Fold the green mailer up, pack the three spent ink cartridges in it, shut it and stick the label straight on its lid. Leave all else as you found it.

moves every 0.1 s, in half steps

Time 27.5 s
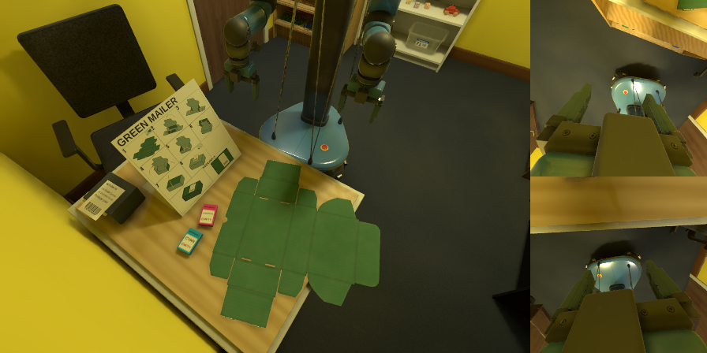C556 R478668451500600500411500546094e497624528 L572661416500600500411500546094e595627489

R500500500500500500481 L500500500500500500486
R500500500501482498500 L498500499492512507500
R502500501499454497500 L494498494479532520500
R502498501499438497500 L492498493471544527500
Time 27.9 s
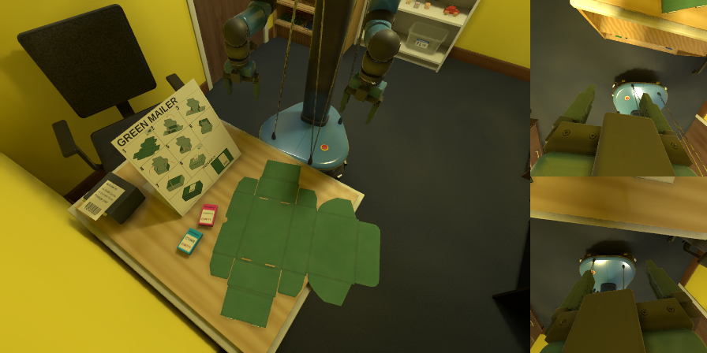C556 R478669451502600500403502524090e497624528 L571661415489599491420497560080e597627493

R501498503500436496500 L493496496467544529500
R501498503500434496500 L492496498469544530500
R502500501500434496500 L490496497470546529500
R501500498499452497500 L493496496476534521500
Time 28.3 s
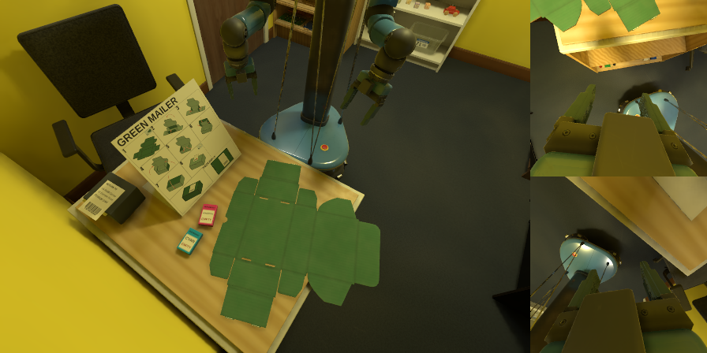C556 R479668452505600502403505476075e497624527 L569661415463590476445499584080e600628505

R499500497500480500500
R500500500 L498500499
L497500501500500500500
hold
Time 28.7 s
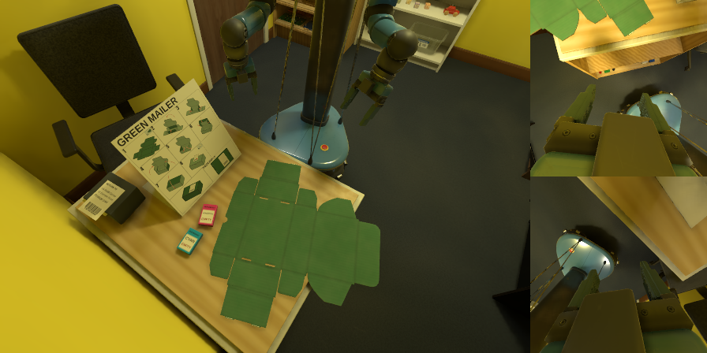C556 R478669452504600502404505471075e497624526 L569661415460588475448500585080e600628506

B500502499
B501506496
L503500499 B502511493
B503517489
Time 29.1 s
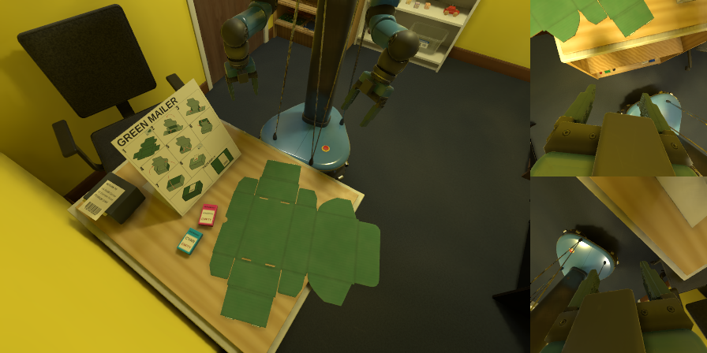C556 R479668451504600502404505473075e498624526 L569660413460588476449500586080e601628504

B504523486
B505529482
B506533479
B507538476
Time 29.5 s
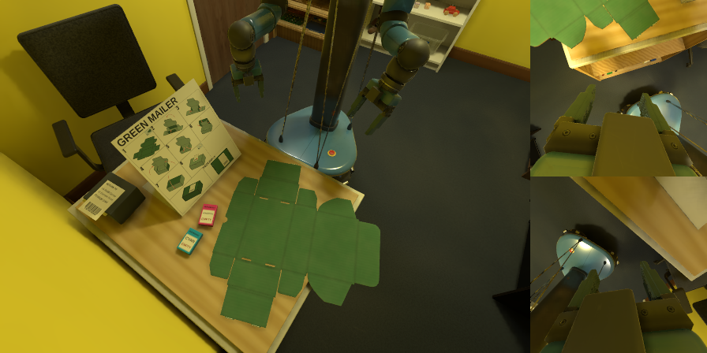C556 R484668448504600502403505478075e507624522 L572660405459588478453500588080e609628495

B508542473
B509547470
B510550468
B511554466
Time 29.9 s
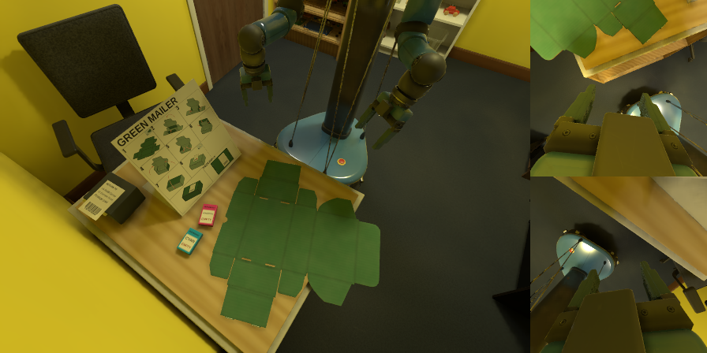C556 R493668441504600501401505488075e521624513 L576660390456588482463500593080e620628477

B512557464
B512560462
B513562460
B513564459
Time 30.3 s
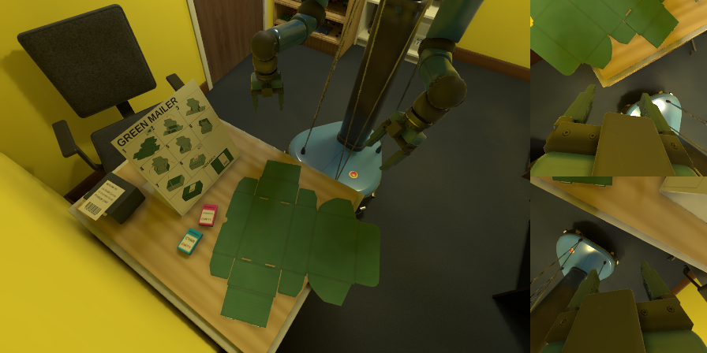C556 R502668432504600501400504500075e539624501 L578660371455588488474500597080e632628453

B514565458
B514566457
B514566457
B513567458
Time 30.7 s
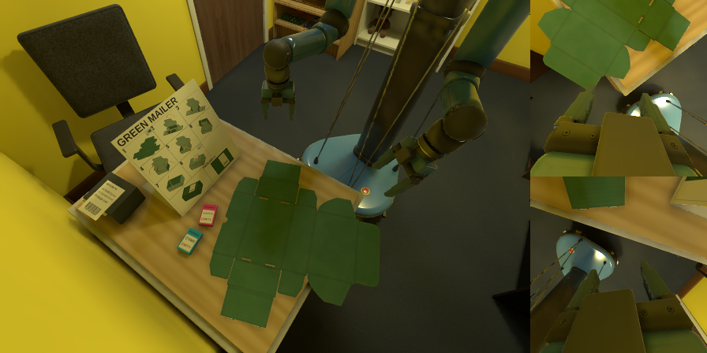C556 R511668421505600500401504513075e556624484 L578661350453588494487500599080e643628425

B513566458
B513565458
B513564459
B513562461
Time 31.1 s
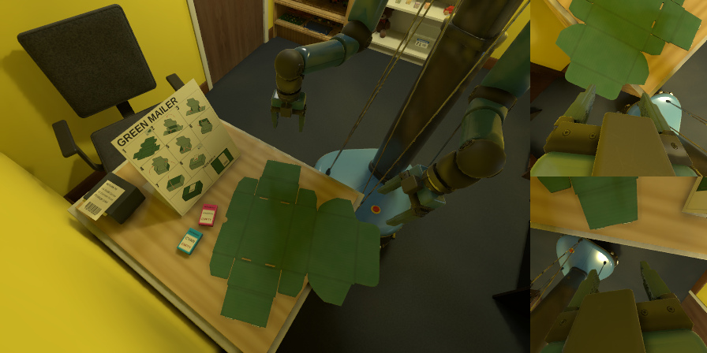C556 R518668409504600499404504526075e571624466 L575660330453588500500500600080e649628396

B512559462
B511556463
B511553466
B510550468
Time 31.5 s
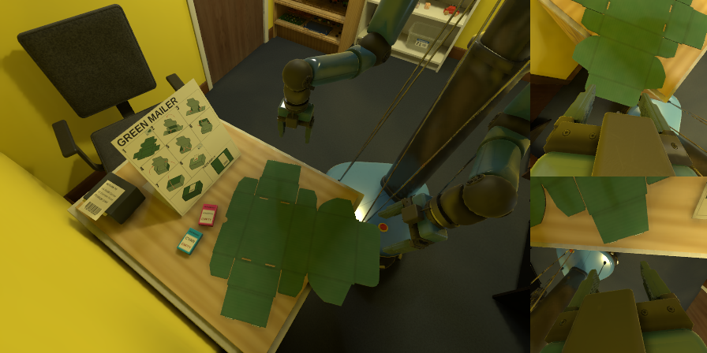C556 R522668399504600499407504537075e582624448 L570661314453588505511500599080e651628370

B509546471
B508542473
B507537476
B506533479
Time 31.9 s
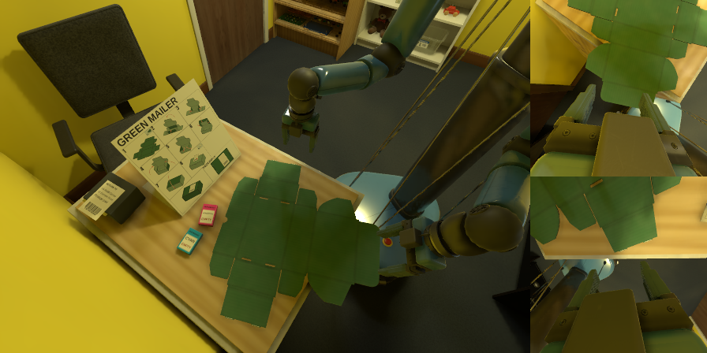C556 R525668390504600499410504544075e588624435 L566661302454588509519500598080e651628350

B505527483
B504522486
B502517489
B501511493
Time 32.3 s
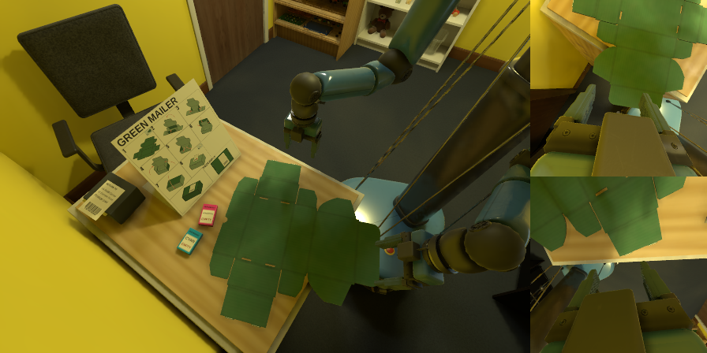C556 R526669386504600499412504548075e592624427 L563661296454588511523500597080e650628340

B501505497
hold
hold
hold
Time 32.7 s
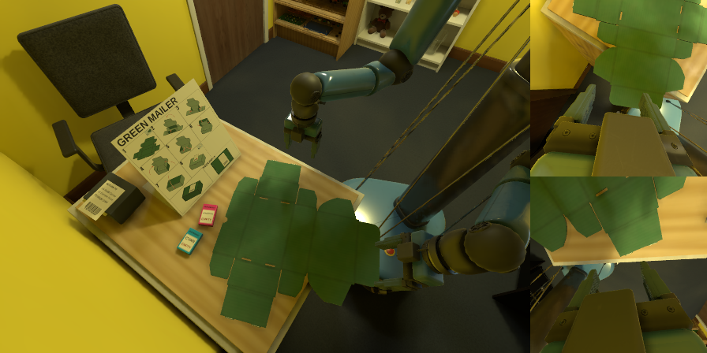C556 R526668386504600498412505548075e592624426 L563661296454588511524500597080e650628339

hold
hold
R501500498 L501502498
R500510500e500512500 L500510500e500512500
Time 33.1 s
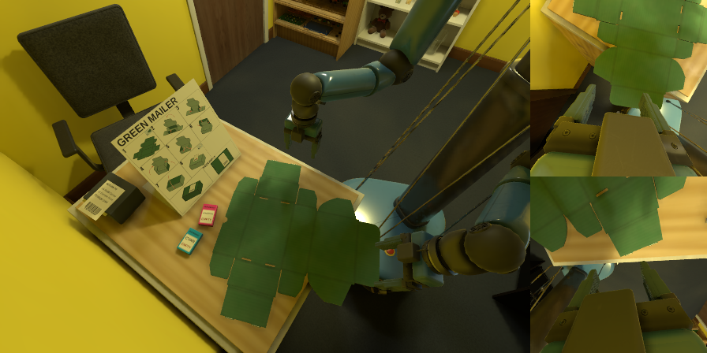C556 R526669386504600498412504548075e592624426 L563661296454588511524500597080e650628339

R499528502e500528500 L499526502e500528500
R499542502e500540500 L499540502e500538500
R500548500e502542501 L500548500e502540501
R501546498e502540501 L501548498e502540501
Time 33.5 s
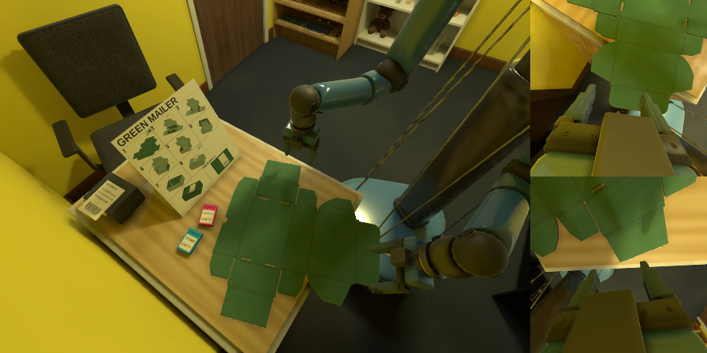C556 R526679386504600498412505548075e592631426 L563671296454588511524500597080e650635339

R503542499e500540500 L501542498e502540501
R502532501e500540500 L500532500e498540499
R500516500e498530499 L500516500e498532499
L500502500
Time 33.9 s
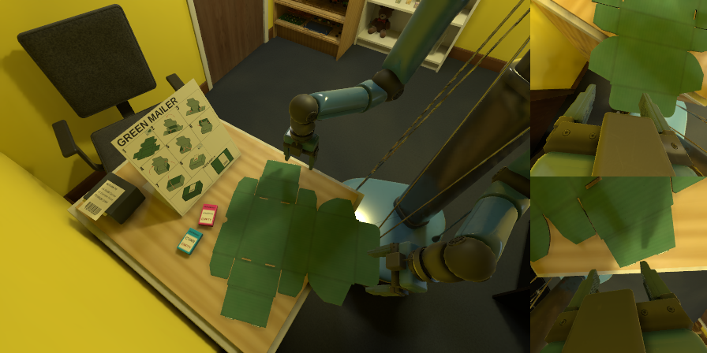C556 R526684386504600498412505548075e592640426 L563676296454588511524500597080e650644339

hold
hold
hold
R468500491500494500500 L466504515
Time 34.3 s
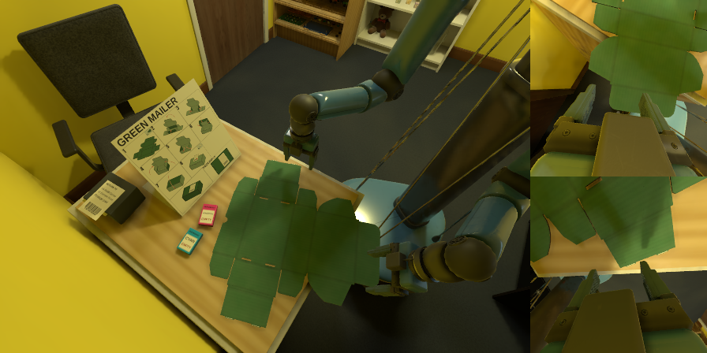C556 R525684386504600499412505547075e592640426 L562676296454588511523500597080e650644339

R436502479500486500500 L430508529
R418502474498484499500 L416512534
R412502472498484499500 L414512533
R413500471500482500500 L414508533
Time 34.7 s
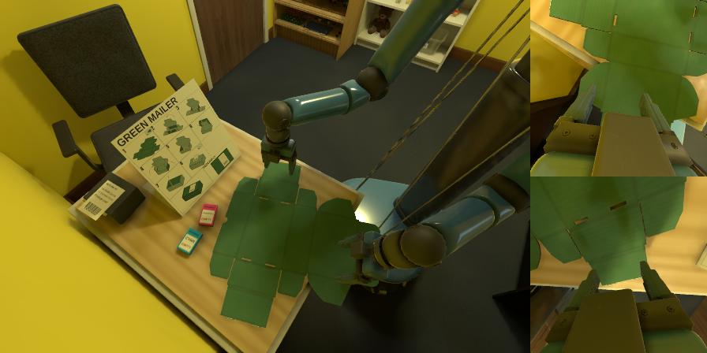C556 R509685381505600498408506538075e577633419 L546679303455588511524500597080e642644333

R417500473500482500500 L415508536
R420498475498484499500 L416508534
R431498476497486501500 L416508534
R458500485499490502500 L413510535
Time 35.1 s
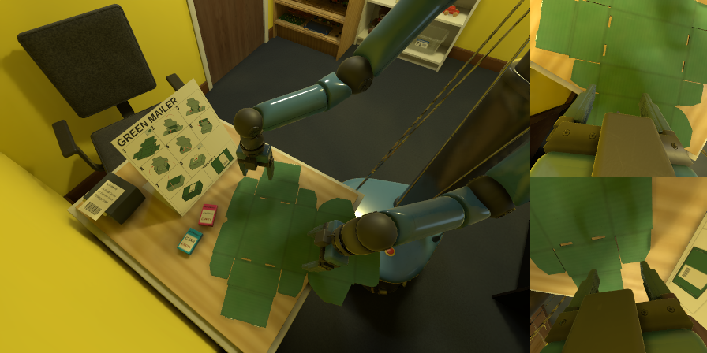C556 R491685374506600498403507525075e559619411 L524681312455588511524500597080e628641330

L413510535
L418506534
L427504530
L458502517
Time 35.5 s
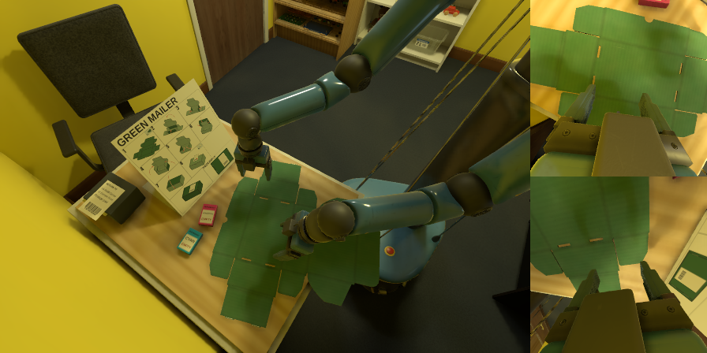C556 R490685374506600498403506524075e558617411 L507683319455588511524500597080e613637329

L488502505500502500500
hold
R500498500
hold
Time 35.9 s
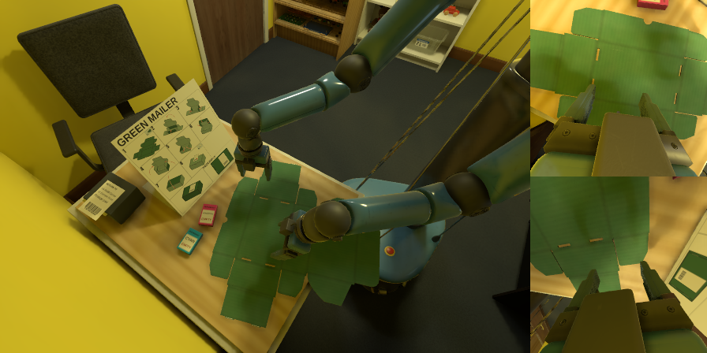C556 R490685374506600498403506524075e558617411 L507683319455588511524500597080e611636329

L500498500
hold
R501500503
hold
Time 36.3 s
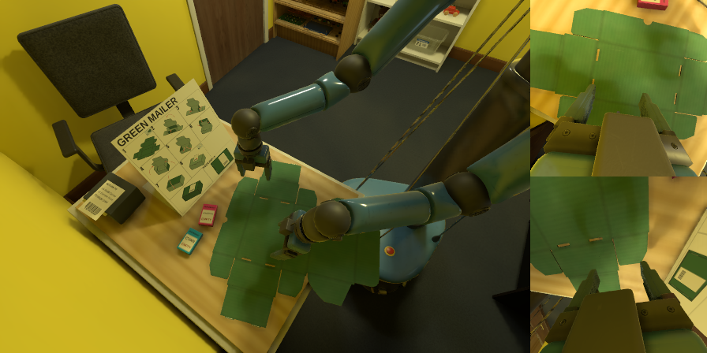C556 R490685374506600498403506524075e558618411 L507683319455588511524500597080e611636329

R500498500
hold
hold
L501528498
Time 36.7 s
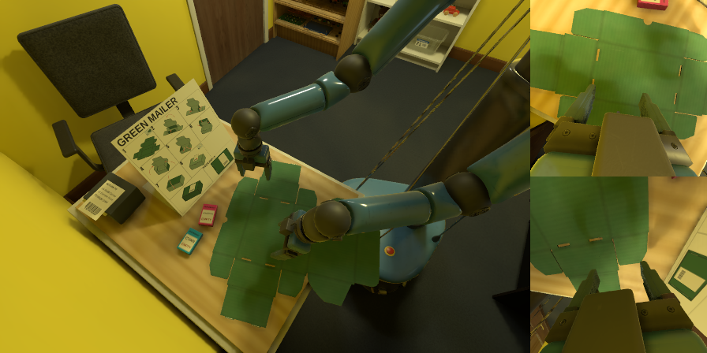C556 R490685374506600498403506524075e558617411 L507683319455588511524500597080e611636329

L501554498
L501556498
L501542498
L501522498
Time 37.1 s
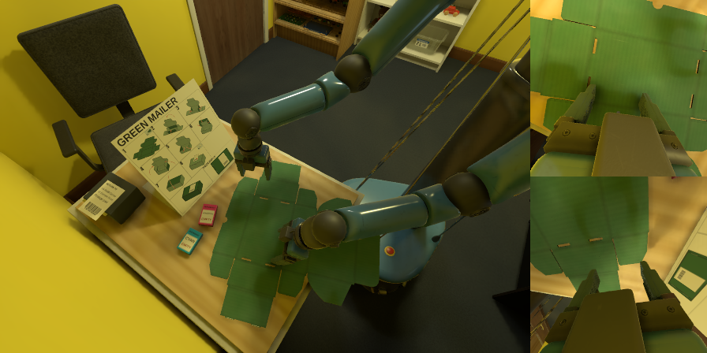C556 R490685374506600498403506524075e558617411 L507694318455588512524500597080e611636329

L502510504
L511510525
L524512551
L530512564
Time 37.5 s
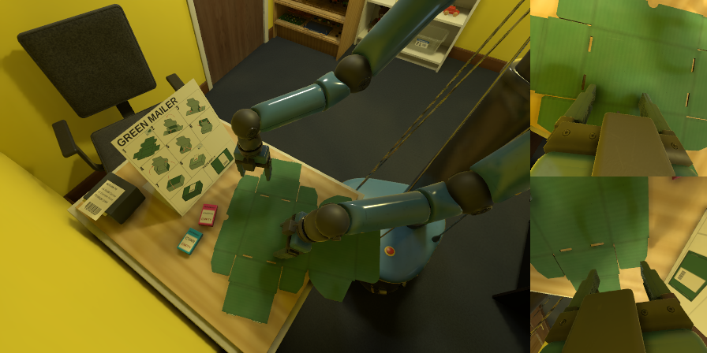C556 R490685374506600499403506524075e558617411 L509694324454588512524500597079e614637330

L532512569
L530512568
L530512568
L529512565
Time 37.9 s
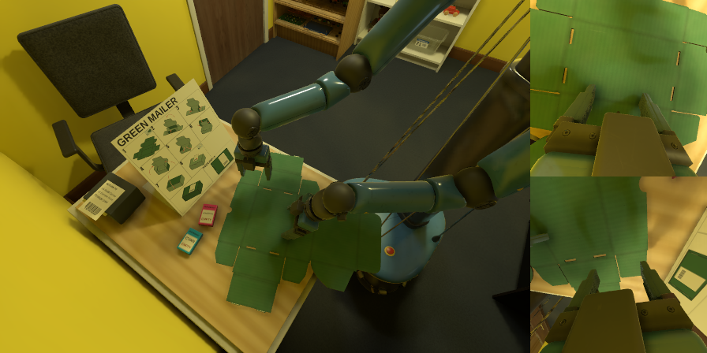C556 R490684374506600498403506524075e558617411 L514694337454588511524500597080e621640335

L530510564
L531510562
L532510560
L533510558
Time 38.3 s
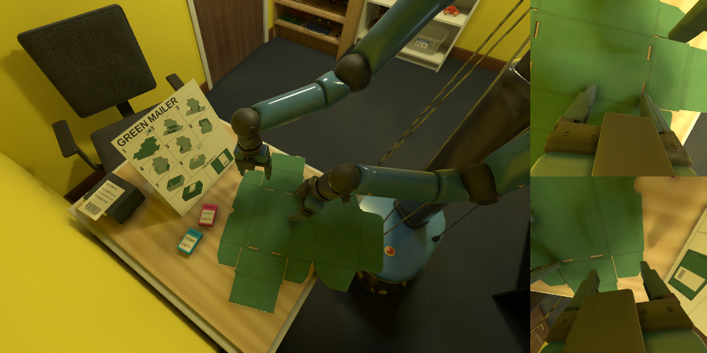C556 R490685375506600498403506524075e558617411 L520694352453588512524500597080e627641338

L533510558
R500500500 L532510560
L530510564
L533510563499500497500
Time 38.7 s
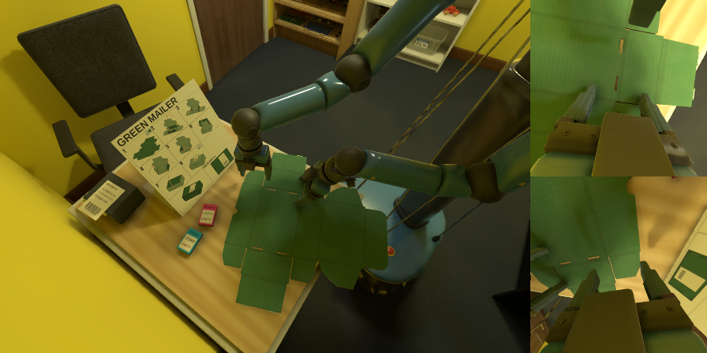C556 R490685375506600498403506524075e558617411 L526694366453588511524500597080e631642340

L533510556
L523510532
hold
L506508501
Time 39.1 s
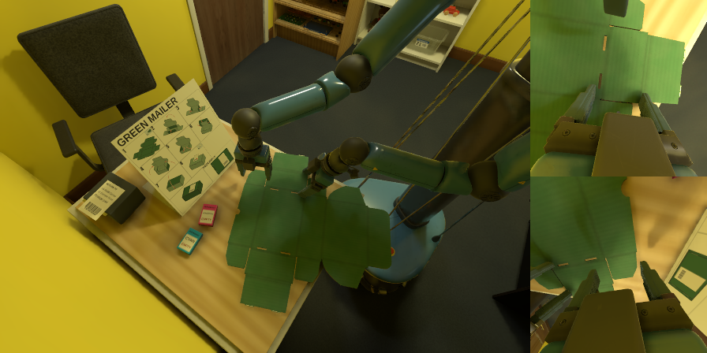C556 R490685374506600498403506524075e558617411 L529694371453588511524501597080e633642341

hold
hold
hold
L505492499
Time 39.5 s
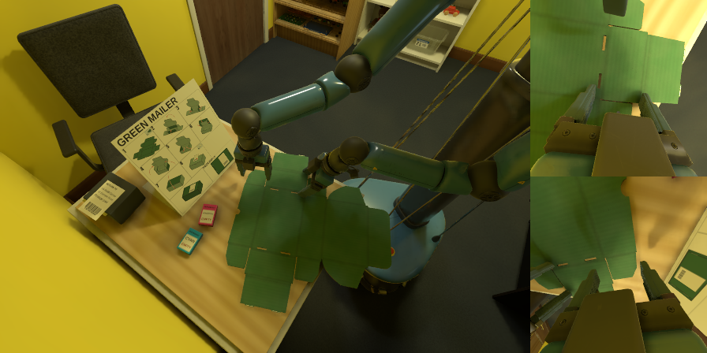C556 R490685375506600498403506524075e558617411 L529694371454588511525501597080e633642341

L505474499
L500460500
L500462500
L500476500
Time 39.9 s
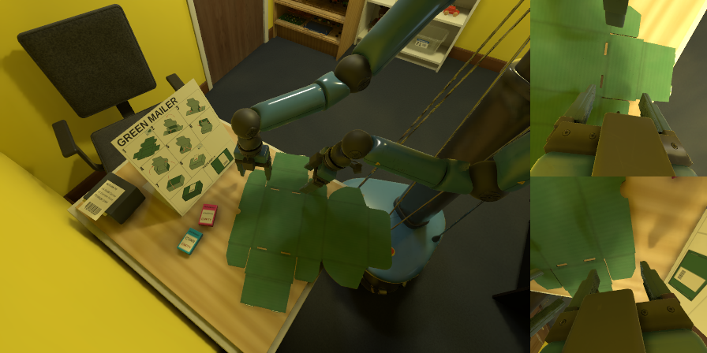C556 R490685374506600498403506524075e558618411 L530687371454588511524500597080e633642341

hold
hold
hold
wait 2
B500497505
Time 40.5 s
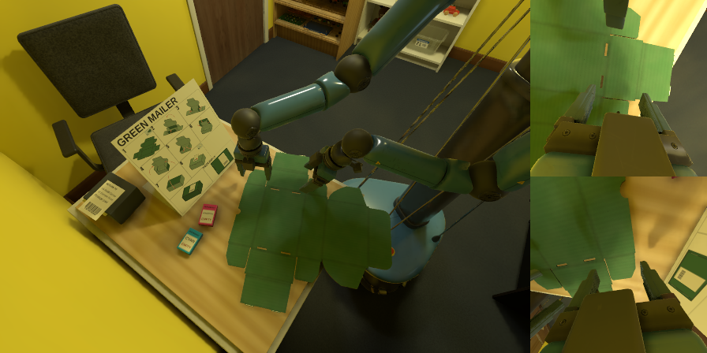C556 R490685374506600498403506524075e558617411 L530686371454588511524500597080e632642341

B499492514
B499487525
B498482535
B498478544
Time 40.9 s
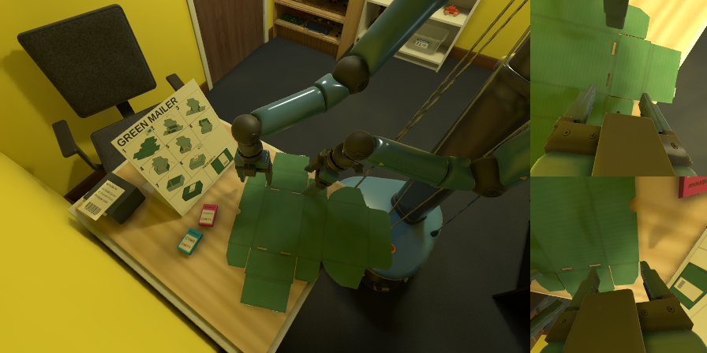C556 R491685368506600499402506517075e556617409 L530686368454588508517500599080e635642345

B498474552
B499470559
B498467565
B498465570
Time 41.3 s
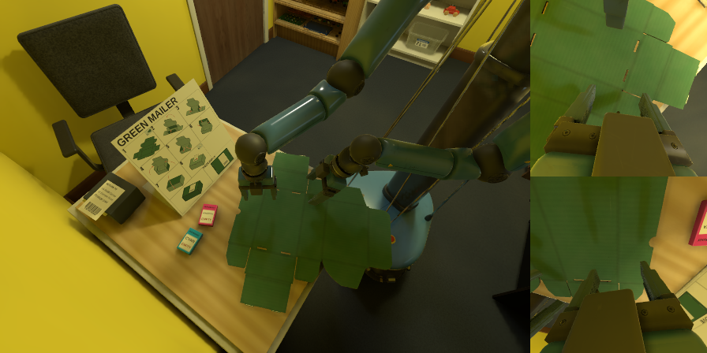C556 R495685352506600500400506499075e551617405 L534686359453588500499500600080e641642356

B498463574
B499461576
B499461578
B499461577
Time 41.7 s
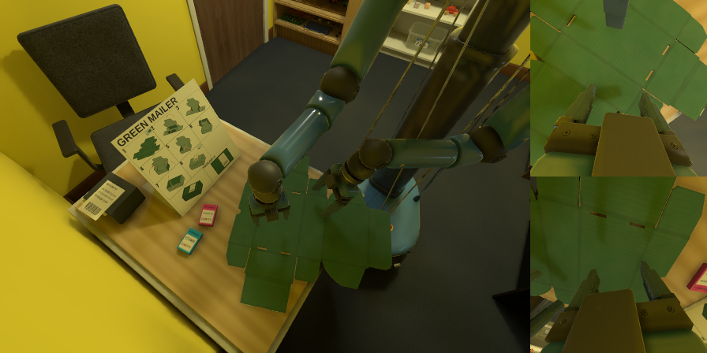C556 R503684333506600501403506475075e546617397 L540686349454588488476500597080e645642371

B498462575
B498464572
B498466569
B499469563
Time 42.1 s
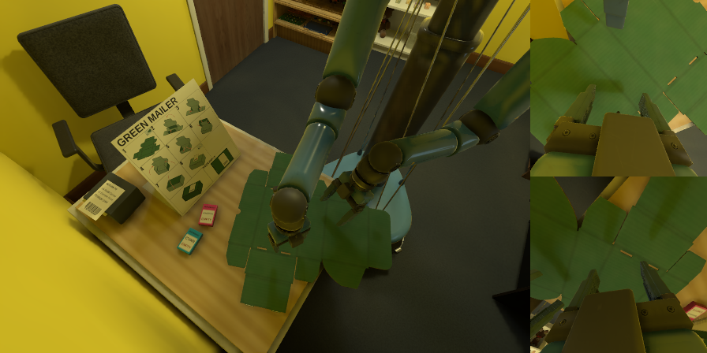C556 R516685317505600503411506454075e543617389 L548686341458588478454500589080e645642386

B499472556
B498476549
B498480541
B499485531
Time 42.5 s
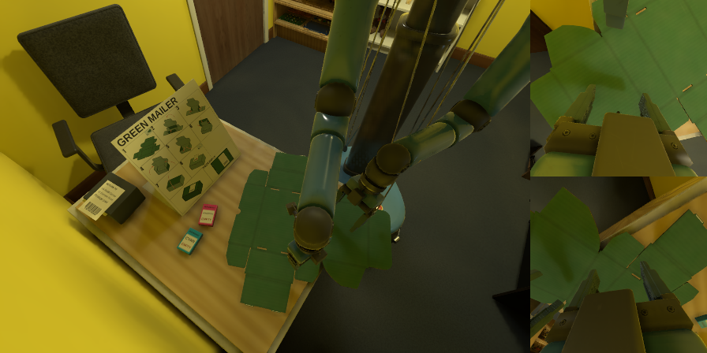C556 R525685309505600504419506442075e542617383 L554686337462588473442500582080e644642396

B499489521
B499494511
hold
hold
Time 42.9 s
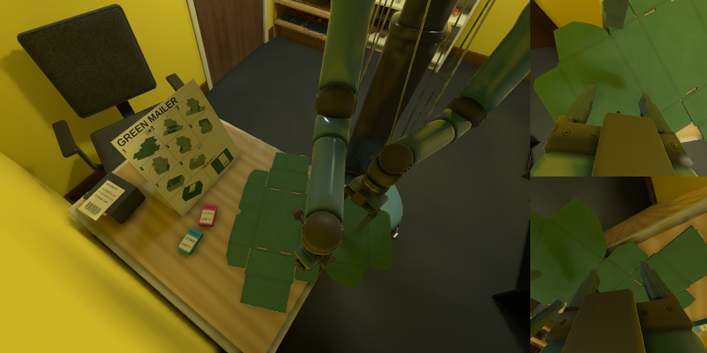C556 R529685306505600504422506438075e542617382 L556686335463588471438500578080e643642399

hold
hold
hold
hold
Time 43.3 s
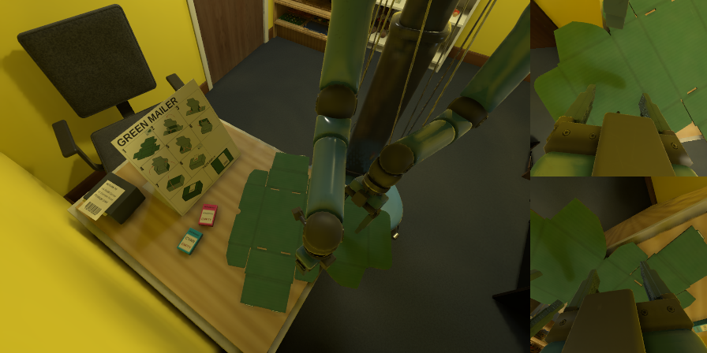C556 R530685306505600504422506438075e542617382 L556686335463588471438500578080e643642398

R462500517500518500500 L465496493500512500500
R424500535500538500500 L428494484500522500500
R406502543500544500500 L411492479500528500500
R403502543500546500500 L405494480500530500500
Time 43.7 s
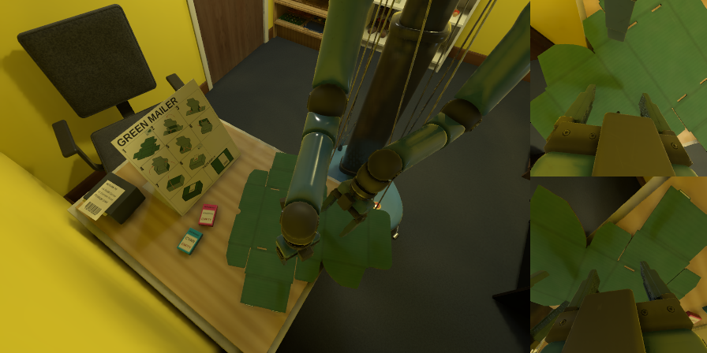C556 R519685311505600503412506453075e536621387 L546686333460588475447500585080e633639392

R405502544500546500500 L405492480500530500500
R406500543500546500500 L410490480500530500500
R406500543500546500500 L414490481500528500500
R406500543500546500500 L424494484500526500500
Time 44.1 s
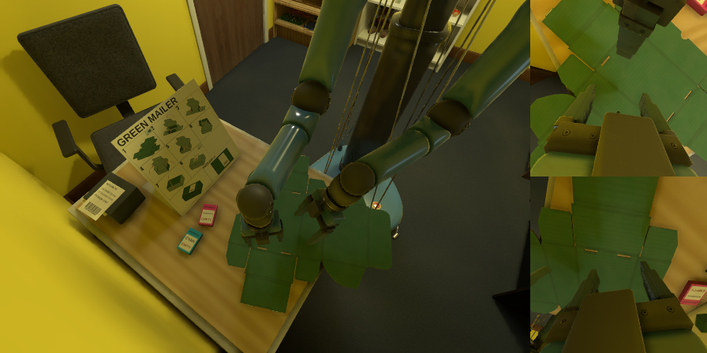C556 R495685322507600500401507492075e527623393 L523684328456589486470500595080e615630380

R409502542502546501500 L454496492499516502500
R418500538502540501500
R452498523500524500500
L503498499
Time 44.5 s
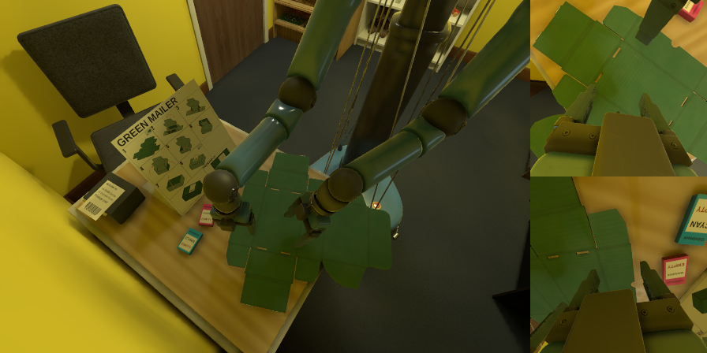C556 R478686329507600499402507519075e520621396 L517684327454588489477500597080e610626377

R502498501
hold
hold
hold
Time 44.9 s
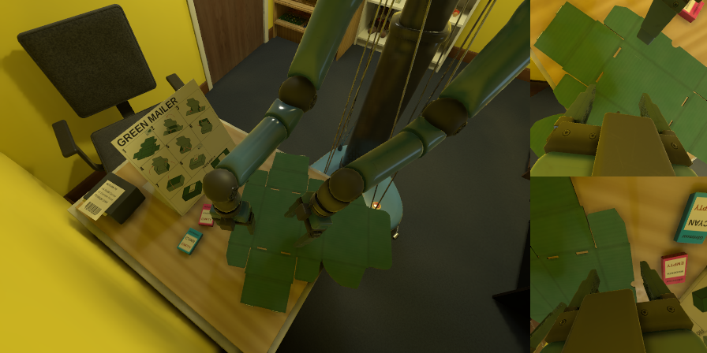C556 R478685329506600499402507520075e520621396 L517683326454588489477500597080e610626377

R501500498
hold
R503498499
hold
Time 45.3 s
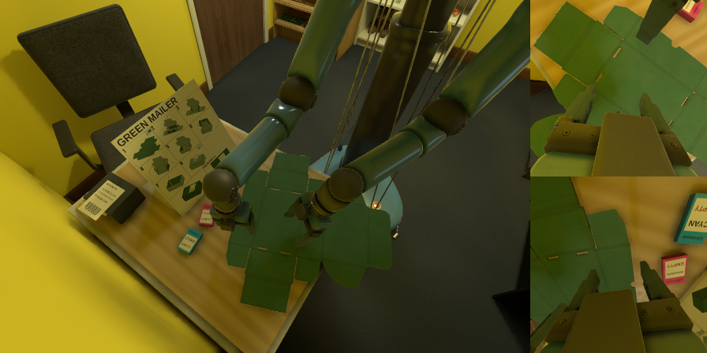C556 R478685329506600499402507520075e520621395 L517683327454588489477500597080e610626377

hold
R500500500
R502514501 L502510501
R506536501 L502530501
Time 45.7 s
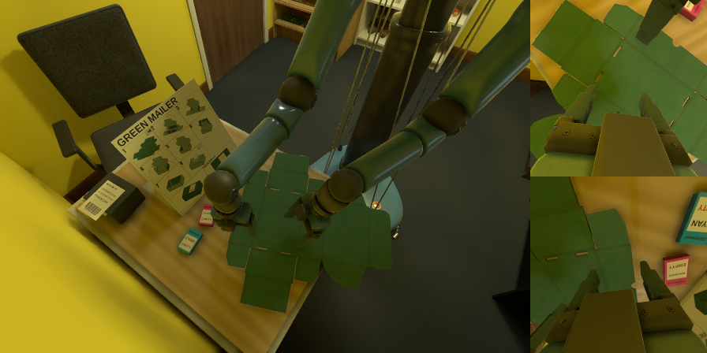C556 R478687329506600499402507520075e520621395 L517684327454588489477500597080e610626377

R507548500500502500500 L503542499
R505546499 L501542498
R503530499 L500538500
R502512501 L500532500
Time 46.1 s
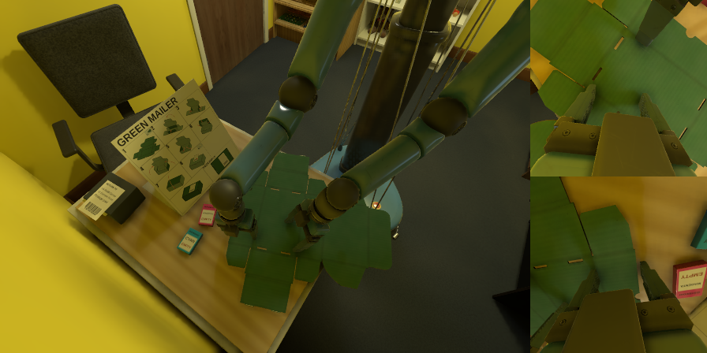C556 R480695329506600499402506521075e520620394 L517694326454588489477500597080e609624376

L500524500
L502524501
hold
hold
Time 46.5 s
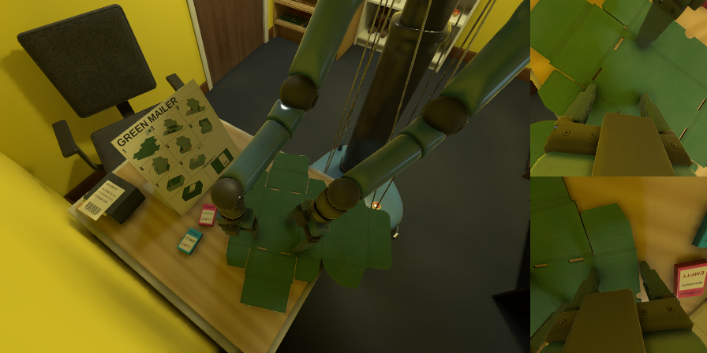C556 R480695329506600499402506521075e520620394 L517694326453588489477500597080e609624376

R505506496 L502530501
R513506494 L502536501
R517506494 L502538501
R520506493
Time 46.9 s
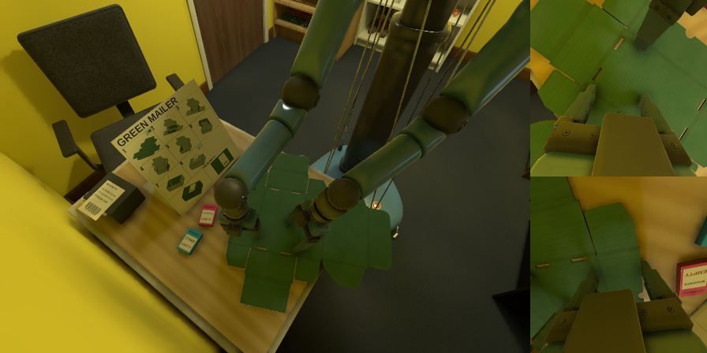C556 R481695329504600498402505521078e521621395 L517694326453588489477500597080e608624376

hold
R517506494
R517498494501500494507
R517490494501500494500
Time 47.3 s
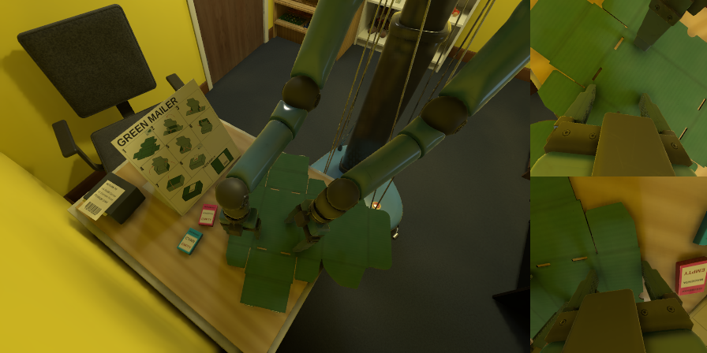C556 R481694329503600498402503521079e522622395 L517694326453588489477500597080e608624376

R519484495
R522480494
R527476493
R533472491501500491500
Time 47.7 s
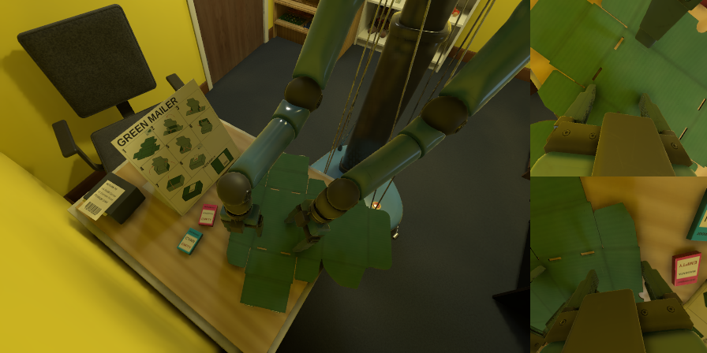C556 R483687329502600498402503521079e524624396 L517694326453588489477500597080e608624376

R536474490498500480500
R534482489497500473490
R526500492499500481500
R518514492502500497500
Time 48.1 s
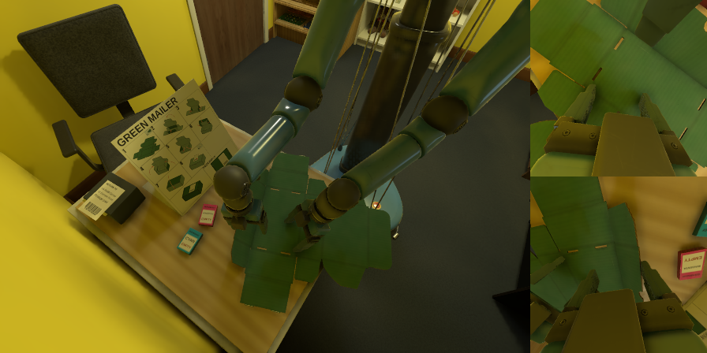C556 R487681328509600497403509521071e523623396 L517694326453588489477500597080e608624375

R516522493502500504500
R517528494502500504463
R517530494502500504500
R520534493503500502460
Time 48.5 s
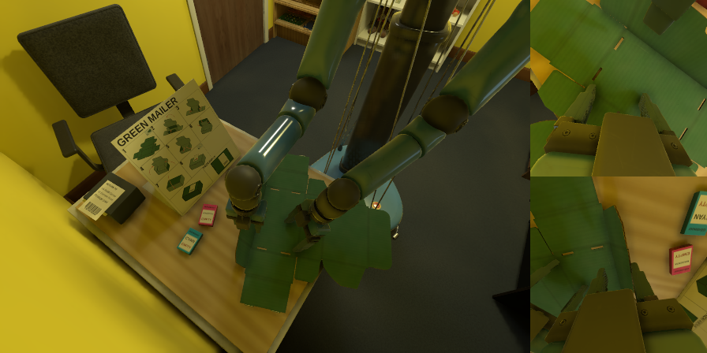C556 R486680328498600499402499521044e527625397 L517694326453587489477500597080e608623375

R523542492502498497460
R520548493502498489470
hold
hold
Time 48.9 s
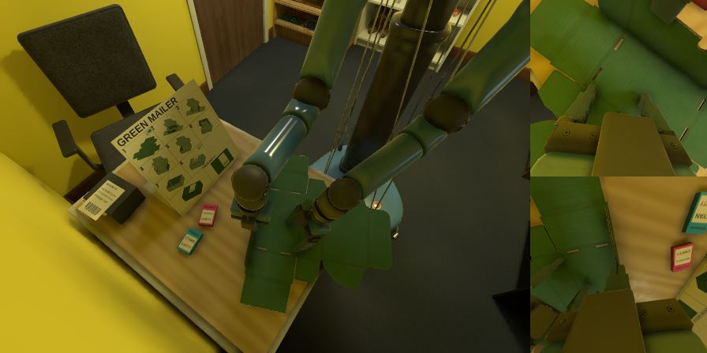C556 R489678328497600500402497521001e528625396 L517694326451587488477500597080e608623375

hold
hold
R490512490501500498510 L492512491501500498500
R490512490502500501505
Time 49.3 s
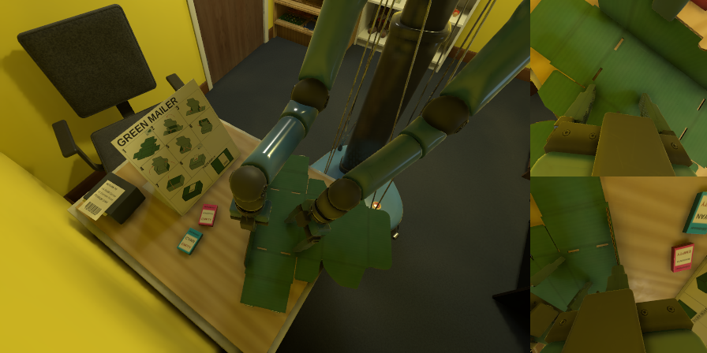C556 R489678327498600501402498520000e528625396 L517693326452587489477500597079e609624375

hold
hold
hold
hold
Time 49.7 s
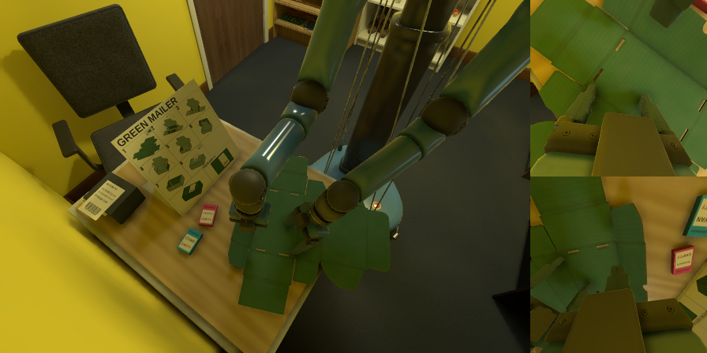C556 R488679326498600501402497520000e528625396 L516693325452587488477500597079e608623375

R485502503499500497540 L501518503
R474502506498502496540 L501524503
R470502508498502496540
R471502506499502497540 L501526503
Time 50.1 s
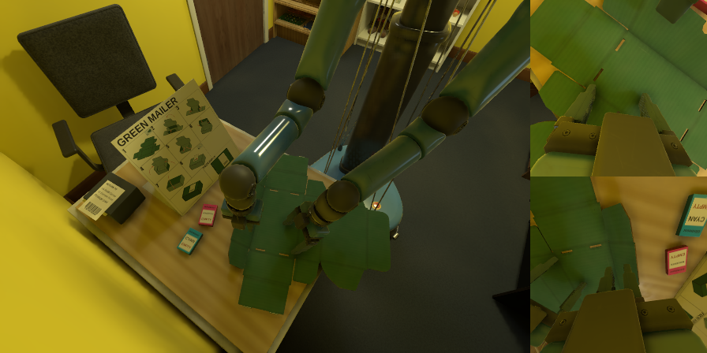C556 R483679328500600499402500522027e525624396 L516694325451587488477500597079e608623375

R481504501501500498540
R492504498500500500540
R495504497500500500527
R497508498
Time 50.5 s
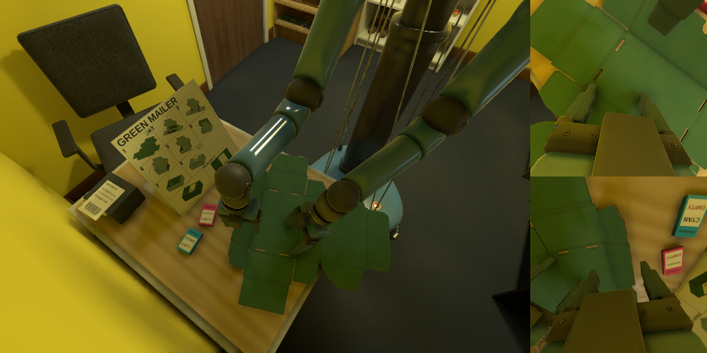C556 R482679329500600499402500522076e524624396 L516694325451587488477500597079e608623375

R498522496
R498538496
R498542496
R499540497
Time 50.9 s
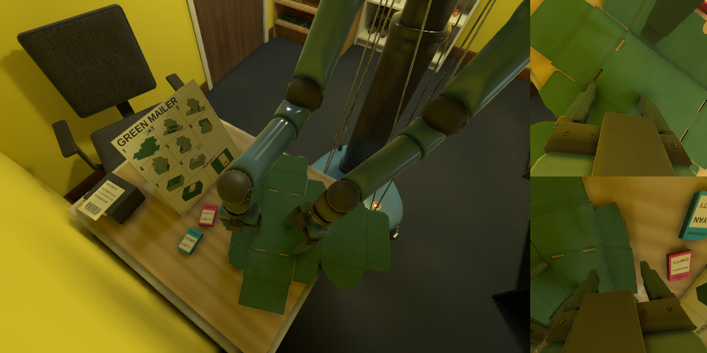C556 R482685328500600499402500522075e524623396 L516694325451587488477500597079e608623375

R507526495
R513510494
R514498492
R516492493
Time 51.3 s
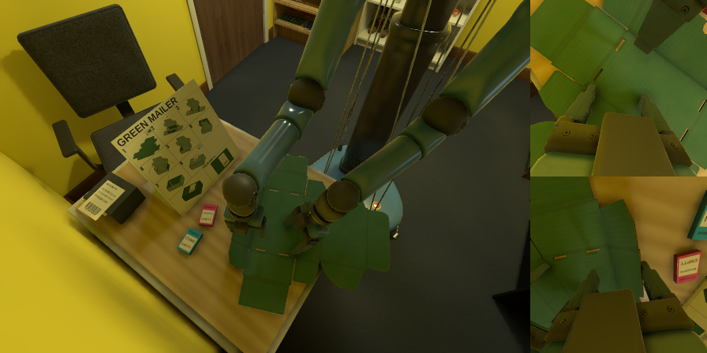C556 R485687328500600499402500522076e525624396 L516694325451587488477500597079e608623375

R517488494
R517490494501500498460
R510492494501500498460
R502494497500500500460
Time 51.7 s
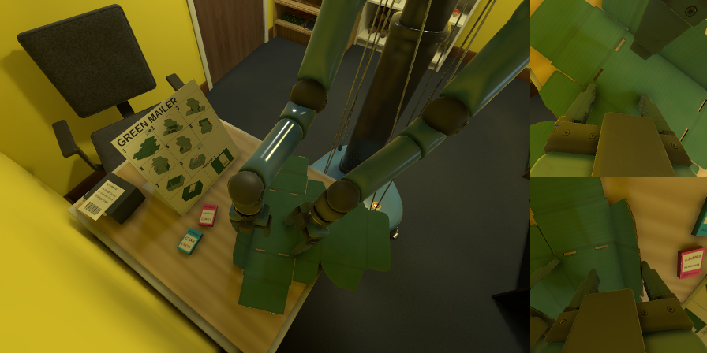C556 R489684327500600499402500522076e527625397 L516694325451587488477500597079e608623375

R498494496
hold
R498504496501500498463
R498510496
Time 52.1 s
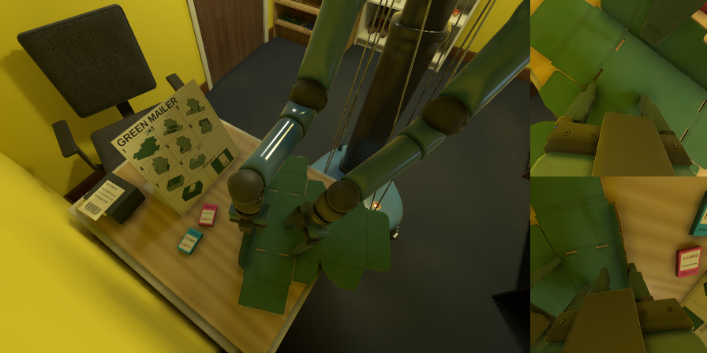C556 R488683327500600499402500522036e527625397 L516694325451587488477500597079e608623375

R498514496
R499514497
R499510497
hold
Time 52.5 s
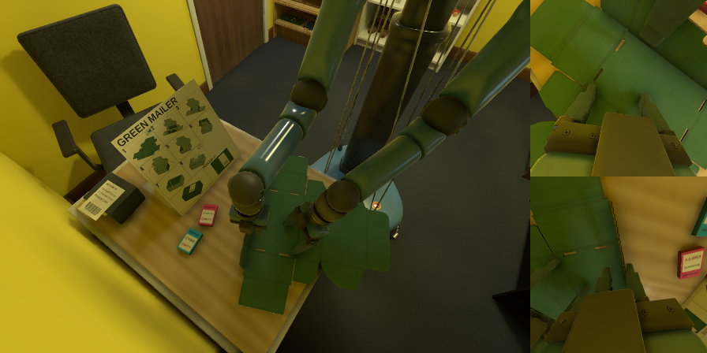C556 R488684327500600499402500522028e527625397 L516694325451587488477500597079e608623375

R498506496
R498506496500500500472
hold
hold
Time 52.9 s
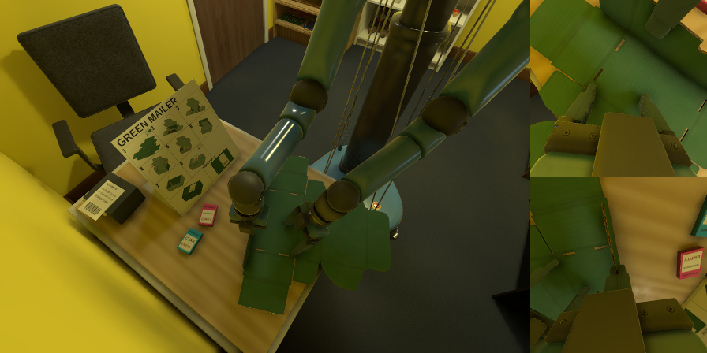C556 R488684327500600499402500522003e527625397 L516694325451587488477500597079e608623375

hold
hold
hold
L504502498501504503460
R499506495499504497500 L512480486500510507460
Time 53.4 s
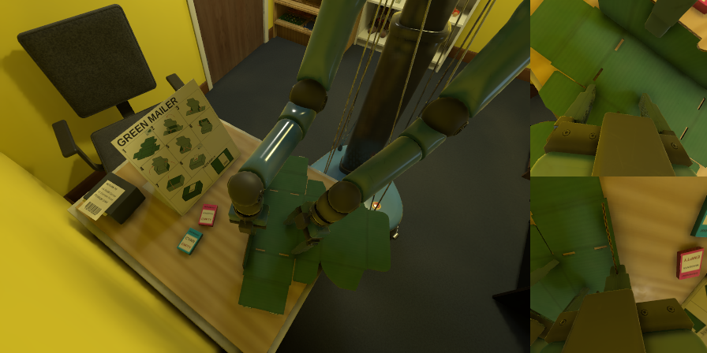C556 R488684327500600499402500521003e527625397 L517693325450586490479499598080e609624375

R485506487501522498500 L530476460498524515460
R471504479503542499500 L545486438499536522500
R469506478502552501500 L549496436499538525460
R470506480502550501500 L541500445499532522460
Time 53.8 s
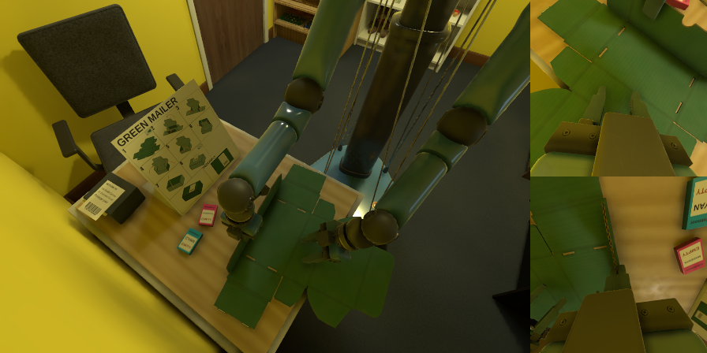C556 R483684322501600499414501550003e523620392 L526690312436576503504499600039e616624368

R480506491502530501500 L522512469497520512460
R491506499502510501500 L505522491498508503467
L497526501
R498502503 L497524501
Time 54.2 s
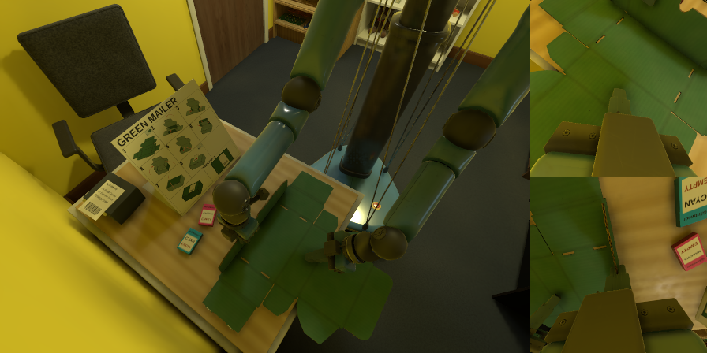C556 R482684321501600499419502558003e522618390 L528693309433574507510500599000e616621362

R500480500 L502522501
R505454496 L502522501
R513436489504500500500
R522426482
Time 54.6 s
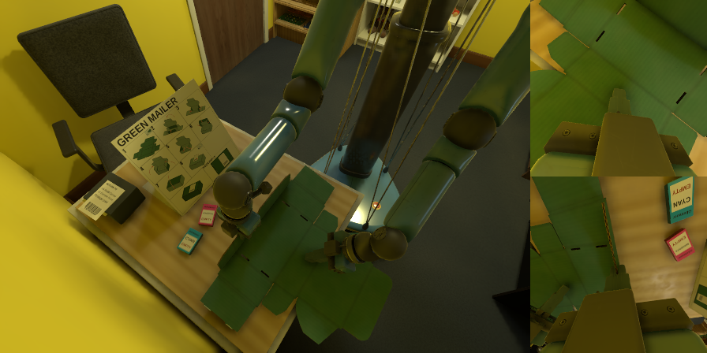C556 R483675321500600499419500559003e523618390 L528693310432573507510500599000e615620361

R532426472
R541430466503498499500
R551440460
R556450456
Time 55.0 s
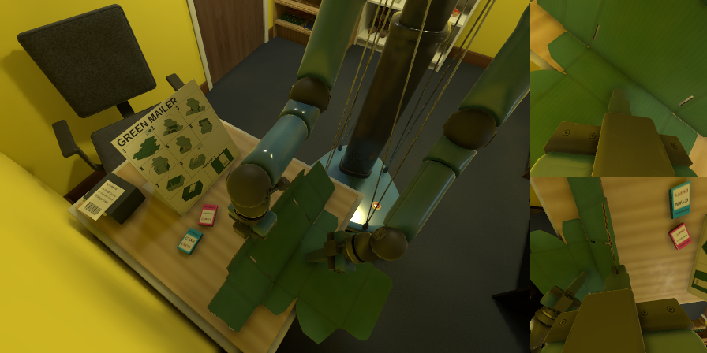C556 R493657313498600501419498559003e526615385 L528693310432573507510500599000e615620361

R562462453501498498500
R567474448
R570488446501498498500
R570500446
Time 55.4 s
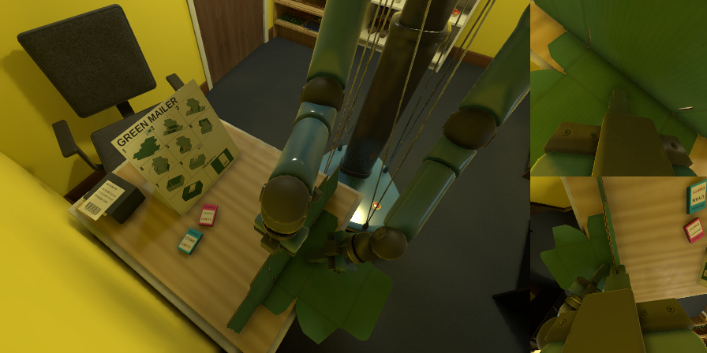C556 R506651304497600502419497559003e532609377 L528693310432573507510500599000e615620361

R563510451
R552518458499498497500
R530518476
hold
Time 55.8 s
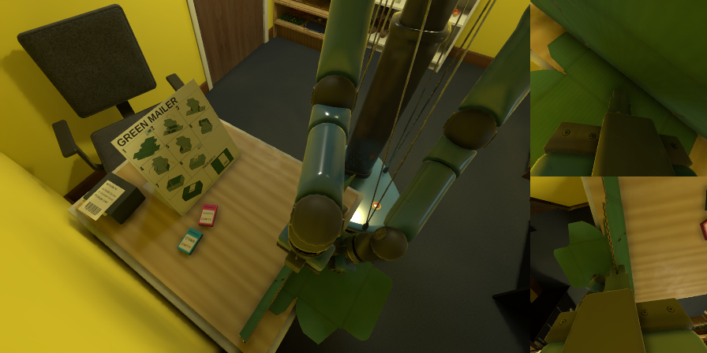C556 R517652297497600502419497558003e537604372 L528693310432573507510500599000e615620361

R500510496
R499510497
L502518501
L509494501
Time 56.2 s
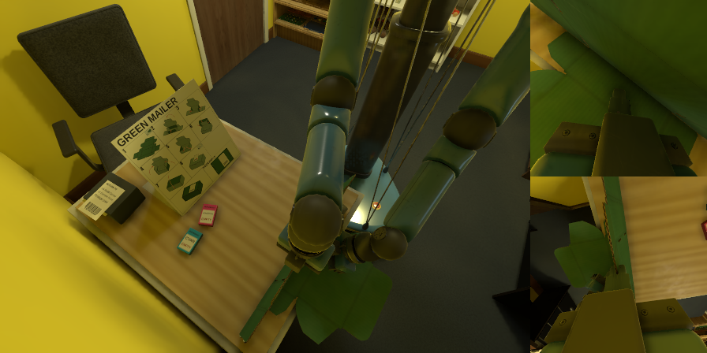C556 R517652296498600502419497558003e537604372 L528693310433573507510500599000e615620361

R496508500 L521466503503498499500
R475504516 L543448509507490500500
R453498533 L567454520511480497500
R435504545 L580470530517474494500
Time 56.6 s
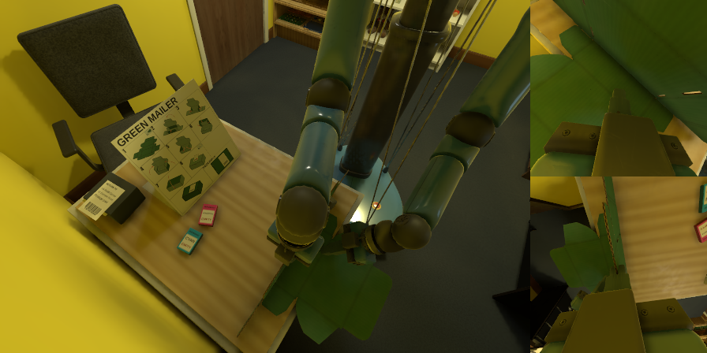C556 R511651301498600501418498558003e534607374 L540683313433574505500493600000e626631371

R425512554 L585484533520470493500
R423526553499502497500 L589490533521466491500
R429538551 L592490532521466491500
R446550557501514498500 L592488532523466492500
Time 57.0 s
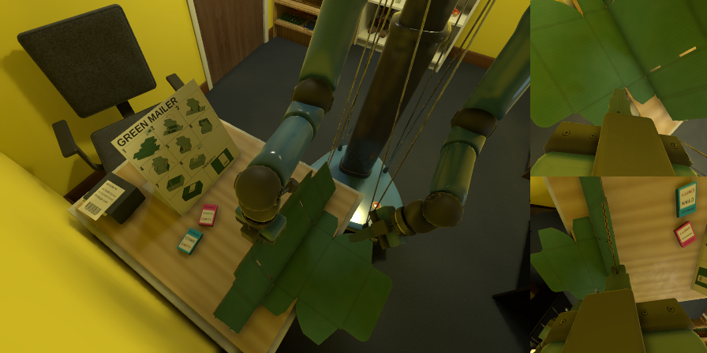C556 R496655311499600500419499558003e527613382 L557681319437577501477481595000e639639384

R468560563501530498500 L594490533523466492500
R492564567501540498500 L593490535521468491500
R508564569501544498500 L593488535521466491500
R522564566503544499500 L593488535523466492500
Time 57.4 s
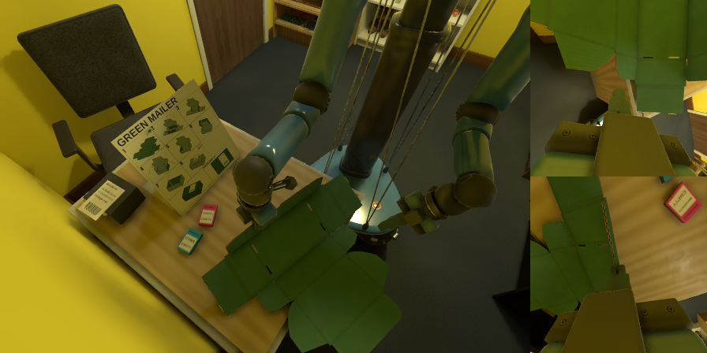C556 R494669326500600499442501582003e529625395 L580678327442581498450466580000e650643397

R531564562503542499500 L592488537523466492500
R540566555503540499500 L593488535521466491500
R547564550501540498500 L595490536521466491500
R556544551501544498500 L593490535522466490500
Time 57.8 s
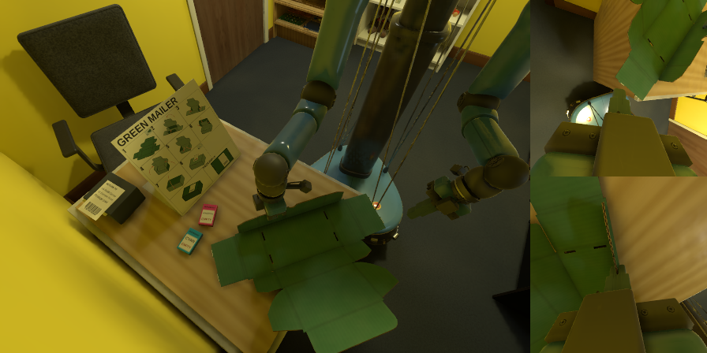C556 R502682337500600499468501595003e537635409 L598675334446584497432459561000e656644409

R566522554501550498500 L593488535524466491500
R570508554501556498500 L594488538523466492500
R572504555502558497500 L590488536521468491500
R571504557502558497500 L556492523513480494500
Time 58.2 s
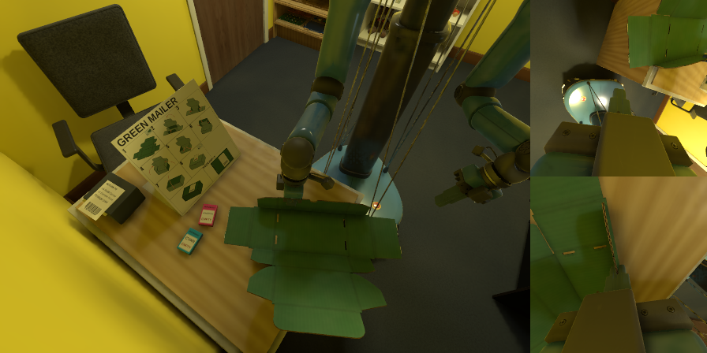C556 R517684349500600497510503600003e546641423 L618673342452588498418456535000e657643419

R569504556501556498500 L518498508
R567504555501558498500
R563504555501558498500
R560502553499558497500
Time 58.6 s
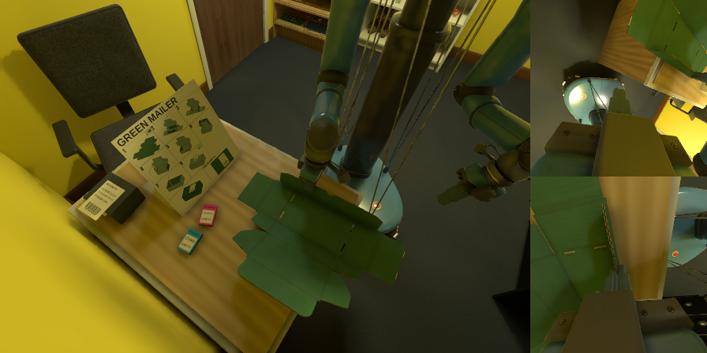C556 R534684363498600497557504582003e553644439 L620672343453588499416456532000e657643420

R557502549499558497500
R555504545501558498500
R551504543501558498500
R547504539499558497500
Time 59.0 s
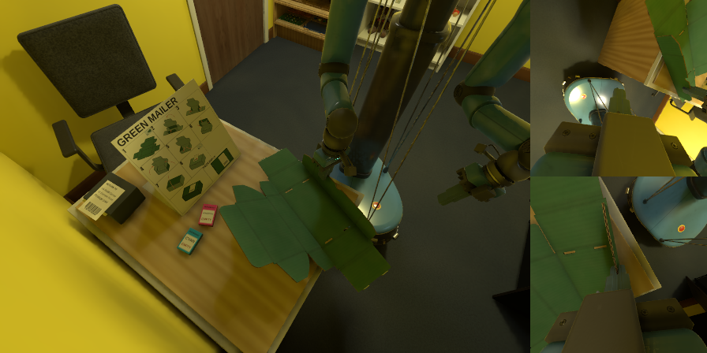C556 R545684373495600498587505549003e555644451 L620672343453588499416456532000e657643420

R541504533499556497500
R525504521499536497500
R509504508
hold
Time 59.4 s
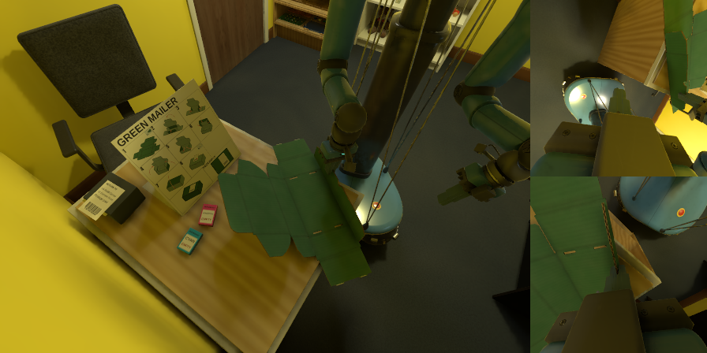C556 R549684377494600498595506529003e555643456 L620672343453588499416456532000e657643420

hold
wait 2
L503500499
hold
hold
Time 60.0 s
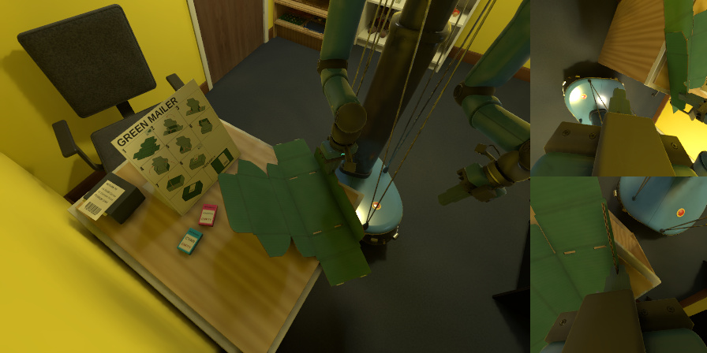C556 R549684377494600498595506529003e555643456 L621673343453588499416456532000e657643420

L500500500
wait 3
R502504497
B500501498
B500502497
R502504497500498496500 B500503496
R502504497 B500503495
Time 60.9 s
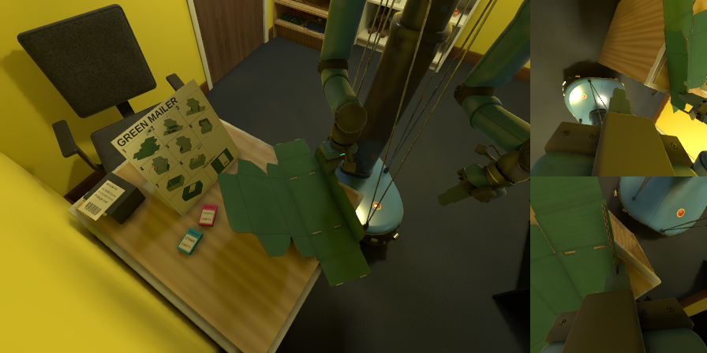C556 R550684377495600499596506529003e555643456 L621673343453588499416456532000e658643420

R502504497499496497500 B501503494
R502504497 B501504493
R501504494499496497500 B501504492
R501504494499496497500 B500505491
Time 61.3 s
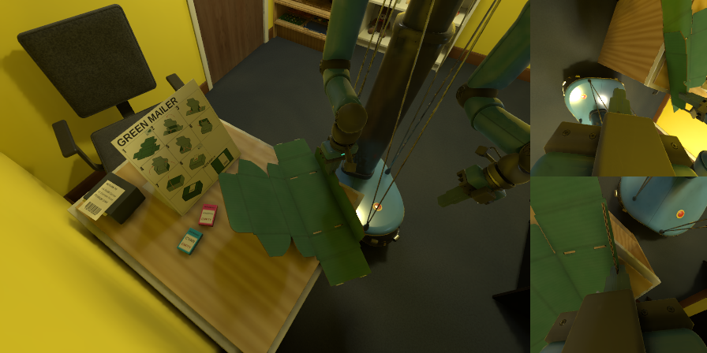C556 R550684377495600499596506529003e557643456 L620673342453588500417456534000e658643418

R502504492499496497500 B500505490
R502504492499494497500 B501506489
R501504494500494496500 B501506488
R501504491500494496500 B501507488
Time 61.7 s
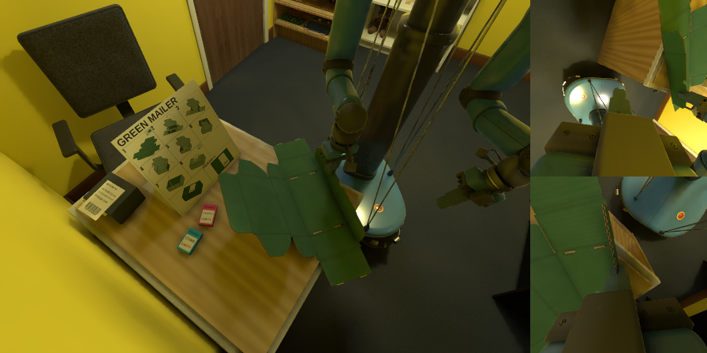C556 R550684377495600499595506529003e560643455 L619673340453588502418456537000e660643415

R501504491499494497500 B501507487
R502504492499494497500 B501507486
R502504489499492497500 B501508485
R502504489499492497500 B501509484
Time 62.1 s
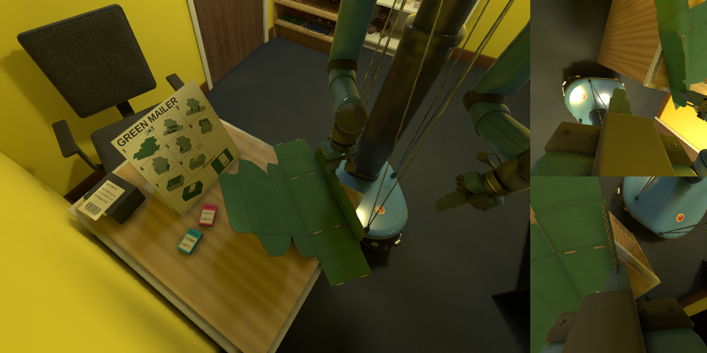C556 R550684377495600499595505529003e563643455 L617673339453588504420456541000e661643411

R502504489499492497500 B501509483
R502504489499492497500 B501509482
R502504489499492497500 B502510482
R502504489499492497500 B502510481
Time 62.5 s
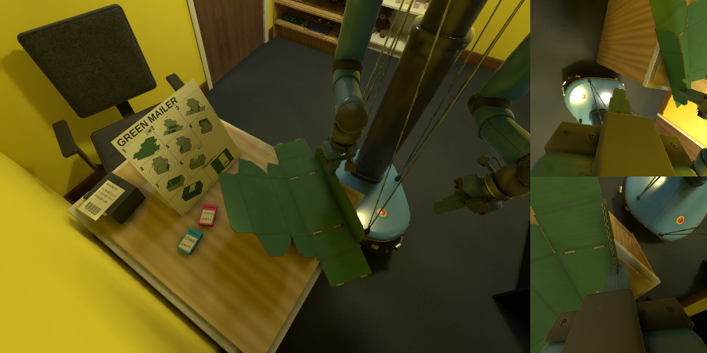C556 R550684377495600499596506529003e567644454 L615673337454588506422456545000e663643407

R503504488499490497500 B502510480
R503504488499490497500 B501510480
R501504487499490497500 B501511479
R501504487499490497500 B501512479
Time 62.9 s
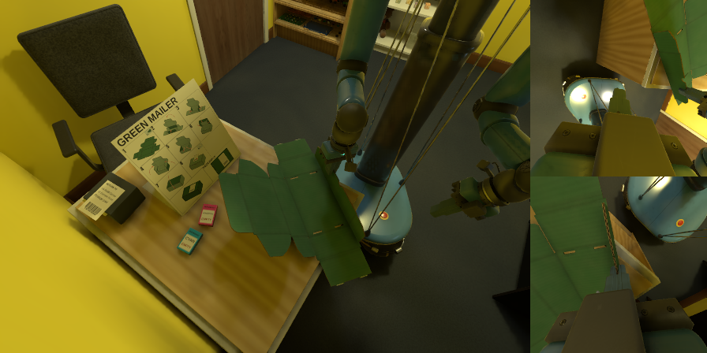C556 R550684377495600499596506529003e571644453 L612673334454588509425456550000e665643401

R503504488499490497500 B502512478
R504504486499488497500 B502512478
R501504487499488497500 B502512477
R501504487499488497500 B502512477
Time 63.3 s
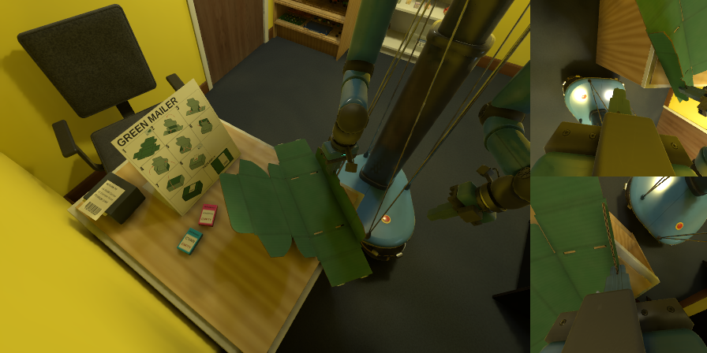C556 R550684377495600499595506529003e576644452 L610673332455588512428456554000e666643395

R501504487499488497500 B502512477
R501504487499488497500 B502512477
R501504487499488497500 B502512476
R501504487499488497500 B502513476
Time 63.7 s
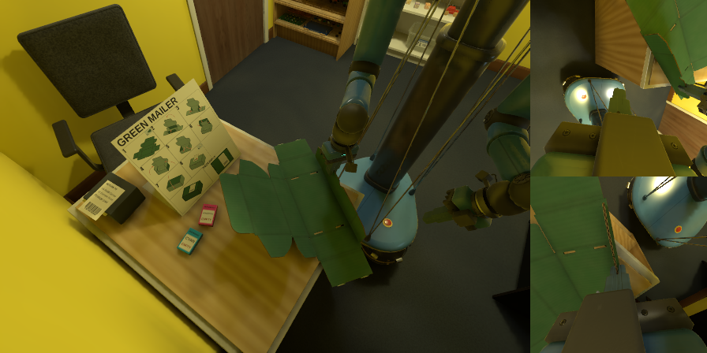C556 R550684377495600499595505530003e581644450 L606672330456588515433456559000e667643388

R499504486499488497500 B501513475
R500504484499488497500 B501513476
R502504485499488497500 B502513476
R501504487499488497500 B502513476
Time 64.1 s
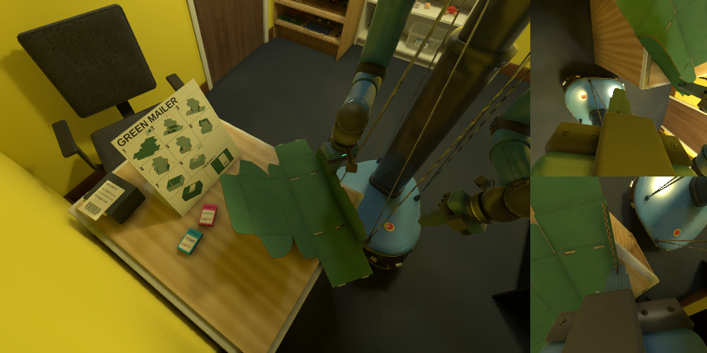C556 R551684376495600499595505530003e586644448 L602672328457588519438456565000e668643382

R501504487499488497500 B502513475
R501504487498488499500 B502512475
R501504487498488499500 B502512476
R499504486499488497500 B502513476
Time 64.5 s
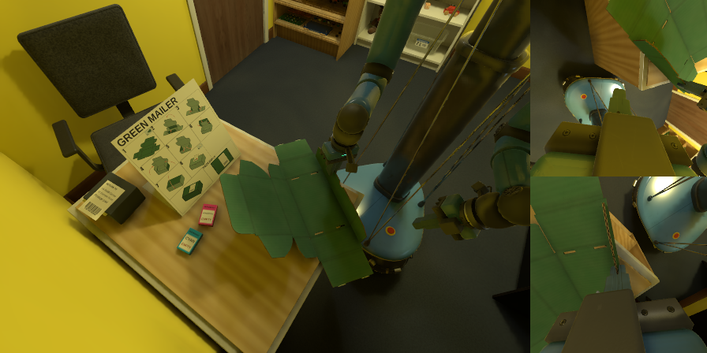C556 R551684376495600499595505530003e590644446 L598673326459588522443456569000e668643375

R499504486499488497500 B502513476
R501504487499488497500 B502512476
R501504487499488497500 B502512477
R499504486499490497500 B502513477
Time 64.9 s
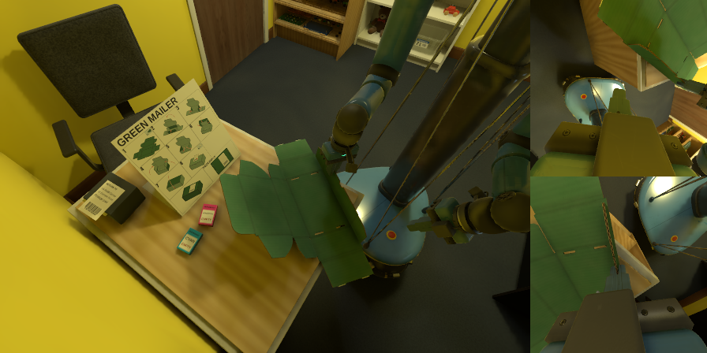C556 R551684376495600499595505530003e595644443 L594673325460588525448456573000e668643368

R499504486498490499500 B501512477
R501504487498488499500 B501511478
R500504488499488497500 B502511479
R500504488499490497500 B502512479
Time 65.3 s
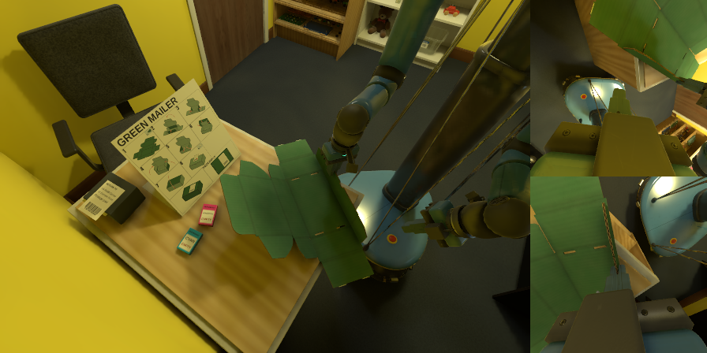C556 R551684376495600499595505530003e598644440 L591672324462588528454456577000e667643362

R500504488499490497500 B501511479
R501504487498490499500 B501511479
R500504488498490499500 B502510480
R500504488499490497500 B502510481
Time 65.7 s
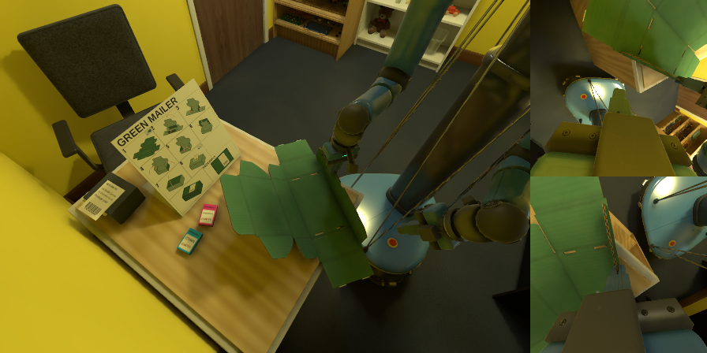C556 R551684376495600498595506530003e602644438 L587673323464588530459456580000e666643356

R500504488499490497500 B501510482
R499504490499490497500 B501510482
R499504490499492497500 B501509483
R499504490499492497500 B501508484
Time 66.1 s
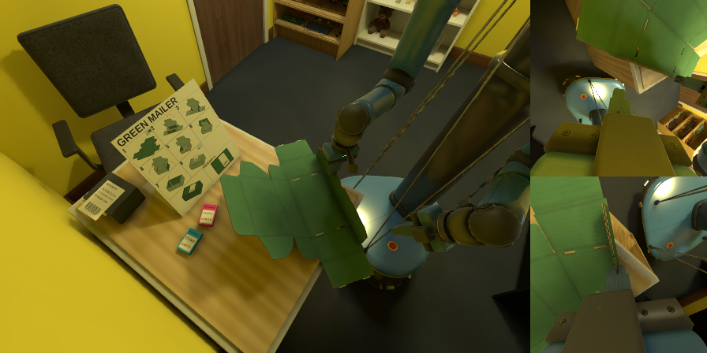C556 R551684376495600499595505530003e604643435 L584673322466588532463456582000e664643351

R499504490498492499500 B501508485
R501504491498492499500 B501508485
R501504491499492497500 B501507486
R501504491499492497500 B501506487
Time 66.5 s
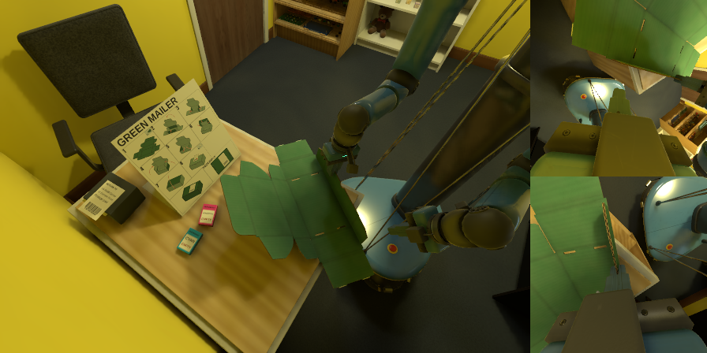C556 R551684376495600499595505530003e607643434 L582673322467588534467456584000e663643347

R500504493 B501506489
R500504493499494497500 B501506489
R500504493499494497500 B501506490
R500504493499494497500 B501505491
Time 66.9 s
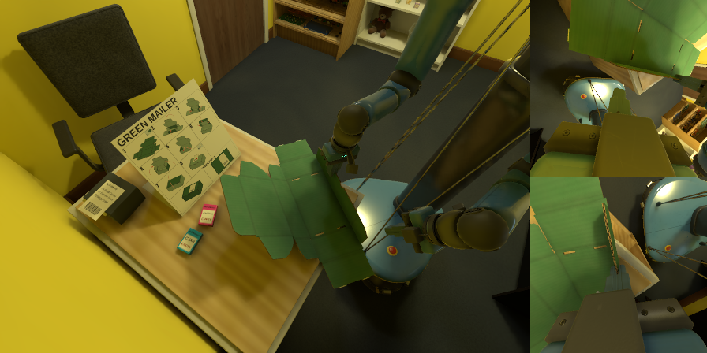C556 R551684376495600499595505530003e608643432 L580673322469588535470456585000e662643344

R500504493498494499500 B500504492
R499504495 B500504493
R499504495499496497500 L500500500 B500503494
R499504495499496497500 B501502495
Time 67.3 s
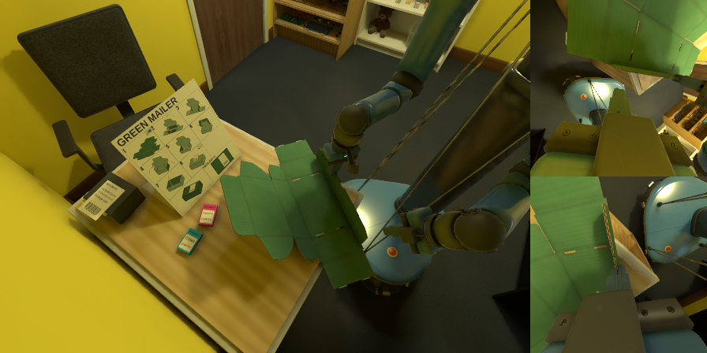C556 R551684375495600499595505530003e609643431 L579673322469588535472456585000e661643342

B501502496
B500502497
R498504496 B500501498
R499504497500496500500
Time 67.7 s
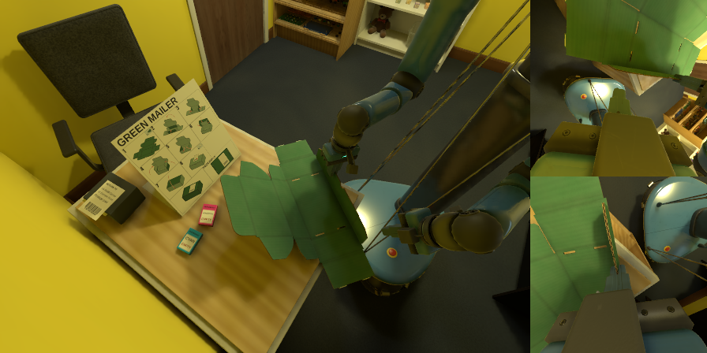C556 R551684375495600499595505530003e609643430 L578673322470588536473456586000e661643341

hold
hold
R500500500500500500500 L497518501
L496536500500502500500
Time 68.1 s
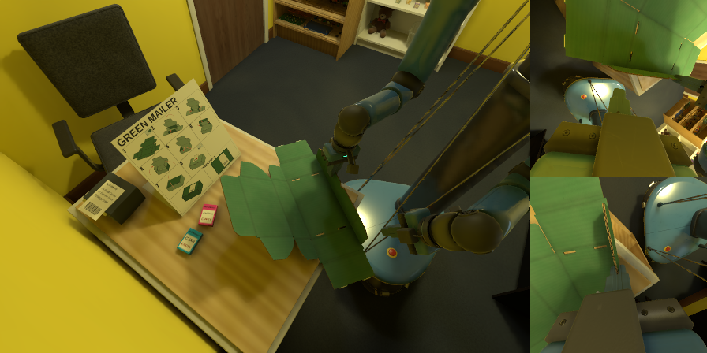C556 R551684375495600498595505530003e610643431 L578673322470588536473456586000e661643341

R498500499 L497542501
L497538501
L497522501
hold
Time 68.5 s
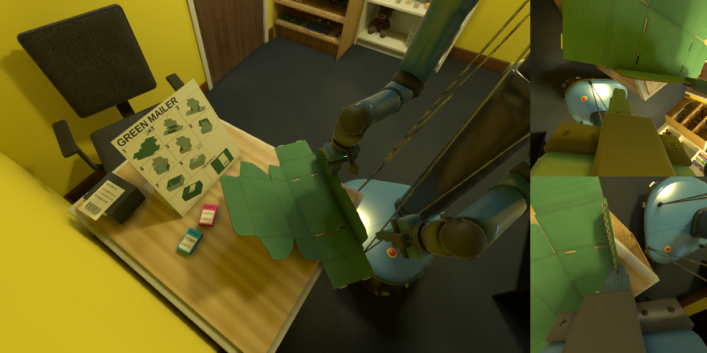C556 R551684375495600498595506530003e610643431 L577682322470588536473456586000e662643342

hold
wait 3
L499500502
hold
hold
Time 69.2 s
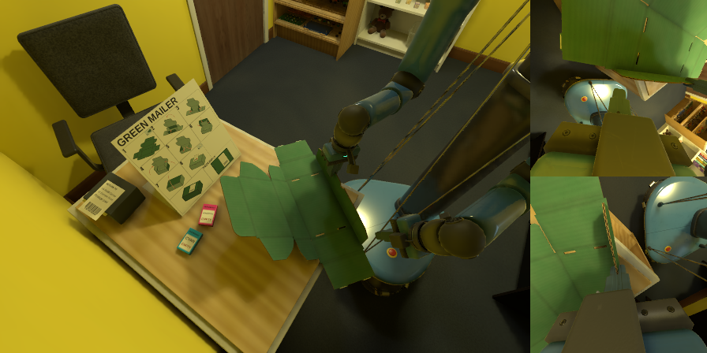C556 R551684375495600498595506530003e610643431 L577682322470588536473456586000e662643342

hold
R501506503501500498500 L494514506
R501510505502500497500 L489528512
R501510505 L487534515
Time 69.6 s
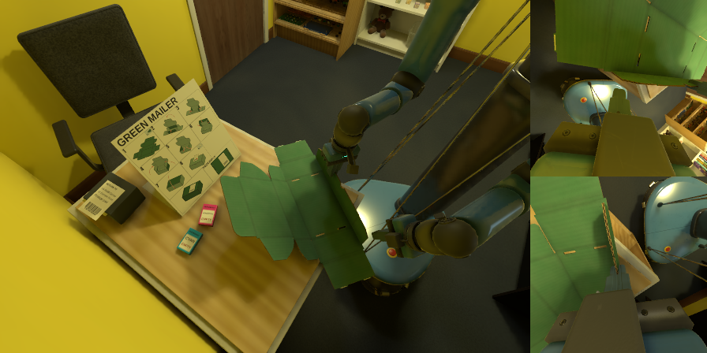C556 R551684375495600498595505530003e609643431 L575686324470588536473456586000e662643341

L483532513
L464518498501500498500
L443504483
L430498490504500498500
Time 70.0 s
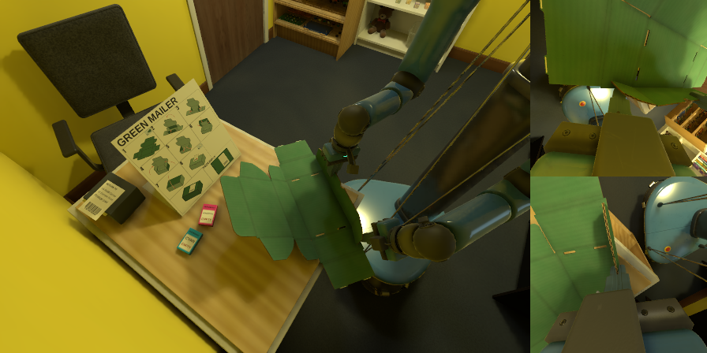C556 R551684375495600498595505530003e609643431 L566689323471588537473455585000e656644338

L426500504505502499500
L431504527507502500500
L444508549506502497500
L464508562498504492500
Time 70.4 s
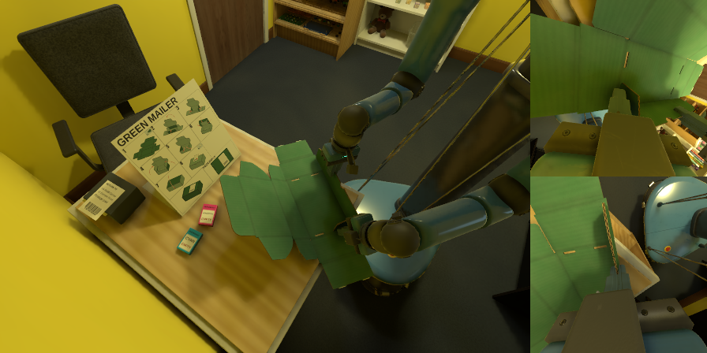C556 R551684375495600499595505530003e609643430 L553690329474587541474452584000e644644332

L484506567489504487500
L503506562488502489500
L518504552490502494500
L515502530493502496500
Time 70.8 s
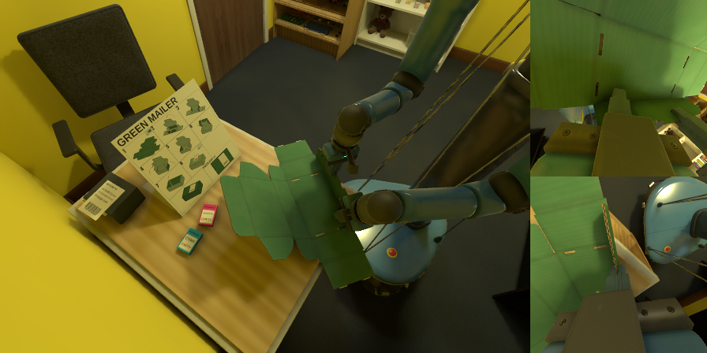C556 R551684375495600499595505530003e609643431 L553692342481592534472462588000e643644334

L500498507498500499500
L476486486502500501500
L452476470505498503500
L444480445508496509500
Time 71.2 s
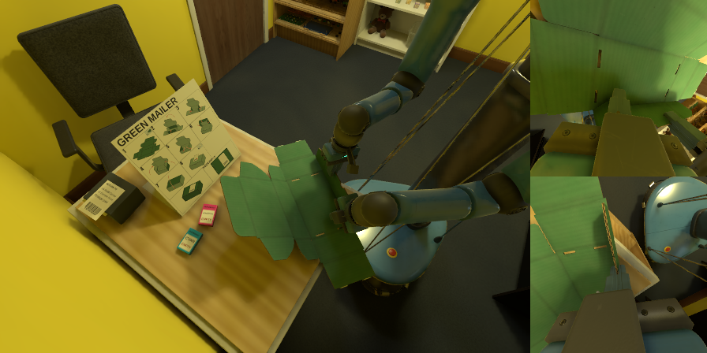C556 R551684375495600498595505530003e610643431 L547688338480591536472460587000e638643333

L450488423514496515500
L469494410522496515500
L488498405527498513500
L499500405529500510500
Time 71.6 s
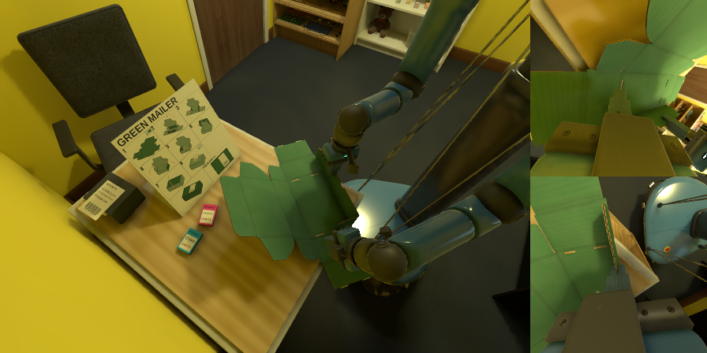C556 R551684375495600499595505530003e609643431 L542687318470581551476442578000e631641326

L497500408529500510500
L470504425526500508500
L437510445522500506500
L420510470517502503500
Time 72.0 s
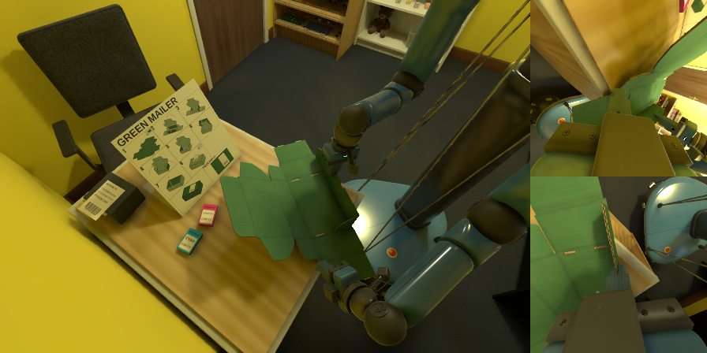C556 R551684375495600499595505530003e610643431 L535688304466568564480428566000e619635312

L418512490511502502500
L435514516506500501500
R502510504499500497500 L462516543
L502514545500498500500
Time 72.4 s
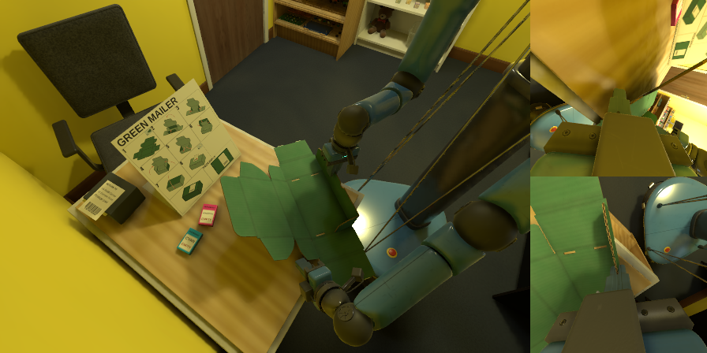C556 R551684375495600499595505531003e609643431 L521691308465564569481423561000e605627306

L540504530
L559494522496496500500
R501510503 L556480523490494501500
L545470535482496499500
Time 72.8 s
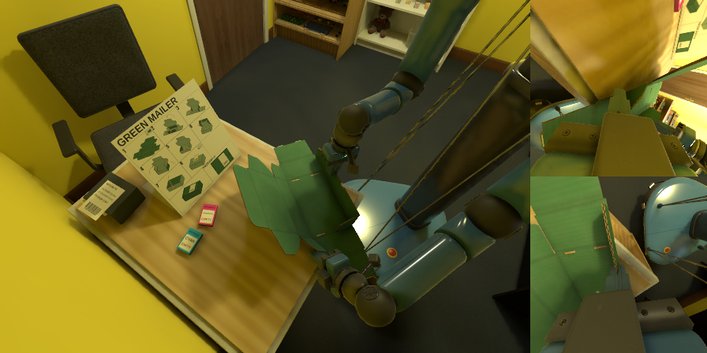C556 R551684376495600499595505531003e610643431 L531689312463566565480426564000e619636316

L530466548474496497500
L514474559470496496500
L503488566471496495500
L488504565470498492500
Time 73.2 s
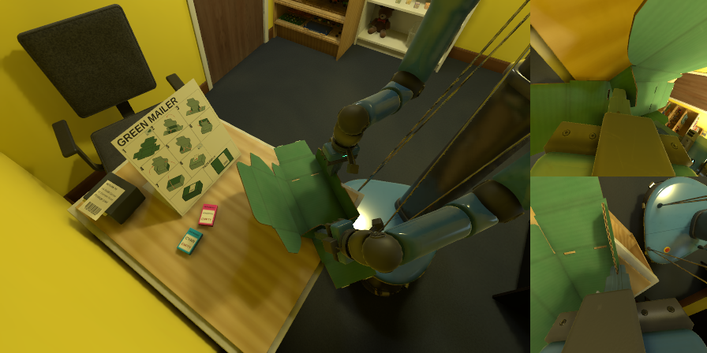C556 R551684376495600499595505531003e610643431 L535684326464582545475445579000e631641327

L477516560468500491500
L469526547474502492500
L466532531481502493500
L475524516489500496500
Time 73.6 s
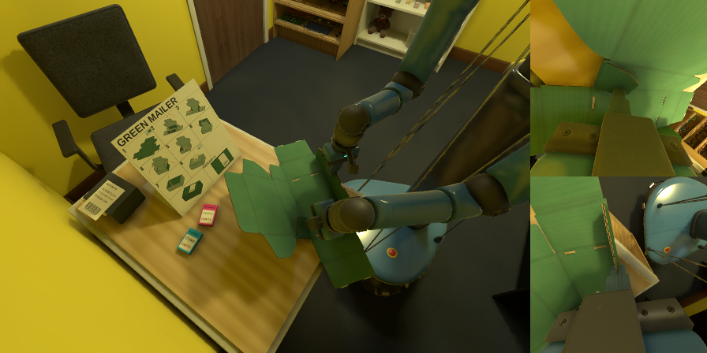C556 R551684375495600499595505531003e609643431 L529689335469590529473462588000e626641330

L490508506497500498534
L505482503499504502500
L517454503498510503500
L524440502495528509500
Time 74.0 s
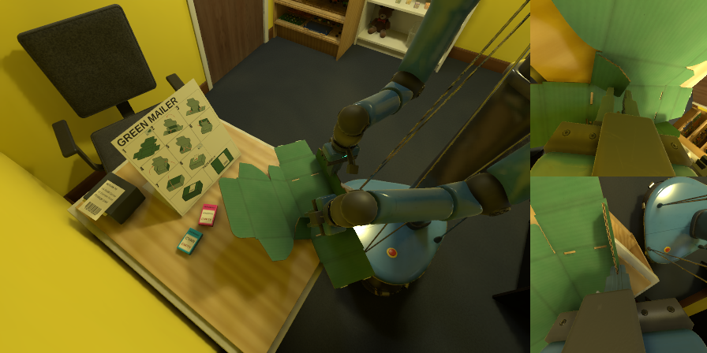C556 R551684375495600499595505530003e609643431 L531683336469590529479464591026e627641331

L530438501489550515500
L522458499491544511500
L507484500497520505500
hold
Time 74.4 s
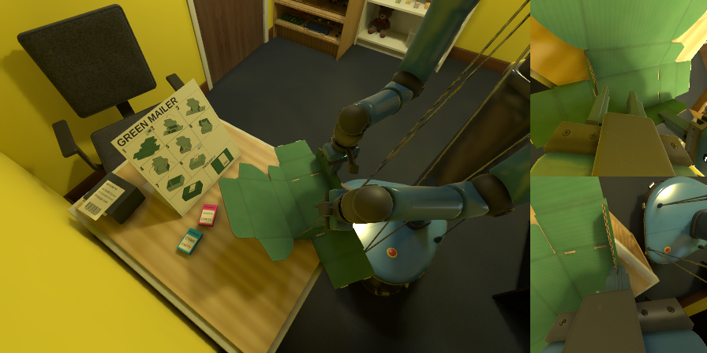C556 R551684375495600499595505531003e610643431 L535676335470590532504468594034e629641331

hold
hold
hold
hold
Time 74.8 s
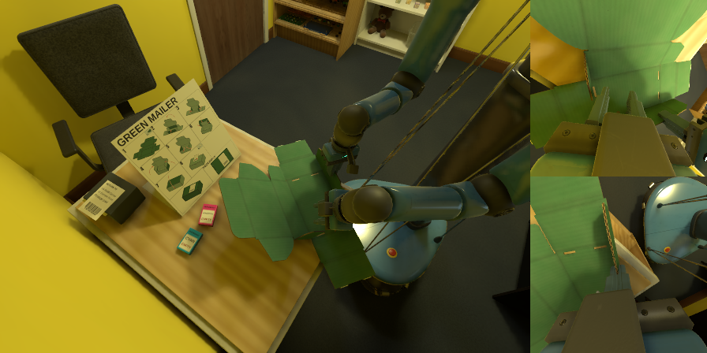C556 R551684375495600499595505531003e609643431 L535676335470590532504467594034e629641331

L519488504493530508500
L538476506487558518500
L550482510485568522500
L554494515485568519500
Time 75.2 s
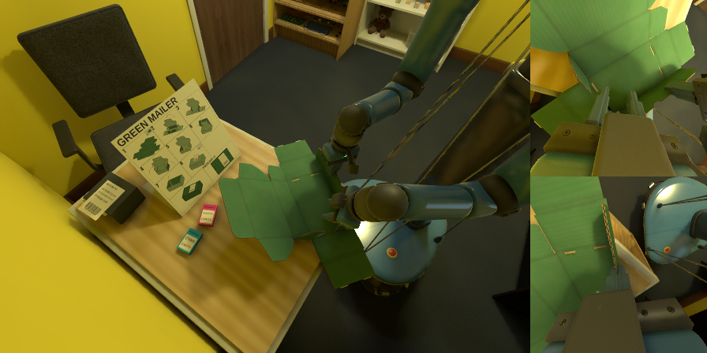C556 R551684375495600499595505531003e609643431 L542672337472589536540477589034e633642331

L556502516485568519500
L557506514486570520500
L557506514486570520500
L555508518486566520500
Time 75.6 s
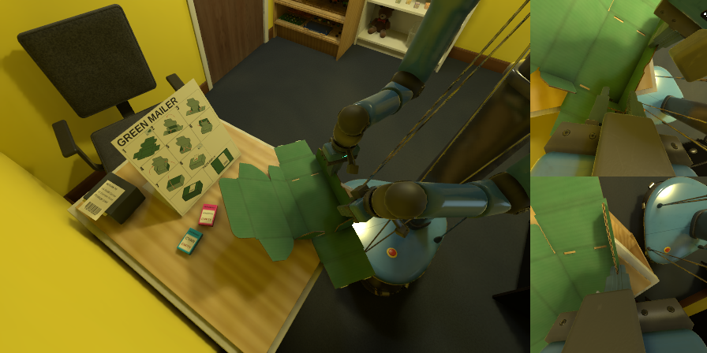C556 R551684375495600499595505531003e609643431 L556673340479590539586498552034e642643333

L541524521488552516500
L524540523491538511500
L505548524495520504500
L492548521499506502466
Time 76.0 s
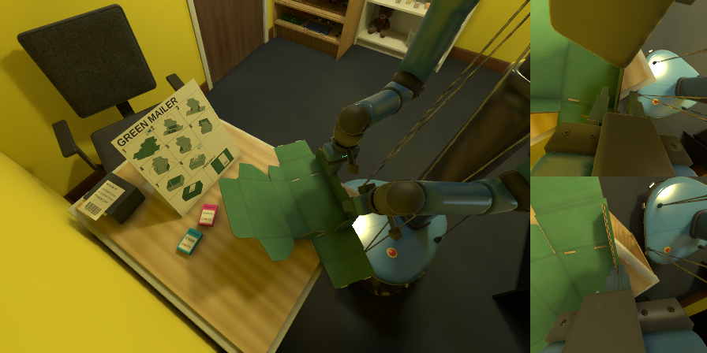C556 R551684376495600499595505531003e610643431 L561682346482590539595507530034e649644334

L493532512500500500500
L497510505
L499500502
hold
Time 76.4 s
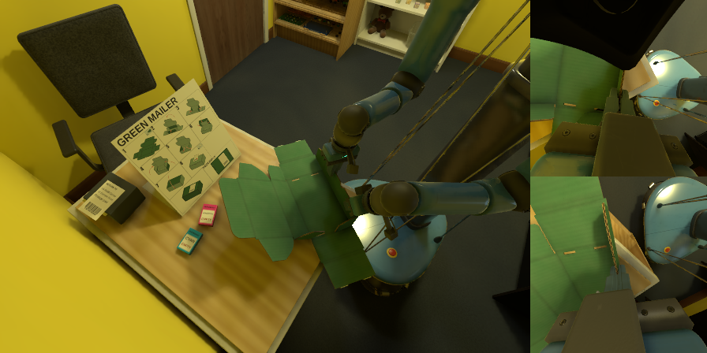C556 R551684375495600499595505531003e609643431 L560685347482590539595507530007e649644334

hold
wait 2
R501508503499500497524 L498504499
R501502503 L498506499
R501474503494500503500 L498508499
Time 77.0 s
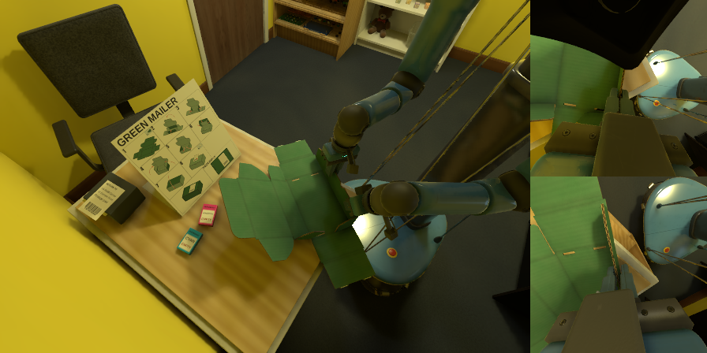C556 R551684376495600499595505531012e610643431 L560685347481590539595507530006e649644334

R500442504487494511500
R497434517487474515500 L500508500
R496442530487452518500
R499458534488440516500
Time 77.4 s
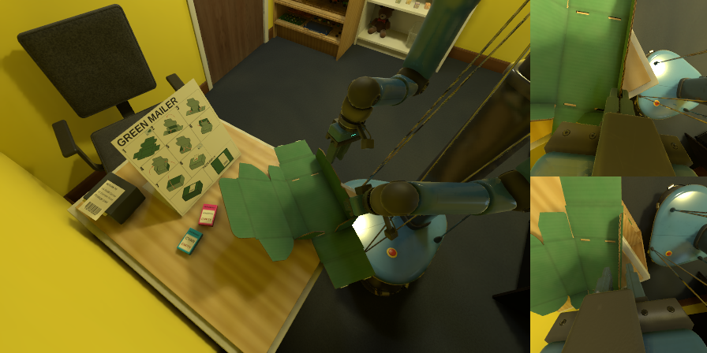C556 R551670381485598485583521552027e615644436 L560685347481590539595507530006e649644335

R505474535491436516500
R512488532493434517500
R518500529493434517473
R520512530493434517500
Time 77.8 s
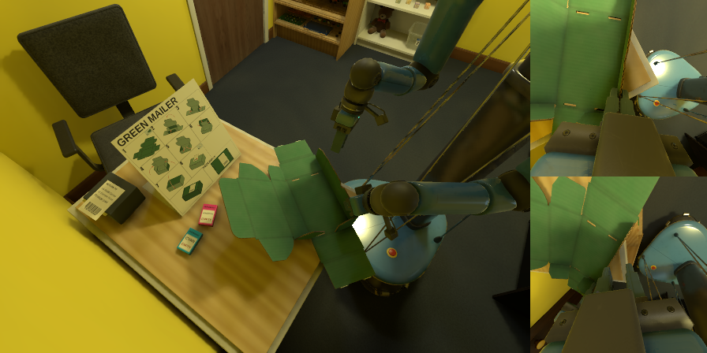C556 R554668388484594470544533583027e625643443 L560685347481590539595507530006e649644335

R516522532491434516500
R502534540491434516500
R487546546491436516500
R478556545492438514500
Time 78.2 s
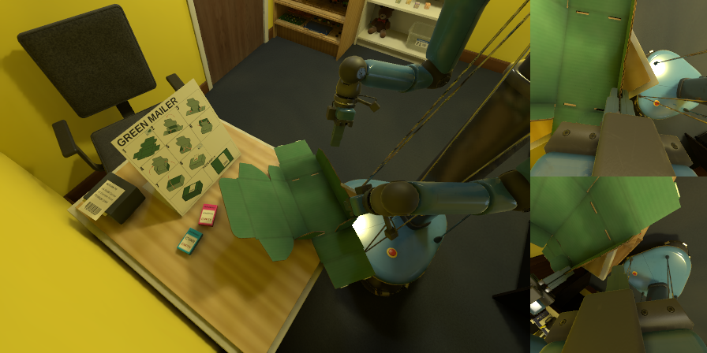C556 R554676397492590457495543590000e634642442 L560685347481590539595507530006e649644335

R475564539495444513500
R482562511498464508500
R489554482500484504500
R470532476502496501500
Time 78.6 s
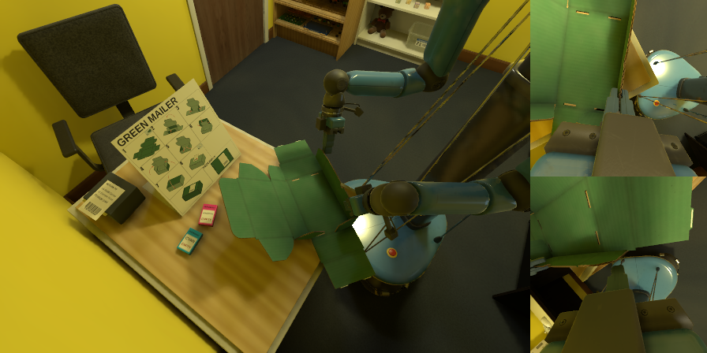C556 R550689398498589454472544585000e631643439 L560685347481590538595507530006e649644334

R445508480501500498500
R436500470498500496500
R441502454496498495500
R460506438494498494500
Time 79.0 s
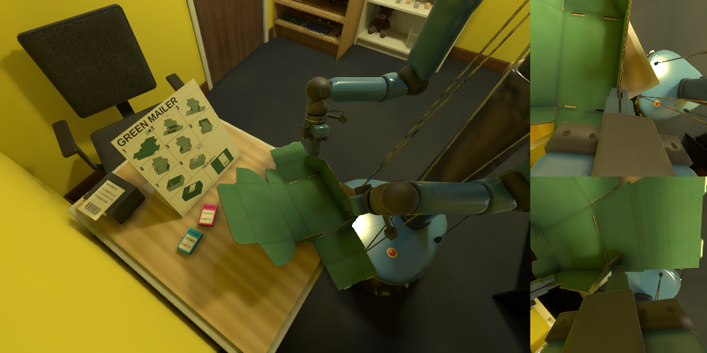C556 R537690390501588452473547584000e616644437 L560685347481590538595507531006e649644335

R482508427497498494500
R507508428507496495500
R524508435516496496500
R540506451517496498500
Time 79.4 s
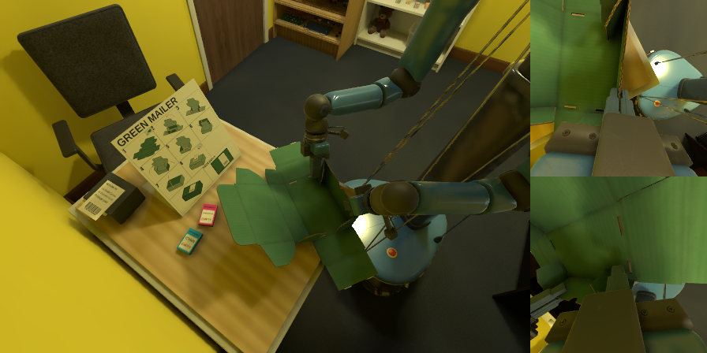C556 R540692375506591458473541587000e609643434 L560685347481590538595507530006e649644335

R546502469513498501500
R530502485
R505498496
R471488497497500501500
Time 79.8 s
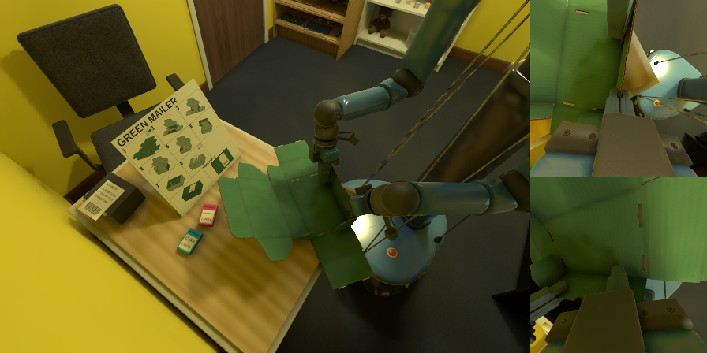C556 R545692372505593462472537588000e611644434 L560685346481590538595507530006e649644334

R443476499495502501500
R422480515487502502500
R415490536480504502500
R423496557473504498500
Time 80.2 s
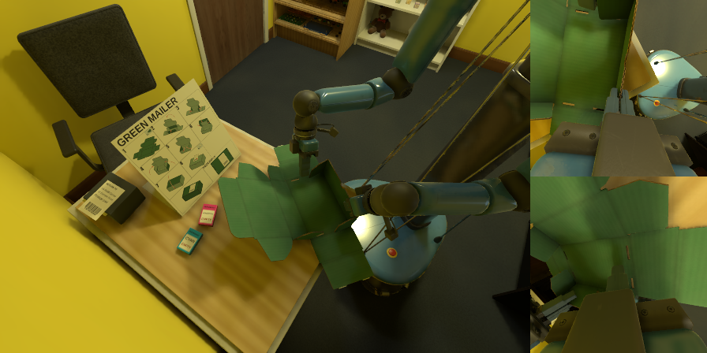C556 R527688377503587451473548584000e602643432 L560685346481590538595507530006e649644335

R436498571471502495500
R444500576472502493500
R446502573473500491500
R431506543473500491500
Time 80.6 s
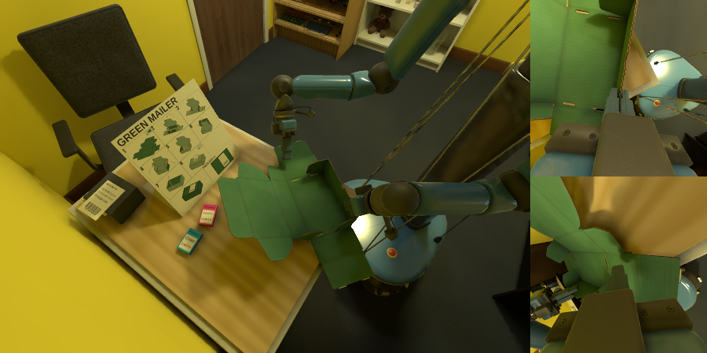C556 R514688393508574433477567571000e592640435 L560685346481590538595507530006e649644335

R416508509477500491500
R417512480485498494500
R425514461490498494500
R458516448493500496500
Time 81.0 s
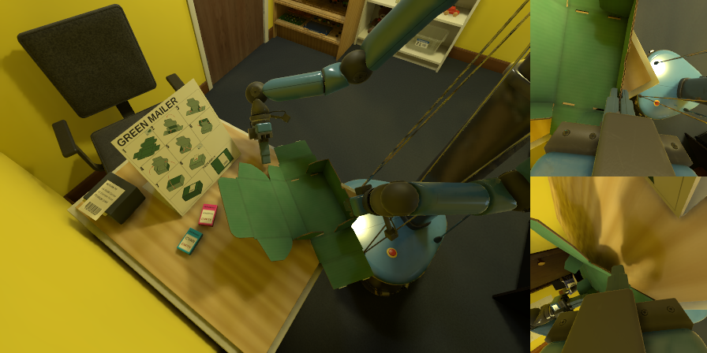C556 R498690389512565425480576562000e568630436 L560685346481590538595507530006e649644335

R494516443
R529512466
R553502500502502501500
R564494516504504505500
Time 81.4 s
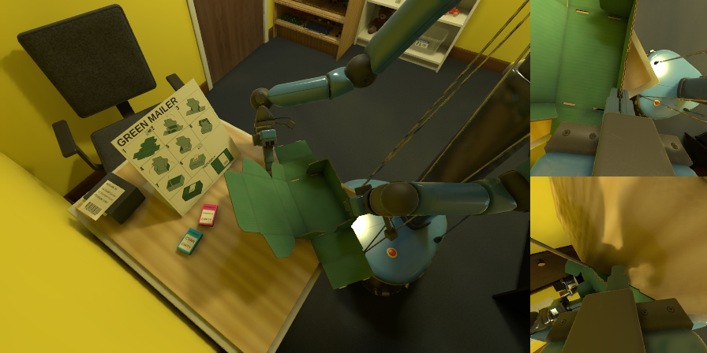C556 R504691384510564424480576562000e572632434 L560685346481590538595507530006e649644335

R562482513508506507500
R540482507507504504500
R516492500
R503500499
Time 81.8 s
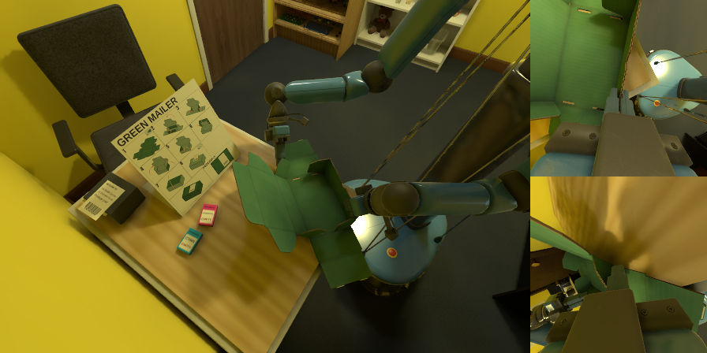C556 R511688385507568427480573565000e586639434 L560685346481590538595507530006e649644335

hold
hold
R520486486512502507500
R540472470525504512500
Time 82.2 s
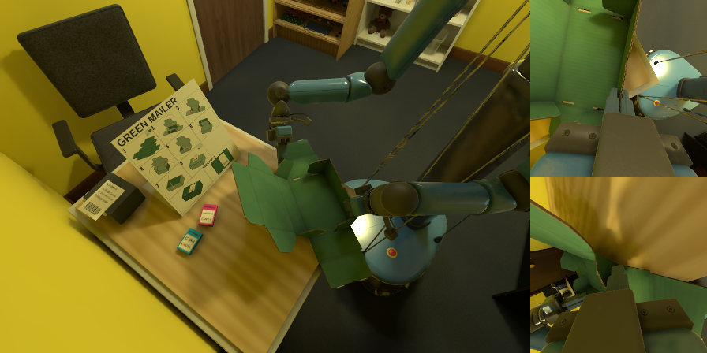C556 R513686383504572431478568570000e589639434 L560685346481590538595507530006e649644335

R544476456527504513500
R535490447527502513500
R523508440530500513500
R511520437529500510500
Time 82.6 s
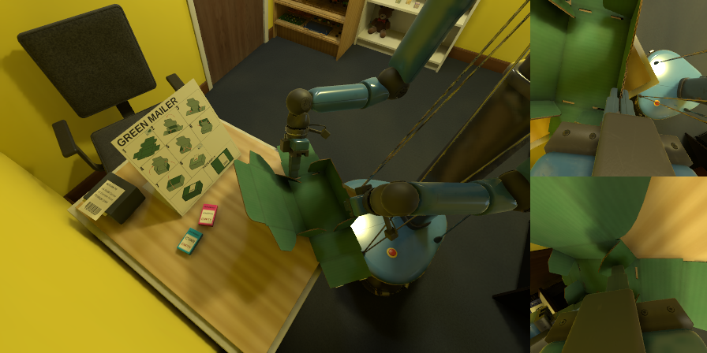C556 R520685371494586449473548584000e598642430 L560685346481590538595507530006e649644335

R498528448524500507500
R490532462518500506500
R491520479510500503500
R499504495503498499540
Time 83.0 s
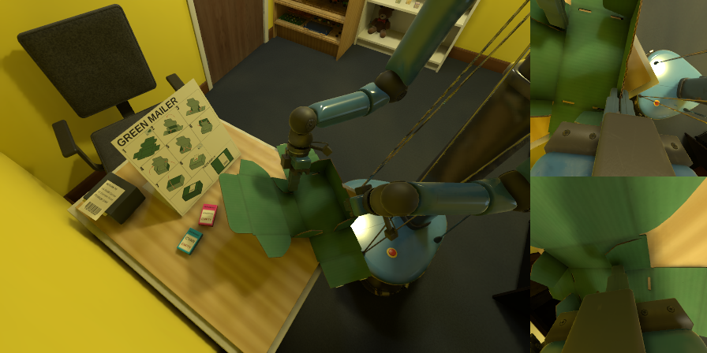C556 R519690364492591459472537589000e595640426 L560685346481590538595507530006e649644335

R505476503500494500540
R512452507503484502540
R511444509509462508540
R508446509515440511540
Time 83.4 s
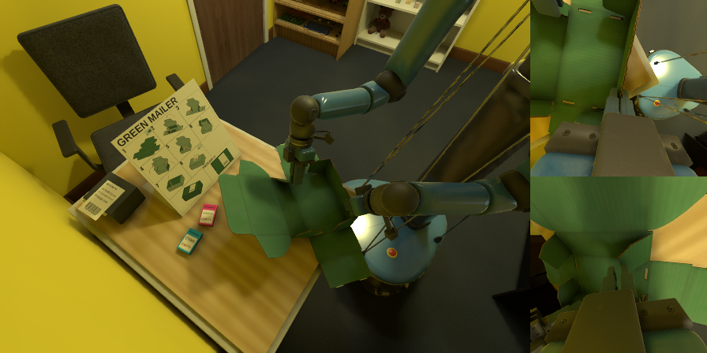C556 R522680365496593463452531582019e594640425 L560685347481590538595507530006e649644335

R504450509517430510540
R501456510519428511540
R495466513519428511532
R491478516519428511500
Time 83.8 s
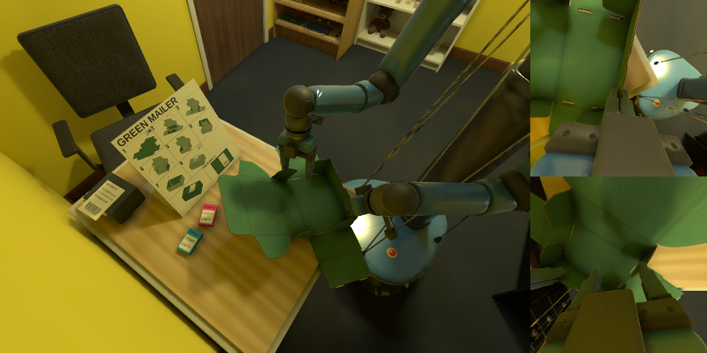C556 R521671368505597477413515547073e586637420 L560685347481590538595507530006e649644335

R486488520517428510500
R484494521516428512500
R483500522518430513500
R481504521518432513500
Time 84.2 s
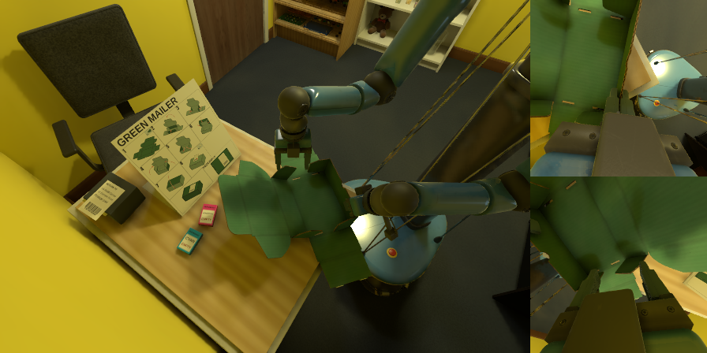C556 R519670372505599491400505502072e582635417 L560685347481590538595507530006e649644335

R483516518516442509500
R486524513512458507500
R492518507507476504500
hold
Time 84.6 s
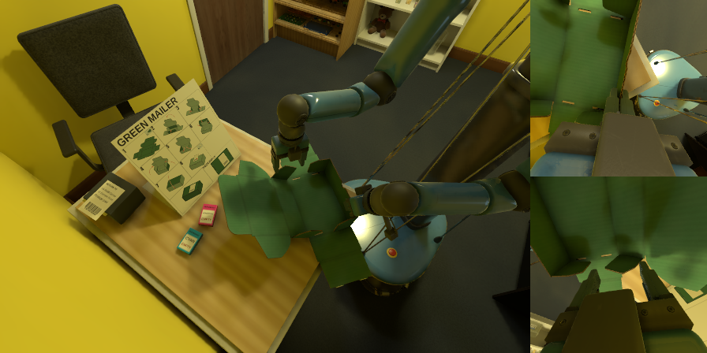C556 R516674375501600501405501469072e581634416 L560685347481590538595507530006e649644335

hold
hold
R496516507500506500500 L499506502501500498500
R493532512500508500500 L497506501500500496500
R497532510497506501500 L497506501501500494500
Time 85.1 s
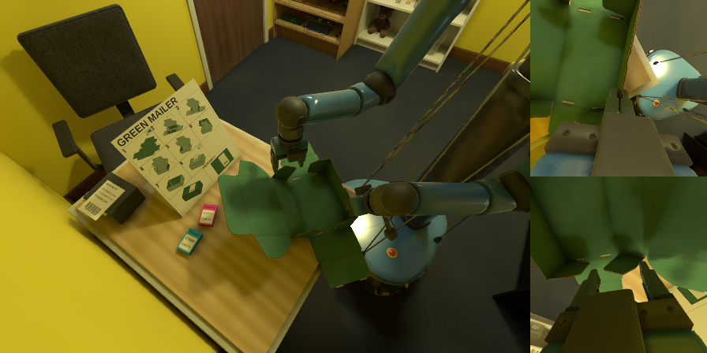C556 R515676376501600501404501472072e582635416 L560685347482590539595506530006e648644334

R506520506
R516506505500500500500 L497506501502500497500
R520496505 L497506501501500494500
R523494504
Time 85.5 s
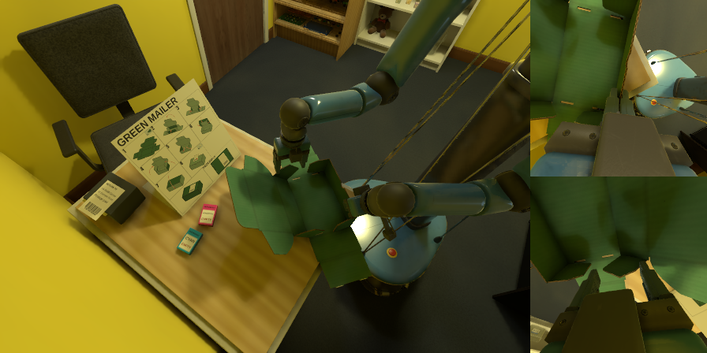C556 R518679378500600500404500473073e585636418 L560685346485591540595502530006e646644334

R525494505 L497506501500500496500
R526496508
R526498508 L499506502501500498500
R524502507
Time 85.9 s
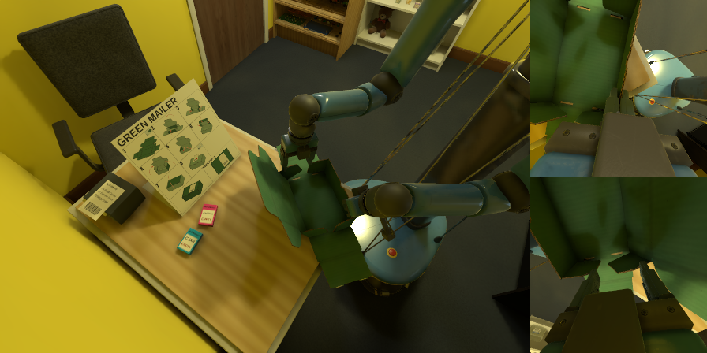C556 R523678379500600500404500473073e589638420 L559685346487591540595501530006e645644334

R524504507
R526504508
R525506505
R525508505
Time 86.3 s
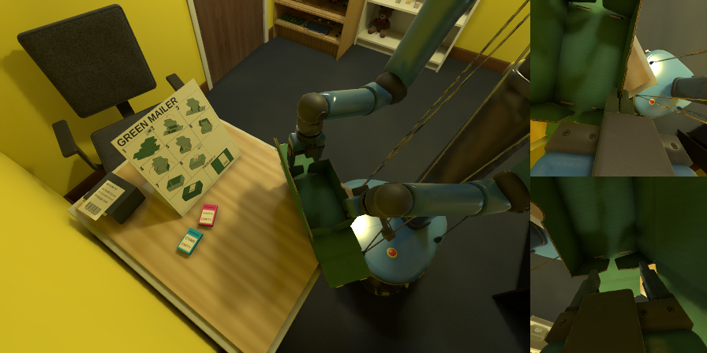C556 R528678381500600500404500473073e594640423 L559685346487591540595501530006e645644334

R522510506
R517508498
R510510490
R507512488
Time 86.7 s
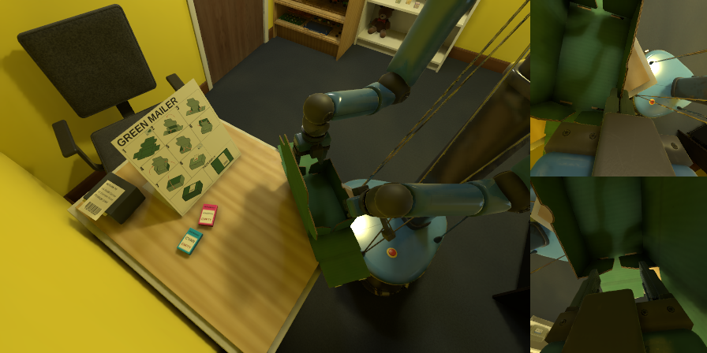C556 R532678380500600500404500473072e596640423 L560685346487591540595501530006e645644334

R504514489 L497506501501500498519
R504516493 L497502501
R502518497 L499500502
R503520499
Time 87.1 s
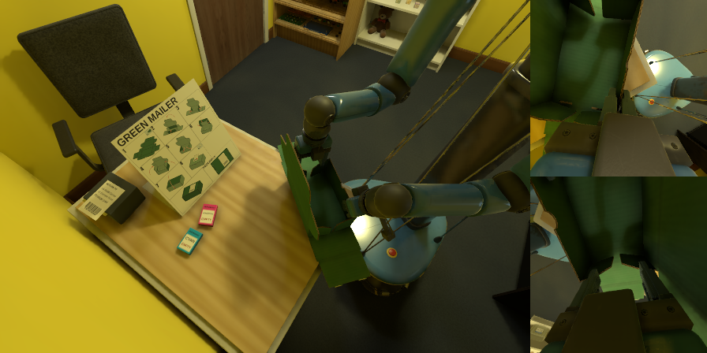C556 R532678379500600500404500473072e595640423 L559685346487591540595500530011e645644334

hold
hold
R502518501
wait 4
L497500498
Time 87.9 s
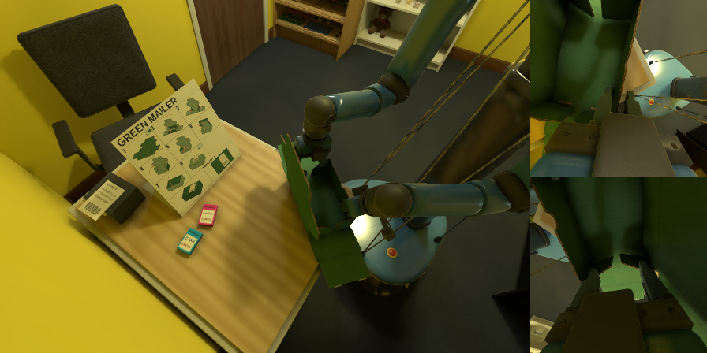C556 R532678378500600500404500473072e595640423 L560685347487591540595500530025e645644334

hold
hold
hold
L498468499
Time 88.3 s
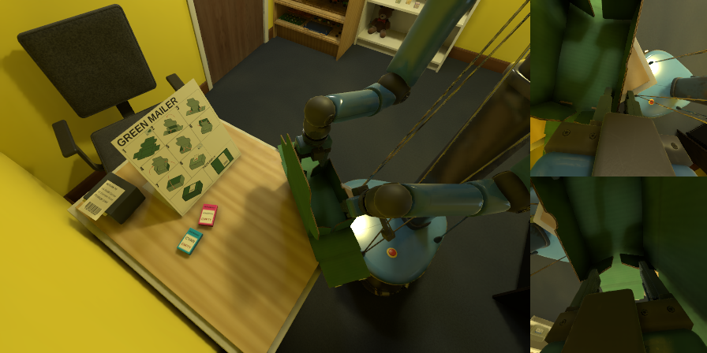C556 R532678378500600500404500473072e595640423 L560684346487591540595500530025e645644334

L500438493499498502474
L510438467496492507500
L524454435493488512500
L531472414491484516500
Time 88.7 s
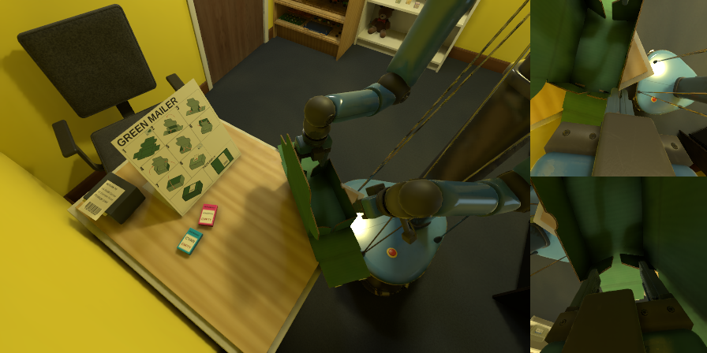C556 R532678378500600500404500473072e595640423 L563671336478591536593508536000e648644334

L533484406491480516500
L534488404490480517500
L535490403490480517500
L535492400492478518500
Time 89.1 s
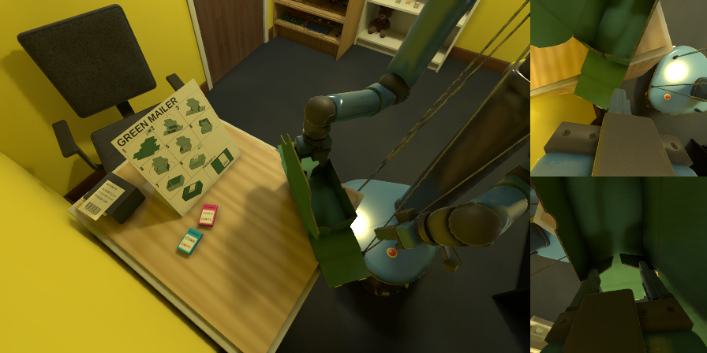C556 R532678378500600500404500473072e595640423 L572668315461588525584523549000e658643339

L532496401493476517500
L526510402497472512500
L518526404504468509500
L500552419514464504500
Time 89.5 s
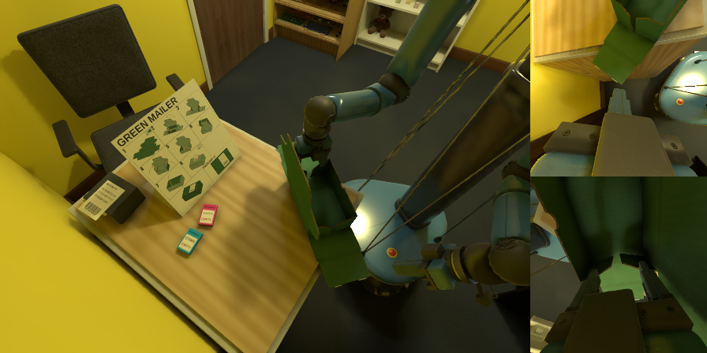C556 R532678378500600500404500473072e595640423 L577671294448584516569529567000e658643343

L484574440524462495500
L473582466529464489500
L466582487532468488500
L462584501539470485500
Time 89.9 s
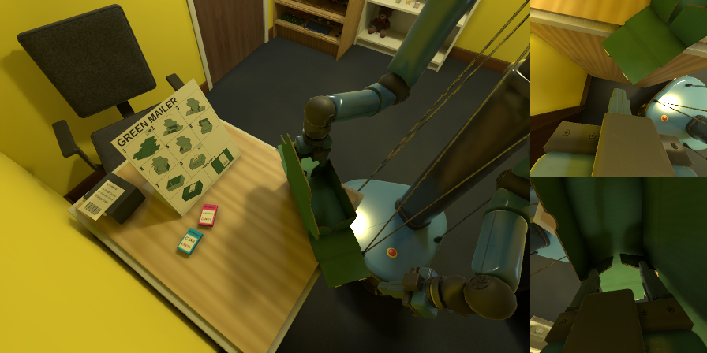C556 R532678378500600500404500473072e595640423 L571689288450583523550506587000e652644337

L462584506547466483500
L466574506551464483500
L473560507553464484500
L482542508553462484500
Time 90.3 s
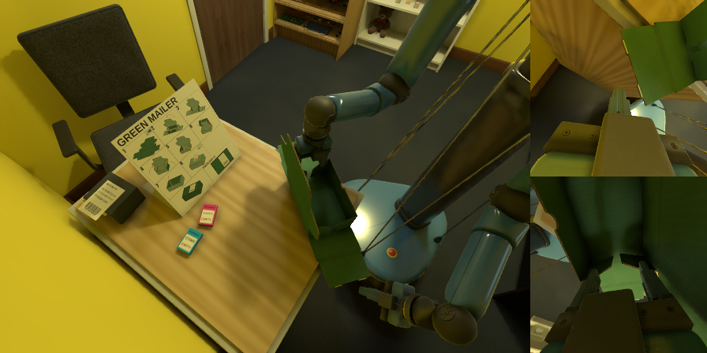C556 R532678378500600500404500473072e595640423 L565703290451577540527470591000e643643327

L491526508555462485500
L497512510555464488500
L497502510555464488500
L489500519551468488500
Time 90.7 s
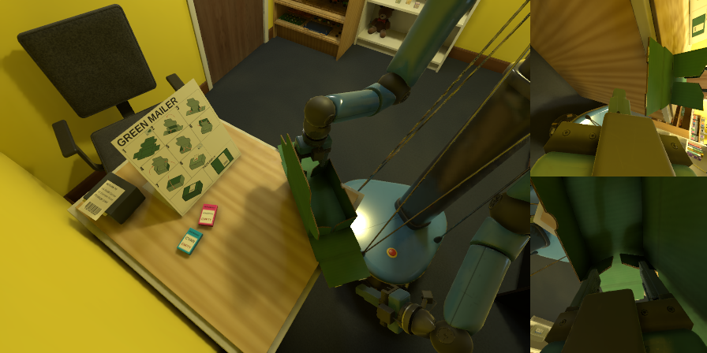C556 R532678378500600500404500473072e595640423 L563707292443560557494428570000e639642320

L480500527543472490500
L467500534524484495500
L462494538
L472460528496500500500
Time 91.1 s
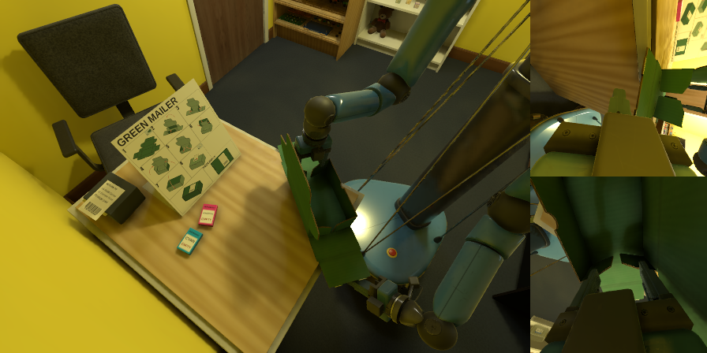C556 R532678378500600500404500473072e595640423 L556705300440553559485419557000e638642320

L488426516490500497500
L494420518488500497500
L493428524486500496500
L489434531486500496500
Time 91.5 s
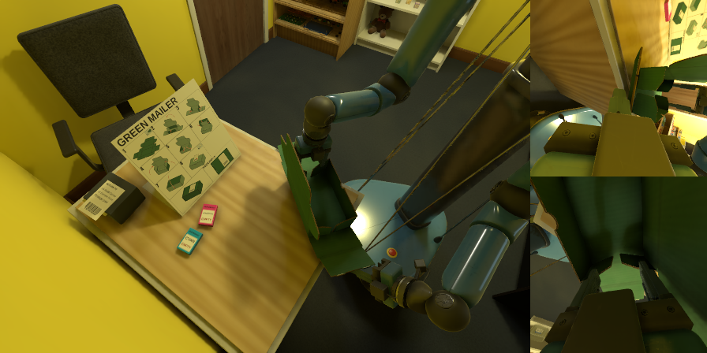C556 R532678378500600500404500473072e595640423 L555688304441561553483426565000e645643329

L484438535485500498500
L482442538483500497500
L479446544483500497500
L478452550483500497500
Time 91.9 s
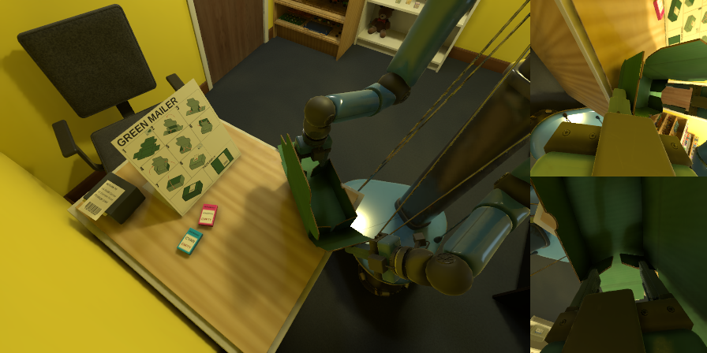C556 R532678378500600500404500473072e595640423 L552675314442569544481436574000e649644334

L476460553481498496500
L476470553481498496500
L478478550486500496500
L486488531492500498500
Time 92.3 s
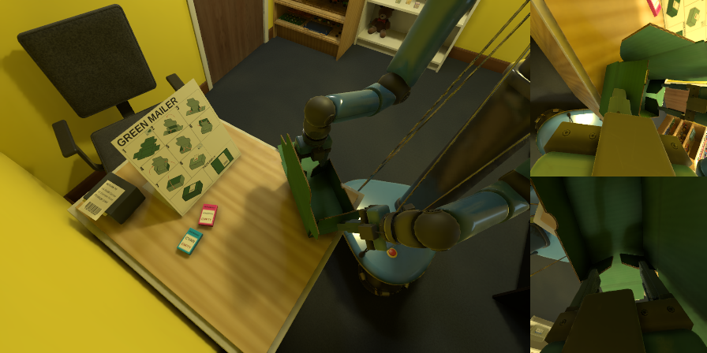C556 R532678378500600500404500473072e595640423 L548669324444575535479446581000e651644335

hold
hold
hold
hold
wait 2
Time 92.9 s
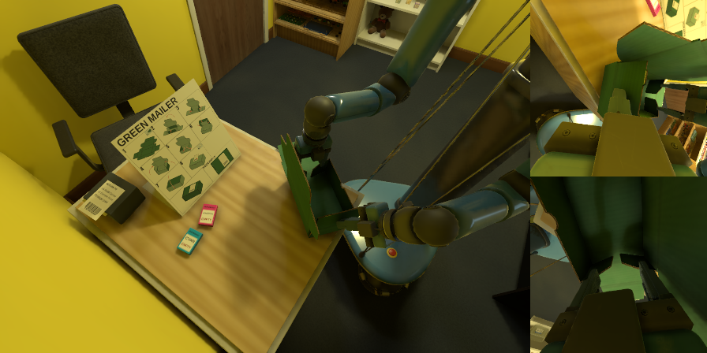C556 R532678378500600500404500473072e595640423 L547669325444575534478447582000e651644335

L496504500
hold
hold
hold
R502520501501500498495 L495500493499500502540
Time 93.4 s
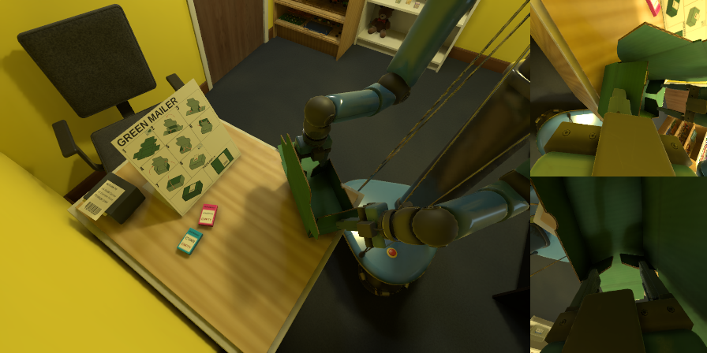C556 R532678378500600500404500473072e595640423 L547669325444575534479447582000e651644335

L493500489501500503540
L490506501507498504540
L489514519514498504539
L490524529512500503500
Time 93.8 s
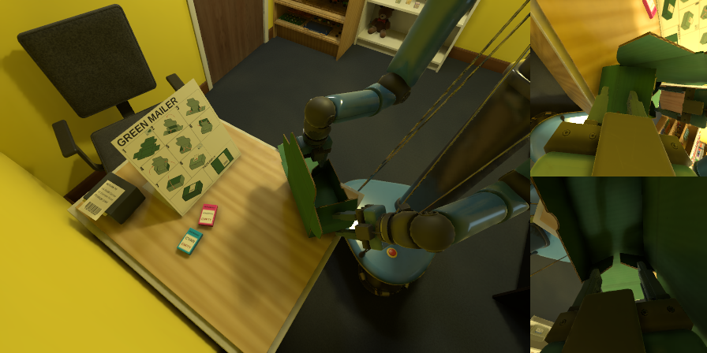C556 R532679378500600500404500473066e595640423 L545671326441571538480441578043e651644335

L491530532508500502500
L493532524498500499500
L496530511487502495490
L497524505474502492500
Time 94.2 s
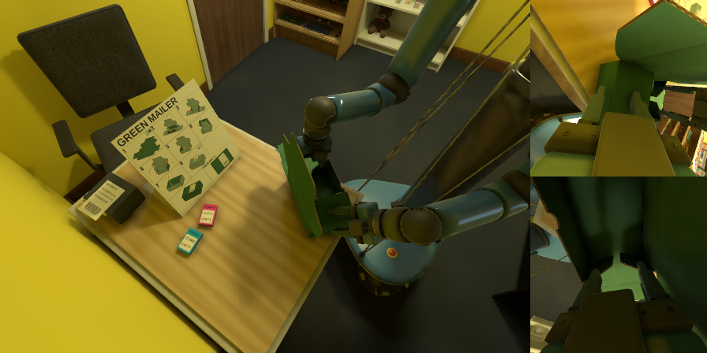C556 R532679378500600500404500473066e595640422 L544677331442574535479445581046e653644336

R501518503 L499518502468500491484
L500516500465500489500
L497516501464500491500
L494512503470498496500
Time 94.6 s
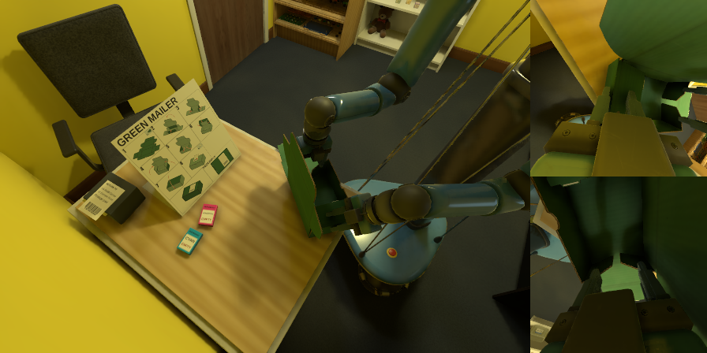C556 R532679378500600500404500473066e595640423 L544679331447583517477466591031e653644335

L491512504478498501500
L491512504487500502500
hold
L497506501500500500497
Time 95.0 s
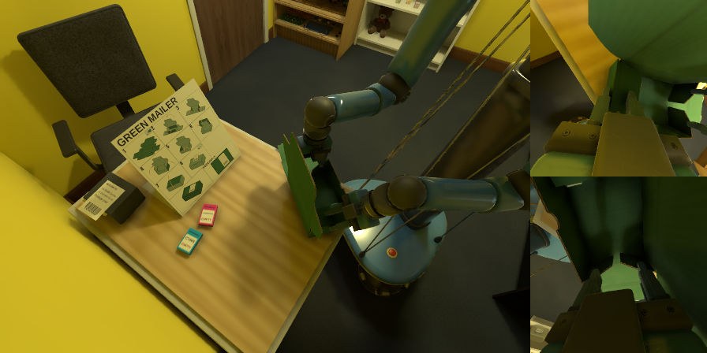C556 R532679378500600500404500473066e595640423 L543680332445583508476476594031e653644335

L497504501500500500496
L497504501498500499509
hold
hold
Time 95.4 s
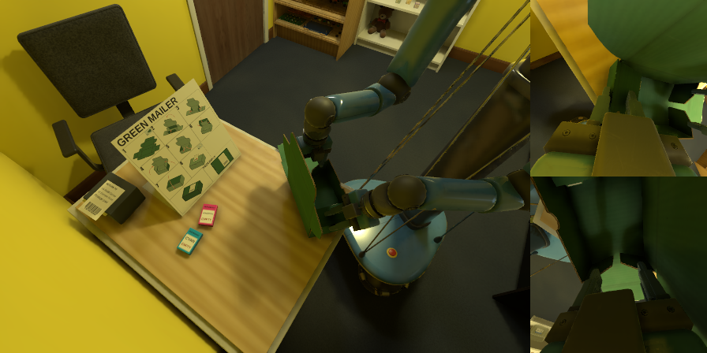C556 R532679378500600500404500473066e595640423 L543680332445583507476476594031e654644335

L494508503492498502500
L490514506484498504500
L492522507477498500500
L493532508473500494500
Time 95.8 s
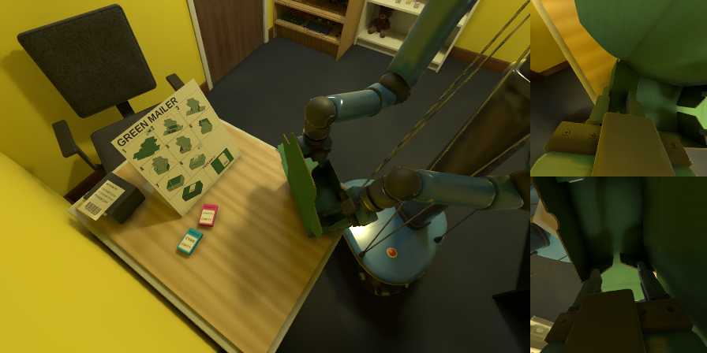C556 R532679378500600500404500473066e595640422 L543682332444583494475490596032e654644335

L493540508481500493503
L494542506489500496500
L494542506495502497500
L497538505498500496490
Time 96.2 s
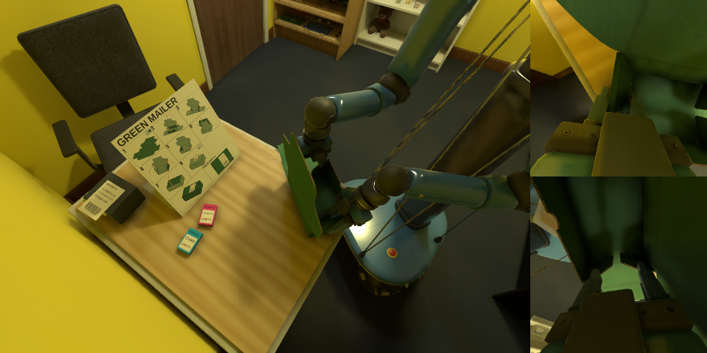C556 R532679378500600500404500473066e595640423 L542688332447584487475499597036e653644334

L497524498493500496484
L501512491490500497500
L501508487488500497500
L502506485489500496490
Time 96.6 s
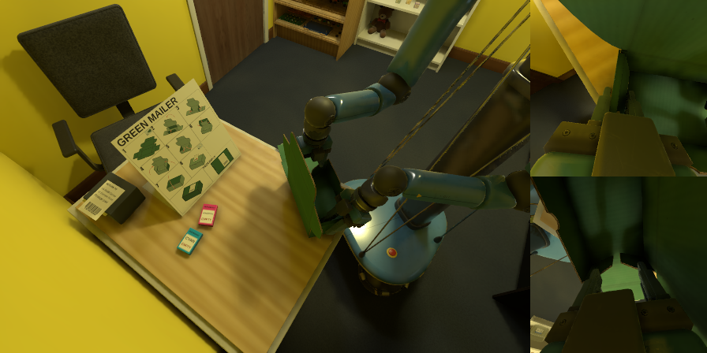C556 R532679378500600500404500473066e595640423 L543690331447583484476504597027e653644334

L502508485487498495490
L500510488489498496490
L501518491490498497490
L500528493493498496490
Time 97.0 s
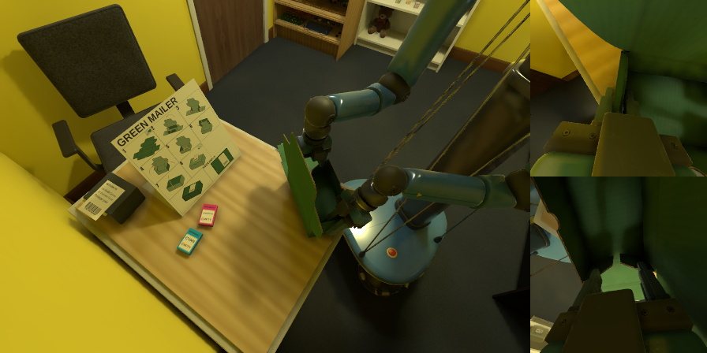C556 R532679378500600500404500473066e595640423 L543690330448583481476507597022e653644334

L500536496495498497490
L500542496493498496490
L499542497494498494490
L499546497494498494490
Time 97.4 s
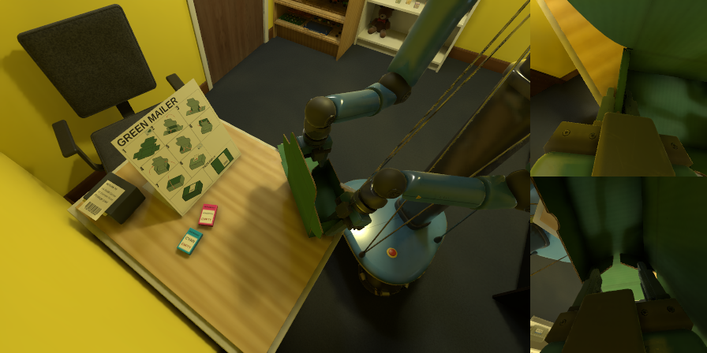C556 R532679378499600500404499473066e595640422 L543692330447583482476506597018e653644334

L499546497493498496491
L499546497491498495491
L499546497491500495491
L499544497493500496500
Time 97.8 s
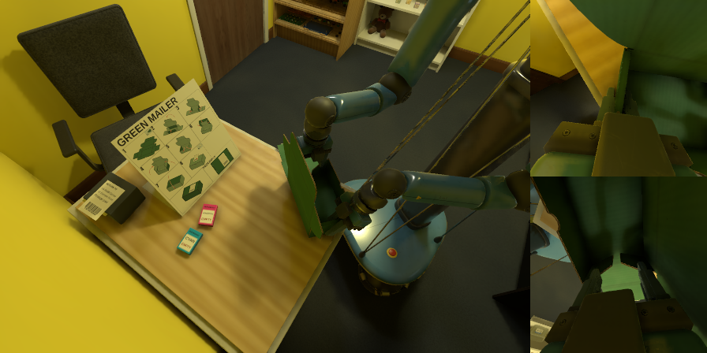C556 R532679378499600500404499473066e595640422 L543692330447583482475505597017e652644334

L497528501501500498500
L498514503507500500500
L495510504504502500500
L495510504502502501504
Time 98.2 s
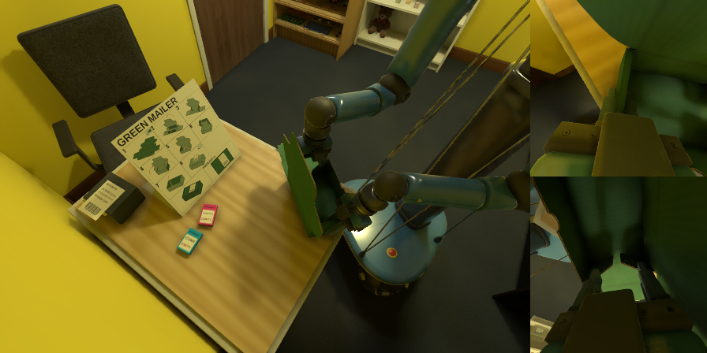C556 R532679378500600500404500473066e595640423 L543692330448584486474500597014e653644334

hold
L495510504499502502504
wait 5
L495498504499502502510
L496490502497502501506
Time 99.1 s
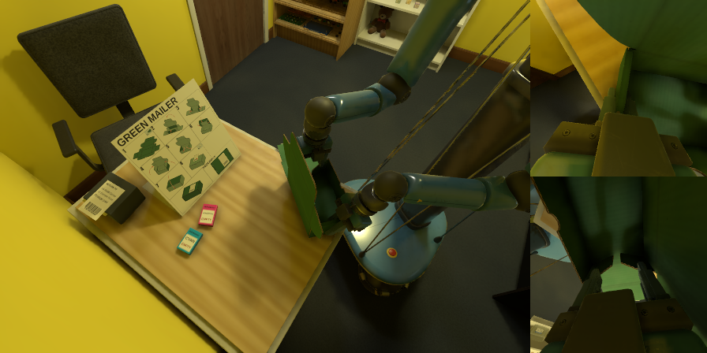C556 R532679378500600500404500473066e595640423 L543692330448584486474500597014e653644334

L496490500488502500500
L497496498482502499500
L498502496487500499493
L498502496493500500490
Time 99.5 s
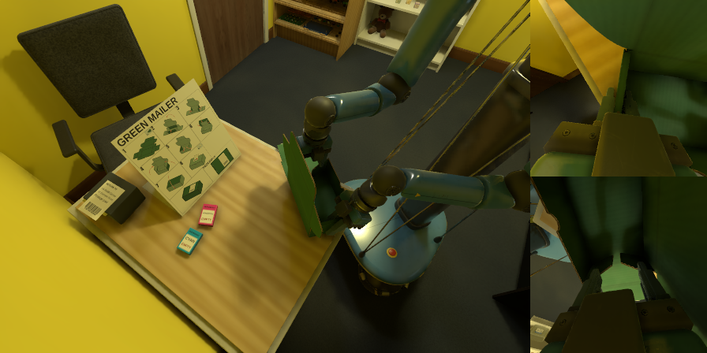C556 R532679378500600500404500473066e595640423 L543691330449584480475508597018e652644334

L497502501496500500492
L496502500496498500493
L497506498496498500493
L498512499496500500500
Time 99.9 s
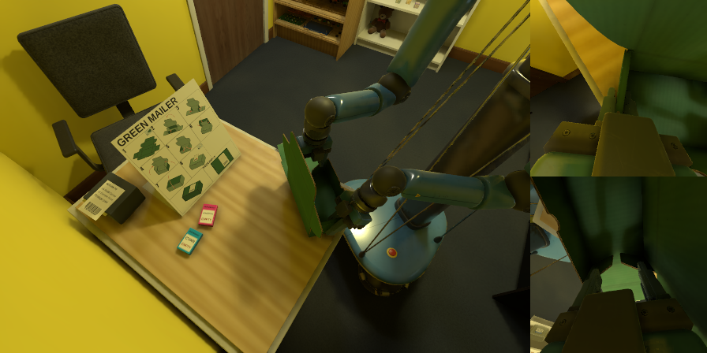C556 R532679378500600500404500473067e596640423 L543691329449584480475507597015e652644334

L497520501
L498528499
L498536499
L498546499
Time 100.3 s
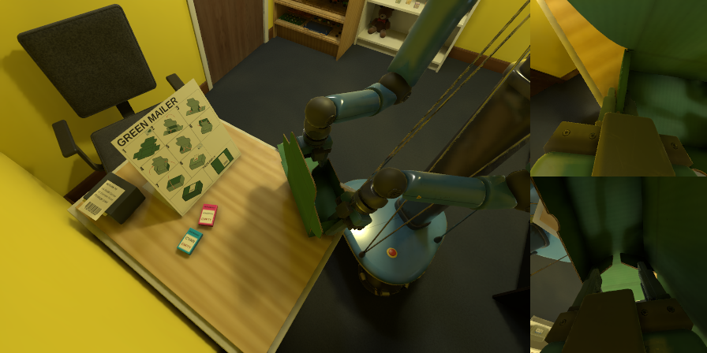C556 R532679378499600500404499473067e595640422 L543691330448583482476506597015e653644334

L499552497
L499550497
hold
hold
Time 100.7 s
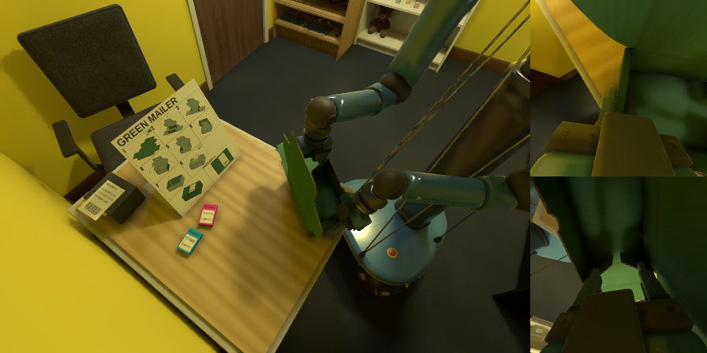C556 R532679378499600500404499473066e595640422 L543692330447583483476505597014e652644334

L499544497491498495504
L497528501501498498500
L497512505509498501500
L497508505506500501500
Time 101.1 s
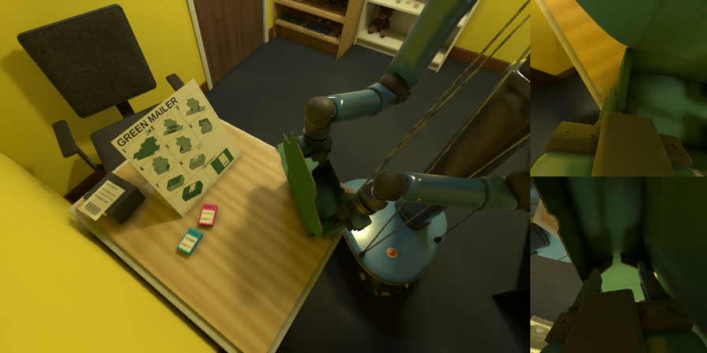C556 R532679378500600500404500473066e595640423 L543692330448584485475501597013e653644334

hold
hold
hold
hold
R500494512492504507460
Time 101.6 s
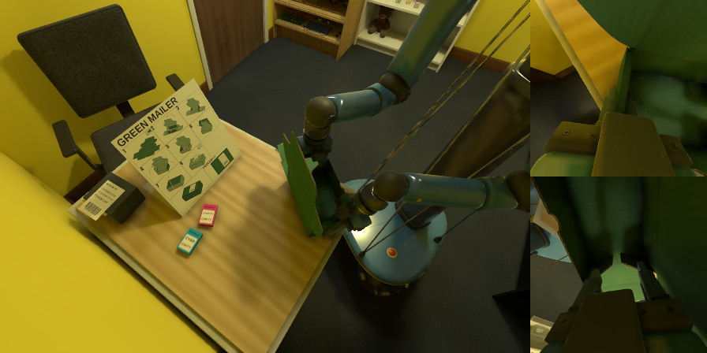C556 R532679378500600500404500473066e596640423 L543692330448584486474500597013e653644334

R501474526482508511460
R499482555477516503460
R500506581475526490500
R501520591474530485500
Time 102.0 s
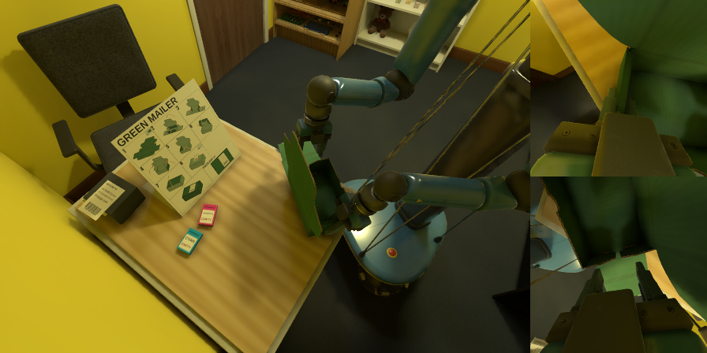C556 R533676390498599484401495486053e603643431 L543692330448584487475500597013e653644334

R500524592475530483460
R501524591476534482461
R505526588473536480500
R506530582467540477500
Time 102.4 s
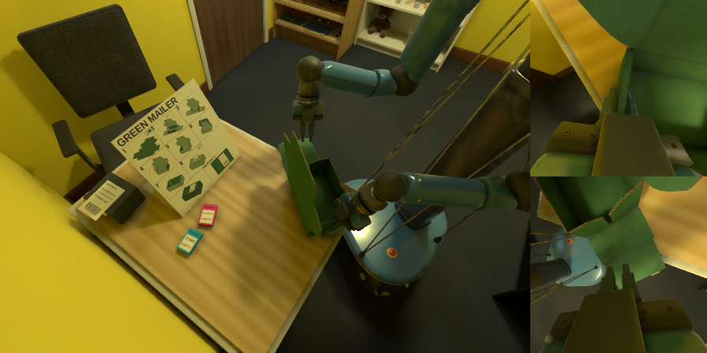C556 R534681410505593463401510512009e609643436 L543692330448584487475500597013e653644334

R504530576467546474500
R506532561465546473500
R506532545465546473500
R503534532468548472500
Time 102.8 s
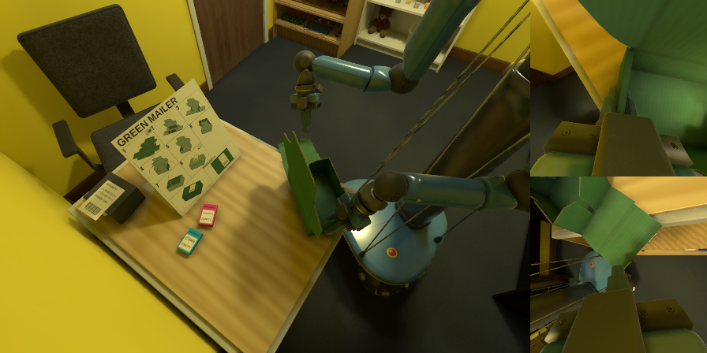C556 R535687423505580440412533536000e609643439 L543692330448584487476500597013e653644334

R499538522470550469500
R493542512472552468500
R486542504474552469500
R484546495477552468500
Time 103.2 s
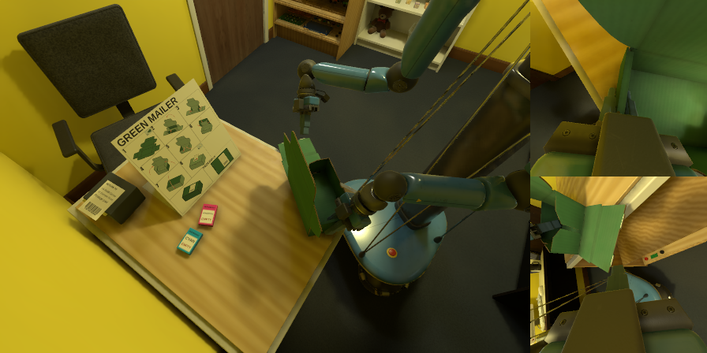C556 R534697427493561421447564555000e609643440 L543692330448584487475500597013e653644334

R481548489480552467500
R477542475484546472500
R476532461488536477500
R479518449494520487500
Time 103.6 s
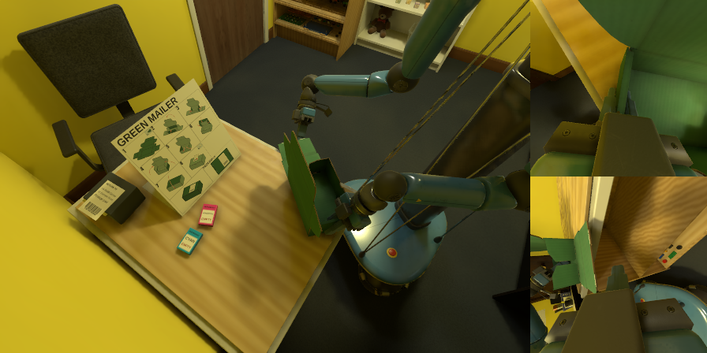C556 R530705423479554418480579558000e609643440 L543692331448584487475500597013e653644334

R482500448
R490460464505500503500
R499426481510500503500
R504420481512500503500
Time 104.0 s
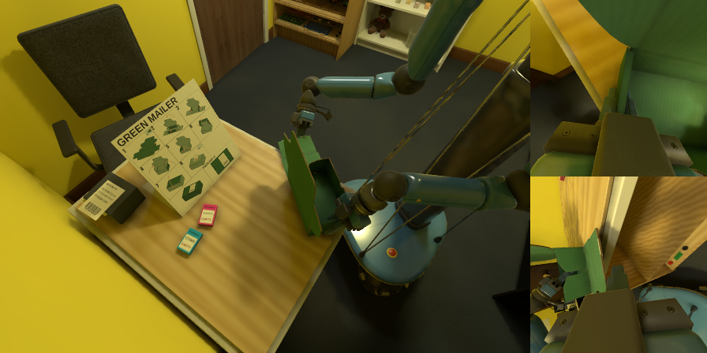C556 R527698413476556421485578560000e615644437 L543692331448584487475500597013e653644334

R505428475514498504500
R506434469515498506500
R505438464515500506500
R504440456516500505500
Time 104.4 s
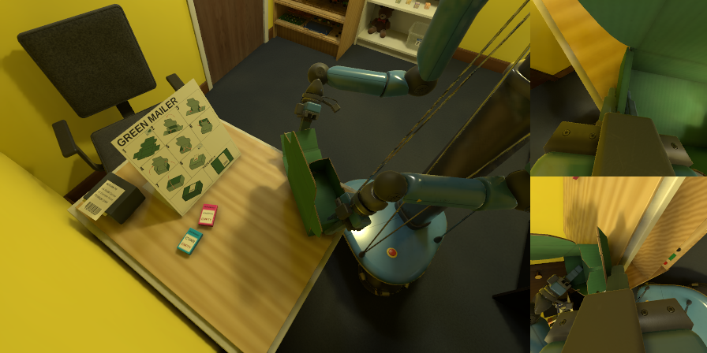C556 R528683407474564428482570569000e623644436 L543692330448584487475500597013e653644334

R505446452516500505500
R505452447516500505500
R505460443518500506500
R506468441517500507500
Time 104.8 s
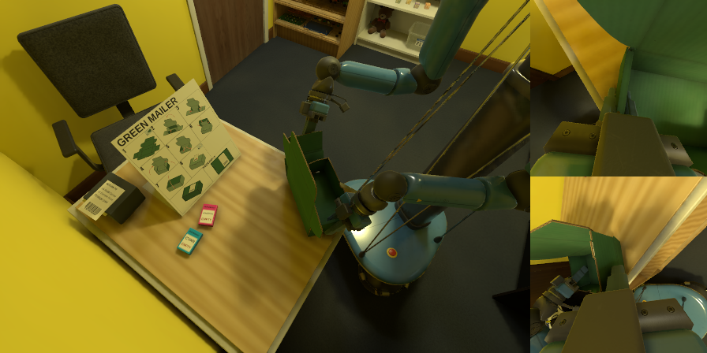C556 R530673397471571436480561577000e625643438 L543692330448584486475500597013e653644334

R506478446515502506500
R503488467
hold
hold
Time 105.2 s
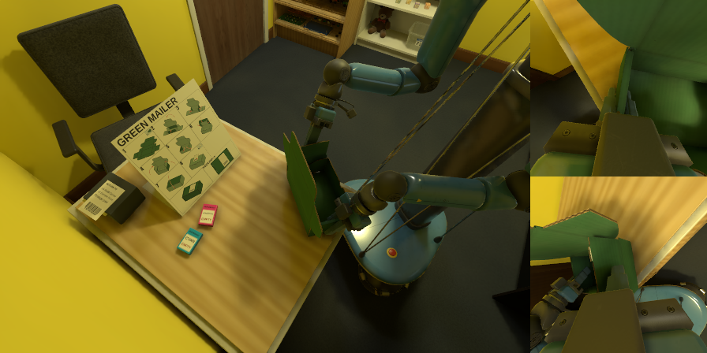C556 R531669388468576443479553582000e625643439 L543692330448584487475500597013e653644334

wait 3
R498502499
hold
R498502499
hold
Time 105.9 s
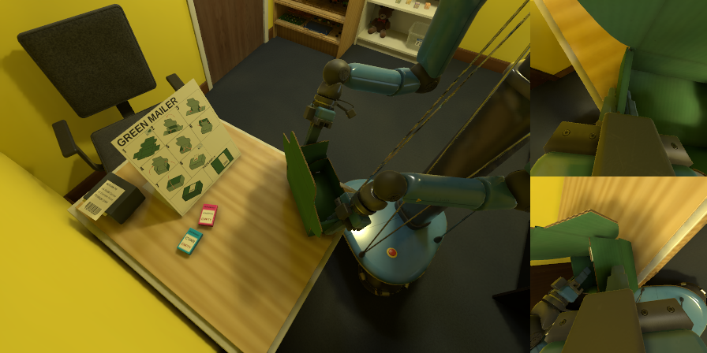C556 R531669388468576443479553582000e625643439 L543692330448584486475500597013e653644334

hold
R493500505502500501540
R489500507499502502540
R494506494491502499540
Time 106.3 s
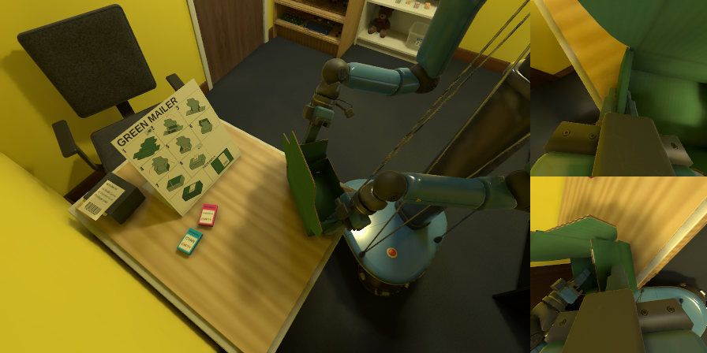C556 R530669389467575442479554581006e625643439 L543692330448584486475500597013e653644334

R503514479486502496540
R507522472488502497533
R506530469491500499500
R504532477502500501500
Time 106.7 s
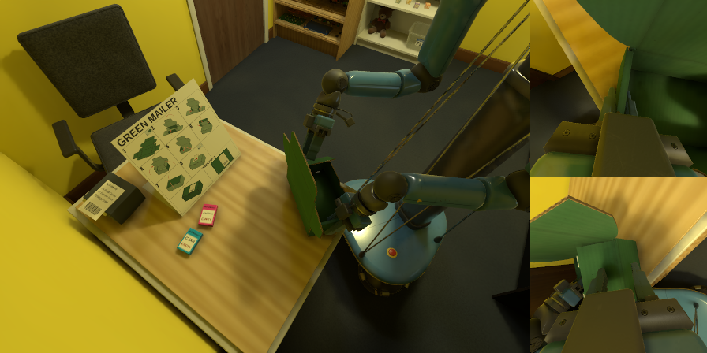C556 R531674383468571437480560577046e626643439 L543692330447584487475500597013e653644334

R503530488514500504490
R503522495525498505500
R502518497533498507485
R501516498537500508500
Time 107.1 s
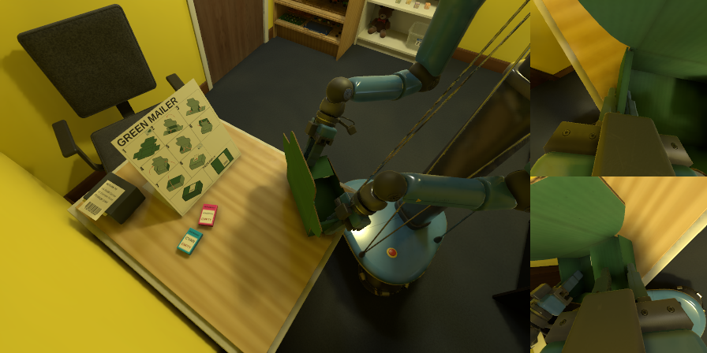C556 R531678381464580451477543587032e625643441 L543692330448584487475500597013e653644334

R500514500534500508500
R498512496528502512500
R497514494521502512500
R496512495
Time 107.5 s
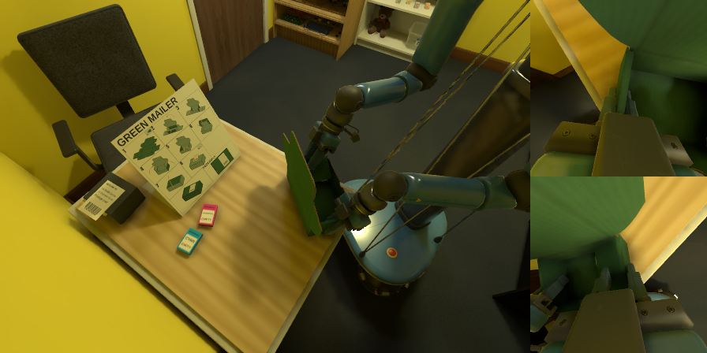C556 R531680380457584466475525594032e623643441 L543692331448584487475500597013e653644334

R496508500503500502497
R497506501
R497506501502502501508
hold
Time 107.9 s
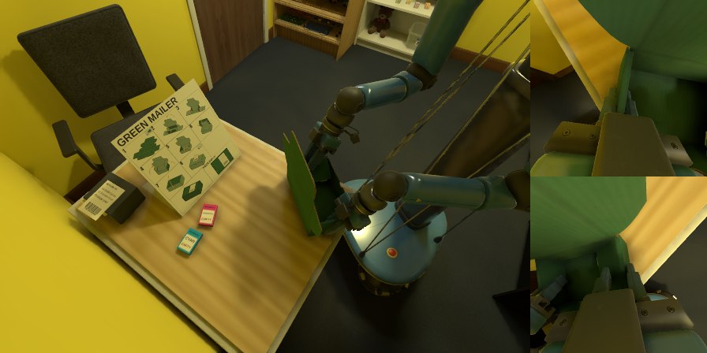C556 R531680380456584467476524594030e623643442 L543692331448584487475500597013e653644334

R497506501500500500490
R497506501500500500490
R497504501501500498497
hold
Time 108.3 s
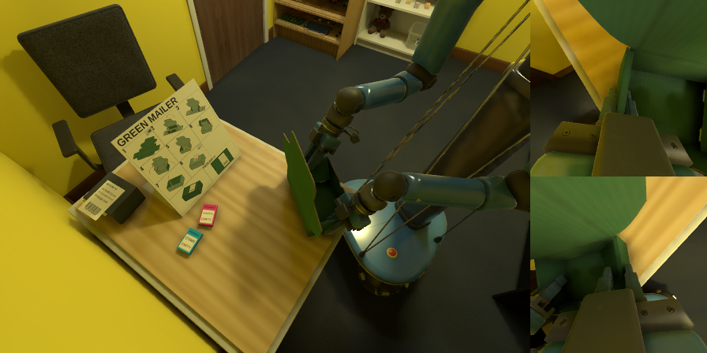C556 R531680380457584467475524594022e623643441 L543692331448584487475500597013e653644334

R498502499500500500506
hold
hold
hold
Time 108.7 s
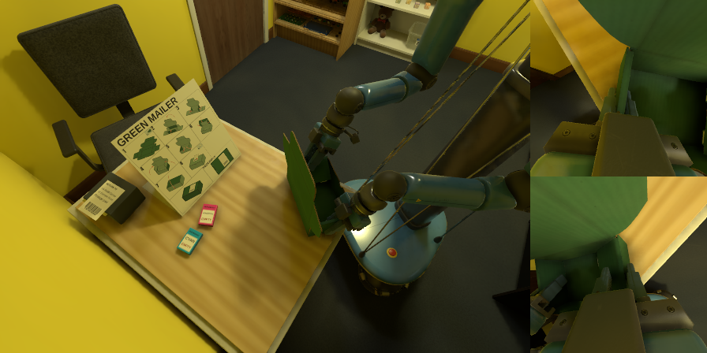C556 R531680380456584467475524594031e623643442 L543692331448584487475500597013e653644334

R498500499 L498500499500500500500
hold
hold
L500500500
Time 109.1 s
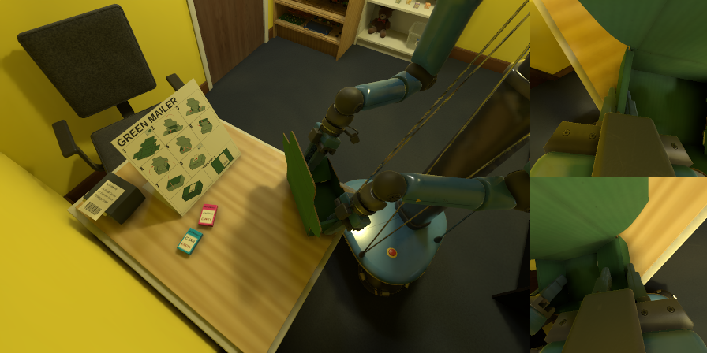C556 R531680380457584467475524594031e623643441 L543692330448585487475500597013e653644334

hold
R499502502500500500497
R501502503500500500496 L501502498499500502500
L502504497
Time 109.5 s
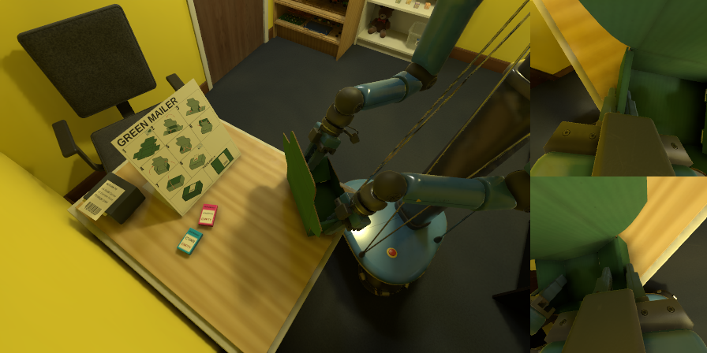C556 R531680380456584467475525594028e623643442 L543692330448584487475500597013e653644334

L504506498
hold
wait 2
R502502501502500501503
hold
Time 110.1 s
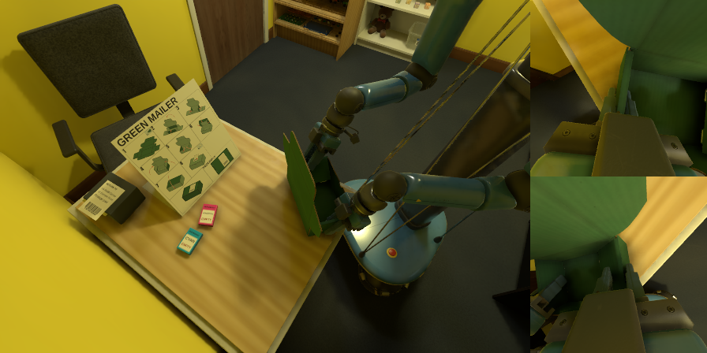C556 R531680380456583467475524594027e624643442 L543692330448584487475500597013e653644334

R500502500500500500500
hold
hold
R499504495508502507500
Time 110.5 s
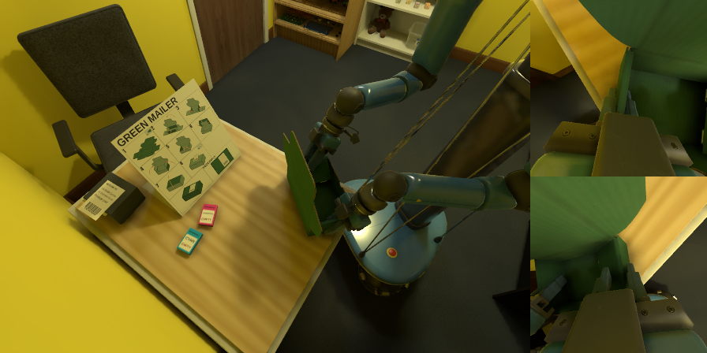C556 R531680380456583467475525594031e624643442 L543692330448585487475500597013e653644334

R498508492514502512500
R497518494522500510500 L501506498498500503500
R499526495527500509503
R499532495522500506500 L501506498
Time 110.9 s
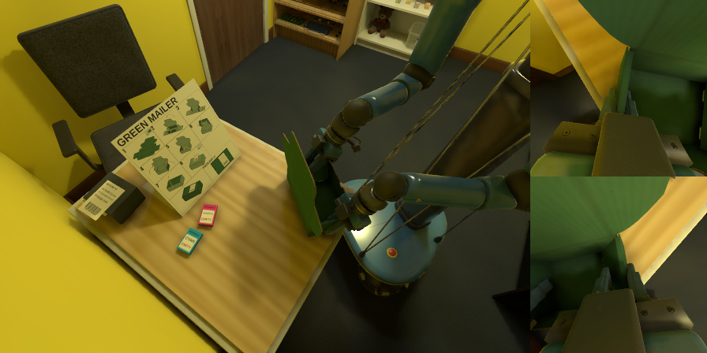C556 R531684379448583481475506597031e622643442 L543692330448584486475500597013e653644334

R500538496512500503500
R499536497508500502500
R500528500506500501486
R499516506509500501500
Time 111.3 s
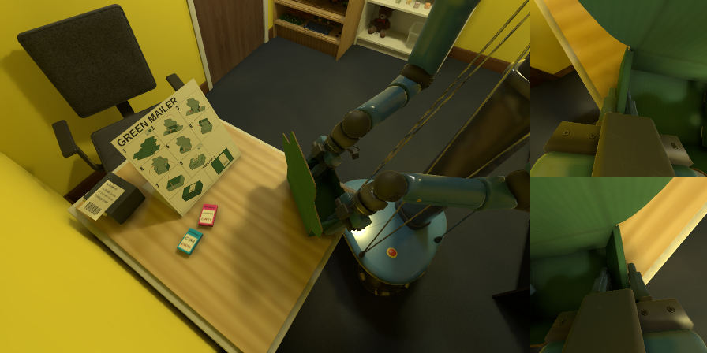C556 R531690379447584487475499597034e621644441 L543692330448584487475500597013e653644334

R496508511511500502500
R494502515511500504500
R493502519514502504500
R493504519512502503490
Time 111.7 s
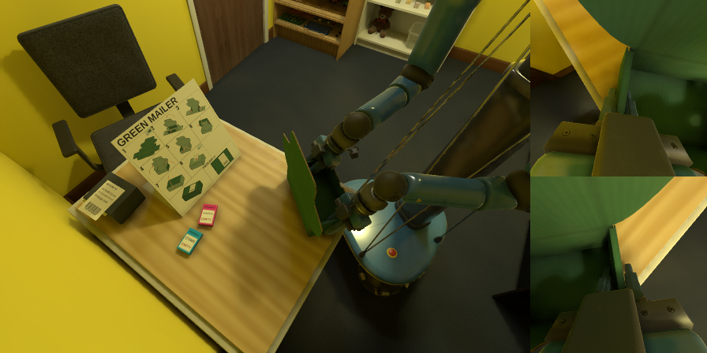C556 R530690381446584491475494596023e620644441 L543692330448584486475500597013e653644334

R496504511508502502490
R496504507506502501490
R497504505506500501490
hold
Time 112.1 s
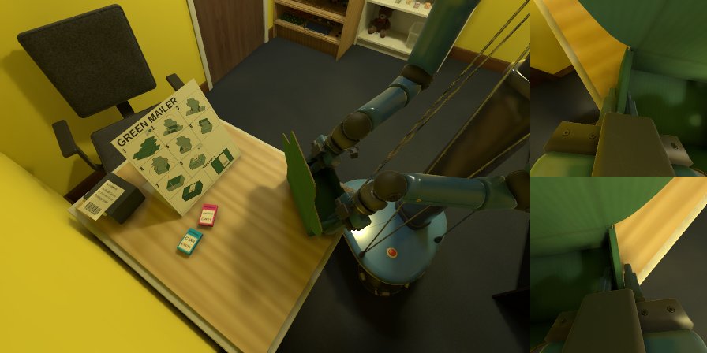C556 R530690382445583492474492596017e620644441 L543692330448584486475500597013e653644334

hold
R498504503504502500492
R498504503503502499492
R498504503504500500492
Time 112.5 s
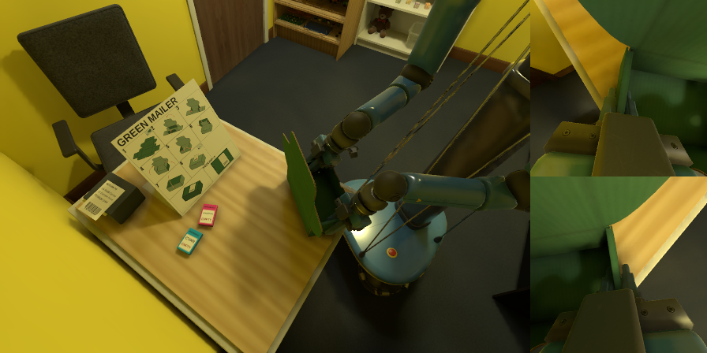C556 R530690382446584492475493596015e620644441 L543692330448584486475500597013e653644334

R498506503
R498514503
R498524503506502501500
R498534503
R498542503
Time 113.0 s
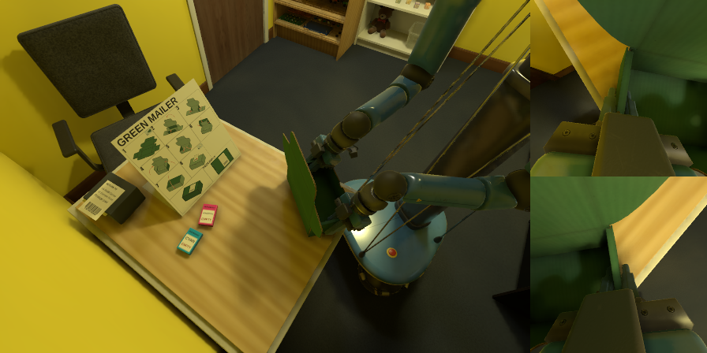C556 R530691382446583491474493596015e620643441 L543692330448584486475500597013e653644335

R498548503
R499552506
R500548504
hold
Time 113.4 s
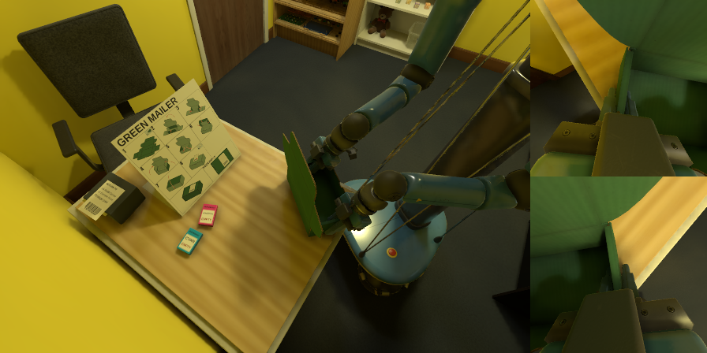C556 R530692382446583490474494597015e620643441 L543692330448584486475500597013e653644335

hold
R500542504508502502504
R499526502498502499500
R501510498492500498500
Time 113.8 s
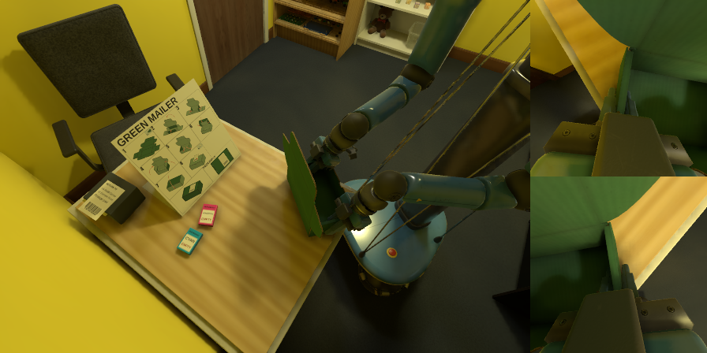C556 R530692381447584489475497597014e620644441 L543692330448584486475500597013e653644334

R499506497495500501504
R499504497
hold
hold
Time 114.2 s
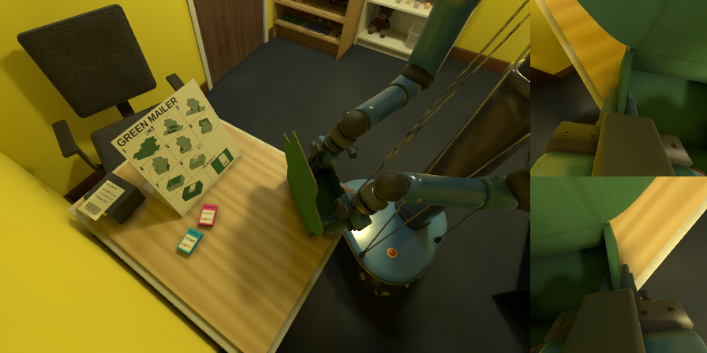C556 R530692381447584487475500597013e621644441 L543692330447584486475500597013e654644334

hold
hold
R498500499500500500500 L498500499500500500500
hold
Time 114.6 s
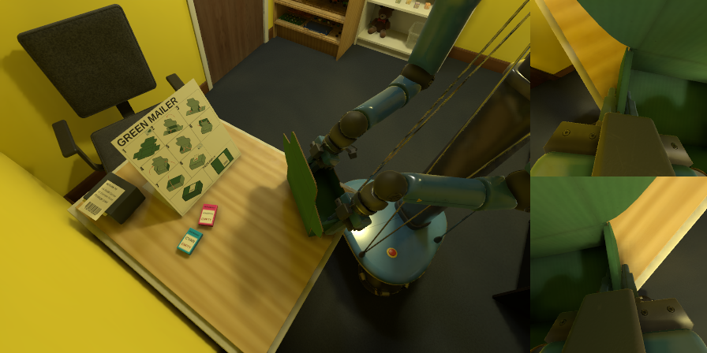C556 R530692381448584487475500597014e621644441 L543692330448584486475500597013e653644334

hold
hold
R500500500500500500516 L500500500500500500516
hold
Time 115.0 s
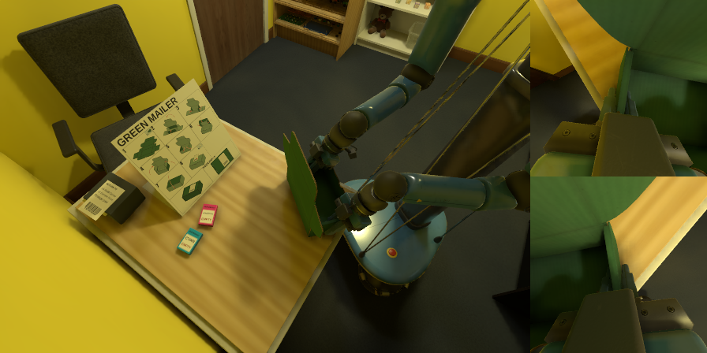C556 R530692381448584487475500597013e621644441 L543692330448584486475500597013e653644334

L500500500
R500500500
hold
hold
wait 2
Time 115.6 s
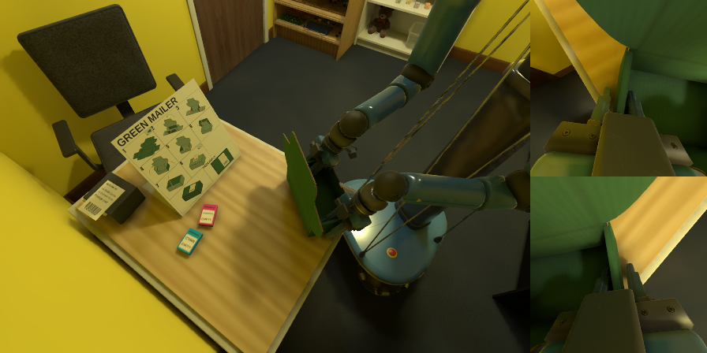C556 R530692381448584487475500597029e621644441 L543692330448584487475500597029e653644334

R500474500498500503500 L502476501498500503500
R500444500 L503448499
R496424507 L505426496
R488416521501500498500 L508418486
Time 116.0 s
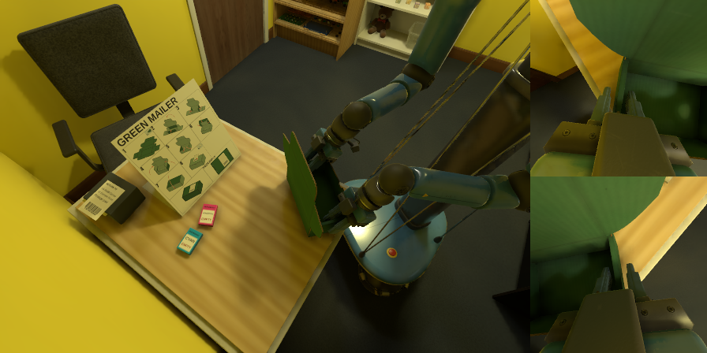C556 R530682382447584486475500597029e621644441 L544682330447583486475500597029e654644334

R473432547501500494500 L521440459
R460456569503502490500 L536472430
R454468580504502489500 L543490418
R453468581504502489500 L545494415
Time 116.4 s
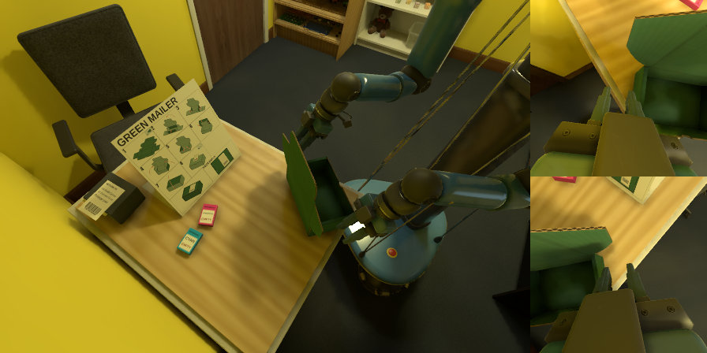C556 R522670395452587488475500597029e617644438 L550673317447584486475500597029e659643336

R455470582506504490500 L545496415
R453470581506504490500 L544496417
R451470580505502487500 L545496415
R450470579504502489500 L545496415
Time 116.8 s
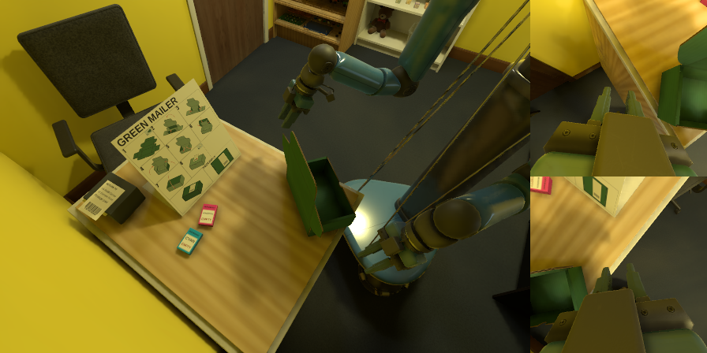C556 R511663414460591491477499597029e605643435 L560672298446583486475500597029e661643340

R445466575503504490500 L543498418
R441464565502504492500 L538496427
R430460545499504495500 L522498457
R422458524495504497500
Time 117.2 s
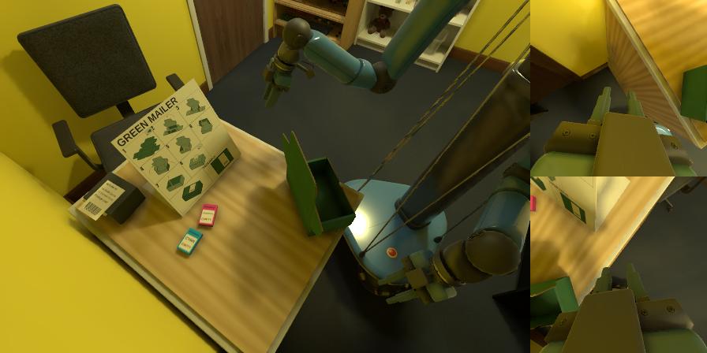C556 R498655428466594493479500598029e587639436 L568671283446583486475500597029e658643342

R424462491491506504500 L500500500
R432472461488506509500
R440484440489506512500 L500500500
R443494428489506515500
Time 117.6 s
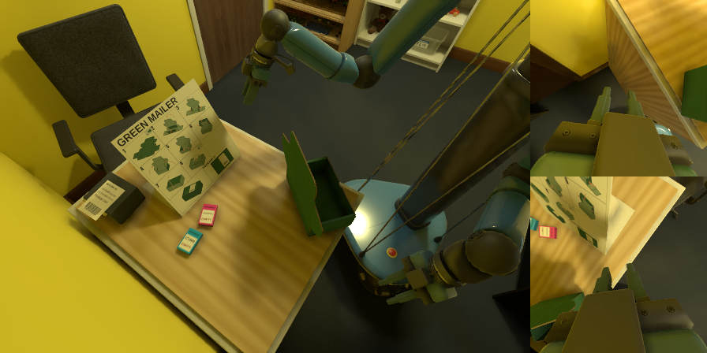C556 R482649421461591487483507598029e575634434 L568671283447583486475500597029e658643342

R446512422493504517500
R449530420497504517500
R455544421499506518500
R461554427502504517500
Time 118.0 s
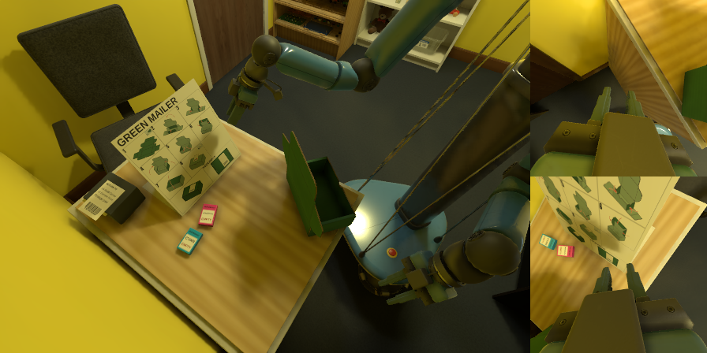C556 R470654404450585485486509599029e573632428 L568671283447583486475500597029e658643342

R468560431506504517500
R473564434507504516500
R479562440508502514500
R482552451506502513500
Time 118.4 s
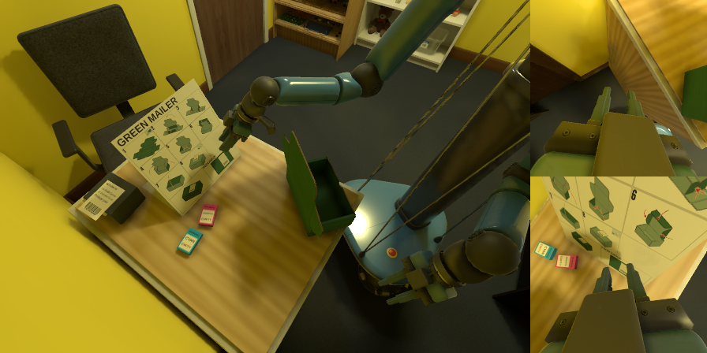C556 R464666391442581490488503599029e573631421 L568671283447583486475500597029e658643342

R491528472
hold
hold
R502502501
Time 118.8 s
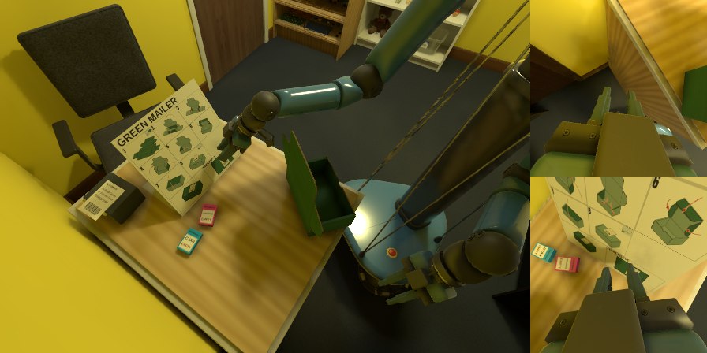C556 R463671386438578492489501599029e573631420 L568671283447583486475500597029e658643342

hold
hold
hold
L503498499
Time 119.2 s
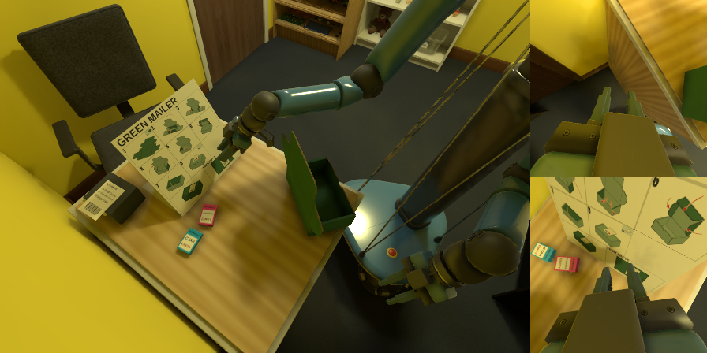C556 R462672386438578492489501599029e573631420 L568672283447583486475500597029e658643342

R502498501
hold
hold
hold
B500499502
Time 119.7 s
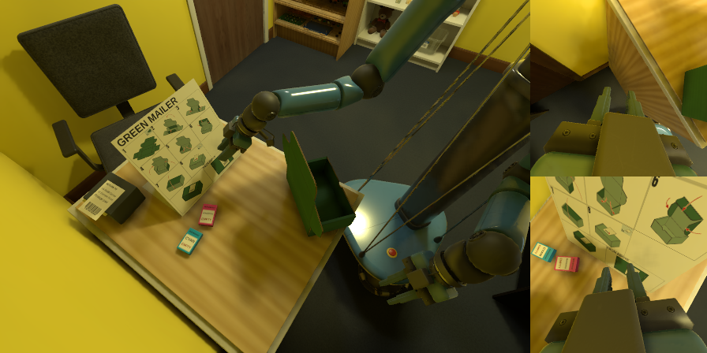C556 R463672386438578492489501599029e573631420 L568671283447583486475500597029e658643342

B500494507
B500487513
B500480520
B500474527
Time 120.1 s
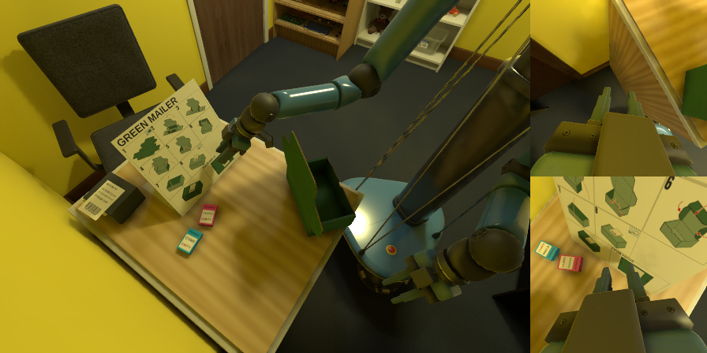C556 R462671383438578490485500599029e570631422 L571672284447583484471500596029e658643347

B500468534
B500463539
B500458544
B501453550
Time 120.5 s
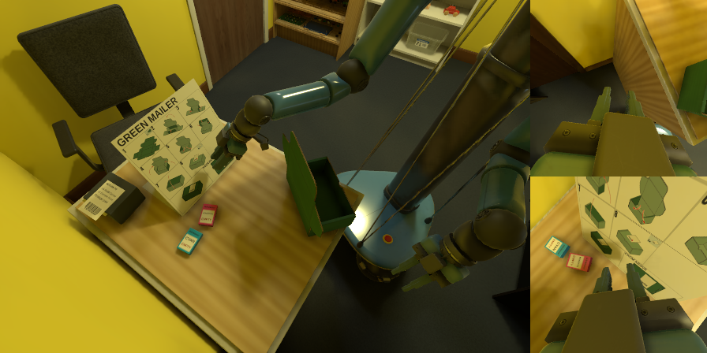C556 R458672376440578483473501596029e562631427 L579671291450583478460500592029e658643363

B502449555
B502445558
B502442561
B502440563
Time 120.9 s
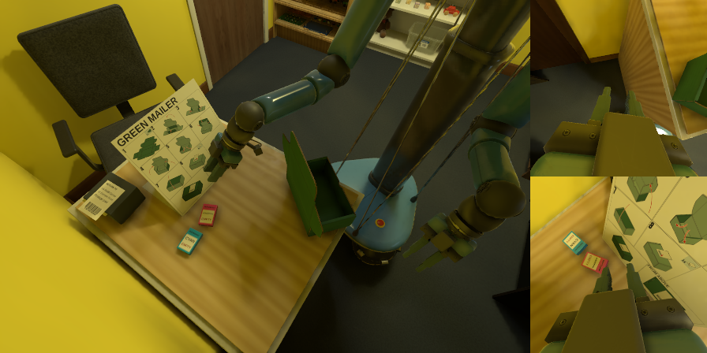C556 R455672364444578472456501590029e548631433 L589671302454583469444500583029e654643387

B502439565
B502438566
B503437567
B503438566
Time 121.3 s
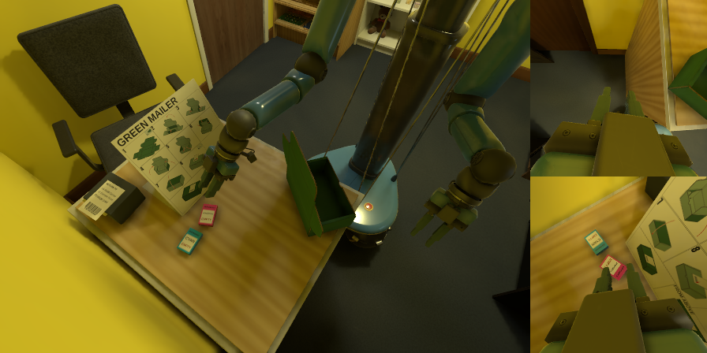C556 R454671350451578461439501579029e531631436 L598671317462583460428500570029e644643414

B502439565
B502441563
B502443561
B502447557
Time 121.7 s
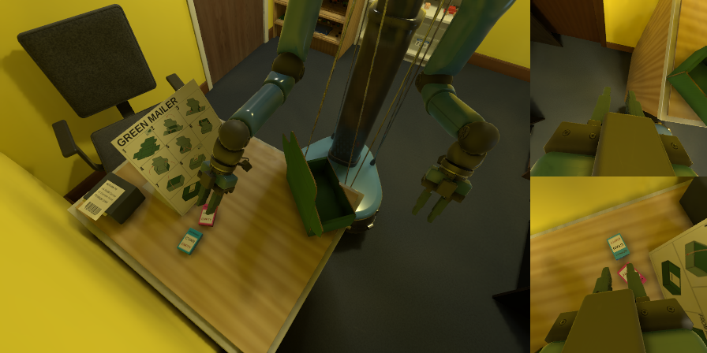C556 R456672337460578452424501565029e514631436 L604671333470583453416500554029e630643436

R501500498 B501451553
B501455548
B500459543
B500464538
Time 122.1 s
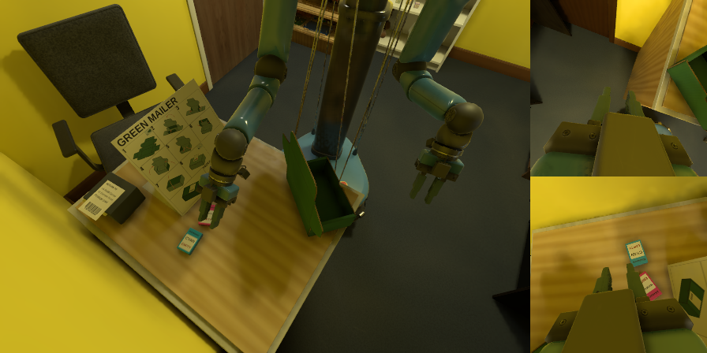C556 R459672327467578447415501553029e502631434 L606671345478583449409500541029e616643452

B500470532
B500477525
B500483518
B500489512
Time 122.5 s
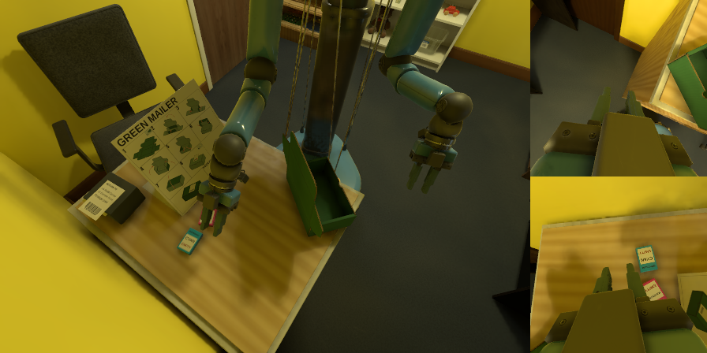C556 R461672322472578444411501546029e495631432 L606671352482583448406500533029e607643459

hold
hold
hold
hold
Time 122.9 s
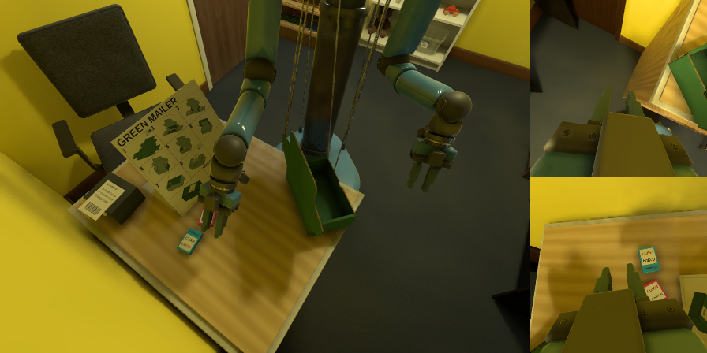C556 R462672321472578444411501545029e495631432 L606671352482583448405500532029e607643460

hold
hold
R462500510500500500540
R426500520502500501540
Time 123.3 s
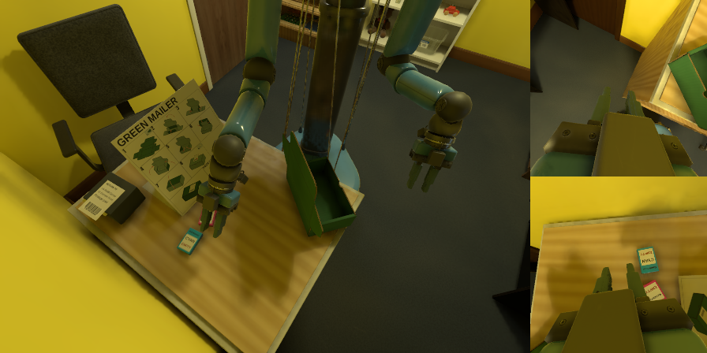C556 R459672322472578444411501545029e493631432 L606671352482583448405500532029e607643460

R414498522502502501540
R420498519500502500540
R451500513500500500531
R484500504
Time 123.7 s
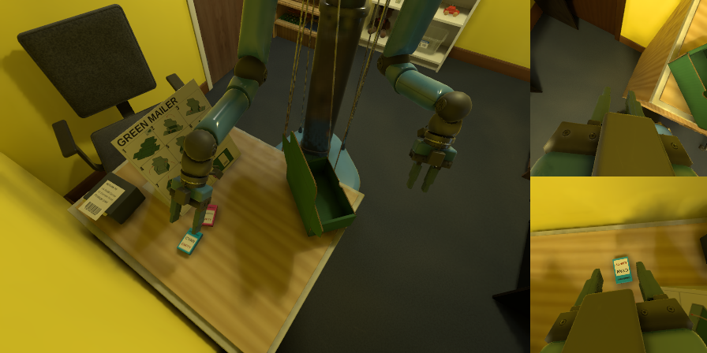C556 R443672326472579445411500546069e487631433 L606671352482583448405500532029e607643460

hold
hold
R502500501
hold
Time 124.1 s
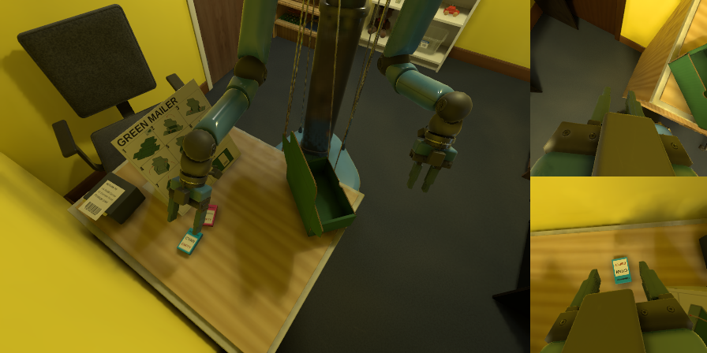C556 R443671325472579445411500546071e487630433 L606671352482583448405500532029e607643460

hold
hold
hold
R497532494
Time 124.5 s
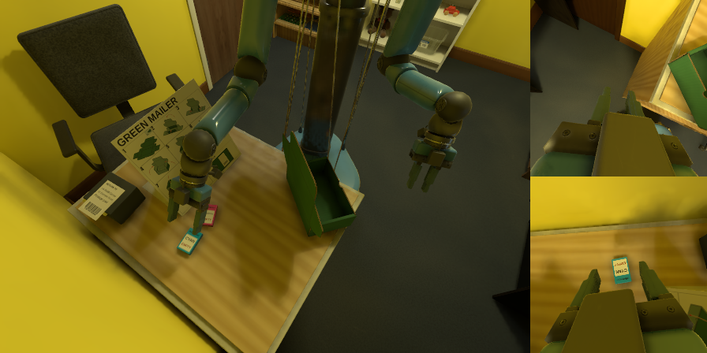C556 R443672325472578445411500546071e487631433 L606671352482583448405500532029e607643460

R494562487500498500500
R492570486
R493566489500498500500
R496560495
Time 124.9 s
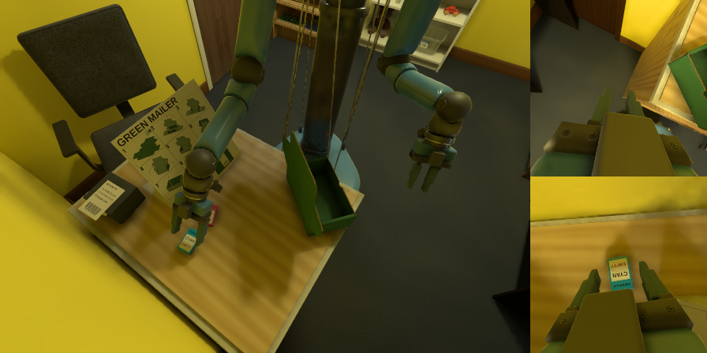C556 R441688323472579445410500544071e486628429 L606671352483583448405500532029e607643460

R498546499500500500468
R501526503
hold
hold
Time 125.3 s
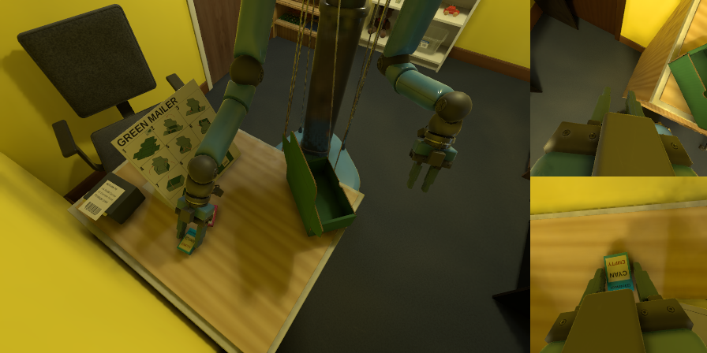C556 R441693323472579445411500545045e485627427 L606671352482583448405500532029e607643460

hold
hold
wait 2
R502466501
R505436507
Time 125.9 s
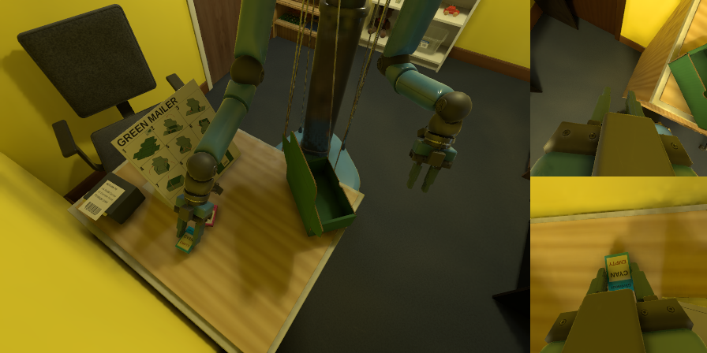C556 R441688323472579445411500545044e485627428 L606671352482583448405500532029e607643460

R521440535499504497500
R539456564498506496500
R549476579498508496500
R554490587496510495500
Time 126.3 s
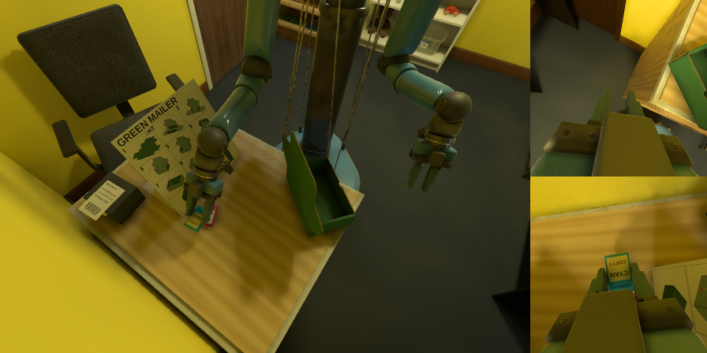C556 R450679337472579445413503549044e492636442 L606671352482583448405500532029e607643460

R555498589496510495500
R555500589499508495500
R553498588499510495500
R555498589496510495500
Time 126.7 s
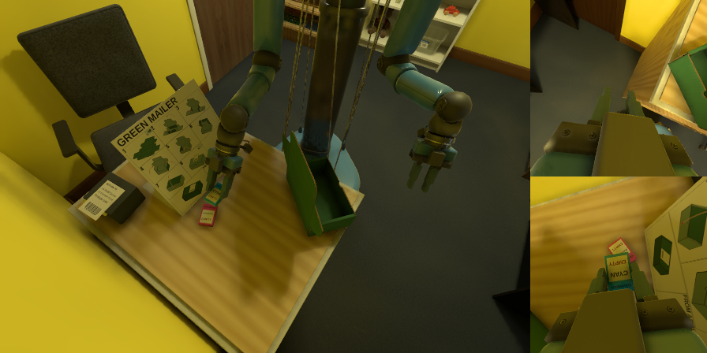C556 R461679354471578445416507554044e500643463 L606671352482583448405500532029e607643460

R555500589496510495500
R555498589499508495500
R555498589499508495500
R556498588496510495500
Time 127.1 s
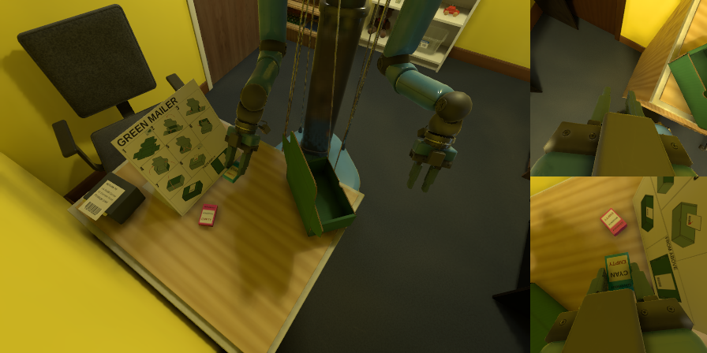C556 R475678377470578445421512560044e505643484 L606671352482583448405500532029e607643460

R558498584498512496500
R561496582499512495500
R569494577498512492500
R576492569498512492500
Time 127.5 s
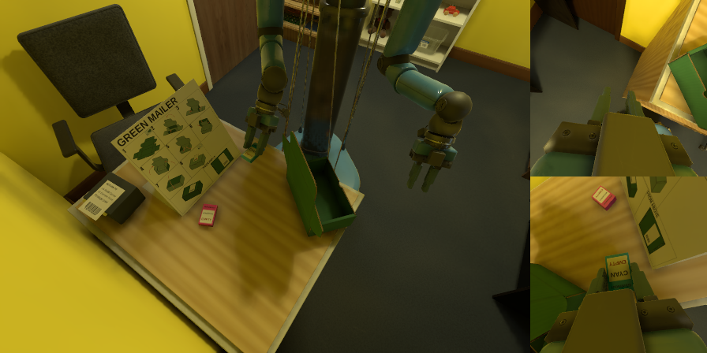C556 R487677393468578446427516567044e503640504 L606671353482583448405500532029e607643460

R581490560500514493500
R586488552500518493500
R585488537501518494500
R583488520502518492500
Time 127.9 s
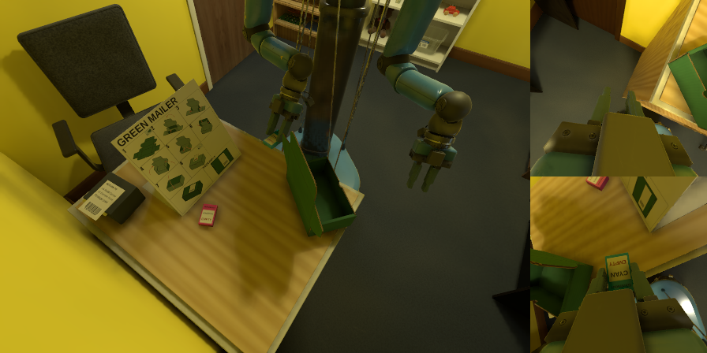C556 R507673405465580451438520576044e490638505 L606671353483583448405500532029e607643460

R586488499504520493500
R589486478506524497500
R577488447508526502500
R558492423510526506500
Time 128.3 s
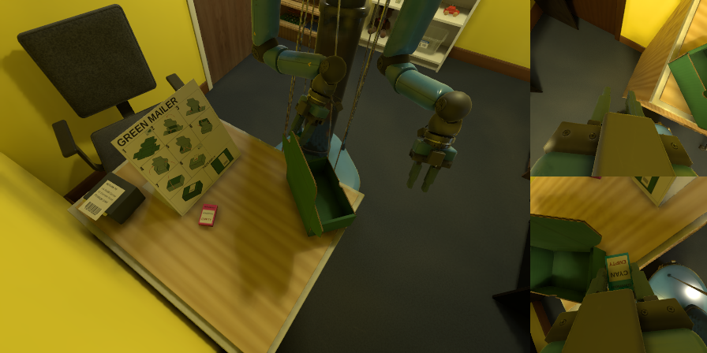C556 R523671400459582459451518586044e499643484 L606671353483583448405500532029e607643460

R538496411512524507500
R523496405511520509500
R512498403510518510500
R509498404508516509500
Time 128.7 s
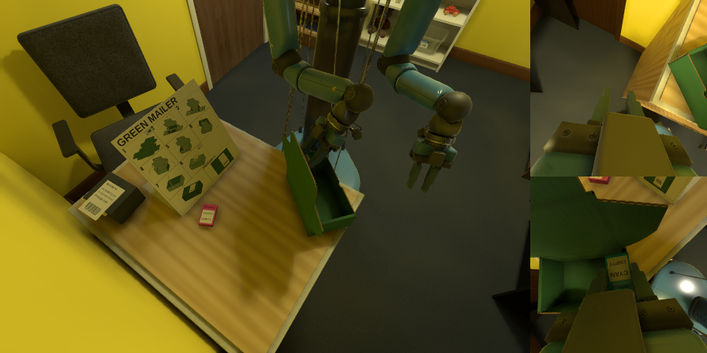C556 R529671376446581477468506594044e517641458 L606671352483583448405500532029e607643460

R508498410508514509500
R506500422507512508500
R503500455504508505500
hold
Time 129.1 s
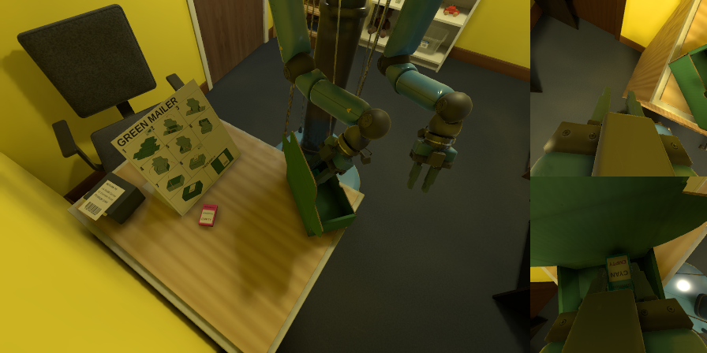C556 R530671363440579485475499597044e525633440 L606672352482583448405500532029e607643460

hold
R501498503498498499500
hold
R500506500
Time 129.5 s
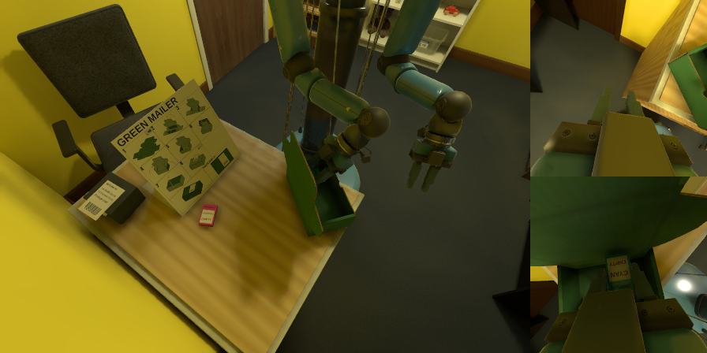C556 R530670363441579484475500597044e525634441 L606671353482583448405500532029e607643460

R497530501
R495556501
R495572501
R497576501
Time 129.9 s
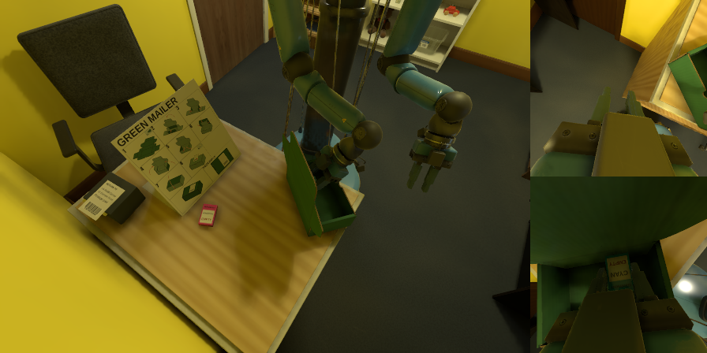C556 R529681363440579485475500597044e524634441 L606671352482583448405500532029e607643460

R500564500
R503546499500500500510
R503522499500500500509
R502506501
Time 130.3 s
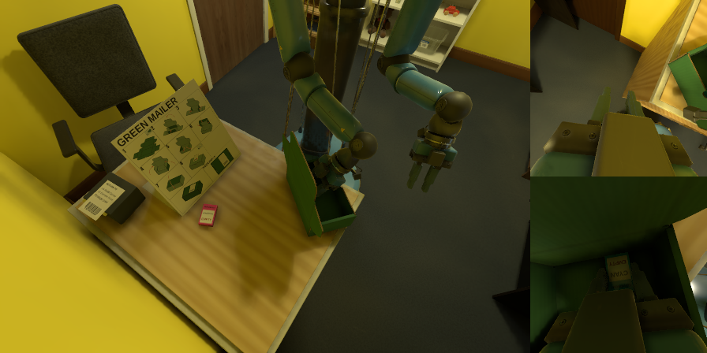C556 R530692363440578485475500597049e525633440 L606671352482583448405500532029e607643460

hold
hold
hold
R500462500
R499424502500500500518
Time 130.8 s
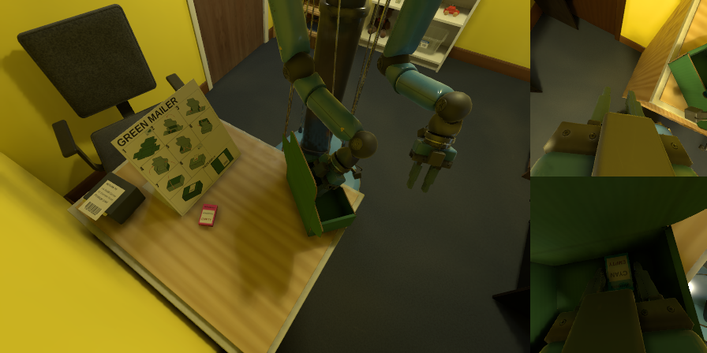C556 R530689363440579484475500597053e525634441 L606671352482583448405500532029e607643460

R498406508498498499500
R494408522497496501500
R485442554495488501500
R477480584492480502500
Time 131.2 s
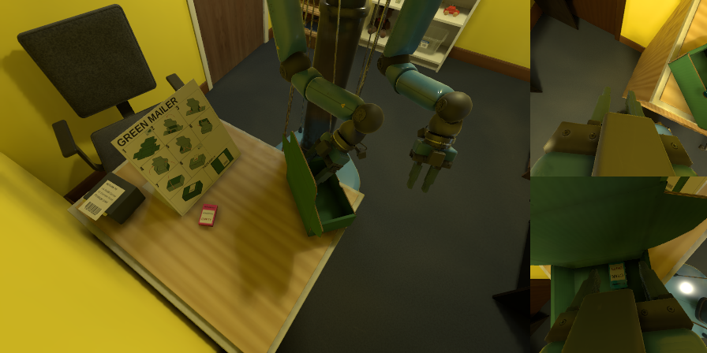C556 R528671369442579479470503595071e521637449 L606671352482583448405500532029e607643460

R474496601490478501500
R473500602490478501500
R467504597491474504500
R459506592491472504500
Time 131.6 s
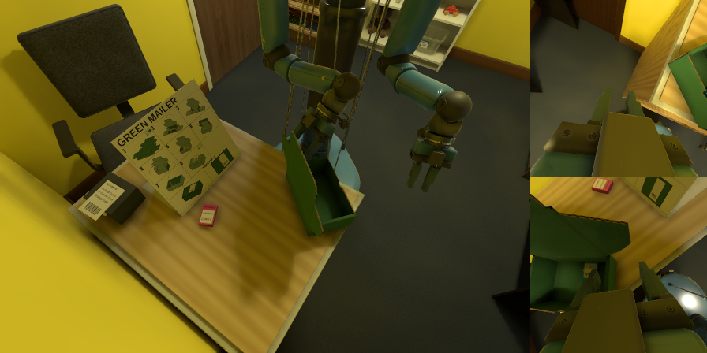C556 R522671391446576463453509588071e506644474 L606671353482583448405500532029e607643460

R443510578492470502500
R427512559495468504500
R418514531499468506500
R415516504499470506500
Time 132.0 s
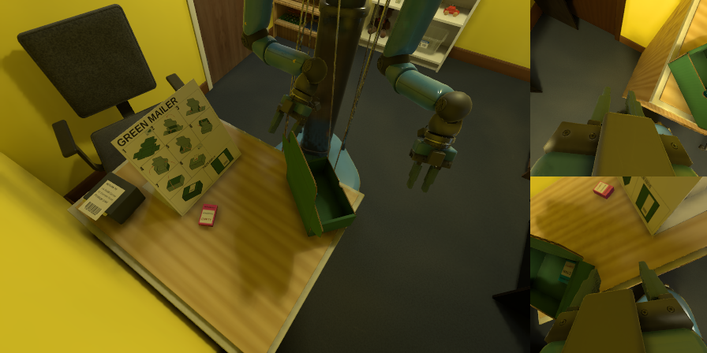C556 R507674404455573448432511573071e488639500 L606671353482583448405500532029e607643460

R418516483501474505500
R423514469507476504500
R427510455511476502500
R426506444514476499500
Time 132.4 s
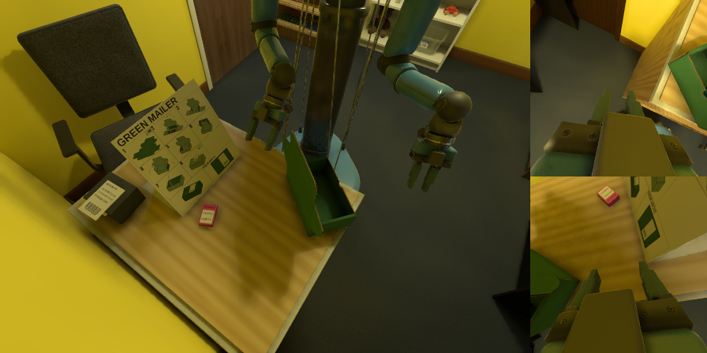C556 R489677398465574443419507558071e500637510 L606671353482583448405500532029e607643460

R428502433517478498500
R431498423521480496500
R437494417524480495500
R443492414525480493500
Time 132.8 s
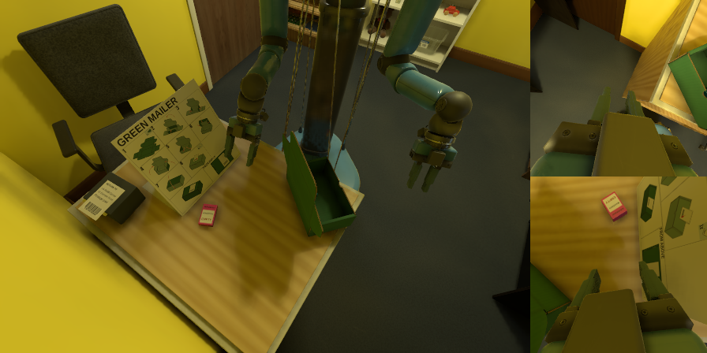C556 R476677384475582449412502547071e506643487 L606671353482583448405500532029e607643460

R448490414527482493500
R452488415527482493500
R452488415527482493500
R450488415528484491500
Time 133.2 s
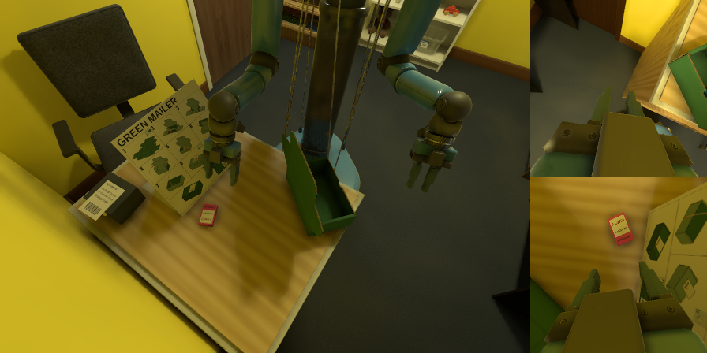C556 R463675362488593466405499531071e496641454 L606671352482583448405500532029e607643460

R452486419526484492500
R456484424523484492500
R469488445516490496500
R488494477507496500500
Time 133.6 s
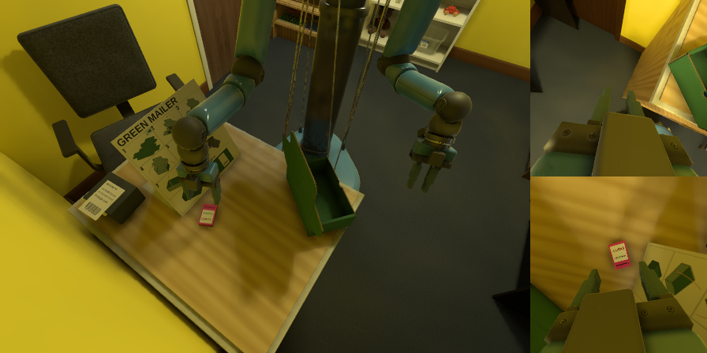C556 R453672346496598482402500521071e485628429 L606671352483583448405500532029e607643460

hold
hold
hold
hold
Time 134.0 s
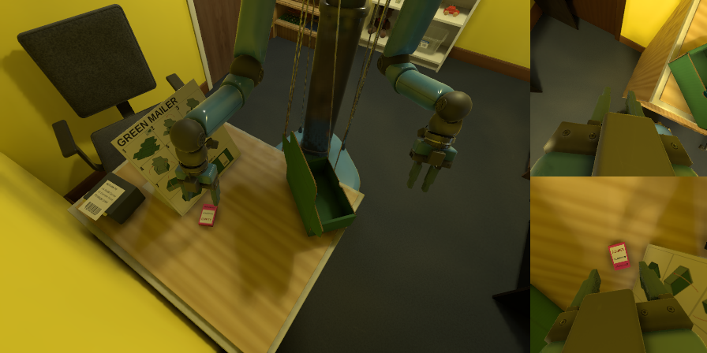C556 R454672346496598483402500520071e485628429 L606671353482583448405500532029e607643460

R498536496500496500500
R494568494500490500500
R496574495500490500500
R498568496500492500500
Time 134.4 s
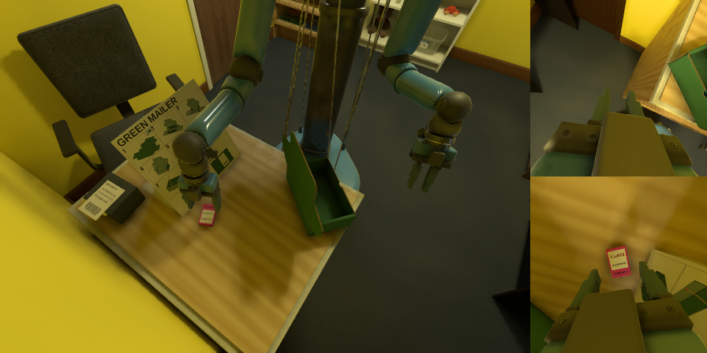C556 R453684344497599483401500515071e484627429 L606671352482583448405500532029e607643460

R499560497
R500548500498498499468
R500528500
hold
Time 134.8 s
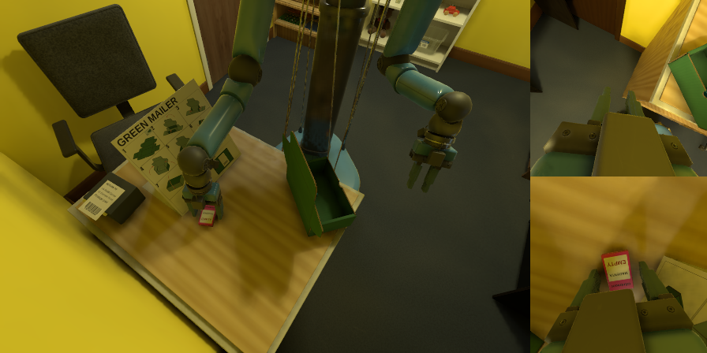C556 R453695344498598483401500513071e484627428 L606671352482583448405500532029e607643460

hold
hold
hold
hold
hold
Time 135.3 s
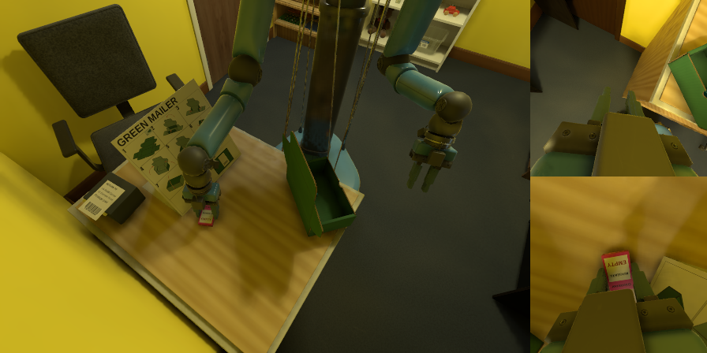C556 R453694344498598482401500513044e484627428 L606671352482583448405500532029e607643460

R502466501
R505436507500502500500
R521440535496506500500
R539458564492512498500
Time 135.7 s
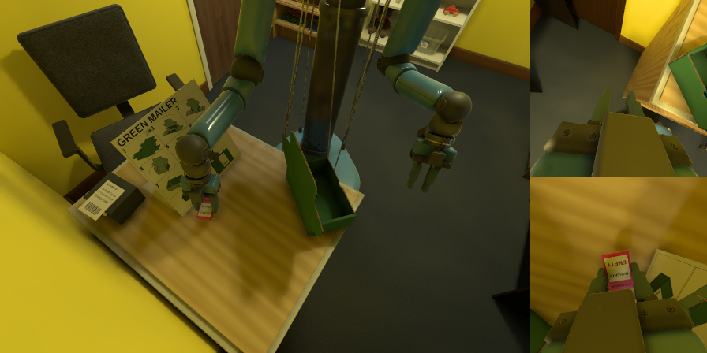C556 R453686345498598481401500514044e486630433 L606671352482583448405500532029e607643460

R550478582490514497500
R551494587490514497500
R552502590490516497500
R555502589490516497500
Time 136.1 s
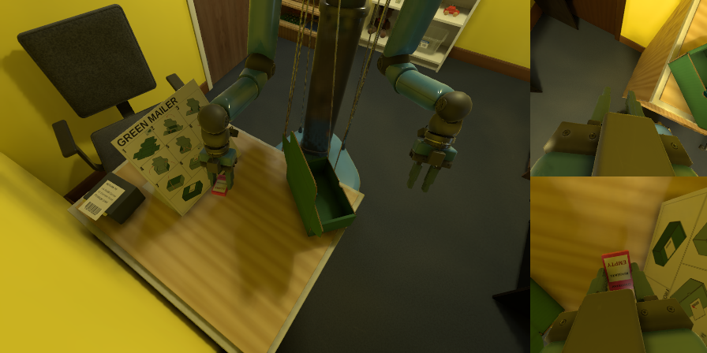C556 R464681363497597474403503524044e495641455 L606671353482583448405500532029e607643460

R553500588489516496500
R553500588489516496500
R554500587490516497500
R556498583491516495500
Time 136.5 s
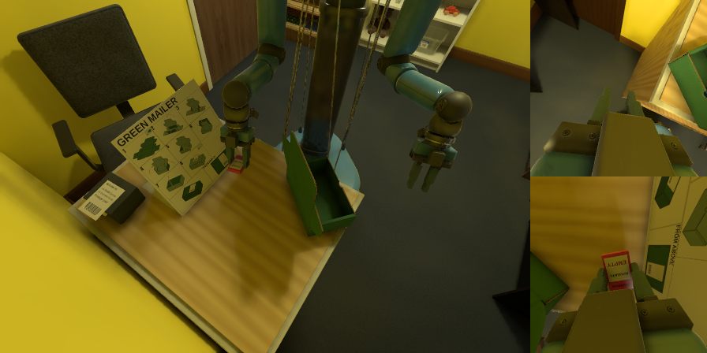C556 R478681386495594466408509537044e505644480 L606671352482583448405500532029e607643460

R562494580492518493500
R568492574492520493500
R576488565493522492500
R585484553495524488500
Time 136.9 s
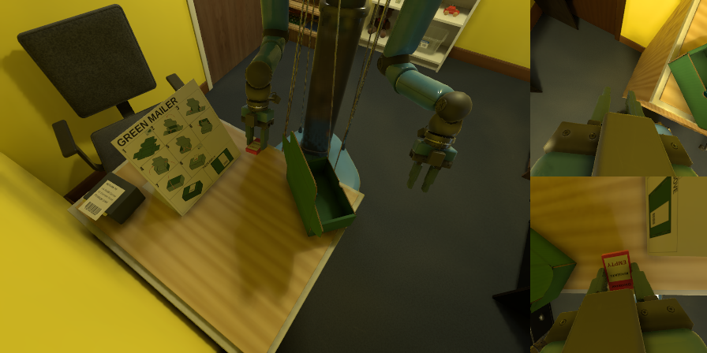C556 R493679402494592461415516551044e508640503 L606671352482583448405500532029e607643460

R587480534499524486500
R587476513503526483500
R587476493506526482500
R585476473509526484500
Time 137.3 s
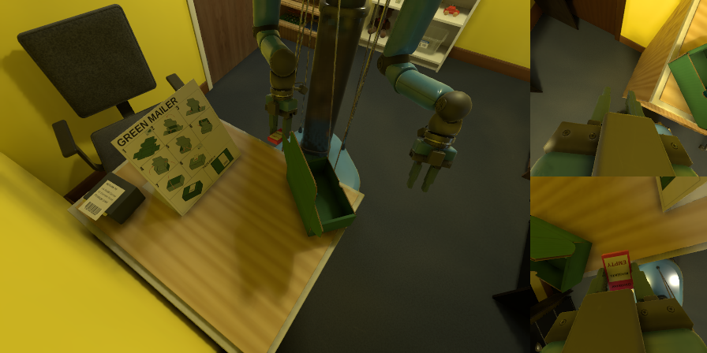C556 R512674406497593462429524566044e498640504 L606671353483583448405500532029e607643460

R580480449511528488500
R574486432511528493500
R562490420512524495500
R552494414513522498500
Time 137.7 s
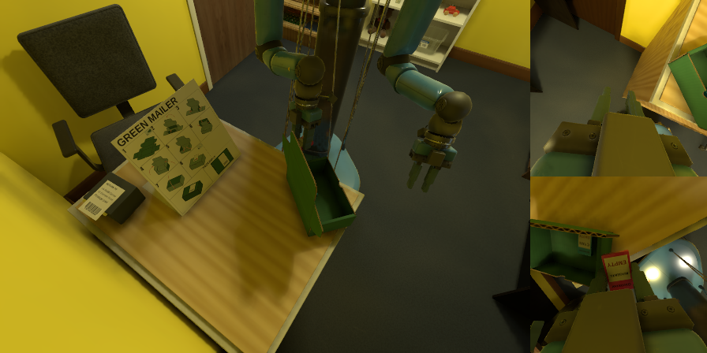C556 R527671395496595470444523580044e503644478 L606671352483583448405500532029e607643460

R543498409511520502500
R538500406510518503500
R533502406511518504500
R532502405511518504500
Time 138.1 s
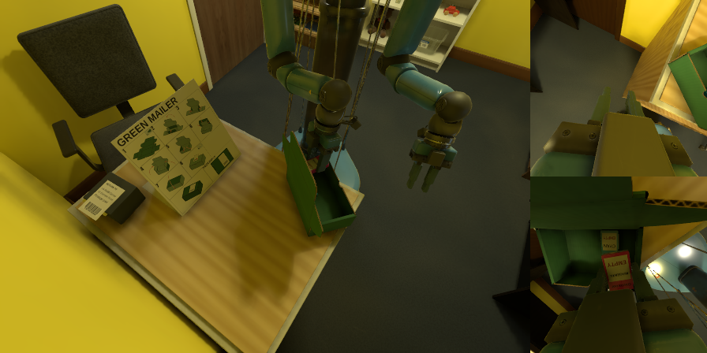C556 R537671372489598482459512590044e514640452 L606671353483583448405500532029e607643460

R532502405511518504500
R532502408510516503500
R530502411510516503500
R526502423510514503500
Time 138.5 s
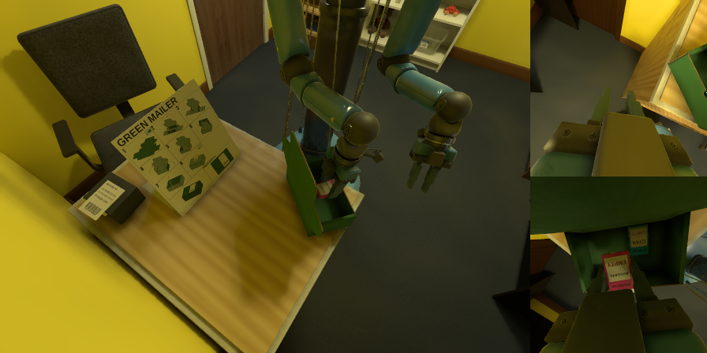C556 R544672351484598493472502596044e524627428 L606671352483583448405500532029e607643460

R515500453504508500500
hold
hold
hold
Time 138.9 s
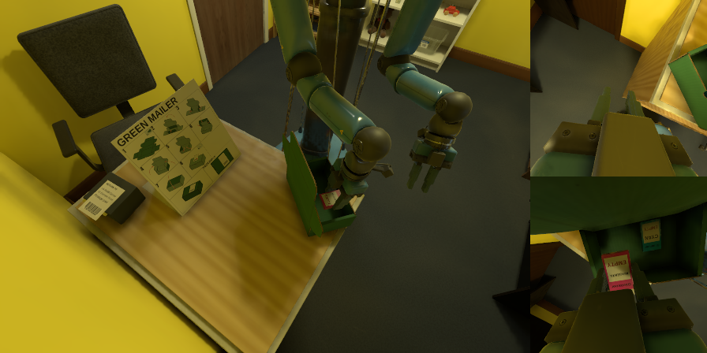C556 R546672345483599496475500597044e526622422 L606671352482583448405500532029e607643460

R500528500
R500560500
R500576500
R500576500
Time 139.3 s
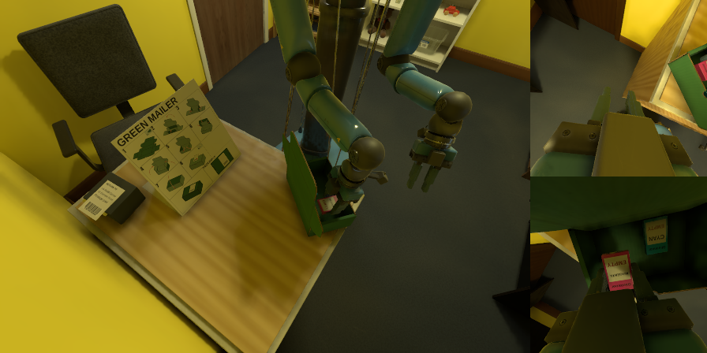C556 R546683345483598496475500597044e526622422 L606671352482583448405500532029e607643460

R500562500
R500544500500498500510
R500522500500498500509
hold
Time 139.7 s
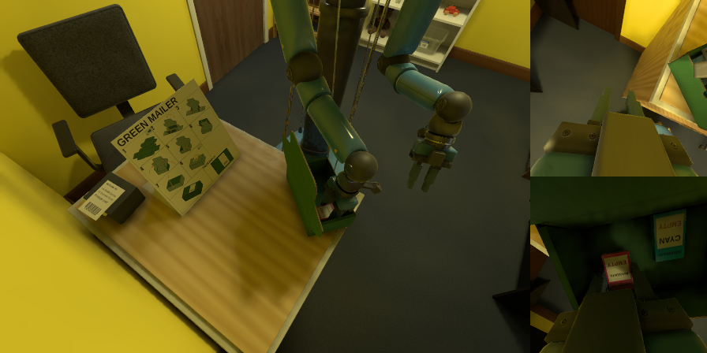C556 R546693345483598496474500597044e527620421 L606671352482583448405500532029e607643460

hold
R499500502
hold
hold
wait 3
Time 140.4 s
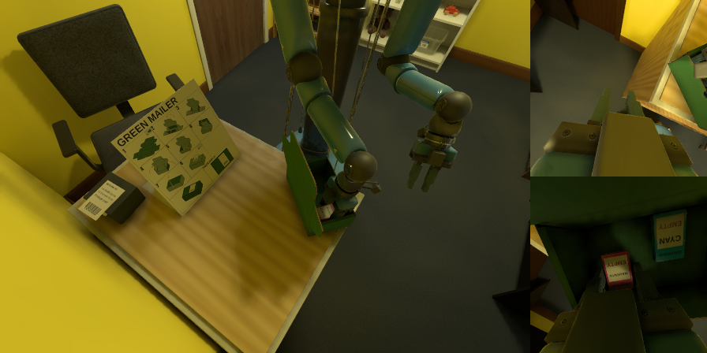C556 R546693345483598496474500597053e526621421 L606671352482583448405500532029e607643460

R500462500
R499424502
R498406508497500501500
R493406519496498502500
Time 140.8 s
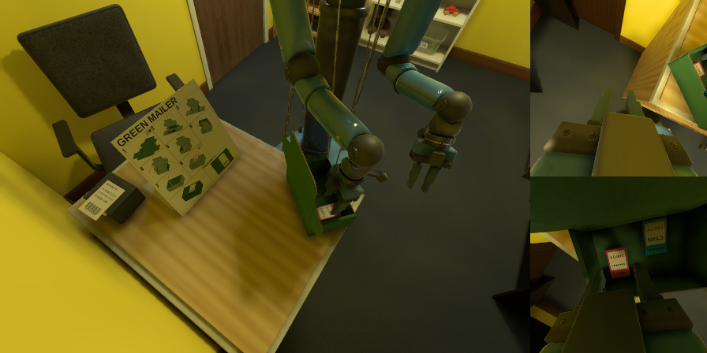C556 R545677346483598494474501597053e526623423 L606671352482583448405500532029e607643460

R481432549493494505500
R467462578489490507500
R459478594485488510500
R460482597485488510500
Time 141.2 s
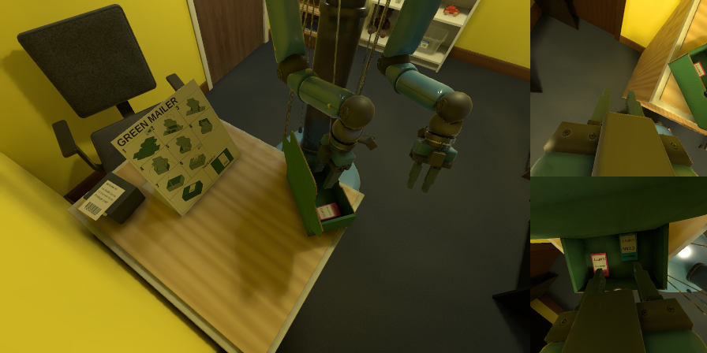C556 R538669363479596483466509594053e520634440 L606671352482583448405500532029e607643460

R460482597485488510500
R459482594485488510500
R459482594485488510500
R458484593485488510500
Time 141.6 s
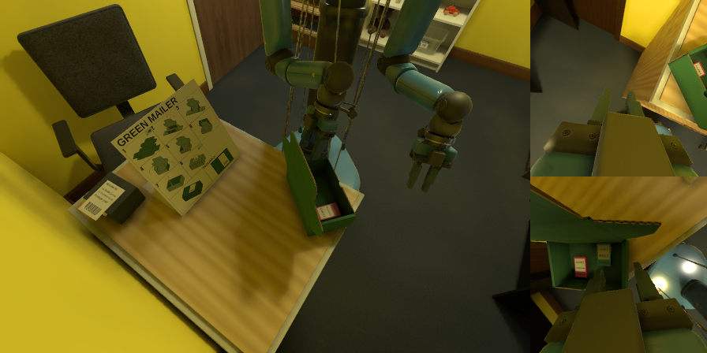C556 R531665382475592471458517589053e511643464 L606671352482583448405500532029e607643460

R451484592485486510500
R443486587484484512500
R430490573484480512500
R420496555486478513500
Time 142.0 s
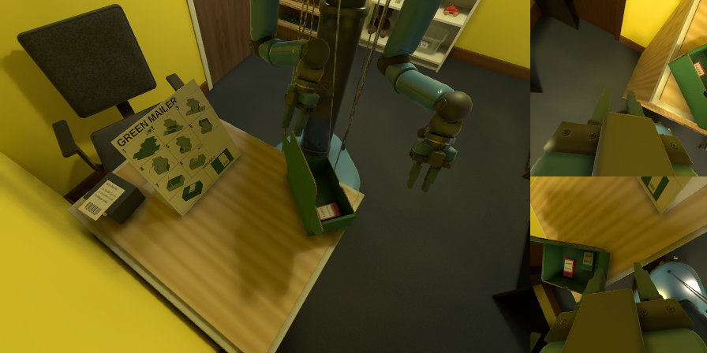C556 R515662402473585454443524579053e497643490 L606671353482583448405500532029e607643460

R413504526489478512500
R414510497491478511500
R420510467497478510500
R427504446503478511500
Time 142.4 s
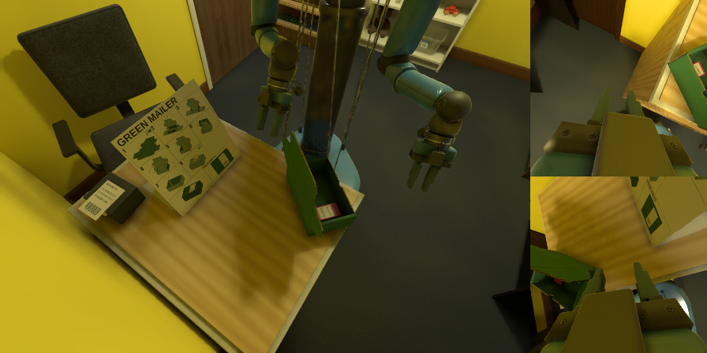C556 R499664401475581447430523568053e497638507 L606671353482583448405500532029e607643460

R436494426508476509500
R449486413512474507500
R461478404517476507500
R473472403518478508500
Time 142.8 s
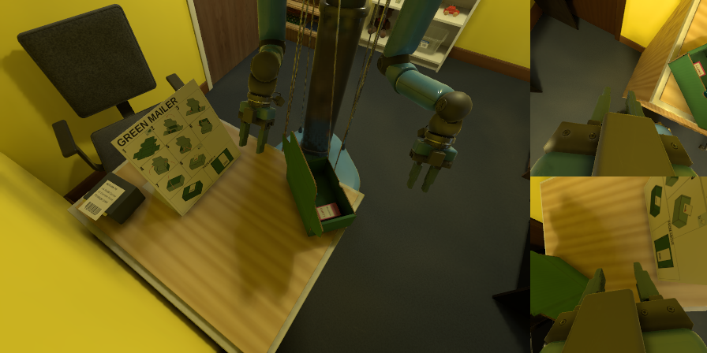C556 R486660380480585451416511553053e505643485 L606671352482583448405500532029e607643460

R483466405519480507500
R489466406519482507500
R492466414518482506500
R494470427516484505500
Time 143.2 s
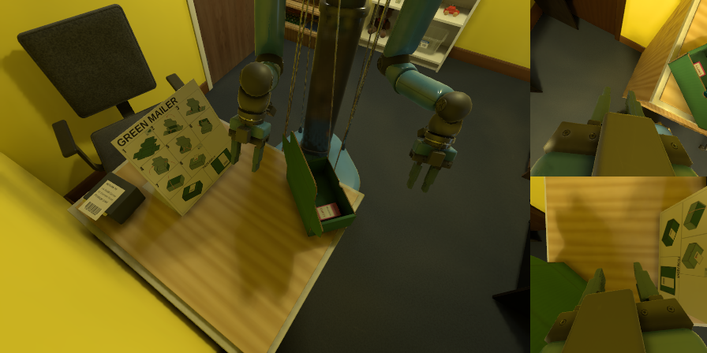C556 R484653360483590461409501541053e502641455 L606671352482583448405500532029e607643460

R496482459510492503500
R498494487
hold
R501498503
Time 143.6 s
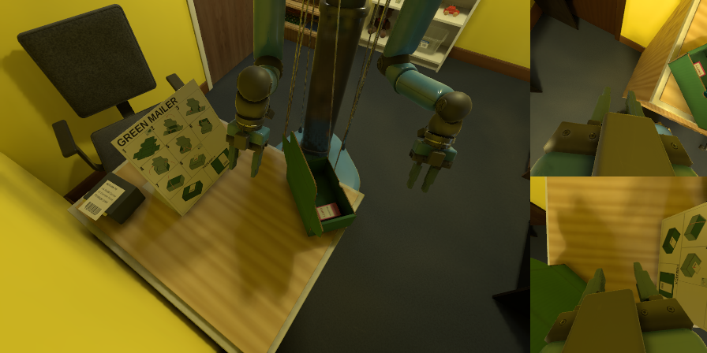C556 R484652357483591463408499539053e501639447 L606671353482583448405500532029e607643460

hold
hold
B500498495
B500491481
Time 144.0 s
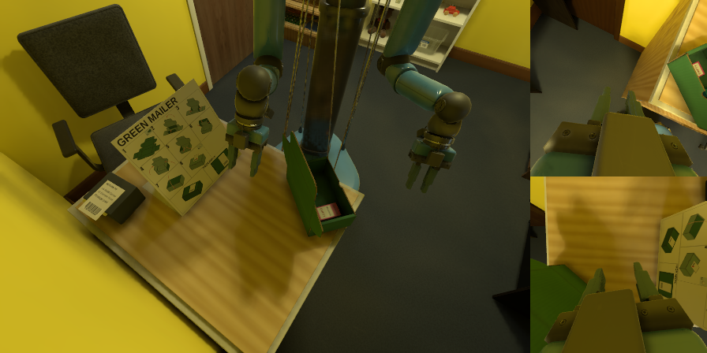C556 R483652357482591463408499540053e500639447 L605671352482583448405500533029e606643460

B500483463
B499477451
B499476451
B499481461
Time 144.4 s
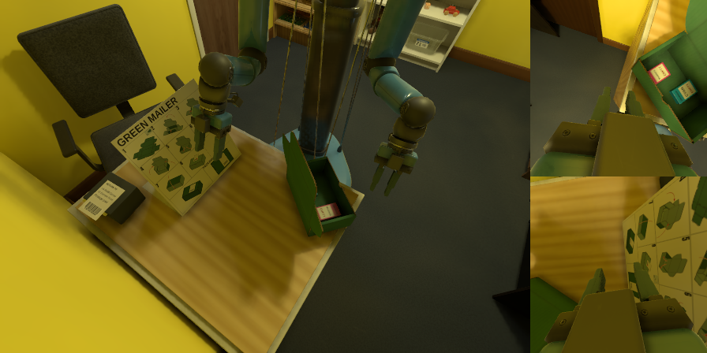C556 R455652373478591466415499553053e488639459 L575671351475584451411501546029e594643457

B500490478
hold
hold
hold
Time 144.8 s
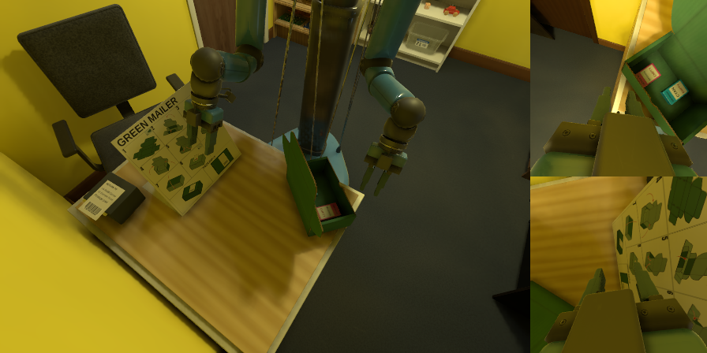C556 R453651376476591466416499555053e484639462 L572672350473583452412500548029e591643456

hold
hold
hold
hold
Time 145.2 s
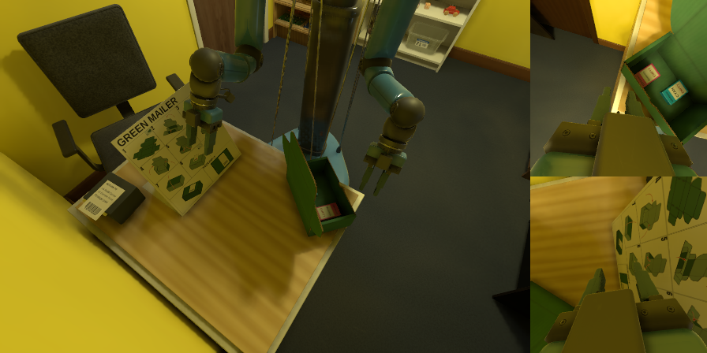C556 R451652376477591466417499555053e485639462 L571671351474583452412500548029e591643456

hold
hold
R497494501498498499518
R480468502488490493500
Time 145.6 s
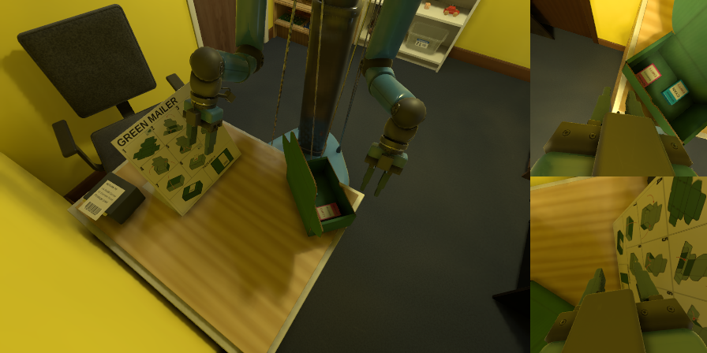C556 R451650376478591464416501553053e484639462 L572671350473583452412500548029e591643456

R463440504475482488500
R455422506469476486500
R453414505465472484500
R453410505466472483500
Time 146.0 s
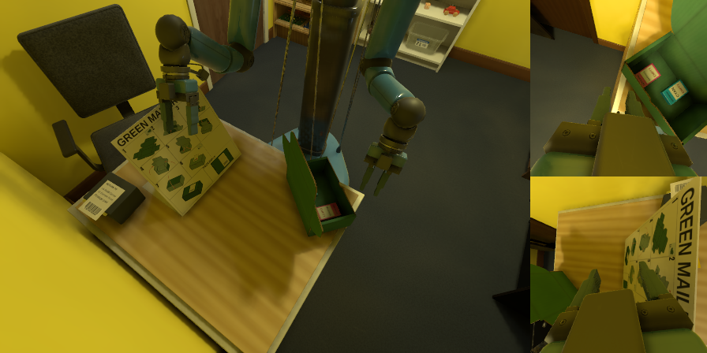C556 R441632377497580441408522534071e477638463 L572671351473583452412500548029e591643456

R450412506466472483500
R448416507465470484500
R442422508464468486500
R432436514464464491500
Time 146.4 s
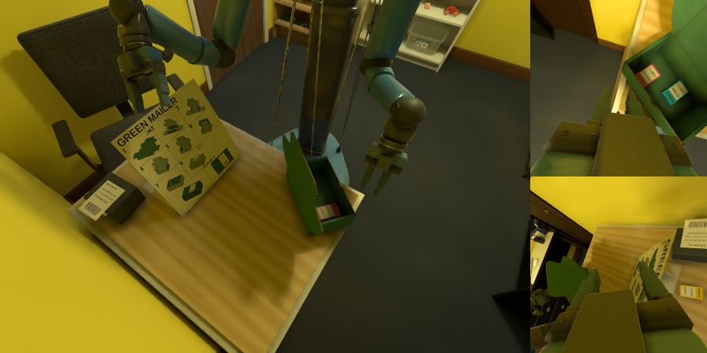C556 R429614379522561424407537503071e462633462 L572671350473583452412500548029e591643456

R423458518466460499500
R419494520472460509500
R424530521478462518500
R434552518487468523500
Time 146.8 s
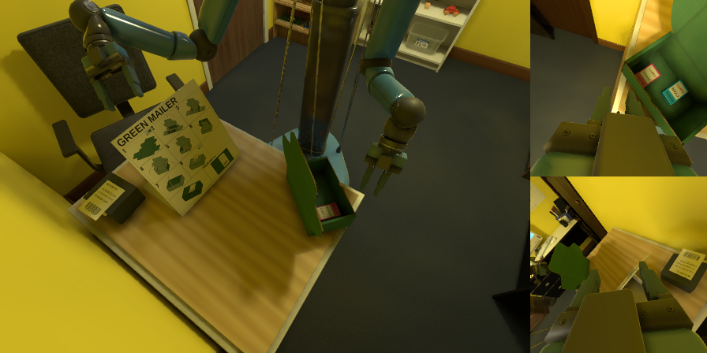C556 R411616384541549423409527469071e448627464 L572671351474583452412500548029e591643456

R445564515492474526500
R453578517501474531500
R457590522507470536500
R464598523514462540500
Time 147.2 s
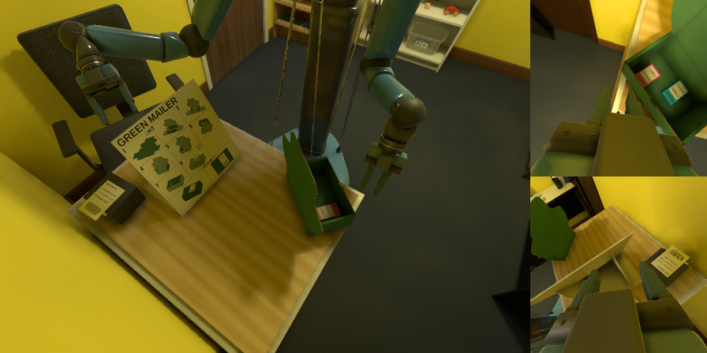C556 R400634388545560434415506448071e442623464 L572671351474583452412500548029e591643456

R472602525521458544500
R483598525525458545500
R491594527530460545500
R497588526534460545500
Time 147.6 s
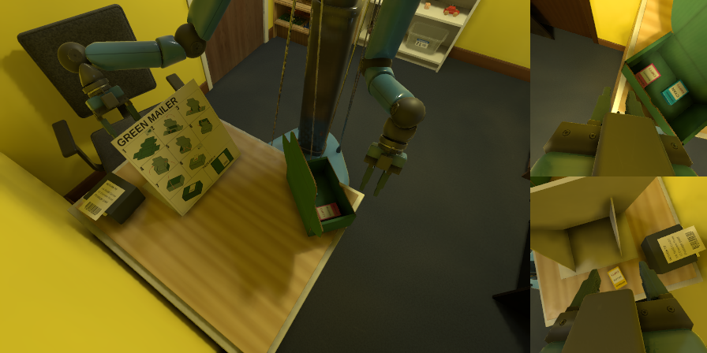C556 R397656394538585462436494423071e441620459 L572671350474583452412500548029e591643456

R501582526535460543500
R502574524533462542500
R503564523532468537500
R502536513519482523500
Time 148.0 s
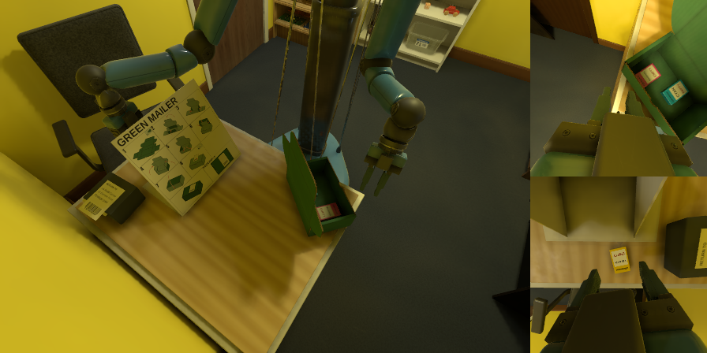C556 R398672398518598492460500408071e448623454 L572671350474583452412500548029e591643456

R500510504507494508500
hold
hold
R500500500
hold
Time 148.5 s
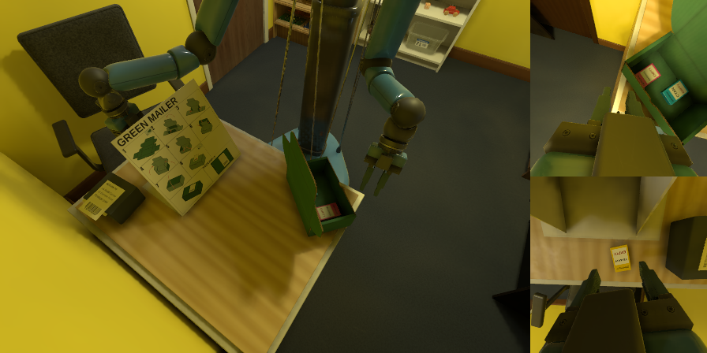C556 R397672399516599493461500408071e449623454 L572671351474583452412500548029e591643456

R501518498
R499550497
R499570495500498500500
R499572495
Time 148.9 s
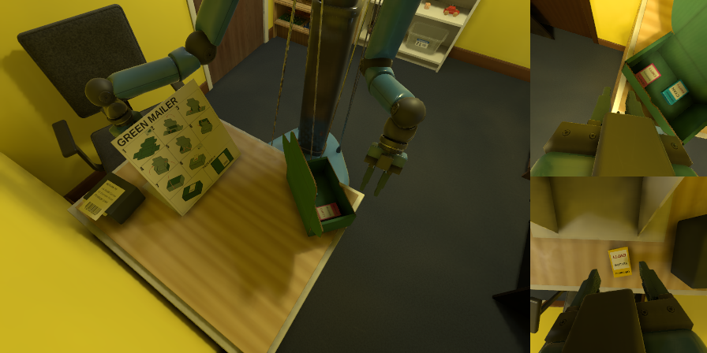C556 R397682398516598494461500408071e449623454 L572671351474583452412500548029e591643456

R499566497
R500556500
R500538500499500502468
hold
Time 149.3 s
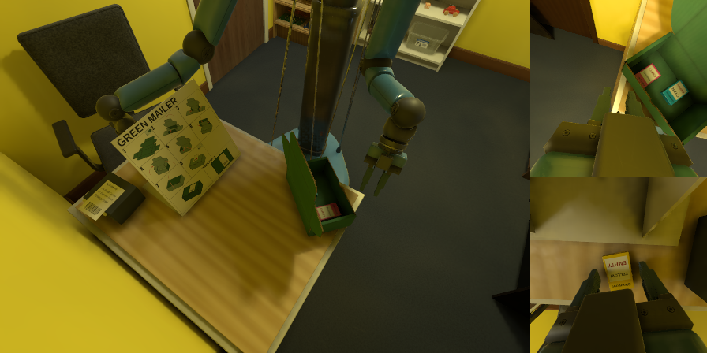C556 R397694398516599494462500408071e448622453 L572671350474583452412500548029e591643456

R500502500
hold
hold
hold
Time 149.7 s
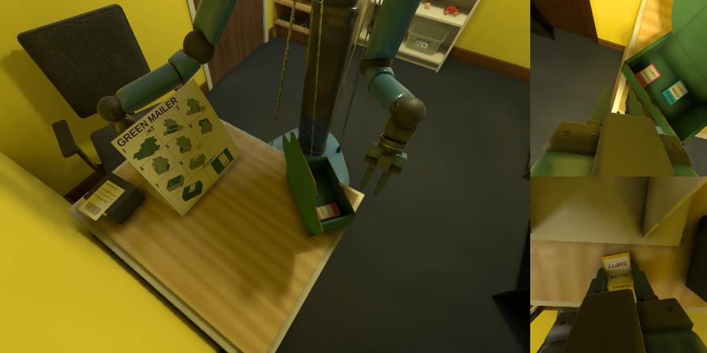C556 R397694398516599493462500408044e448622453 L572671351474583452412500548029e591643456

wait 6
R497498501
hold
hold
hold
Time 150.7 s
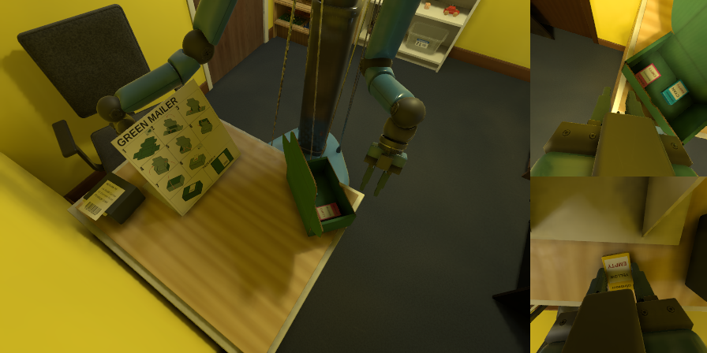C556 R397694398516599493462500408044e447622453 L572671350474583452412500548029e591643456

R501468503
R504440509
R518442533
R530456561
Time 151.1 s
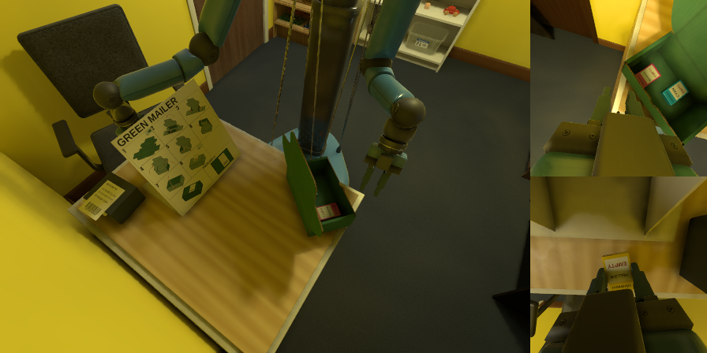C556 R399684403515599493462499408044e451626456 L572671350474583452412500548029e591643456

R533476570
R532492565
R521500540
R506502513
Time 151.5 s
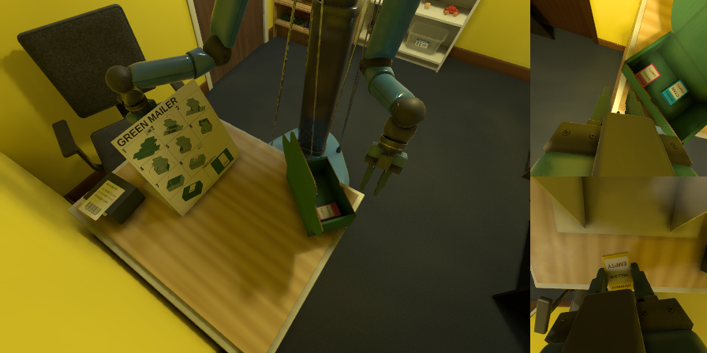C556 R404681414515599493462499408044e459633465 L572671351474583452412500548029e591643456

hold
hold
hold
B500502498
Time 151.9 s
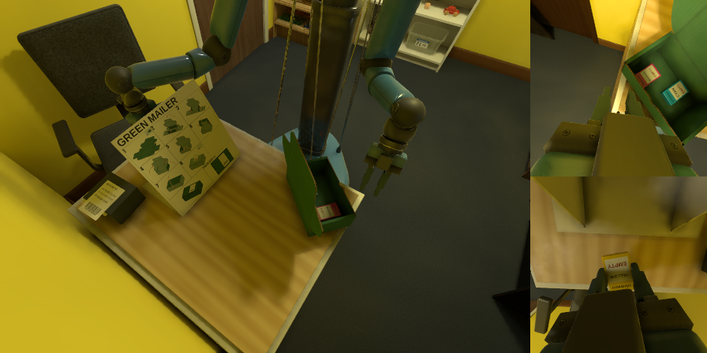C556 R404682414516599493462500408044e459633465 L572671350474583452412500548029e591643456

B499507494
B498513490
B497518486
R505496499500500500500 B496523482
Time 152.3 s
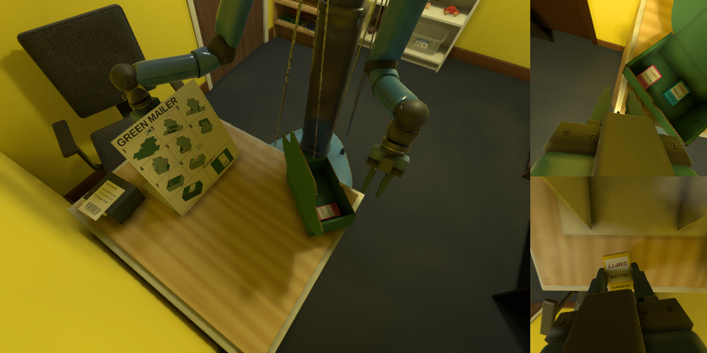C556 R408682417516599493458500409044e463633466 L573671348472583453414500551029e595643453

B496527478
B495532475
R500500500 B495536472
B494539469
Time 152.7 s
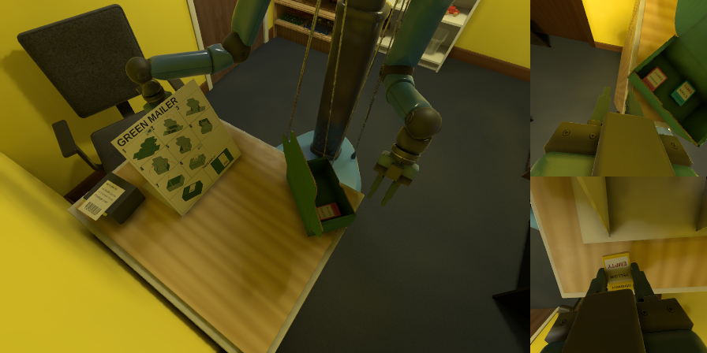C556 R416682423515598492452500412044e475633469 L575671343469583455418500557029e606643446

B494543465
B494547463
B494550460
B493553458
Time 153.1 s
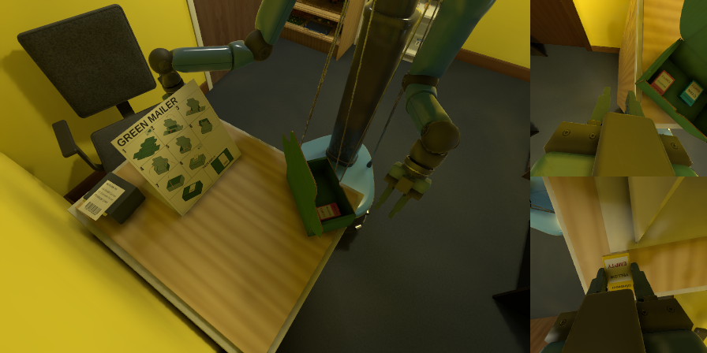C556 R431682434514598490441500419044e493633471 L579671333463583459426500568029e620643433

B493555456
B493556456
B492558454
B492559453
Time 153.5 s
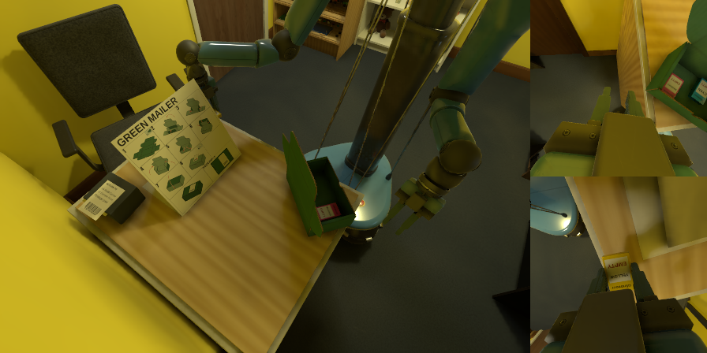C556 R447682442513598488432500427044e516633471 L581671323458583464435500576029e637643415

B493560452
B493560453
B492560453
B492559453
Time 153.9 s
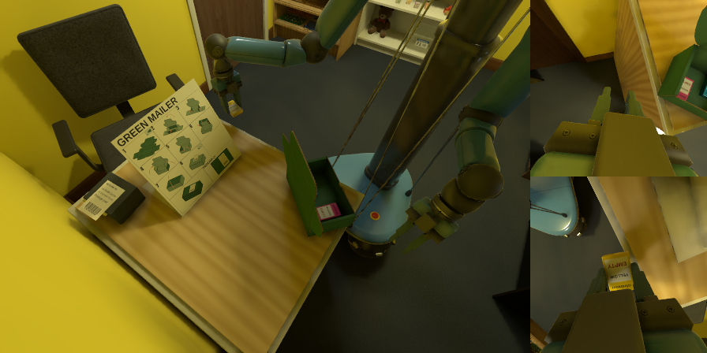C556 R470682449510599486420500440044e540633467 L582671310453583472449500586029e651643394

B493558454
B493555456
B493553457
B493551459
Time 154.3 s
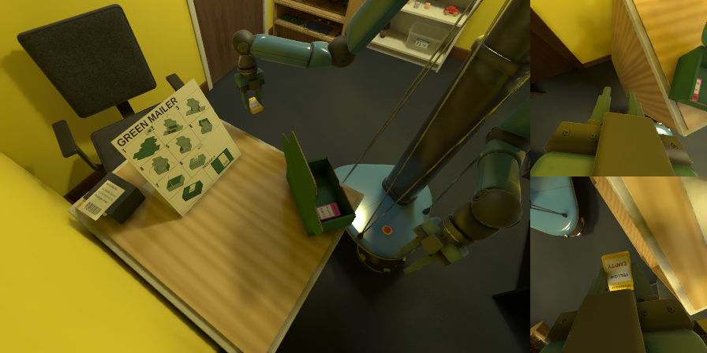C556 R489682452508599485413500451044e561633460 L581671299449583478461500592029e661643372

B494549461
B494546464
B494543466
B494538470
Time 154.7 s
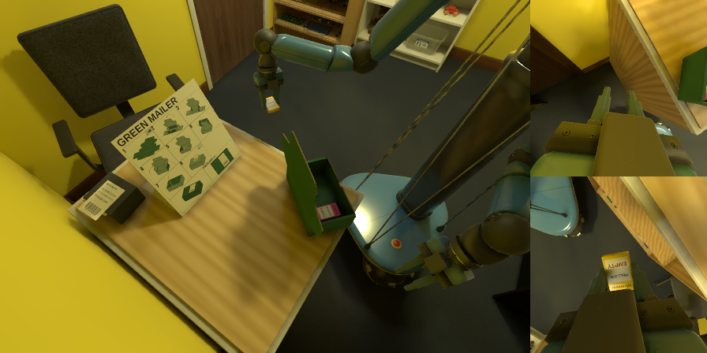C556 R505682452507599484408500461044e578633452 L579671290447583484472500596029e667643353

B495534473
B496530476
B496525480
B497520484
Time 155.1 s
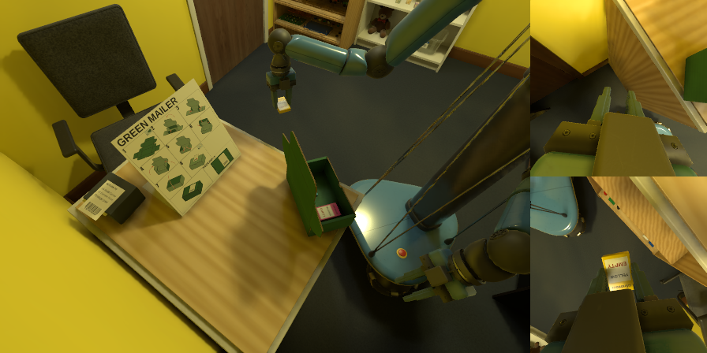C556 R514682451505599484405500468044e588633446 L578671284446583488478500598029e669643341

B497515488
B498511491
hold
hold
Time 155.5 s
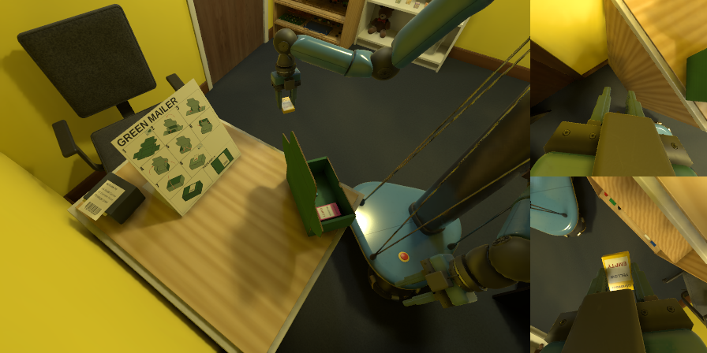C556 R518681451505599484405500470044e592633443 L577671282446583489480500598029e670643336

hold
hold
hold
hold
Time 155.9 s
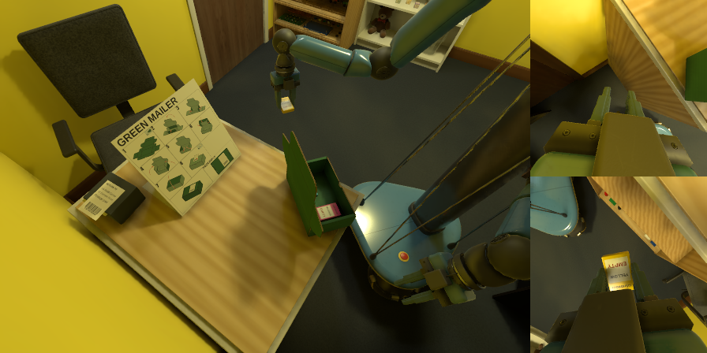C556 R517682452505598483405500470044e592633443 L577671283446583489480500598029e670643336

R490482481497528501500
R479468460495556501500
R484464440495566501500
R496466424494566499500
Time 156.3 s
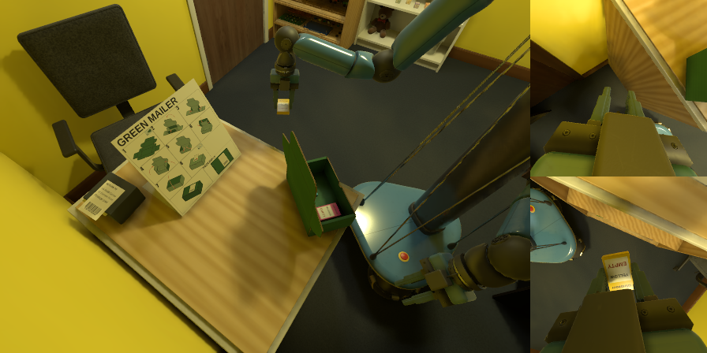C556 R514675441497598480401499510044e593634441 L577671283446583489480500598029e670643336

R511468414495560497500
R519470407495550497500
R528478408495542497500
R531482410495534497500
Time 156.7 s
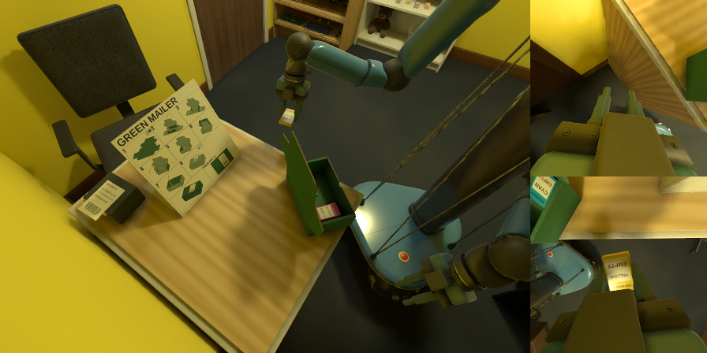C556 R519670421491597479411501545044e599637434 L577671283446583489480500598029e670643336

R533486411496530495500
R535488412498530496500
R537490408498530496500
R536494405498530496500
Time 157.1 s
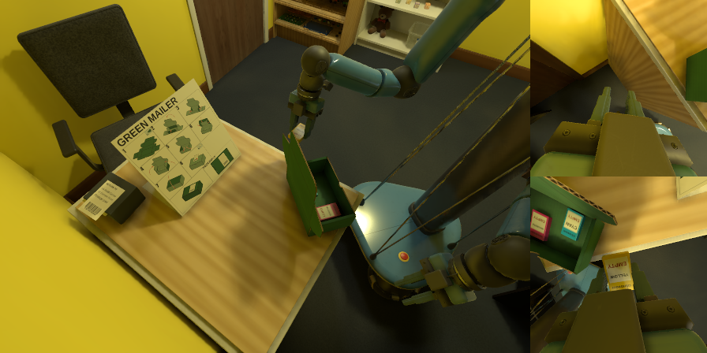C556 R527667400489597480424504564044e605639428 L577671283446583489480500598029e670643336

R534498404499530497500
R533500406501530498500
R533502406501530498500
R533504406501530498500
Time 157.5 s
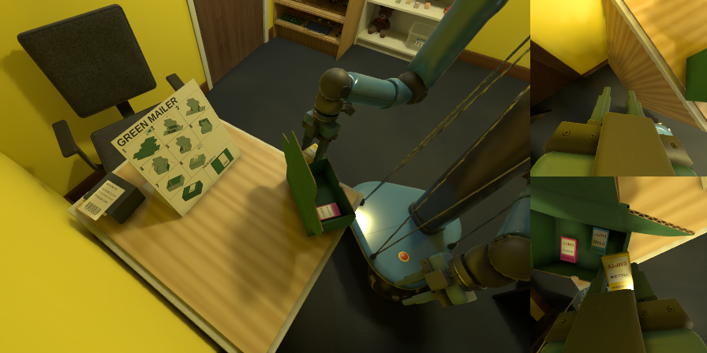C556 R534668379486598484441504581044e609640422 L577671283446583489480500598029e670643336

R533508406503530499500
R533510406503530499500
R533512406503530499500
R532512408504528498500
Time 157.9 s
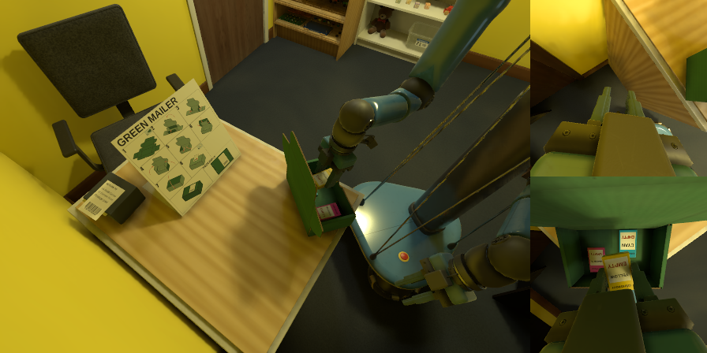C556 R542670358483598491461502592044e609638414 L577671283446583489480500598029e670643336

R529512413504526498500
R527510425503524499500
R516504456502514501500
R505500487500504500500
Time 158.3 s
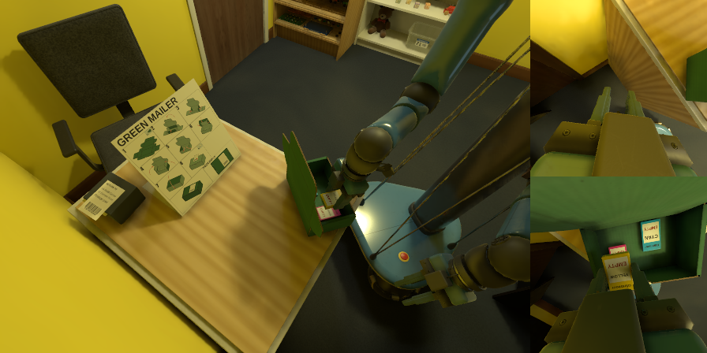C556 R546672345483598496474499597044e608635405 L577671283446583489480500598029e670643336

hold
hold
hold
R500524500
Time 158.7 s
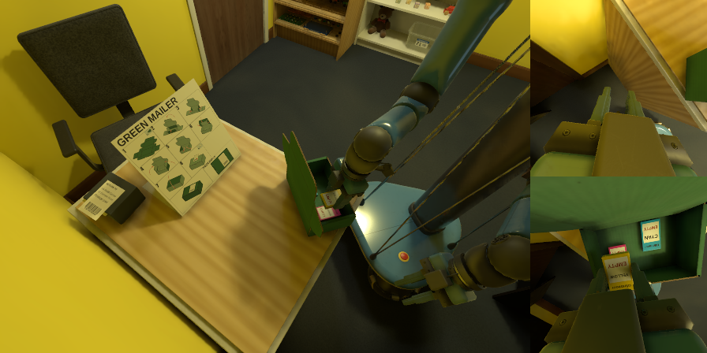C556 R546672345483598495474500597044e608635405 L577671283446583489480500598029e670643336

R500550500
R500562500
R500562500
R502552501
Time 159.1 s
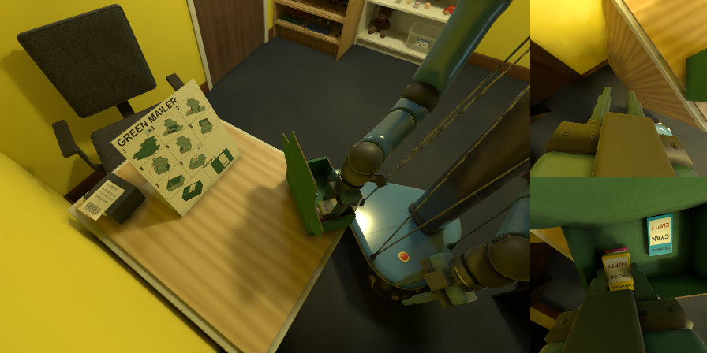C556 R546686345483599496474500597044e609636406 L577671283446583489480500598029e670643336

R502538501500500500510
R500520500500500500509
hold
hold
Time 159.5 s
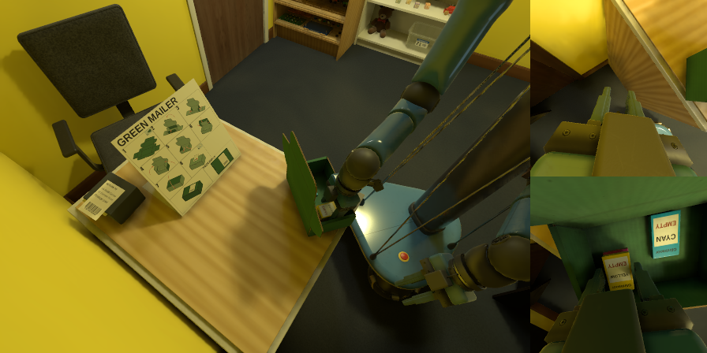C556 R546690345483599496474500597054e609636407 L577671283446583489480500598029e670643336

hold
hold
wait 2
R493480508
R488460514
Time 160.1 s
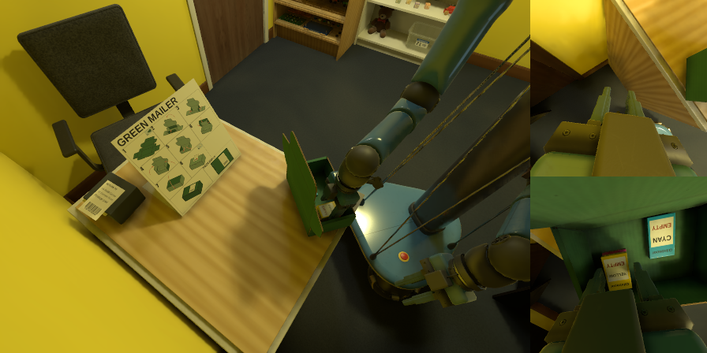C556 R545687346483599496474500597053e609636407 L577671283446583489480500598029e670643336

R495450513503500499500
R505446507507500500500
R508444493502500501500
R508446482495500501500
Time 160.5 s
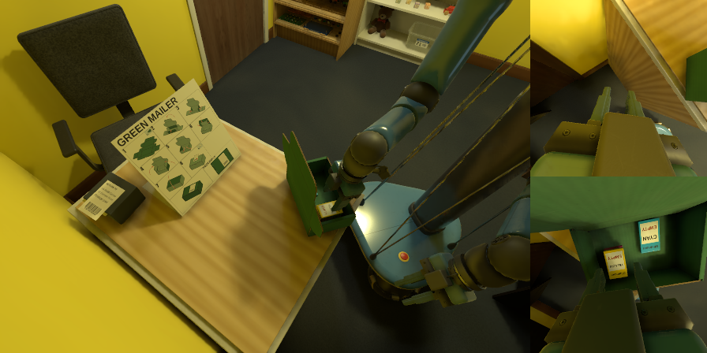C556 R546675346483598497474499597053e608636406 L577671283446583489480500598029e670643336

R505466487
hold
hold
hold
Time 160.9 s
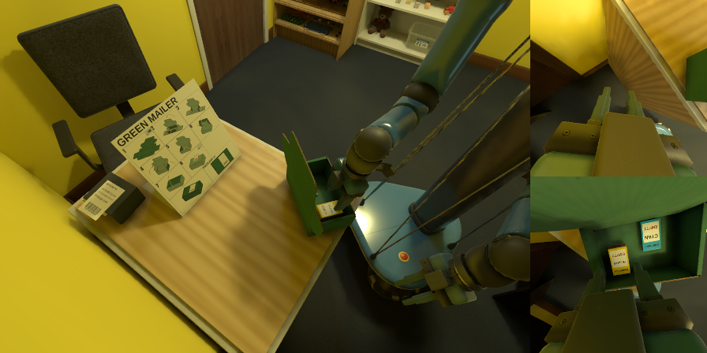C556 R547672345483598496474500597053e608635405 L577671283446583489480500598029e670643336

L500498500
R500490500e500490500 L500490500e500492500
R500476500e500476500 L500476500e500476500
R500462500e498462499 L500462500e500464500
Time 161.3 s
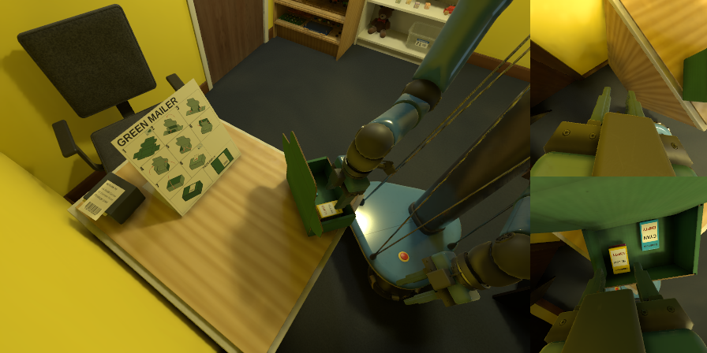C556 R546668345483598496474500597053e608633405 L577667283446583489480500598029e670641336

R500452500e498458499 L502452501e498460499
R500450500e498458499 L502450501e498460499
R502456501e500460500 L500456500e498460499
R500460500e500460500 L500460500e500460500
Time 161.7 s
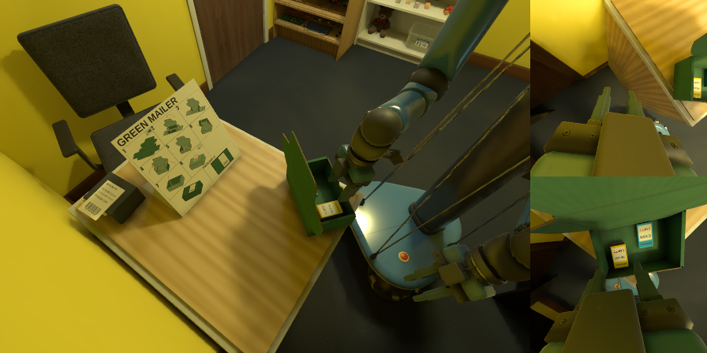C556 R547658345483598496474500597053e608624405 L577657283446583489480500598029e670632336

R500462500e500460500 L500462500e500460500
R500460500e500460500 L500462500e500460500
R500468500e502460501 L500468500e502460501
R500482500e502472504 L500482500e503470502
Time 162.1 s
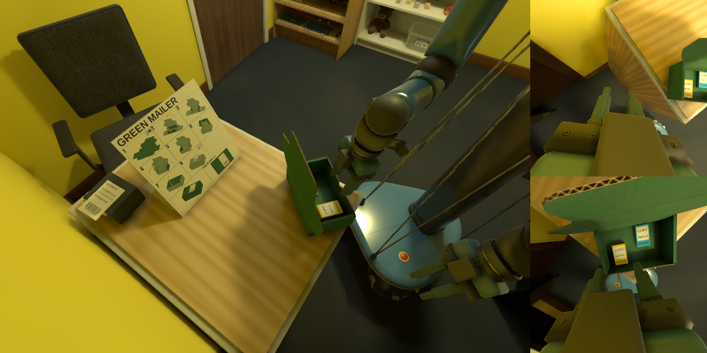C556 R546651345483598496474500597053e608615405 L577650283446583489480500598029e670623336

hold
hold
hold
L500498500
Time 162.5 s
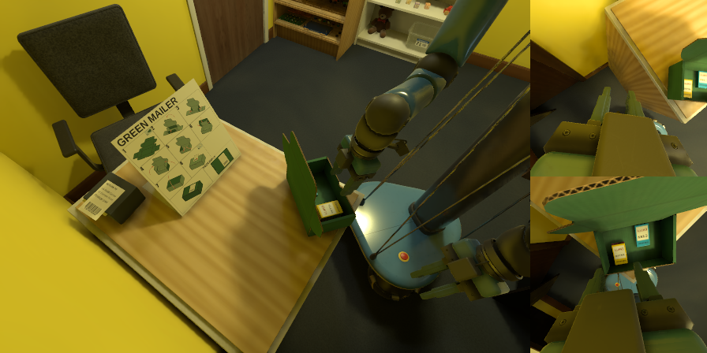C556 R546650345483598496474500597053e608613405 L577649283446583489480500598029e670621336

R500498500500500500483 L500498500500500500507
R493492517497492501500 L482496515498518499500
R479480544494480503500 L455494539494544494500
R467472564492470507500 L438494552492558491500
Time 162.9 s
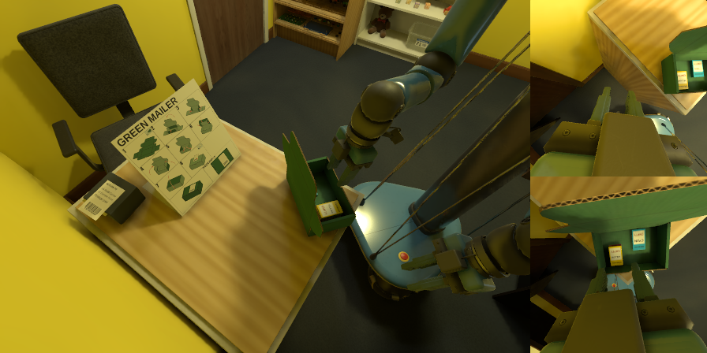C556 R543647351482598491464502593038e608614408 L571649288447585498502504600035e667622333

R458468577491462508500 L433492556492564491500
R456466581488458509500 L434492554492566493500
R456468581488456509500 L435494553492564493500
R456472581490454510500 L438492552493564492500
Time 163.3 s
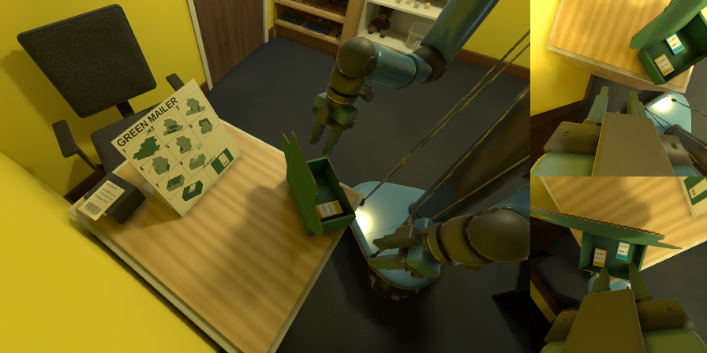C556 R533640369481595475436507576036e609617419 L556648300457588517550508586036e652621325

R456474581487452511500 L438492552493564492500
R457482574487450511500 L438492552492564493500
R460492565487450511500 L439492550492564493500
R462508554486446513500 L440492548491562492500
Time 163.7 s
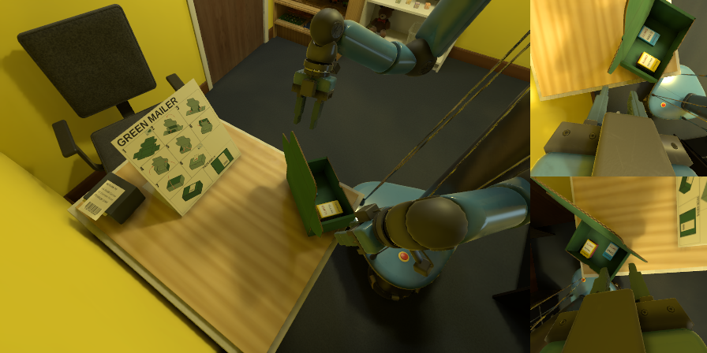C556 R524637385486590458411507545036e604617426 L542646311474592529586508551036e632616319

R461522547485440514500 L440492548491562492500
R464536539483436513500 L457494535494546494500
R467546529483436513500 L483496513499520497500
R472552521483438513500
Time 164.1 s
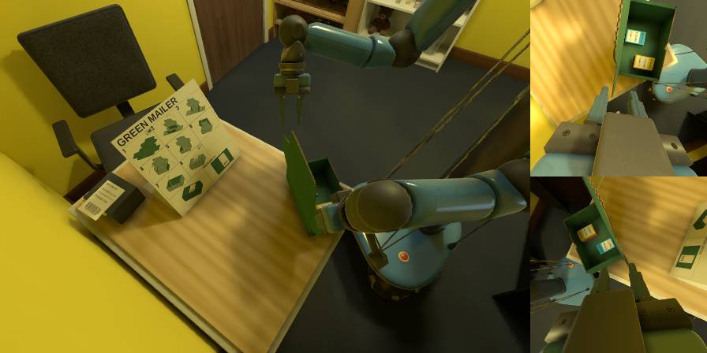C556 R516646393502582443400501498036e595613431 L534645318486594532597506525036e618610318

R478552515485442514500 L502500497
R486538508490460510500 L501500498
R495516504495484504500
hold
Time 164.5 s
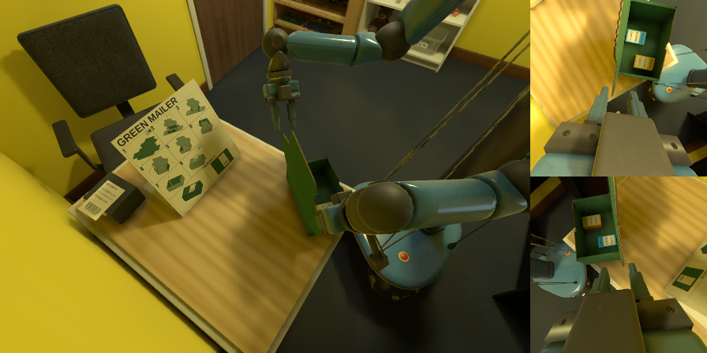C556 R513653394512578439404494474036e586609433 L534645317486594532596506526036e618610318

R502500501
hold
hold
R497518482503500495500 L491522504500500496500
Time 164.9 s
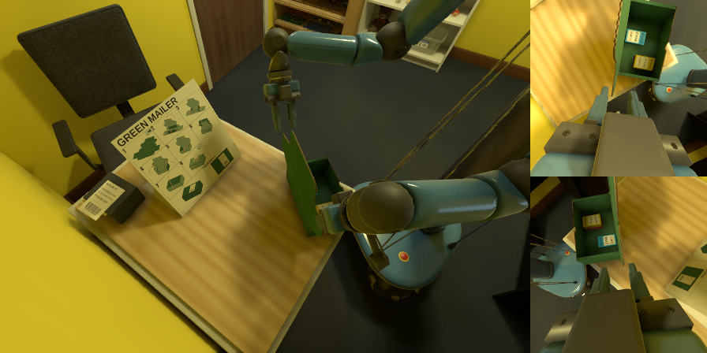C556 R513653395511578439404494474036e587609433 L534645317486594532596506526036e618610318

R493536464503500490500 L482544508502498489500
R498544460 L482552511
R504542465501500498464 L489548515501500498464
R505524480 L498528511
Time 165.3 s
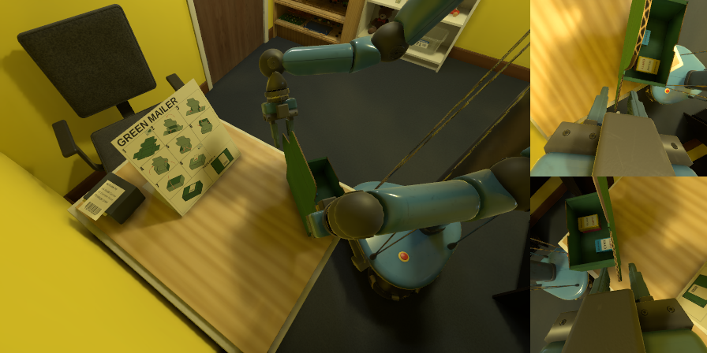C556 R513663386516579440403499474036e584607429 L531657320490594533596501526036e615608319

R503504495 L502506504
hold
hold
hold
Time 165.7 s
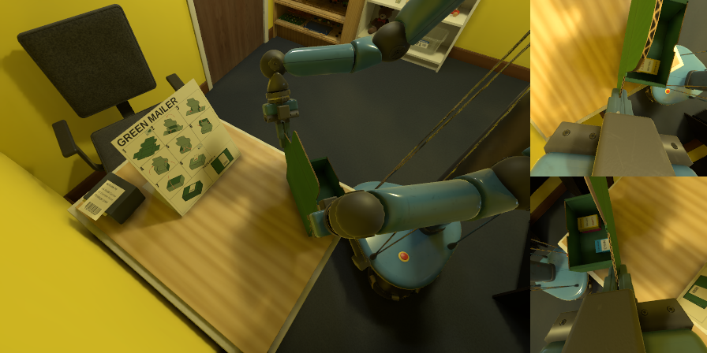C556 R514663386515579440403499474006e584607429 L531657320490594533596501526002e615608319

hold
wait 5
L497500501
hold
hold
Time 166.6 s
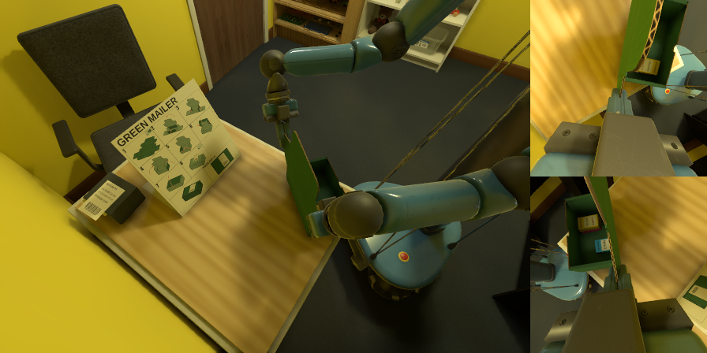C556 R513663386515579440403499474006e584607429 L531657320490594533596501526002e614608319

hold
R506500501500514500500 L505500503500486500500
R512500503500530500500 L510500503499470502500
R520500502499544502500 L515500506501456503500
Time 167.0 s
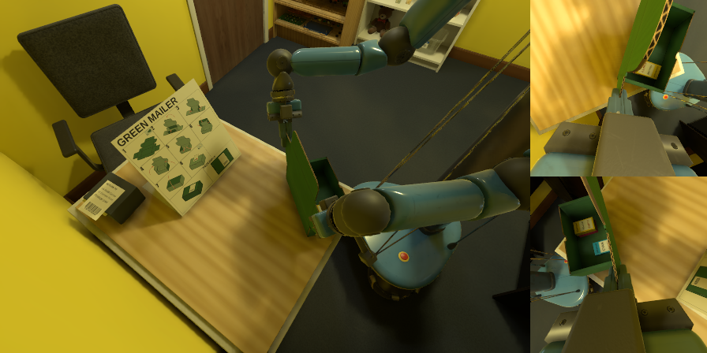C556 R515663386505579439401499490006e589610430 L532657321484594531591502541002e618610320

R525502501499554502500 L517500510501444503500
R527502497499564502500 L518500513501436503500
R527502493499568502500 L517500514501432503500
R528502488498570503500 L515502518502430501500
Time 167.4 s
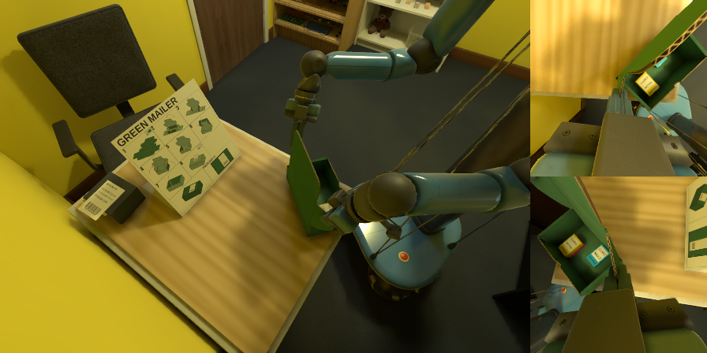C556 R521663386474578443408498538006e612619431 L536657323470593520560503580002e630616324

R527504485496570502500 L512502519503430502500
R523504483496570502500 L510502522502430504500
R520504481496570502500 L508502523502432504500
R518504480494566503500 L506502522504436505500
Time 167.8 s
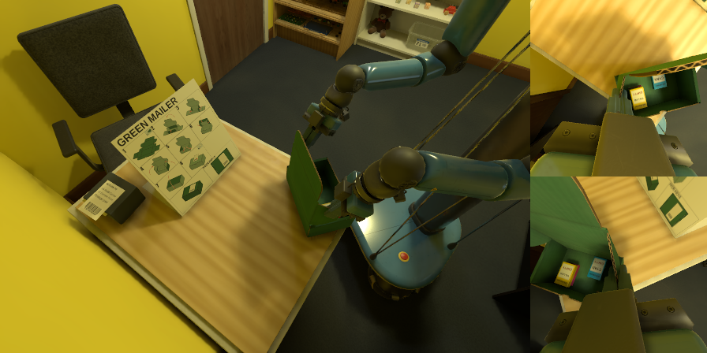C556 R525663383449576460436497577006e630622433 L538657327461592504517503598002e639619329

R516506479493560505500 L504504521503440506500
R514506480493554508500 L503504518502446508500
R510506483493546508500 L504504516504454509500
R509508489492528514500 L507506511501470514500
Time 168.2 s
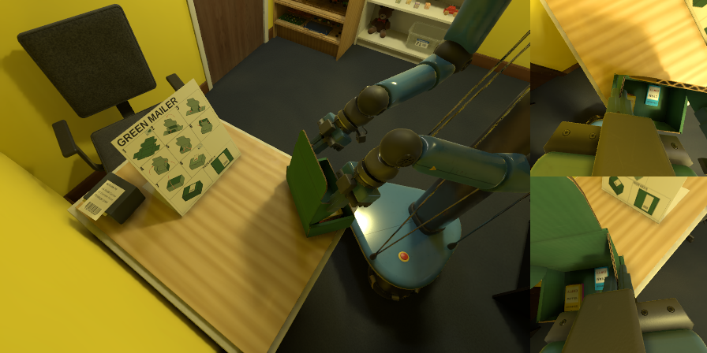C556 R528664379431570483475500597006e634622434 L539658331455588487472500596002e643620331

R511512497492510521500 L514510508497490521500
R514516504492502530500 L519516507493500528500
R515520506491500536500 L521518508490500533500
R514520504490500533500 L522518506491500532500
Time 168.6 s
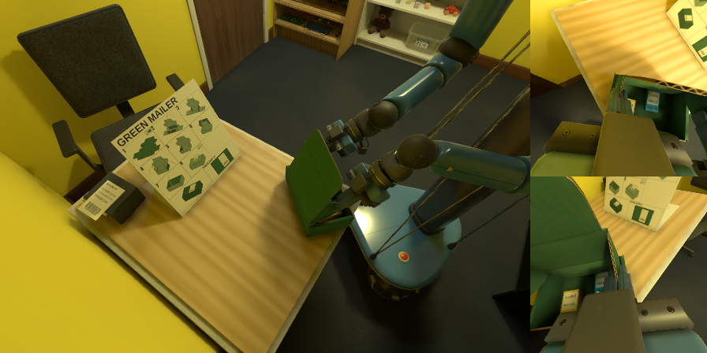C556 R531668379416550480478501597006e641621439 L543661333436574481471499596002e658622330

R511518502491500527500 L517516503491500527500
R508518502494500527500 L512516503492500526500
R506518501495500525500 L510518503493500524500
R506516501493500524500 L510516503493500524516
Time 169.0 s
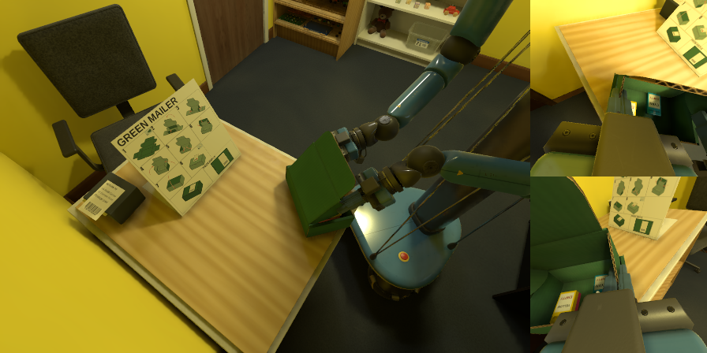C556 R533671380408531478477502597006e642621441 L546665333422559478471498596002e668622328

R504512500494500518500 L510510503495500516500
R503506499 L505504503
L499500502500500500500
hold
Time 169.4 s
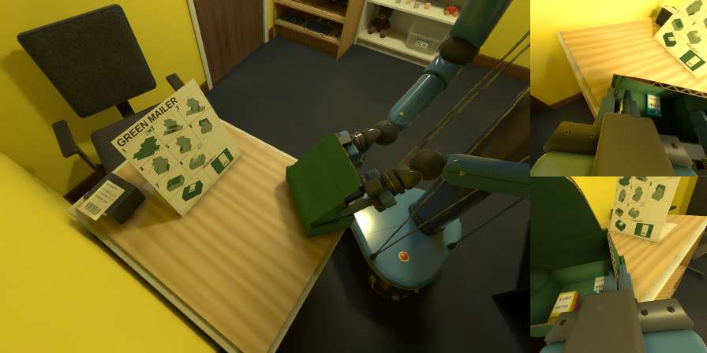C556 R533672379406526477477502597006e641621441 L547666334419554477471498596018e671621327

hold
hold
hold
L526482508
L549460515498502499540
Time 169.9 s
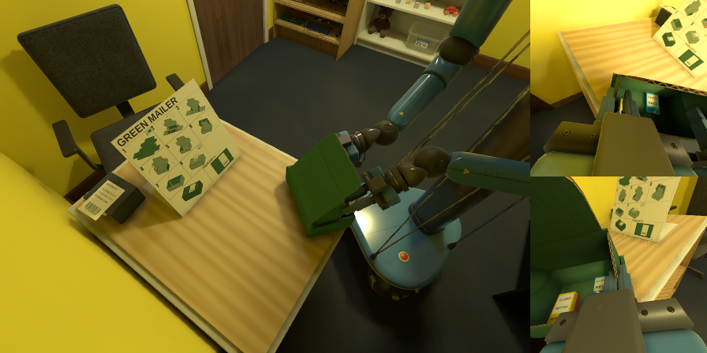C556 R533672379406526477477502597006e642621441 L551663335419555477471498596018e673621326

L552438518491512495540
L540418519483524490540
L529408517478530485540
L521406516475534483540
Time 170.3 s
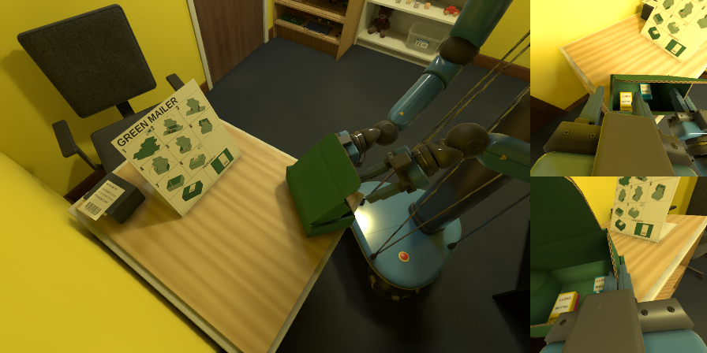C556 R534672379406526477477502597006e641621441 L559645339421559485490512599058e681619323

L512404519472540481540
L504406521468544479536
L493420524466546476500
L482436524464548475500
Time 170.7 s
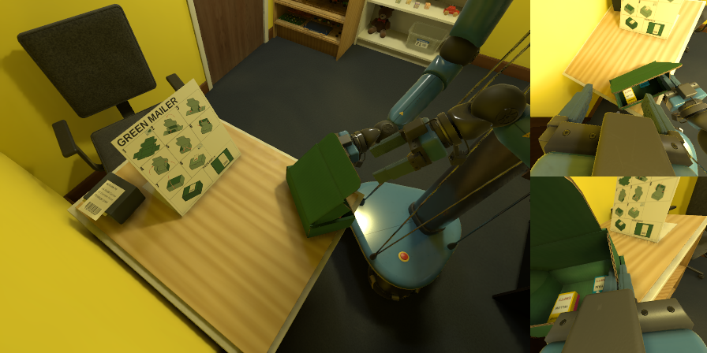C556 R534672379406526477477502597006e641621441 L560628343427568494522532592090e673621326

L467456525465548473500
L455476525463548472500
L441498526461548471500
L432516526462546469500
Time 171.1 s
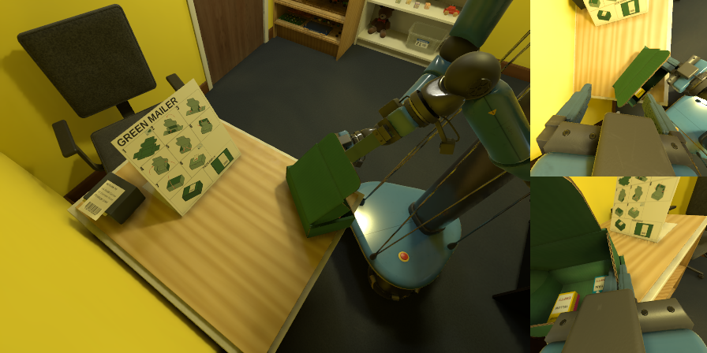C556 R534672379406526477477502597006e642621441 L549623350444583497565546560094e648621333

L425530526462546469500
L423540525466542471500
L439548518474532478500
L461550512481522485500
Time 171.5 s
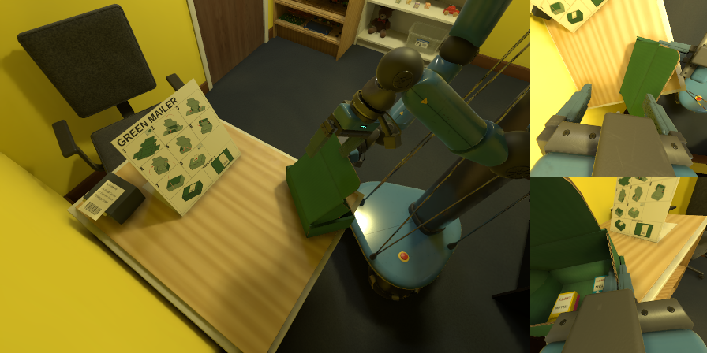C556 R533672380406526477477502597006e642621441 L534632354460591490587541528094e627615340

L498546511492512486500
L531542511503504483500
L541546510508500474500
L533554507509500468500
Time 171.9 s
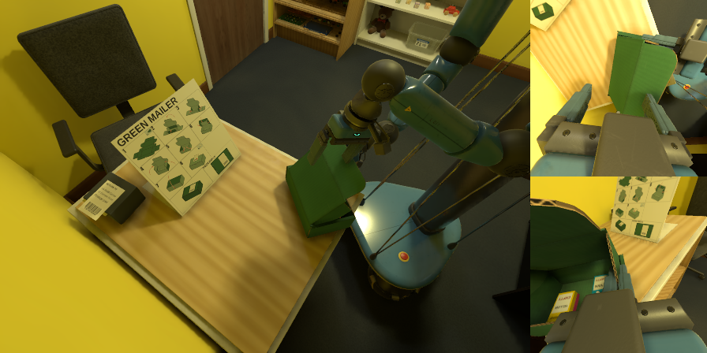C556 R534672379406525477476502597006e642621441 L539642357475597493593526525093e626614340

L520560505509500468500
L508562502509500473500
L495562497505500484500
L485558494501500498500
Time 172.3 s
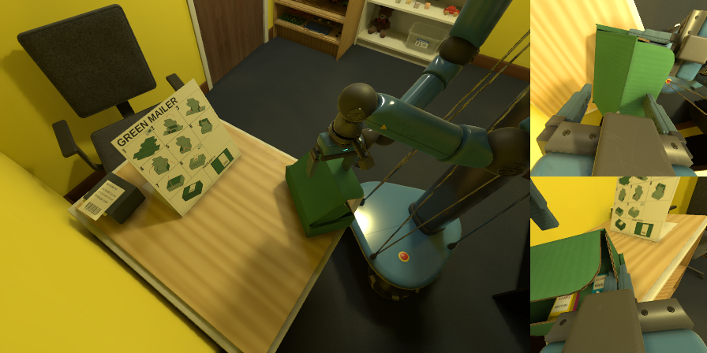C556 R533673379406526477477502597006e642621441 L540655357492600498596509525094e621612340

L473544491494498518500
L467528490492498530476
L486512496493500524500
L507502500496500511460
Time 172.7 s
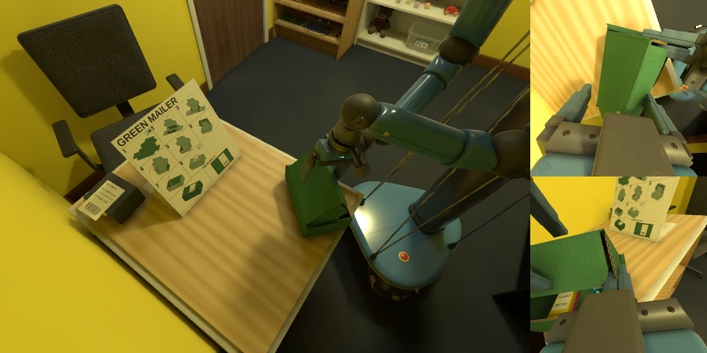C556 R533672380406526477477502597006e641621441 L536659356478597494594523525094e625614339

L515494502500500504460
L516494505501500503460
L511498504499498502460
L508502502500498500461
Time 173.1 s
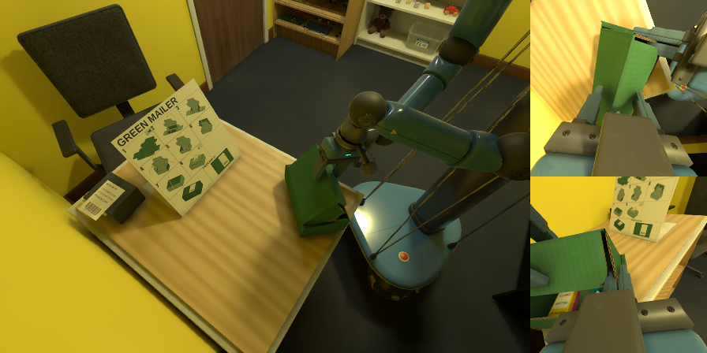C556 R533672379406527478478502597006e641621441 L540659357478597494594523525049e628615339

L504502500
R503498499499498502516 L502502501500500500500
hold
L500504500
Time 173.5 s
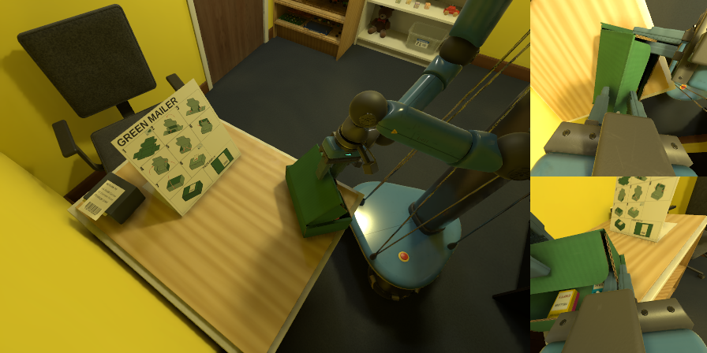C556 R533673380406526477477502597006e641621441 L540659357478597494594523525034e628615339

hold
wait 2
R500498496
hold
hold
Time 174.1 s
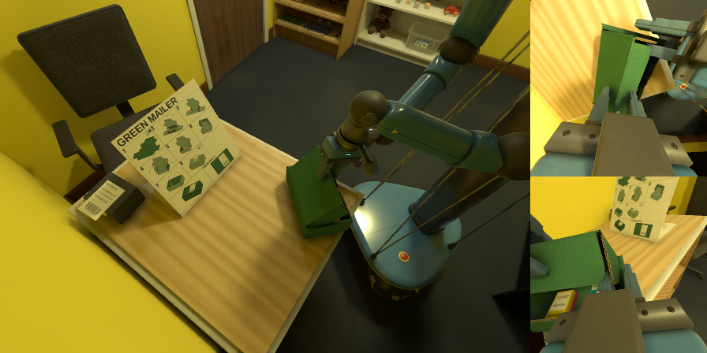C556 R533673380406526477477502597021e642621441 L540658356478597493594523525033e628615339

R520494502
R540490511
R551476527
R555470545
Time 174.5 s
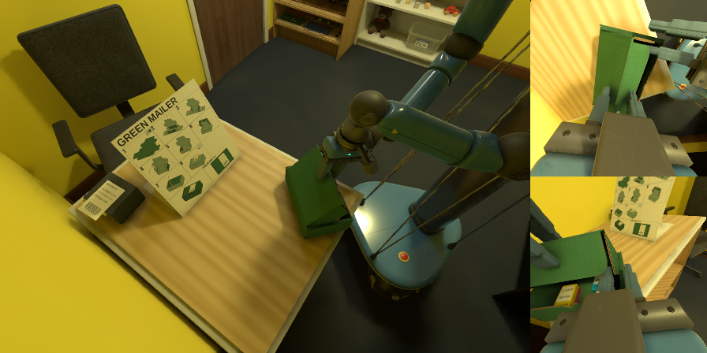C556 R541670383406526477477502597022e647620447 L540659357478597494594522525033e628615339

R541468554
R521472551
R507484532500500500500
hold
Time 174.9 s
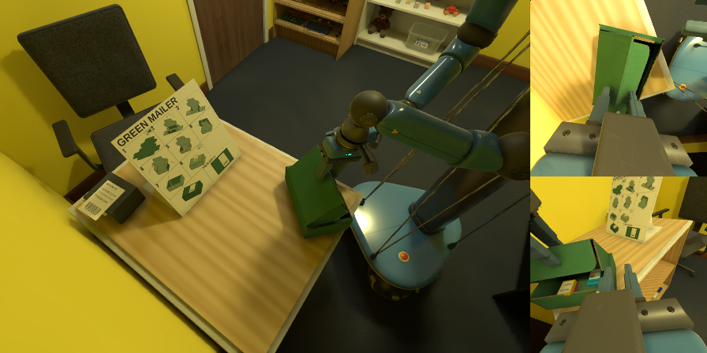C556 R547664393406526477477502597022e657616454 L540659357478597494594523525032e628615339

hold
hold
hold
R500500500
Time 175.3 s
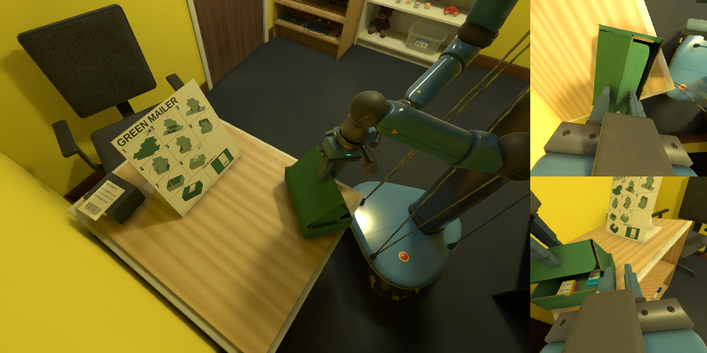C556 R547664393406526477477502597022e657616454 L540659357478597494594522525032e628615339

L503508499498498508496
L511518502495498520500
L515526502495498529500
L517530503492500534500
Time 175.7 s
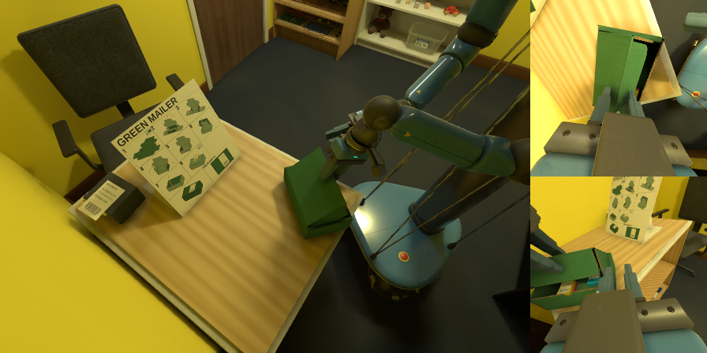C556 R547664393406526477477502597022e657616454 L542663358463592490589538524030e637618338

L515530502492500534500
L513530501493498533500
L511528502494498531500
L509528501495500529500
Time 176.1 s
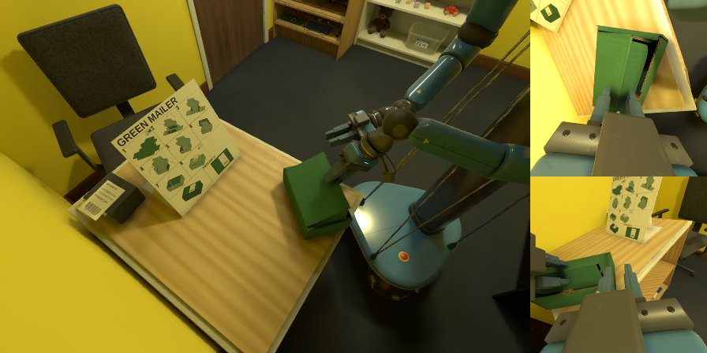C556 R547664393406526477477502597022e657616454 L545669358442580485577560521030e651621334

L507522500495502520505
L506518497498504503500
L506512497501504487508
L505506499504502472500
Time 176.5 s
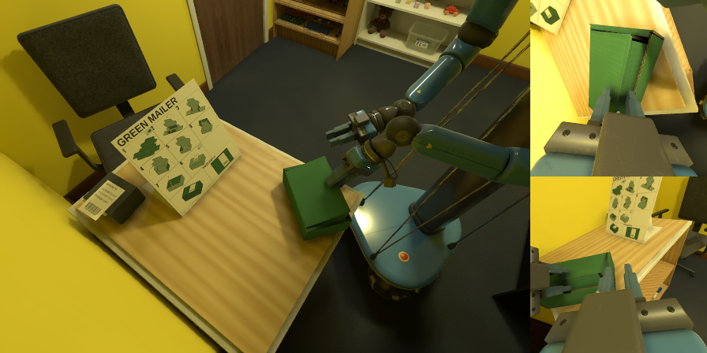C556 R547664393406526477477502597022e657616454 L547672358441579485577561519030e654621333

L508502502507500467518
L516502505509500468500
L520504505508500470508
L519506504507500467500
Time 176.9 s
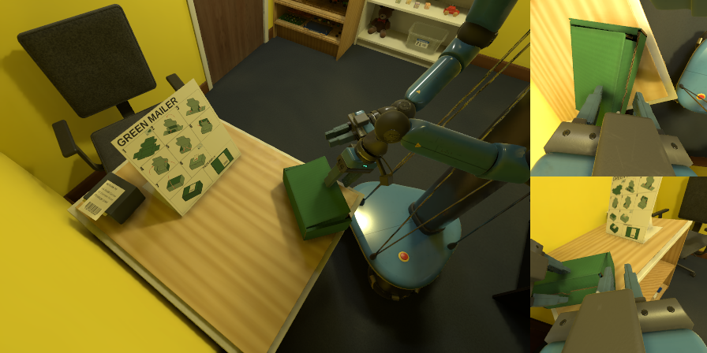C556 R547664393406526477477502597022e657616454 L550673359464593491590537522056e647621335

L516508505508500466506
L514512504509500464500
L510514503508500466500
L506514501506500469500
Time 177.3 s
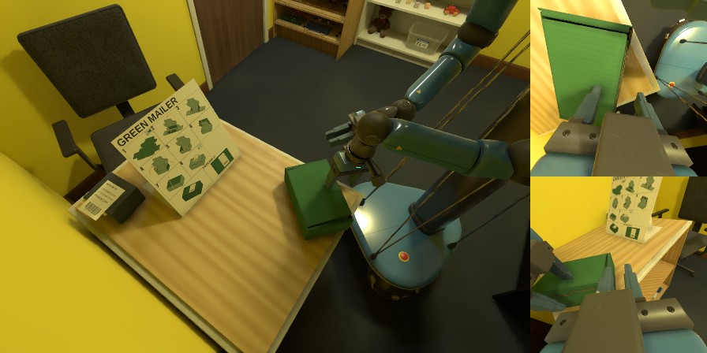C556 R547664393406526477477502597022e657616454 L553675359490599498597511523062e637618337

L504512500504500477500
L503512499504500486500
L503512499502500492500
hold
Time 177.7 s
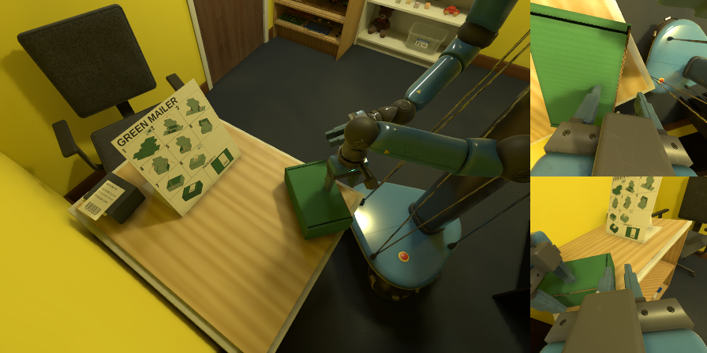C556 R547664393406526477477502597022e657616454 L553678359499600500597501523062e631616338

hold
L500502500
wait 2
R500480500 L500474500
R500462500 L500448500
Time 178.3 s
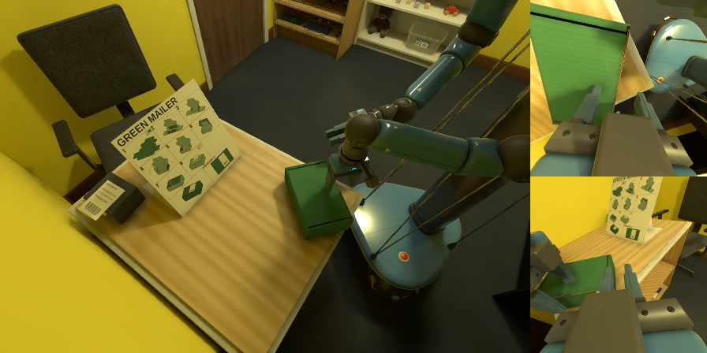C556 R547661393406526477477502597022e658616454 L553674359499600500597501524062e631616338

R500454500 L500438500
R502458501 L500442500
R502474501 L500464500
hold
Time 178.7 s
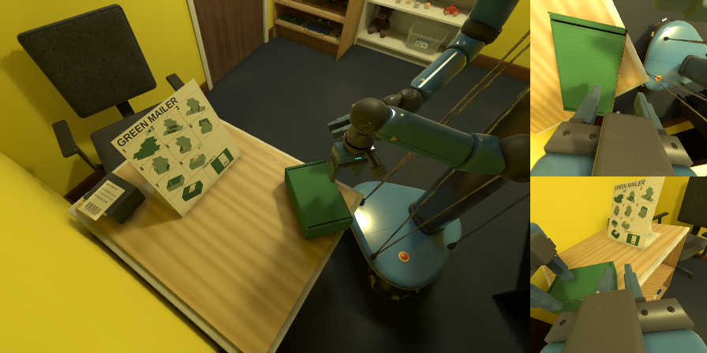C556 R547654393406526477477502597022e660615456 L553664359499600500597501524062e630616338

hold
hold
hold
B500497505
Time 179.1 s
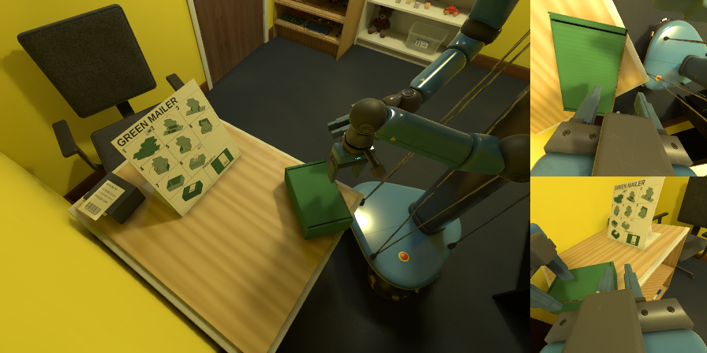C556 R547654393406526477477502597022e660615456 L553664359500600500597500524062e630616338

B500493513
B499488522
B499483530
B499478539
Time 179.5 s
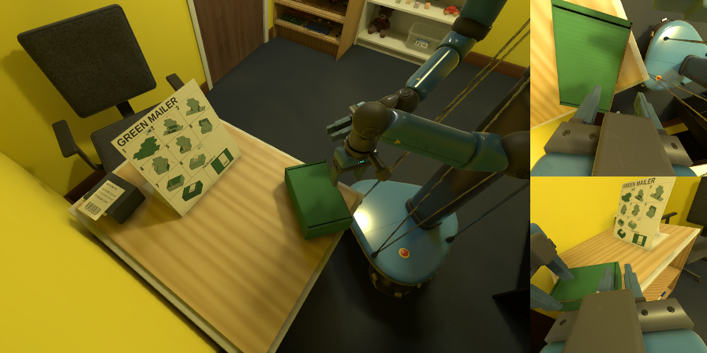C556 R545654389408526470469502595022e654615460 L554664356499600500595501531062e632616341

B499474547
B499471554
B500467560
B500464565
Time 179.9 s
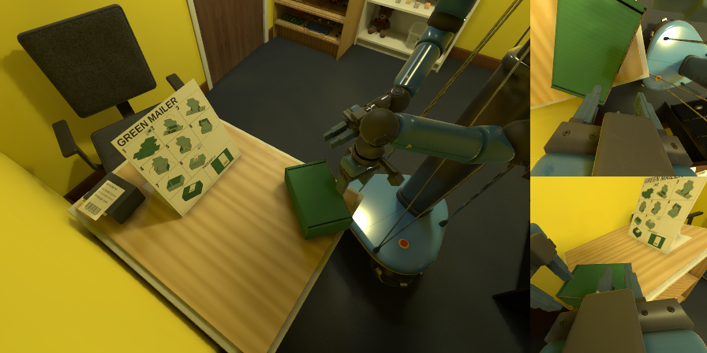C556 R543654381415526454453502588022e639615470 L558664351499600500588501547062e637616348

B500462570
B500460574
B500459577
B500457579
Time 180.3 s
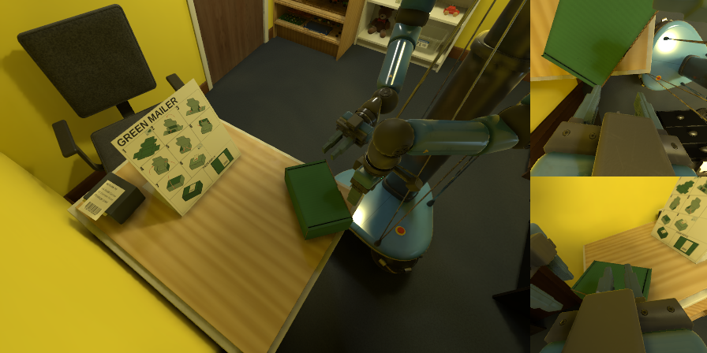C556 R542654370428526436434502575022e615615478 L564664344500600500575501566062e641616359

B500457579
B500457579
B500458578
B500459575
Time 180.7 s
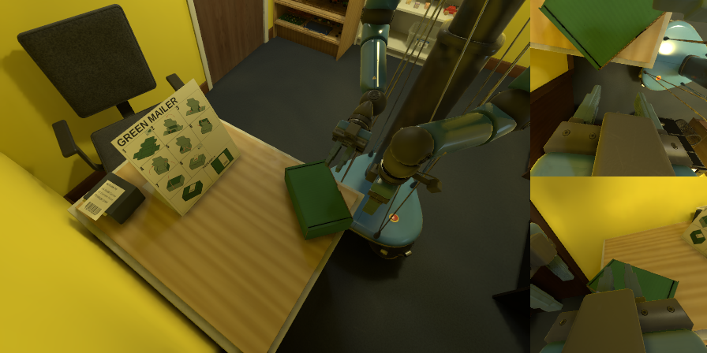C556 R544654359446526420418502557022e589615481 L571664338500600499556501583062e642616372

B500461572
B499464567
B499467562
B499470556
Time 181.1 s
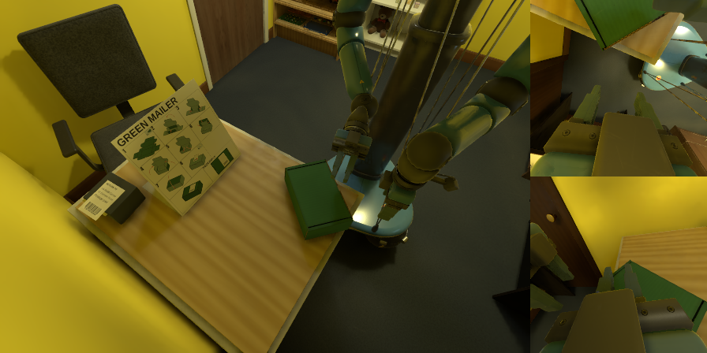C556 R547654351461526411409502541022e566615479 L578664335500600499540501591062e641616383

B500474549
B499478541
B499482534
B499486525
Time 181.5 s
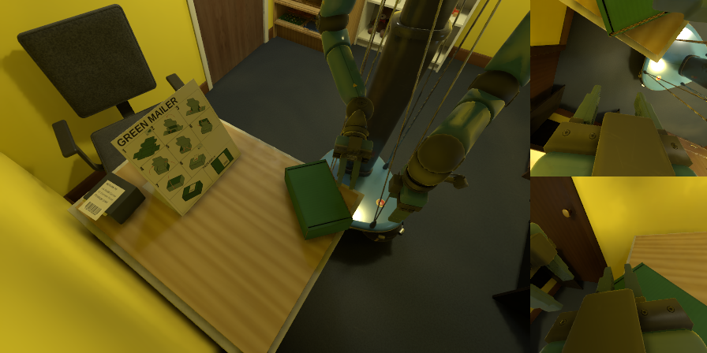C556 R551654344474526407404502527022e552615474 L583664334500600499527501596062e640616390

B500491516
B500496507
B498498505
B495496510
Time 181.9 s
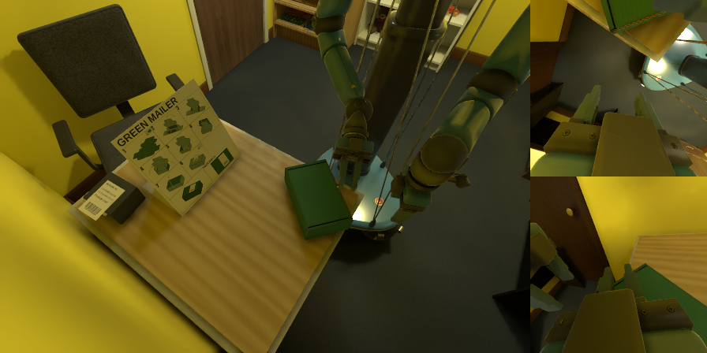C556 R551655344477526406403502525022e549615473 L584664334500600499525500597062e639616392

B492492520
B489487530
B486483539
L496498502 B483480546
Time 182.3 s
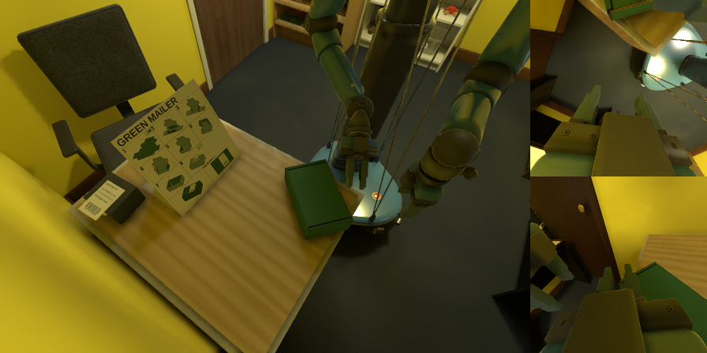C556 R558654344487526404401502514022e543615473 L592664338500600500514500599062e640616400

B480477553
B478474560
B477471565
B475470570
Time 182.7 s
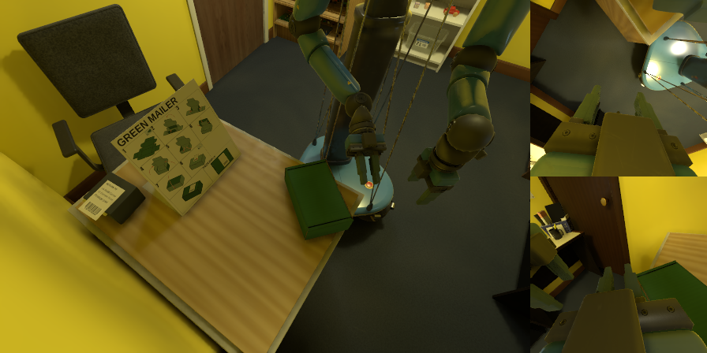C556 R569654348505526404400502495022e529615471 L603664348500600499495501600062e638616417

B474468574
B473466576
B473465578
B473466579
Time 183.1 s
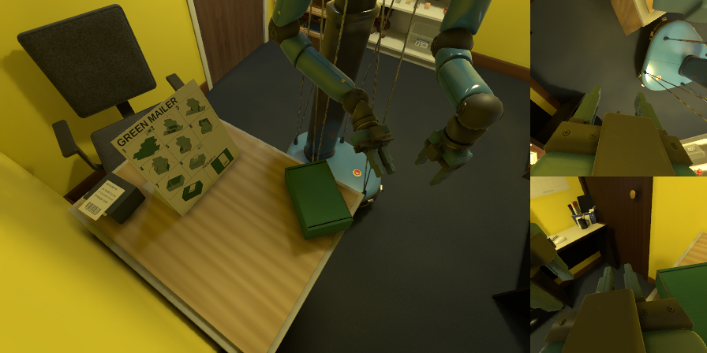C556 R581654355528526408404502471022e514615465 L614664363500600499471501596062e632616438

B473466578
R501500498 B473467576
B473468574
B475470570
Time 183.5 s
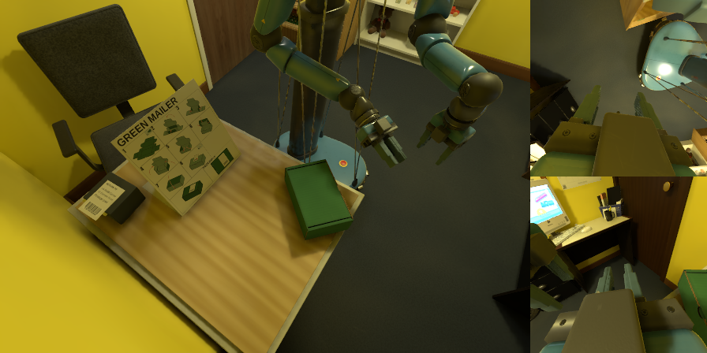C556 R590654363547526415412502452022e500615456 L621664378500600500452501588062e621616458

B477472565
B479474560
B481477553
B483480545
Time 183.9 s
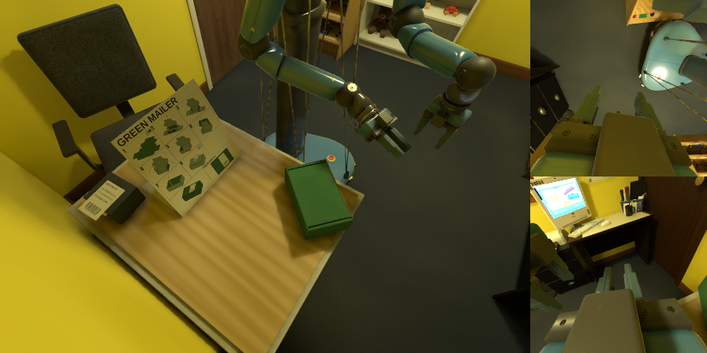C556 R597654372563526427424502435022e490615446 L624664394500600500435501576062e609616470

B486484537
B489488529
B493492520
B496496511
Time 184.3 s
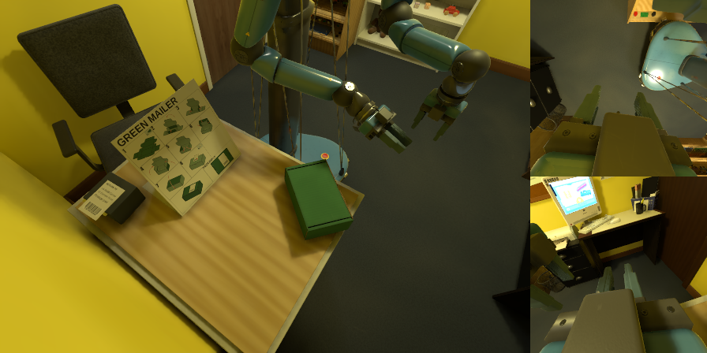C556 R599654377569526432429502429022e486615440 L624664400501600500429501571062e602616476

hold
hold
hold
hold
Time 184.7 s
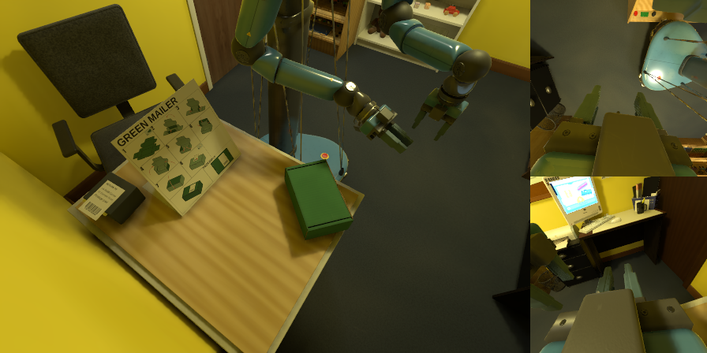C556 R600654377569526432429502429022e486615440 L625664400500600500429500570062e602616476

hold
R478496466494512506504
R458492432489526515500
R446488413486532520500
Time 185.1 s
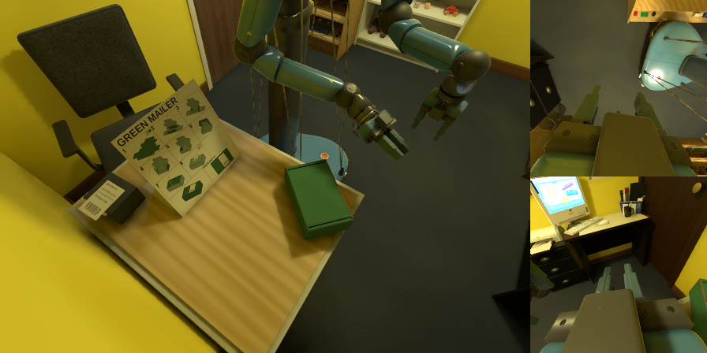C556 R593653367558526423421493439022e488615442 L624664400501600500429501570062e602616476

R437486406484536521500
R430486404484538523500
R428484405486538524500
R421482408487538523500
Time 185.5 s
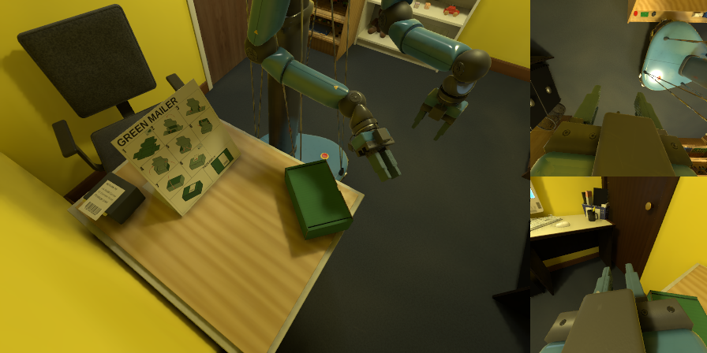C556 R580650348534525409412475461026e496617445 L624664400500600500429501570062e602616476

R418480414487538523500
R415480419490538522500
R415480423491536523500
R417480431494534522500
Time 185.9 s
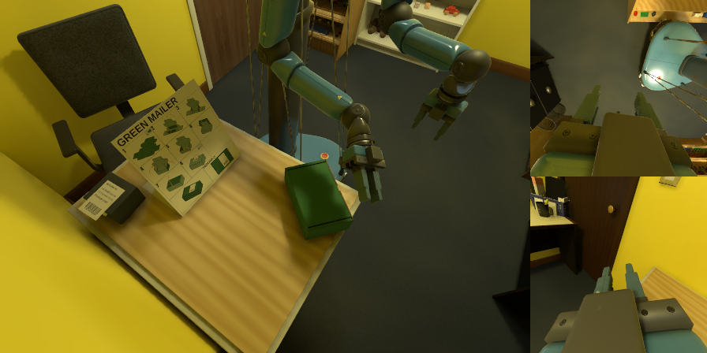C556 R562646330504520402410458488026e505620444 L624664400500600500429501570062e602616476

R418480439498532520500
R413478443500532521500
R403476444500534521500
R398474448500534521500
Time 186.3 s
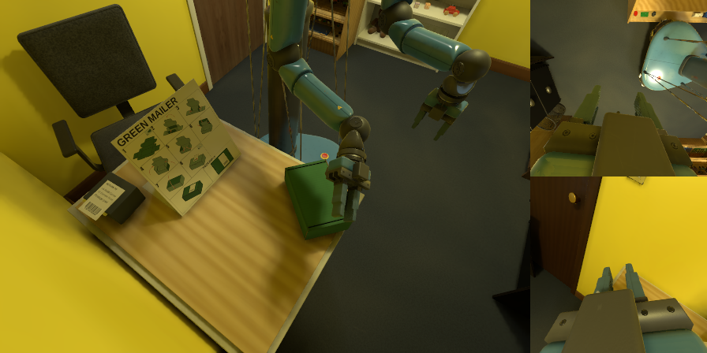C556 R539641315474517405419443512026e512621439 L624664400500600500429501570062e602616476

R398472453501534522500
R396472456504534521500
R396472461505534519500
R398472469506532517500
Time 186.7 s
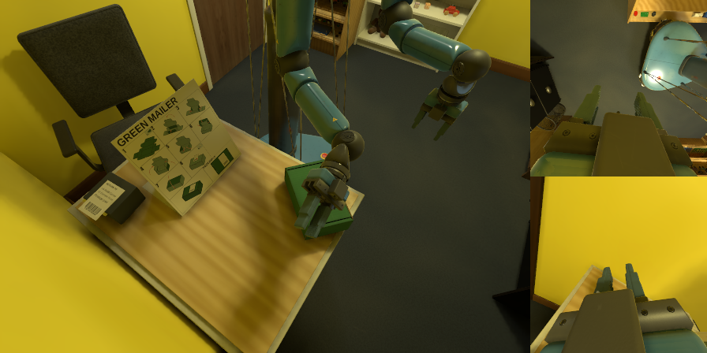C556 R516635306448514415434431529026e518622431 L624664400500600500429501570062e602616476

R402474474507530516500
R400472477507532516500
R394470480507532516500
R391468485510532515500
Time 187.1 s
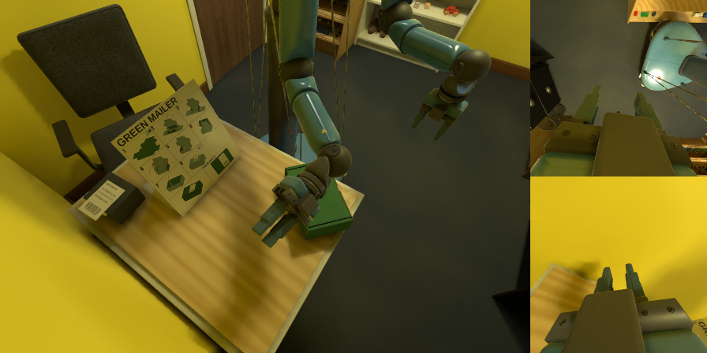C556 R496630301431511428449423537026e521621422 L624664400500600500429501570062e602616476

R390468490511532513500
R390466494511534513500
R392466500512534511500
R394466504513532510500
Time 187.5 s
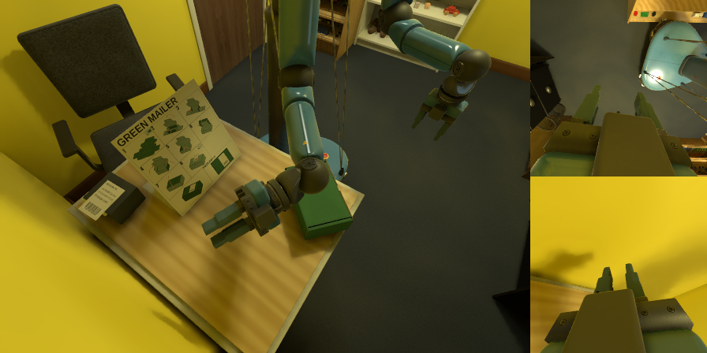C556 R469621300413509451468414541026e520620410 L624664400500600500429501570062e602616476

R397468507513530510500
R401468512513530510500
R401466515514530508500
R401464519513530505500
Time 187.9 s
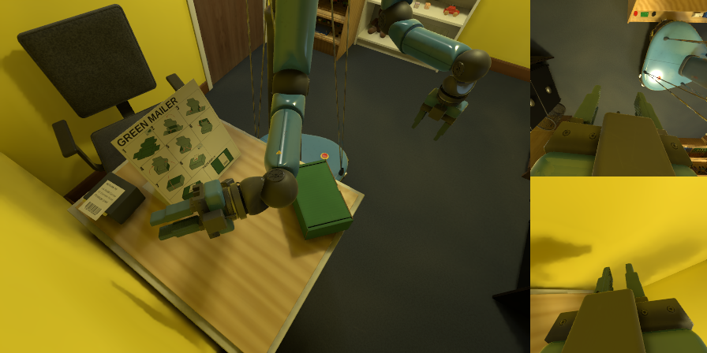C556 R446614303404507473483409537026e515616398 L624664400500600500429501570062e602616476

R398462524513532505500
R399462532515532506500
R399462534516532505500
R402462538514532504500
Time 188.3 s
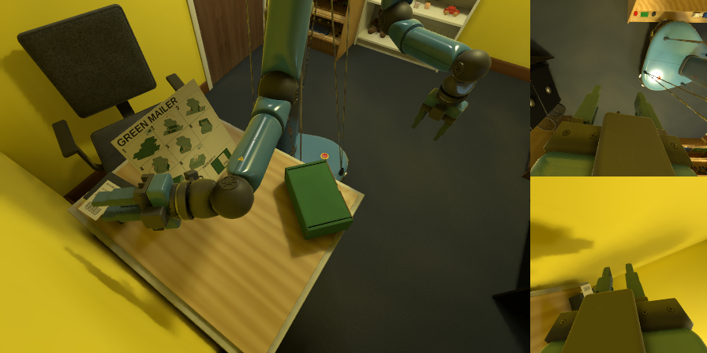C556 R424606309400504499495404529026e507611388 L624664400500600500429501570062e602616476

R404460542513532501500
R407460545514532499500
R410460547514532499500
R411460550516532500500
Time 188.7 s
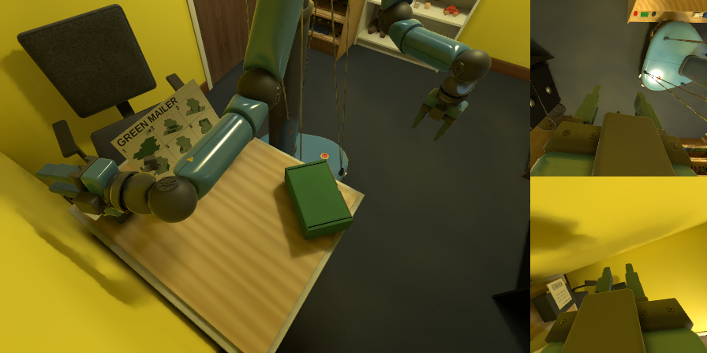C556 R405598318402503521501402520026e496603379 L624664400500600500429501570062e602616476

R412460548513532501500
R417464547512530500500
R430468541512524500500
R461480524507514500500
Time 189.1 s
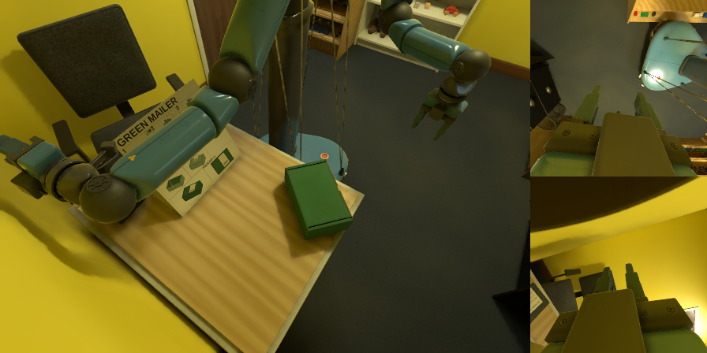C556 R386590329410499543505400508026e483591372 L624664400500600500429501570062e602616476

R489492507
hold
hold
hold
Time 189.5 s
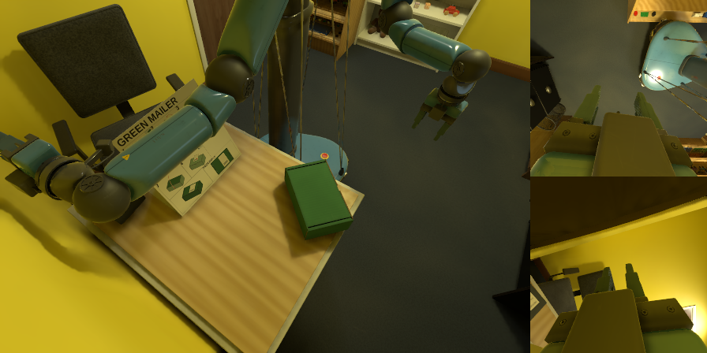C556 R386589329410499544505400508026e481590371 L624664400500600500429500570062e602616476

hold
hold
R500500500
hold
hold
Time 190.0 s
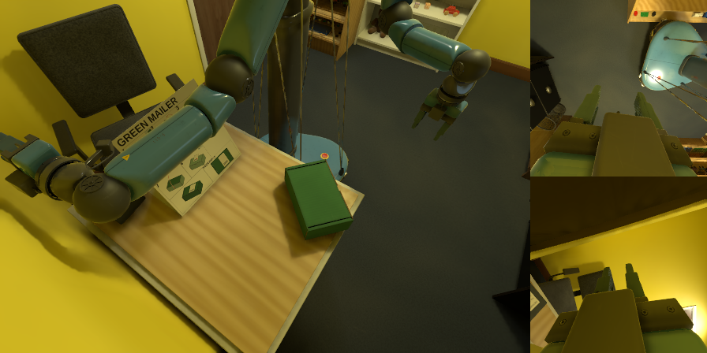C556 R386589329410500544504400508026e481590371 L624664400500600500429501570062e602616476

R502502501 L500502500
R502506501e500508500 L500506500e500508500
R500514500e500516500 L500514500e500516500
R500522500e500522500 L500522500e500524500
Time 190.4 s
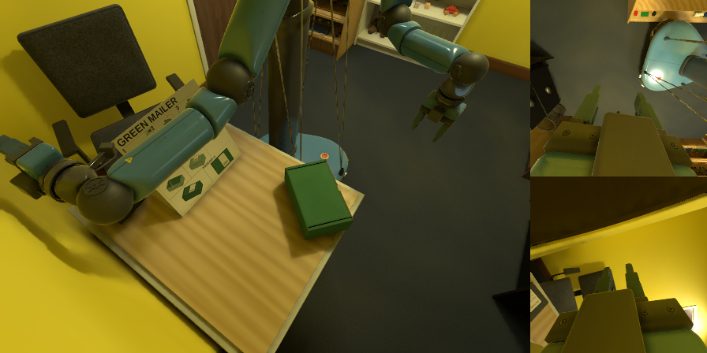C556 R386592329410500544504400508026e482592371 L624667400500600500429501570062e602617476

R500528500e500530500 L500528500e500530500
R500536500e500536500 L500536500e500538500
R500542500e500540500 L500542500e500540500
R500548500e500540500 L500548500e499540502
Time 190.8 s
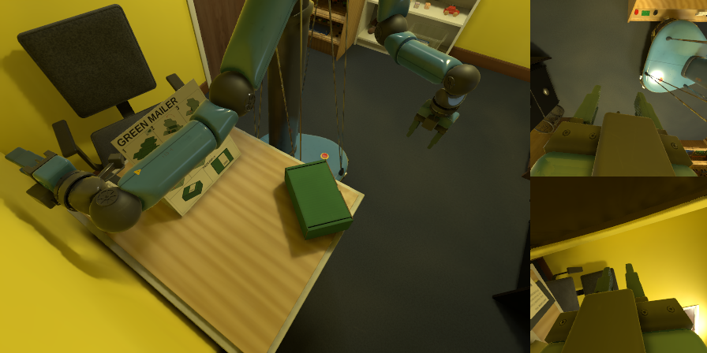C556 R386601329410499544504400508026e482599371 L624676400500600500429501570062e602625476

R499548502e500538500 L499548502e499540502
R499542502e500538500 L499542502e499540502
R500538500e500538500 L500538500e500540500
R500538500e500538500 L502538501e500540500
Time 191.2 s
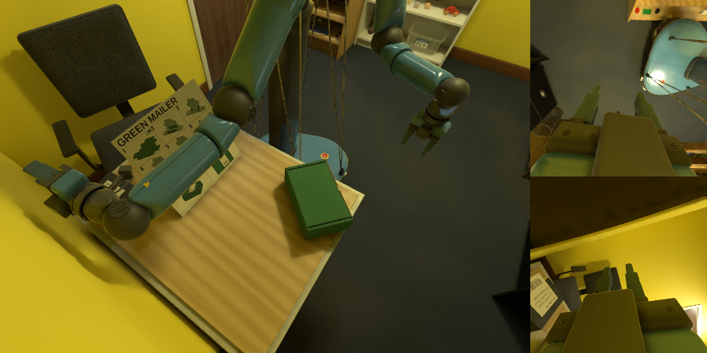C556 R386610329410499544505400508026e481608371 L624684400500600500429501570062e602634477

R500536500e500538500 L502536501e500540500
R500536500e500540500 L500538500e500540500
R500540500e500540500 L500540500e500540500
R500540500e500540500 L500538500e500540500
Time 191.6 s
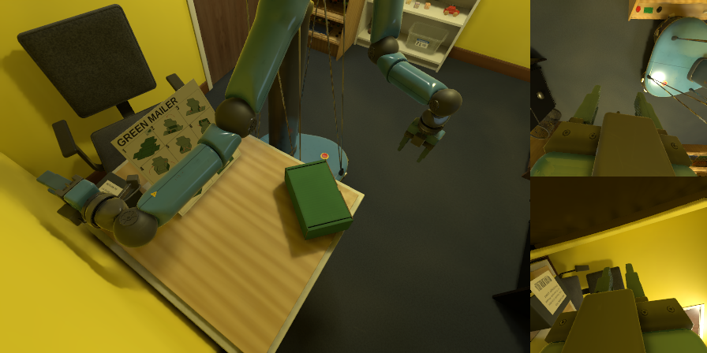C556 R386620329410500544504400508026e481617371 L624694400500600500429501570062e602643477

R500540500e500540500 L500540500e500540500
R500538500e500540500 L500540500e500540500
R502536501e500540500 L500538500e500540500
R502536501e500540500 L500536500e500540500
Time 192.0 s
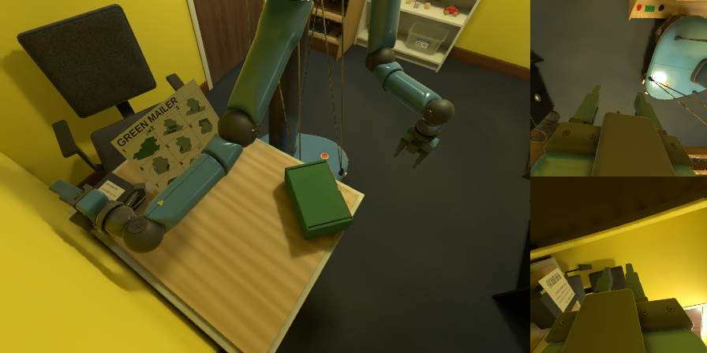C556 R386628329410499544504400508026e481626371 L624703400500600500429501570062e602652476

R499540502e500540500 L500540500e500540500
R499540502e500540500 L500540500e500540500
R500538500e500538500 L500536500e500540500
R500540500e500538500 L500538500e500540500
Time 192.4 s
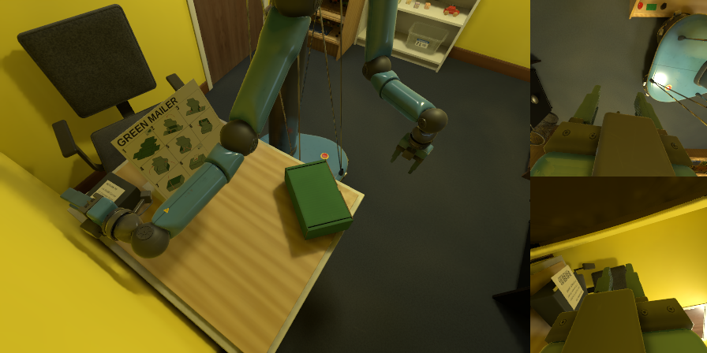C556 R386636329410499544504400508026e481635371 L624711400500600500429501570062e602661476

R500538500e500540500 L500540500e500540500
R500540500e500540500 L499540502e500540500
R500538500e500540500 L500538500e500540500
R500538500e500540500 L500538500e500540500
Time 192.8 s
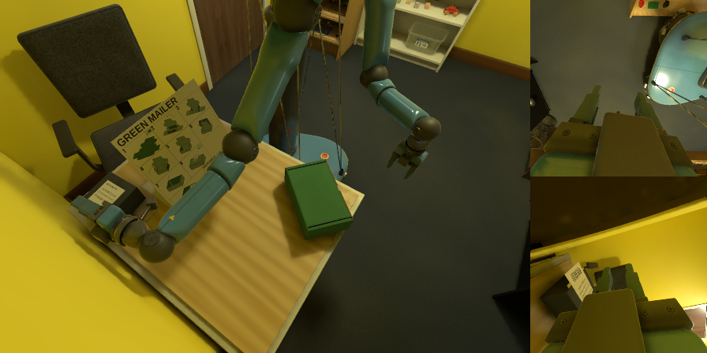C556 R386645329410499544504400508026e481644371 L624720400500600500429501570062e602670476

R500540500e500540500 L500540500e500540500
R500540500e500540500 L500540500e500540500
R500540500e500540500 L500540500e500540500
R499540502e500540500 L500540500e500540500
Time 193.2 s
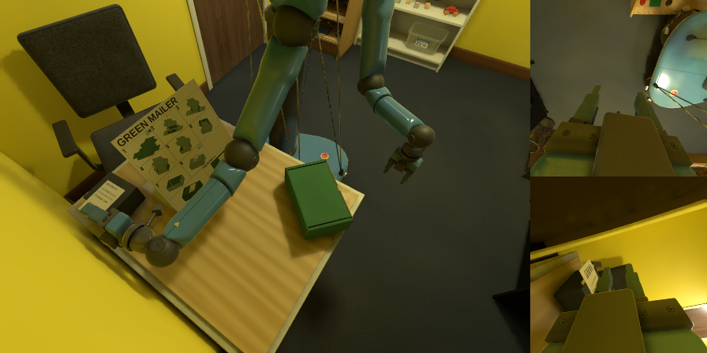C556 R386654329410499544504400508026e481653371 L624729400500600500429501570062e602679476

R499538502e500540500 L502538501e500540500
R502536501e500540500 L501536503e500540500
R502538501e500540500 L499538502e500540500
R500538500e500540500 L500538500e500540500
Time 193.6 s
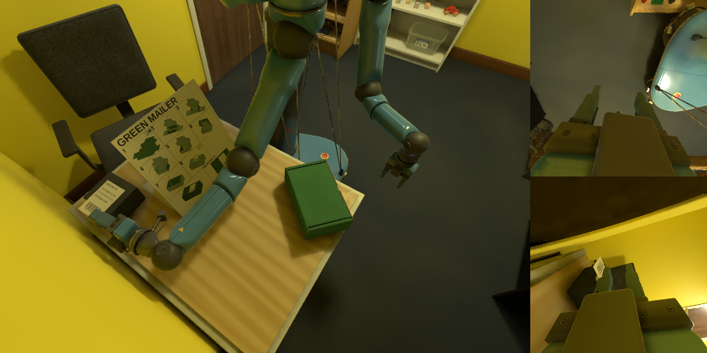C556 R386664329410500544504400508026e482662371 L624739400500600500429500570062e602688477

R500532500e500540500 L500534500e501540498
R500524500e500536500 L500524500e501536498
R500516500e500524500 L500516500e501524498
R499508502e500510500 L500510500e500512500
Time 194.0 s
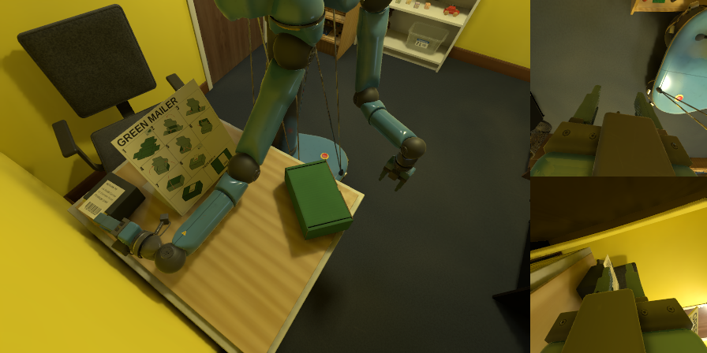C556 R386669329410500544504400508026e482669371 L624744400500600500429501570062e602695476

hold
hold
hold
R489522507 L500500500
R476540514501500498500
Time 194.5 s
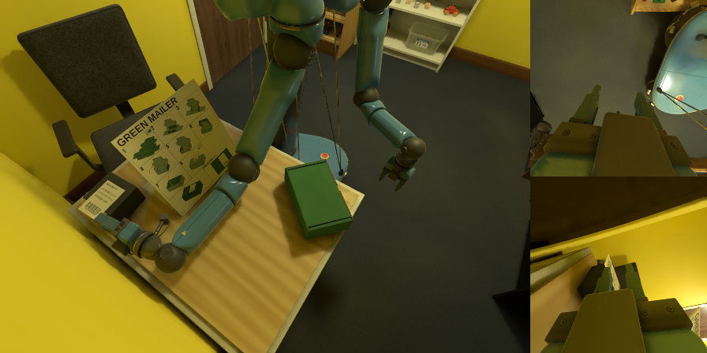C556 R385671330410499544504400508026e481670371 L624744400500600500429501570062e602696476

R472536516
R472522516
R473510515500500500500
R473502515
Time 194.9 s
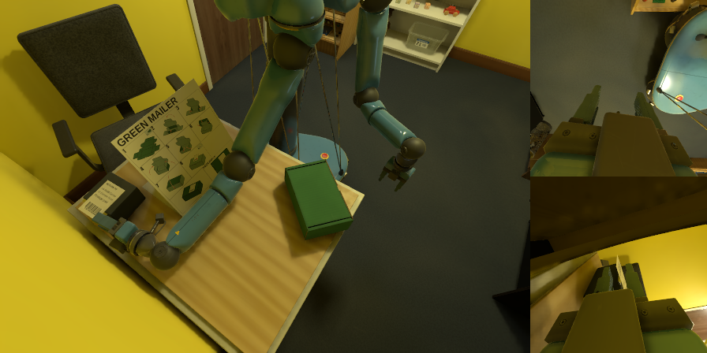C556 R378677333410500544504400507026e478668372 L624744400500600500429501570062e602696476

R473502515
R474500513500500500474
R484500507
hold
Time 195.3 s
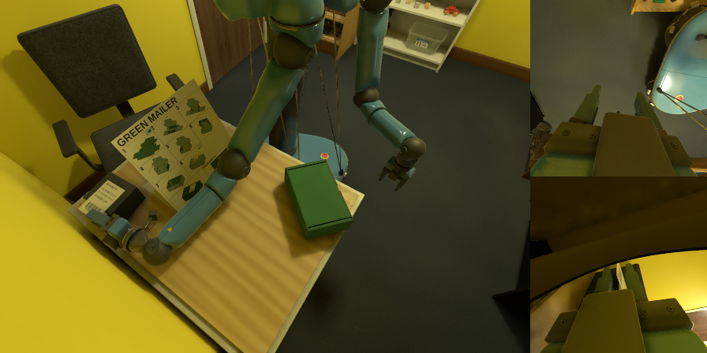C556 R373677336410500544504400507026e475666373 L624744400500600500429501570062e602696476

hold
hold
hold
hold
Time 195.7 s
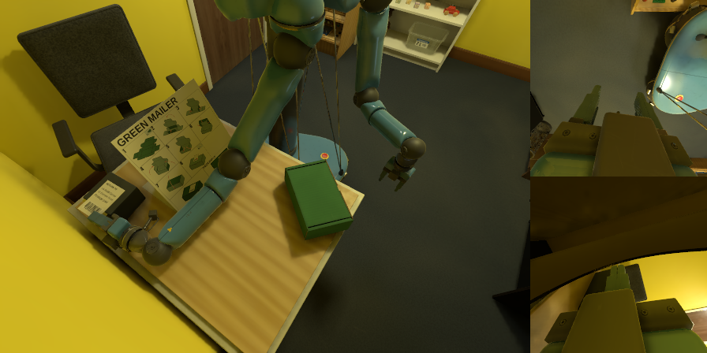C556 R373677336410499544504400507000e475666372 L624744400500600500429501570062e602696476

hold
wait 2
R501494503495500501500
R501488503490500506500
R503480506485500510500
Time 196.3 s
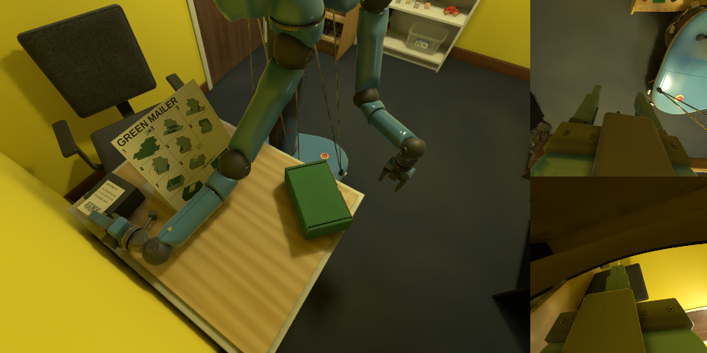C556 R373675336410499544506401511000e475667373 L624744400501600500429501570062e602696476

R506474510481500512500
R506470513479500513500
R507468511476500514500
R507466511476500514500
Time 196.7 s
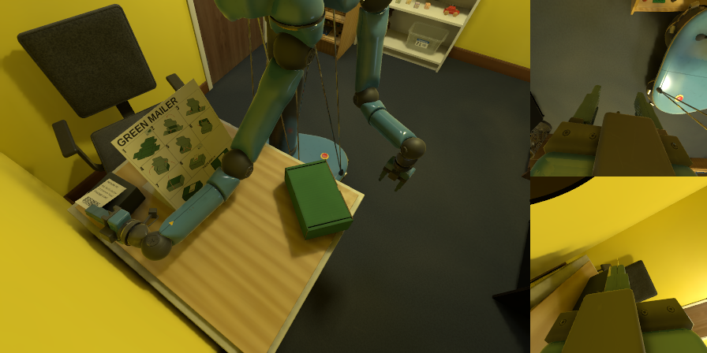C556 R375669338410498544516405527000e477670375 L624744400500600500429501570062e602696476

R507468511475500516500
R506466513475500516500
R506464513476500514500
R506466510480500511500
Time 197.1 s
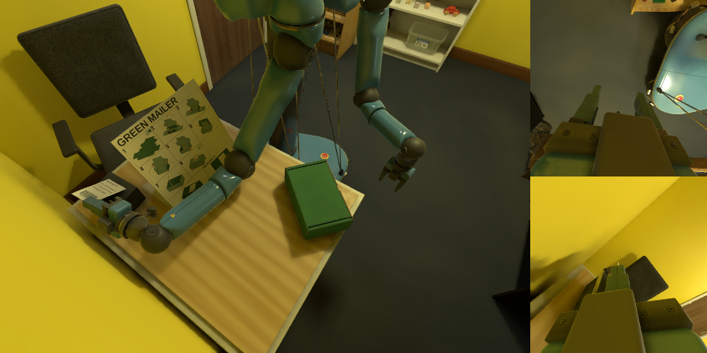C556 R376663341411497545524413542000e478673377 L624744400500600500429501570062e602696476

R505464507485502510500
R503462506489502507500
R502464504492500507500
R501478503
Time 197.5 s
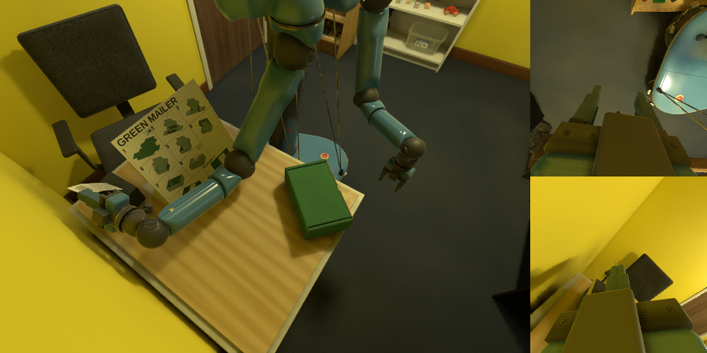C556 R377655342411496546530420552000e478673377 L624744400500600500429501570062e602696476

hold
R500500500500500500500
hold
hold
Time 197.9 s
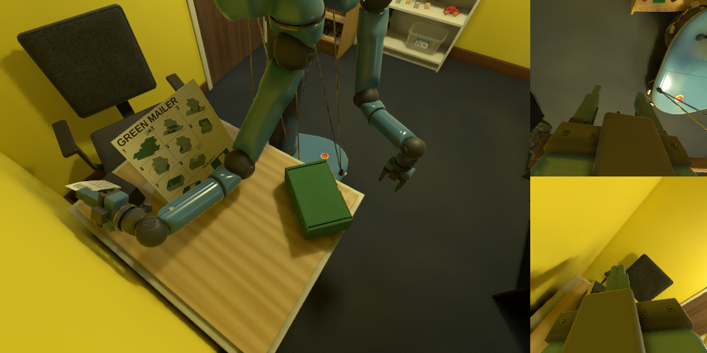C556 R377653342411495546531421553000e478673377 L624744400500600500429501570062e602696476

R500490500e500492500 L500490500e500492500
R500476500e500476500 L500476500e500476500
R500462500e500462500 L500462500e500462500
R499452502e500456500 L499452502e500458500
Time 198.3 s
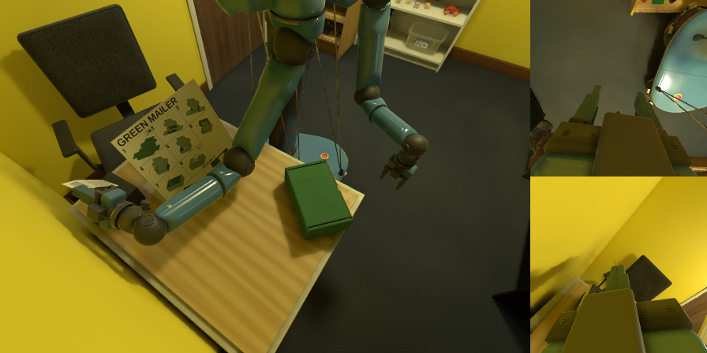C556 R377648342411495546531421553000e478668377 L624739400500600500429501570062e602691476

R501446503e498456499 L500446500e500458500
R502452501e498458499 L500452500e501458498
R500460500e500458500 L500460500e500460500
R500462500e500460500 L500462500e500460500
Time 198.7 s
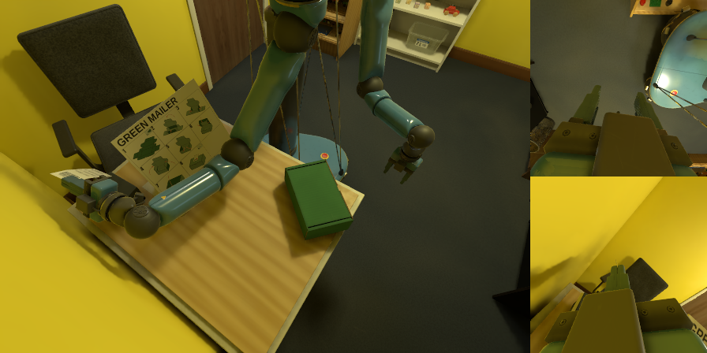C556 R377637342411495546531421553000e477658377 L624728400500600500429501570062e602681476

R500460500e500460500 L500462500e500460500
R500468500e502462501 L500468500e499460502
R500482500e502472501 L502482501e499470502
hold
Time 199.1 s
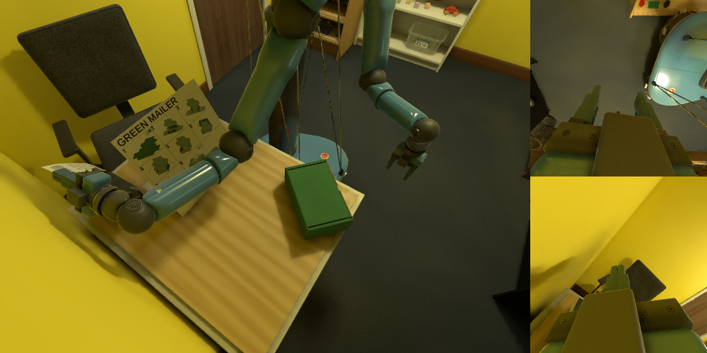C556 R377630342411495546531421553000e478650377 L624722400500600500429501570062e602673476

hold
hold
hold
R505498499500498500500 L500496496500500500460
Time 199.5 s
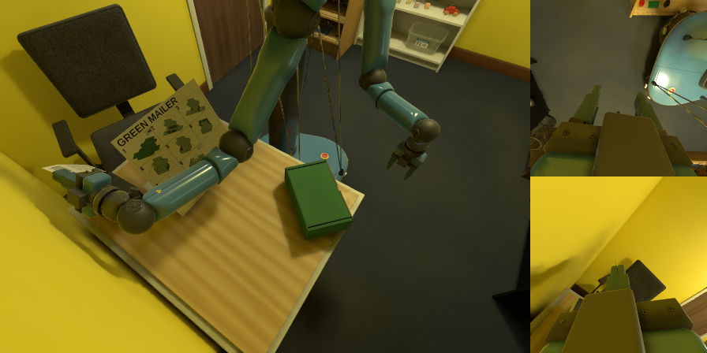C556 R377631342411495546531421553000e478650377 L625722400500600500429500570062e602673476

R530494485500490500500 L511478474497500501460
R556492467501482498500 L524460447495502501460
R573490457503476499500 L534448429493502500460
R583488453504472500500 L536442422493502500460
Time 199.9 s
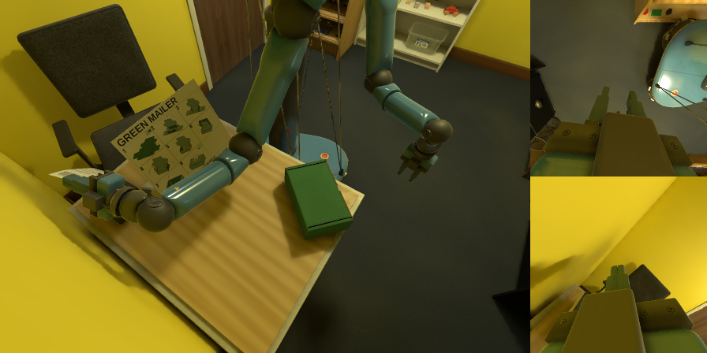C556 R386630337407496536525420555000e485657379 L628716392500600497430502571034e606669467

R585490457503468499500 L538436423493504500500
R586490462503466499500 L537432424491504499500
R586490467503462502500 L535430428490502501500
R587490469503458502500 L537428429490502501500
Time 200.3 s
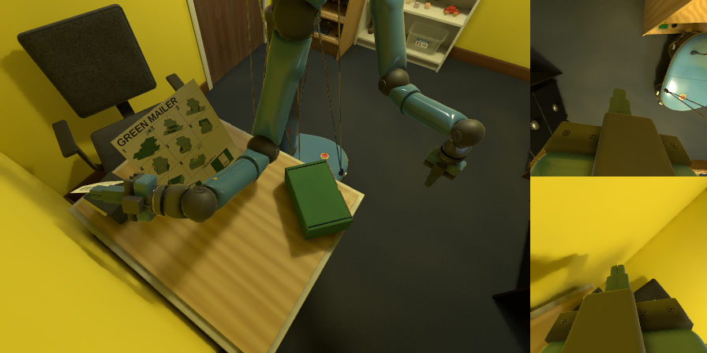C556 R405627328401496512510419557000e498666387 L636702374500600491431506572000e612658452

R588490472504458500500 L536426433491502499500
R588490475504458500500 L537422436491502499500
R586492476503460499500 L536418438491502499500
R575492478503464499500 L536416442491502499500
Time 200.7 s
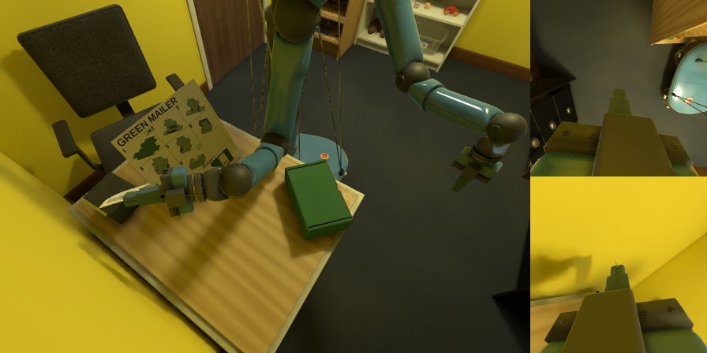C556 R427625321403496475489417555000e507673398 L645682358499599484433511573000e619643440

R542496487503478499500 L534414446491502499500
R511498497 L534414448491502499500
L532422452491502499500
L526434459493502500500
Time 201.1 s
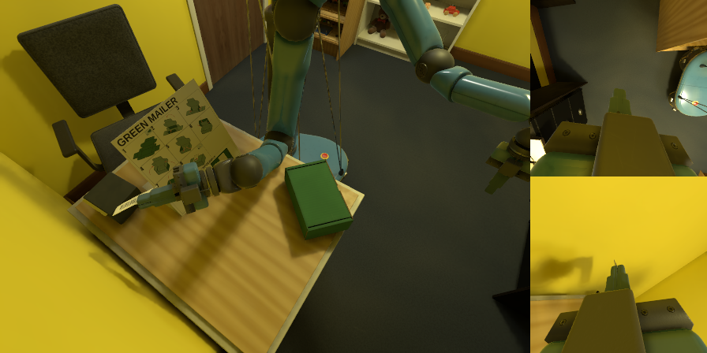C556 R433625319406497466484416552000e509674400 L653664346499597478434516573000e624626431

R500500500 L515460478496502500500
hold
hold
L500500500
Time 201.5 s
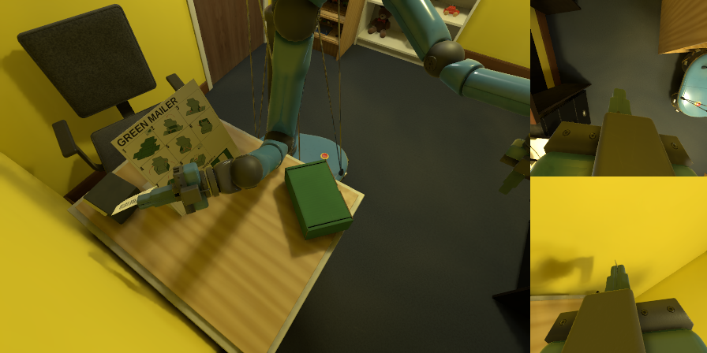C556 R433625319406497466484416552000e509674400 L655659343498597476434517574000e626621429

hold
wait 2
R499498502
hold
R499500502
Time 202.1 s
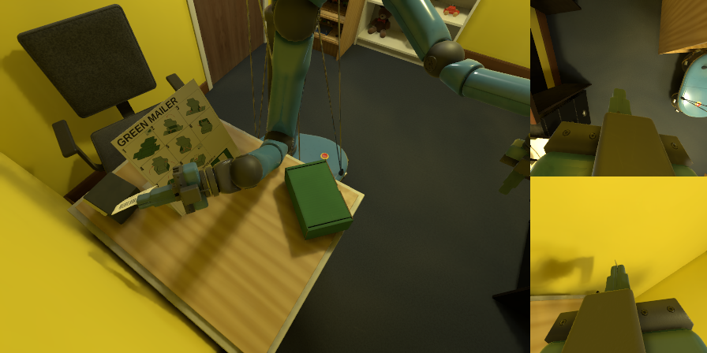C556 R433625319406497466484416552000e509674400 L655659343499597476434517573000e626621429

hold
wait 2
R501500498
R506500494500498500500 B499501498
R511498488 B497502496
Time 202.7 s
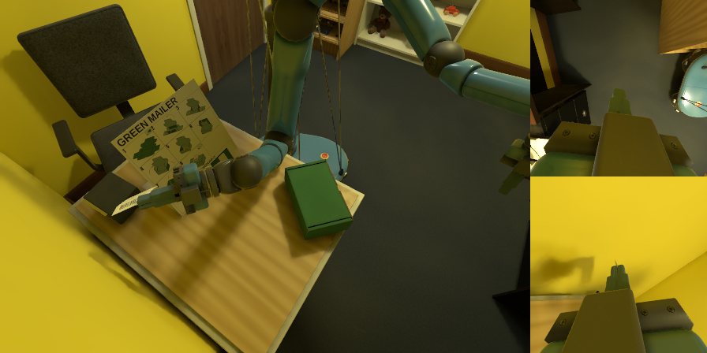C556 R433625319406497466484416552000e509674401 L655659343499597476435517574000e626621429

R514498483500498500500 B495503495
R519498479500496500500 B494503493
R525500473500496500500 B493504491
R529500466500496500500 B492505490
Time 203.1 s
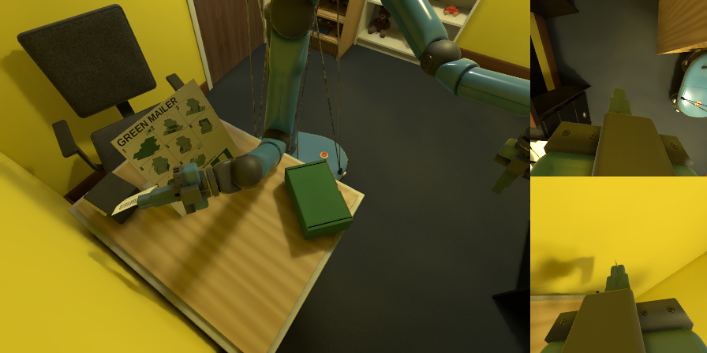C556 R433625319406497466484416552000e507673402 L650659344498597476436517575000e624621430

R534498462500496500500 B490505489
R537498459500494500500 B489505487
R539500456500494500500 B488506485
R541500452500494500500 B488507485
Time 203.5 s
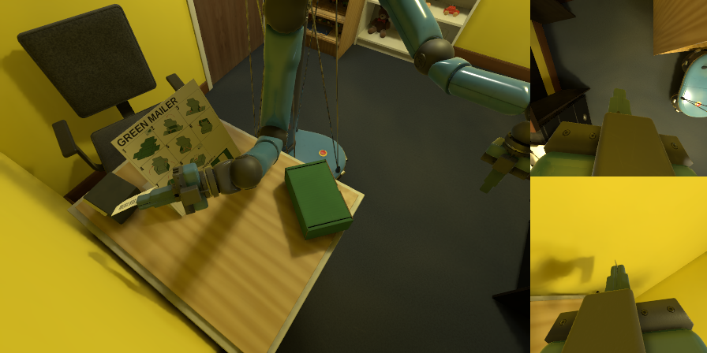C556 R433625319406497466484416552000e504672404 L642659344497597476440517578000e620621432

R545498450500492500500 B487507485
R548498449500492500500 B487507484
R549500447500494500500 B486508483
R547500446500494500500 B486508483
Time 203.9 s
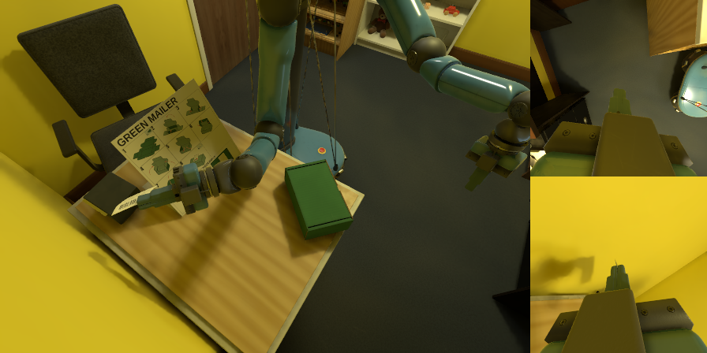C556 R433625319406497466484416552000e501669406 L633659346496597476444517581000e615621435

R549498447500492500500 B486508483
R549498447500492500500 B487507483
R547500446500492500500 B487507483
R543500449500494500500 B487507484
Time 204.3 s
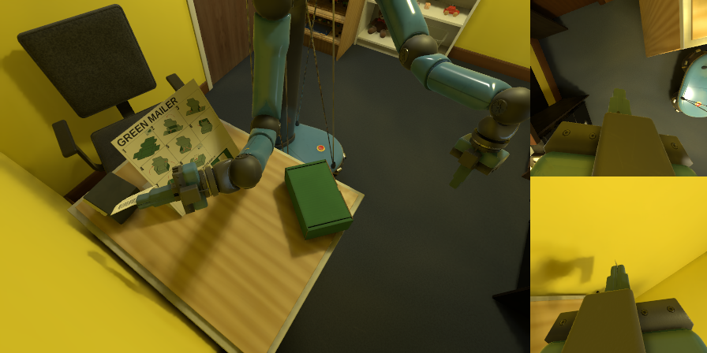C556 R433625319406496465484416552000e498666409 L625659348495597476447517583000e610621437

R541500452500494500500 B488507485
R540498458500494500500 B489506487
R536498461500494500500 B489506488
R533500463500494500500 B490505489
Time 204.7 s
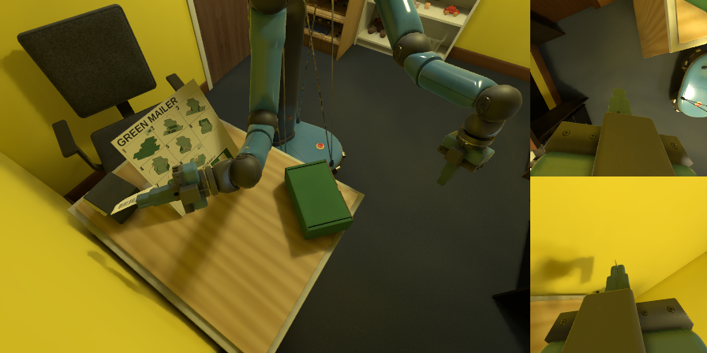C556 R433625320406496466484416552000e496663411 L617659350494597477451517586000e607621440

R528500468 B492505489
R522498474500496500500 B493504491
R520500477 B494503493
R516500484 B496502495
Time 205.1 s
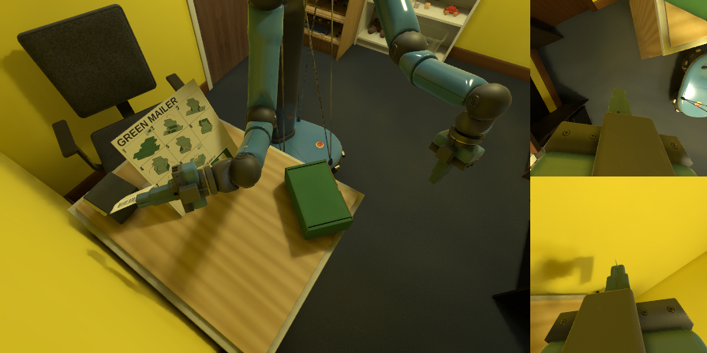C556 R432625320406496466484416552000e495661412 L612659352493597477454517587000e604621442

R508498491498498499500
R506500494 B499500499
R512502491 B499500498
R520500489 B498499496
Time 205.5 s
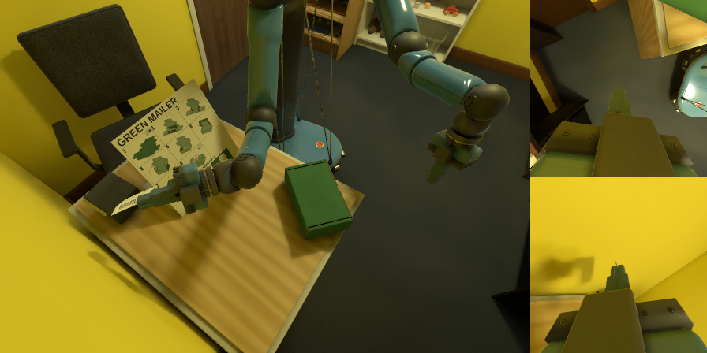C556 R433625319406497466484417553000e495660412 L611659352493597477454517587000e604621442

R528498488500498500500 B497498493
R537498484500496500500 B495496490
R545500478500494500500 B493495488
R554500474500494500500 B492495486
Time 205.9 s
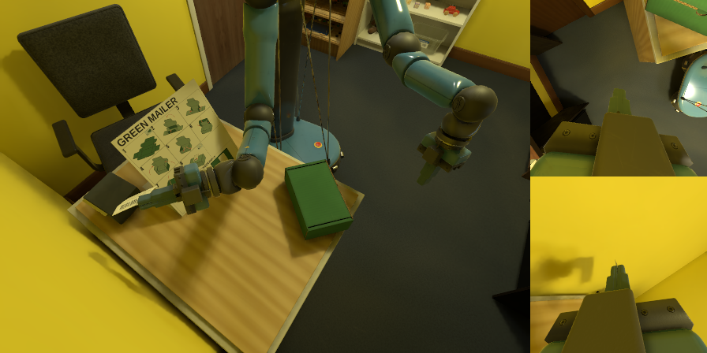C556 R433625319406496466484416553000e493659413 L603659350492597477457517589000e599621441

R563500471500492500500 B492495483
R572498468500492500500 B491494481
R578498464500492500500 B490493480
R579500463500492500500 B490492479
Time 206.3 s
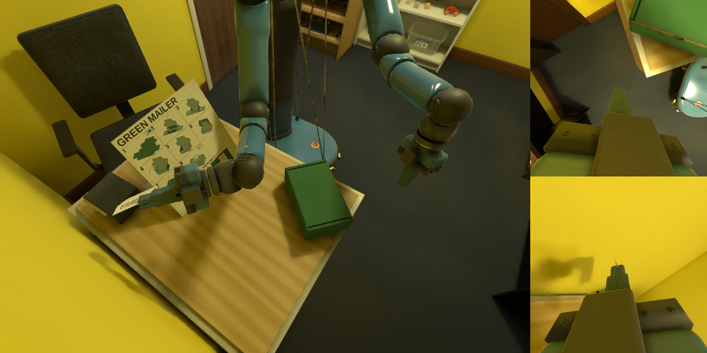C556 R434625319406496466484416553000e489656414 L588659349491597478463517591000e591621440

R582500462500492500500 B489492478
R582500462500490500500 B489493478
R582498462500490500500 B489493478
R581496464500492500500 B490493479
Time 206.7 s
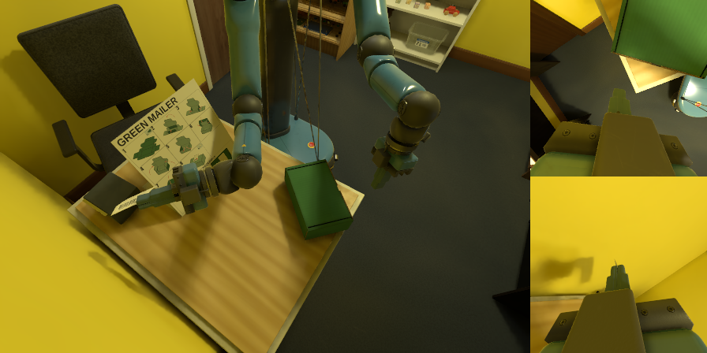C556 R433625319406496466484416553000e484652415 L571659348489597478469517593000e580621438

R577498466500492500500 B491493481
R569500468500492500500 B491494482
R561500470500492500500 B492494483
R553498475500494500500 B493495485
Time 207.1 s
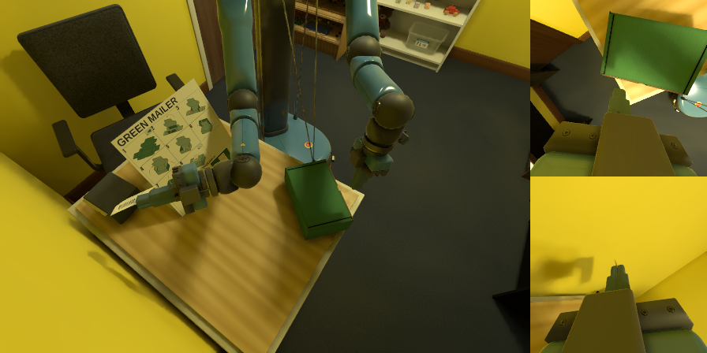C556 R432625320406496466484416553000e481648417 L558659348488597479474517595000e571621438

R546498480501496498500 B494496488
R535500483500496500500 B495497491
R523500488 B497498494
R513500494500498500500
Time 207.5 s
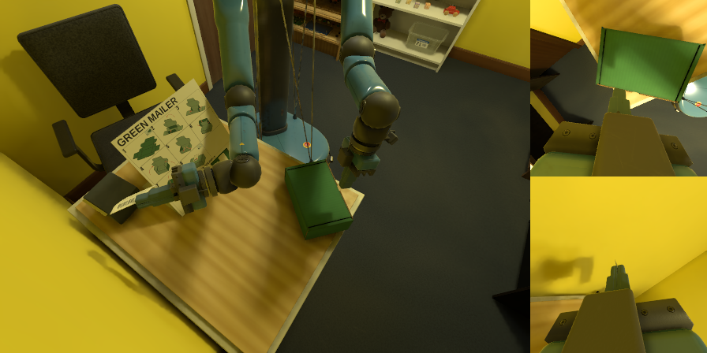C556 R432625320406496466484416553000e479645417 L551659348488597479477517596000e566621438

hold
hold
hold
R499498502
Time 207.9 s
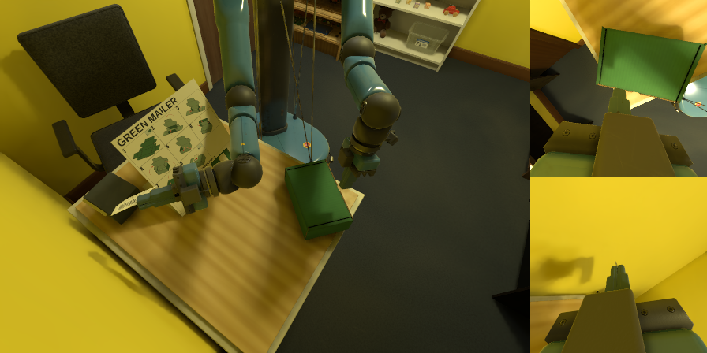C556 R433625319406496466484416552000e479645417 L552659348487597479476517596000e566621438

hold
hold
hold
R540510514502482501500
R581520531501466503500
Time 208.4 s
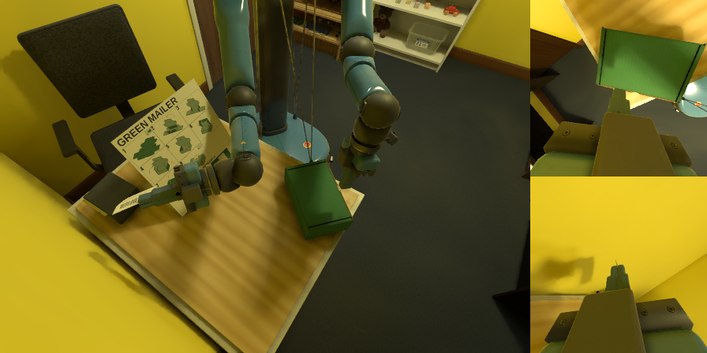C556 R436626320408496460481416551000e480649420 L552659348487597479476517596000e566621438

R595524539500460504500
R596522537501460505500
R595524536502462504500
R595524536502460504500
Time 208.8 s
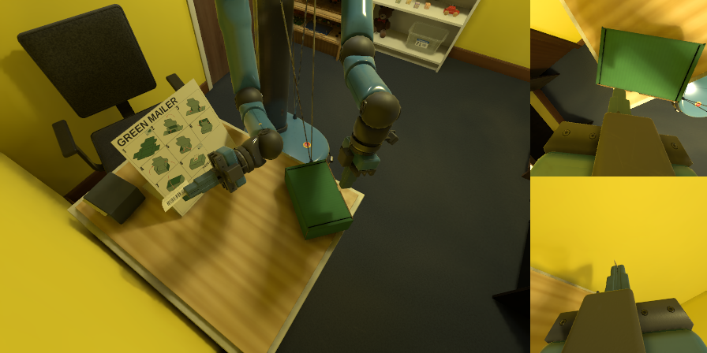C556 R458631329425495435469415542000e484664439 L552659348487597479476517596000e566621438

R595524536502460504500
R596524537500460504500
R598524538500460504500
R598526538502460504500
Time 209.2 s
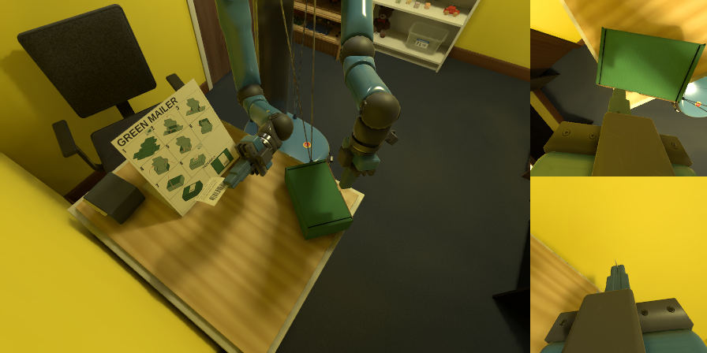C556 R477636336445494417461414532000e484673456 L552659348487597479476517596000e566621438

R598526538502460504500
R598526538502460504500
R597524540501460503500
R599524541501460503500
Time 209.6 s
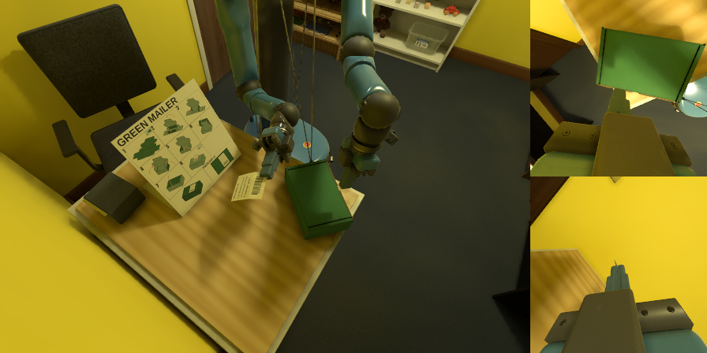C556 R499642345473494404456412518000e481677469 L552659348487597479476517596000e566621438

R599526541502460504500
R599526541502460504500 L495500501
R598526543502460504500 L470504504
R598528543501460505500 L444508509
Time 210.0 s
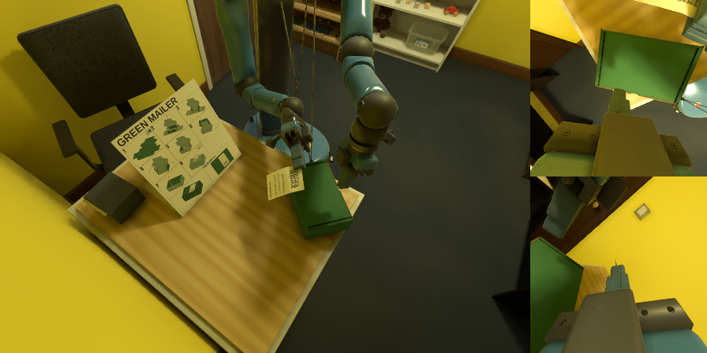C556 R524648356508496400455411501000e479678477 L549660348487597479476517596000e565621438

R590530540501464503500 L426510513
R578534533501470503500 L420510511
R555542520501482503500 L419510513
R538550510 L414510513
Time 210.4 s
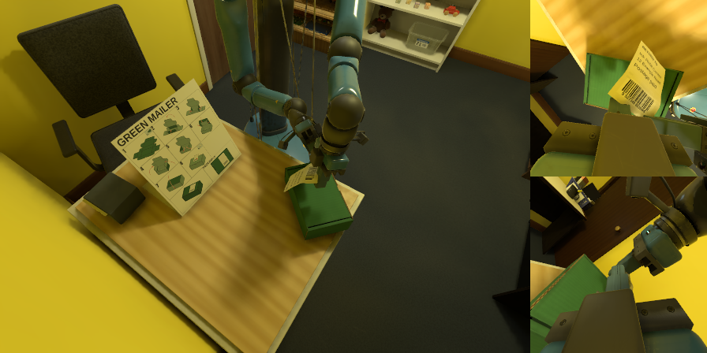C556 R539655363528496404458410492000e477679481 L533663351488597479476517596000e556622440

R531554506502494501500 L415506511
R522550506 L428506509
R517540503 L461506508
R517530503 L489500503
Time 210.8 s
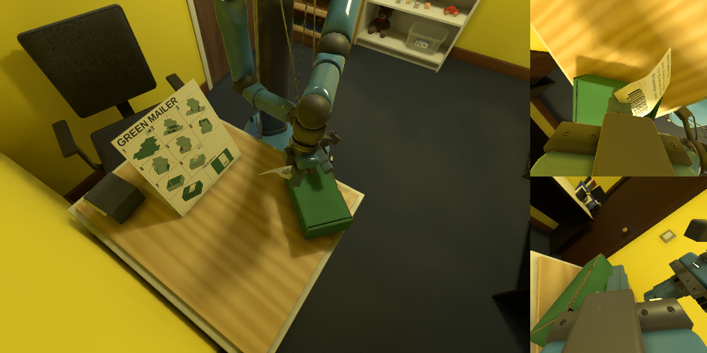C556 R545666364530496405459409490000e477679481 L518664353488597479477517596001e549620441

R511518502
hold
hold
hold
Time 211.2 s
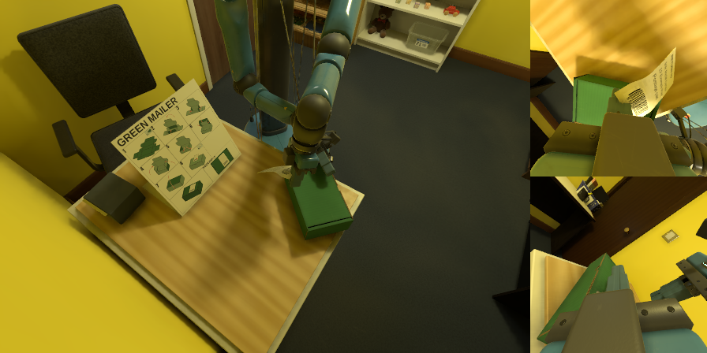C556 R546668364530497405459409490000e477679481 L518664353487597479476517596001e549620441

hold
hold
hold
hold
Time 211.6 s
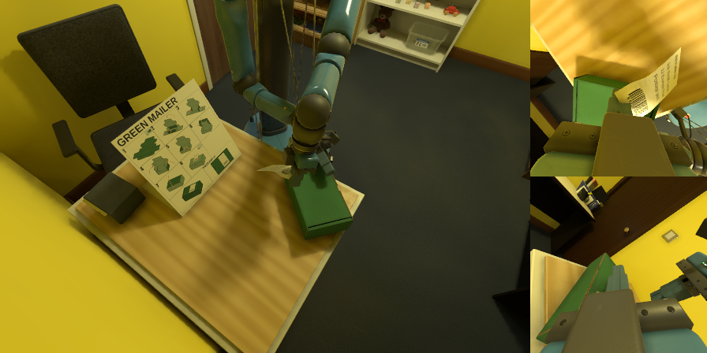C556 R546668364530497405459409490000e477679481 L518664353487597479476517596001e549620441

R500478507500500500523 L503494502500488500500
R499456513500502500500 L508488502500476500500
R492450514499514497500 L510486503500474500500
R485452510496528495500 L510486503500474500500
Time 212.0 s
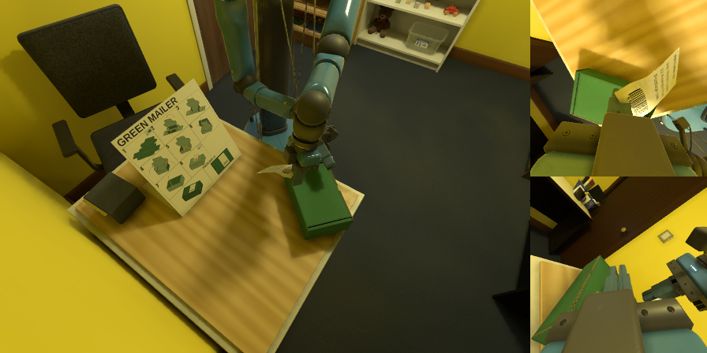C556 R546662366528497404458410491004e478679481 L519662353490597478465517592001e549621441

R480462507494536494500 L510488503500474500500
R476476505495540493500 L511488502500472500500
R475484504495542493500 L509488501500472500500
R474488506494542494500 L508486502500474500500
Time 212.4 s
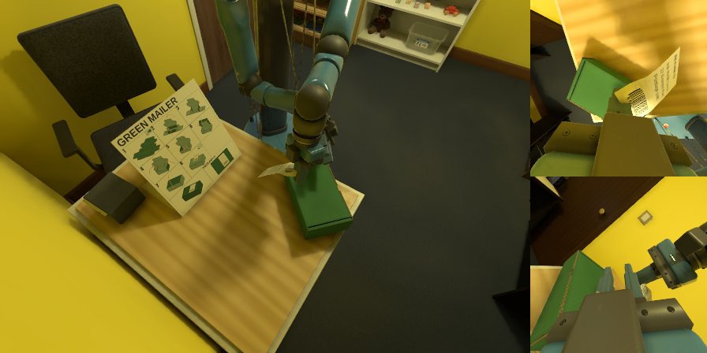C556 R541655368500493400454412507023e484678477 L522660354495597476447517583001e548622442

R474490506492542493500 L510486503500474500500
R475492507493542492500 L510486503500474500500
R477492508495540493500 L510486503500474500500
R474494508494540494500 L510486503501474498500
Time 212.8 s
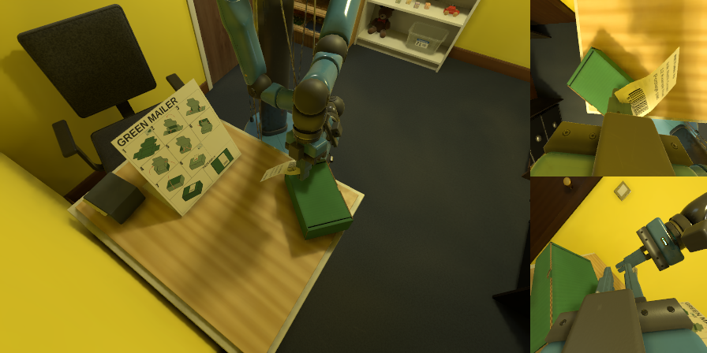C556 R535653369465488407455415528023e493675472 L524656354500597475429517569001e548622442

R474496508494542494500 L510486503501472498500
R474496508495542493500 L508488502500474500500
R476496509495540493500 L506494501500486500500
R478496510497538494500 L502498501500496500500
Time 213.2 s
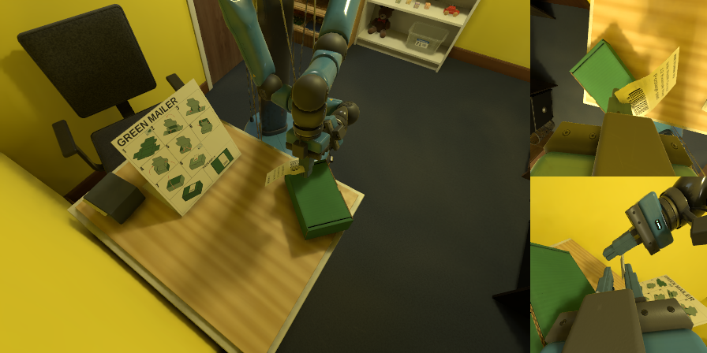C556 R529652371437487424462419545023e503670464 L526654355505597476419518556001e547620442

R487496506498524496500
hold
hold
hold
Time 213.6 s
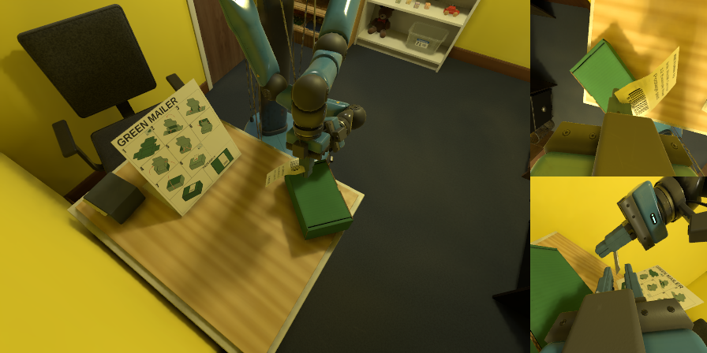C556 R528652372429487431466420550023e506668461 L526654355505597476419518555001e547620442

hold
R492498491
R480498482
R477496480
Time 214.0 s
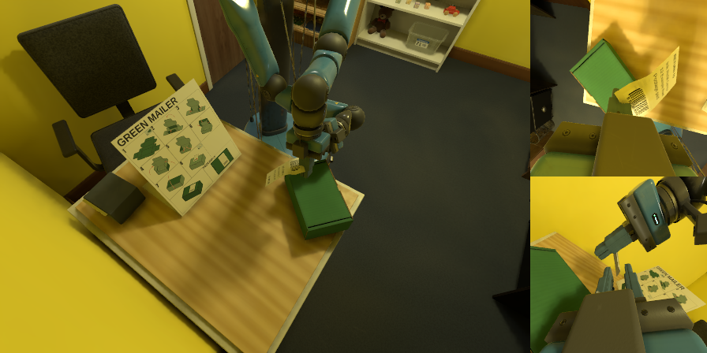C556 R526651370429487431466420550023e505668461 L526654355505597476419518555001e547620442

R477496480
R478496478
R480496479
R480494479
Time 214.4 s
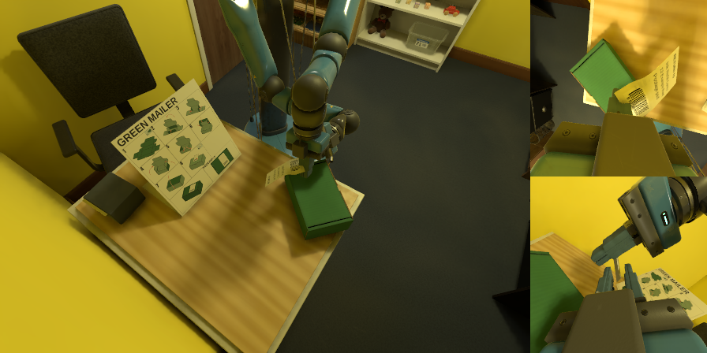C556 R521651365429487431466420550023e504669459 L526654355505597476419518555001e547620442

R480496482501500498477
R488498489
R496498495500500500500
hold
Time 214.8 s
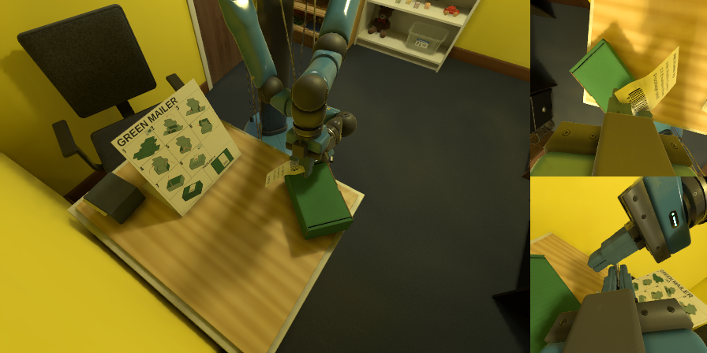C556 R518650362429488431465420550001e503669458 L526654355505597476419518555001e547620442

hold
hold
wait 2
L500498500500500500510
L500498500500500500508
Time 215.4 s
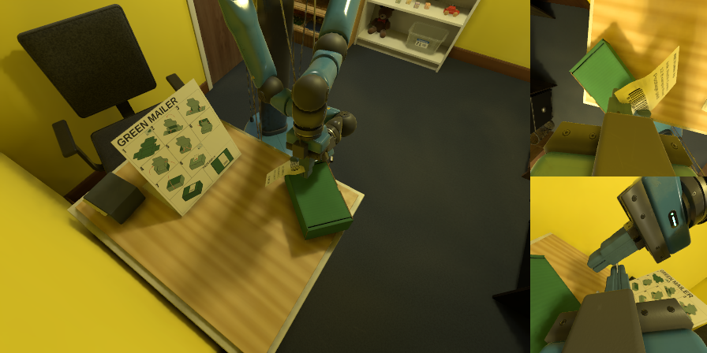C556 R518650362429488431465421550000e503669458 L526654355504597476419517556001e547620442

hold
R502500501
L497498505
L500496507
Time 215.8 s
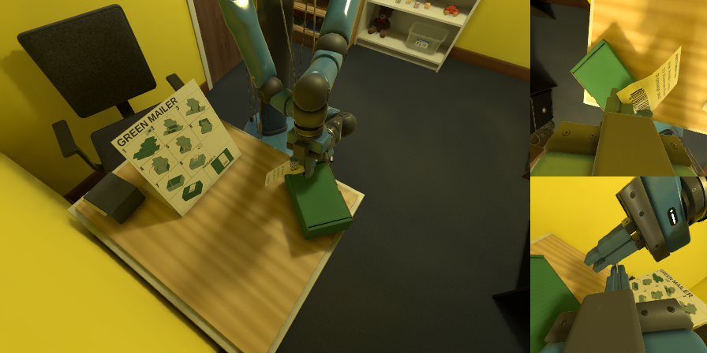C556 R518650363429488431465421550000e502669458 L526654355504597476419518556006e547620441

L507494508
L508492509
R498500499500500500500 L498500499
L496502500
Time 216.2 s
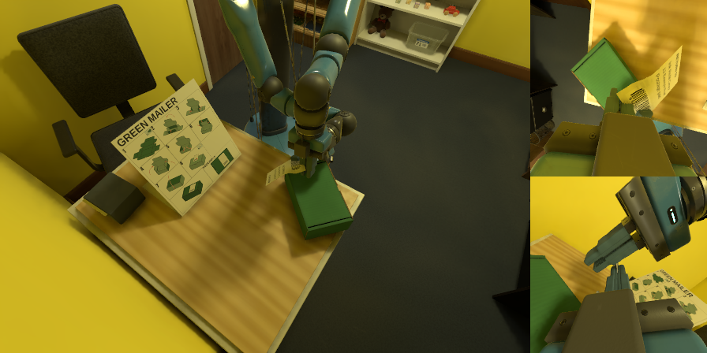C556 R518650363429487430465421550000e502669459 L527654355504597476419517556007e548621442

hold
L499500502
hold
hold
hold
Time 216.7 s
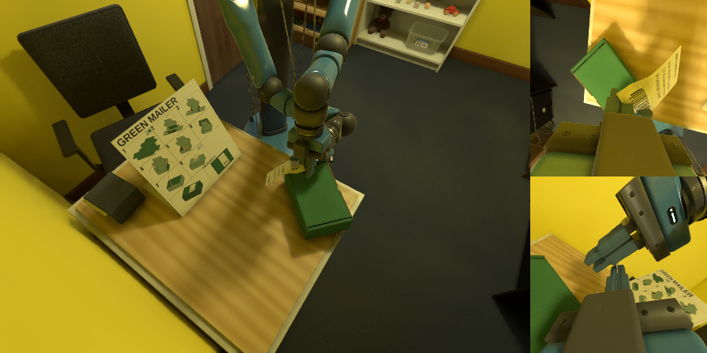C556 R518650363429487430465421550000e502669459 L526654355504597476419517556007e547621442

L501498505500498500500
L505496507
R500500500 L508494509
L510494510500498500500
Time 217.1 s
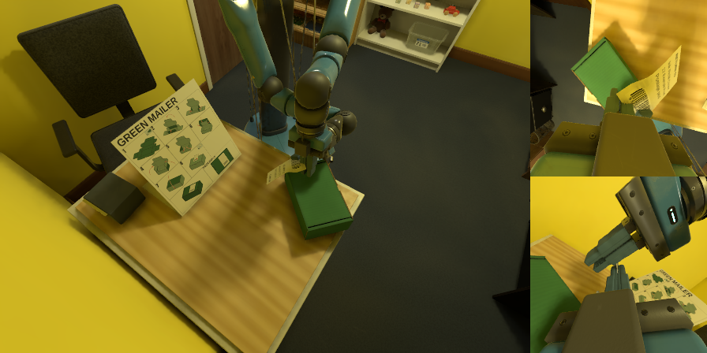C556 R519650364430487430465421551000e502669459 L527653356504597476419517555007e548622442

L510492510
L510492510
R498500499500500500500 L498500499
L497502498
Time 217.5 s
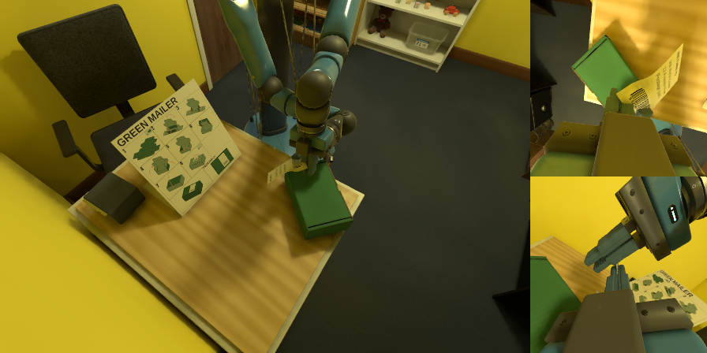C556 R519650364430486430464422551000e502669459 L528653356505597476418517555007e548622442

hold
hold
hold
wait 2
L500496496
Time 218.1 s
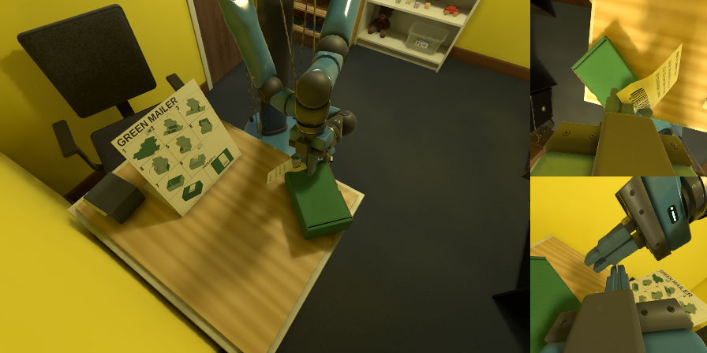C556 R519649364430486430465422551000e502669459 L527653356505597476418517555007e548622442

L502494492
L504492489
L505490487
L505488487
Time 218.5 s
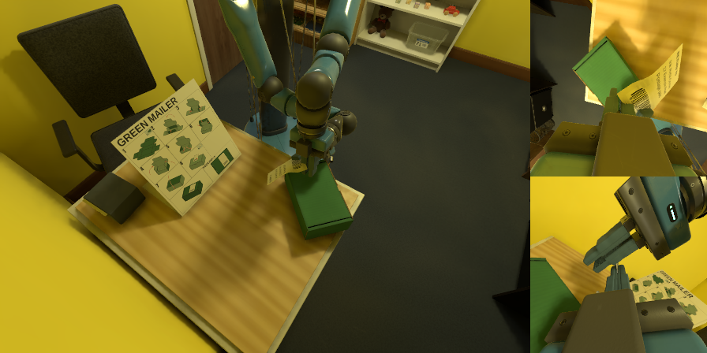C556 R519649363430486430464422551000e503669459 L528653355505597477419517556008e548620441

L506486485
L507484483
L505482480
L500490488
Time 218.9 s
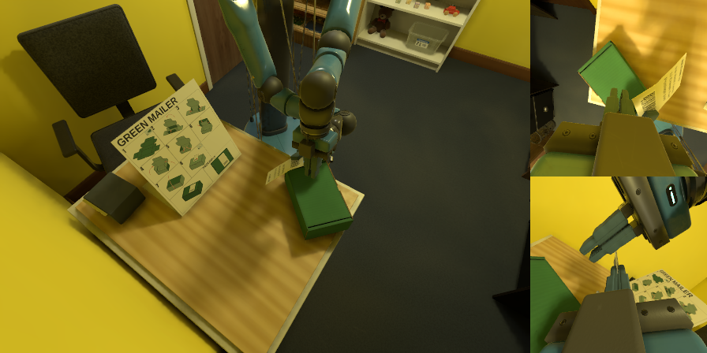C556 R518649363430487430465421551000e502669459 L529650352505597476419517555007e549616440

L502492492
L504494493
L505494491
L505492491
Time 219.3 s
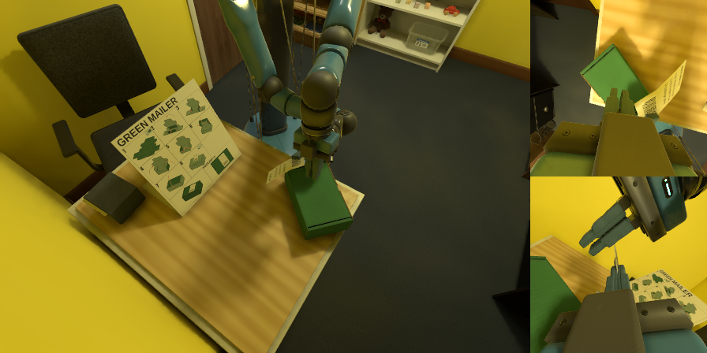C556 R519649364430486430465422551000e503669459 L530649350505597476418517555007e549613438

L504494493
L501498498
L500498500
hold
hold
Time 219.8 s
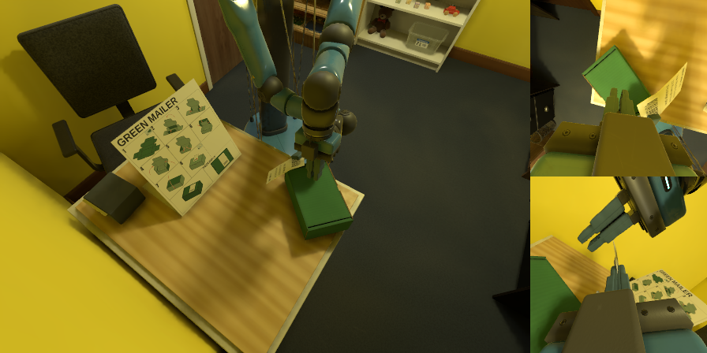C556 R519649364430486430465422551000e502669459 L530648350505597476418517555007e549611438

R503508502513492501500 L503480490499516497493
R507518504527484502500 L507464481500534496500
R510520506530480501500 L504466481500540496500
R514520504531480499500 L498478487500540496500
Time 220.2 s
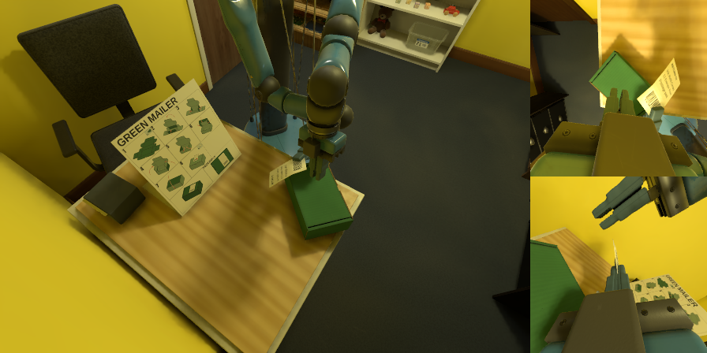C556 R520653364437498422461415534000e499671463 L531643346502597476432519570003e550604436

R520518498530482501500 L492490498500540496500
R527516493530482501500 L487498502498540496500
R542512483530482501500 L484508507498540496500
R555508476528482500500 L483510509500540496500
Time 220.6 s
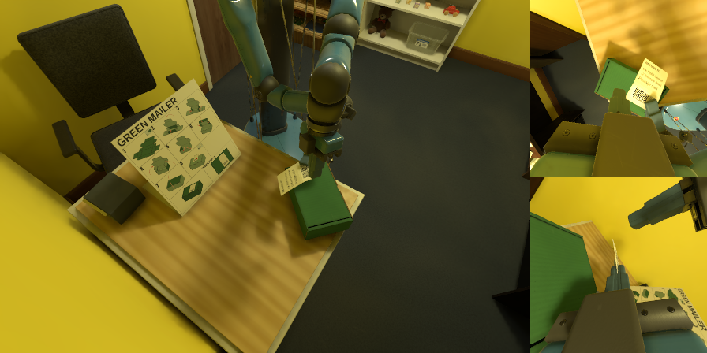C556 R527656362449516416458409508000e500671463 L528642347497597475457522588000e550605436

R557514477525484501500 L482512511500540496500
R549522482521488500500 L482510511499538497500
R536530493512492500500 L482514511499534497500
R525538501504496500500 L485516510500532496500
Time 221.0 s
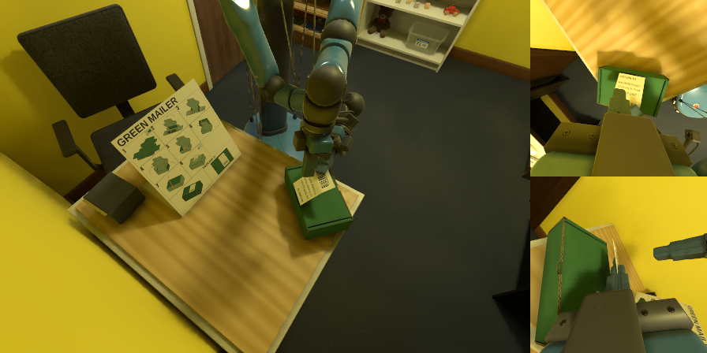C556 R538661359457529415459409490000e505668459 L525645349493597476485523596000e550609437

R519540504 L486516508499530497500
R516536505 L486520508499526497500
R513532505 L485532510499522497500
R511526504 L485540510499518497500
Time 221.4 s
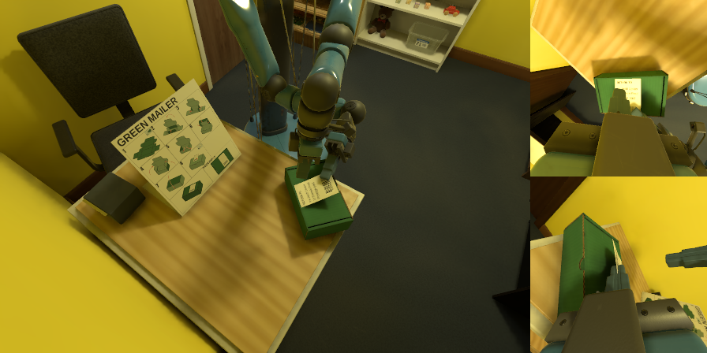C556 R541669360457529415459409490000e506668460 L521650351491597477506523597000e549613438

R508514502 L489546507500510500500
L490546506500504500500
R502500501 L492546507
L493542505
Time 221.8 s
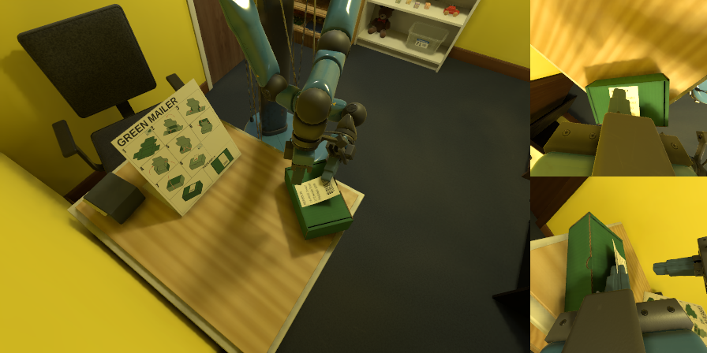C556 R542671360457529415459409490000e506668460 L519661352490597478511523597000e548618440

L496526502
hold
hold
hold
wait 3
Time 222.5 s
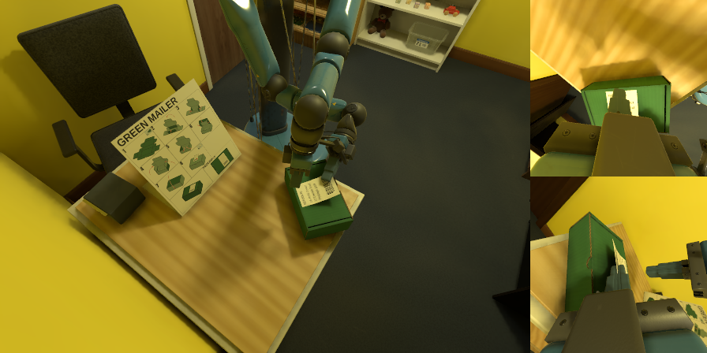C556 R542671360457529415459409490000e506668460 L519664352490597478511523597000e548619441

hold
L516518500
L530538496
L533546496
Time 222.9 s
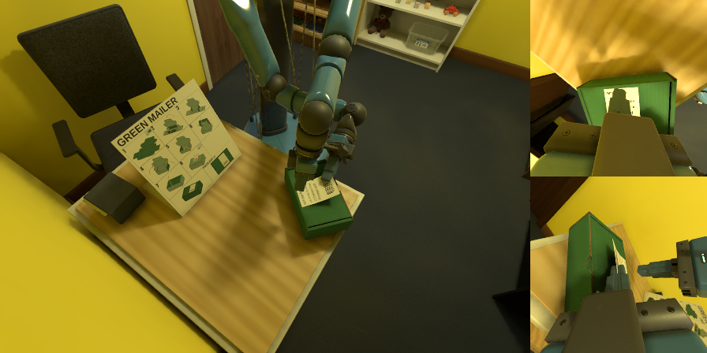C556 R542671360457529415459409490000e506668460 L523670352490597478511523597000e550621441

L529544498
L519538499
R499498502500500500512 L505528499
L500514500
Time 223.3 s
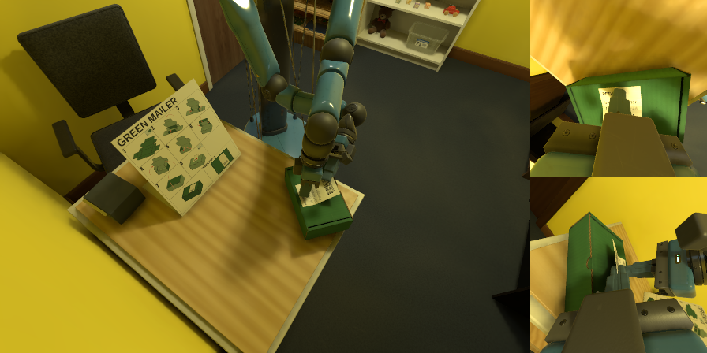C556 R542671360457529414459409490000e506668460 L526677352490597478511523597000e552624442

R500500500
hold
hold
hold
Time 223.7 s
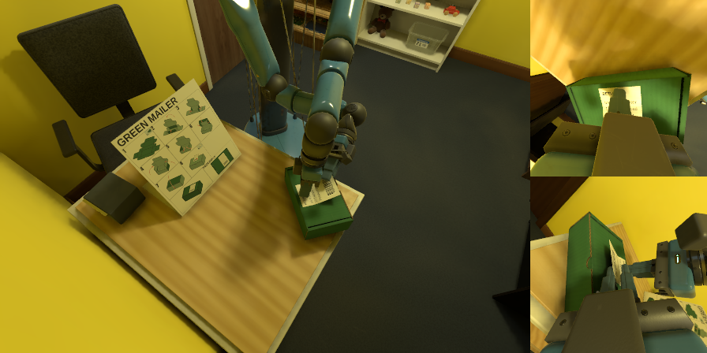C556 R542671360457529415459409490012e506668460 L526677352490597478511523597000e552624442

hold
hold
R509494517
R516488532
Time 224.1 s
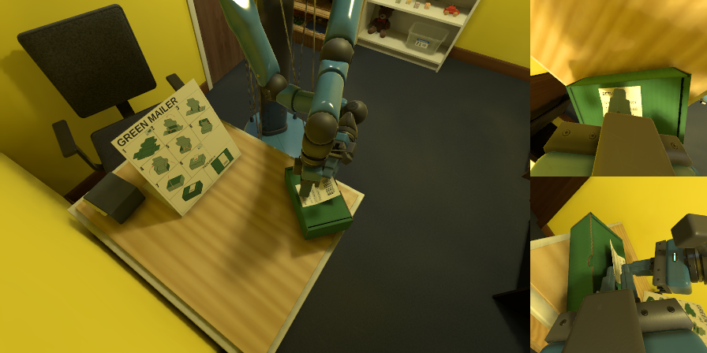C556 R544670363457529414459409490012e507668460 L526677352490597478511523597000e552624442

R517488538
R515488541500500500528
R505490551
R496494562 L500504500
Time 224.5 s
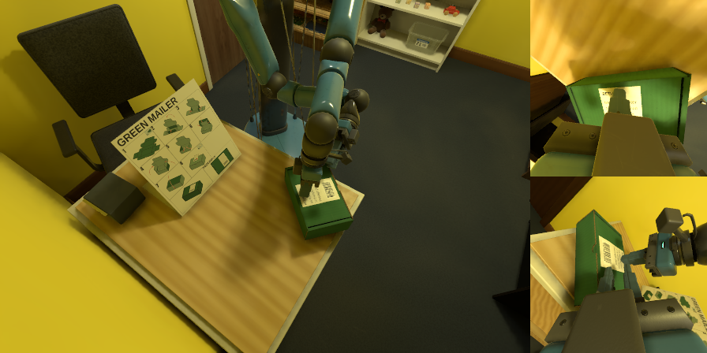C556 R546668373457529414459409490028e506669465 L526677352490597478511523597000e552624442

R488498574 L500498500
R482498584 L498490499501496503540
R480498587 L496488500506478513500
R480498587 L494490499511460525500
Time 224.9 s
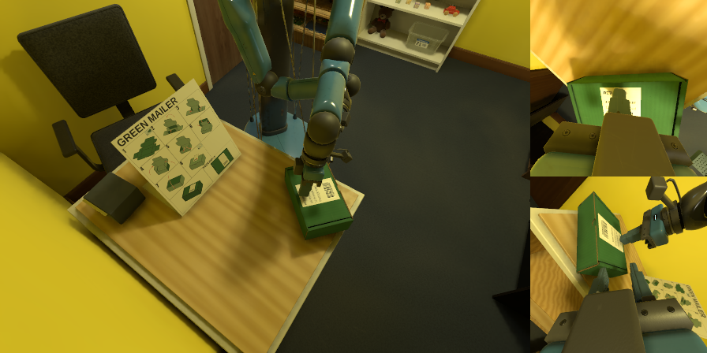C556 R542668392458529414459410489040e499674474 L525675351486597480498520598000e553623441

R480498583500502500500 L492496498513452530500
R484498572 L493496496514450531500
R490500541 L493496496515450530500
R496500511 L493496496514454529500
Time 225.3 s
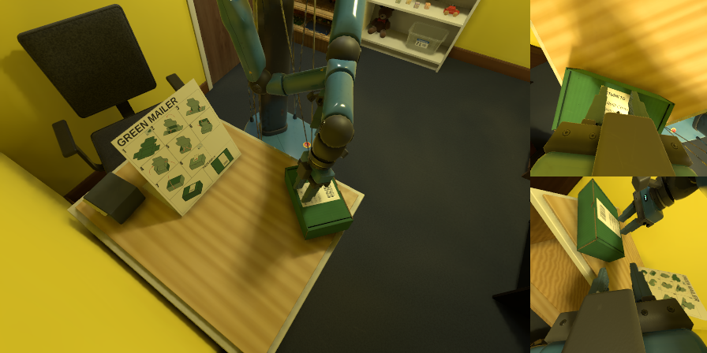C556 R539667405457529414459410490040e493676480 L524674351471594482458505591040e556622440

L495510497508472518500
L498518499
L500512500
L502506501
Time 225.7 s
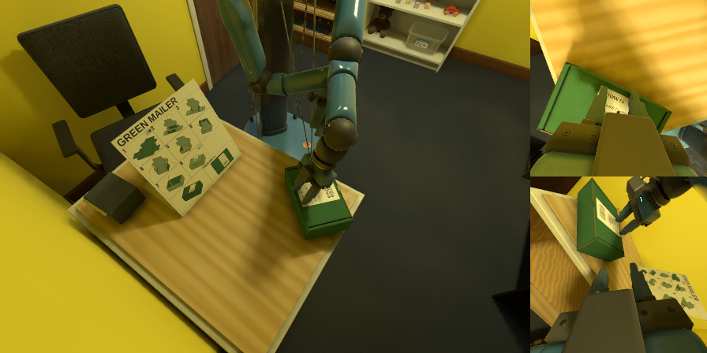C556 R539667405457529415459409490040e493676480 L523676350467593481450500587040e558622440

L508498502502502497500
L516488505503502495500
L528488507503500490500
L540500511505500487500
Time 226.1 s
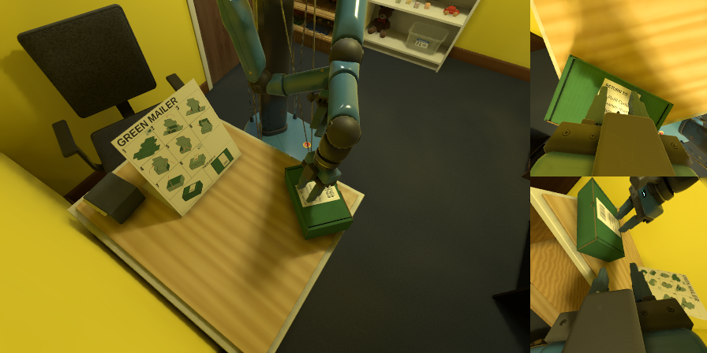C556 R539668404457529415459410490040e493676480 L527675351471594483451500587040e559623440

L527512509
L510518503
L500514500
L500506500501500498500
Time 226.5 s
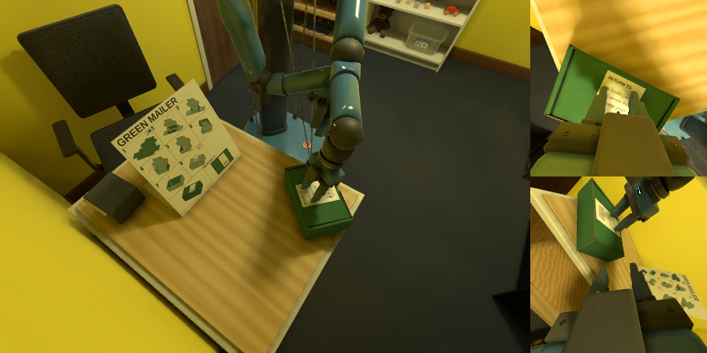C556 R539667405457529415459410490040e493676480 L531677352474595485451500587040e560623440

L506496501502500497500
L514486504503500495500
L527486506504500493500
L536498509506500490500
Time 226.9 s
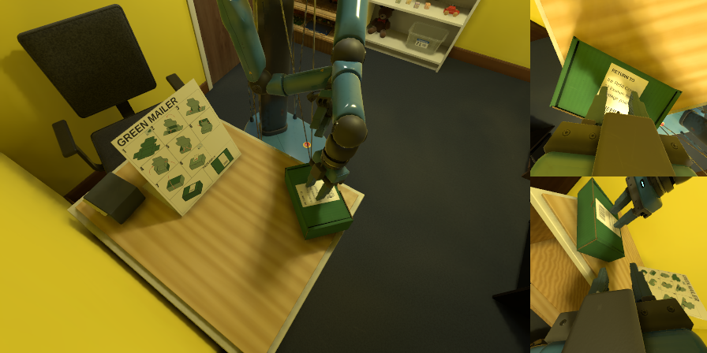C556 R539668404457529415459410490040e493676480 L534675353477597487451500587040e560623439

L526512508
L508520502
L502514501
L502504501501500498500
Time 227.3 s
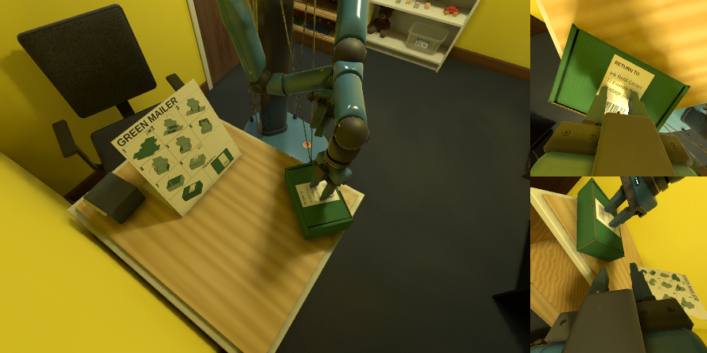C556 R539667404457529415459410490040e493676480 L537677354480597489451500587040e561623439

L506494501502500497500
L514484504503500495500
L528486507504500493500
L538498510506500490500
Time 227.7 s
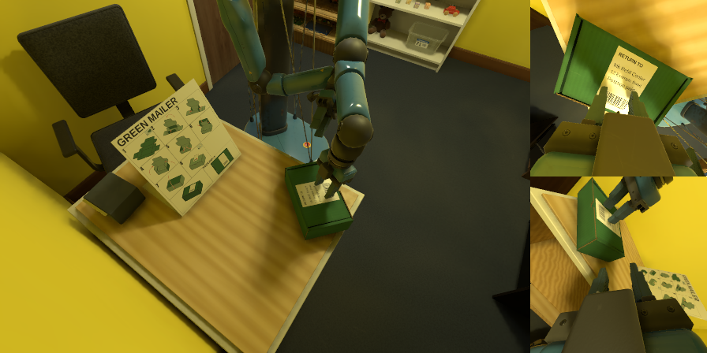C556 R539668404457529415459410490040e493676480 L542675355485599492451500587040e562622439

L526512508
L508520502
L500516500
hold
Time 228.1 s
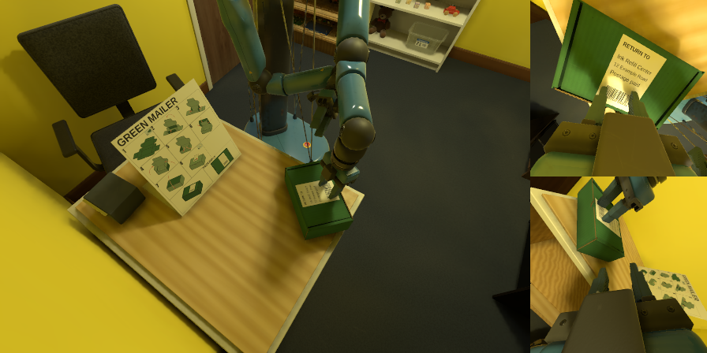C556 R539667404457529415459410490040e493676480 L544678356487599493451500587040e563622439

hold
hold
R500500500 L500482500
L505458499498500499520
L524444495
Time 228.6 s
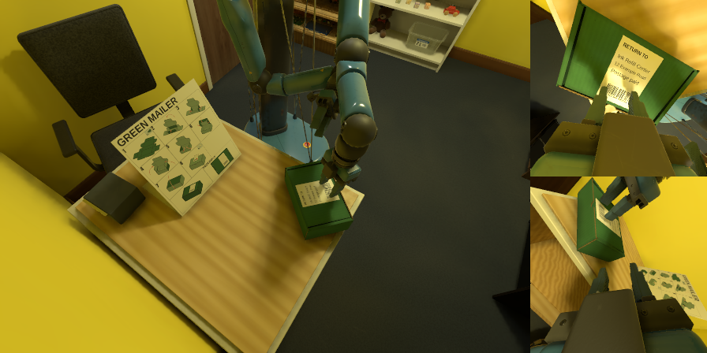C556 R539668404457529415459410490040e493676480 L544675356487599493451500587040e563622439

L545440494
L558442492
L561448491
L556456491
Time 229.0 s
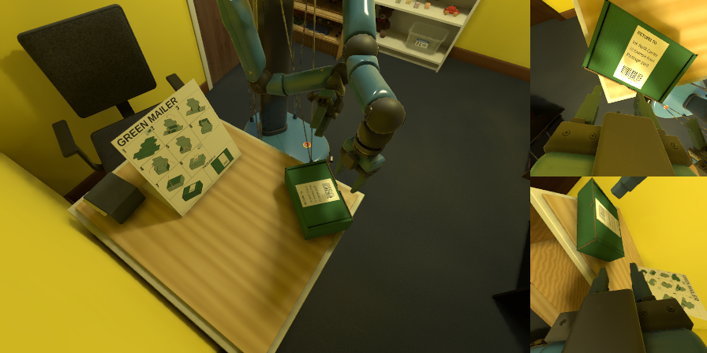C556 R539667404457529415459410490040e493676480 L556661354487599492451501587060e569618437

L545462494
L527478497
hold
L500500500
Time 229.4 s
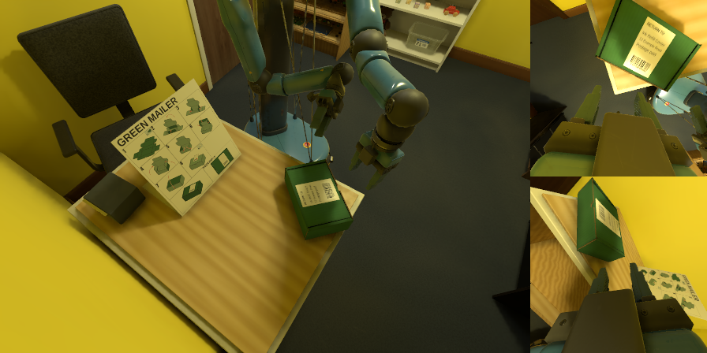C556 R539667404457529415459409490040e493676480 L563656353487599493451500587060e572615435

hold
hold
hold
hold
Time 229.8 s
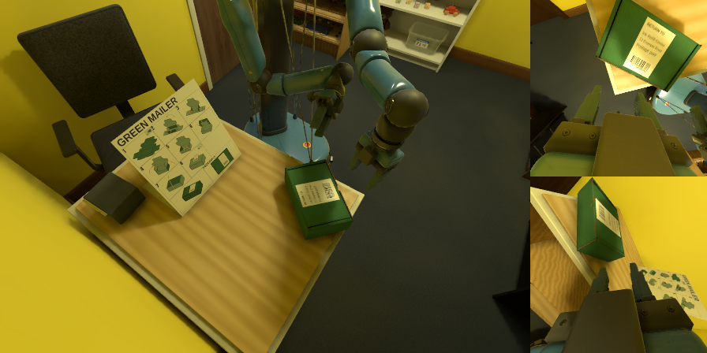C556 R539668404457529415459410490040e493676480 L563656353487599492451500587060e572615435

hold
hold
hold
hold
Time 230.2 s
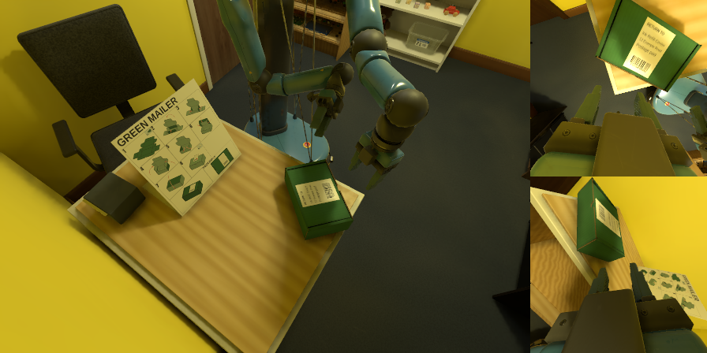C556 R539668404457529415459410490040e493676480 L563656353487599492451500587060e572615435

done
